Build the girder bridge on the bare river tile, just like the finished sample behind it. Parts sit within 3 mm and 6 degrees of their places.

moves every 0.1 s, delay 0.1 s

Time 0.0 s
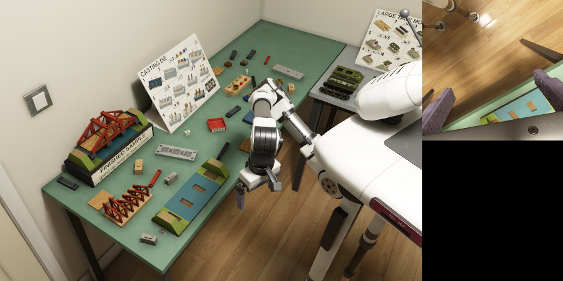C544 R537714414500600500418500443110e553683499

hold
R500498500
R500493500e500493500
R500487500e500486500
R500480500e500480500
R500476500e500478499
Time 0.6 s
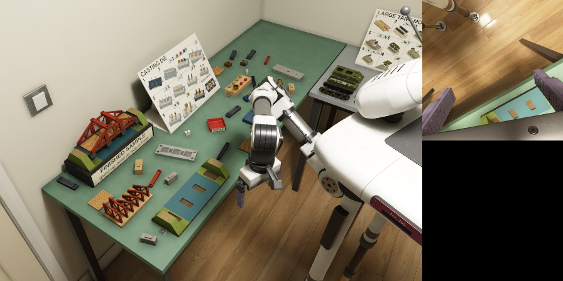C544 R537711414500600500418500443110e553680499

R500473500e500476499
R500474500e500475499
R500475500e500475500
R500476500e500476500
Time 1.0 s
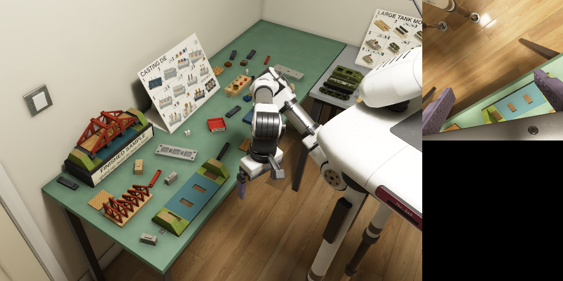C544 R537701414500600500418500443110e553671499

R500477500e500477500
R500478500e500477500
R500476500e500476500
R500476500e500476500
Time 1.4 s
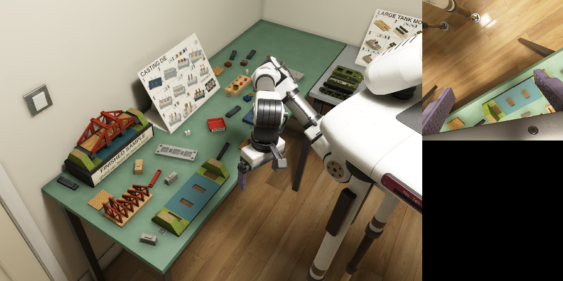C544 R537693414500600500418500443110e553661499

R500476500e500476500
R500477500e500476500
R500477500e500476500
R500479500e500477500
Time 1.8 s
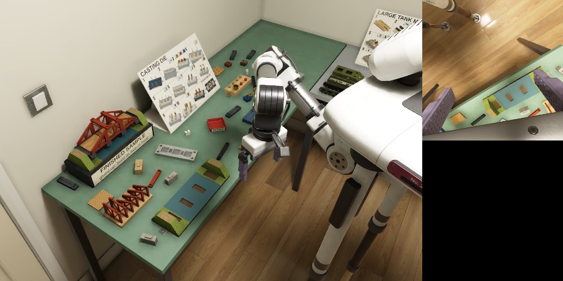C544 R537682414500600500418500443110e553652499

R500483500e500480501
R500489500e500486501
hold
hold
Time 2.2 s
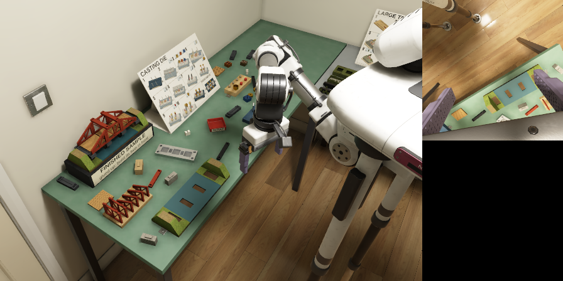C544 R537675414500600500418500443110e553644499

hold
hold
hold
R496503500500500500460
R491507500500500500460
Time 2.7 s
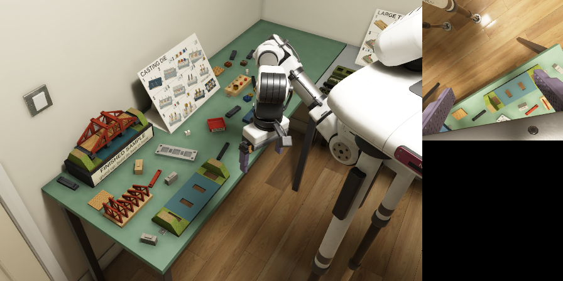C544 R537675414500600500418500443110e553643499

R483515500500502500460
R476522499500504500500
R466530499500508500465
R460536499500512500500
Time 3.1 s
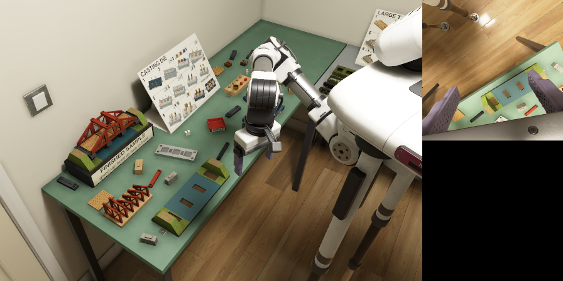C544 R531680414500600500416500445087e551646499

R457539499500514501500
R456539499499515501500
R456539499499515501500
R455539499500515501500
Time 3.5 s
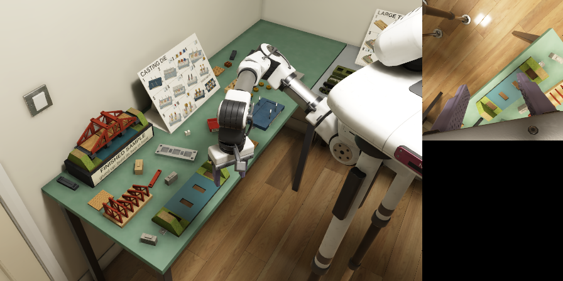C544 R515696414501600500408500461067e546651497

R455539498500515501500
R455539498500515501500
R455540499499515501500
R455540499499515501500
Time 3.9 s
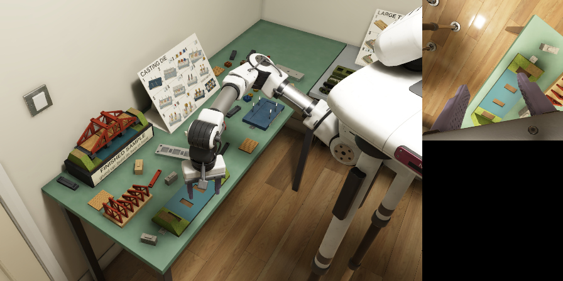C544 R497712413500600500402501481067e540657493

R455539498500515501500
R455539498500515501500
R455539498500515501500
R455539499499515501500
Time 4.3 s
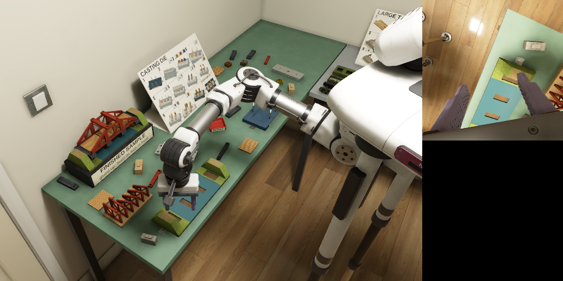C544 R479728413500600500400500501067e533666486

R455539499500515501500
R456538498500514501500
R461534498500511501500
R468528498499507501500
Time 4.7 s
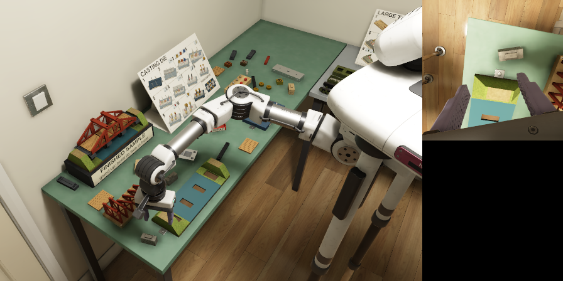C544 R464742412500600501402500519067e526675476

R477519499
R486512499
R493505500
hold
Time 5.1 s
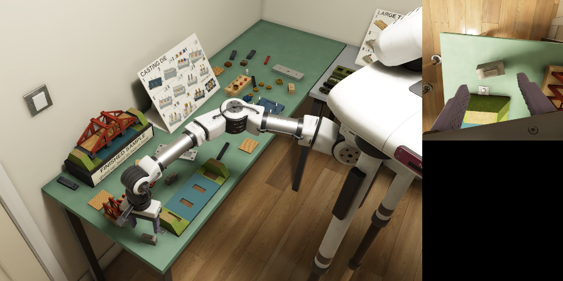C544 R453752412500600500404500527067e523682468

hold
hold
hold
R501504500
R502511500
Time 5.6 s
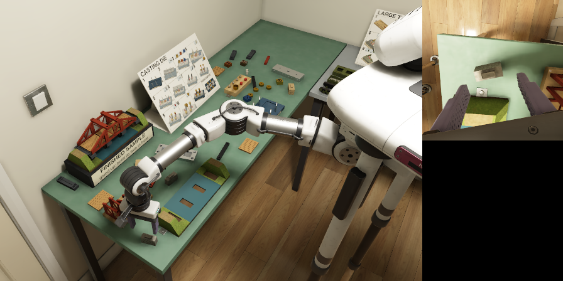C544 R452753412500600500404500527067e523682468

R505521500
R506528501500501500500
R505530501
R502527501
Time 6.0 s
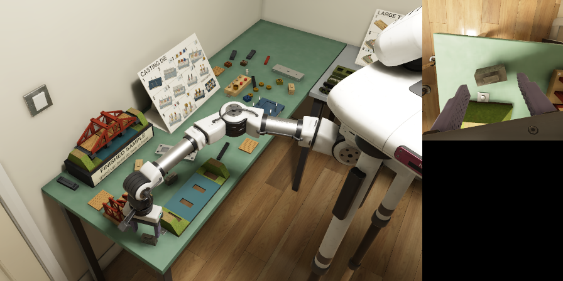C544 R453760412500600500404500527067e523685469

R500519499
R500512500
R500505500
hold
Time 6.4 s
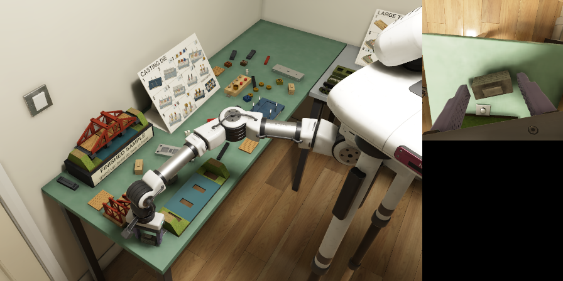C544 R454769412500600500404500528067e523690468

hold
R500500500500500500460
R500500500500500500460
R500500500500500500460
hold
R500500500500500500460
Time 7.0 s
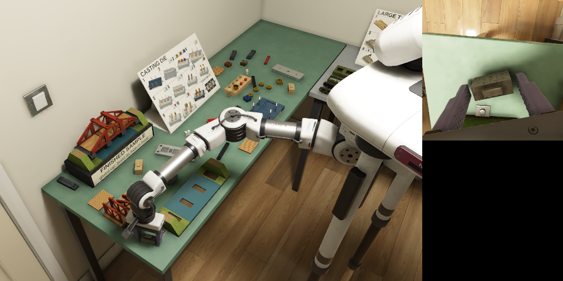C544 R454769412500600500404500528064e523690468

R500500500500500500460
R500500500500500500490
R500500500500500500490
R500500500500500500490
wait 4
R500495500
R500489500
R501478501500501500500
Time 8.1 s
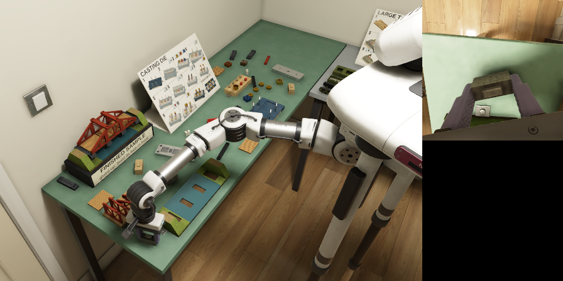C544 R454769412500600500404500528049e523690468

R503471504
R508466510500503499500
R513468517500505499500
R519474526499507500500
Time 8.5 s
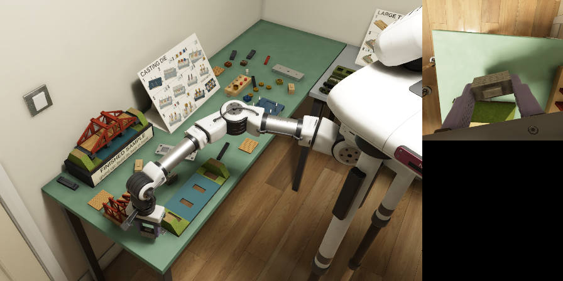C544 R455758414500600500404500529049e524684472

R524481533499508500500
R530488540499509499500
R533494543500509499500
R535501545500509499500
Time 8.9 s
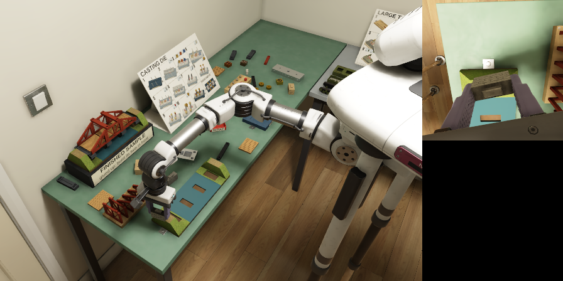C544 R464750426499600499408500540049e531677487

R534505545500509500500
R531512541499509500500
R526518534499507500500
R518525524499505499500e519514520
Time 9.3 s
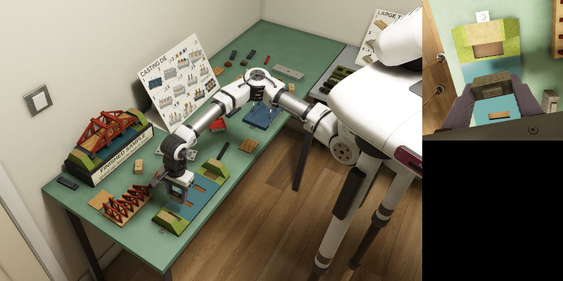C544 R476750442499600499413499549049e545675504

R511527515500504499500
R506524507
R502516503
R500508501
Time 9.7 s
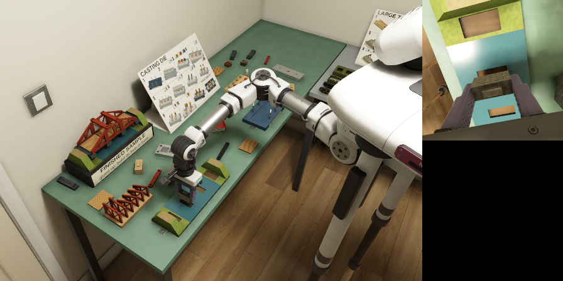C544 R483760450499600498417501556049e550680510

hold
R500500500
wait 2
R500502499499500501500
R499504499498500501500
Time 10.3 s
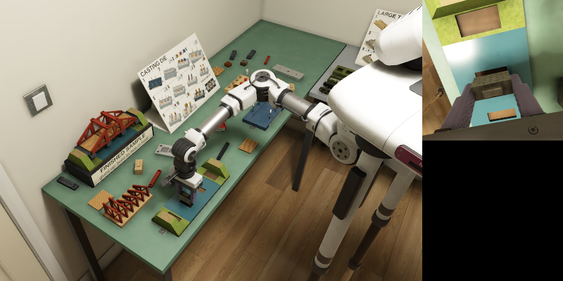C544 R483763451499600498417500556049e550681510

R500506499497500501500
R500506499497501501500
R500505499
R500504499
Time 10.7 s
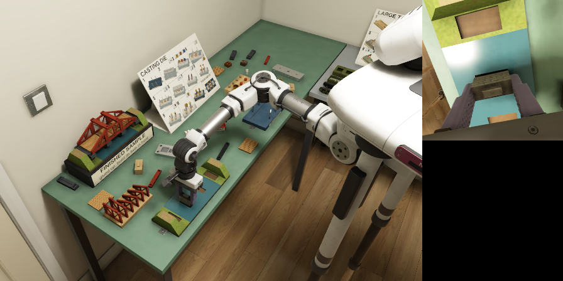C544 R483765451498600495417501556049e551684511

R500503500
R500502501
hold
R500501501
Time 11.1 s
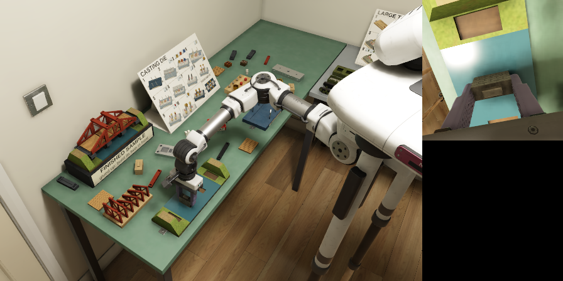C544 R483766451497600494417501556049e551684511

R500501500502500500500
R500502499504500500500
R500502499504500500500
R500502499503499500500
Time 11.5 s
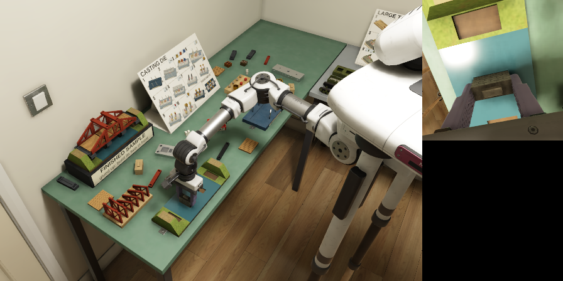C544 R483767451497600497417500556049e550684510

hold
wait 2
R500500500500500500513
hold
hold
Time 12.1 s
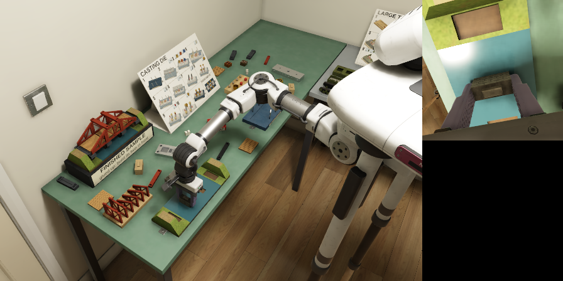C544 R483767450498600499417498556049e549683509

hold
hold
hold
R500499500
R500495500
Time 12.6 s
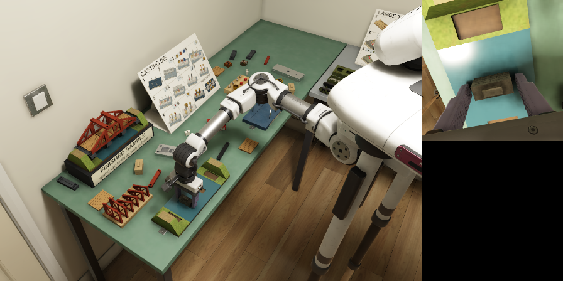C544 R483767450498600499417498556062e549683509

R500490500
R500484500
R500483500
R500486500
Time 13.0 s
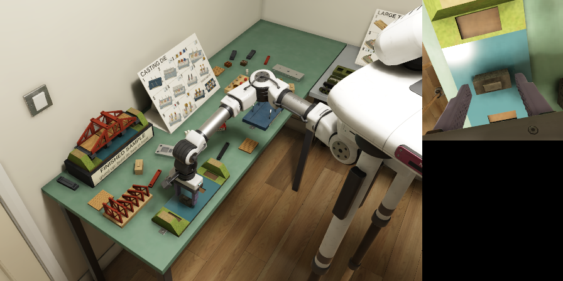C544 R483763450497600499417498556062e550681510

R500492500
hold
R500499500
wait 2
R499496503500501500474
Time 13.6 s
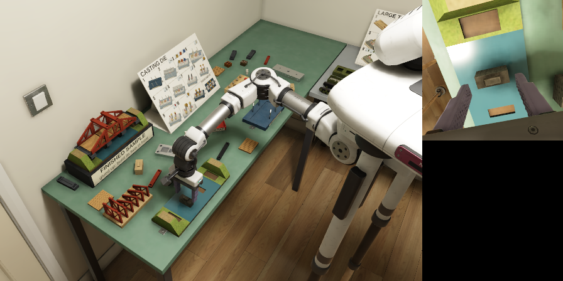C544 R483760450497600499417498556062e550679510

R497492507
R490491518500502499500
R482494530500504499500
R475496543500506499500
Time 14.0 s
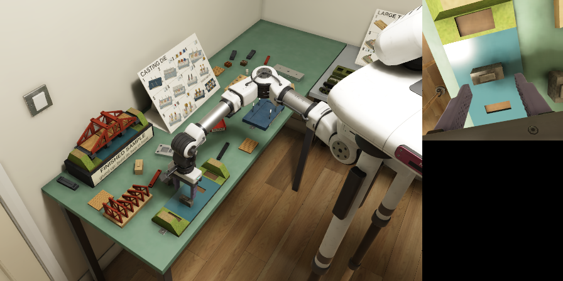C544 R481757453498600499418499557053e551678510

R472498548500507499500
R473500546500506499500
R477502539501505499500
R485506526501503500500
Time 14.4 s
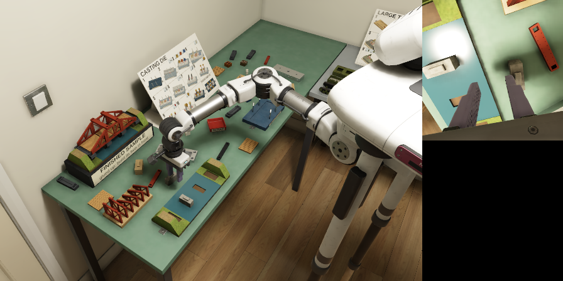C544 R472756469500600499422500563036e551679511

R492508514
R497507505
hold
hold
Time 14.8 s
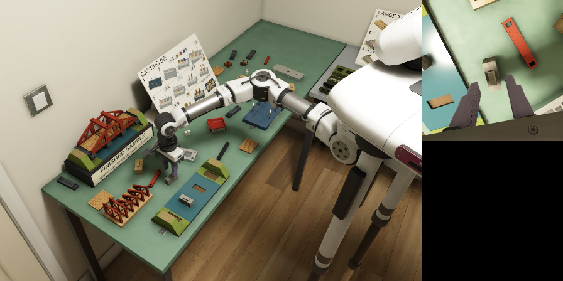C544 R467759479500600500425500566036e550681510

hold
R501505500
R501512500
R501520500
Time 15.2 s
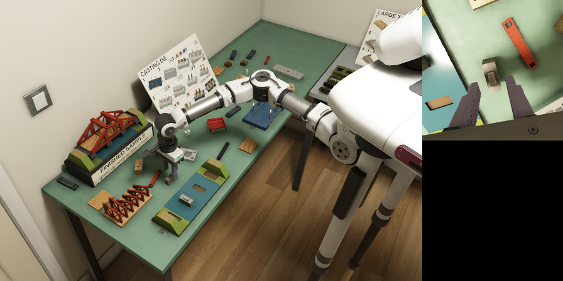C544 R467760478500600500425500566036e550682510

R501522500
R500519500
R500513500
R500507500
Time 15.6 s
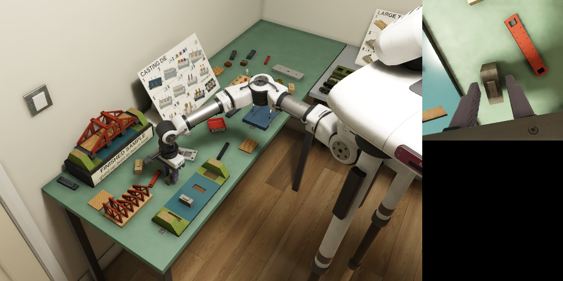C544 R467768478500600500425500566036e550686510

hold
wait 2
R500500500500500500464
hold
hold
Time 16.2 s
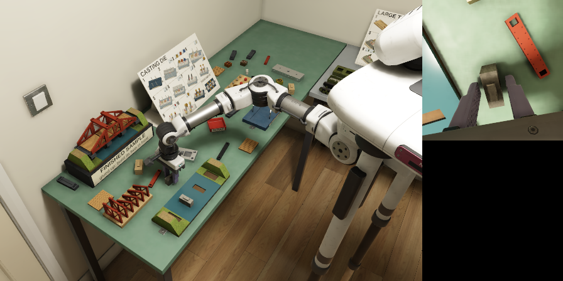C544 R467769478500600500425500566036e549687509

hold
hold
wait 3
R500495500
R500489500500501500500
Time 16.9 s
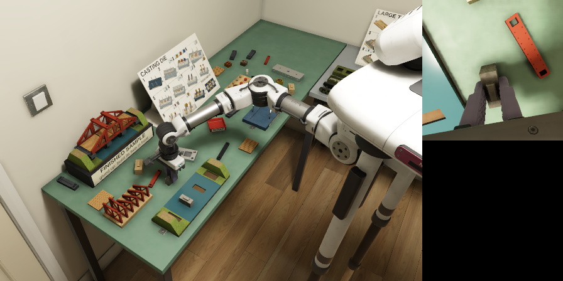C544 R467769478500600500425500566019e549687509

R501481499500504500500
R503477499500509500500
R505477498499514500500
R507482497499518500500
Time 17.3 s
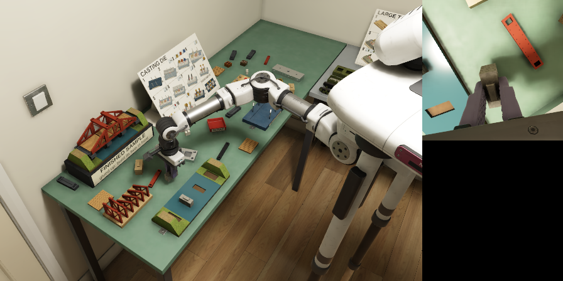C544 R468763478500600500428500570019e550683510

R510486496500520499500
R512489495500520499500
R513491495500520500500
R514493494499520500500
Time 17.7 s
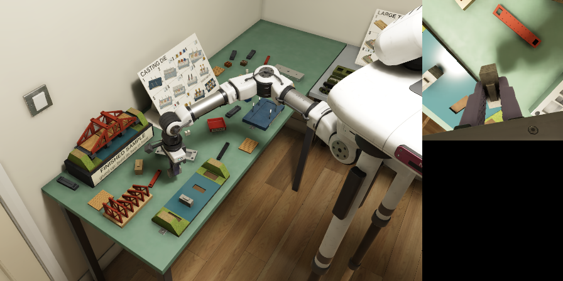C544 R472756476500600500452500588019e553679512

R515495493500520500500
R515496493500520499500
R515497493500520499500
R515498494499520500500
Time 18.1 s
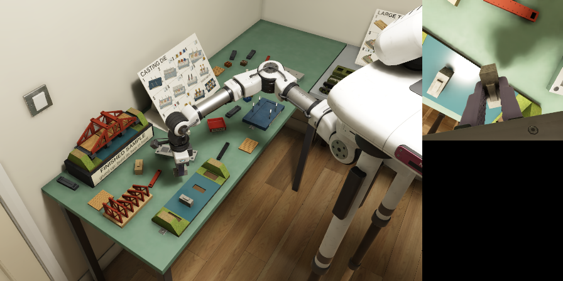C544 R478754474500600500478500598019e556675514

R516500494500520500500
R516500493500519500500
R516501493500519499500
R516502494499520499500e508500505
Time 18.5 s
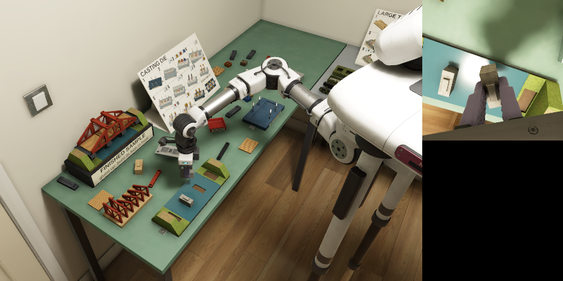C544 R483754471499600500502500600019e560673516

R515504493499520500500e508501505
R514506493500520500500e506501504
R514508494500520500500
R513511495500520499500
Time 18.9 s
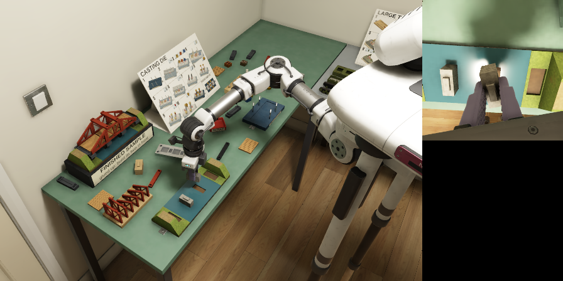C544 R490755469499600500533500594019e563673518

R511515496500518500500
R508518496500516500500
R505518497500510500500
R502514499
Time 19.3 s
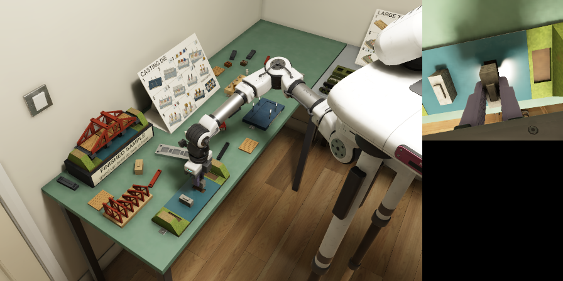C544 R494762467499600500555500584019e564675519

R500508500
hold
hold
hold
R500501500501500499500
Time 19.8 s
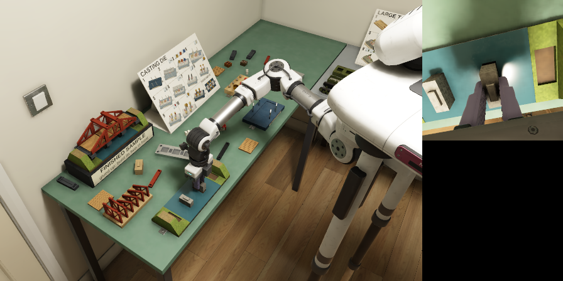C544 R494765467499600500556500583019e563677519

R500502500502501498500
R500503500503501497500
R500503500503500497500
R500503500
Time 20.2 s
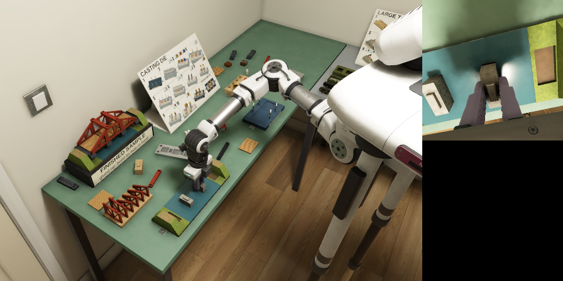C544 R494765467502600503557496582019e561676518

R500503500
R500503500
R499502500
hold
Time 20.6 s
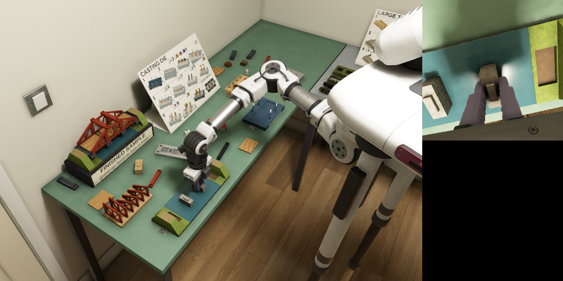C544 R494767467503600504556495583019e560677517

R499501500
R500501500499500501500
R501502500498500503500
R501502500498500504500
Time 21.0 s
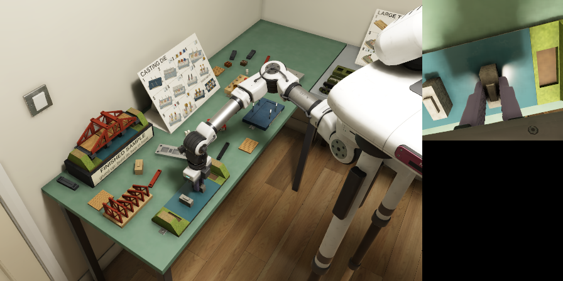C544 R494767467503600503556496583019e560677517

R501502500
hold
hold
R500501500500500500513
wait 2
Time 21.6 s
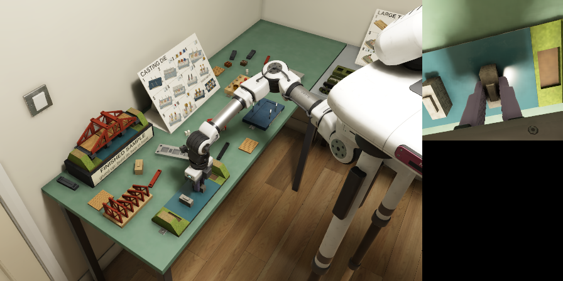C544 R494768467500600502556499583019e562678518

hold
hold
hold
R500498500
R500495501
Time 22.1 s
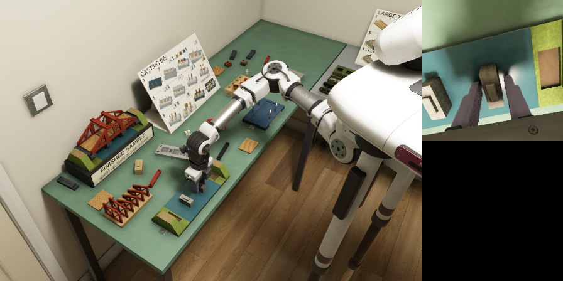C544 R494768467500600502556499583032e562678518

R500489501
R500483500
R500482499
R500486500
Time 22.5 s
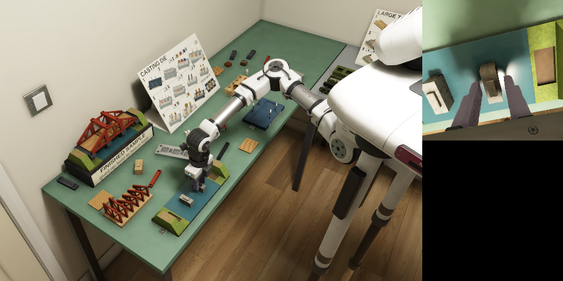C544 R494764467499600502556499583032e562676518

R501492500
R501496500
hold
hold
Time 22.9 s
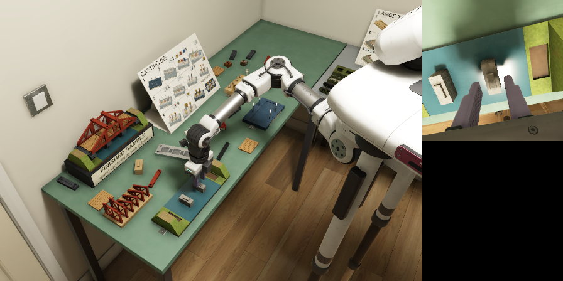C544 R494760467499600502556499583032e563673519

hold
R497496501500500500540
R493492503500499501500
R482491508501496502500
R471494513502492503500
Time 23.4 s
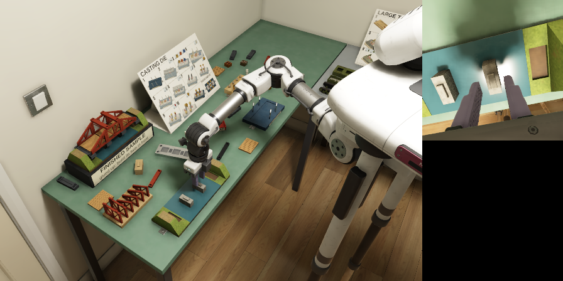C544 R494759467499600502556499583032e563673518

R461497517502488504500
R458498519502486505500
R457498520502485506500
R456498520502485507500
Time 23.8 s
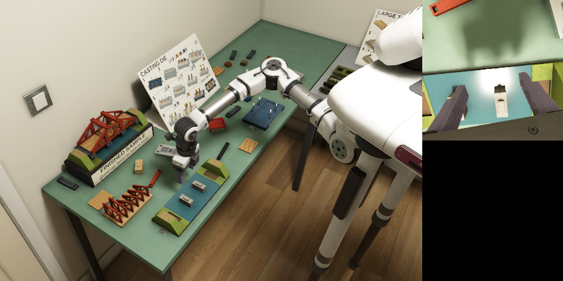C544 R479757473494600504543499590072e559674516

R456499519502485507500
R456499519502485507500
R456498519502485507500
R456497519501485507500
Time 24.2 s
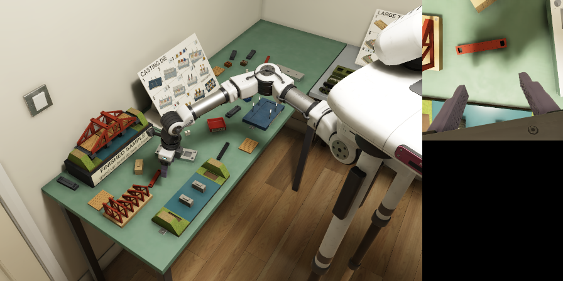C544 R462756481485599504524500597072e553678512

R456498519501485507500
R457499519501485507500
R458500517500487506500
R462501515500490505500
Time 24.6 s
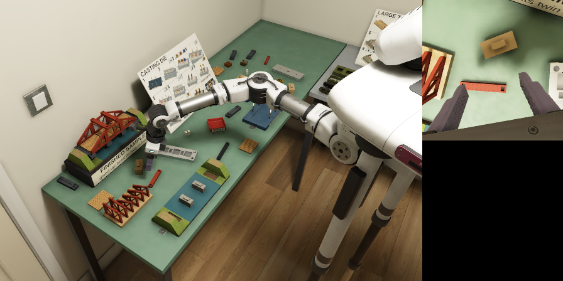C544 R445756489476597501503500600072e546683507

R474505511500494503500
R486508506
hold
hold
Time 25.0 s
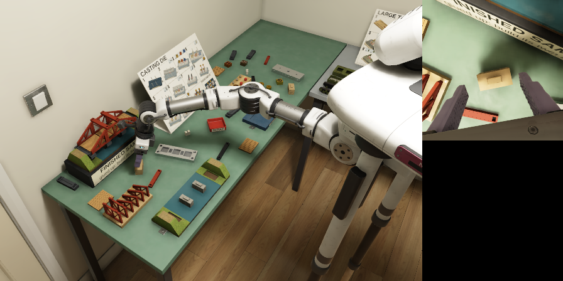C544 R434758493473596498493500600072e540688499

R500500500
hold
hold
R500503500
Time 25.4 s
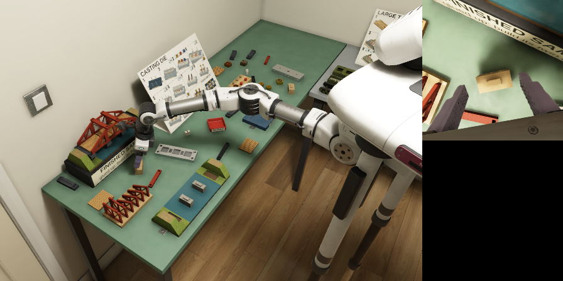C544 R434758493473596498493500600072e540688499

R501507501
R501515501
R502520501
R501520500
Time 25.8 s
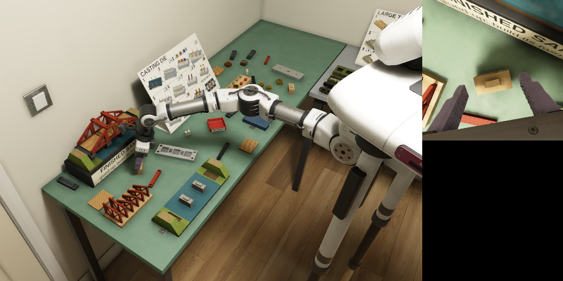C544 R434762494473596498493500600072e540689499

R500516500
R500512500
R500509500
R500504500
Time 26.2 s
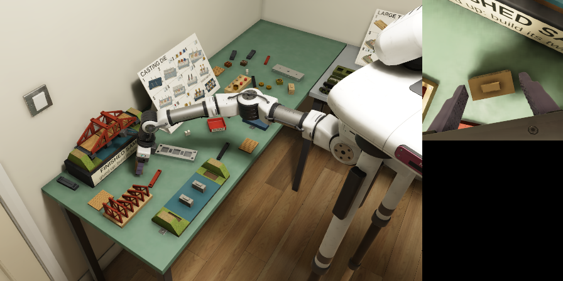C544 R435768494473596498493500600072e539693499

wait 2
R500500500
hold
R500500500500500500460
R500500500500500500460
R500500500500500500460
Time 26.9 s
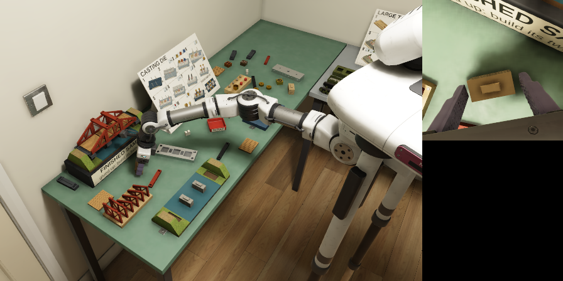C544 R435769494473596498493500600072e539694498

hold
R500500500500500500460
R500500500500500500490
R500500500500500500490
R500500500500500500490
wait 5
R500495500
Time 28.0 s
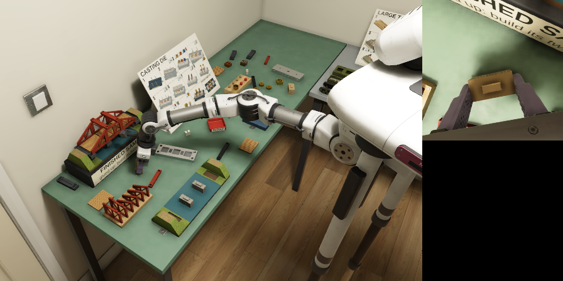C544 R435769494473596498493500600055e539694498

R500488499
R502476497500498500500
R505469492500496500500
R512468483500491500500
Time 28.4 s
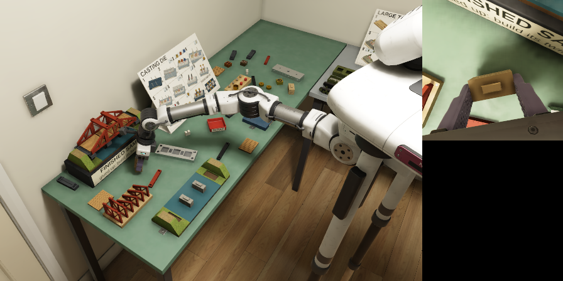C544 R435763493472596498492500600055e540691499

R518472472500486500500
R524480462500482500500
R528488456500480500500
R530495452499479500500
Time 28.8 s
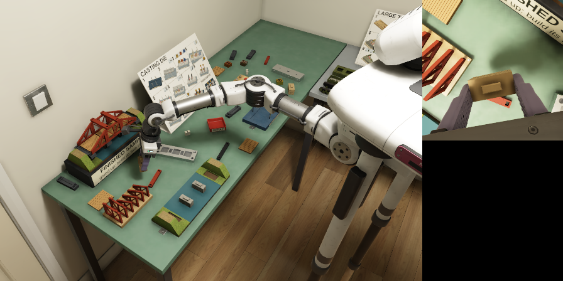C544 R442753481473596493472499596055e545684505

R531499451499479500500
R531500451499479500500
R531501451500479500500
R531501451500479500500
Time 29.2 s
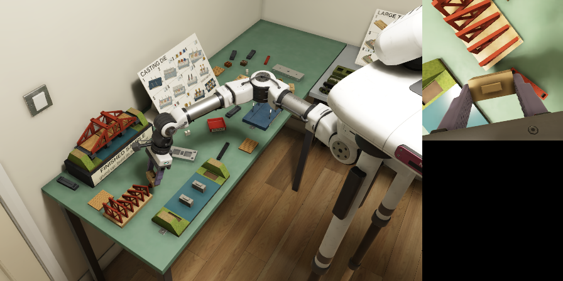C544 R454752462475596485446500584055e550682510

R531502451500479499500
R530506453499480499500
R528512457499481500500
R522521467499485500500
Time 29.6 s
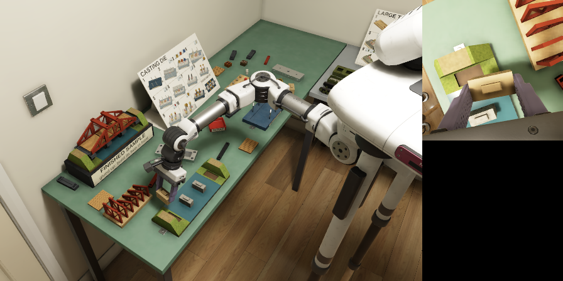C544 R465753445480596479427500568055e550682510

R515526477500490500500
R507524488
R503517495
R500509500
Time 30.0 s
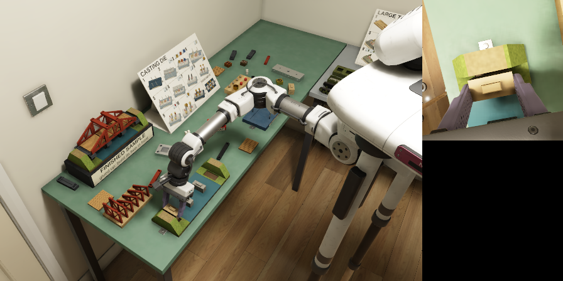C544 R472762434484596476417500556055e548687508

R500503500
hold
hold
R500501500498500500500
R500502499497500499500
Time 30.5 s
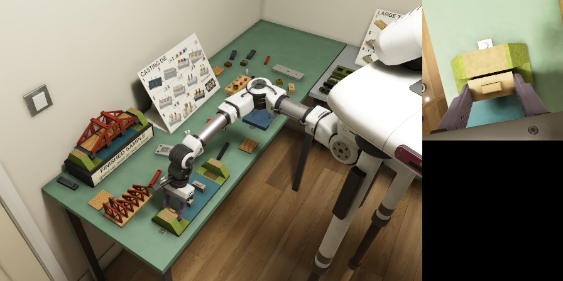C544 R472764434484596476417500556055e548688508

R500503499496500498500
R500503498497500498500
R500504499
R499504500
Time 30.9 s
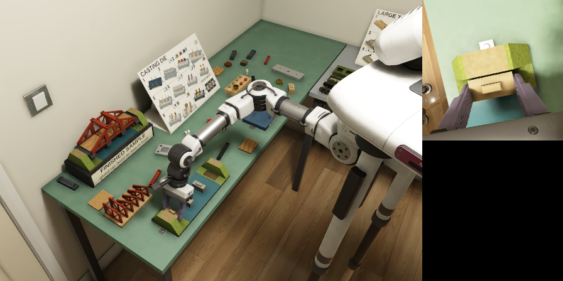C544 R472765434486595472417504556055e548691508

hold
R500501501
R500501501
R500501502
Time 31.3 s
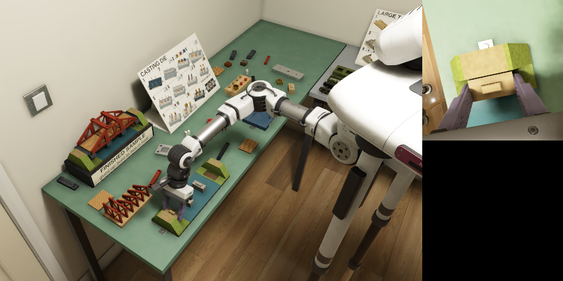C544 R472766434486595472417504556055e548691508

R500502501502500500500
R500503499503500500500
R500503499504500500500
R500502499503500500500
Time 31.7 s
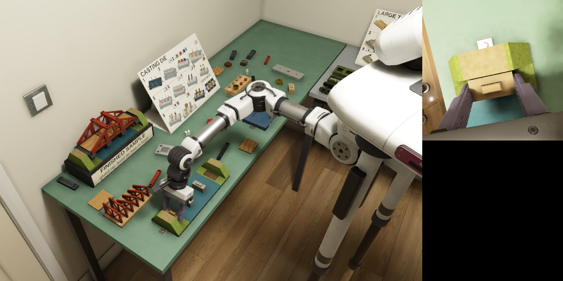C544 R472767434486595473417503556055e548691507

hold
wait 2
R500501500500500500513
hold
hold
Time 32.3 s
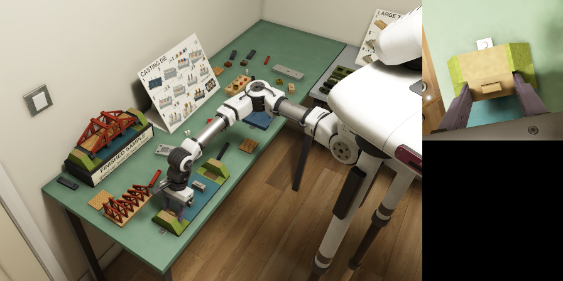C544 R472767434485596476417501556055e547690507

hold
hold
hold
R500499500
R500497500
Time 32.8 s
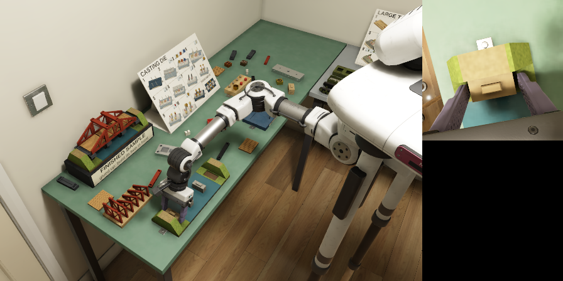C544 R472767434485596476417501556068e547690507

R500493500
R500487500
R500483500
R500484500
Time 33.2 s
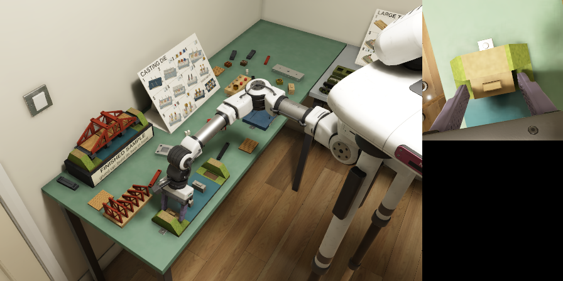C544 R472764434485596476417501556068e547689507

R500489500
hold
hold
hold
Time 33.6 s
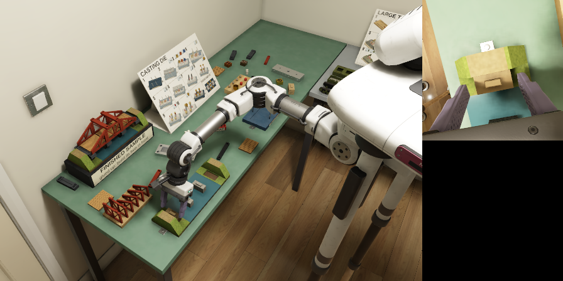C544 R472760434485596476417501556068e547686507

R501495501500500500472
R502489503
R505483513
R510482525500500499500
R516487541501501499500
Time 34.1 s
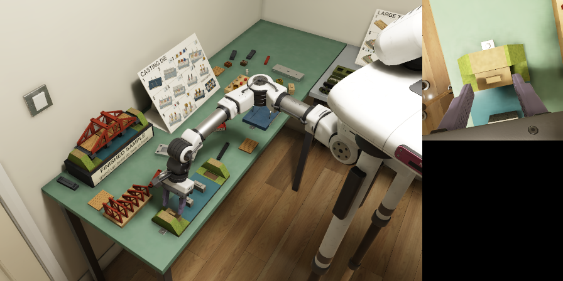C544 R473756435485596476417501556048e549684509

R520494550502501498500
R522499556503501498500
R523500557503501498500
R523501557503501498500
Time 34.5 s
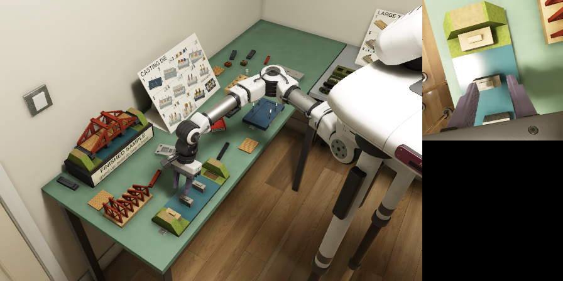C544 R480753454487597478418502557040e561681518

R523501557503501498500
R523501557503501498500
R523501558503501498500
R522501557503501498500
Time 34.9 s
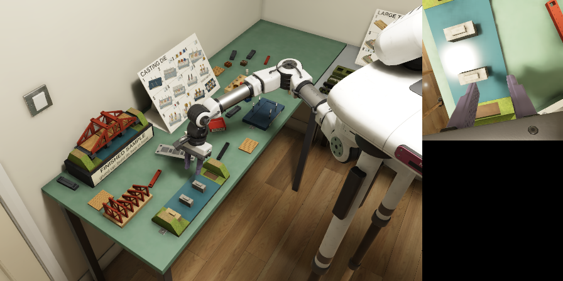C544 R488753474488598482419501558040e577679526

R522500557503502498500
R523500557503502498500
R523500557503501498500
R523501557503501498500
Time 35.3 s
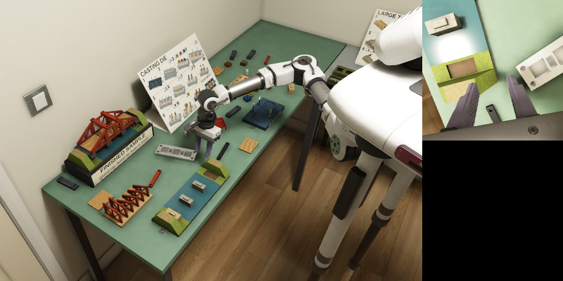C544 R497753497491599486420501560040e590678530

R522501557503501498500
R522500558503501498500
R522500557504501498500
R523500557504502498500
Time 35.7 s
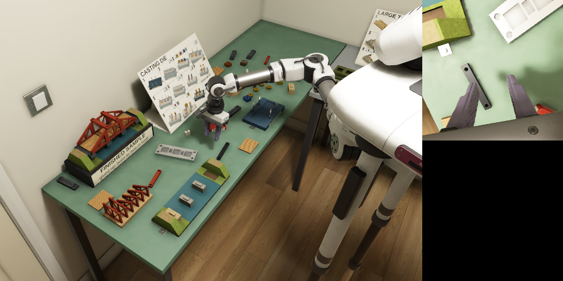C544 R506753520493599489421501561040e600677531

R523500557503502498500
R523500558503501498500
R522501558503501498500
R522500557503501498500
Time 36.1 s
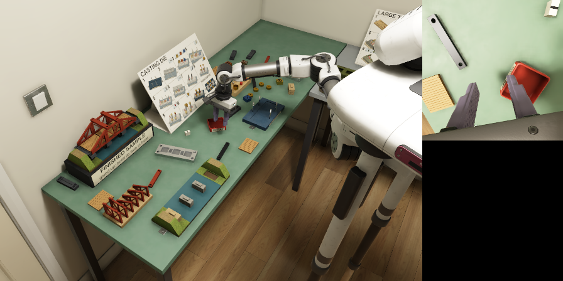C544 R515753543496600493422501563040e606677532

R523500557503502498500
R522501557503501498500
R521503555503501498500
R518509546
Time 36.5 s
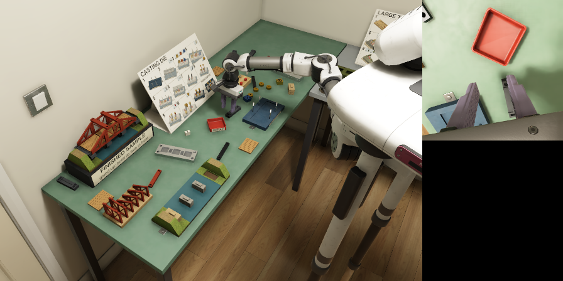C544 R526754569499600497423501564040e607679532

R514515535
R507518520502500500500
R502515509
R500508502
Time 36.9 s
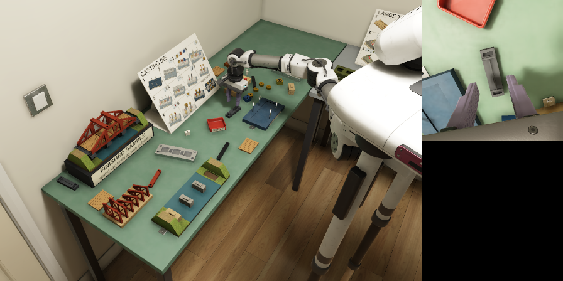C544 R532759584500600499424501565040e604683532

hold
hold
R500504500
R501508500
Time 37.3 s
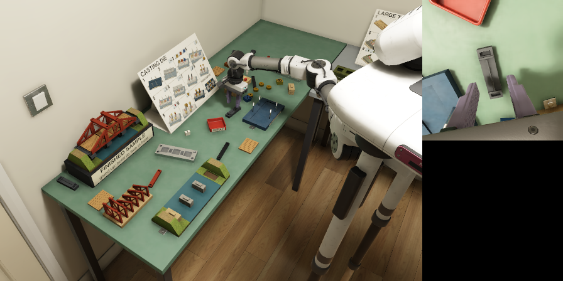C544 R532761584500600500424500565040e604684532

R502516500
R502521500
R501522499
R500518499500501500500
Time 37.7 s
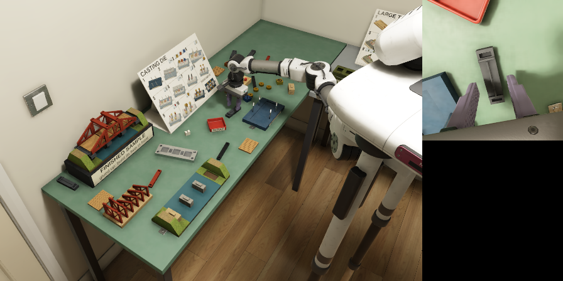C544 R532766584500600500424500565040e604687532

R500513500
R500508500
R500505500
hold
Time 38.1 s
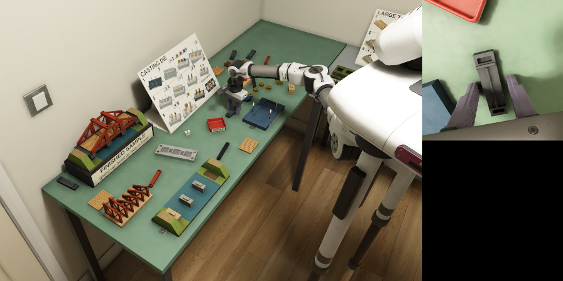C544 R532772584500600500424500565040e603690532

hold
hold
R500499500500500500460
hold
hold
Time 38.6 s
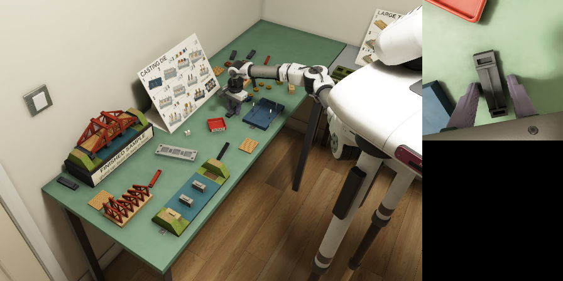C544 R532772584500600500424500565040e603690532

hold
hold
hold
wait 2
R500496500
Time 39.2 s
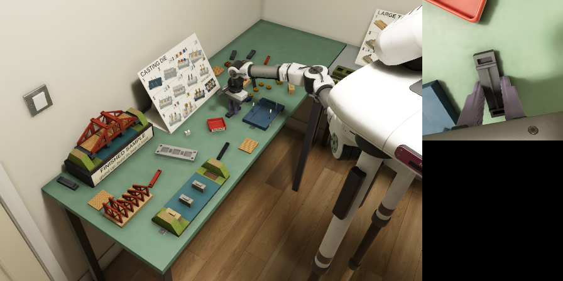C544 R532772584500600500424500565023e603690532

R500489499
R499478498
R498470495500502500500
R496465487499505500500
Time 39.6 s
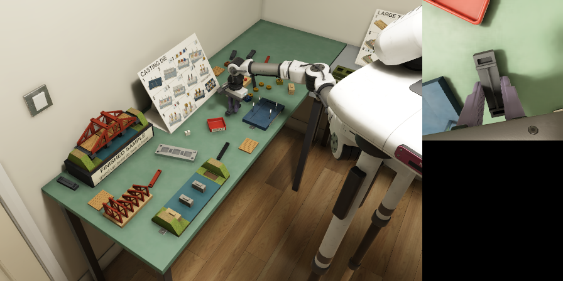C544 R532767583500600500424500565023e604688532

R493467476499509500500
R489473465499513500500
R486481457499516500500
R485490451499519500500
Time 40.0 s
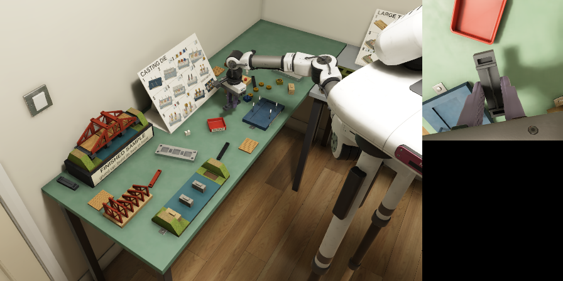C544 R529755575500600500432500573023e608679532

R484496447499520499500
R483499446499520499500
R483500446499520500500
R483500446499520500500
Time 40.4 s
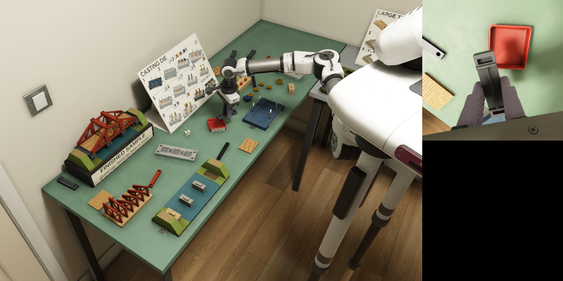C544 R522753552500600500457500590023e609674531

R483500446499520500500
R483500446499520500500
R483500447500520500500
R482500447500520500500
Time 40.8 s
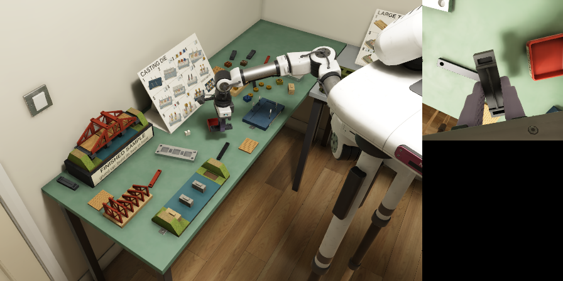C544 R515752531500600500483500599023e604671531

R482500447499520500500
R483500447499520500500
R483500447499520500500
R483500447500520500500
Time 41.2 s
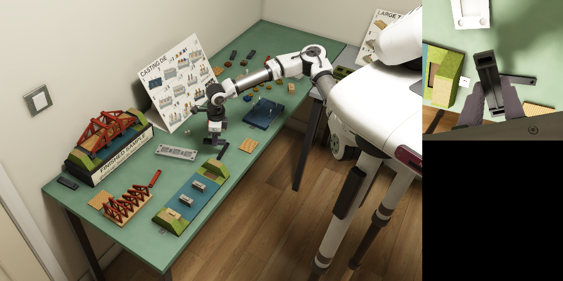C544 R508752510500600500511500599023e595668529

R483500446500520500500
R483500446500520500500
R483500447499520500500e464502488
R483501447499518500500e463504486
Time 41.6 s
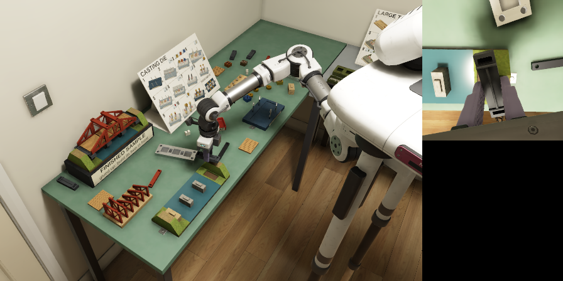C544 R501752488499600500538500593023e582667526

R483504449499516500500
R486511458500511500500
R490517471500506500500
R495518485
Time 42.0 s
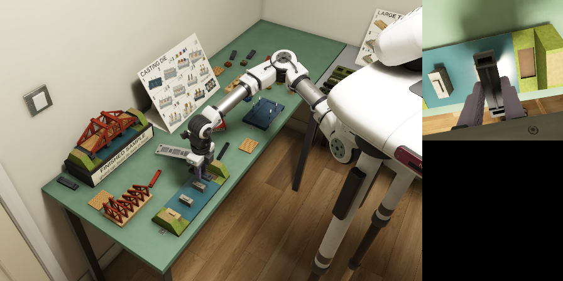C544 R495755469500600500555500584023e567668520

R498514494
R500508499
R500503500500501500500
hold
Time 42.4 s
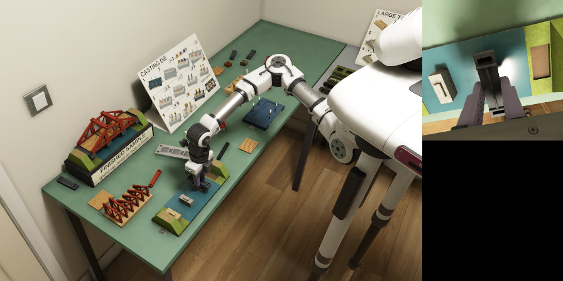C544 R494760467499600500555500583023e563671518

R500500500500500500500
hold
hold
R499502500501500499500
R499504500
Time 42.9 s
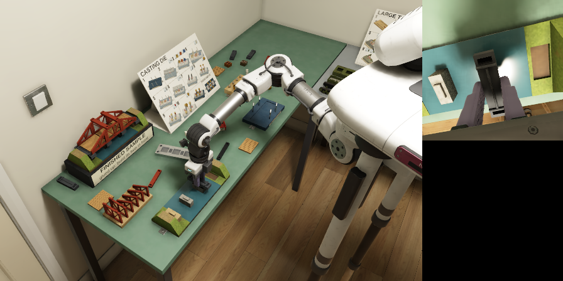C544 R494760467499600500556500583023e563672518

R499505500
R500505500
R500505500
hold
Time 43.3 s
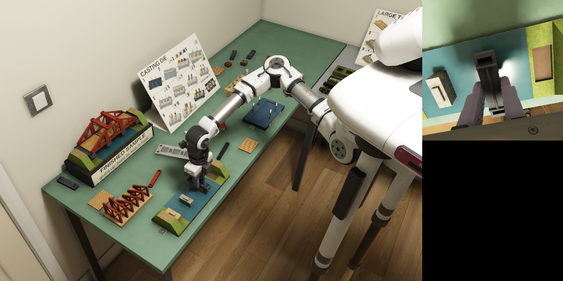C544 R494762467500600501556499583023e562672518

hold
hold
R500500501500500500513
hold
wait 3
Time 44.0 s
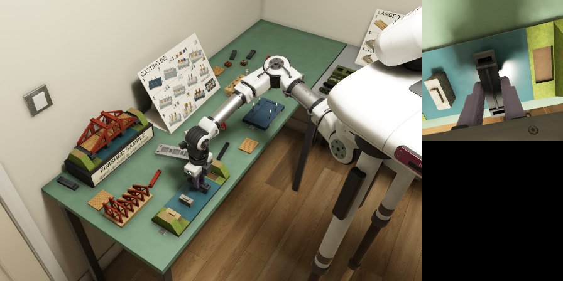C544 R494763467500600501556499583027e562673518

hold
hold
R500495499
R501489499
R500484500
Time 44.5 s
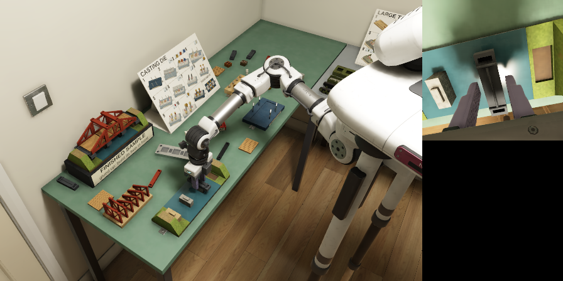C544 R494762467500600501556499583036e562673518

R500485501
R500491500
hold
hold
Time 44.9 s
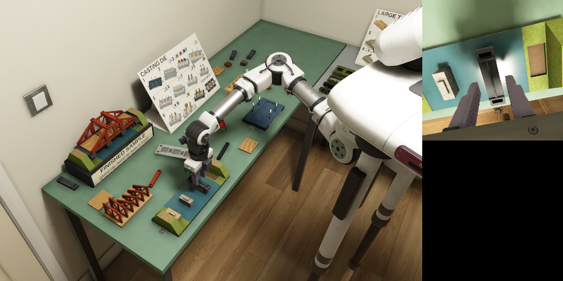C544 R494757467500600501556499583036e563670518

hold
R504499502500500500536
R510498505
R520497510501498500500
R530495515501496500500
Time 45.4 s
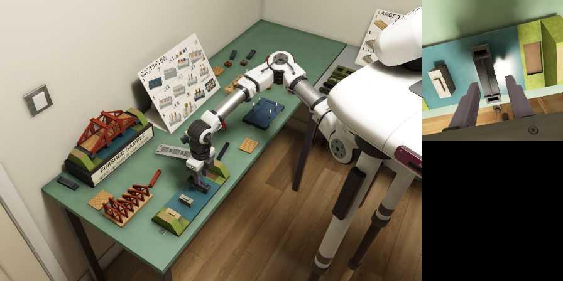C544 R496757468500600501556499583036e565669519

R541494519500494500500
R546493522499493500500
R544493521500494499500
R537494518500495499500
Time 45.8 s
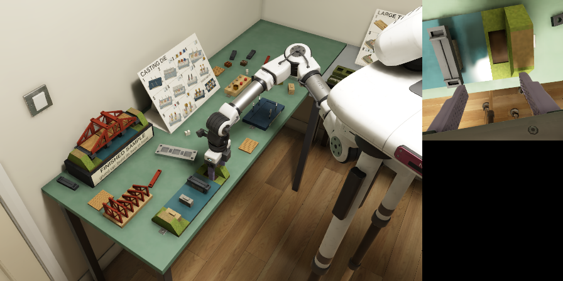C544 R513754476500600501549499587072e580665525

R526496512
R516498508
R507499504
hold
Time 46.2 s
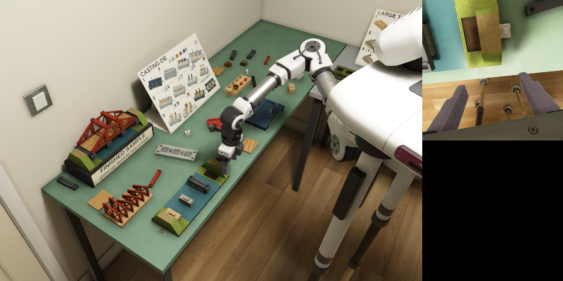C544 R522752481500600501546499589072e592662527

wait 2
B502499500
B506495501
B513489501
R501501501 B521483502
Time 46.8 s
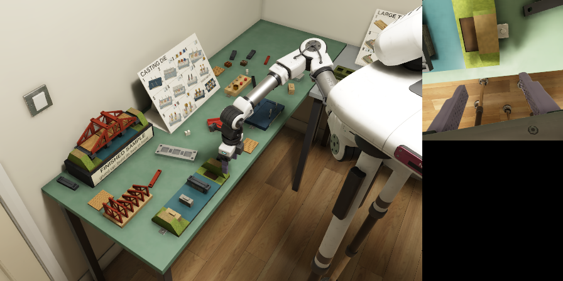C544 R522752481500600501546499589072e593662528

R501501501 B529477503
B535472504
B541467504
B545463504
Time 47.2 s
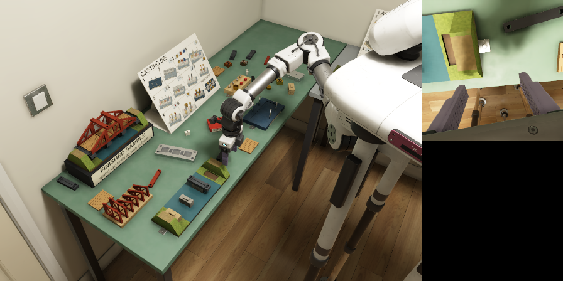C544 R523752494500600501545499589072e593662541

B550460505
B553457506
B555456506
B556455506
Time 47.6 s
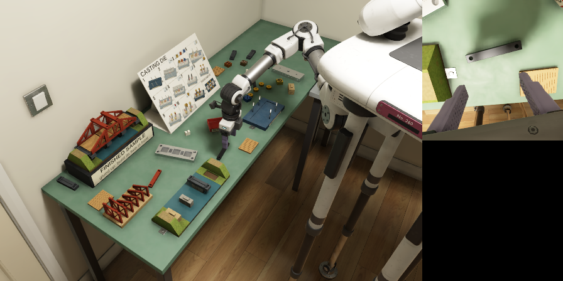C544 R523752517500600501544499590072e592662566

B556455505
B555455506
B553457505
B550460505
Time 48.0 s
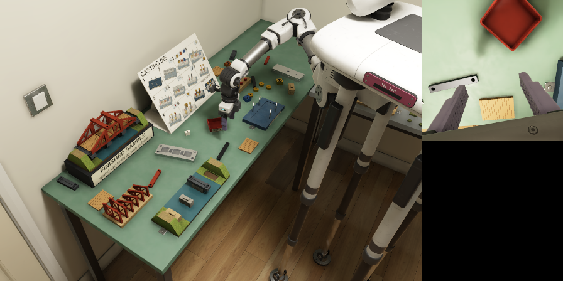C544 R523752544500600501542499591072e592662594

B546463505
B541467505
B536471504
B529476502
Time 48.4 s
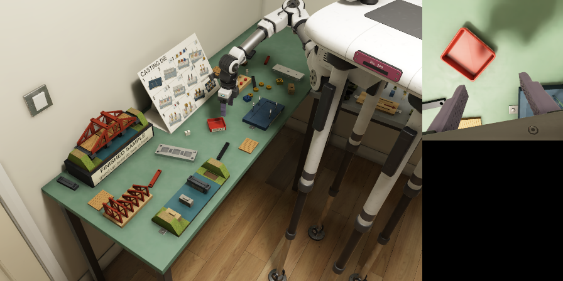C544 R523752564500600501541499591072e590662617

B522481502
B515488502
B508494501
hold
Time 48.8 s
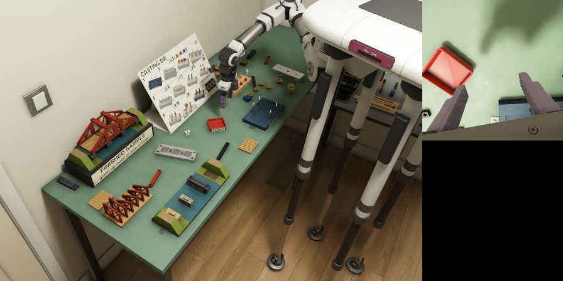C544 R522752579500600501541499591072e590662629

hold
R502495500
R504492503
R513491508500499500500
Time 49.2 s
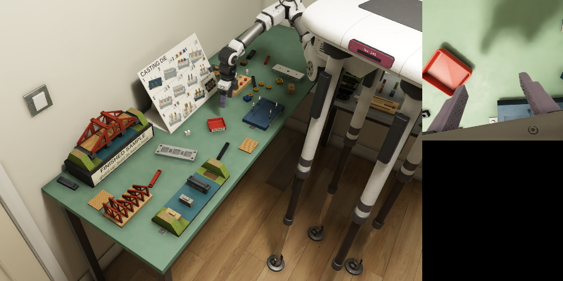C544 R522752579500600501541499591072e590661630

R525492514500498500500
R537495520500497500500
R544498525500496500500
R548500527500494500500
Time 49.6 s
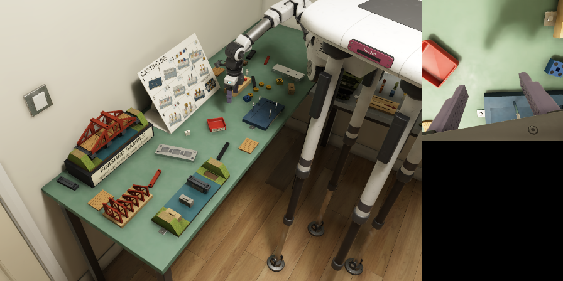C544 R529749583500600501539499592072e602658631

R549500528499494500500e569512498
R550500528499494499500e572516494
R550501528500494500500e570510486
R550501528500494500500
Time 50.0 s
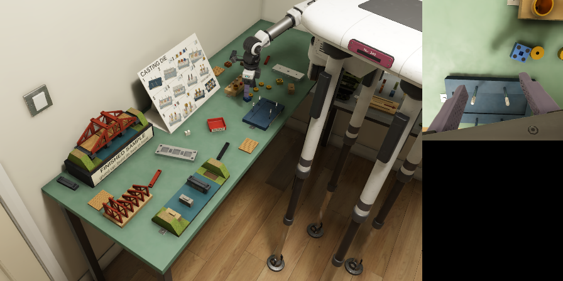C544 R548748594500600500532500595072e630661630

R549500527500494500500
R549500528500494499500
R549500528500494499500
R550501528500494499500
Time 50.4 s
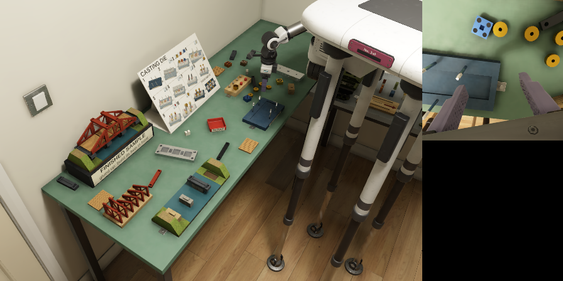C544 R571748607499600500522500597072e656660620

R550500528500494500500
R549500529500494500500
R548501528500494500500
R544505525500495500500
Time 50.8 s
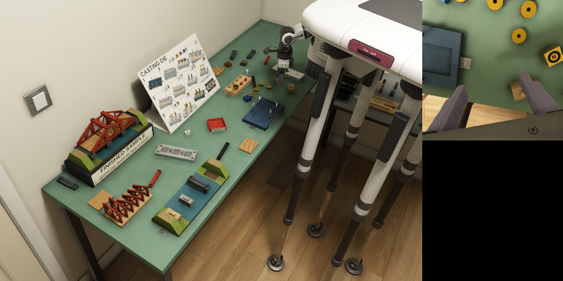C544 R591748618500600500514500599072e675659603

R537509521
R524517514
R512524508500499499500
R504522503
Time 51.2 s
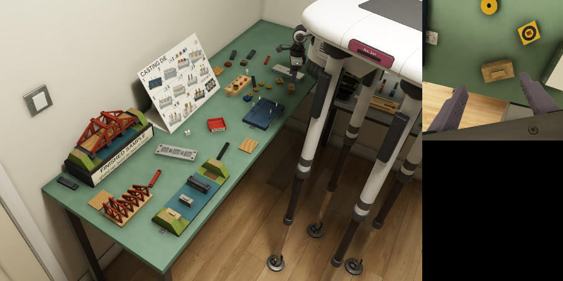C544 R605751626499600500510501600072e684661593

R501515501
R500507500
hold
hold
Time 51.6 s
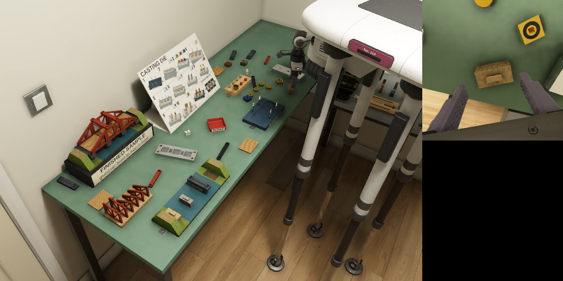C544 R607759627500600499509501600072e684664595

hold
R500505501
R501511501
R501518501501501501500
R501521501
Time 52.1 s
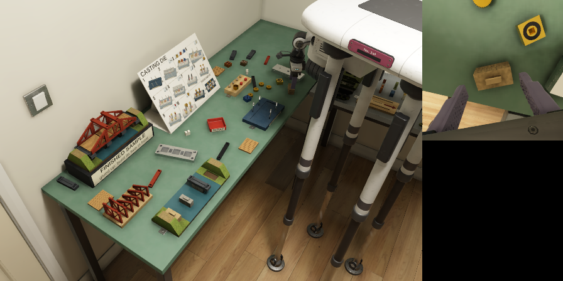C544 R607760627500600500509500600072e684666596

R500519500500500500500
R499513501
R500506500
hold
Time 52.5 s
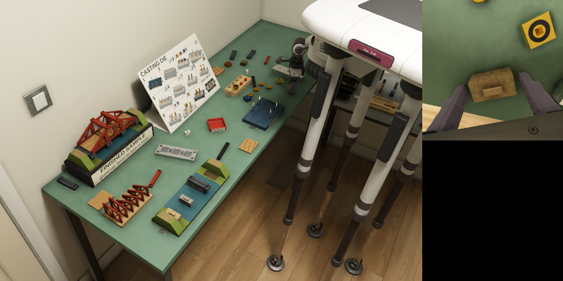C544 R607768628500600500509500600072e683670598

hold
hold
R500500500500500500460
R500500500500500500460
R500500500500500500460
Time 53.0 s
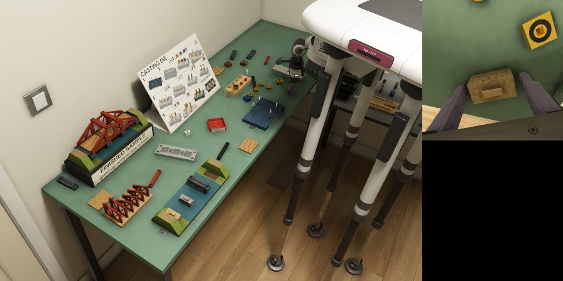C544 R607769628500600500509500600072e683670598

hold
R500500500500500500460
R500500500500500500490
R500500500500500500490
R500500500500500500490
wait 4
R500495500
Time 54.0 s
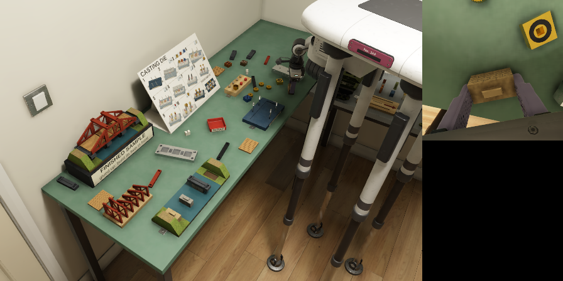C544 R607769628500600500509500600055e683670598

R500488500
R500477500
R499467499
R496455498500499500500
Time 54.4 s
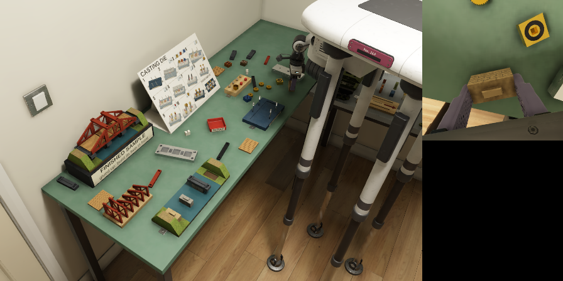C544 R607762628500600500509500600055e684667596

R491448496500498500500
R480449493500496500500e496486498
R470455489499494500500e494500510
R459467485499492500500e483502525
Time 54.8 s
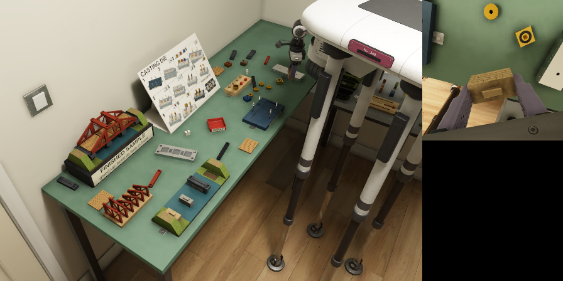C544 R604745626500600501507499600055e683657592

R451478482500491500500
R445490479500490500500
R444497479500490500500
R445500478499490501500
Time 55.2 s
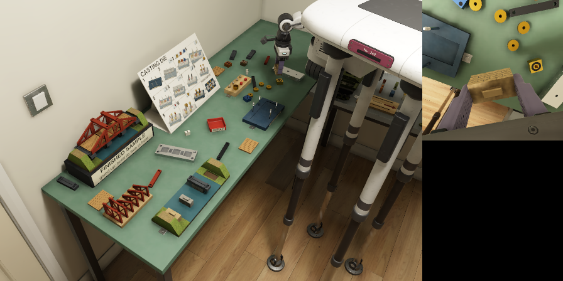C544 R582735618500600500493500600055e673656605

R446500477500491501500
R448499473500491501500e445502534
R450500468500490500500e445516535
R455500462500490501500e444518529
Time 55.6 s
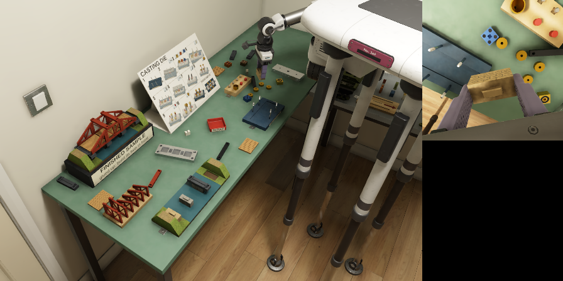C544 R563734610500600500482500598055e651655621

R460500457500491501500e443509522
R466499453500491501500
R470500449499490500500
R475500447499490500500
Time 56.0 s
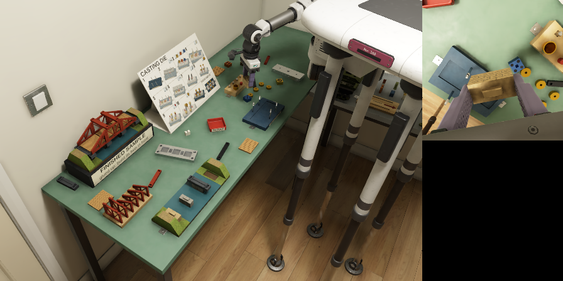C544 R545734591499600500467499595055e628659630

R478500445500491500500
R479500445500491501500
R479500444499490500500
R479500445499490500500
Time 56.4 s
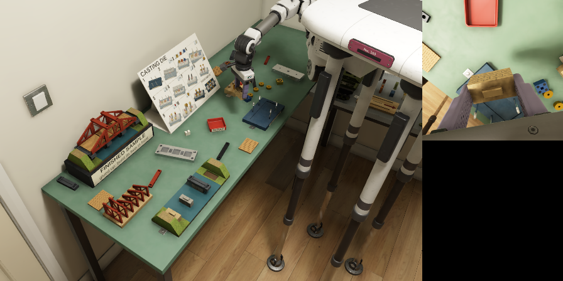C544 R537734571499600500457499590055e603657631

R479500445499491500500
R480500445500491501500
R480499444500490501500
R479499444500490501500
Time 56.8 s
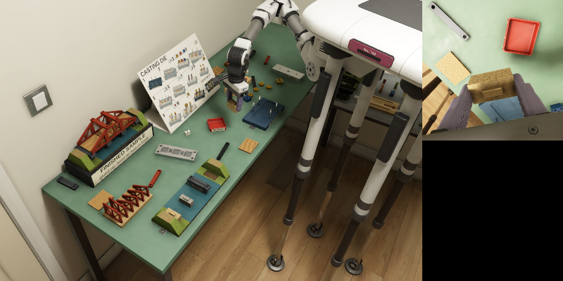C544 R528735546499600500444500583055e577656624

R479499444499491500500
R479500445499491500500
R479500445499490500500
R478499445499490501500
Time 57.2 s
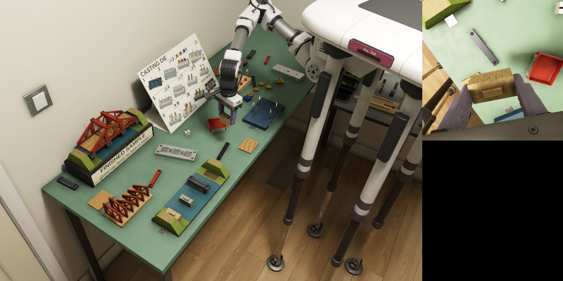C544 R519735524499600499433500574055e554656609

R479499444499491501500
R479501444500491501500
R479505445500491501500
R480514448499491501500
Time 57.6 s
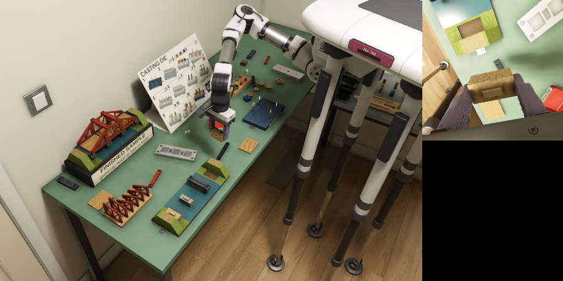C544 R511735501499600499424500565055e537659590

R482524453499492500500
R486538464499494500500
R490546476499496501500
R494547488
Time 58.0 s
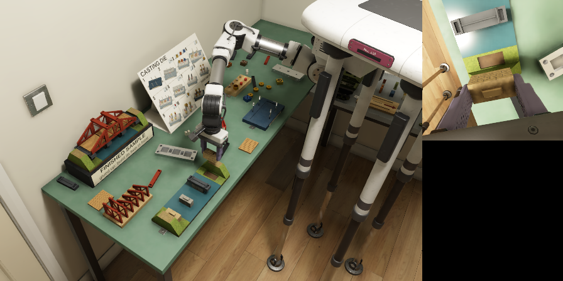C544 R505746484500600499418500557055e527666572

R497541496
R499530500
R500519501500500500500
R500508501
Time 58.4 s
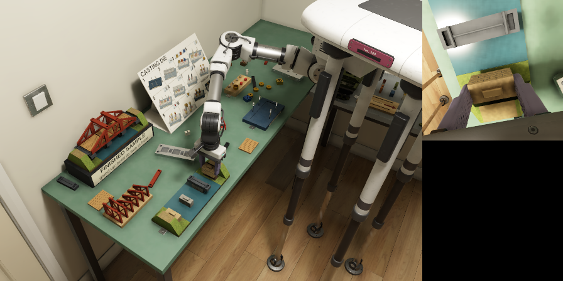C544 R504761482499600498417500556055e524675568

hold
R500500500
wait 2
R501502502501500499500
R502505503502500498500
R503507504502500497500
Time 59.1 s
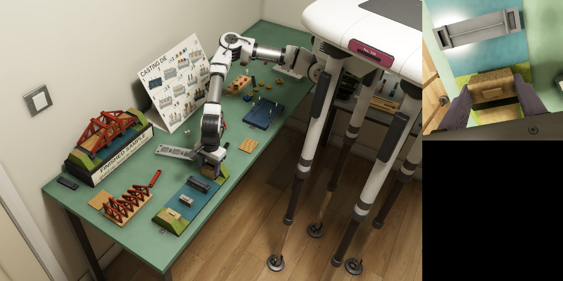C544 R504763482499600499417500556055e524676567

R503507504502500497500
R502506503
R501504501
R500502500
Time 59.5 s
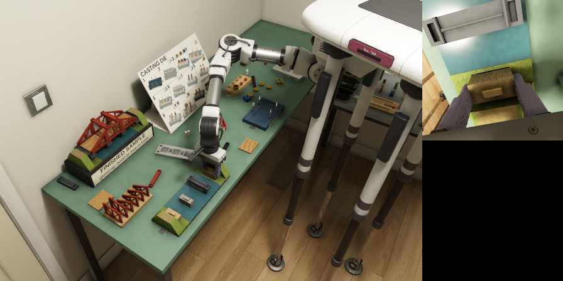C544 R505766484503600501417502556055e524678567

R499501500
R498501500
hold
R499502500499500502500
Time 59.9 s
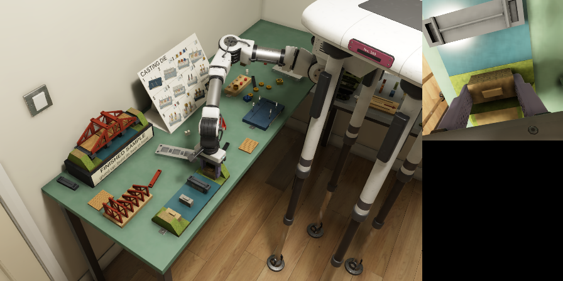C544 R505766483503600501417502556055e524678566

R500503500499500504500
R500503500499500504500
R500503501499500503500
hold
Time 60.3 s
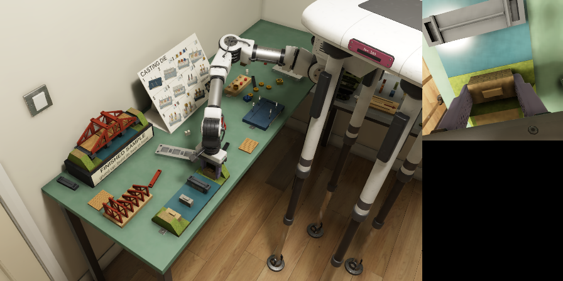C544 R505767483499600500417499556055e524678567

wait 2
R500501500500500500540
R500501500500500500540
R500501500500500500540
R500501500500500500540
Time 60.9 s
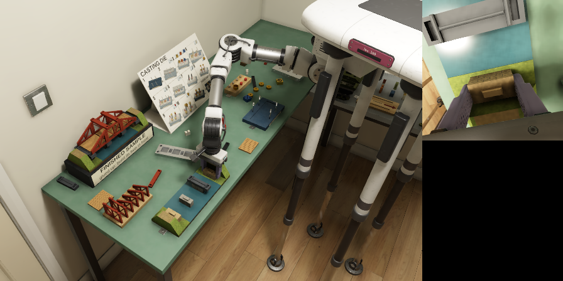C544 R505767484498600499417499556055e524678568

R500500500500500500540
hold
hold
hold
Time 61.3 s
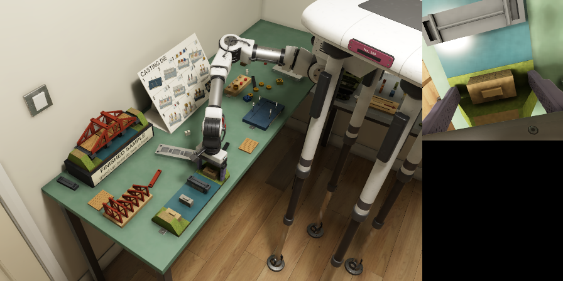C544 R505768484499600499417499556095e524678568

hold
hold
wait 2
R500495500
R500488500
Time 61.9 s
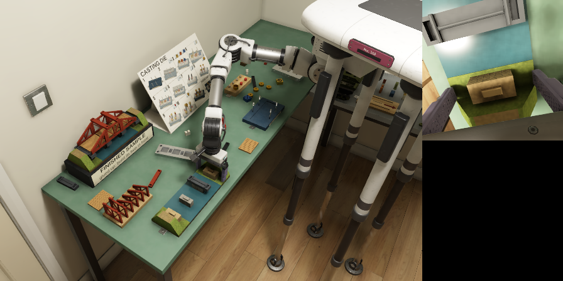C544 R505768484498600499417499556106e524678568

R501477502
R502469506
R505469519500501500500
R509476534501502500500
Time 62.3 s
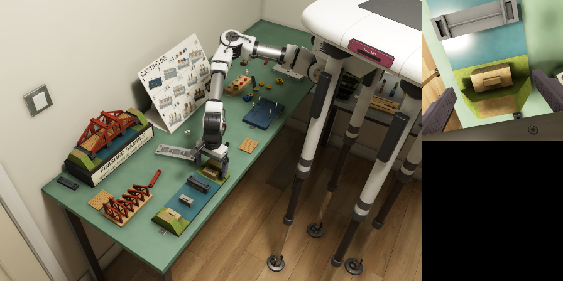C544 R505761484498600499417499556106e525674570

R512487548501505500500
R514495555500507500500
R515500560500509499500
R516501560500510499500
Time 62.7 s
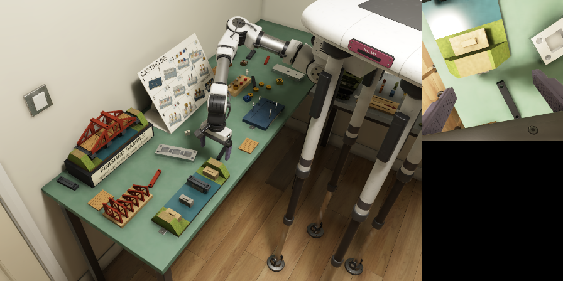C544 R509753501498600499421498561106e532667586

R516500560500511499500
R516500559501512500500
R515500560501512499500
R515501559501512499500
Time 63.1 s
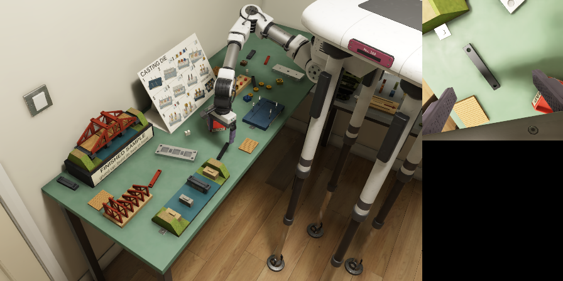C544 R516753526498600500431499572106e548664606

R515500560500512499500
R516500559500512500500
R515500560500512500500
R515501559501511500500
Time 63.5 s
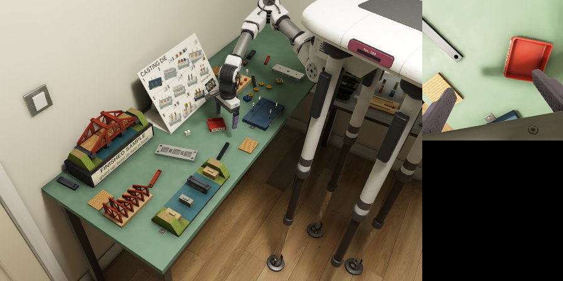C544 R522753550499600500444499583106e568661621

R515501559501511499500
R515500559500512499500
R515500560500512500500
R515500560500512500500
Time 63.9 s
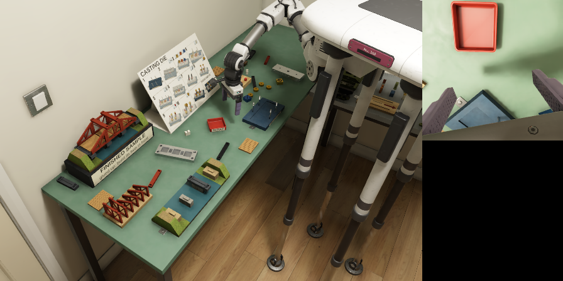C544 R528753573499600500458499591106e590658629

R515500559501512500500
R514500559500512500500
R515500559500511500500
R515500560500512500500
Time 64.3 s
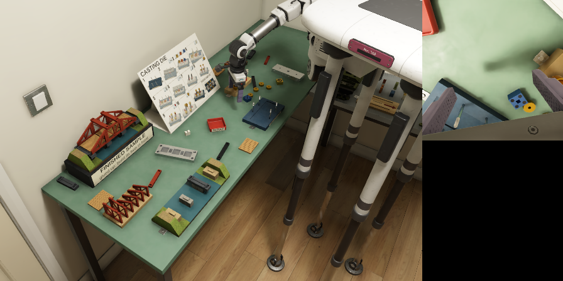C544 R534753597499600500473499596106e610657631

R515500560501512500500
R514500560501512499500
R515500559500511499500
R514499560500511500500
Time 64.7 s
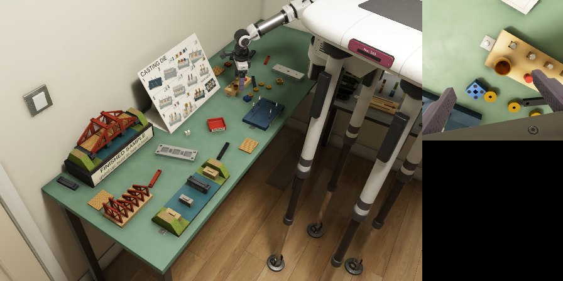C544 R540753621499600500489500599106e623658631

R515499560500512500500
R515499560501512500500
R515500559501512500500
R514500560501512500500
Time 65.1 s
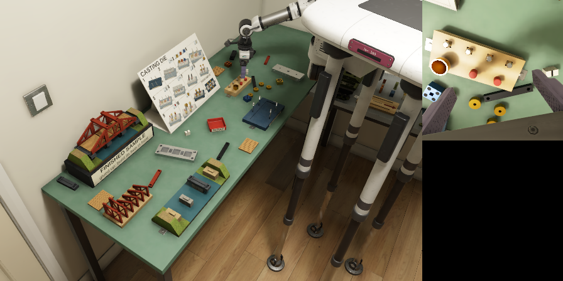C544 R546753645500600500506500600106e630661630

R514500560500512500500
R515500560500511500500
R515499560501511500500
R514499560501512500500
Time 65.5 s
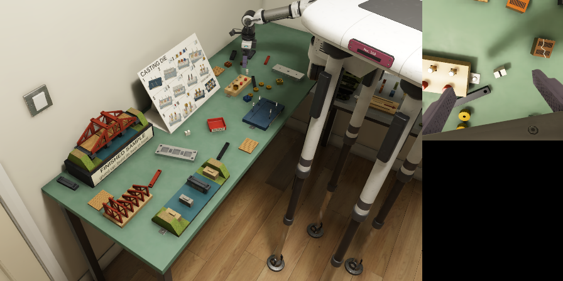C544 R552753669500600499522501598106e630666632

R514499560501512500500
R514500560501511500500
R515500561501509500500
R514502559501507500500
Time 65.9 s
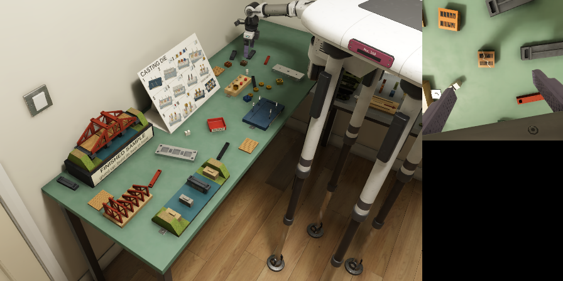C544 R557753690500600499535501593106e623672634

R511509550501504500500
R508516538501502500500
R504518522
R502515510
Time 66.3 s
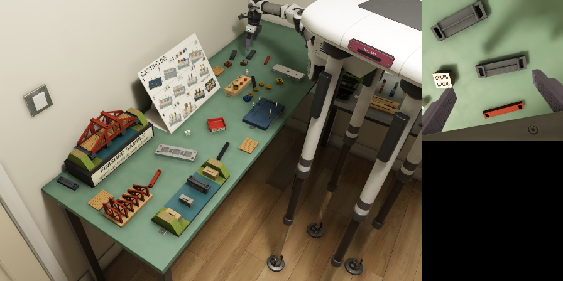C544 R563755711500600499543501590106e608683636

R500508503
hold
R499500501
hold
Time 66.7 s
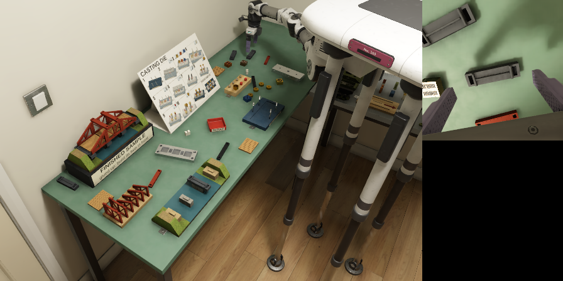C544 R564760715500600500544500590106e604686635

hold
hold
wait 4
R500503500
R501508500
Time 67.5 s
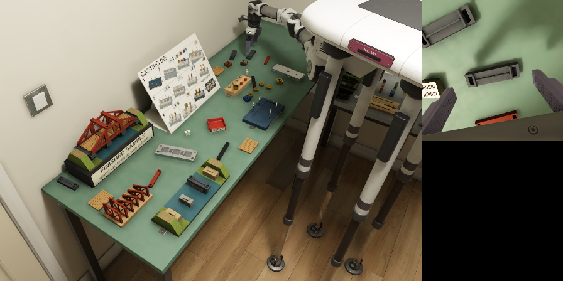C544 R564760716500600500544500590106e603686635

R502517499
R502523498
R502524498
R501519499
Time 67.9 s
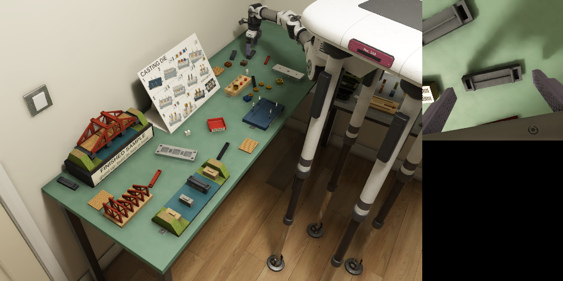C544 R564764715500600500544500590106e603689635

R500514500
R499510500
hold
hold
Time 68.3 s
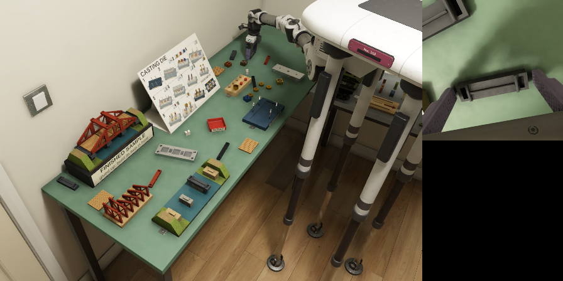C544 R565772715500600500544500590106e602693635

hold
R501500500500501500460
R500500500500501500460
R500500500500500500460
hold
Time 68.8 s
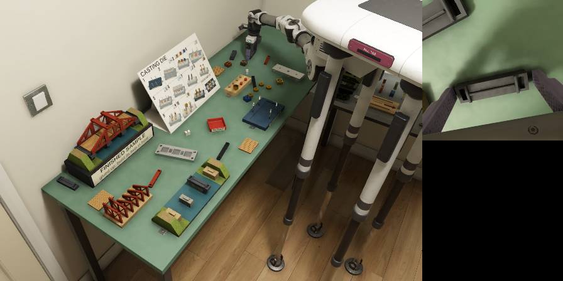C544 R565772715500600500544500590106e602693635

R500500500500500500460
R500500500500500500490
R500500500500500500490
R500500500500500500490
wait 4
R500495500
R500488499
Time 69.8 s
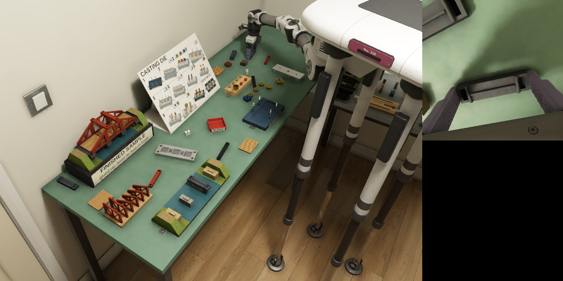C544 R565772715500600500544500590092e602693635

R500475497
R498465492500499500500
R495460479500497500500
R491463464499495500500
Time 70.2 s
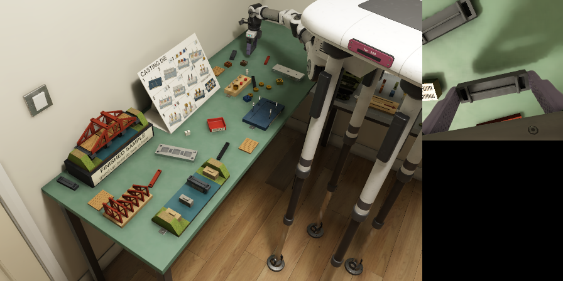C544 R564762713500600501543499590092e607687636

R489474451499493500500
R486485443499492500500
R485495439499490500500
R484499439499489500500
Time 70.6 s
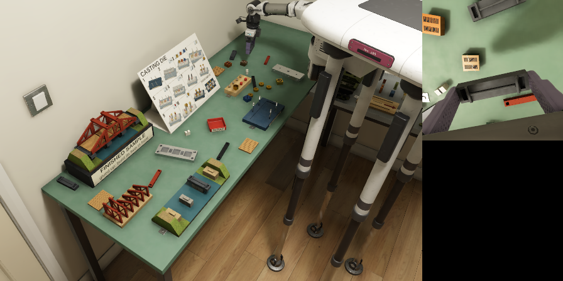C544 R559752694500600501534499594092e623673634

R484501439499488500500
R484501439499488500500
R484501439498489500500
R484501439499489500500
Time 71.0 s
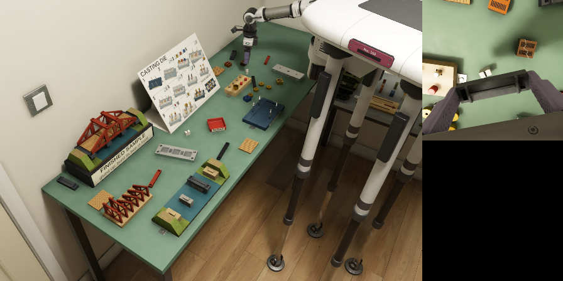C544 R554752673500600501521499598092e631666632

R484501439499488500500
R484501439499488500500
R484500440499488500500
R484500440499489500500
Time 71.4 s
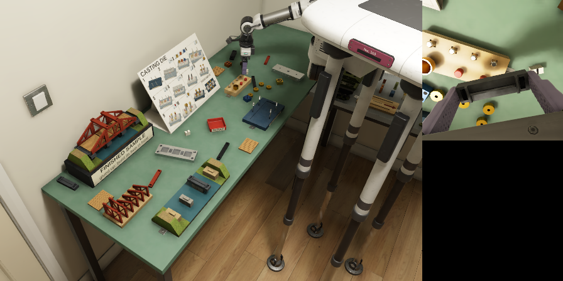C544 R547752646500600500503500600092e631662630

R484500440499489500500
R485501440499488500500
R485500441500488500500
R485500440500489500500
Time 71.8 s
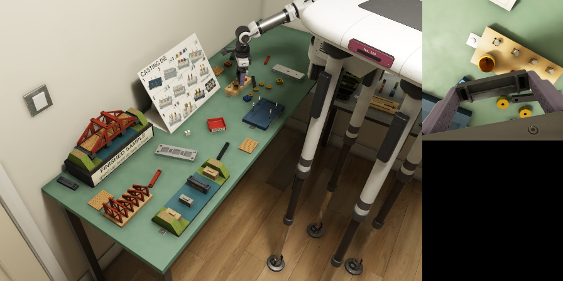C544 R540752622500600500487500599092e625659631

R484500440499489500500
R485500440499488500500
R485500441499488500500
R485500441500489500500
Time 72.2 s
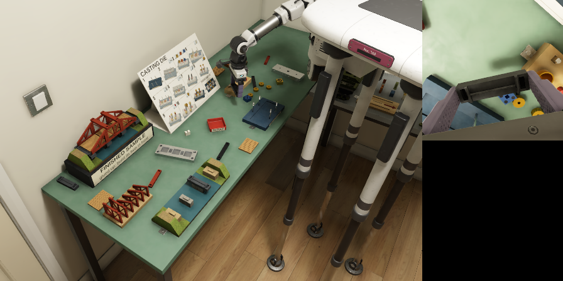C544 R535752601500600500473500596092e613658631

R484500441500489500500
R484500441500488500500
R485500441499488501500
R485500441499489501500
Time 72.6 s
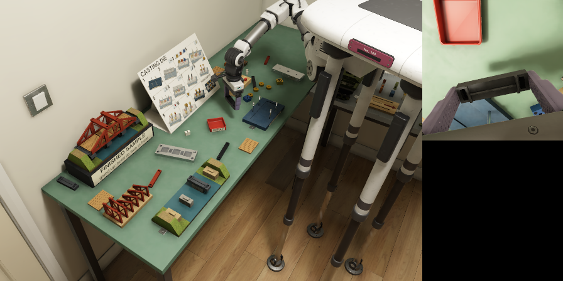C544 R528752574500600500456500590092e594658630

R485500440499489500500
R484499440500488500500
R484499441500488500500
R484499441500489500500
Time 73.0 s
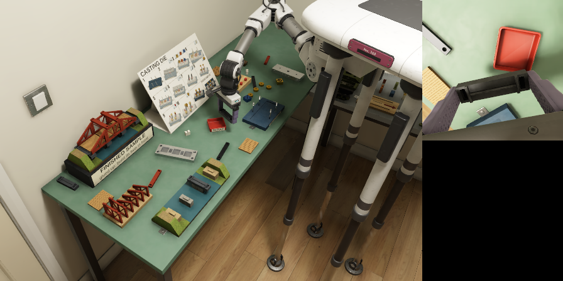C544 R522752553500600500444500583092e571661623

R484500441499489500500
R484500440499489501500
R484500441499488501500
R484499441500488501500
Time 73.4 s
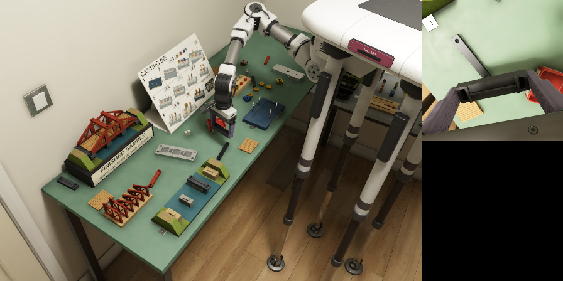C544 R515752526499600499430500572092e550664608

R484499441500489500500
R484500440500490500500
R485501441499492500500
R485502443499494501500
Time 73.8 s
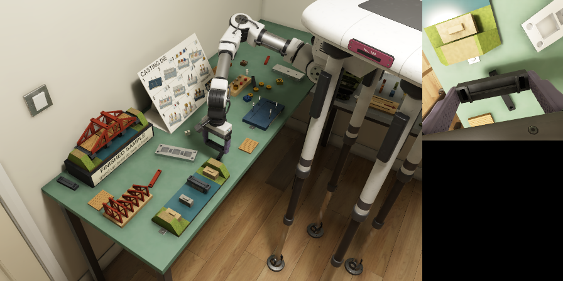C544 R509752502500600500420500560092e534667589

R487509452499496501500
R490516464
R494519481
R497515492
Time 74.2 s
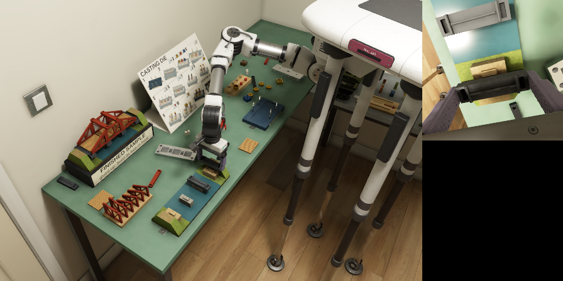C544 R505756484500600499418500557092e525672571

R499509499
R500503500500499500500
R500500501
hold
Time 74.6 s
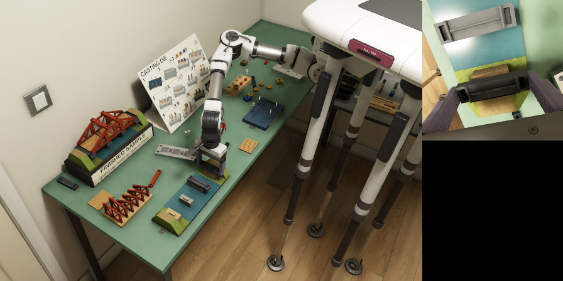C544 R504760483499600499417500556092e524674569

hold
R501502500500501500500
R502504500
R501506500
R500506500
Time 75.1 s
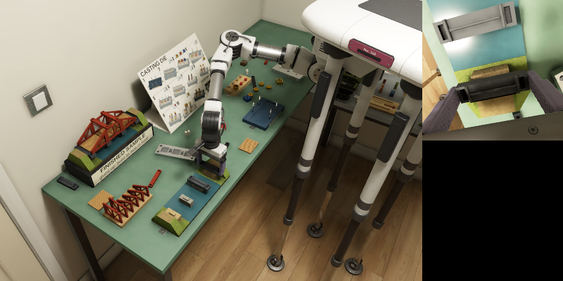C544 R504760483499600499418500557092e524675569

R500506500
R500505500
hold
hold
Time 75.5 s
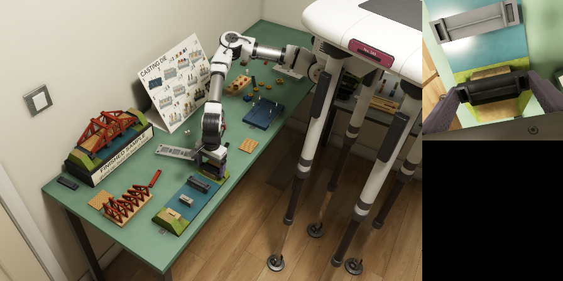C544 R505763483499600499418500557092e524676568

hold
R500501500500500500512
hold
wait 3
R500500500
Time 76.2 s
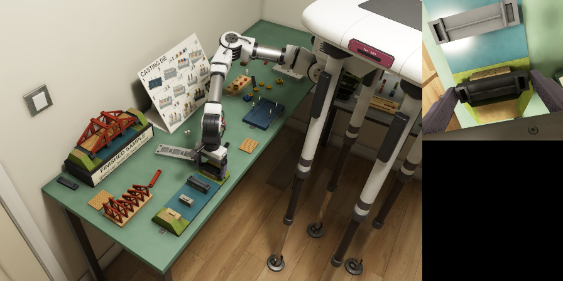C544 R505763483499600499418500557100e524676568

R500496500
R500491500
R500487500
R500485501
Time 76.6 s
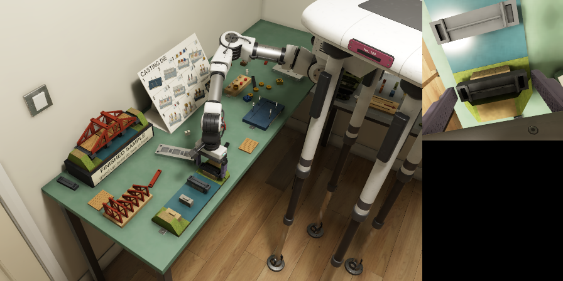C544 R505762483499600499418500557104e524675569

R500488501
R500494500
hold
hold
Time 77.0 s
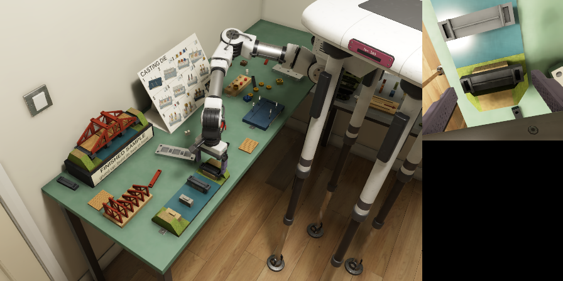C544 R505757484499600499418500557104e525673569

R500500500
R501500501500500500469
R503500503
R506500507
R513500514501500500500
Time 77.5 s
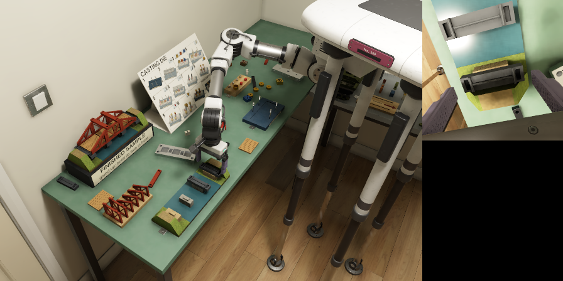C544 R505757484499600499418500557103e525673570

R520500521502500499500
R528500529503500498500
R533500535503499498500
R537500539503499497500
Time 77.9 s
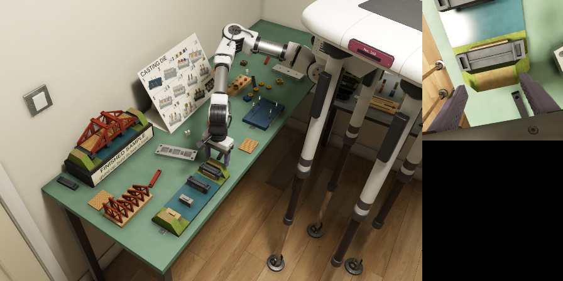C544 R512757492500600501418500557073e527671576

R538500541504499497500
R539501541504499497500
R539501540504499497500
R538500540504499497500
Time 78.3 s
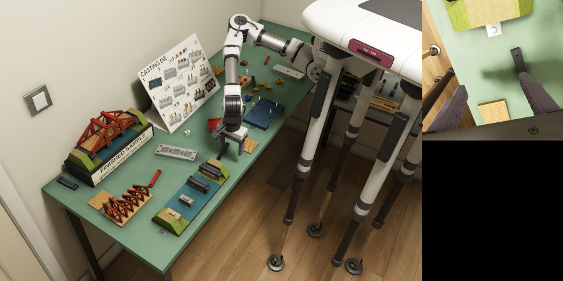C544 R525757506503600505417499555073e534667589

R536500538504499497500
R531502533503499497500
R524504526503499498500
R514507516
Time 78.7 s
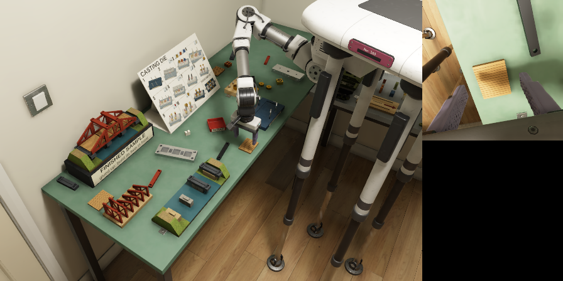C544 R541757522506599510416500554073e543663600

R507508507
R502506502
hold
hold
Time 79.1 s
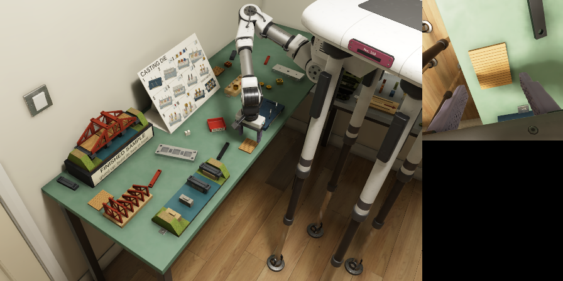C544 R545760527507599512416500554073e544663602

hold
R500503500
R499508500
R499516499
R498521499
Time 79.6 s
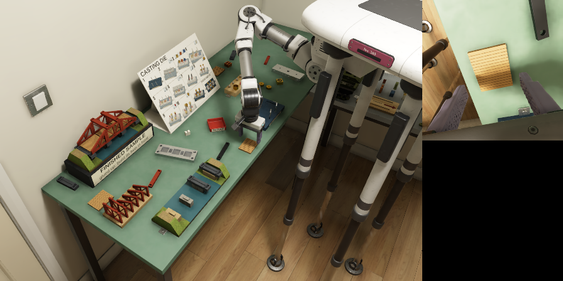C544 R545762527507599512416500554073e544664602

R499521499
R499517500
R500512500
R500508500
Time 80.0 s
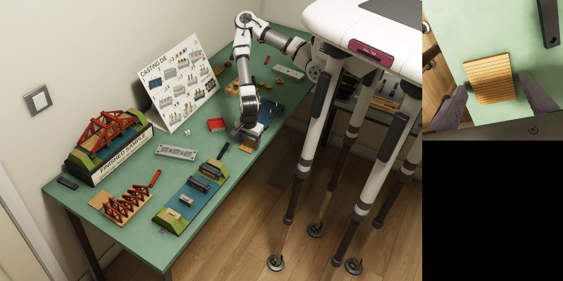C544 R545769527507599512416500554073e541670601

R500504500
R500502500
hold
hold
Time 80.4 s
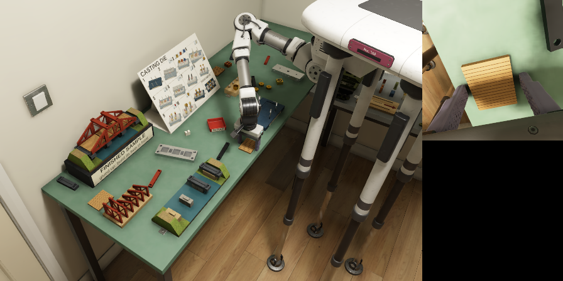C544 R545771527507599512416500554073e541671600

hold
R500500500500500500460
R500500500500500500460
R500500500500500500460
R500500500500500500460
R500500500500500499490
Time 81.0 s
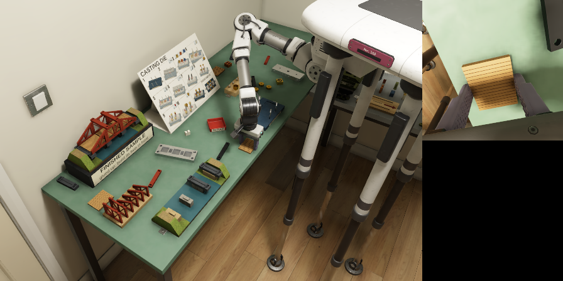C544 R545771527507599512416500554057e541671600

R500500500500500499490
R500500500500500500490
hold
hold
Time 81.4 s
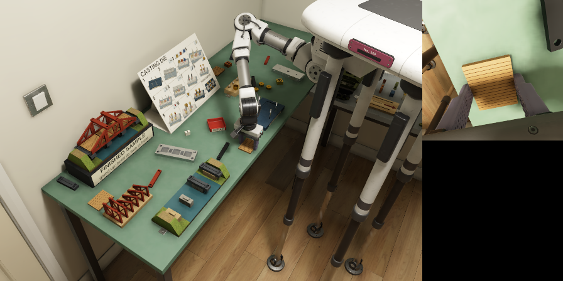C544 R545771527508599512416500554057e541671600

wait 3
R500495500
R500490500
R498480498
R496473495
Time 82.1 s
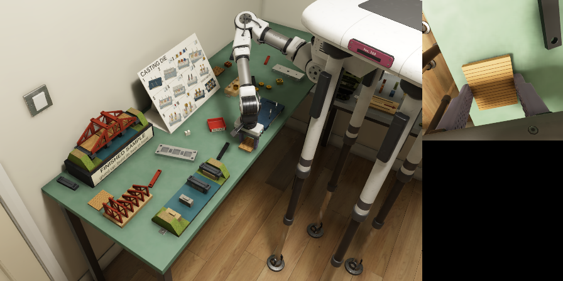C544 R545769527507599512416500553057e541670601

R489470488
R482473481500501500500
R474479471
R469485465
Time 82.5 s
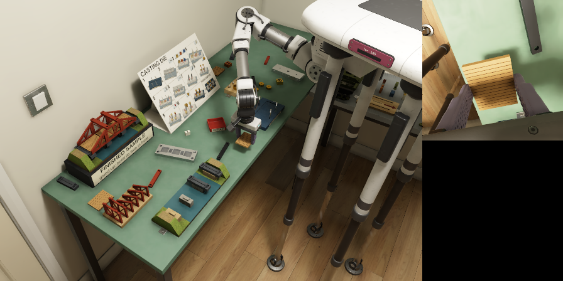C544 R540757521508599512416500554057e541664599

R464491460
R462495458499501500500
R462498457
R462498457
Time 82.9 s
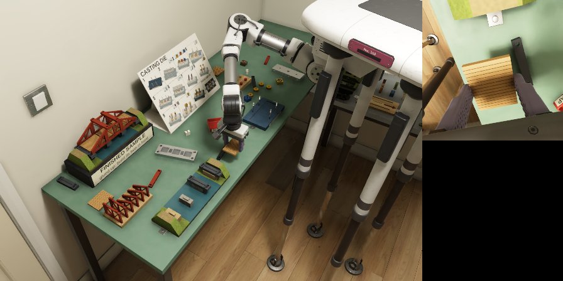C544 R525754505508599511417501555057e533665585

R462498458
R462498458499501501500
R463498459
R465499460
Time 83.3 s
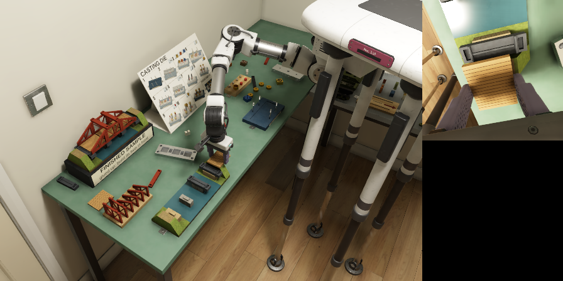C544 R511753488509599511417501556057e525669569

R471502467
R478506475
R486509486
R494510494
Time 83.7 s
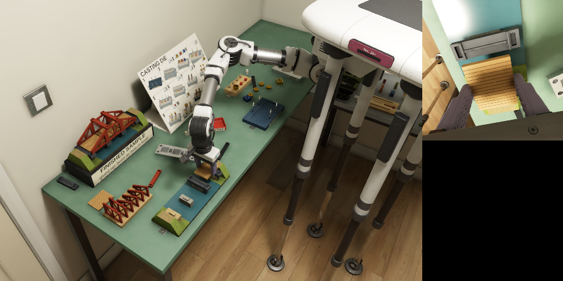C544 R501754477509599511417501556057e522673554

R498507499
hold
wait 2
R500501501
R501503501501500500500
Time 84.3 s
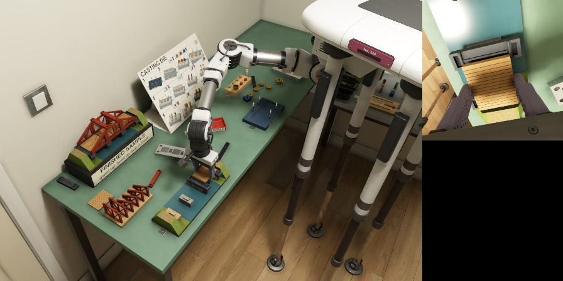C544 R499757475508599511417501556057e522675552

R501504501
R501505500
R500505500
R500504500
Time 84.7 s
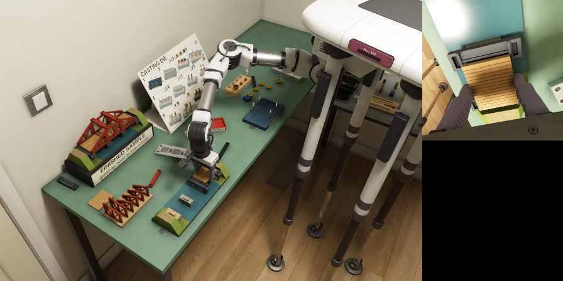C544 R499758475508599512417500556057e521676552

R500502500
R500501500
hold
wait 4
R500501500
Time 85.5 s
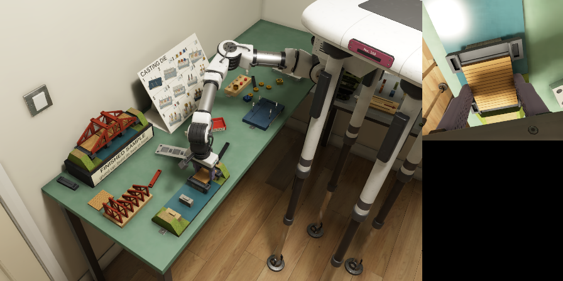C544 R499760475508599512417500556057e521676552

hold
hold
R500501500500500500513
hold
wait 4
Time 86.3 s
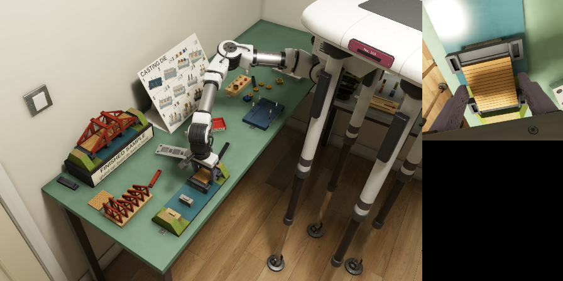C544 R499760475508599512417500556070e521676551

R500498500
R500494500
R500491500
R500491500
R500493500
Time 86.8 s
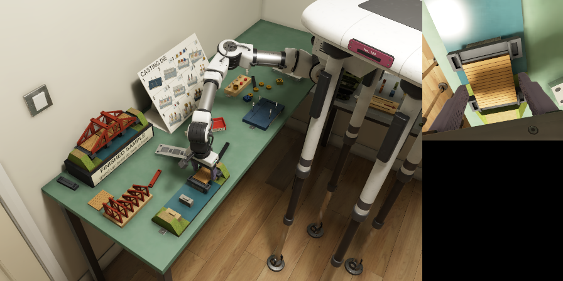C544 R499758475508599512417500556070e522675552

R500496500
hold
hold
R500496502500500500470
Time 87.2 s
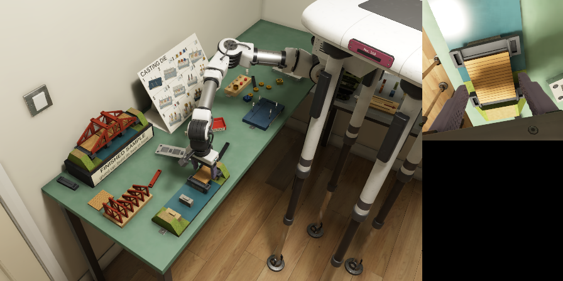C544 R499756475508599512417500556070e522674552

R501492506
R503491518
R506494531
R508497545
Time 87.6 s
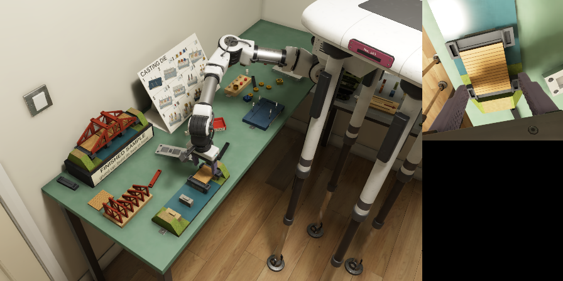C544 R500753480508599512417500556064e522673555

R509499553500499500500
R510501558500498500500
R510501559501498500500
R510500559501497499500
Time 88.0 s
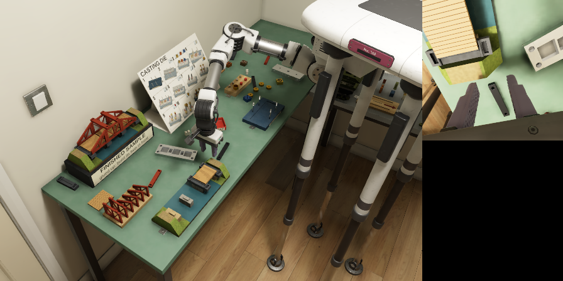C544 R504753501507599511416500554040e527669574

R510500558
R510501559500497500500
R510501559500497500500
R510500559
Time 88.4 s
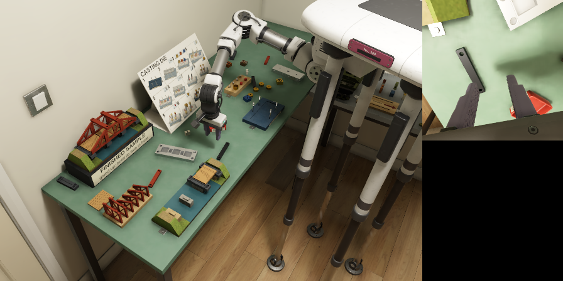C544 R507753522507599512414500552040e537666594

R510500558500498499500
R510500558501497500500
R510500558501497500500
R509500558500497500500
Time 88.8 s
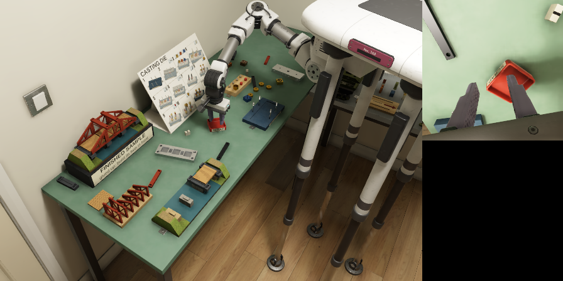C544 R511753548506599512412499548040e552663610

R509500558500497500500
R510500559
R510500559501498500500
R509500559500497500500
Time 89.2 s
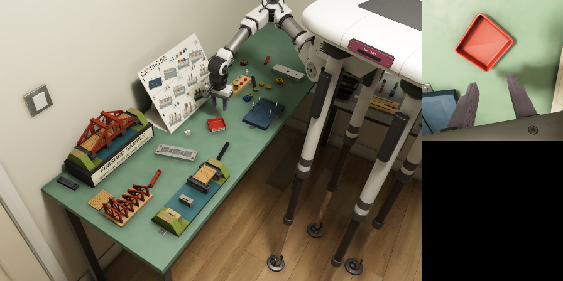C544 R515753572506599512411500545040e570661622

R509500558500497500500e540494513
R510501558500497500500
R510500558
R509500559501498500500
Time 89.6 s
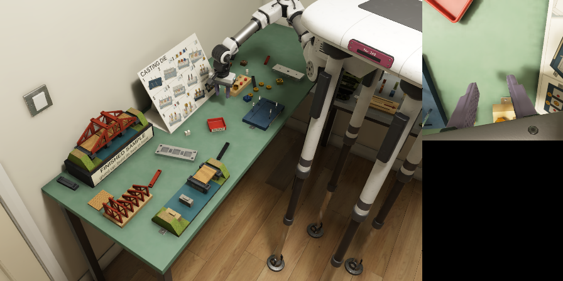C544 R519753592505599512409500541040e587659628

R509500559501497500500
R509500559500497500500
R509500558500497500500
R509500558
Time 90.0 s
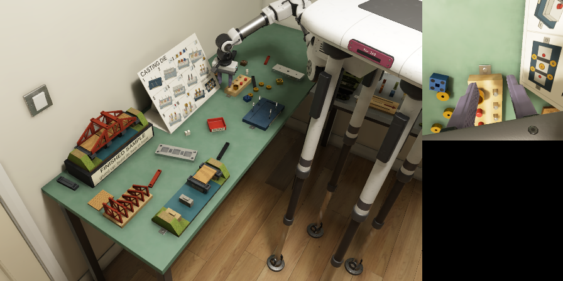C544 R523753619505599512407500538040e600659631

R509500558501497500500
R510500559
R509499559501497500500
R509499559500497500500
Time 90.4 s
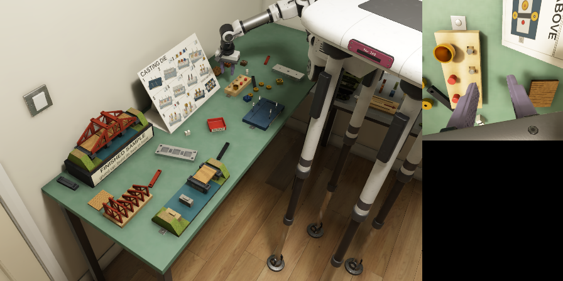C544 R527753642505599513406500535040e608662633

R509499559500497500500
R510500559501498501500
R509500559501497501500
R509500559501497500500
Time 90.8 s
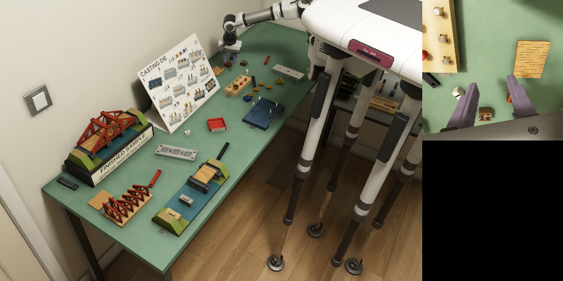C544 R531753666504599513405500531040e611666634

R508499559501497500500
R508499559501498500500
R509500559501498500500
R508501559501498500500
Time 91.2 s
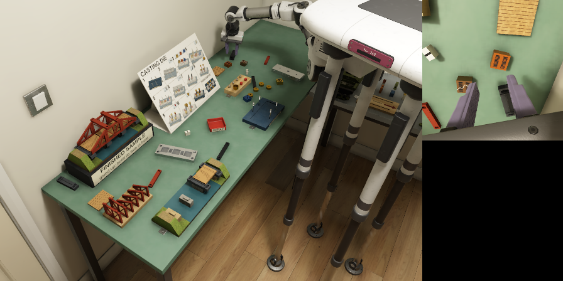C544 R535753690504599513404500527040e608672635

R508502557
R506508548501499501500
R504514536
R502517521
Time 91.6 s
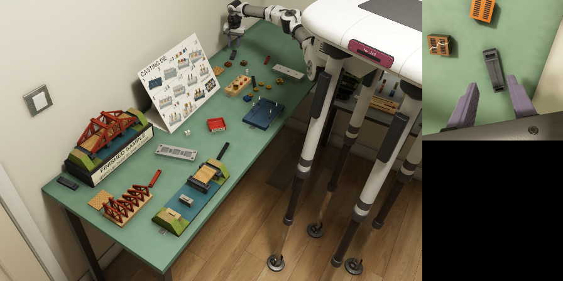C544 R538755710503599512403500525040e596682634

R500514509
R499508502
hold
R499500500
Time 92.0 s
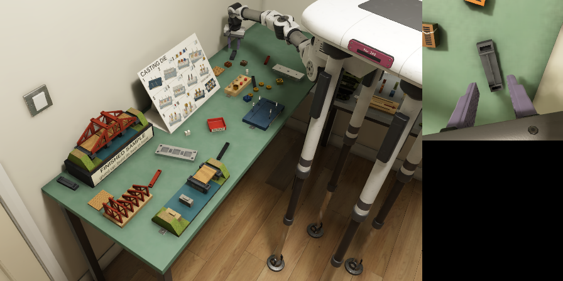C544 R539760714503599513403500525040e588688633

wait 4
R499500500
hold
hold
hold
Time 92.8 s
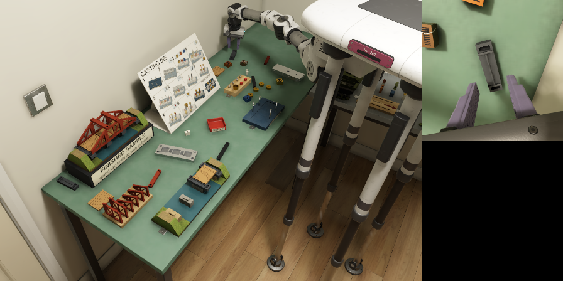C544 R538760714503599513403500525040e588688633

R500503500
R501508500
R501516499
R501522499500499499500
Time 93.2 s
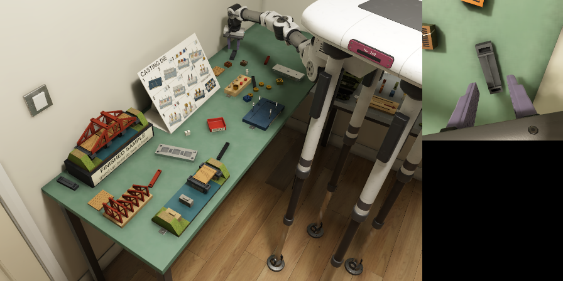C544 R538762714503599513403500525040e588689632

R501522499
R500519499
R500513500
R499509500
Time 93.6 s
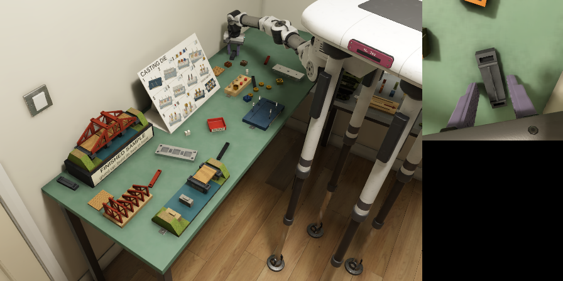C544 R539770713504599513403501525040e586693632

R500505500
hold
hold
hold
R500500500500500500460
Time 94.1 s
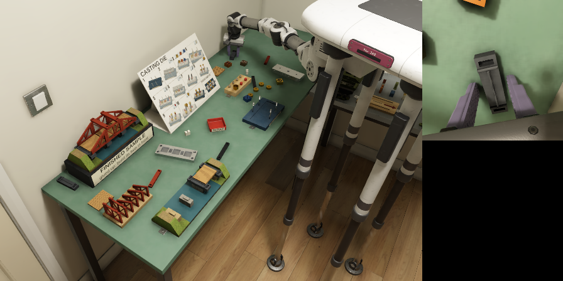C544 R539772713504599513403501524040e585695631

hold
hold
hold
hold
hold
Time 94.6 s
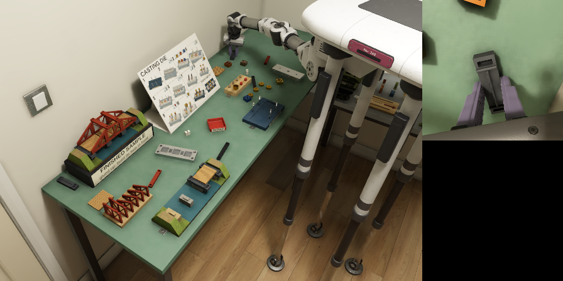C544 R539772713504599513403501524023e585695631

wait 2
R500495500
R500488500
R500476498500501500500
R498466493
R496459482500502500500
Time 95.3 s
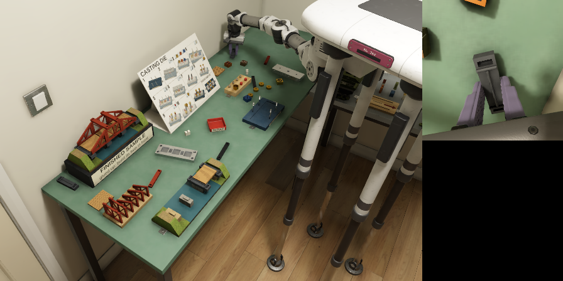C544 R539768713504599513403501525023e587692632

R494459468500504500500
R491469455499507500500
R489481446499509500500
R488493441499511500500
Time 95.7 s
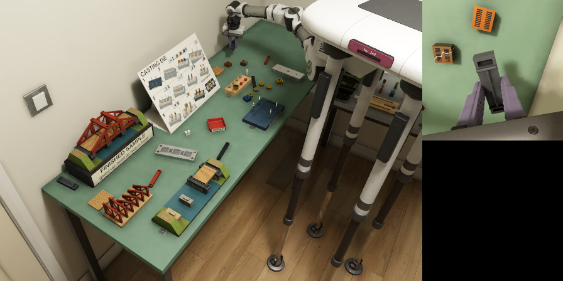C544 R536752702505599514405500530023e600677635

R488498439499513500500e513477498
R488501439498514500500
R488501439499514500500
R488502440499514500500
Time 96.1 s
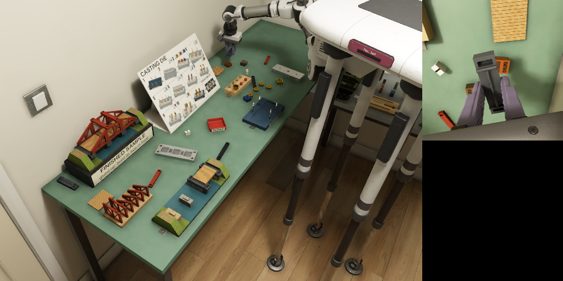C544 R531750679507599513411500545023e607668634

R487501440499514500500
R487501440499513500500
R487501440499513500500
R487501440499513500500
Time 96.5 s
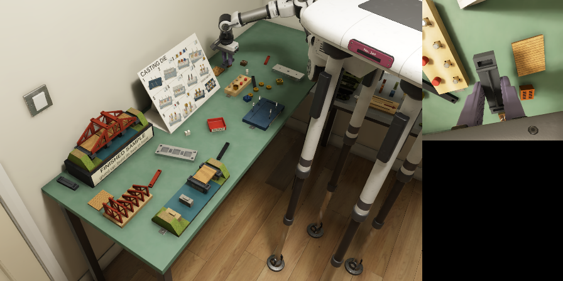C544 R527750658509599512420500560023e606662633

R487500440499514500500
R488500440499514500500
R488501440499514500500
R487500441499513500500
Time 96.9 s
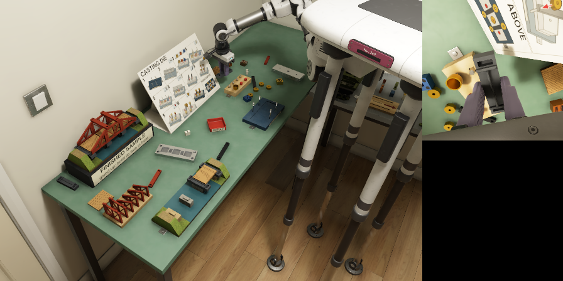C544 R521750631510599510434500575023e600659631

R487500441500513499500
R487500441500513499500
R488501441500514500500
R488500441499514500500
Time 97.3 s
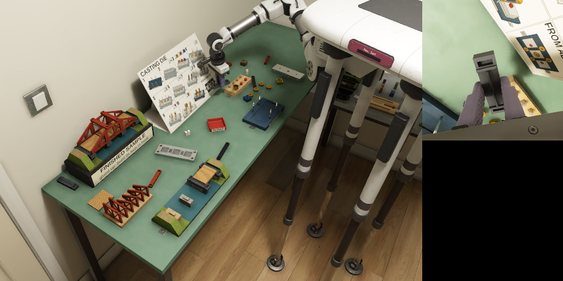C544 R517750610512599508447500585023e589657628

R488500441499514500500
R487500441500513500500
R487500441500513500500
R487500441500513500500
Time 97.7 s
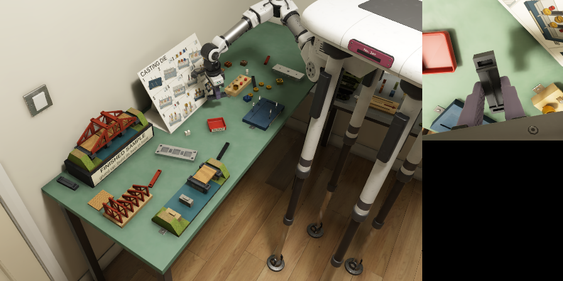C544 R511751584513599505466500594023e576657623

R487500441499514500500
R488500440499514500500
R487500441500513500500
R487500441500513500500
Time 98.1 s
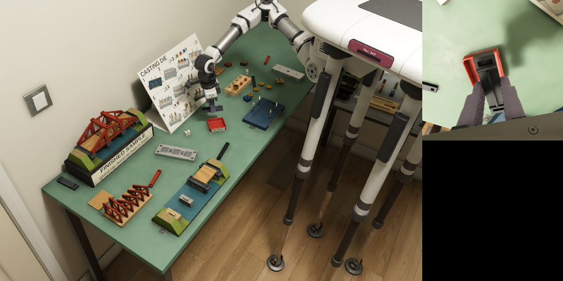C544 R506751560514599502484500599023e560658615

R487500441500513500500
R487500441499514501500
R487499441499514501500
R487499441500513500500
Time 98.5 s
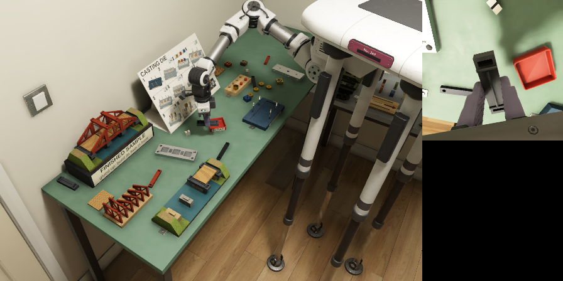C544 R501751536514599500503500600023e546659602

R487500440500513500500
R487500440500513500500
R487500441499513500500
R486500441499513500500
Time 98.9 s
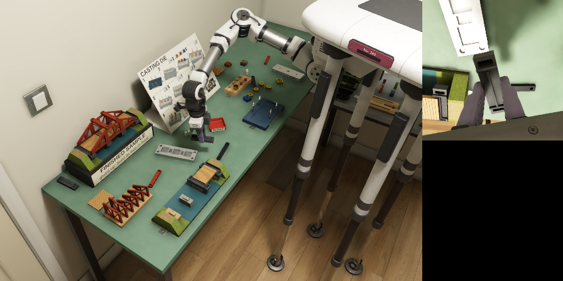C544 R496751512514599498521499598023e534661586

R486500441500514501500
R487500440500514501500
R487499440500513501500
R487499441499512500500
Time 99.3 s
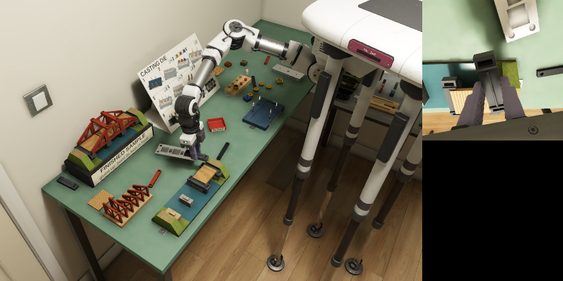C544 R491751491513599495537499593023e526665566

R487500441499511500500
R487502442499509500500
R487506444500506501500
R489514455500504501500
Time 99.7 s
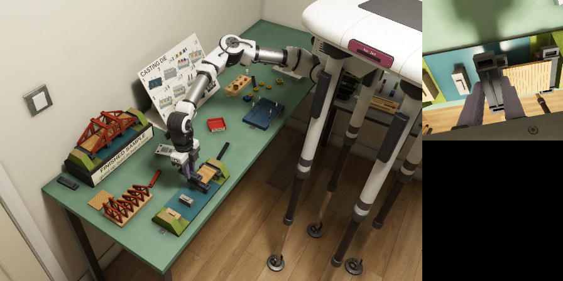C544 R486751464513599493553499585023e522670545

R492521468
R495521484
R498516494
R499509500
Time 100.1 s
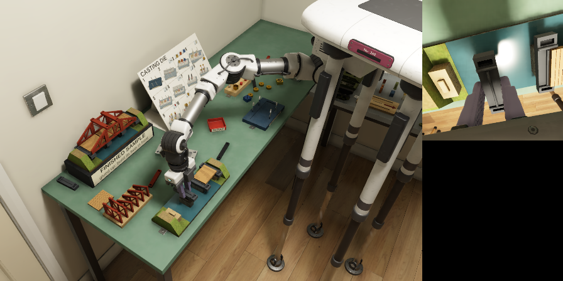C544 R483757451512599493556499583023e523677529

hold
hold
hold
R501501500501500500500
R502503500501500499500
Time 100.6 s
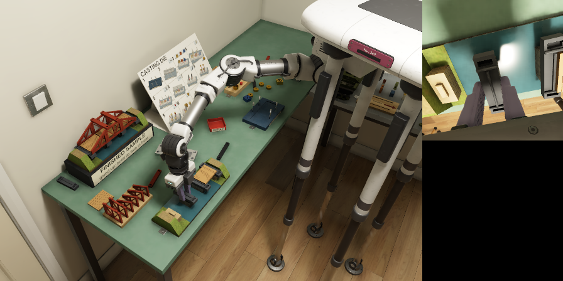C544 R482760450512599492556500583023e522679529

R502505500501500499500
R501506500
R500506500
R500505500
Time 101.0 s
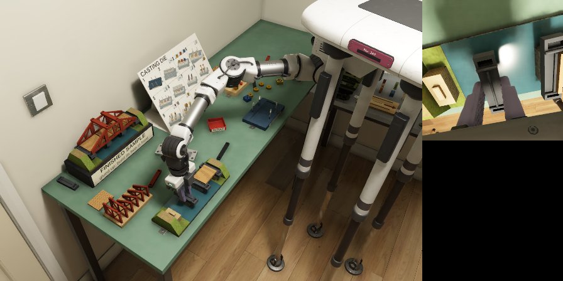C544 R483762450513599494556498583023e523680528

hold
hold
R500501500500500500513
hold
hold
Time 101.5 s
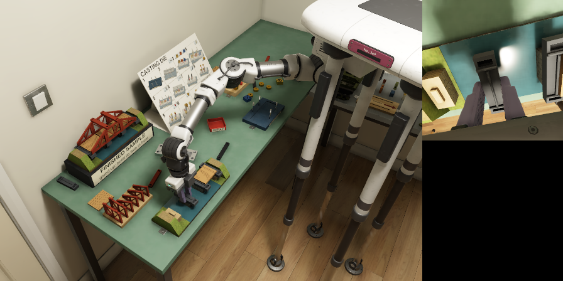C544 R483763450512599494556498583023e523680528

hold
hold
hold
R500499500
R500494500
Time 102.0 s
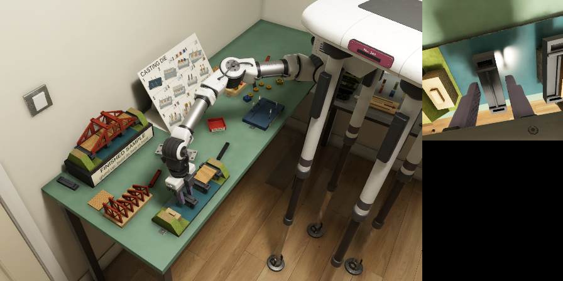C544 R483763450512599494556498583036e523680528

R500489500
R500485500
R500486500
R500491500
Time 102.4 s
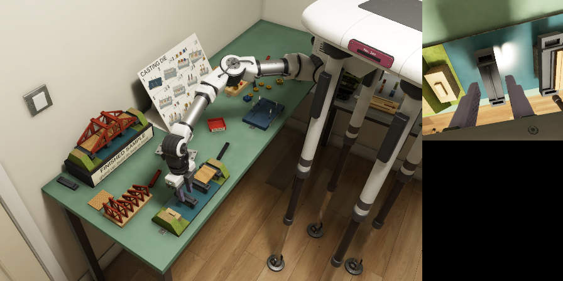C544 R483759450512599494556498583036e523678528

hold
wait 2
R500495500500500500536
R500488501
R501476503
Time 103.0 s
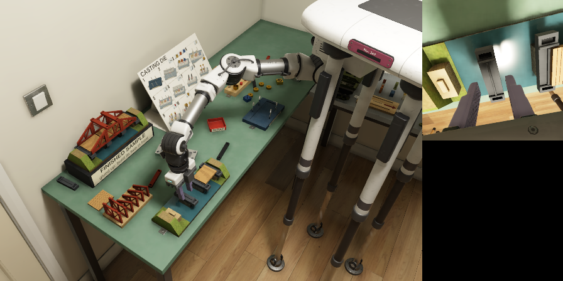C544 R483757450512599494556498583036e523677529

R502468507
R504464521500502500500
R507468536501504500500
R509477550501507500500
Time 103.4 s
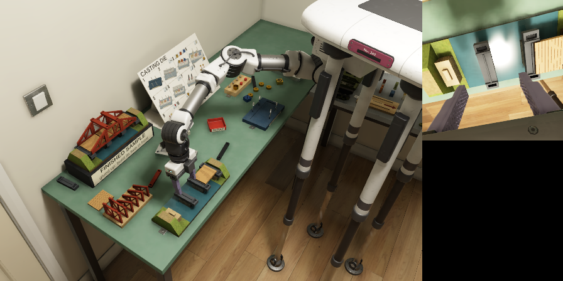C544 R483747452512599494556498583072e523670534

R511487556501509500500
R512496560501511500500
R512500560501512500500
R512501560501512500500e515491558
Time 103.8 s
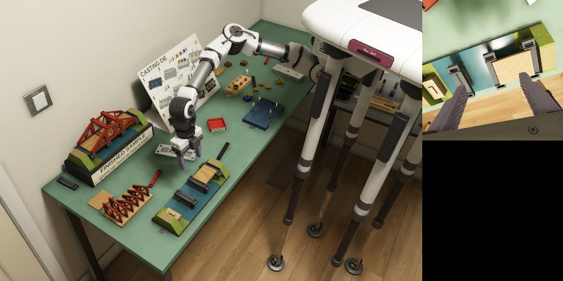C544 R487739472511599493564498577072e525659556

R512501560501512500500e518495557
R512501560501513500500e520502557
R512501559501513500500e524502555
R512500559501513500500e527499551
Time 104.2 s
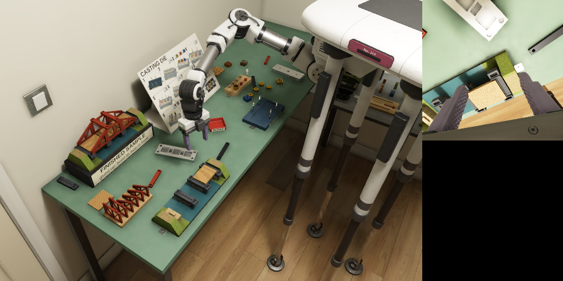C544 R492739499508599492578499563072e532657579

R512501559501512500500e530502549
R511500559501512501500e532507548
R512501559501512500500e535505545
R511500560502513500500
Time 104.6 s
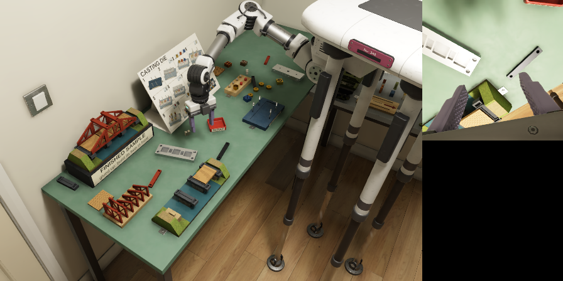C544 R496739519506599492586499550072e544658599

R512501560502513500500
R512500559501512500500e542495532
R512500559501512500500e542510534
R511500559501512500500e542513531
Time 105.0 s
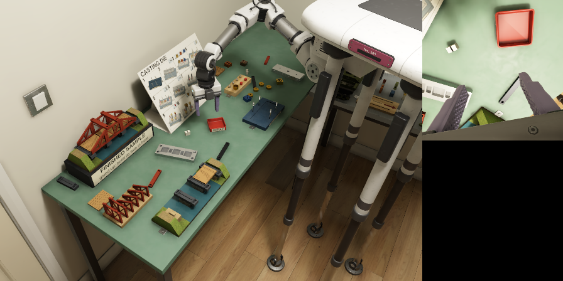C544 R502739546503600493595499532072e560656614

R511501559501513500500e542507525
R511500559502513500500e541499519
R512500559502513500500
R512500560502512500500
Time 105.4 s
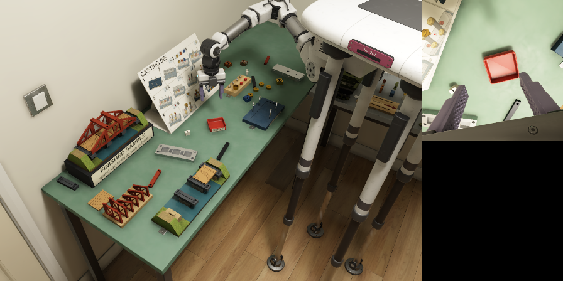C544 R506739570502600493599499515072e577659625

R511500560501512500500
R511500559501512500500
R511500559501512500500
R511500559502513500500
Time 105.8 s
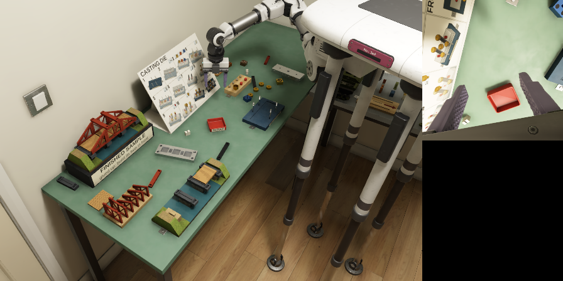C544 R511739594501600494600499498072e593659630

R511500560502513500500
R512500559502513500500
R512500559501512500500
R511500559501512500500
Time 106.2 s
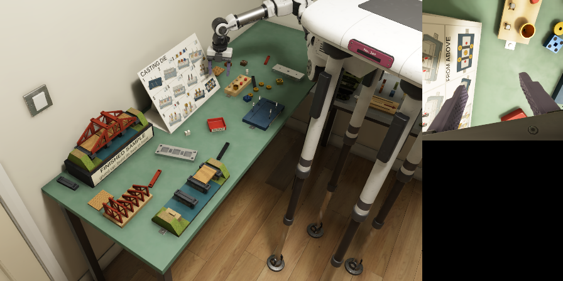C544 R515739618500600496598499480072e603659632

R511500560501512500500
R510500561502513500500
R508499561502513500500
R503499560502512500500
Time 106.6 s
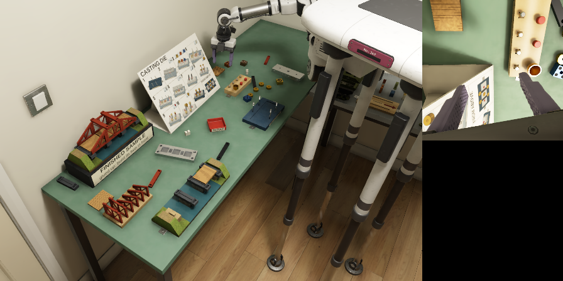C544 R520739642500600497593499464072e609661632

R498500558502511500500
R489503549501509500500
R482507538501507500500
R481522525501505500500
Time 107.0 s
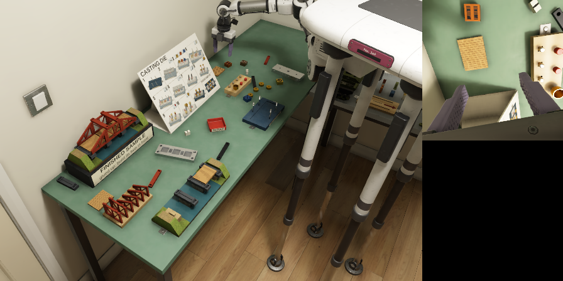C544 R520739665500600499586500449072e604665633

R485536516501504500500
R491544508501502500500
R495541503
R498530500
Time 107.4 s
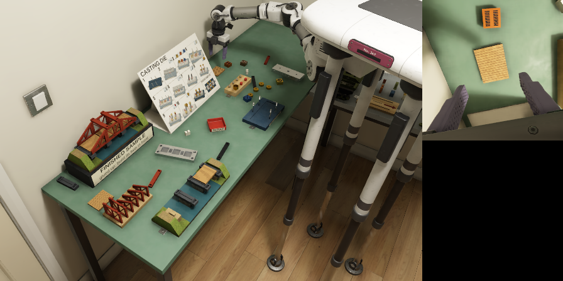C544 R515749672500600499583499445072e594674633

R499519500
R500509500
hold
hold
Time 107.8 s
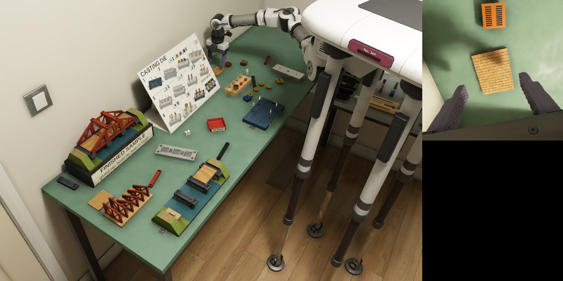C544 R514761672500600500583500445072e593679634

hold
R500503499
R500508499
R501516499
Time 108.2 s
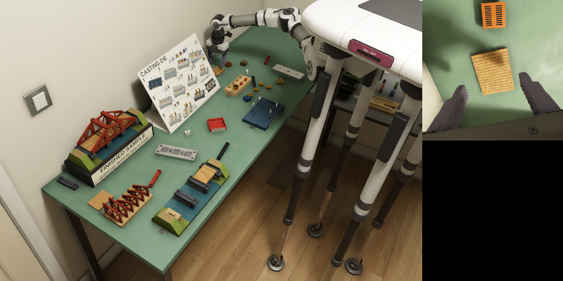C544 R514761672500600500583500445072e593679634

R501521499
R501522499
R500518499
R500513499
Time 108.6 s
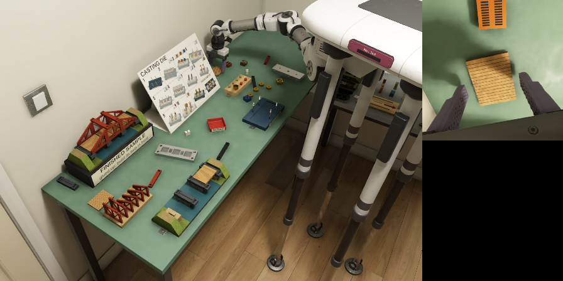C544 R514768672500600500583500445072e592683634

R499509500
R499505500
R500502500
hold
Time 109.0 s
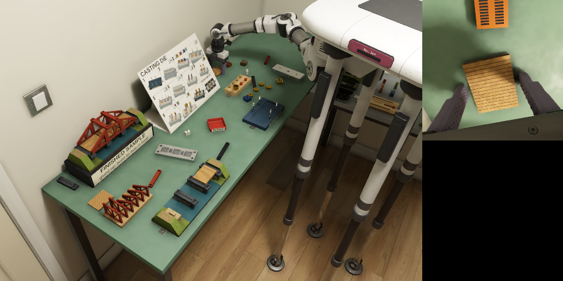C544 R514772672500600500583500445072e592685634

hold
hold
R500500500500500500460
R500500500500500500460
R500500500500500500460
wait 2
R500500500500500500460
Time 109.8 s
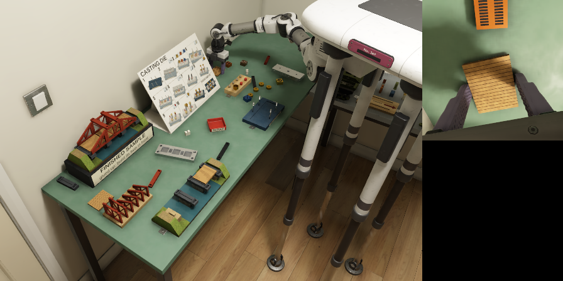C544 R514772672500600500583500445058e592685634

R500500500500500500490
R500500500500500500490
R500500500500500500490
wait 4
R500495500
R500488500
R500475500
R500464499
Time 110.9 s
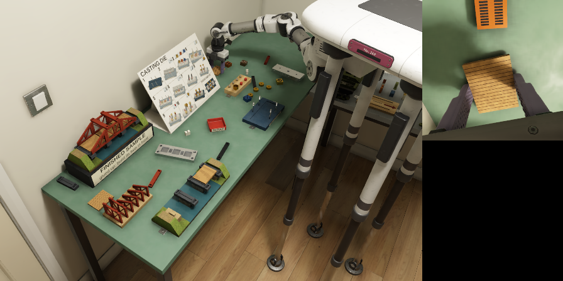C544 R514771672500600500583500445057e592684634

R501452497500498500500
R503446493500494500500
R505445485500489500500
R508452476499485499500
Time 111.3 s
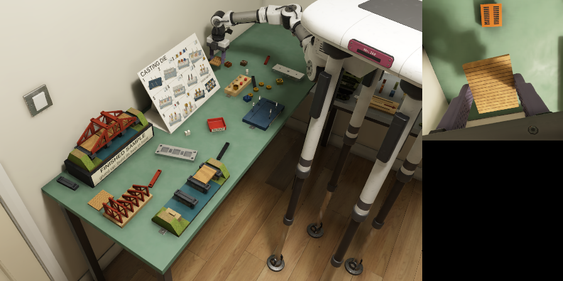C544 R514753671500600501585501448057e596674634

R510468466499482499500
R511484458499481499500
R510496453500480500500
R506499451500479500500
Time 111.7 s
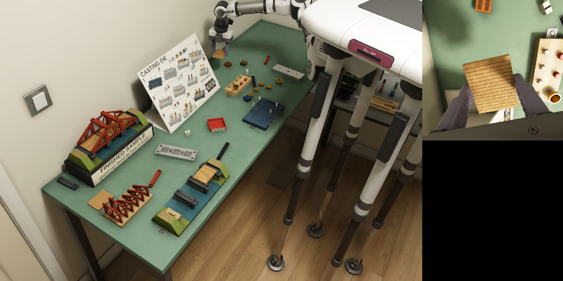C544 R518739658500600500595500468057e604664633

R502501450499479500500e509498500
R499501450499479500500
R496501451499479500500
R495500451500479500500
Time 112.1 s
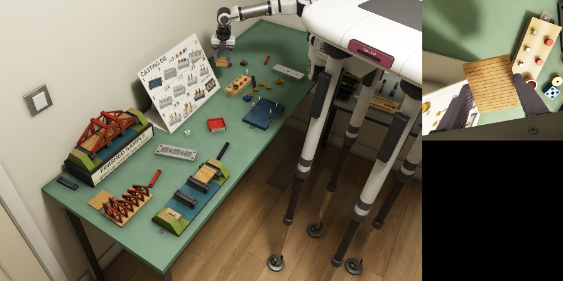C544 R519738641500600500600500493057e608661632

R493500450500479500500
R492500451500479500500
R491501452500479499500
R491500452500479500500
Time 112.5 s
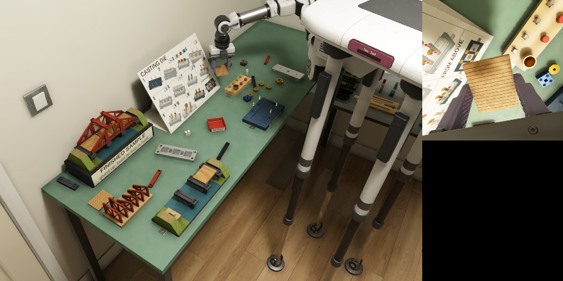C544 R517738619499600500597500526057e605660632

R492500451499479500500
R492500451499479500500
R492500451500479500500
R491500452500479500500
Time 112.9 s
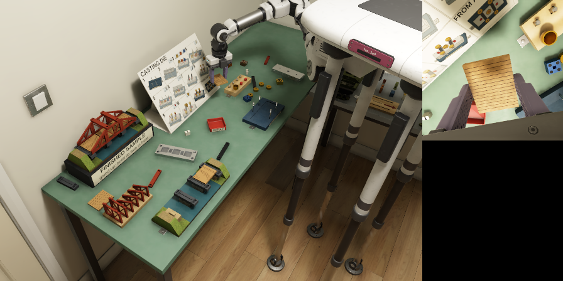C544 R514738602500600500587500550057e596660631

R491500452500479500500
R491500451500479500500
R491500451500479500500
R492500452499479500500
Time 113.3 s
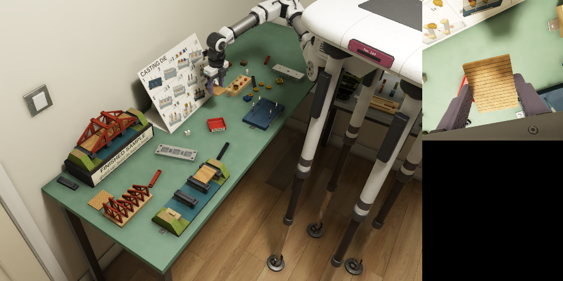C544 R510738580500600500566500575057e584660628

R492500452499479500500
R491500452500479500500
R491500451500480500500
R491500452500480500500
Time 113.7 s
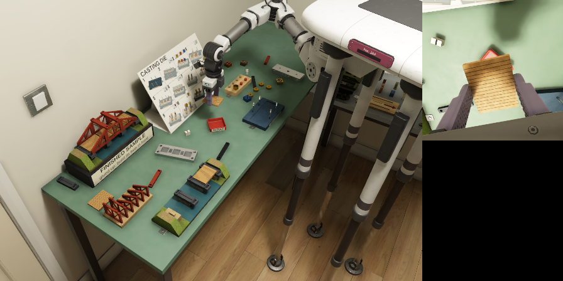C544 R506738561500600500541500591057e570661622

R492500452500479500500
R491500452500479500500
R491500451499479500500
R491499452499479501500
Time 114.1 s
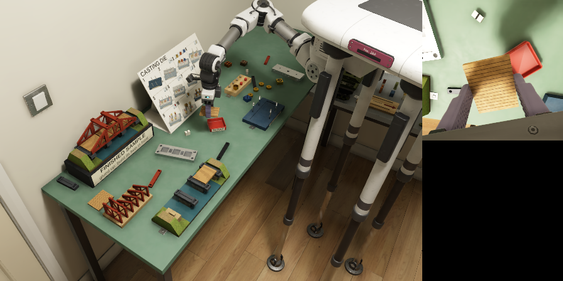C544 R503739544500600501517499599057e555662613

R491499452499479501500
R491499452500479500500
R491500451500479500500
R491500451500479500500
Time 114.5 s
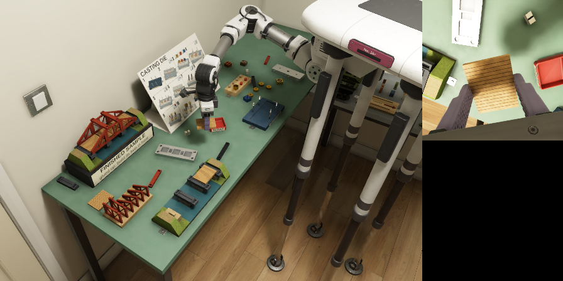C544 R499738522500600500484500599057e542664600

R491500452500480501500
R492500452500480501500
R492500451499479501500
R491499451499479500500
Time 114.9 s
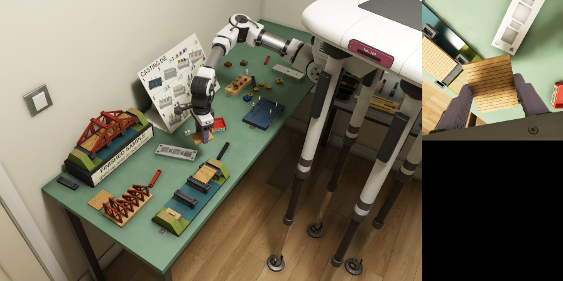C544 R496738502500600501456499590057e532666584

R490499451499479500500
R490500451500479501500
R491503448500480501500
R490507445500482501500
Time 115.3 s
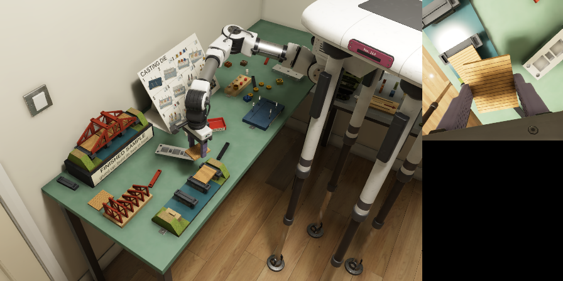C544 R492738483500600500432500573057e525669567

R490517448499486500500
R491527456499490500500
R494536472
R497537486
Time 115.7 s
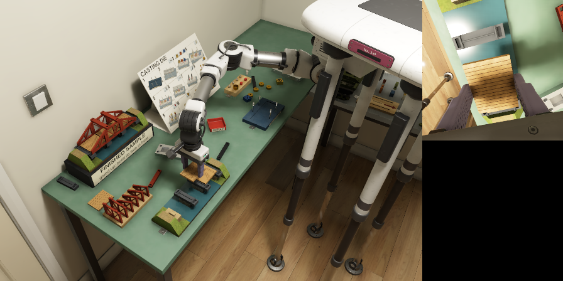C544 R489745462501600500418501558057e521676546

R499530497500500501500
R500519500
R500509500
hold
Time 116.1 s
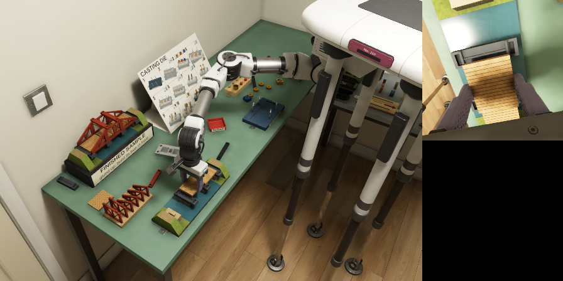C544 R488757459500600501417500556057e521682542

hold
hold
R500501500
R500503500500499499500
R500504500
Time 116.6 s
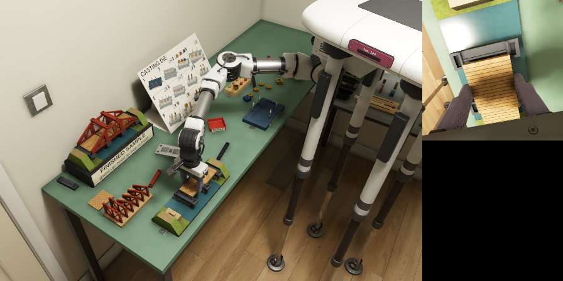C544 R488758459500600500417500556057e521682542

R500505500
R500504500
R501504500
hold
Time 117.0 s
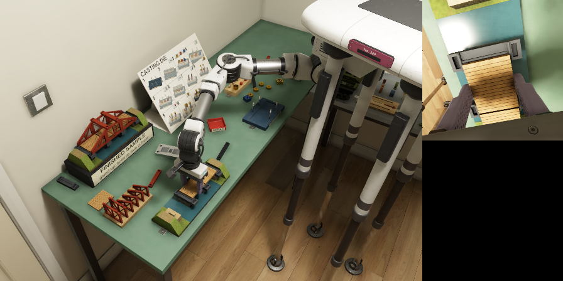C544 R488760459501600500417501556057e521684541

hold
hold
R499500500500500500540
R499500500500500500540
R500500500500500500540
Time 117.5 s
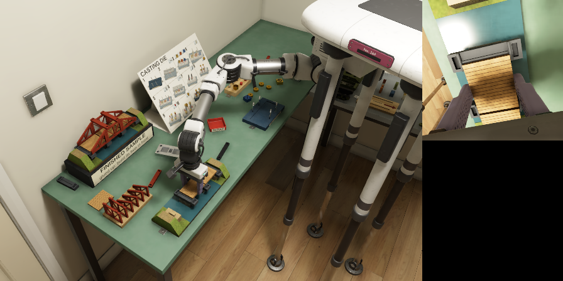C544 R488760459501600501417501556057e521684541

R500500500500500500540
R500500500500500500540
R500500500500500500527
hold
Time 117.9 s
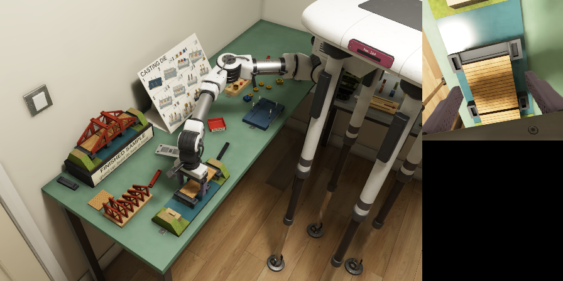C544 R488760459501600500417501556094e521684541

hold
hold
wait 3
R500497500
R500493500
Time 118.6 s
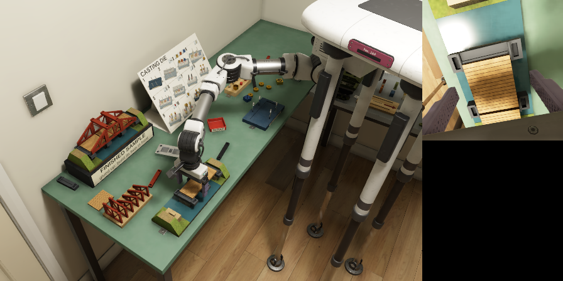C544 R488760459501600500417501556100e521684541

R500486500
R500483500500501500500
R500484500
R500489500
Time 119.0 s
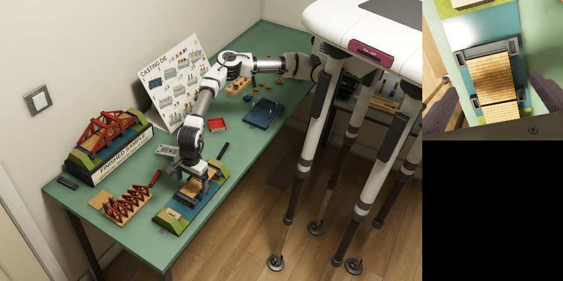C544 R488755459501600500417501556100e521681542

hold
R500498500
hold
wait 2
B501504502
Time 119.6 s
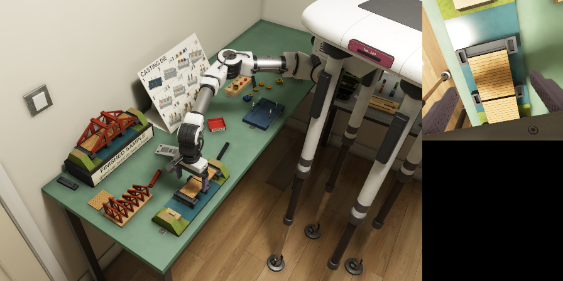C544 R488753459501600500417501556100e521680542

B501509504
B502514507
B502518509
B502523511
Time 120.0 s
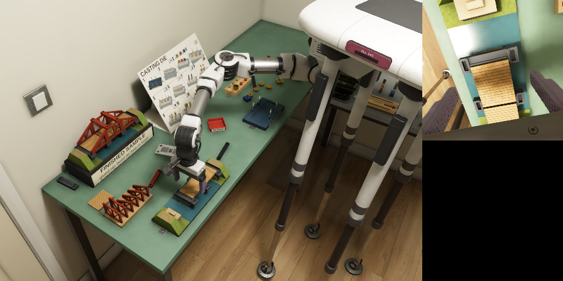C544 R486753456501600500417501556100e518680539

B502527513
B502531515
B503534517
B503537518
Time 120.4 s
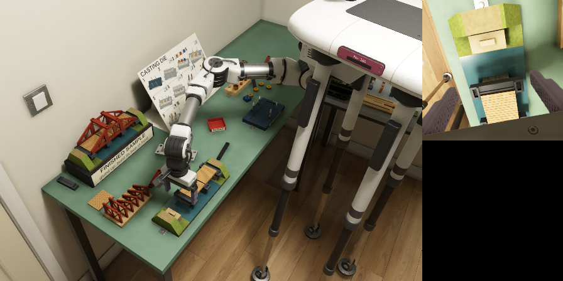C544 R478753442501600500415501552100e508680529

B503540519
B503543521
B503545522
B504546523
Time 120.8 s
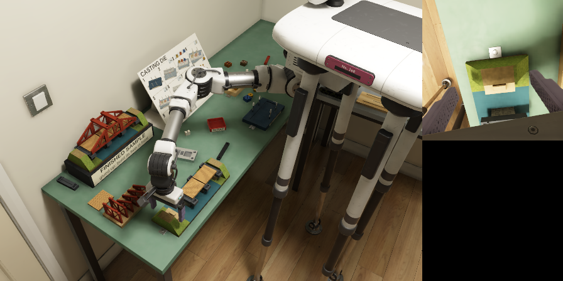C544 R468753424501600501412501547100e494680512

B504547522
B504548523
B503548523
B503547523
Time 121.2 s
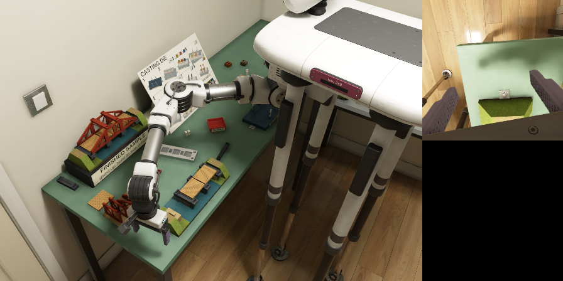C544 R457753402501600501409501542100e477680492

B503546522
B504544522
B503542521
B503540519
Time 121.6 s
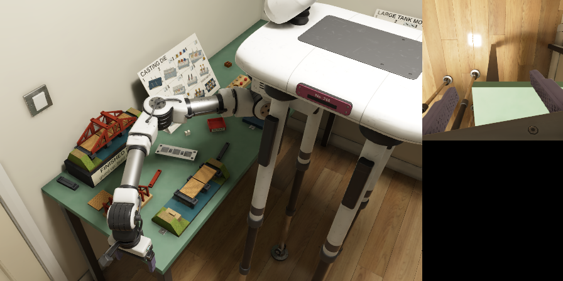C544 R448753380501600501407501536100e463680471

B503537518
B503534516
B503530515
B502527513
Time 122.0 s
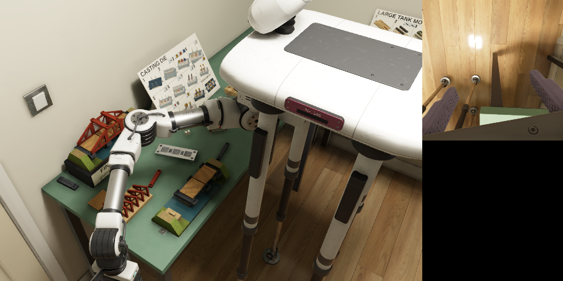C544 R442753362501600501405501531100e452680452

B502522511
B501518508
B501513506
B501508504
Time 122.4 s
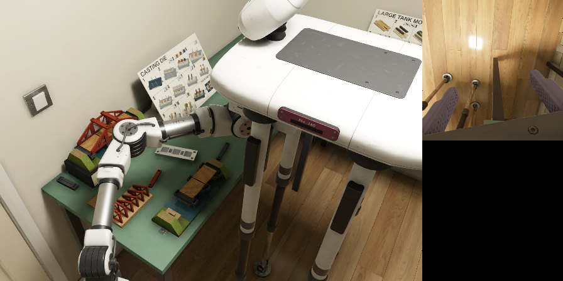C544 R439753351501600501404501528100e446680441

hold
hold
hold
hold
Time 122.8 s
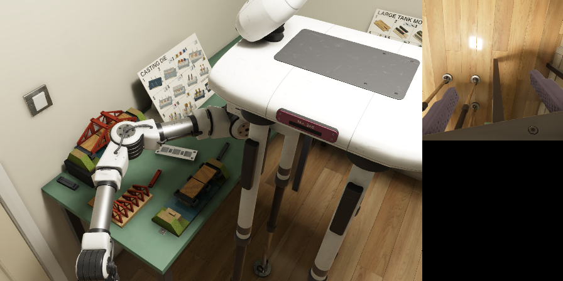C544 R439753350501600501404501528100e444680439

hold
R497500504
R494500510
R488501521
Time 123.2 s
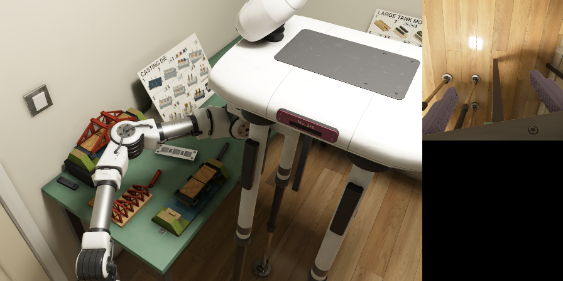C544 R438753350501600501404501528100e444680439

R483502531501501500500
R477502541503502499500
R473502548504502499500
R471502552505503498500
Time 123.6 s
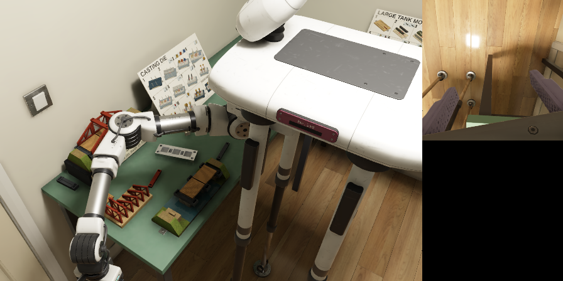C544 R431753363501600503404501530100e441679449

R471502553506503498500
R471502553506503498500
R471502553506503498500
R471502553505503498500
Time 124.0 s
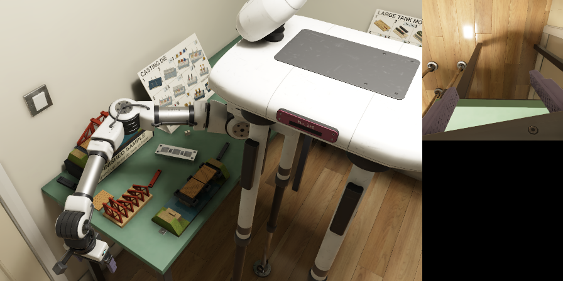C544 R419754385504599510406501533100e439678463

R471502553505503498500
R471502553505503498500
R471502553506503498500
R470502553506503499500
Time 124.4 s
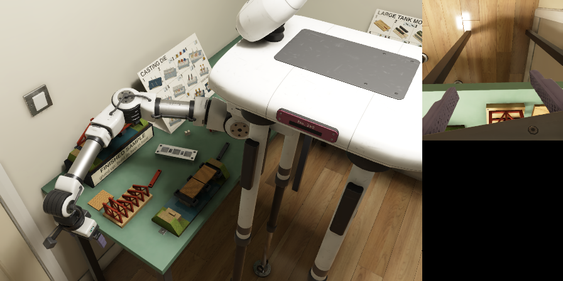C544 R409755403507599516407501537100e439677476

R470501553506503499500
R470501553505503498500
R471502553505503498500
R471502553505503498500
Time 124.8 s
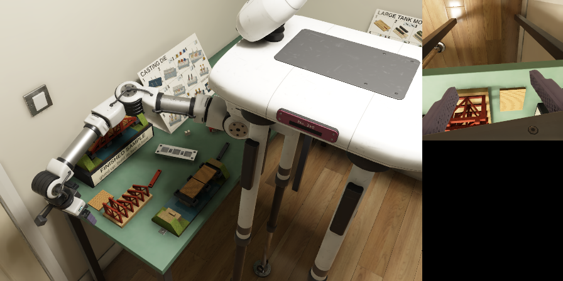C544 R397755425510597523409500541100e440677485

R471502553505503498500
R471501553505503498500
R471502552506503498500
R471501552505503498500
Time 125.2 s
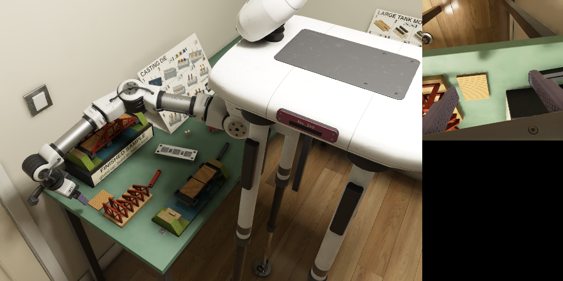C544 R384756449515594529411501545100e441678490

R471502550505503498500
R474503545
R480505535502501500500
R487507523
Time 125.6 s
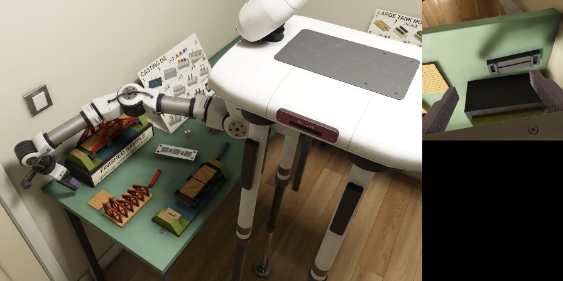C544 R374757466519592533412501548100e441681489

R493509511501500500500
R497507503
R499503500
R500500500
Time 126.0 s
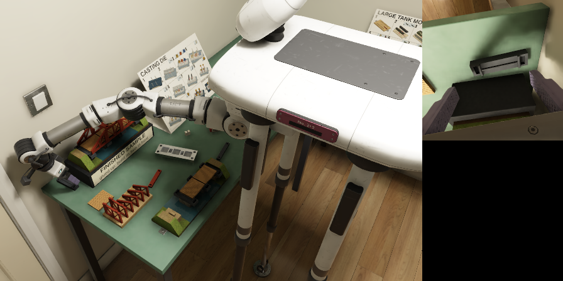C544 R371760472520592534413501549100e440684487

hold
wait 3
R501500500
hold
hold
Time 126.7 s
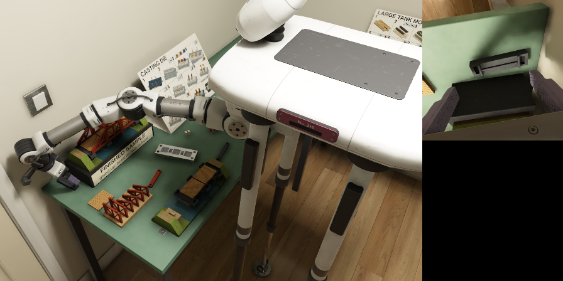C544 R371760472519592534413500549100e440684488

hold
R498503501
R497507502
R494515505
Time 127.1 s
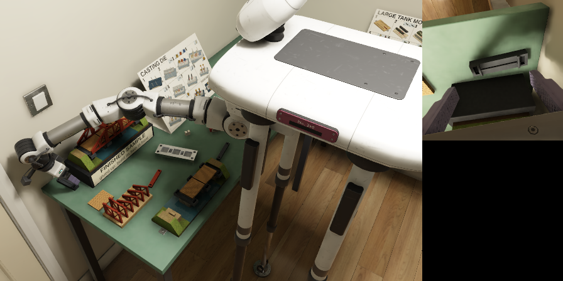C544 R371760472519592534413500549100e440684488

R492520506
R494522505
R496518502
R499513500
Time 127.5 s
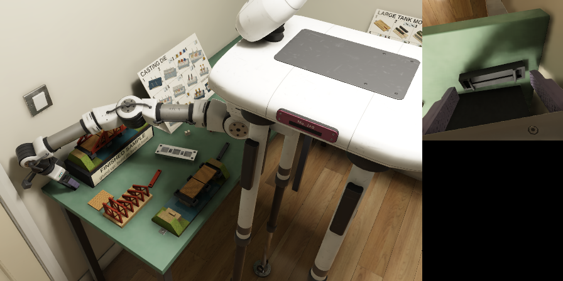C544 R368768474520592534413501549100e440690483

R499509500
R500505501
hold
R500500500
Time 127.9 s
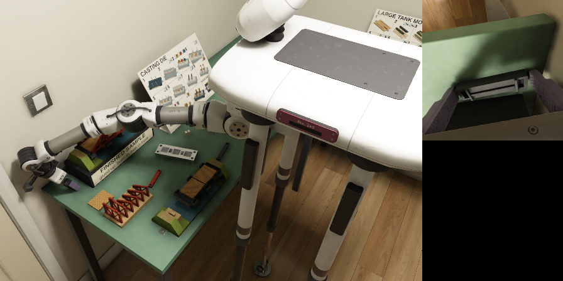C544 R368771474519592534413500549100e440693482

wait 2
R500500500500500500460
R500500500500500500460
R500500500500500500460
hold
R500500500500500500460
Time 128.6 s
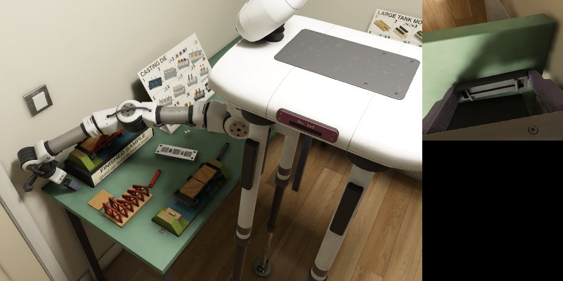C544 R368771475519592534413500549097e440693482

R500500500500500500490
R500500500500500500490
R500500500500500500490
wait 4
R500495500
R501488500
R502477498
R506470494
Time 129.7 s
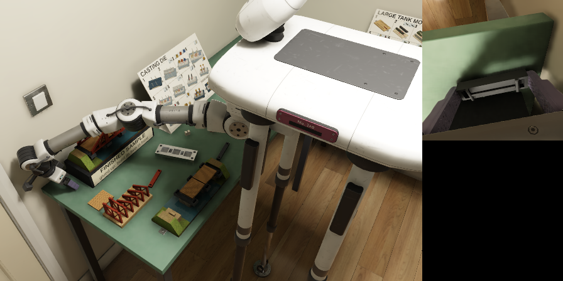C544 R368769474519592534413500549092e440691483

R511468485
R519471477
R526479466500501500500
R532485459500502499500
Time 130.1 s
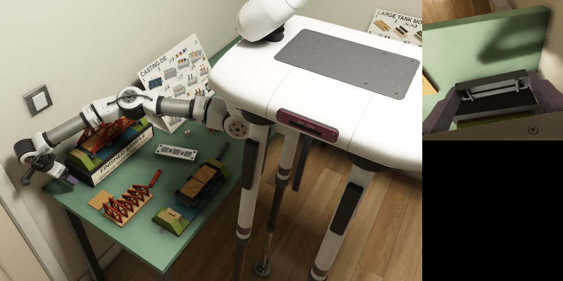C544 R372757469519592534413500548092e441682488

R536491454
R537495452499502499500
R538497452
R538498451500502499500
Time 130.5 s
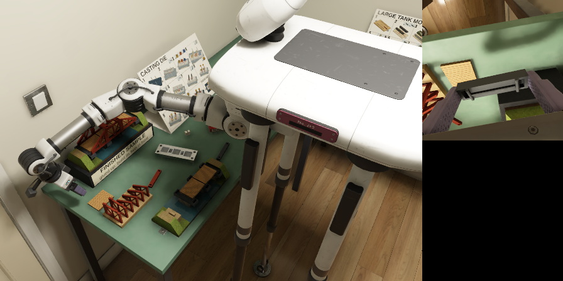C544 R386753452519592534414500550092e441677490

R537498452
R537498452
R537497452499501500500
R537497452499502500500
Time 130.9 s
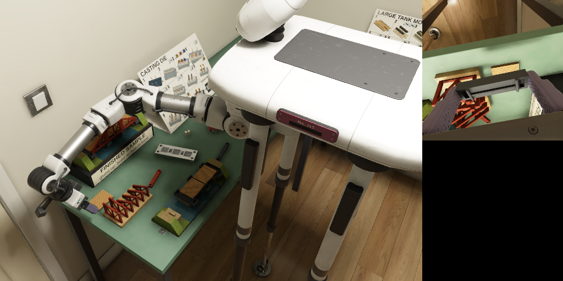C544 R400752433520592534414500552092e440676484

R536497452
R536498452500502499500
R537497452
R537497453500502500500
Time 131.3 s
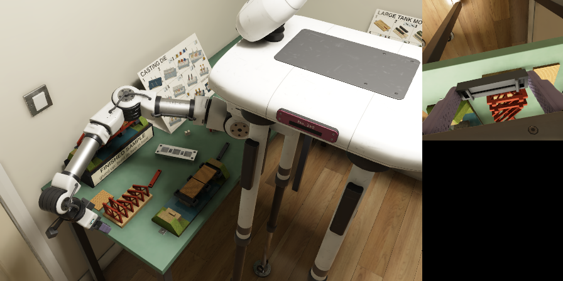C544 R415751413521592533416500554092e439675475

R537497453
R536498454500501499500
R531498458
R526498466
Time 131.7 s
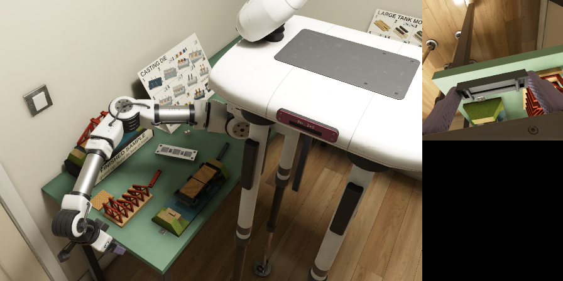C544 R430750395521592533417500555092e440676461

R518498476
R511499486
R505500493
hold
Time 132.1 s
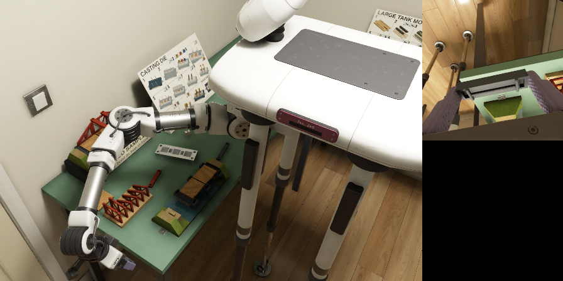C544 R438749384522592533417500555092e441677452

hold
hold
hold
B500497500
B500491500
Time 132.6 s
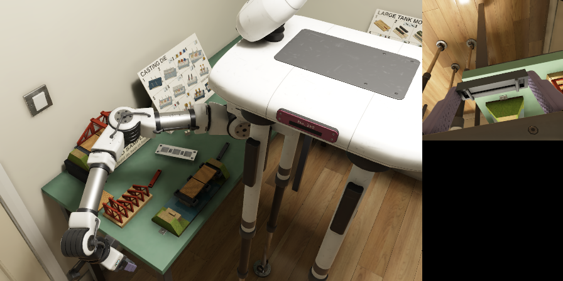C544 R438749383522592533417500555092e441677452

B500485500
B500479500
B500473499
B500468499
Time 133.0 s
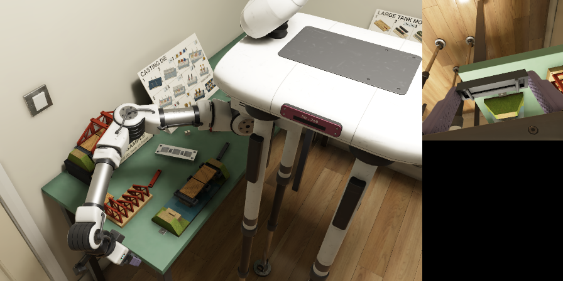C544 R442749389522592533417500555092e444677456

R500499501 B499464499
B499461500
B499458500
B500456500
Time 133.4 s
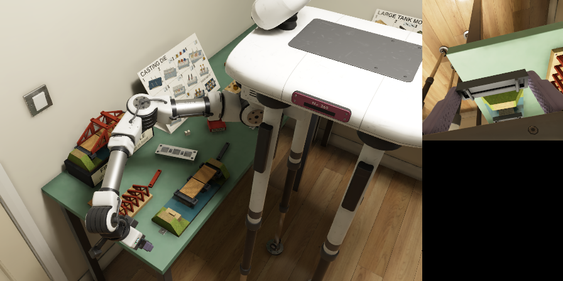C544 R450749401522592533417500555092e452677468

B500454499
B500454499
B500456499
B500458500
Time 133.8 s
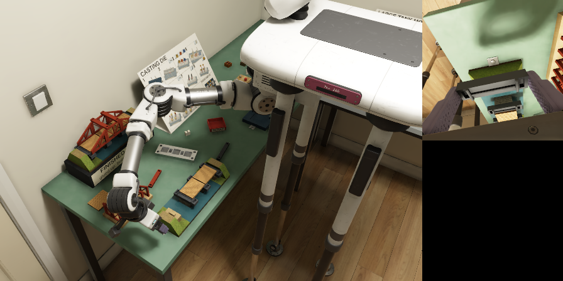C544 R460749417522592532417500556092e462677483

B499461500
B499464499
B499468499
B500473499
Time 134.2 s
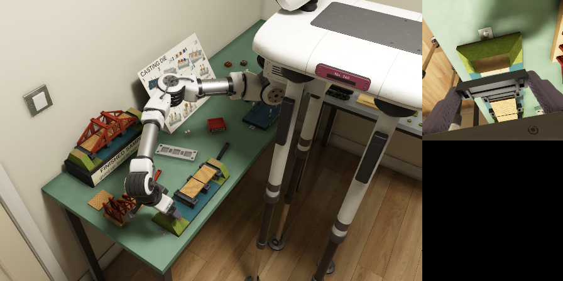C544 R469749429522592532417500556092e471677497

B500478500
B500485500
B500491500
hold
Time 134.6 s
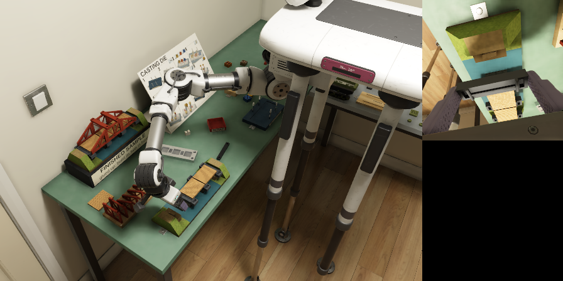C544 R474749436522592532417500556092e476677504

hold
hold
hold
hold
R500504500
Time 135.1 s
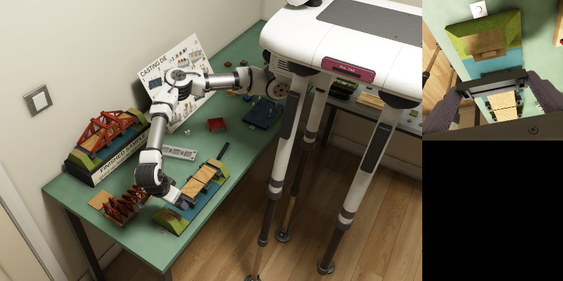C544 R474749436522592533417500556092e477677505

R499508499
R499515499
R499519498499500501500
R499518499
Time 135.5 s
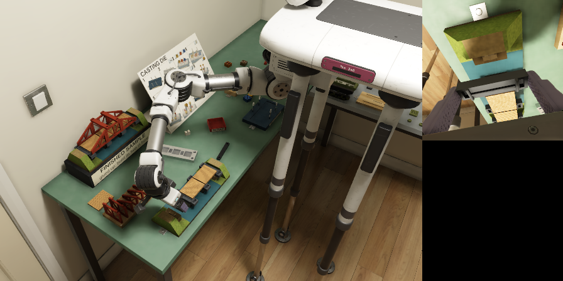C544 R473751436522592533417500556092e477679504

R500513500
R500506500
hold
hold
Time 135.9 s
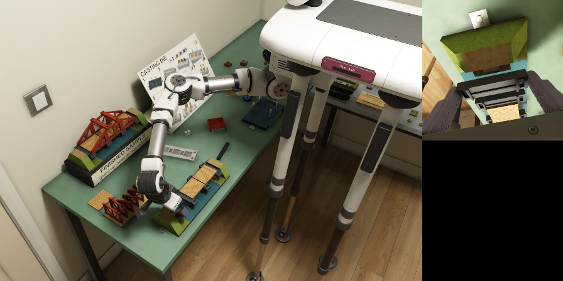C544 R473758436521592532417500556092e477681504

hold
R498502499
R497504497
R496506495
R495507494501500500500
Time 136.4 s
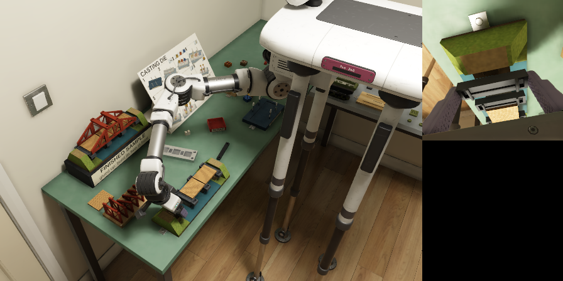C544 R473758435521592532417500556092e477682503

R496507496
R499507498
R500505500
R500505500
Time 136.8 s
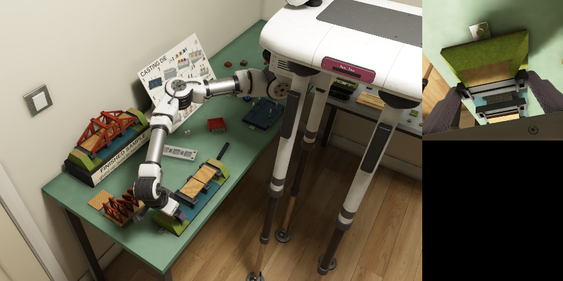C544 R471761434522592533417500556092e477684501

hold
hold
hold
R500501500500500500513
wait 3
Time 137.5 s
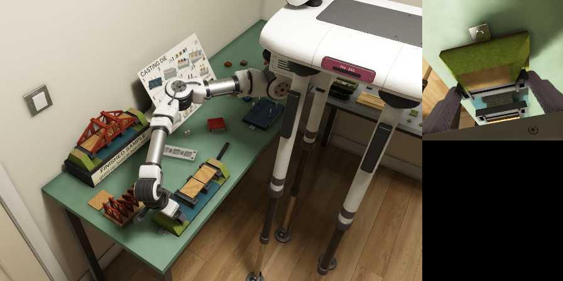C544 R471762434521592533417499556092e477684500

hold
hold
R501497500
R501492500
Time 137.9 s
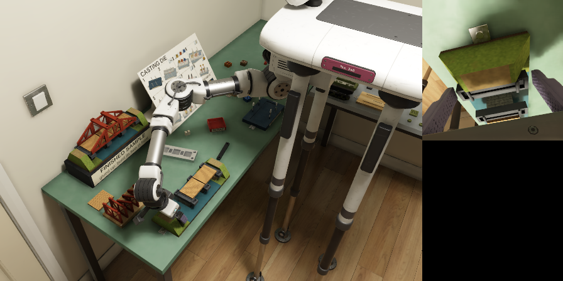C544 R471762434521592533417499556105e477685500

R500488500
R499487500
R499490500
R500495500
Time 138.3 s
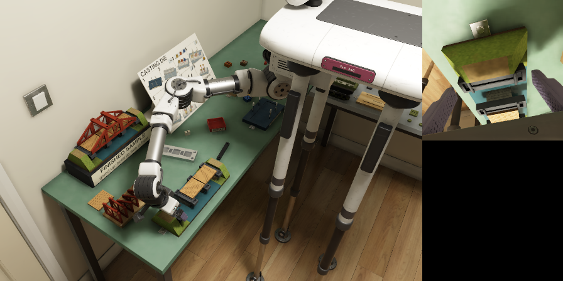C544 R472759434521592533417499556105e477682501

hold
hold
hold
R500495500500500500468
R500489500
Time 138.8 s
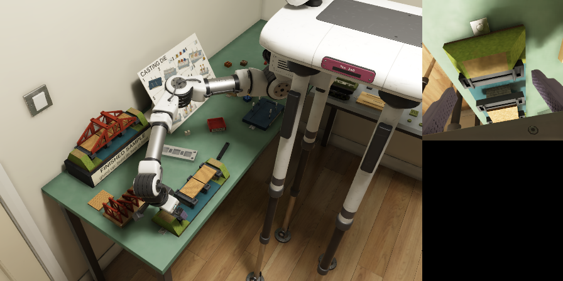C544 R472757434521592533417499556105e477682501

R498479501
R494472502499500501500
R484470505497500502500
R473475508496500503500
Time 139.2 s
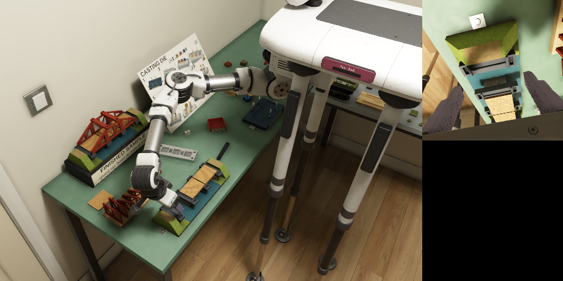C544 R470748434521593532417499556077e477678502

R459483513495500503500
R451491515493500504500
R446497517492500505500
R444500517492500506500
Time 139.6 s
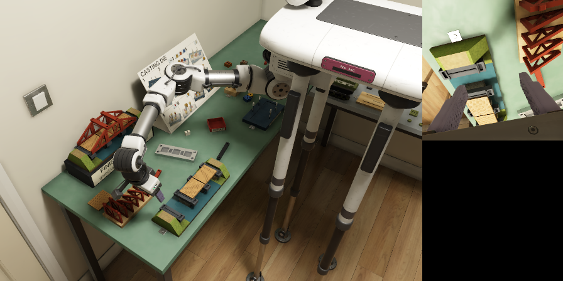C544 R456742439517595525417500556073e476674508

R444500517493500506500
R444500517492500506500
R444501517492500505500
R444502517492500505500
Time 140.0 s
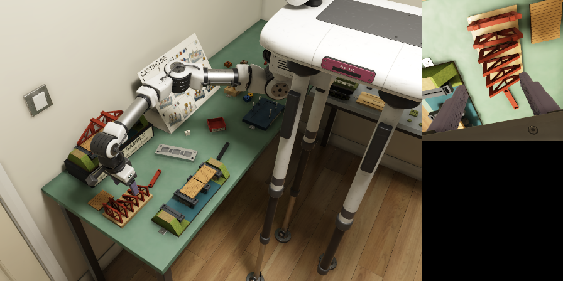C544 R431742446509599513417500556073e476675513

R447506515492500506500
R450511514493500506500
R459519512494500505500
R470526508495500503500
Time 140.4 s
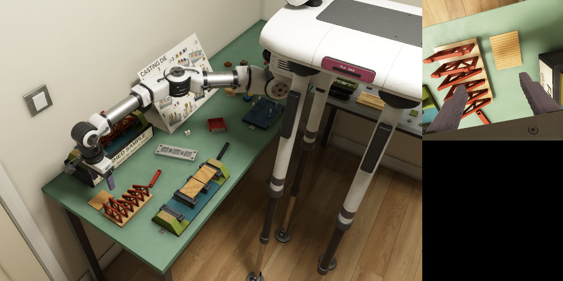C544 R410745453503600504417500556073e475679513

R482530504497500502500
R491531501
R497526500500500501500
R499517499
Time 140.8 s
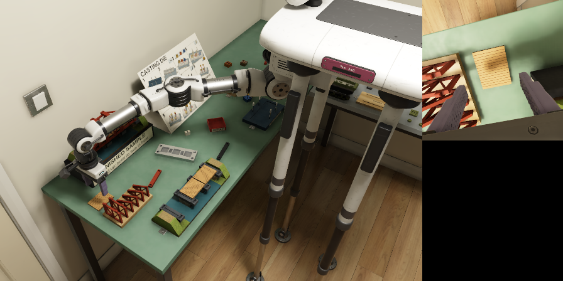C544 R404757455501600500417501556073e476687509

R500508499
hold
hold
hold
R500504501
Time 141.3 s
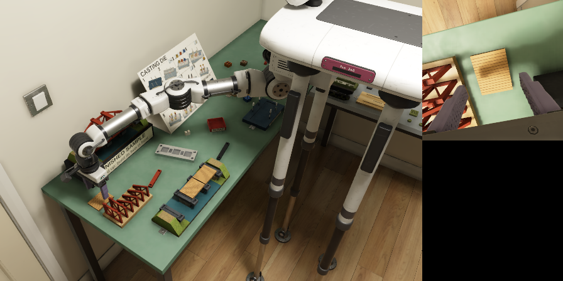C544 R404760455500600500417500556073e476689508

R500509501
R501517501
R501522500
R501523500
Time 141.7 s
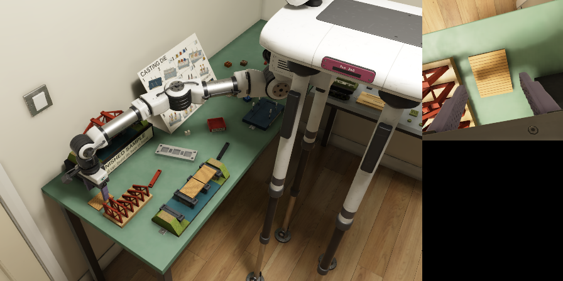C544 R404763455500600500417500556073e476691508

R500519500
R500514501
R500509500
R500505500
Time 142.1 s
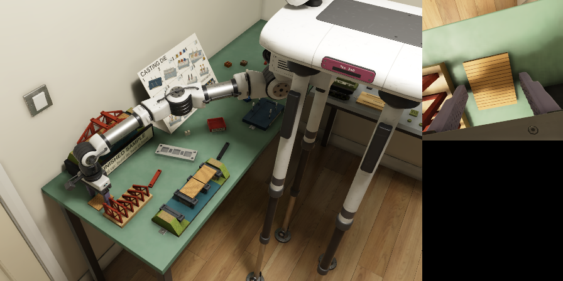C544 R404771455501600500417500556073e477695506

hold
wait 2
R500500500500500500460
R500500500500500500460
R500500500500500500460
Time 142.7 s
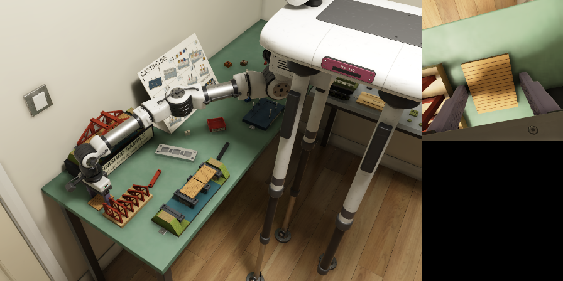C544 R404773455500600500417500556073e477696506

R500500500500500500460
R500500499500500500490
R500500499500500500490
R500500500500500500490
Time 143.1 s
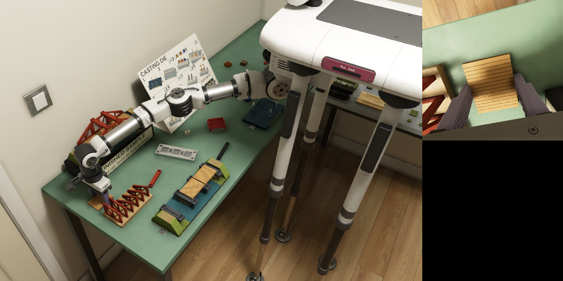C544 R404773455500600500417500556057e477696506

hold
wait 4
R500495500
R501488500
R501476500
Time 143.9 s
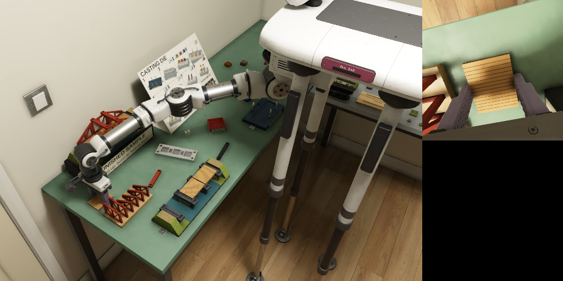C544 R404772455500600500417500556057e477695506

R503466500
R507457499
R513455498
R519458498500500500500
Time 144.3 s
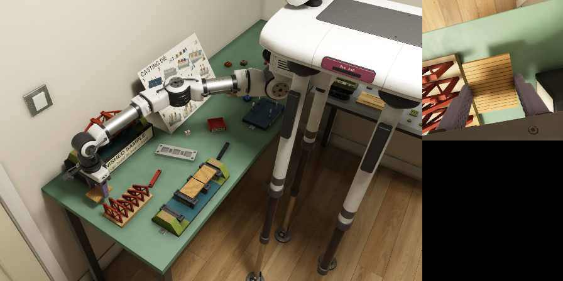C544 R405760455500600500417500556057e475688511

R525464496
R533472494
R541480493
R548489493
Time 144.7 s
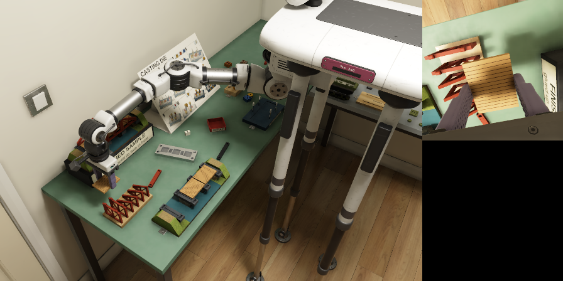C544 R417744453499600500417499556057e475678521

R552495492
R556500490
R558501489
R560501489
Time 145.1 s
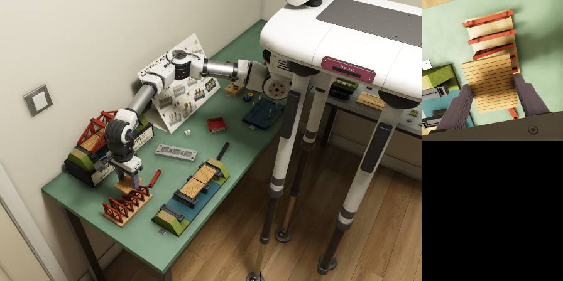C544 R437742449499600500417499556057e476673531

R560501490
R559504490
R556508490
R550514490499500499500
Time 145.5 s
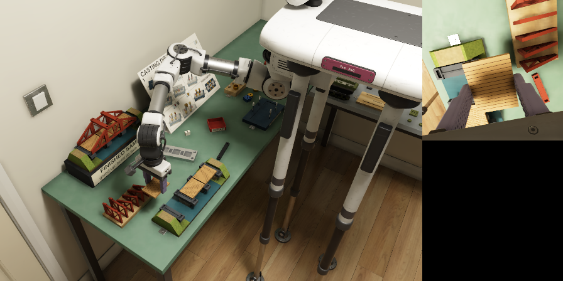C544 R461743445499600499417499556057e477670534

R541521492
R529528494
R519531496
R509525498
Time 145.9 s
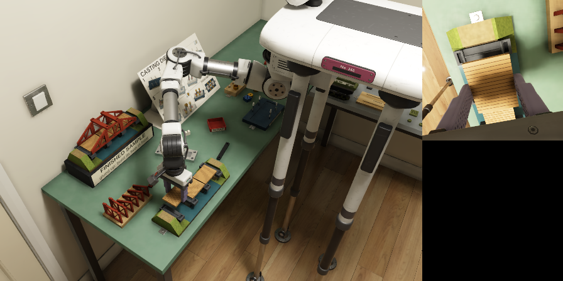C544 R476752442499600499417500556057e476672532

R503517500
R500508500
hold
hold
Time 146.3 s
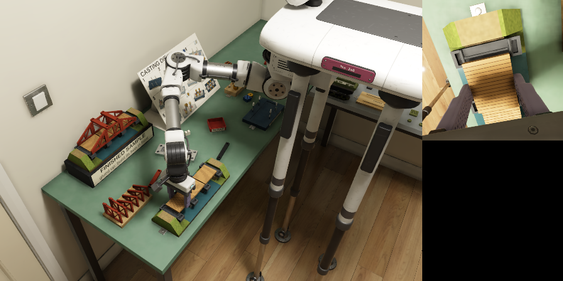C544 R477758442499600498417500556057e476676531

hold
R499501500500500501500
R499503499499500502500
R499504499
R499504500
R499504500
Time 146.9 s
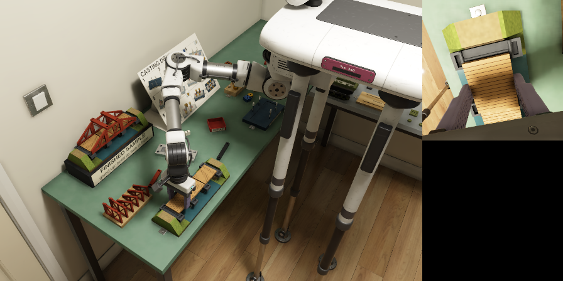C544 R477759442498600498417499556057e476676531

R500504500
hold
hold
R500499500
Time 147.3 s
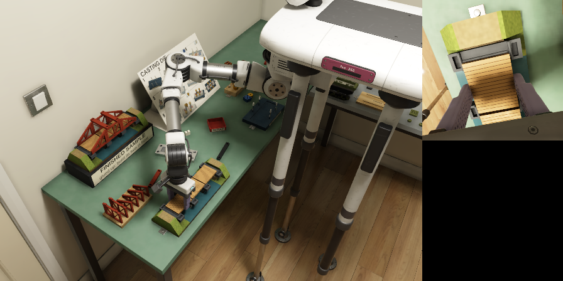C544 R477760442498600498417499556057e475677531

R500497500
R500495500
R500494499
hold
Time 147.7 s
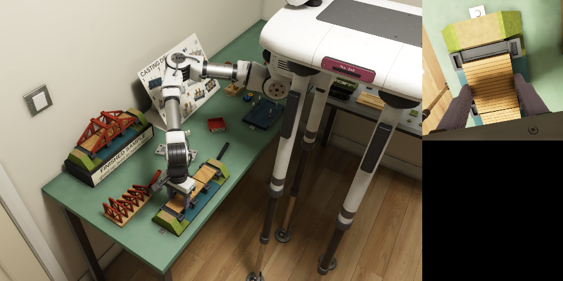C544 R477759442497600497417499556057e476676531

R500498500
hold
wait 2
R500502500501500499500
R500503500502500498500
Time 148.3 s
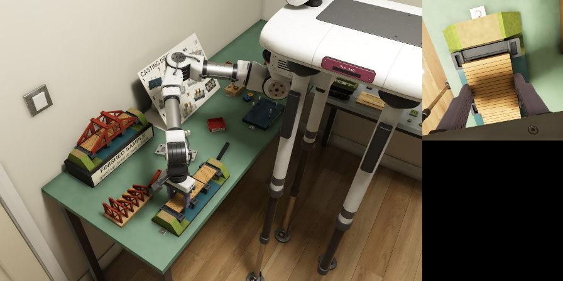C544 R477758442497600497417499556057e476675531

R500504500
R500504500
R500505501
R500504500
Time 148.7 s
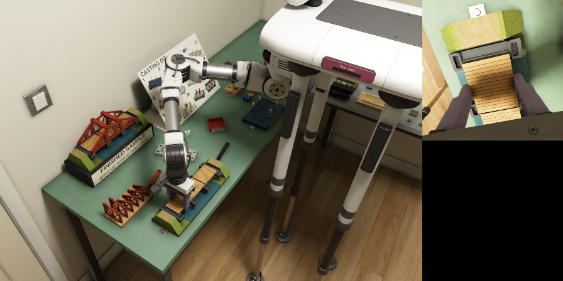C544 R477759442499600499417500556057e475676530

R500502500
hold
hold
R500501500500500500513
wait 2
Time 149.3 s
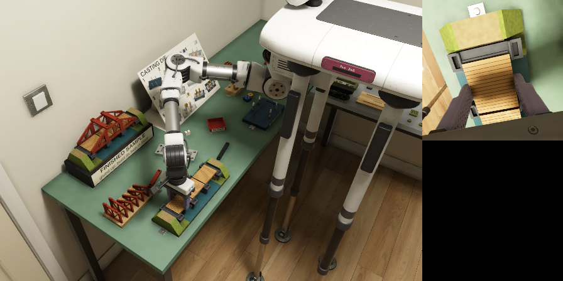C544 R477760442499600499417500556057e475677530

hold
hold
hold
R500497500
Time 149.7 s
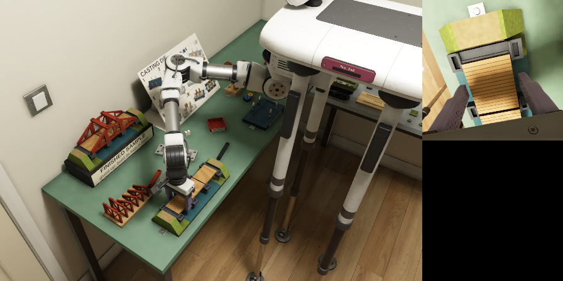C544 R477760442499600499417500556070e475677530

R500494500
R500490500
R500489500
R500492500
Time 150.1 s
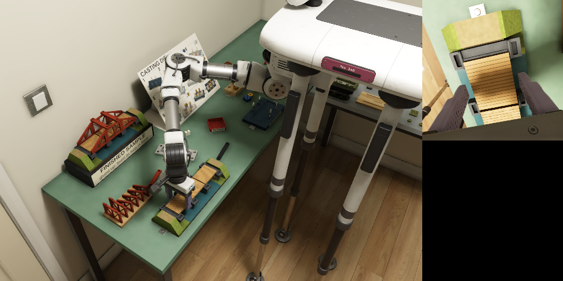C544 R477758442499600499417500556070e475676530

R500496500
hold
hold
hold
R498496500500500500460
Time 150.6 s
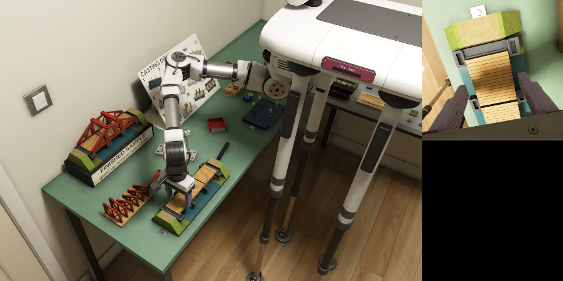C544 R477756442499600499417500556070e476675531

R494492500500498500460
R486491499500492500460
R480493499500485500500
R477496498500481500500
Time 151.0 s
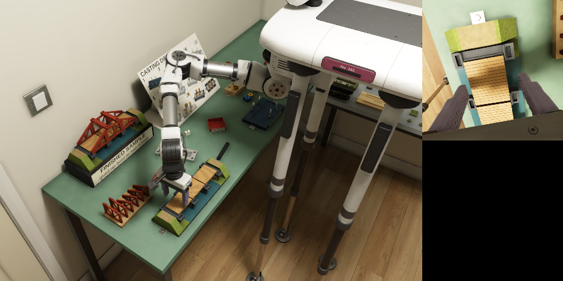C544 R473753442500600499413500550064e476674531

R478498499500479501460
R479499499500479501473
R479499499500479500500
R478499498500480500500
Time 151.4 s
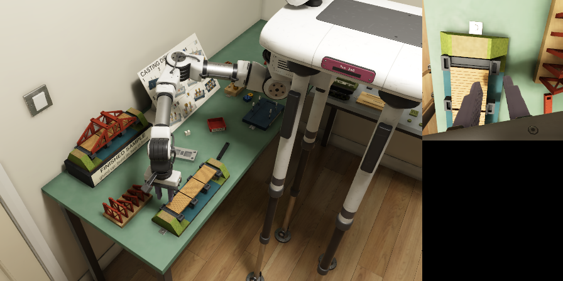C544 R464752441499600499403500524028e476675530

R478499499500480500500
R478499499500480501500
R479499499500479501500
R479499498500479501500
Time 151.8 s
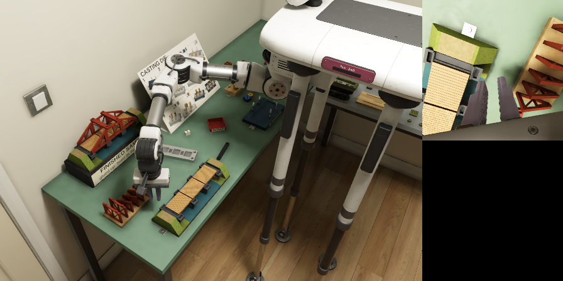C544 R456752441500600500400500495016e475676529

R479499499500479500500
R478499499500479500500
R478499499500480500500
R478499498500480501500
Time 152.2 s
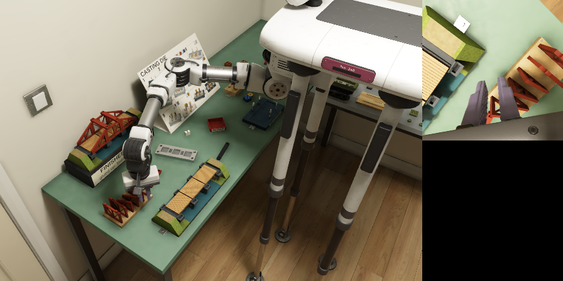C544 R448752441500600500405500470016e475678526

R479499499500479501500
R479499499500479501500
R478499499500479500500
R478499499500480500500
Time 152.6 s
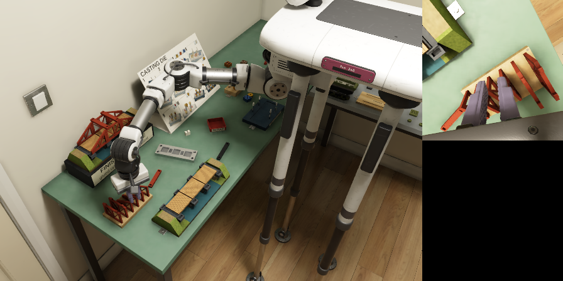C544 R439751440500600500419500441016e475679523

R478499499500480501500
R476499499500481501500
R475499498500482501500
R479499498500488500500
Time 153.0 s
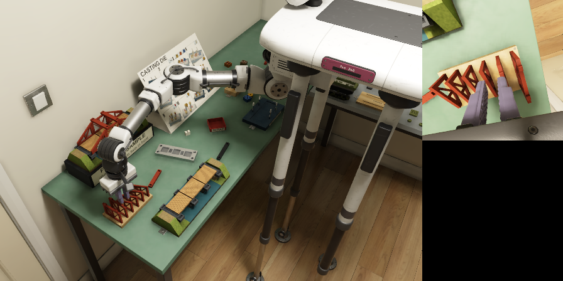C544 R430751440500600500438500422016e475681519

R484499499
R491499500
R497499500500500501500
hold
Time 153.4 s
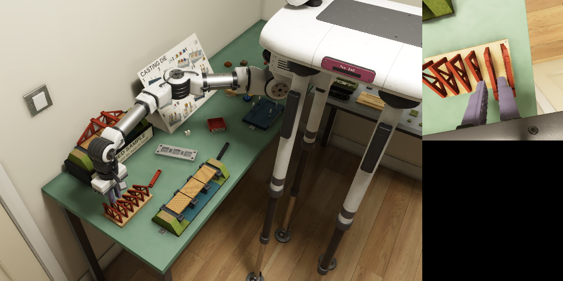C544 R424751440501600500444500417016e475682514

hold
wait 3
R499500499
hold
hold
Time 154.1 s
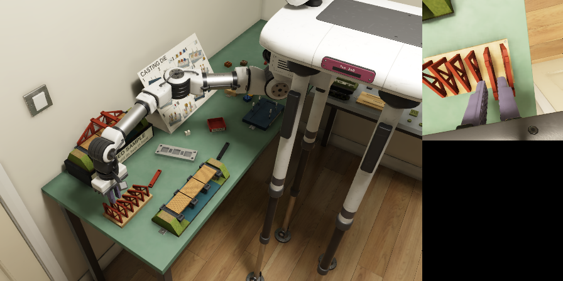C544 R424751439500600500444500417016e475682514

hold
R501506501
R501512502
R501520503
R500523502
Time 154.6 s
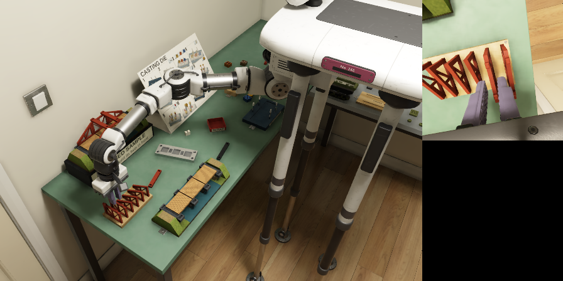C544 R424753440500600500444500417016e475683514

R500521500
R499514499
R500507500
hold
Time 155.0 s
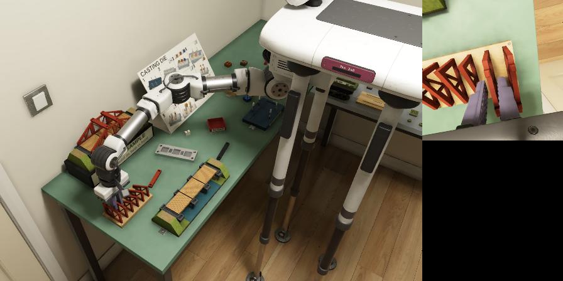C544 R424761440500600500444500417016e475687514

hold
hold
R500499499500500500485
hold
R500500500
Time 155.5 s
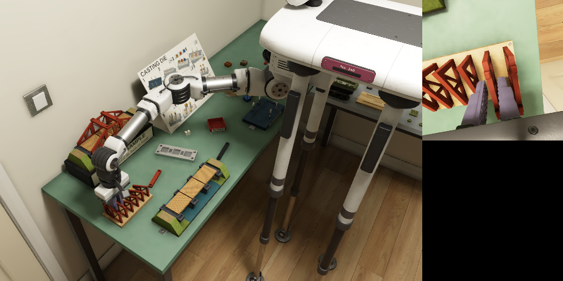C544 R424761440500600500444500417016e475687514

hold
hold
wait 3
R500496500
R500491500
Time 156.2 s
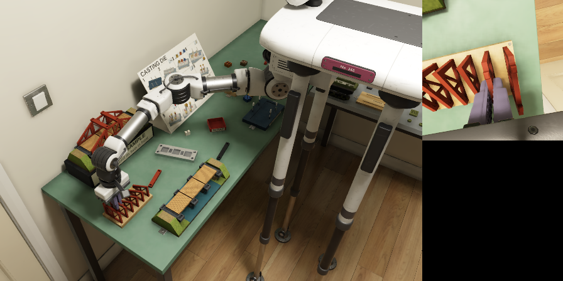C544 R424761440500600500444500417005e475687514

R500483500
R501477500500501500500
R505471502500505500500
R510468504500510500500
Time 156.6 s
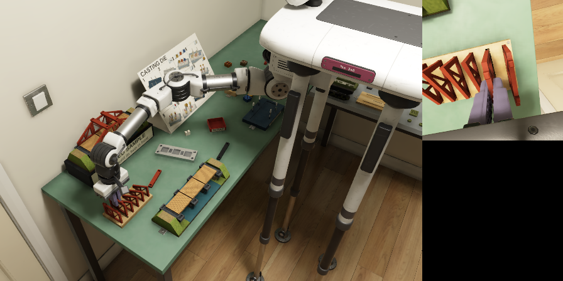C544 R424755440500600500444500417005e475684514

R516473507500515499500
R519481508500518499500
R522489510500519499500
R524492510500520499500
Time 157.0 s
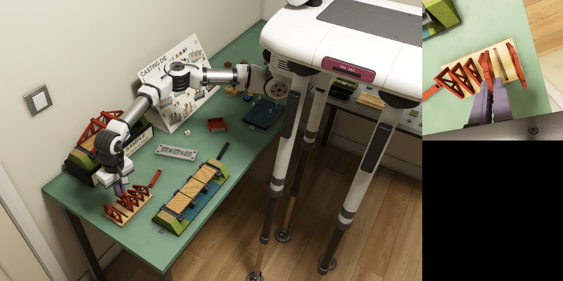C544 R430745442500600500429500429005e475678521

R525495511500520499500
R525497511500520499500
R525499511500520499500
R525500510500520499500
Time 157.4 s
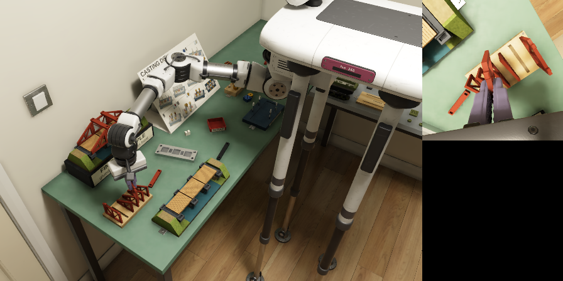C544 R438742446500600500414500448005e476674529

R525500510500520500500
R525501511500520500500
R525501511500521499500
R525500511500521499500
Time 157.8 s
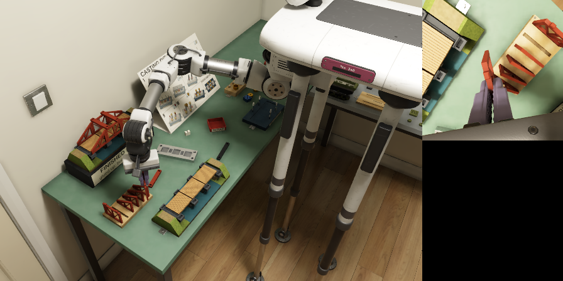C544 R449742450499600499403499477005e477671537

R525500511501520499500
R525500510501520499500
R525501510500520499500
R525500510500520500500
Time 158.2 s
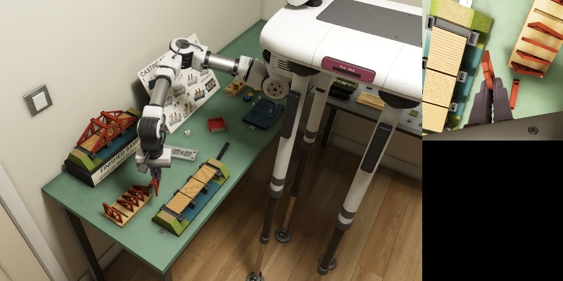C544 R459742455500600500400500506005e478668542

R525500511500520500500
R525500511500520500500
R525501511500520499500
R525502511500520499500
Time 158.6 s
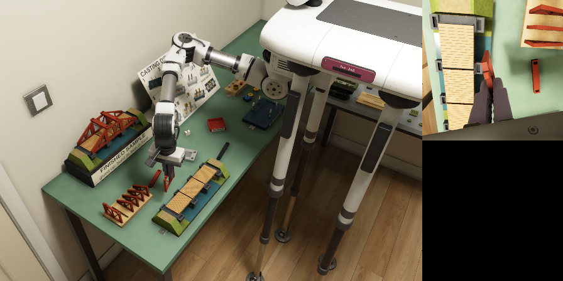C544 R469742459499600500406500533005e481665548

R525507510500517499500
R523513509500513500500
R515515507500507500500
R507513503
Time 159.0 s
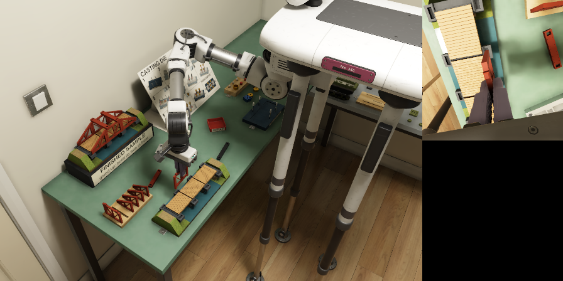C544 R479745463500600500416500554005e482664551

hold
R500503500
hold
R500500500
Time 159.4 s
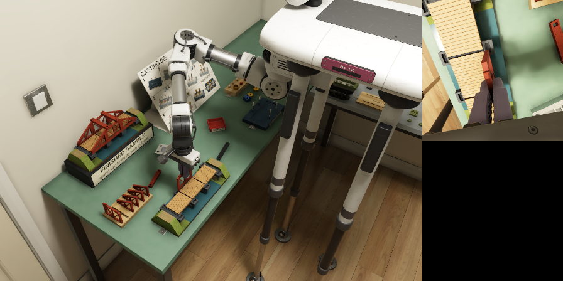C544 R481748464500600499417500556005e482665552

hold
R499501500501500500509
R498502500
R497503500501499500500
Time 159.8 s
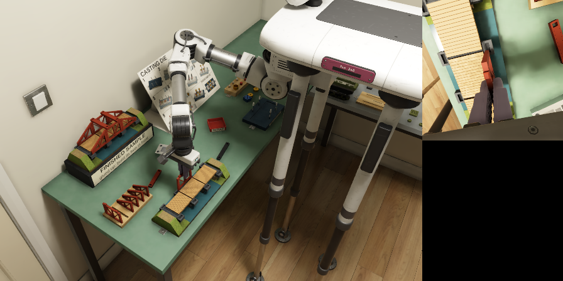C544 R480748464500600500417500556005e482665551

R498505500
R499505500
R500505500500500501509
R500503500
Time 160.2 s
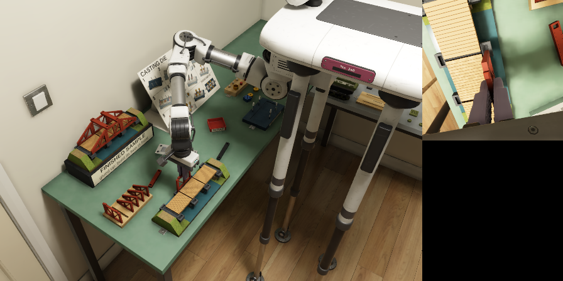C544 R480750464500600501417499555006e481666551

R500502500500500500500
hold
hold
R500501500500500500510
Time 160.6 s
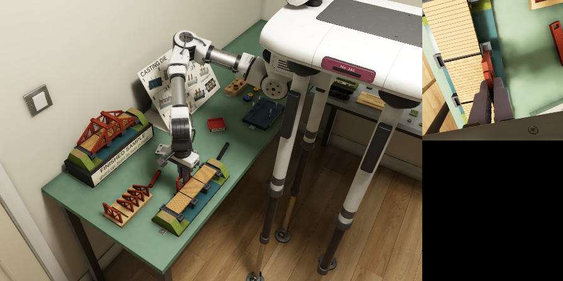C544 R480751464499600501417499555006e481666550

R500501500500500500507
hold
hold
hold
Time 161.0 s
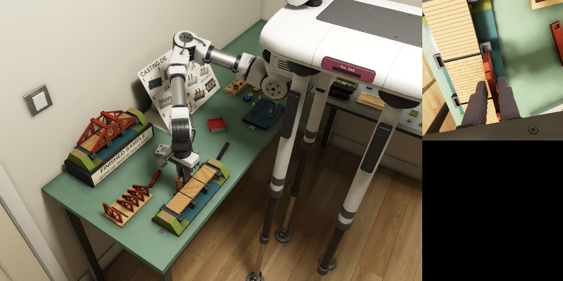C544 R480751464499600501417499555016e481666550

hold
hold
hold
hold
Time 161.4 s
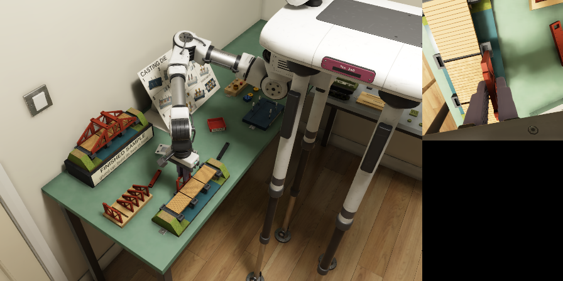C544 R480751464499600501417499555013e481666550

hold
R500495500
R500488500
R500479500
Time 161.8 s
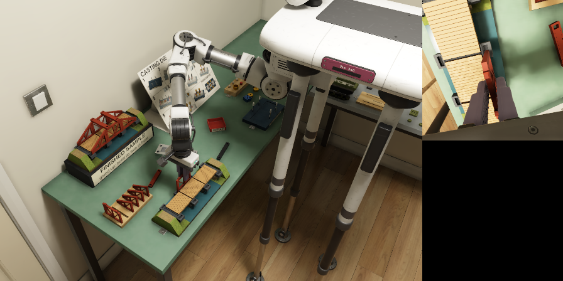C544 R480750464499600501417499555013e481666550

R499474500500501500500
R493478496500503500500
R484486492500506500500
R478496488500512500500
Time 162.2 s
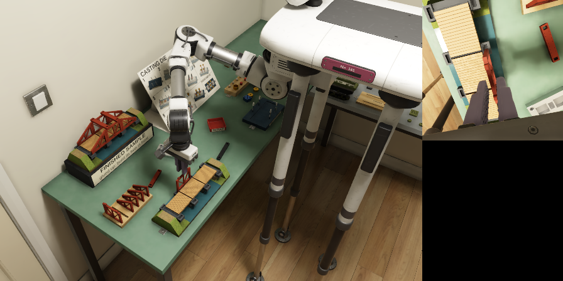C544 R478741463499600501418499558013e483661551

R475501487500517500500
R476504487500520500500
R476505488500520500500
R476505488499520500500
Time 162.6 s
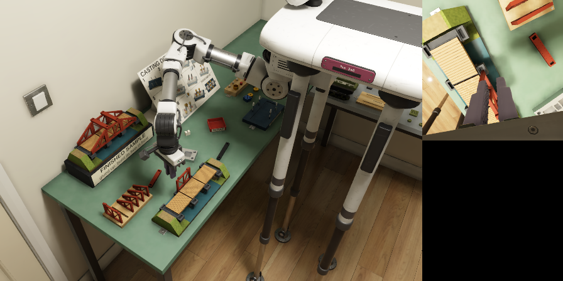C544 R470741458499600501431499573013e481662546

R475504488499521500500
R476504488500521500500
R476504488500520500500
R476504488500520500500
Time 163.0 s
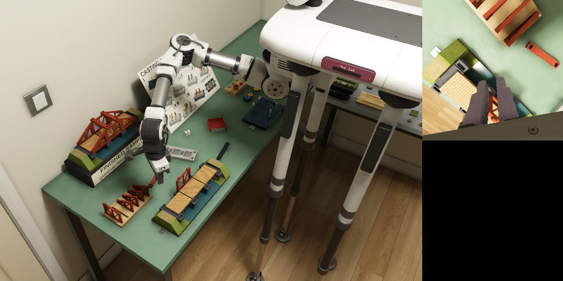C544 R459743453500600501458499591013e479664540

R476504488500520500500
R476504488500520501500
R476504488500520501500
R476504488499520501500
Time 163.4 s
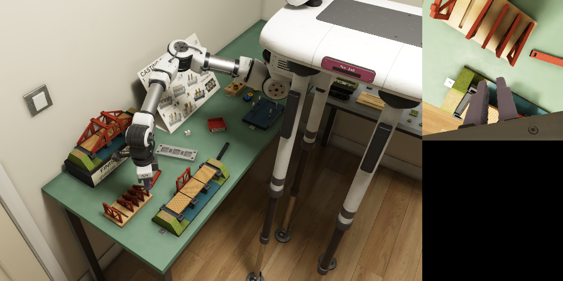C544 R449745448500600501485499599013e477666533

R476504488499520500500
R476504488500520500500
R476504488500521500500
R476504488500521500500
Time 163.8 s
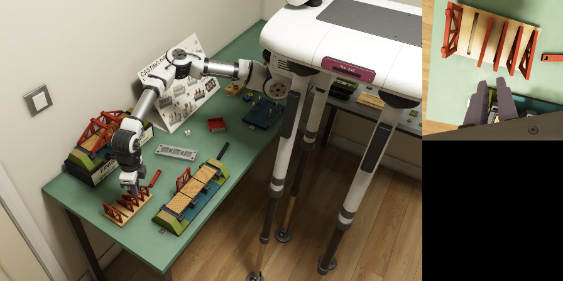C544 R440747444501600501513499599013e476669525

R476504488499520500500
R477504488500520501500
R476505488500520501500
R474505486500518501500
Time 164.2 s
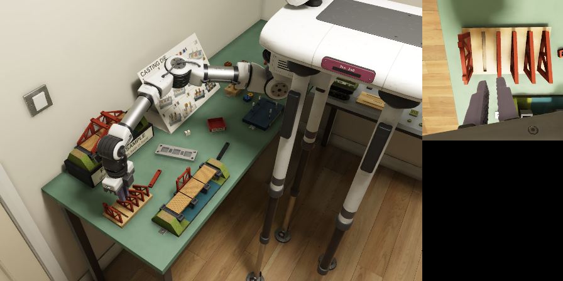C544 R430748439500600501541499591013e476672517

R473505486499515500500
R478504488499509500500
R484502493
R492501496
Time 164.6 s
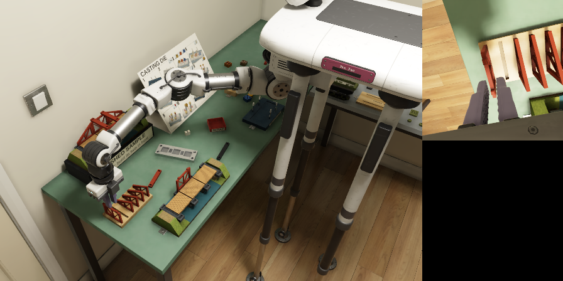C544 R421750434501600500556500583013e477677505

R497500499500500501500
hold
hold
hold
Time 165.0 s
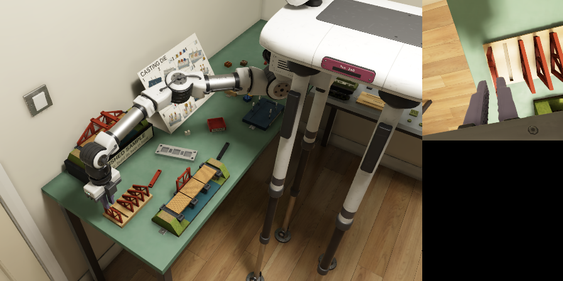C544 R420750434500600500556500583013e477678503

R501505501500500500503
R503512502
R502520502
R501524501
R500521500
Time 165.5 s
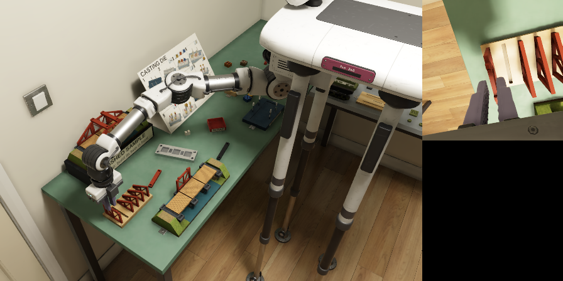C544 R420753434500600500556500583013e477680504

R500514500
R500507500
R500503500
hold
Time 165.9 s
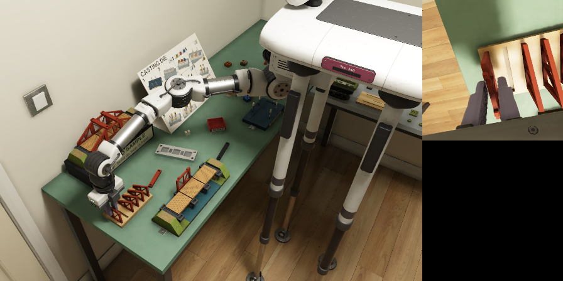C544 R421761434500600500556500583016e477683503

hold
R500499500500500500484
hold
R500500500
hold
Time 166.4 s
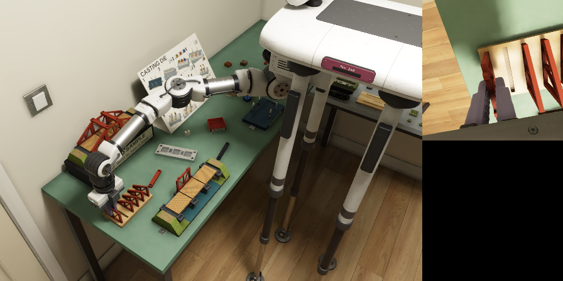C544 R420761434500600500556500583006e477683503

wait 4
R500496500
R500491500
R500482500
R501476501500499500500
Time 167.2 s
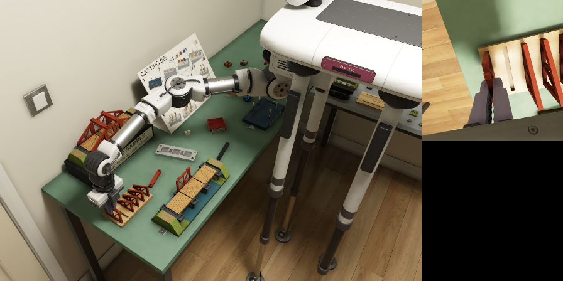C544 R420760434500600500556500583005e477682503

R506469502500496500500
R513467504500492500500
R521472506501487500500
R528480507501482500500
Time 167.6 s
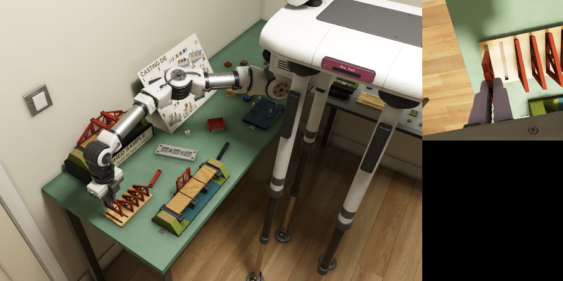C544 R422750435500600500553500585005e476675507

R532488507500480499500
R532492508500479499500
R533497509500479499500
R533499509500479500500
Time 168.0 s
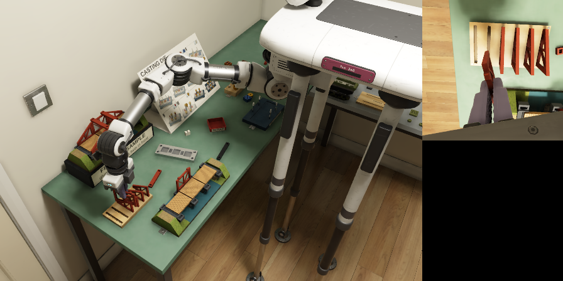C544 R433742437500600500531500595005e476669517

R534500509500480500500
R533500508500480500500
R533501508501479499500
R533501509501479499500
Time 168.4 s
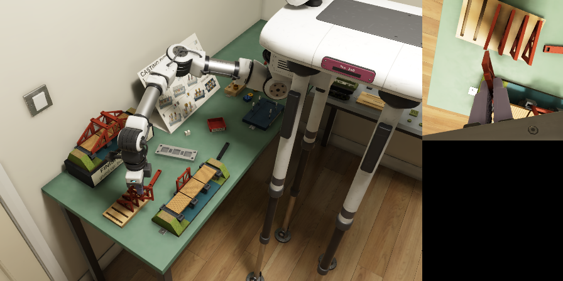C544 R446741441499600500503500600005e477666526

R534500509500480499500
R534500509500480500500
R533501508500479500500
R533501508500479500500
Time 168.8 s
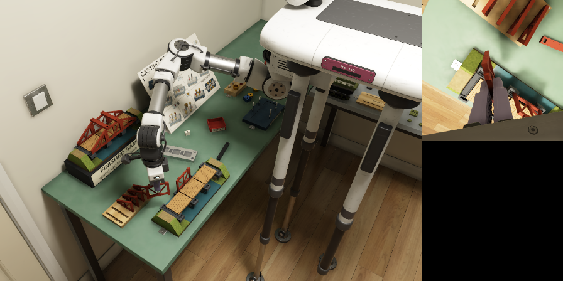C544 R459741444500600500475500597005e478664532

R533500508500480499500
R533500509501480499500
R533500509501480499500
R533501509500479500500
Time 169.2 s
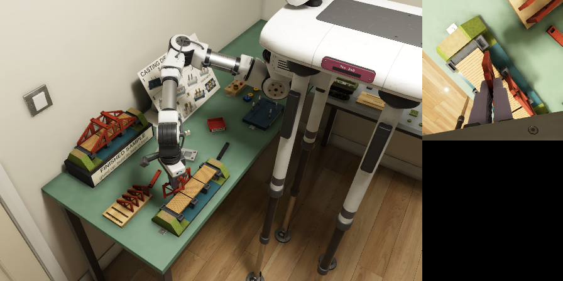C544 R474742448500600500445500584005e479662536

R533501509500479500500
R534502509500480500500
R533507508501484499500
R529512507500489499500
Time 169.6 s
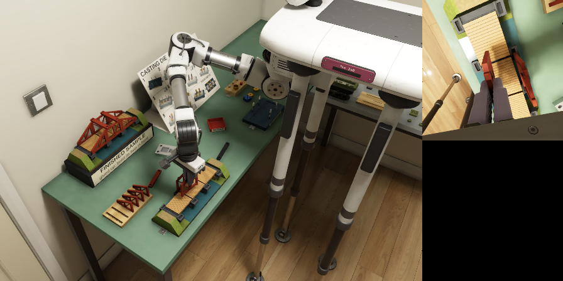C544 R487742451500600500423500564005e479662539

R519515505500494499500
R508513502500498500500
R501508500
hold
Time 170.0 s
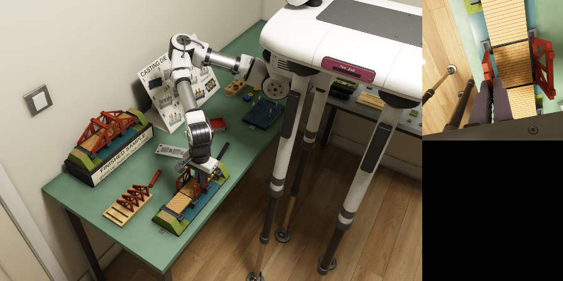C544 R496747453500600500417500556005e479663539

hold
hold
R500502499500500500509
R500503499501499501500
R500505499
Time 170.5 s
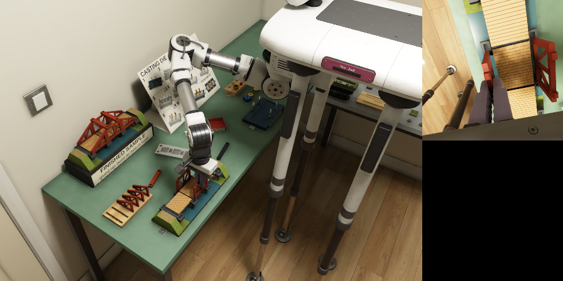C544 R496748453500600501417500556005e479664539

R499505500
R500505500500501500509
R500505500
R500503500500500500500
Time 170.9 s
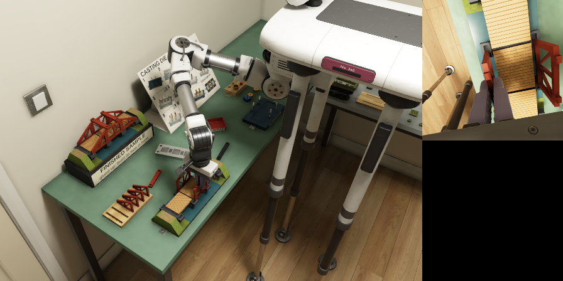C544 R496750453499600501417499555006e478665537

hold
hold
hold
R500501500500500500510
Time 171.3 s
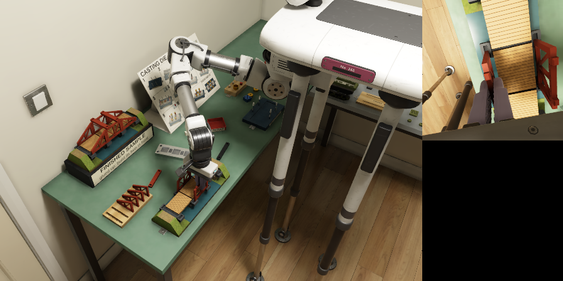C544 R496750453499600501417499555006e478665537

R500501500500500500507
hold
hold
hold
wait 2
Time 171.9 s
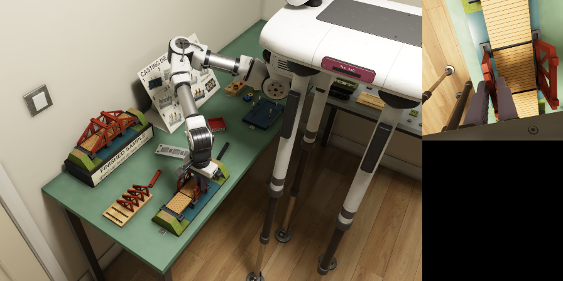C544 R496751453499600501417499555013e478665537

hold
R500497500
R500493500
R500487500
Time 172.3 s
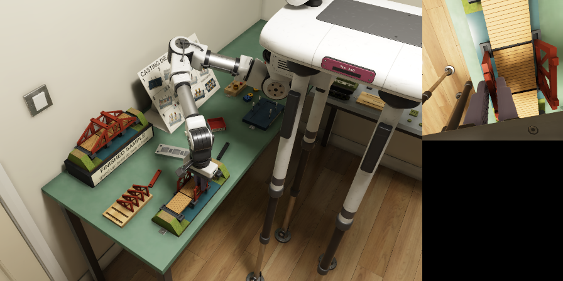C544 R496750453499600501417499555013e478665537

R500481500
R500479500
R500483500
R500490500
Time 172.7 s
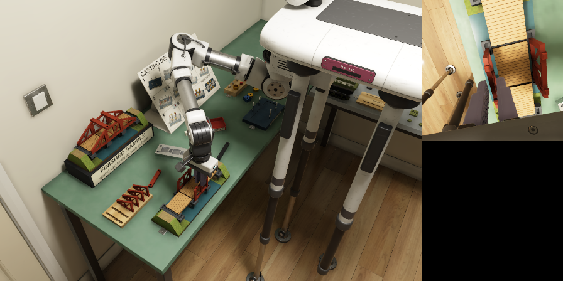C544 R496744453499600501417499556013e479661538

R500496500
hold
hold
hold
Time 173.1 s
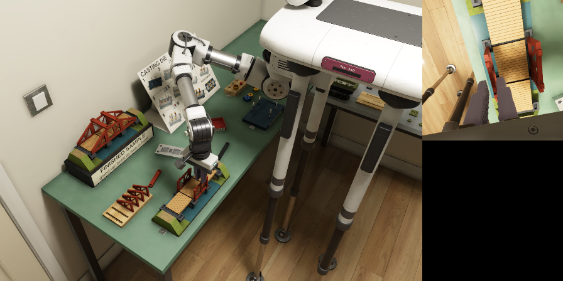C544 R496741453499600501417499555013e480660539

hold
R496500503500500500517
R491500506
R482499512
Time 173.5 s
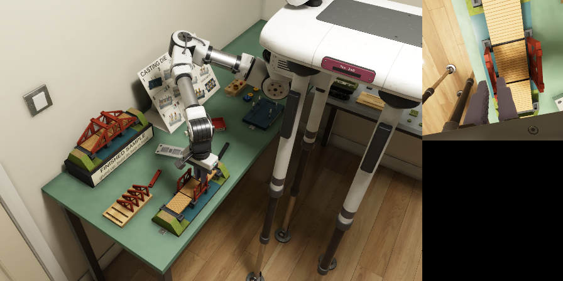C544 R496741453499600501417499555013e480660539

R475499517499500500500
R471499520
R472499519499500499500
R479499514
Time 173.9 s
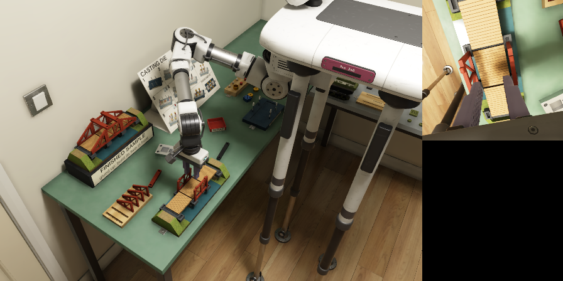C544 R488741458499600501417499555030e482661547

R486500509
R494500505
hold
R500500500
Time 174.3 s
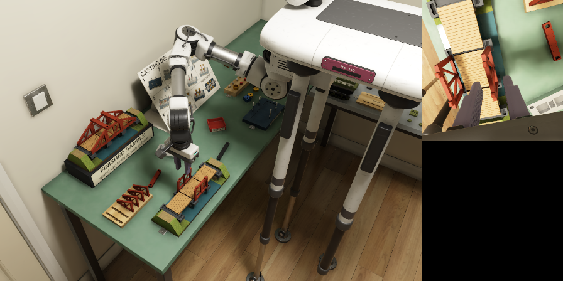C544 R480741464500600500417500555030e483662552

hold
hold
R500503500
R500508500
R499514500
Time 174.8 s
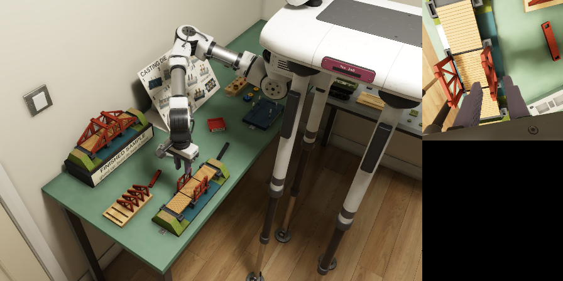C544 R480741464500600500417500556030e483662552

R499518500
R500516500
R500512499
R500506500
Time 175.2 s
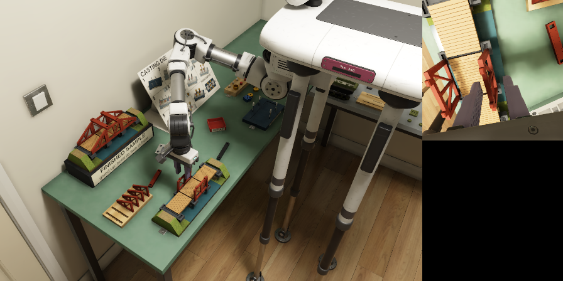C544 R480746464500600500417500556030e482665551

hold
hold
hold
R500500500499500501497
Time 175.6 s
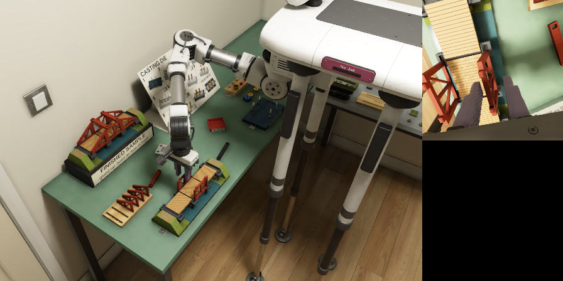C544 R480749464500600500417500556030e482665551

R500500500499500501496
R500500500500500500500
hold
hold
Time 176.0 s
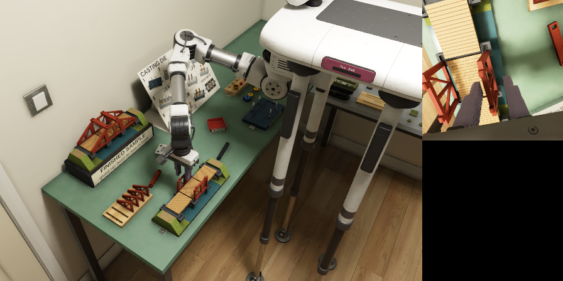C544 R480749464500600500417500556026e482665552

R500500500500500500497
hold
R500500500500500500497
hold
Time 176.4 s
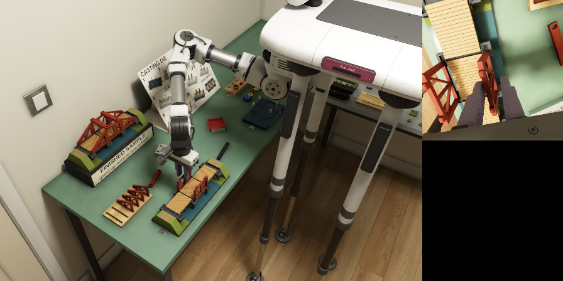C544 R480749464500600500417500556020e482665551

R500500500500500500497
hold
R500500500500500500497
hold
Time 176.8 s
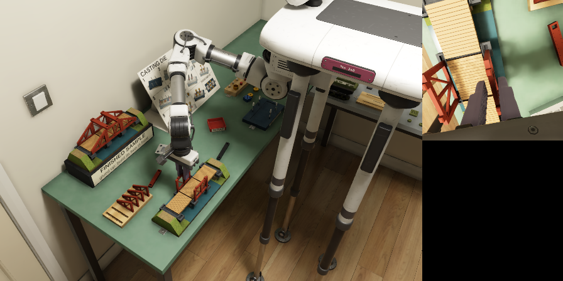C544 R480749464500600500417500555014e482665551

R500500500500500500497
hold
R500500500500500500497
hold
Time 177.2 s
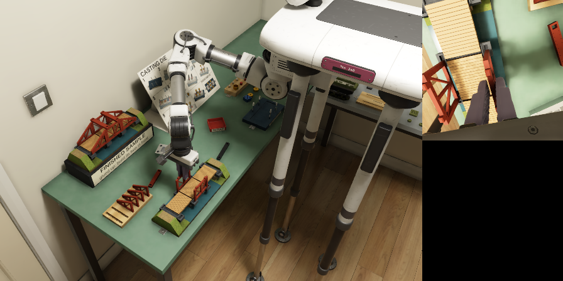C544 R480749464500600500417500555006e482665551

hold
hold
hold
R500500500500500500506
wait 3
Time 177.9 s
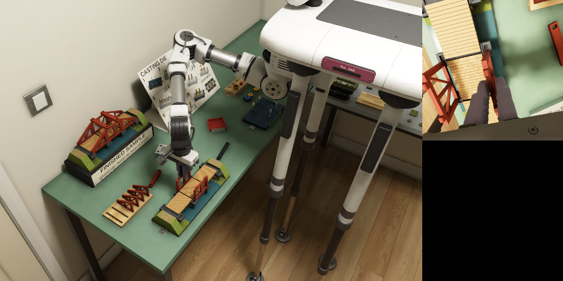C544 R480749464500600500417500555012e482665551

hold
hold
R500494500
R500488500
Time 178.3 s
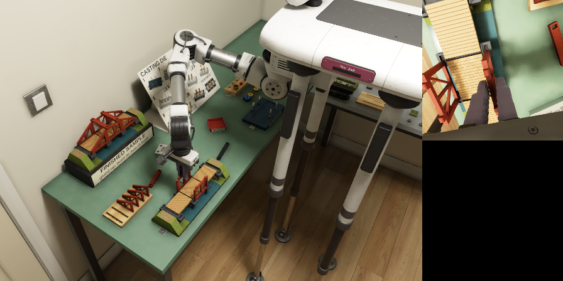C544 R480749464500600500417500555012e482665551

R499481501
R497480502
R488487507500498500500
R477499513500496500500
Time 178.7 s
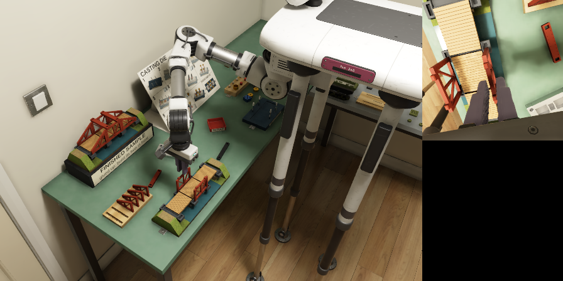C544 R479741464500600500417500555012e483662552

R466511519500493500500
R458518523500490500500
R454522526500488500500
R454523526500488501500
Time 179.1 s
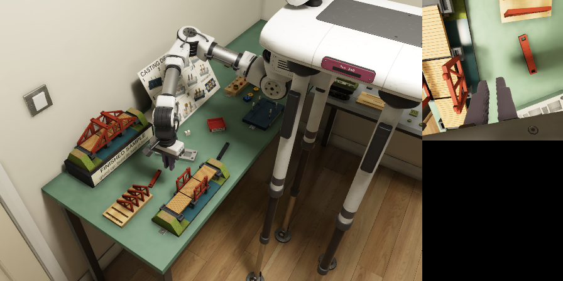C544 R465746472500600500411500546012e484665558

R462526522500490501500
R472528516500493501500
R484524509500496500500
R493517504
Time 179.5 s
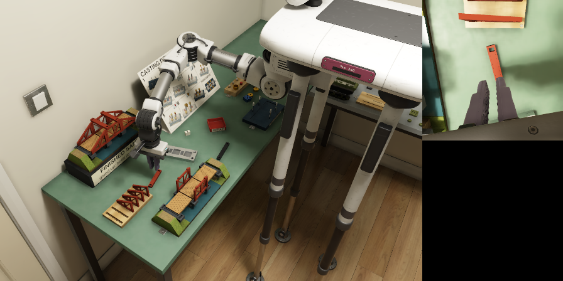C544 R451757480500600500406500534012e484673561

R499508500
R500503500500500501500
hold
hold
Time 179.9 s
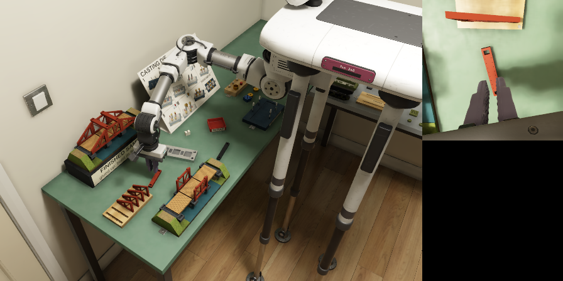C544 R450760481500600500406500533012e484675561

hold
R500503500500500500519
R500508500
R501516500
R501522500
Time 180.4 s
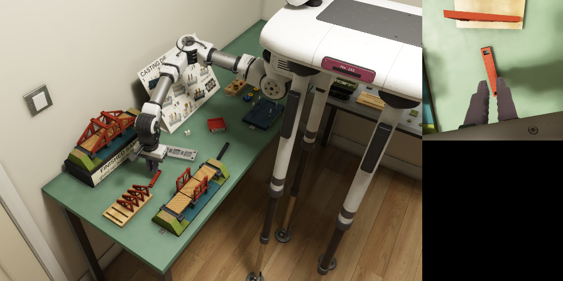C544 R450761481500600500406500533012e484676561

R500523500
R500519500
R500513499
R501509500
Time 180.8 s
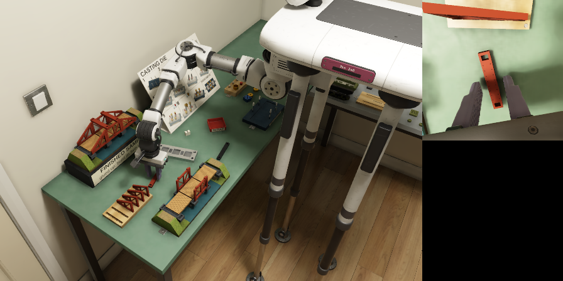C544 R450770481500600500406500533031e483680560

hold
hold
R499500500
hold
hold
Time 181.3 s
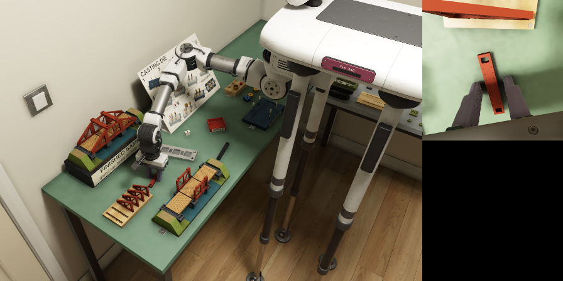C544 R450772481500600500406500533031e483682560

R500500500500500500469
hold
hold
hold
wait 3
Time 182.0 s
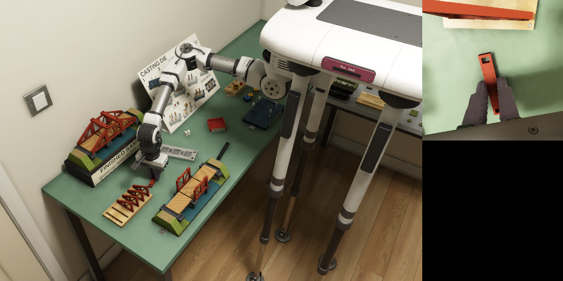C544 R450772481500600500406500533014e483682560

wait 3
R500495500
R501488500500499500500
R501477500500496500500
R502469499500492500500
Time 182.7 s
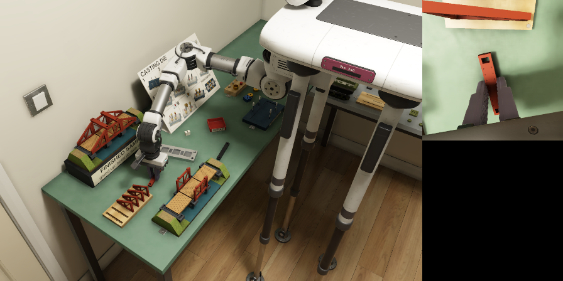C544 R450770481500600500406500533014e483681560

R503466497500487500500
R504468496500482500500
R506471495500479500500
R509472494500479499500
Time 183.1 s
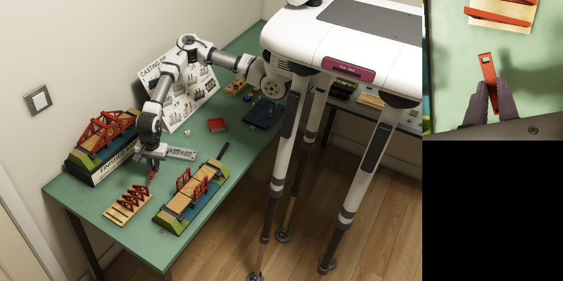C544 R451757480499600500401500517014e484674561

R512474491500479499500
R514476489500479500500
R516479486500479500500
R518482485500479500500
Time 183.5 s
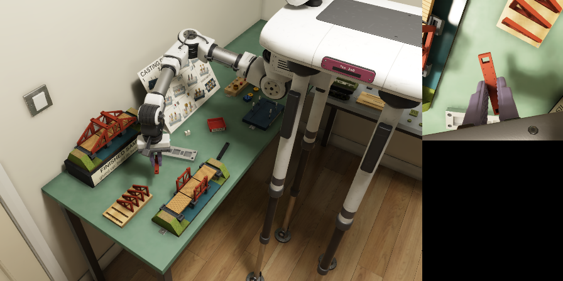C544 R455748477500600499400500491014e485669561

R520486483500479500500
R522490482500480500500
R523492482500480500500
R523495481500479500500
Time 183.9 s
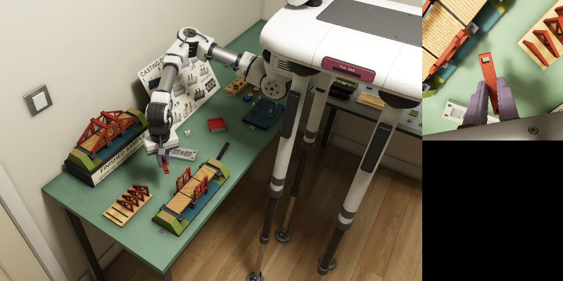C544 R462741471500600499407500463014e484666557

R523497481500479499500
R523497481500479499500
R524497481500479500500
R524498481500480500500
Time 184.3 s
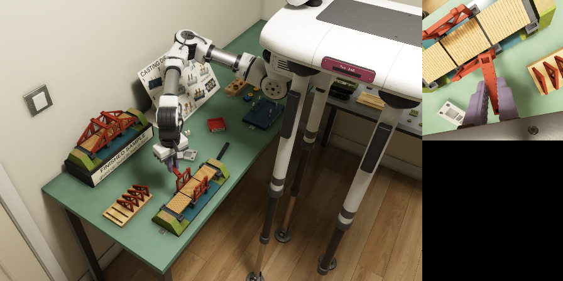C544 R473739462501600500424500435014e482666552

R524500480500483500500
R523503481500487499500
R516507487499492500500
R507510494
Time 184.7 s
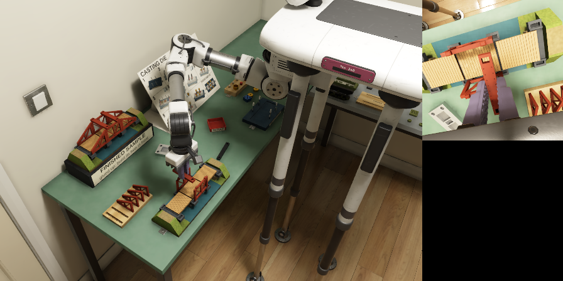C544 R482738454501600500442500419014e479666544

R502508499
hold
hold
hold
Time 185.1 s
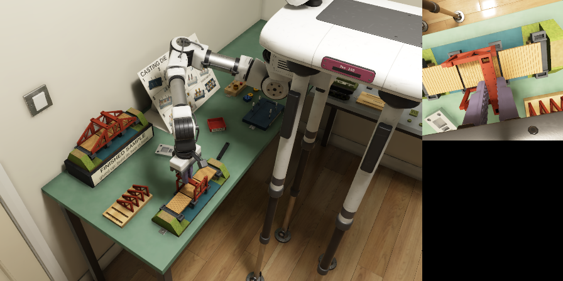C544 R484741453501600499444500417014e479668543

R499502500501499500509
R499504499
R500505499
R500505499500499500500
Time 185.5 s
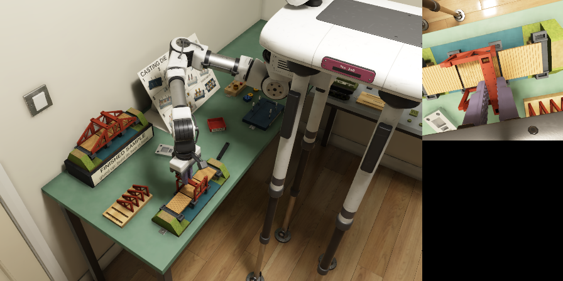C544 R484742453501600500445500416014e479668542

R500505500
R500505500
R500504500500500500509
hold
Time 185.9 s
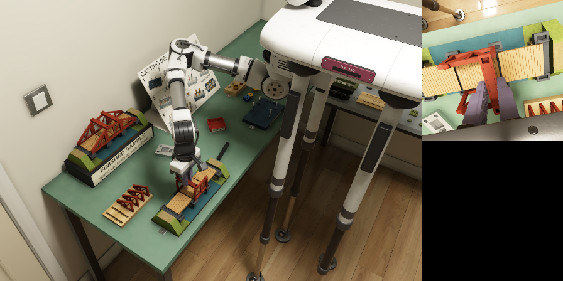C544 R484744453501600500446500416015e478669542

hold
R500500500500500500512
hold
hold
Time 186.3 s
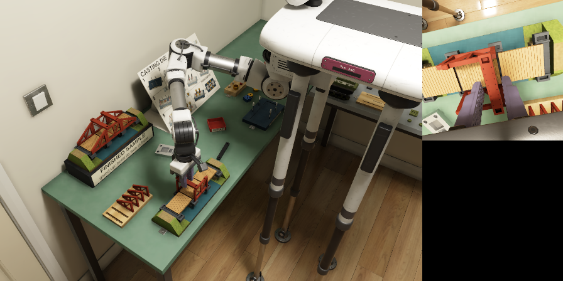C544 R484744453501600500446500416027e478669542

hold
R500495500
R499490500
R494486501
R486486503
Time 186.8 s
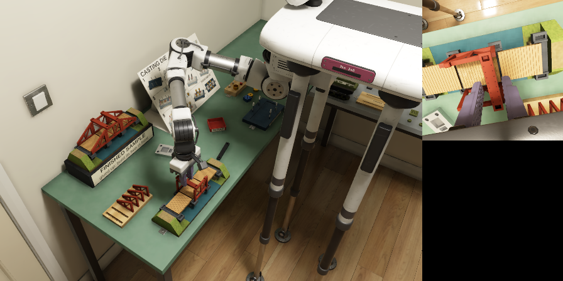C544 R484742453501600500446500416027e478669542

R472491504
R460499506500501500500
R450504507
R445506508500501501500
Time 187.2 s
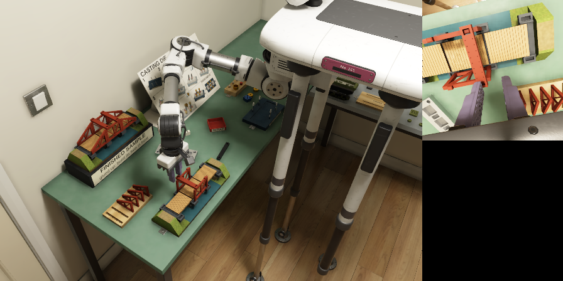C544 R474739454501600500445501416027e479668544

R444509508
R448514507500501501500
R459520506
R472524504
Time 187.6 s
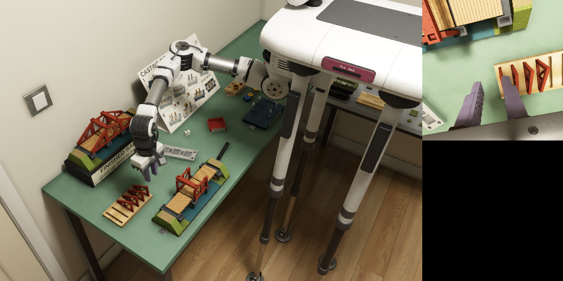C544 R453743458501600500444501417027e478672544

R485522502
R494515500
R499508500
R500503500
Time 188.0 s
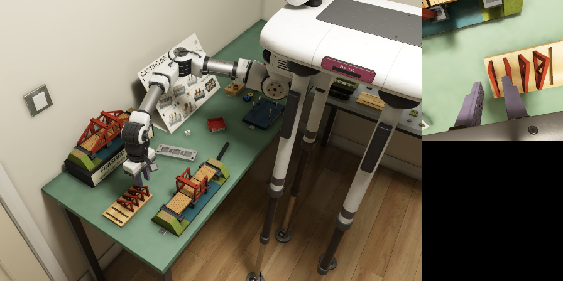C544 R445751459501600500444501417027e477677542

hold
hold
R501505500500500500488
R501510500
R501517501
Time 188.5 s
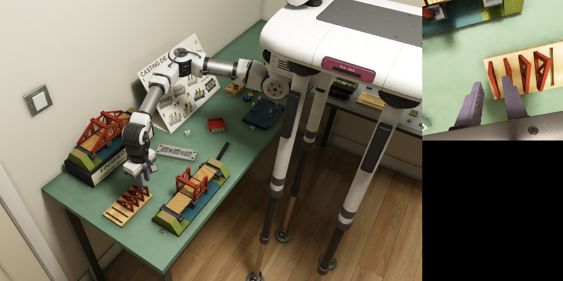C544 R445753459500600500444500417027e477677542

R500520500
R500519500
R500513500
hold
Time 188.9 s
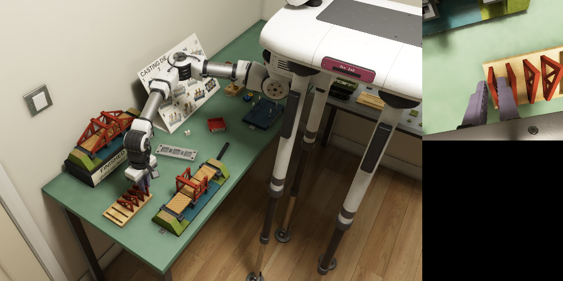C544 R445760459500600501444501417015e477681541

hold
R500500500
hold
hold
R500500500500500500485
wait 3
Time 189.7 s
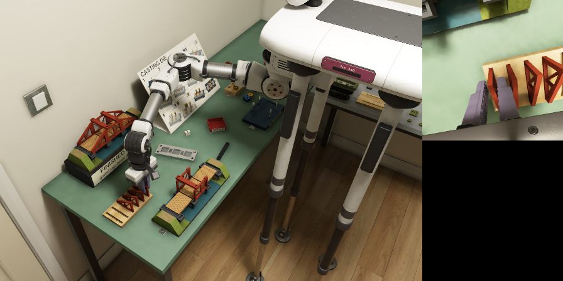C544 R445761459500600500444500417015e477682541

hold
hold
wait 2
R500496500
R500491500
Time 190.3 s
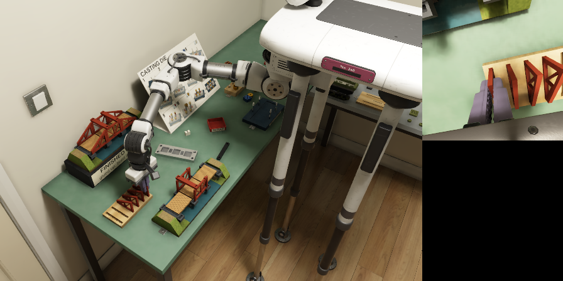C544 R445761459500600500444501417005e477682541

R500483500
R500477500
R501470500500499500500
R502468500500497500500
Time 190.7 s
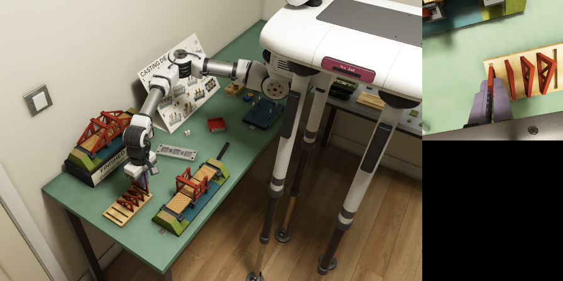C544 R445754459500600500444500417005e477679542

R503472499500491500500
R504480499500485500500
R507487498500481500500
R508490498500480500500
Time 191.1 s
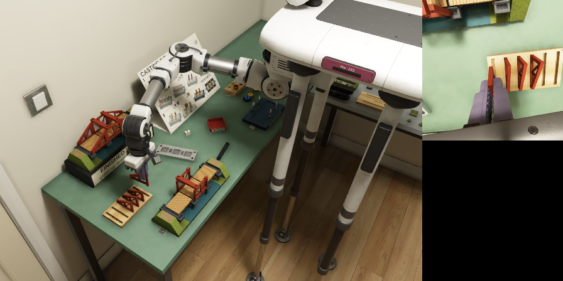C544 R446744459500600500457500410005e478673543

R510491497500480500500
R510492497500480500500
R511494497500480500500
R512495497500480500500
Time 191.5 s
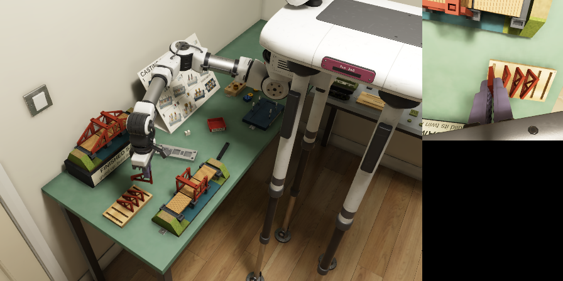C544 R450740458500600500480500402005e478672543

R512496497500480500500
R513497497500480500500
R513498497500480500500
R513498496500480500500
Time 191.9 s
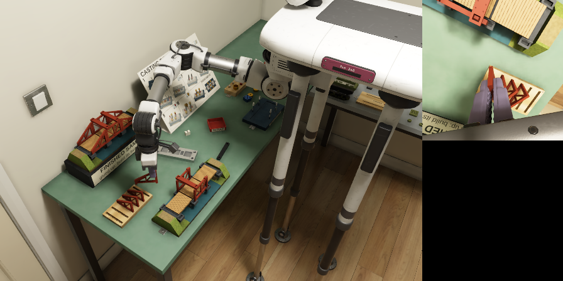C544 R455738456500600500512500401005e478672544

R512498496500480500500
R513499496501480500500
R513500497501480500500
R513500496500480500500
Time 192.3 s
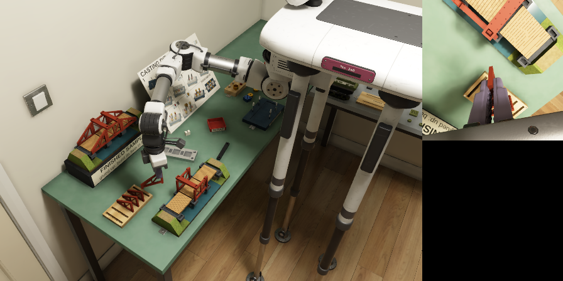C544 R460738455500600500539500408005e478672544

R513500496500480500500
R513500497500480500500
R513500497500480500500
R513501497500480499500
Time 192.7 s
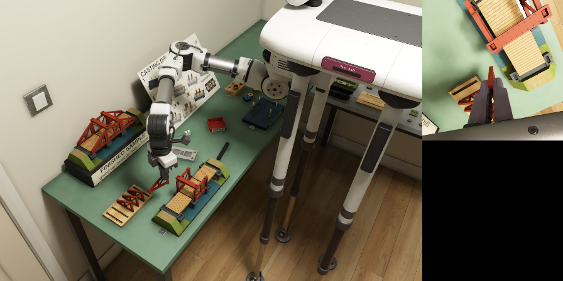C544 R465738453500600500560501420005e478672543

R513504496500481499500
R513508496500482500500
R510516497500487500500
R507523498
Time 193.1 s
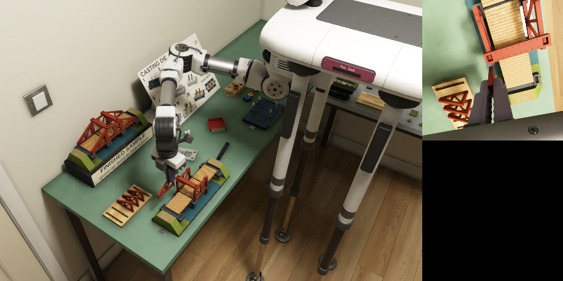C544 R471740452500600500581500441005e478673542

R503523499500498500500
R501516500
R500508500
hold
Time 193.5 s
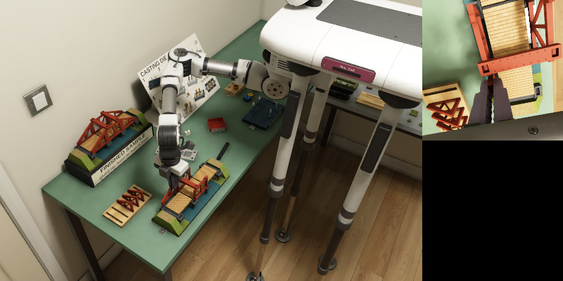C544 R472748451500600500583500444005e477677541

hold
hold
R500501502500501500509
R501503503501501500500
R501505503
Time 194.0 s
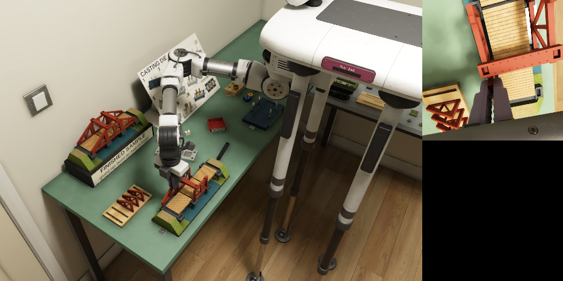C544 R472748452500600500582500443005e477678542

R501505501
R500505500500500500509
R500505500
hold
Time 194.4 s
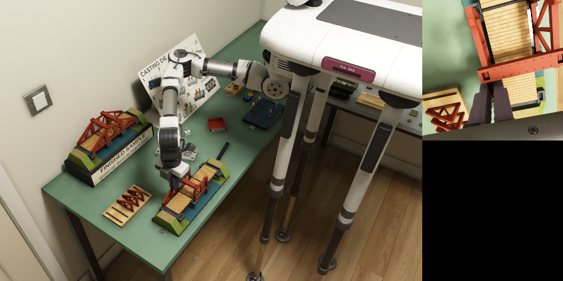C544 R472750452500600501582501443006e477679542

R500501500500500500509
hold
hold
R500500500500500500510
R500500500500500500506
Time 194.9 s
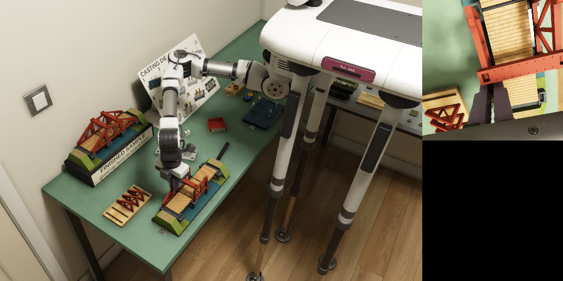C544 R472751452500600501582501443013e477679542

hold
hold
hold
hold
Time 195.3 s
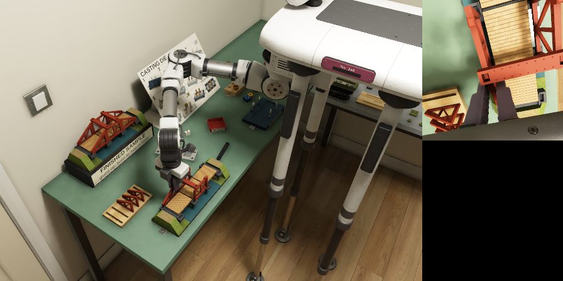C544 R472751452500600501582501443012e477679542

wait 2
R500495500
R500489500
R500480500
R499477500500501500500
R493482500500507500500
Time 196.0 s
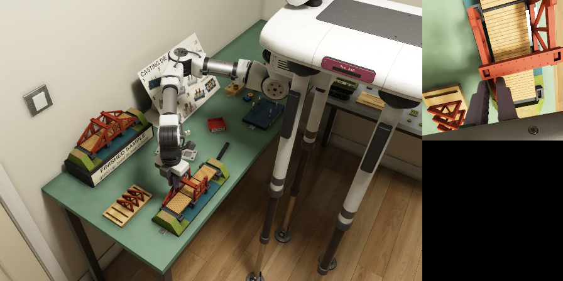C544 R472748452500600501582501443012e477677542

R487491500500514500500
R486499501500518500500
R487503500500520500500
R487504500500520500500
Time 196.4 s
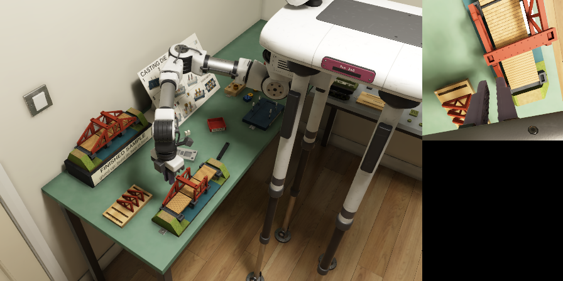C544 R469742452500600501575500433012e477674542

R488505500500520500500
R488505500499520500500
R488504500499521500500
R487504500500521500500
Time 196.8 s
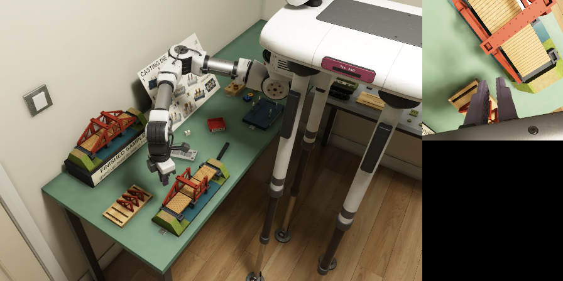C544 R464744453500600501550500414012e477675541

R487504500500520500500
R487504500500520500500
R488504501500520500500
R488504501500521500500
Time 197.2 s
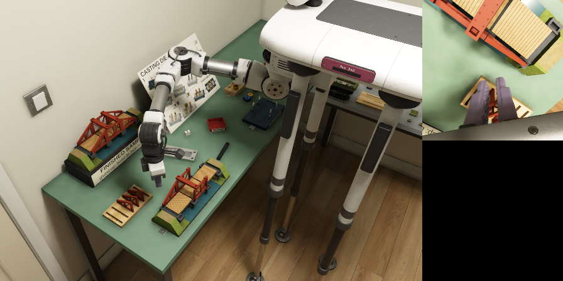C544 R458746453501600500524500403012e477676541

R488505500500521501500
R487504500500520501500
R488504500499520500500
R487504500499520500500
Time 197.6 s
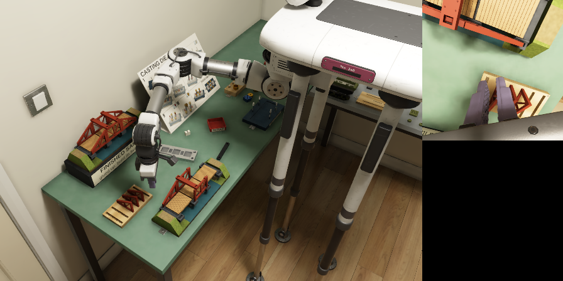C544 R454748453500600501495501400012e477676540

R488505500500520500500
R488504500500520500500
R488504500500520500500
R486504501500520500500
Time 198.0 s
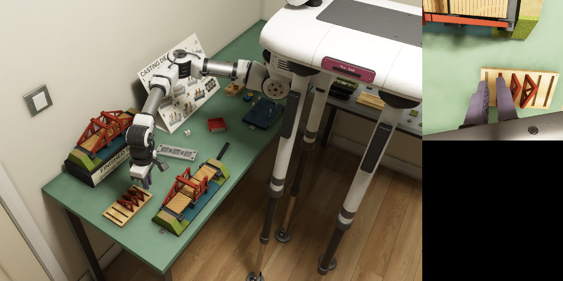C544 R449749453500600500468500405012e476677538

R485505500500519500500
R485505500500513500500
R487505500500507501500
hold
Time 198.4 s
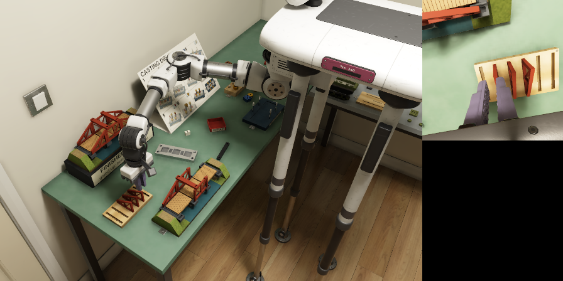C544 R443751453500600500445500416012e476678536

hold
R500500500
hold
hold
R500505500500500500503
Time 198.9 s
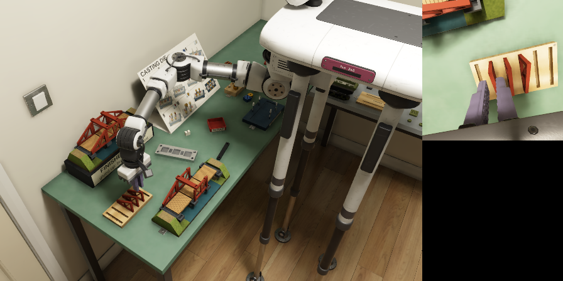C544 R441752453499600500443500418012e476679536

R501511501
R500518501
R500520500
R500517499
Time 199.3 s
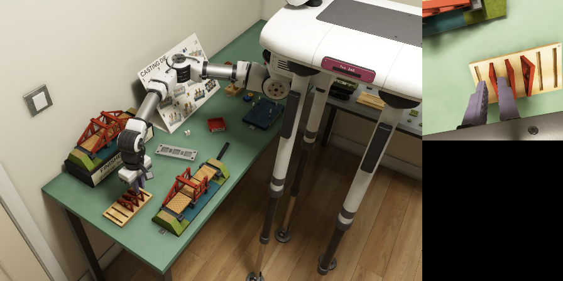C544 R441756453499600500443500418015e476681536

R500512500
R499506500
hold
R500500500
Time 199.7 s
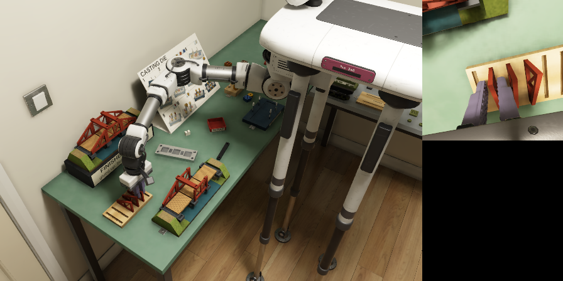C544 R441761453500600500444500417015e476683535

hold
hold
R500500500500500499485
hold
hold
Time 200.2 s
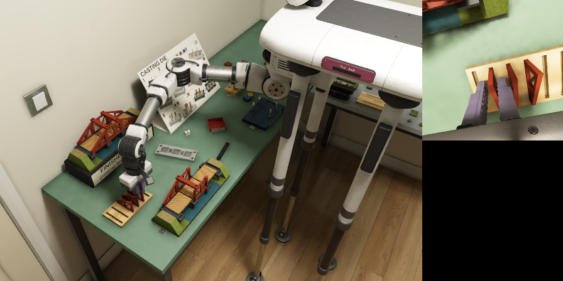C544 R441761453500600500444500417015e476683535

hold
hold
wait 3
R500496500
R500490500
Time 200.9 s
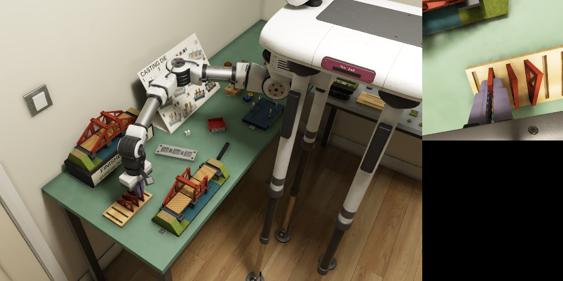C544 R441761453500600500444500417005e476684535

R500483500
R500477500500499500500
R502470500500495500500
R504465499500490500500
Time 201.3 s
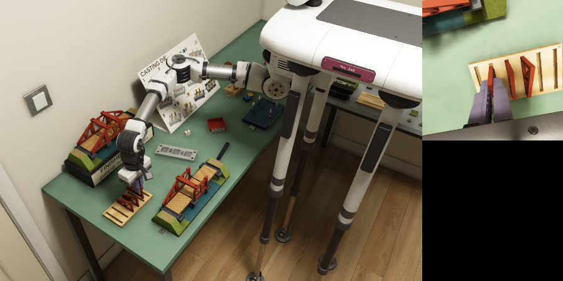C544 R441755453500600500444500417005e476680536

R507466499500485500500
R509472498500482500500
R512477497500480500500
R515479496500480500500
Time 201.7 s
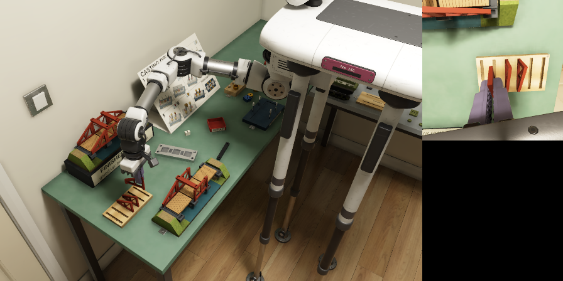C544 R444741453500600500463500407005e477674537

R518481495500480500500
R521484495500480500500
R523489494501480500500
R524492494501480500500
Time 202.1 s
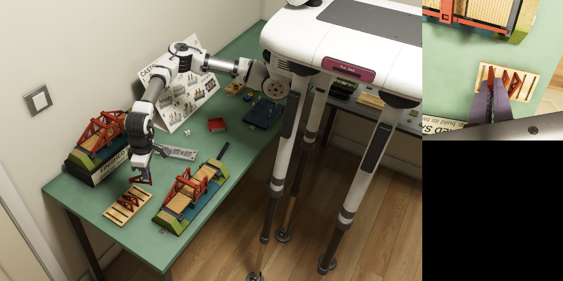C544 R452734451500600499490499400005e477670538

R525494493500480500500
R526496494500480500500
R526498493500480500500
R526500493500480500500
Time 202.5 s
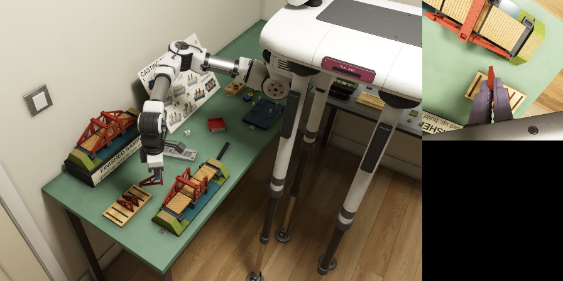C544 R462732448500600500518500402005e477669538

R526501493500480499500
R526502494500480499500
R526504493500480500500
R526505493500480500500
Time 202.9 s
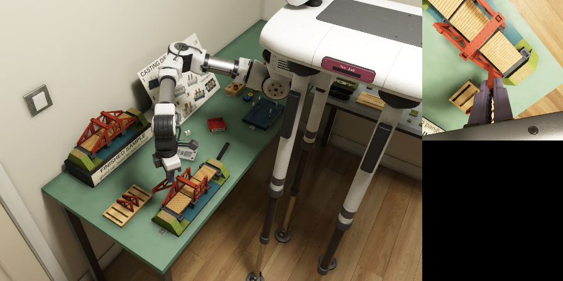C544 R472732445500600500545500411005e477669536

R525508493500480500500
R524510494500480500500
R522514495500480500500
R519518495500480500500
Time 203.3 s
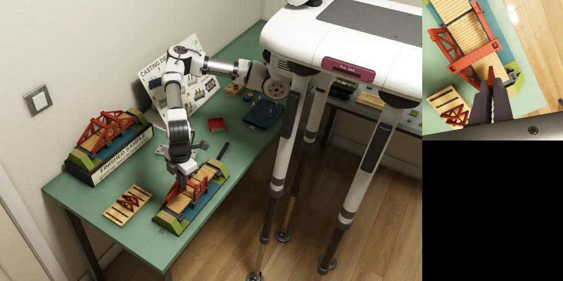C544 R482735443500600500568500427005e476671534

R515524496500483500500
R511528497500487500500
R506524499500493500500
R502516499
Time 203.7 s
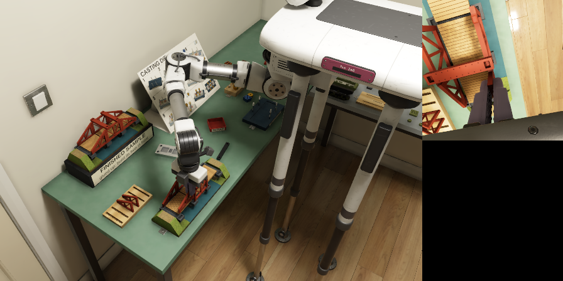C544 R488745441500600500582500443005e476676531

R500508500
R500503500
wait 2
R500501501501500500509
R501503502
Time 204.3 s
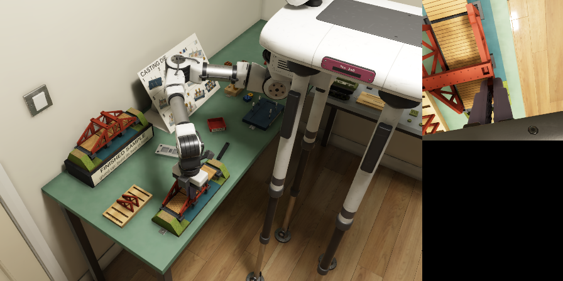C544 R488748441500600500583500444005e475678531

R501505502
R501506501
R500505500500500499500
R500504500
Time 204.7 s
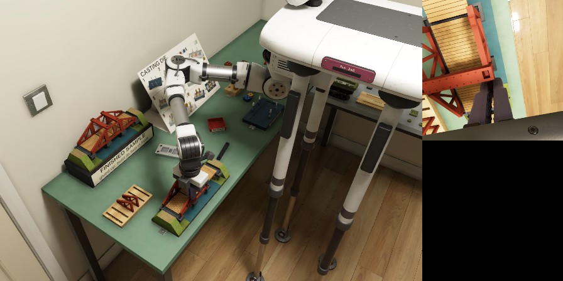C544 R488750442500600501583501444005e475679530

hold
R500501500500500500509
hold
hold
hold
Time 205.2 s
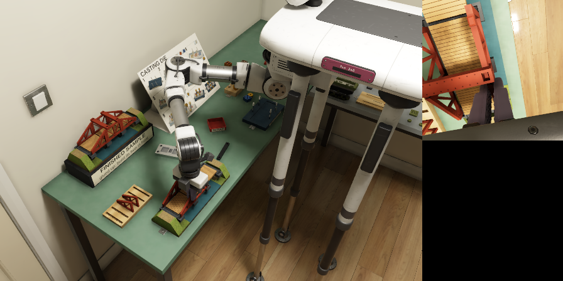C544 R488751442501600501583500444006e475679530

hold
R500500500500500500510
R500500500500500500506
hold
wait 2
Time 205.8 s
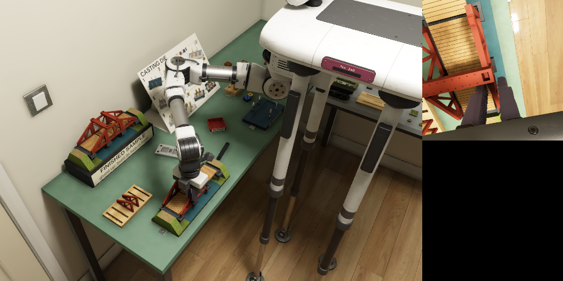C544 R488751442501600501583500444016e475679530

hold
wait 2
R500495500
R500488500
R500477500
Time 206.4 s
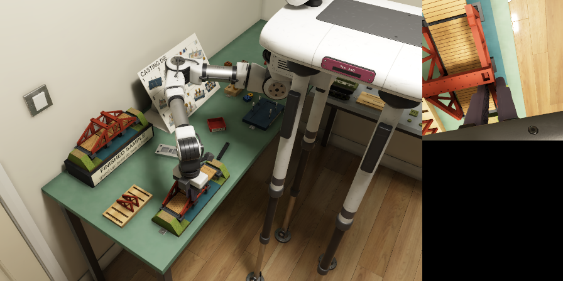C544 R488751442501600501583500444012e475679530

R500471503
R499474513500501500500
R498483526500502500500
R496492542500504500500
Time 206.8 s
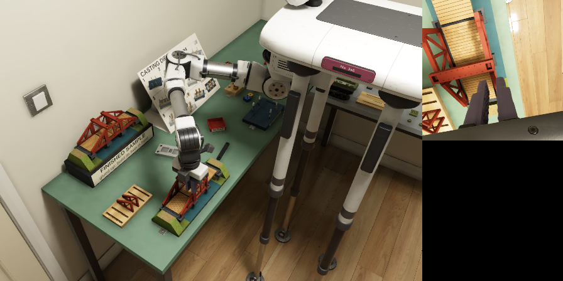C544 R488741443501600501583500444012e476674533

R495497552500506500500
R495500559500510500500
R495501561500513500500
R495501561500517501500
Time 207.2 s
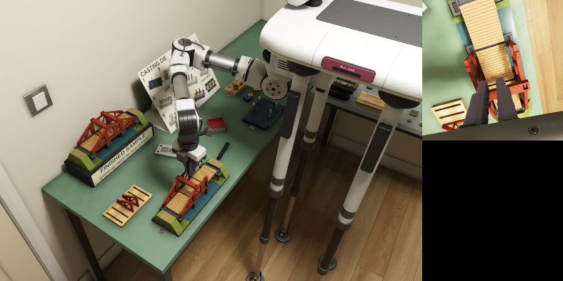C544 R486738460500600500579500439012e481672553

R495500561500519501500
R495500561500520501500
R495500561500519500500
R495500561500519500500
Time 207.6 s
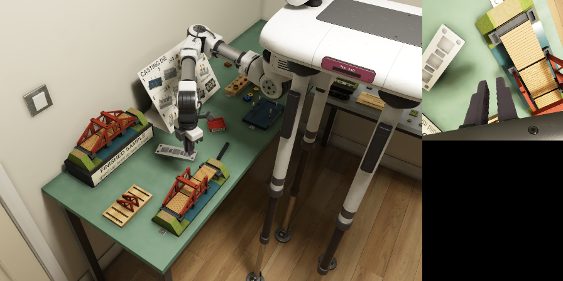C544 R484738487499600499559500420012e495671578

R495500561500520500500
R497500561500520501500e555504541
R501500560500519501500
R506501560500519501500
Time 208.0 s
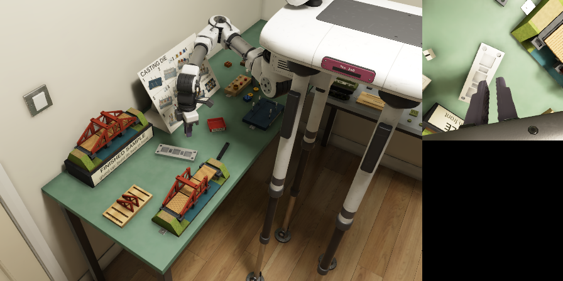C544 R482738509498600499539500408012e516672597

R511501560501520501500
R516500559501520501500
R520500557501520501500
R525500555500519500500
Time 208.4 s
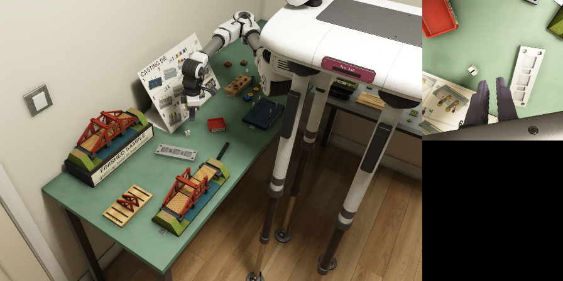C544 R486738536496600500509500400012e542672609

R528500553500519500500
R530500553500520501500
R531500552501520501500
R532500552501520501500
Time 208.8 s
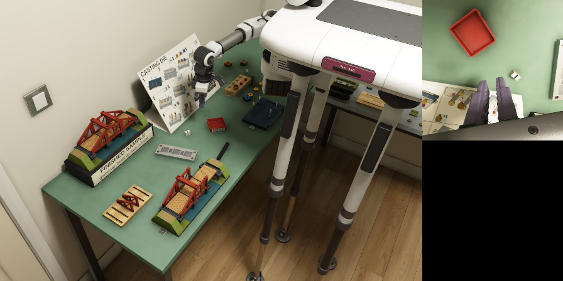C544 R497738558495600500482499402012e573673612

R532499552501519500500
R532500552501519500500
R532500552501519500500
R532500552501520501500
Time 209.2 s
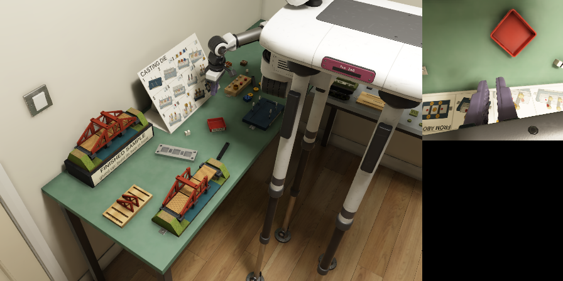C544 R510738579494600503456500410012e599673605

R532500553501520501500
R531500553501520501500
R531500553501520500500e528504481
R532499553501520500500e523505483
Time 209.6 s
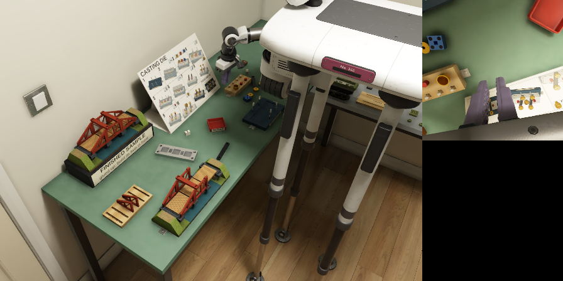C544 R523738600494600505433500426012e617674596

R532499553501519500500
R532499553502519501500
R532500553502520501500
R532500553502520500500
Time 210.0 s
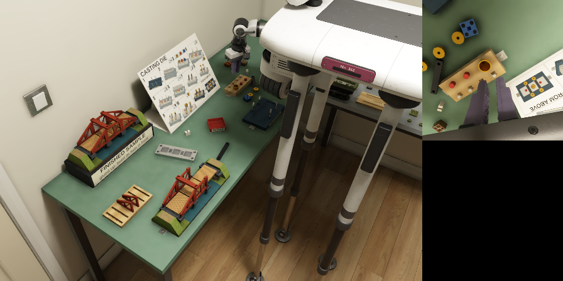C544 R536738621495600507416500446012e625676589

R532500553501520500500
R532499553501519500500
R533499553502520500500
R532499553502520500500
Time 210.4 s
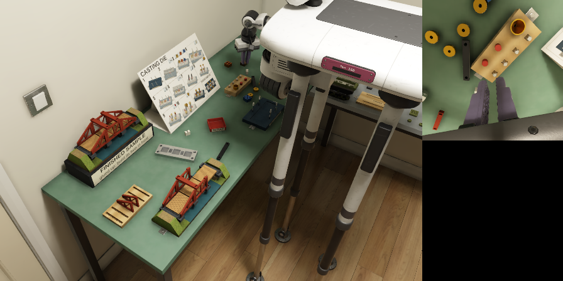C544 R549738643497600509404500471012e627676588

R532499553502520500500
R532499553502519500500
R532499554502519500500
R532499554502519500500
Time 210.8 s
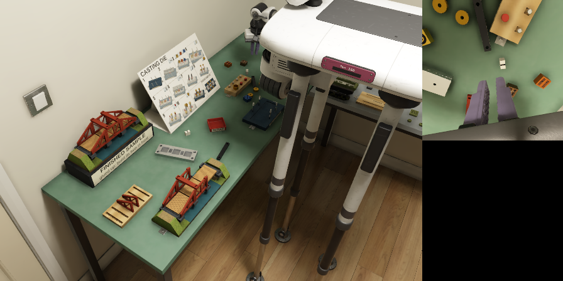C544 R562738664500599512400500499012e624676590

R532500553502519500500
R532504553502516500500
R530509552501513500500
R527521546501510499500
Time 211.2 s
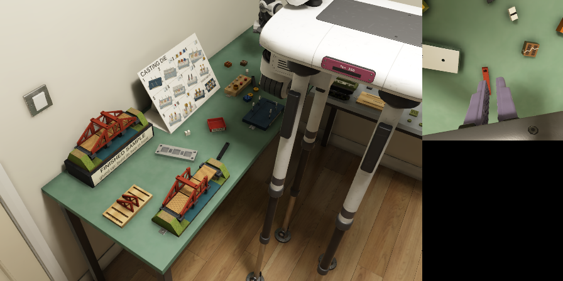C544 R574738682502599512402500522012e616678597

R522533538501507499500
R514541525501504499500
R506539513
R500530505
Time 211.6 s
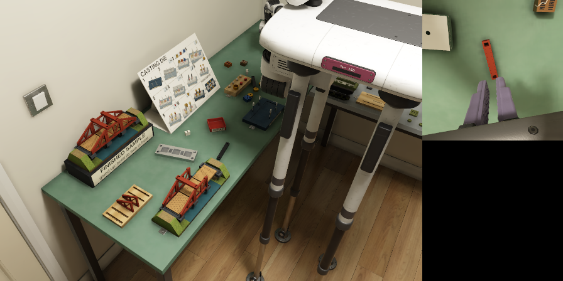C544 R585750699505599512406500535012e603685604

R499520501501500500500
R498509500
hold
hold
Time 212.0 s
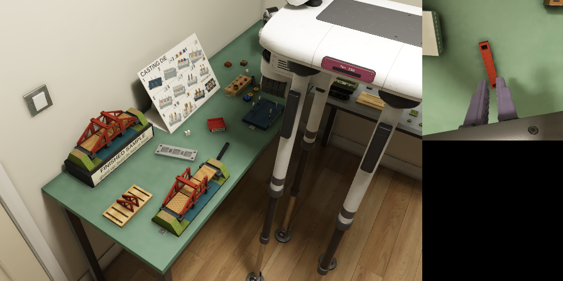C544 R585759700505599513406500535012e601690605

R500504500500500500519
R500509500
R501518500
R501523500501500500500
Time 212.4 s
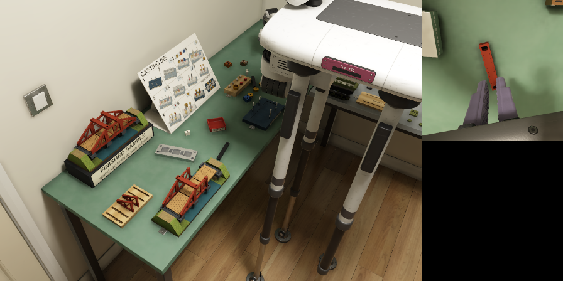C544 R585761700505599513406500535019e601691605

R501524499
R501520499
R500514500
R500510500
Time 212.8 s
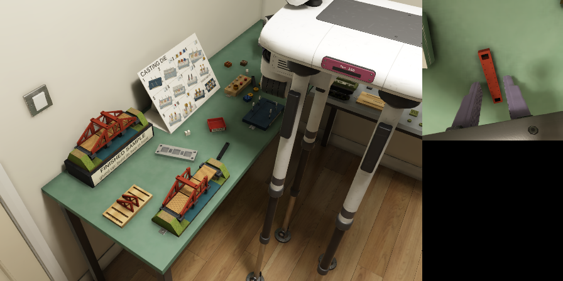C544 R586770700505599513406500535031e601695605

R499505500
hold
R500500500
hold
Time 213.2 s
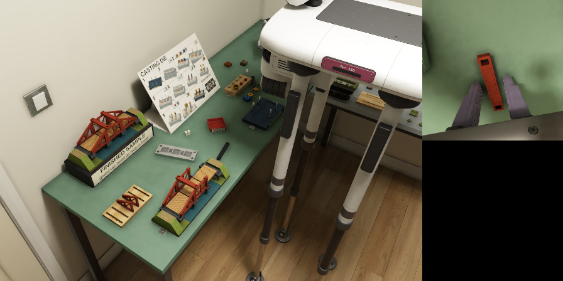C544 R586772700505599513406500535031e600697605

hold
R500500500500500500469
hold
hold
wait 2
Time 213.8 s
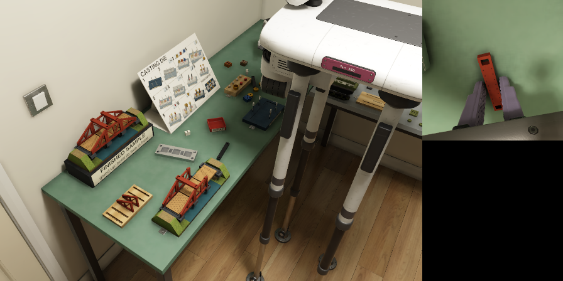C544 R586772700505599513406500535021e600697605

hold
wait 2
R500495500
R500488500
R500475500
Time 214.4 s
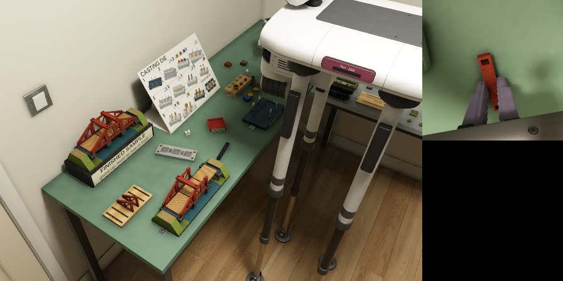C544 R586771700505599513406500535014e600696605

R499465498
R495456491499499500500
R489453482499498500500
R480459469500496500500e531477484
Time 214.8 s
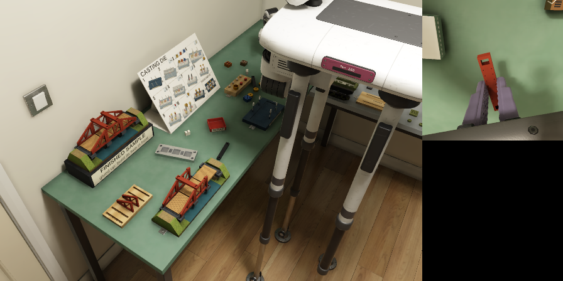C544 R584757698505599513406500534014e604689604

R473471459500495500500e532485482
R468485452499493500500e529489481
R466495449499492500500e525492482
R466500448499491500500e521494484
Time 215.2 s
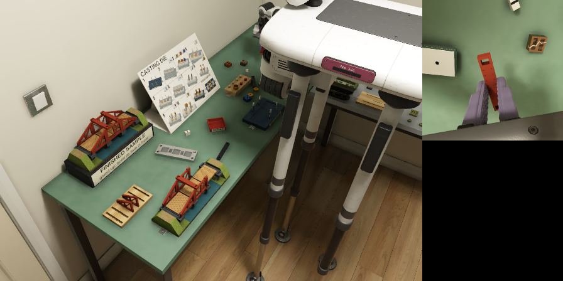C544 R575746685504599515404500528014e616682597

R466501448499490500500e517496486
R465501448498490500500e513497489
R465502448499490500500
R465501449499490501500
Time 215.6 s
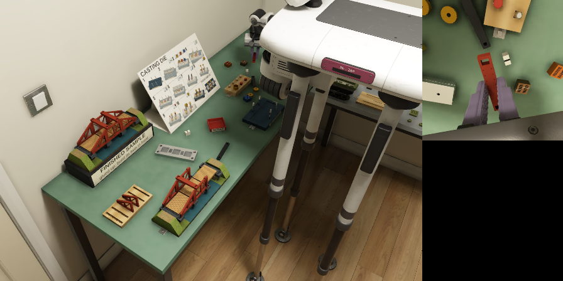C544 R560746662503599515401501514014e623680591

R466502449499490501500
R466501449499491500500
R466501449499491500500
R466501448499490500500e496501504
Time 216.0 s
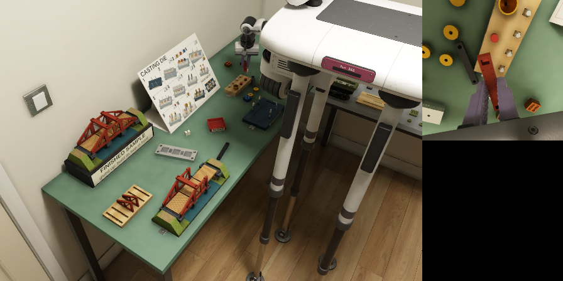C544 R547746642501599515400501501014e625678589

R465501448499490500500
R465501449499490500500
R466501449500490500500
R467501449500491500500
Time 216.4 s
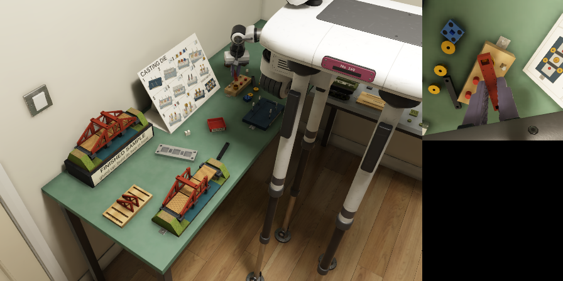C544 R535746624499599515401501489014e622677592

R467500449499491500500
R466500450499490500500e470503520
R466500450499490500500e466504521
R467501449500490500500e461504522
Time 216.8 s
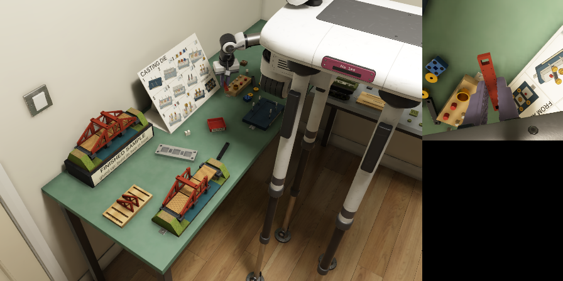C544 R521746604497599514403501476014e613677599

R467500449500491501500
R466500449500491501500
R467501450499490500500
R467501450499490500500
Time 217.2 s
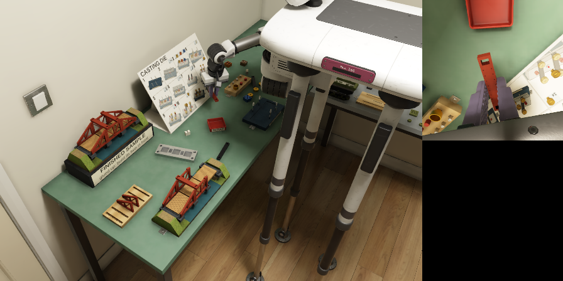C544 R506746581494599514407500462014e595678607

R467500450499490500500e433504511
R468499449500491500500e431506508
R470499448500491500500
R475498445500490501500
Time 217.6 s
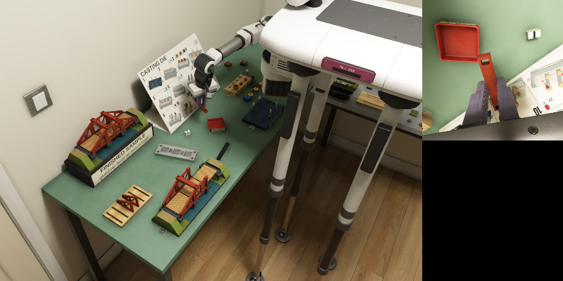C544 R493746560493599513413501450014e568679612

R480498443500490501500
R486497442500490500500
R490496441499491500500
R496495441499491500500e438501475
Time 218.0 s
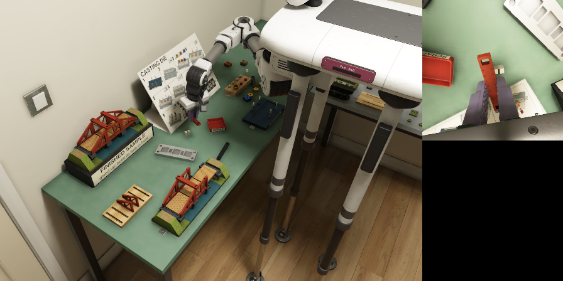C544 R485745537491599512421501439014e540678609

R501494440500490500500e438502470
R505494441500490500500
R506494440499490500500
R507494441499491500500
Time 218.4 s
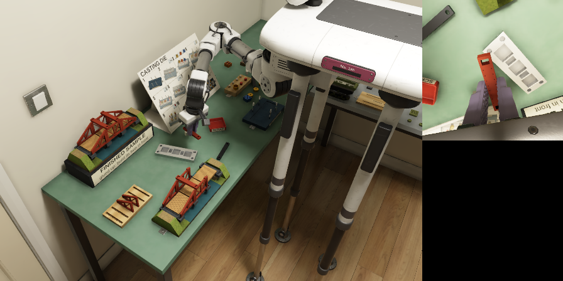C544 R485743516490599511429500430014e514678597

R507494441500491500500
R507494441500491500500
R506494440500492500500
R506493441499494500500e464499440
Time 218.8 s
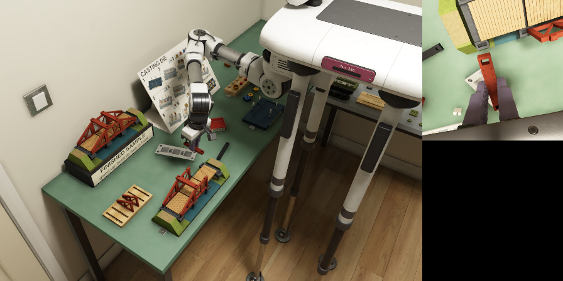C544 R488741492488599510438501421014e493677577

R507494443499496500500e470500440
R506497451499497500500e477503450
R504501462
R502508478
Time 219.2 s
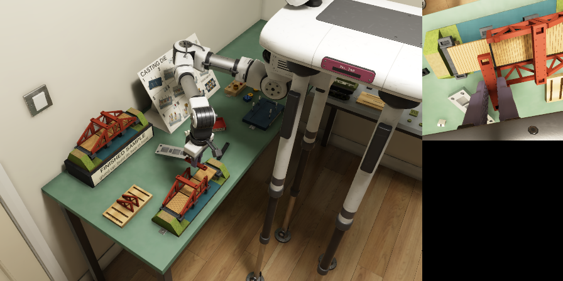C544 R491738468488599509444501417014e481676553

R501511490
R500507498
hold
hold
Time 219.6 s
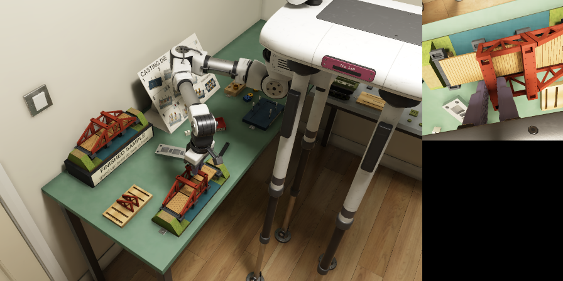C544 R492742464488599508444500417014e478678547

R500500500
hold
R500501500500500500509
R499502500500499501500
R498503500
R499504500
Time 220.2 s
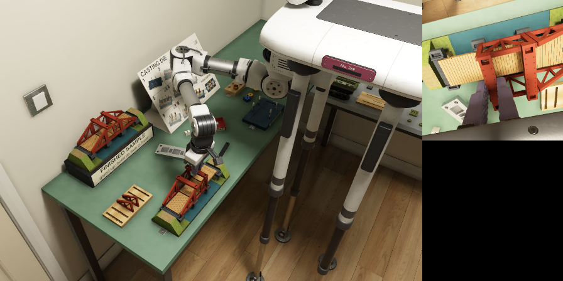C544 R491742464487599508445500417014e478678547

R500505500
R500505500
R500503500500500500509
hold
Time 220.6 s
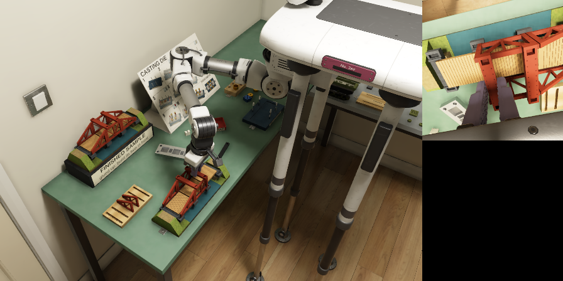C544 R491744464487599508445500417015e478679547

hold
R500500500500500500512
hold
hold
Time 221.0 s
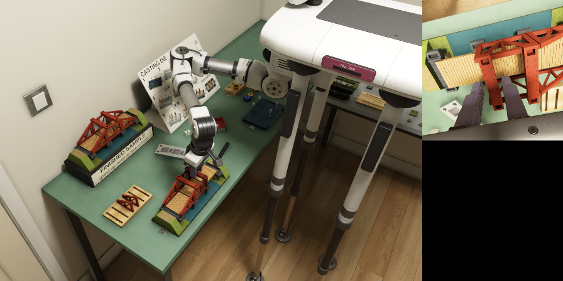C544 R491744464487599508445500417027e478679547

hold
R500495500
R499490500
R492486498
R482487495499500499500
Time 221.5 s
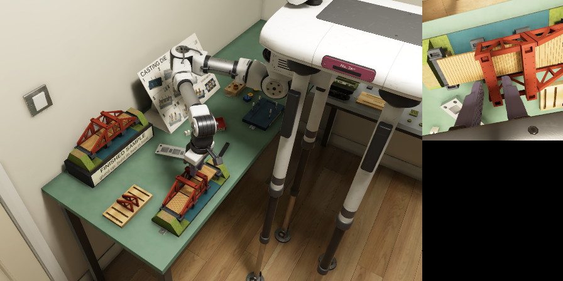C544 R491742464487599508445500417027e478678547

R467492490499500498500
R455499486498500497500
R447503483497500496500
R443504482497500496500
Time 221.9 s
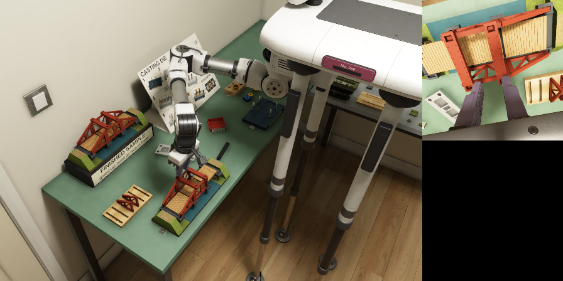C544 R479739460489599507445500417027e478677546

R441503482497500497500
R441504481497500497500
R442507482497501497500
R446511483497501497500e495514473
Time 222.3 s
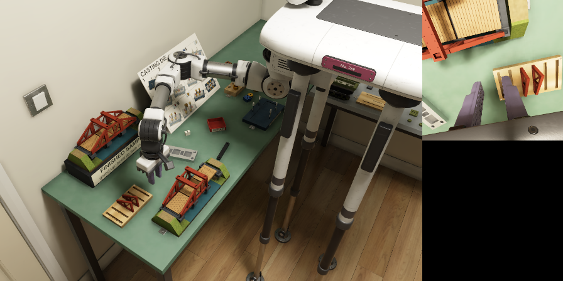C544 R454741452496600503444500417027e477680540

R456518486497500497500
R469524490
R482522494499500500500
R493517497
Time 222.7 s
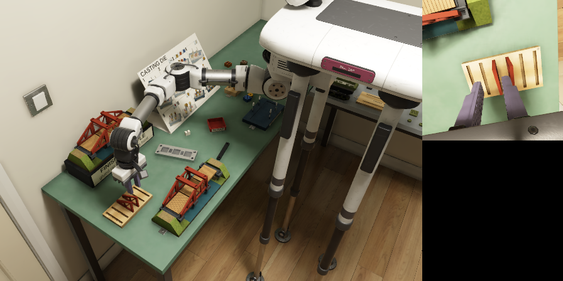C544 R438749448500600500444501417027e475686531

R498509499
hold
hold
hold
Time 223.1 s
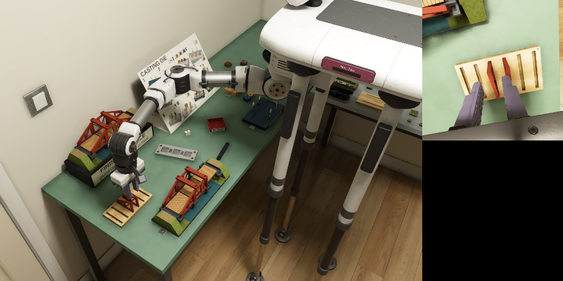C544 R437752447500600500444500417027e475688529

R501505501500500500488
R502511502
R502518502
R501521501
R500518500
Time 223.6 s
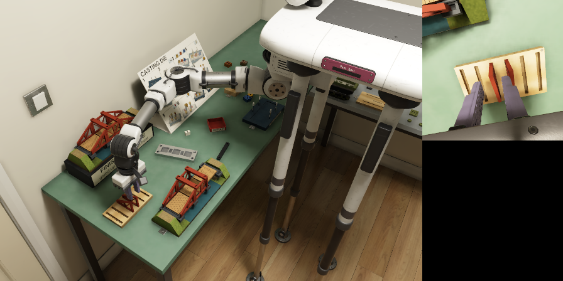C544 R438756448500600500444500417027e475690530

R500513500
R500506500
R500502500
hold
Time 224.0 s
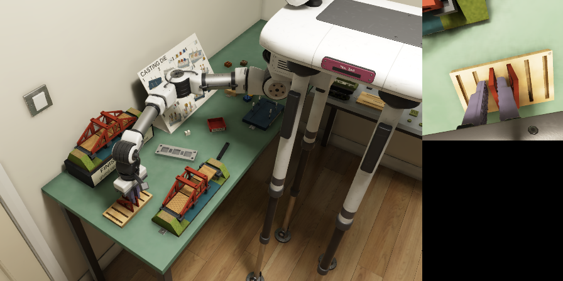C544 R438761448500600500444500417015e475693530

hold
R500500500500500500485
hold
hold
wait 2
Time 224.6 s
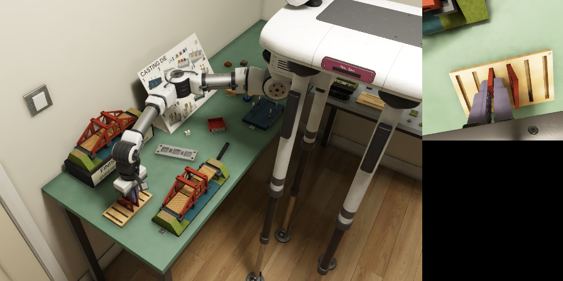C544 R438761448500600500444500417006e475693530

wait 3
R500496500
R500490500
R500482500
R501477500
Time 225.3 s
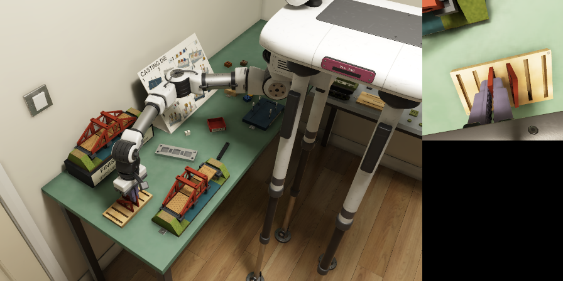C544 R438760448500600500444500417005e475692530

R502473501
R504472504500502500500
R512479510500508499500
R519488515500513499500
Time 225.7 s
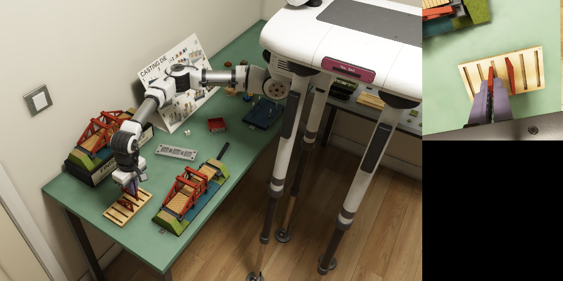C544 R438751448500600500444500417005e475687531

R523496518500518499500
R522499517500520499500
R522501517500520499500
R521501516501520499500e504503520
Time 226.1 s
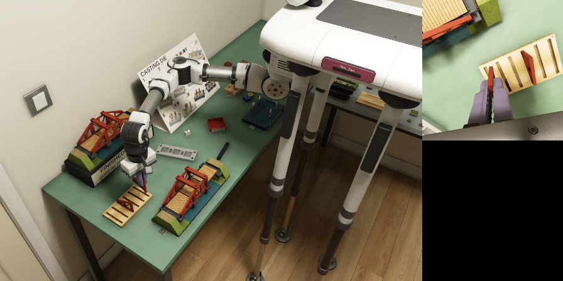C544 R446746455500600500426500433005e476685540

R521500516501520500500e504504521
R521500516500520500500e506502521
R521500517500520500500e506499521
R521501517500520499500e507502520
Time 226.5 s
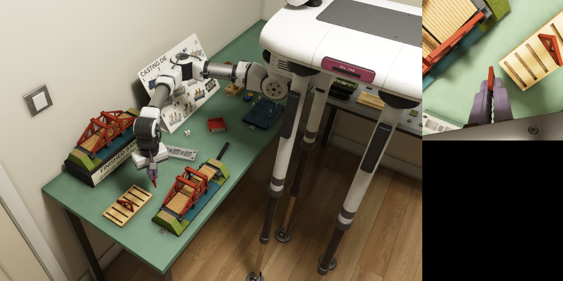C544 R454746460500600500412500452005e479686549

R521500516500520499500
R521500516500520499500
R521501517501520499500
R521500517500521499500
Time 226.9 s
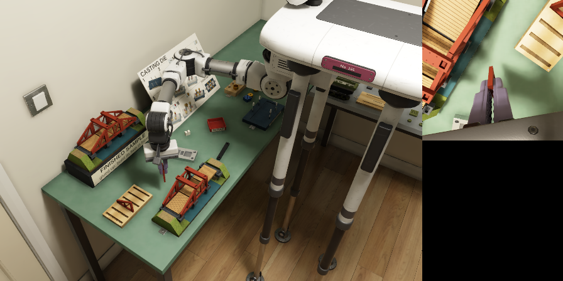C544 R463746467500600500402500482005e481686557

R521500516500521500500
R522500515500520500500
R522500515501520500500
R523500514500520499500
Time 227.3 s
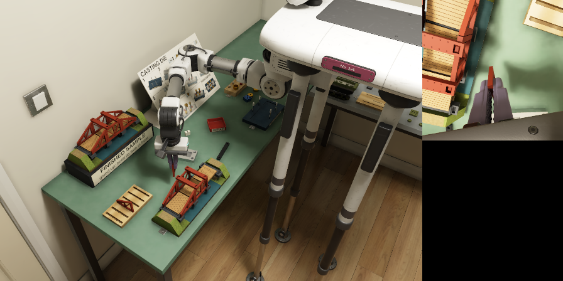C544 R472746474500600499401500511005e485686564

R523499513500520499500
R524498511500520499500
R524497506501519500500
R523497499501518500500
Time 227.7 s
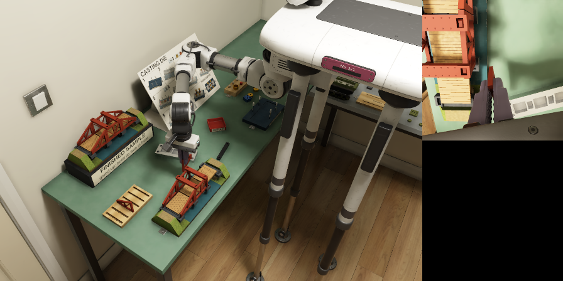C544 R481746479500600499407500538005e488686570

R517499490500513500500
R509501486500509500500e492504488
R503506489
R501509495
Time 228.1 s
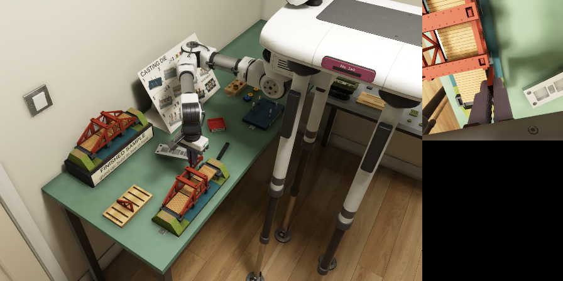C544 R488745477500600500416500554005e487686567

R500508499
hold
hold
hold
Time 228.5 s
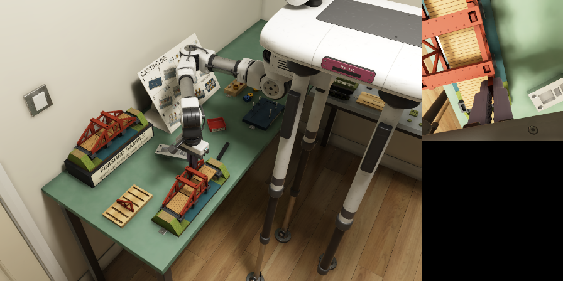C544 R488748475500600500417500556005e486687566

R499501499500500500509
R498503498
R498505498
R499506499
R499506500500500500509
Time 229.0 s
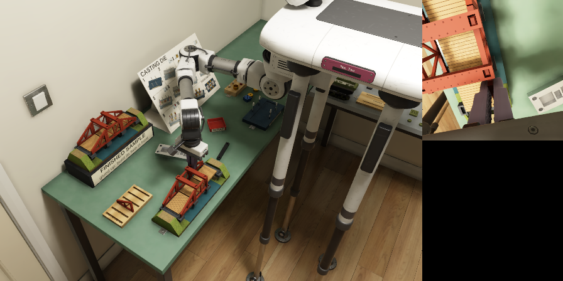C544 R487749475500600500417500556006e486688565

R500505500
hold
hold
hold
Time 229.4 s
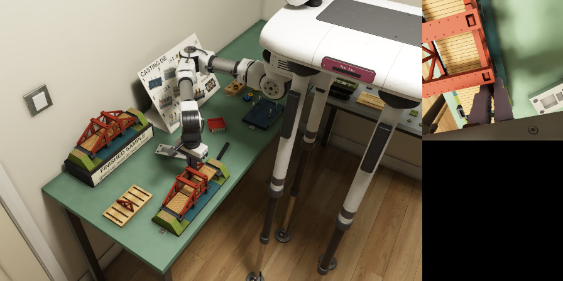C544 R487751475500600500417500556006e486689565

R500500500500500499510
R500500500500500499506
R500500500500500500500
hold
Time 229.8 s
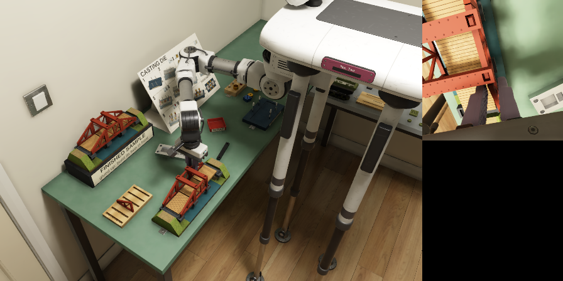C544 R487751475500600500417500556014e486689565

hold
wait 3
R500495500
R500489500
R500478500
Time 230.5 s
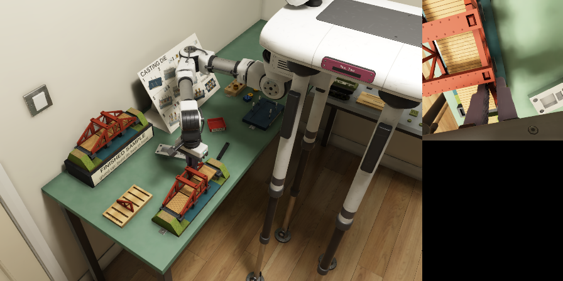C544 R487750475500600500417500556012e486689565

R499471499
R496469497500498500500
R491474494500496500500
R483484490500491500500
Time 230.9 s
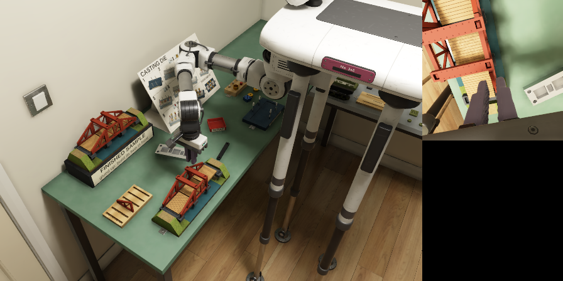C544 R486739474500600500416500555012e485683565

R477493486500485500500
R475498485500481500500
R475499485500480500500
R476500485500480500500
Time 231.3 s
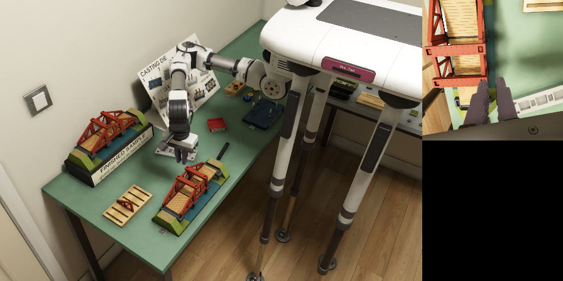C544 R478736469500600500407500536012e483681560

R476500485499480501500
R477500486499480501500
R477499486500480500500
R477499486500480500500
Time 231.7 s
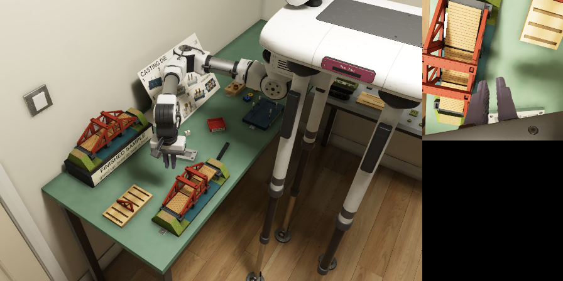C544 R469736464500600500401500513012e480681554

R477500485500480501500
R477500485499480501500
R476500485500480501500
R476500486500480500500
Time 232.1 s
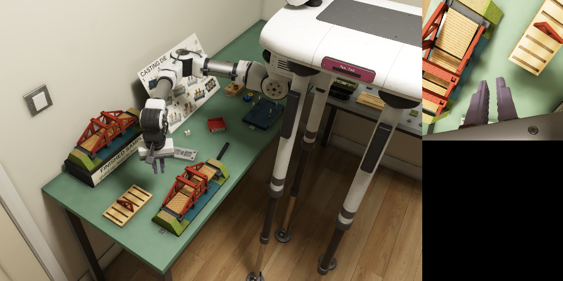C544 R460736458500600500401500485012e478681547

R476500486500480500500
R477500486499480500500
R477500485499480501500
R477501485500480501500
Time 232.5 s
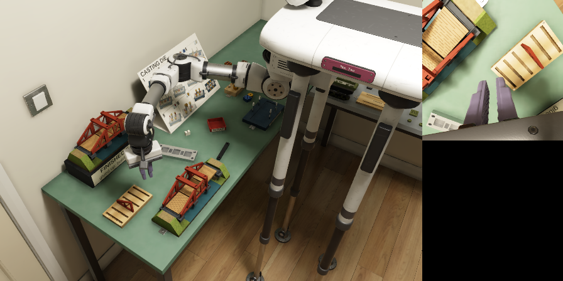C544 R451736452501600500409501458012e476682539

R476502486500480501500
R477504486500480501500
R477507486499480501500
R479513486500480501500
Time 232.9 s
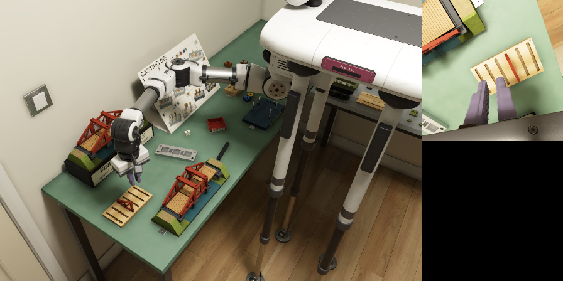C544 R440737446500600500427500432012e475682531

R480519488500482501500
R486526491500487500500
R492530495
R497526498500498500500
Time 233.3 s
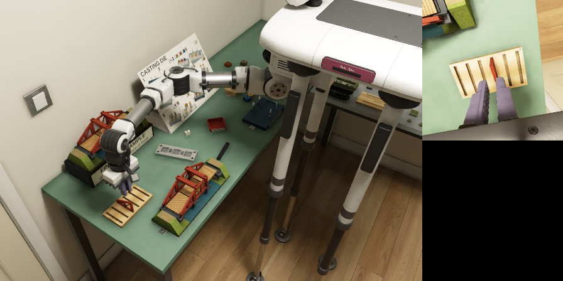C544 R434744442501600500443501418012e475685523

R499516500
R500507500
R500503500
hold
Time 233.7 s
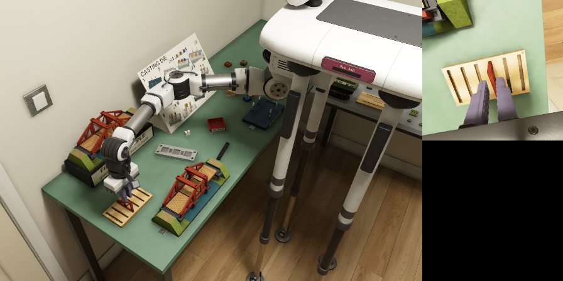C544 R433752441501600500444501417012e475689522

hold
hold
R501505501499500501503
R502511502
R502518503
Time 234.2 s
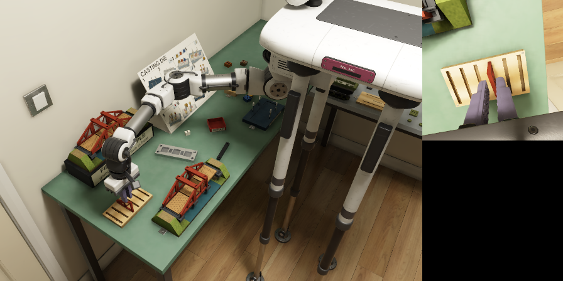C544 R433753441500600500444500417012e475689522

R501521501
R500519500e501513499
R500513500
R500506500
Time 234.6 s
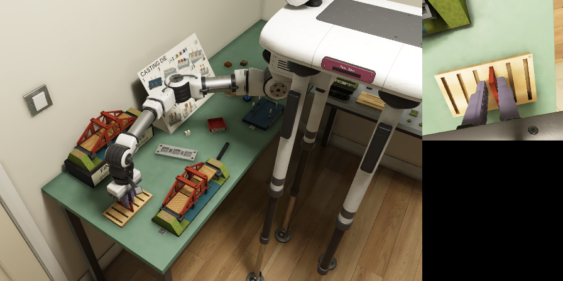C544 R434760442500600499444499417015e475693523

hold
hold
hold
R500500500500500500485
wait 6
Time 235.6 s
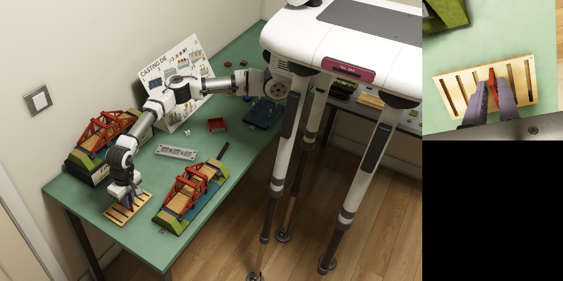C544 R434762442500600499444499417014e475695523

hold
hold
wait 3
R500495500
R500490500
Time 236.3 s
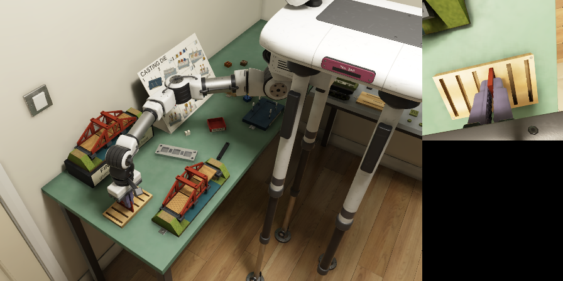C544 R434762442500600499444499417005e475695523

R500482500
R500475500
R500463500
R501453500
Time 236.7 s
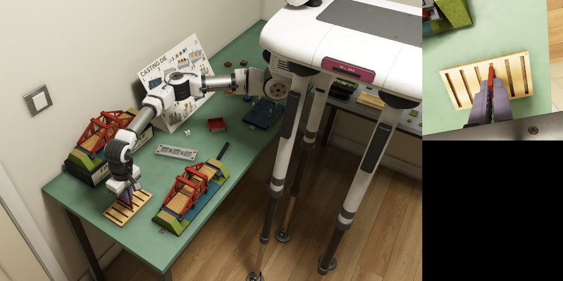C544 R434753442500600499444499417005e475691523

R502447501501503500500
R505448502501506499500
R513459505500512499500
R521472509500517499500
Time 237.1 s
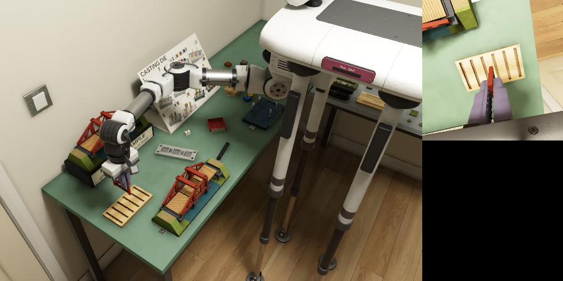C544 R435733442500600500439500420005e475681524

R527486511500520500500
R529495511500521499500
R531500511500521499500e502503521
R531501512500520499500
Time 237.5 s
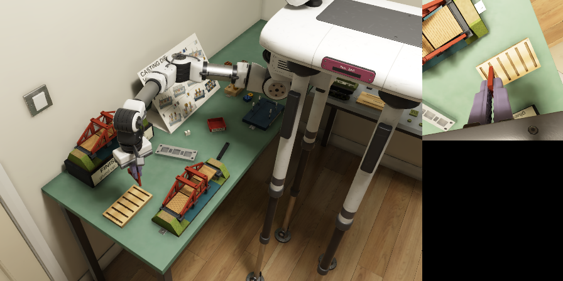C544 R444728446499600500422499437005e475677531

R532501511500520499500
R532500511500521499500
R532500510501521499500
R531500510501521499500
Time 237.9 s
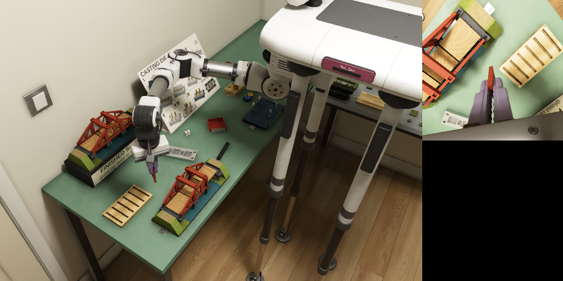C544 R458728451500600499406499465005e477678539

R531501510500520499500
R531500510500520500500
R532500510500521500500
R532500509500521499500e503499511
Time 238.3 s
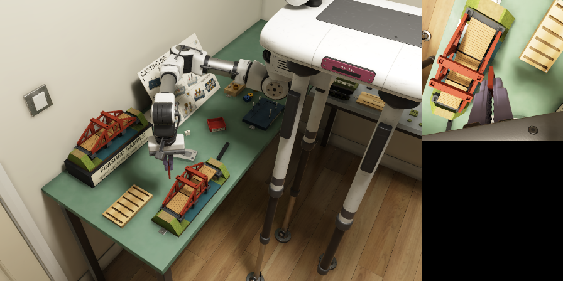C544 R471727455499600500400499493005e478676545

R532501509500521499500e503500511
R532501510500521499500e503499508
R532500510501520499500e502498508
R532500510500520499500e503496507
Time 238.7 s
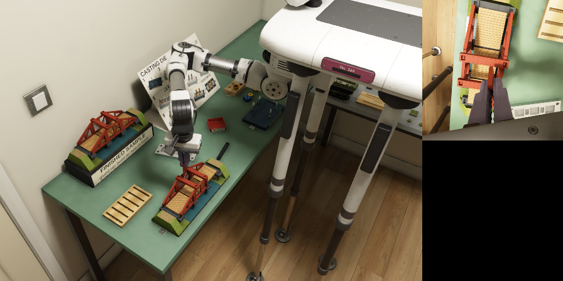C544 R484728459500600499402500522005e479676549

R532501509500521500500e503494506
R532502509500520500500e503494504
R532503510500517499500e502497505
R531509510500513499500e501502504
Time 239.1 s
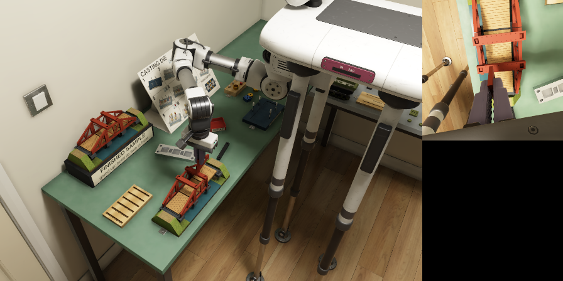C544 R496728462499600499412500548005e480674551

R522521507500508499500
R510532503
R502538500
R500537500500500500500
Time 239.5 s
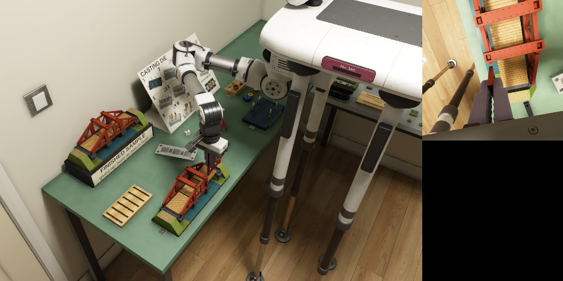C544 R504737465500600499417500556005e480676553

R500528500
R500518500
R500508500
R500503500
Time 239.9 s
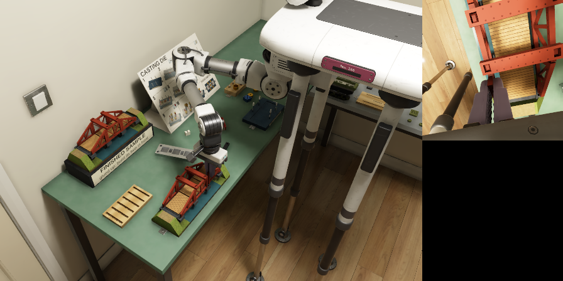C544 R504748465500600499417500556005e480682552

hold
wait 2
R498501499500500500509
R497503498
R498505498
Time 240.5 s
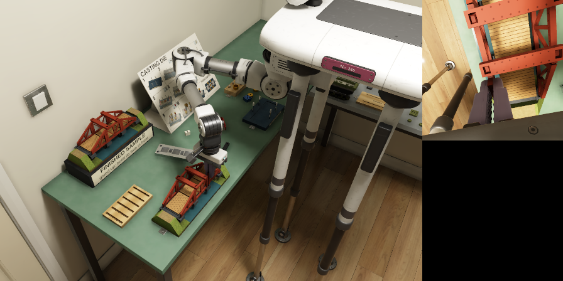C544 R503748464500600499417500556005e480682552

R499505499
R500505500500500501509
R500505500
hold
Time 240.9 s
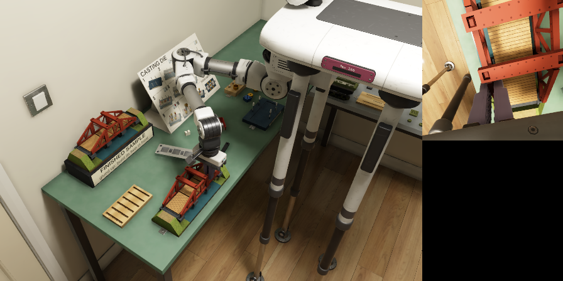C544 R503750464499600499417500556006e480683552

hold
hold
R500500500500500500510
R500500500500500500506
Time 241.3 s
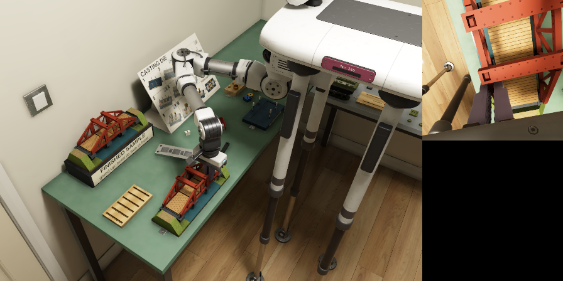C544 R503751464499600499417499556013e479683551

hold
hold
hold
hold
hold
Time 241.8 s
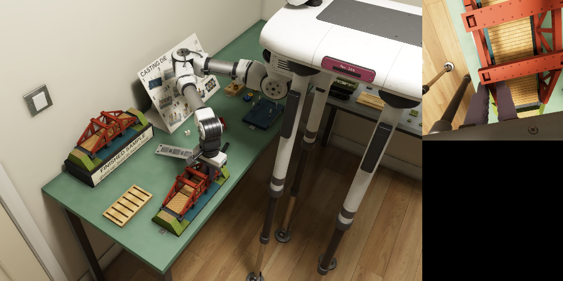C544 R503751464499600499417499556012e479683551

hold
R500496500500500500540
R500490500500500500540
R500479500500500500540
R500470500500500500540
R500459500501500500540
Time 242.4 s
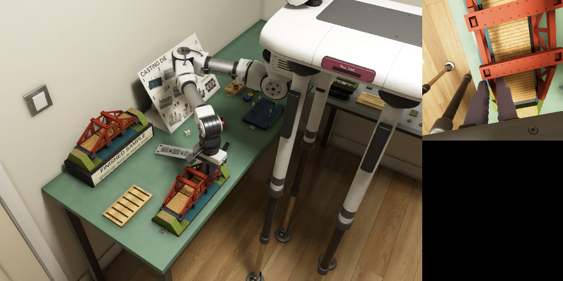C544 R503747464499600499417500556012e480681552

R500452499501500500535
R503450497e501478497
R507455495
R514467491
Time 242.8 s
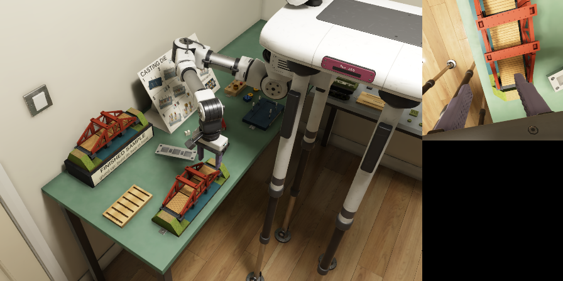C544 R503729463499600500417499556060e480672551

R519479487
R518490487
R513496491
R506500496
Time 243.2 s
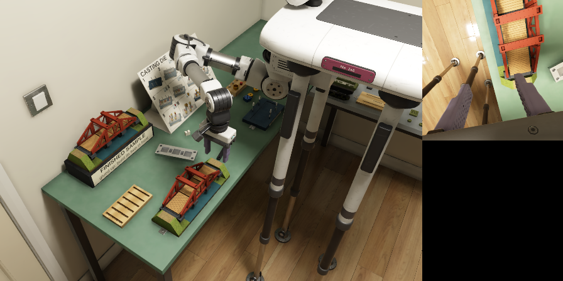C544 R510718459499600500417499556060e479666544

hold
hold
R500500500
hold
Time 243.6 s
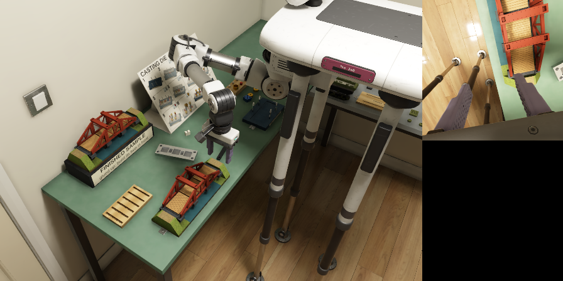C544 R511718458499600500417499556060e479665543

hold
hold
hold
hold
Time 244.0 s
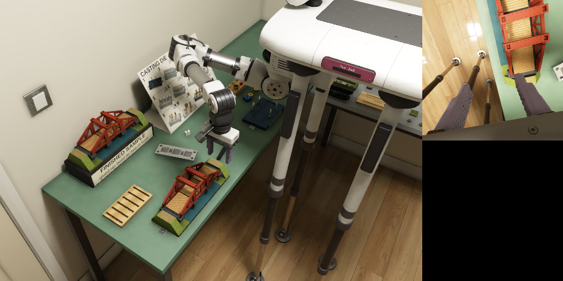C544 R511718458499600500417499556060e479665543

hold
hold
hold
hold
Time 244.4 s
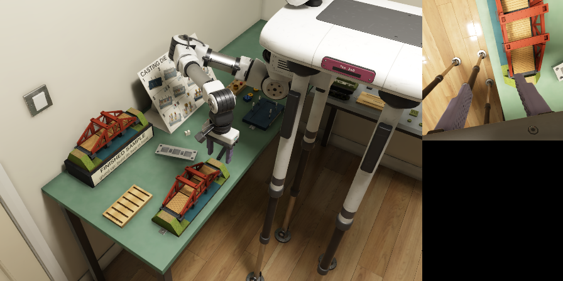C544 R511718458499600500417499556060e479665543

done
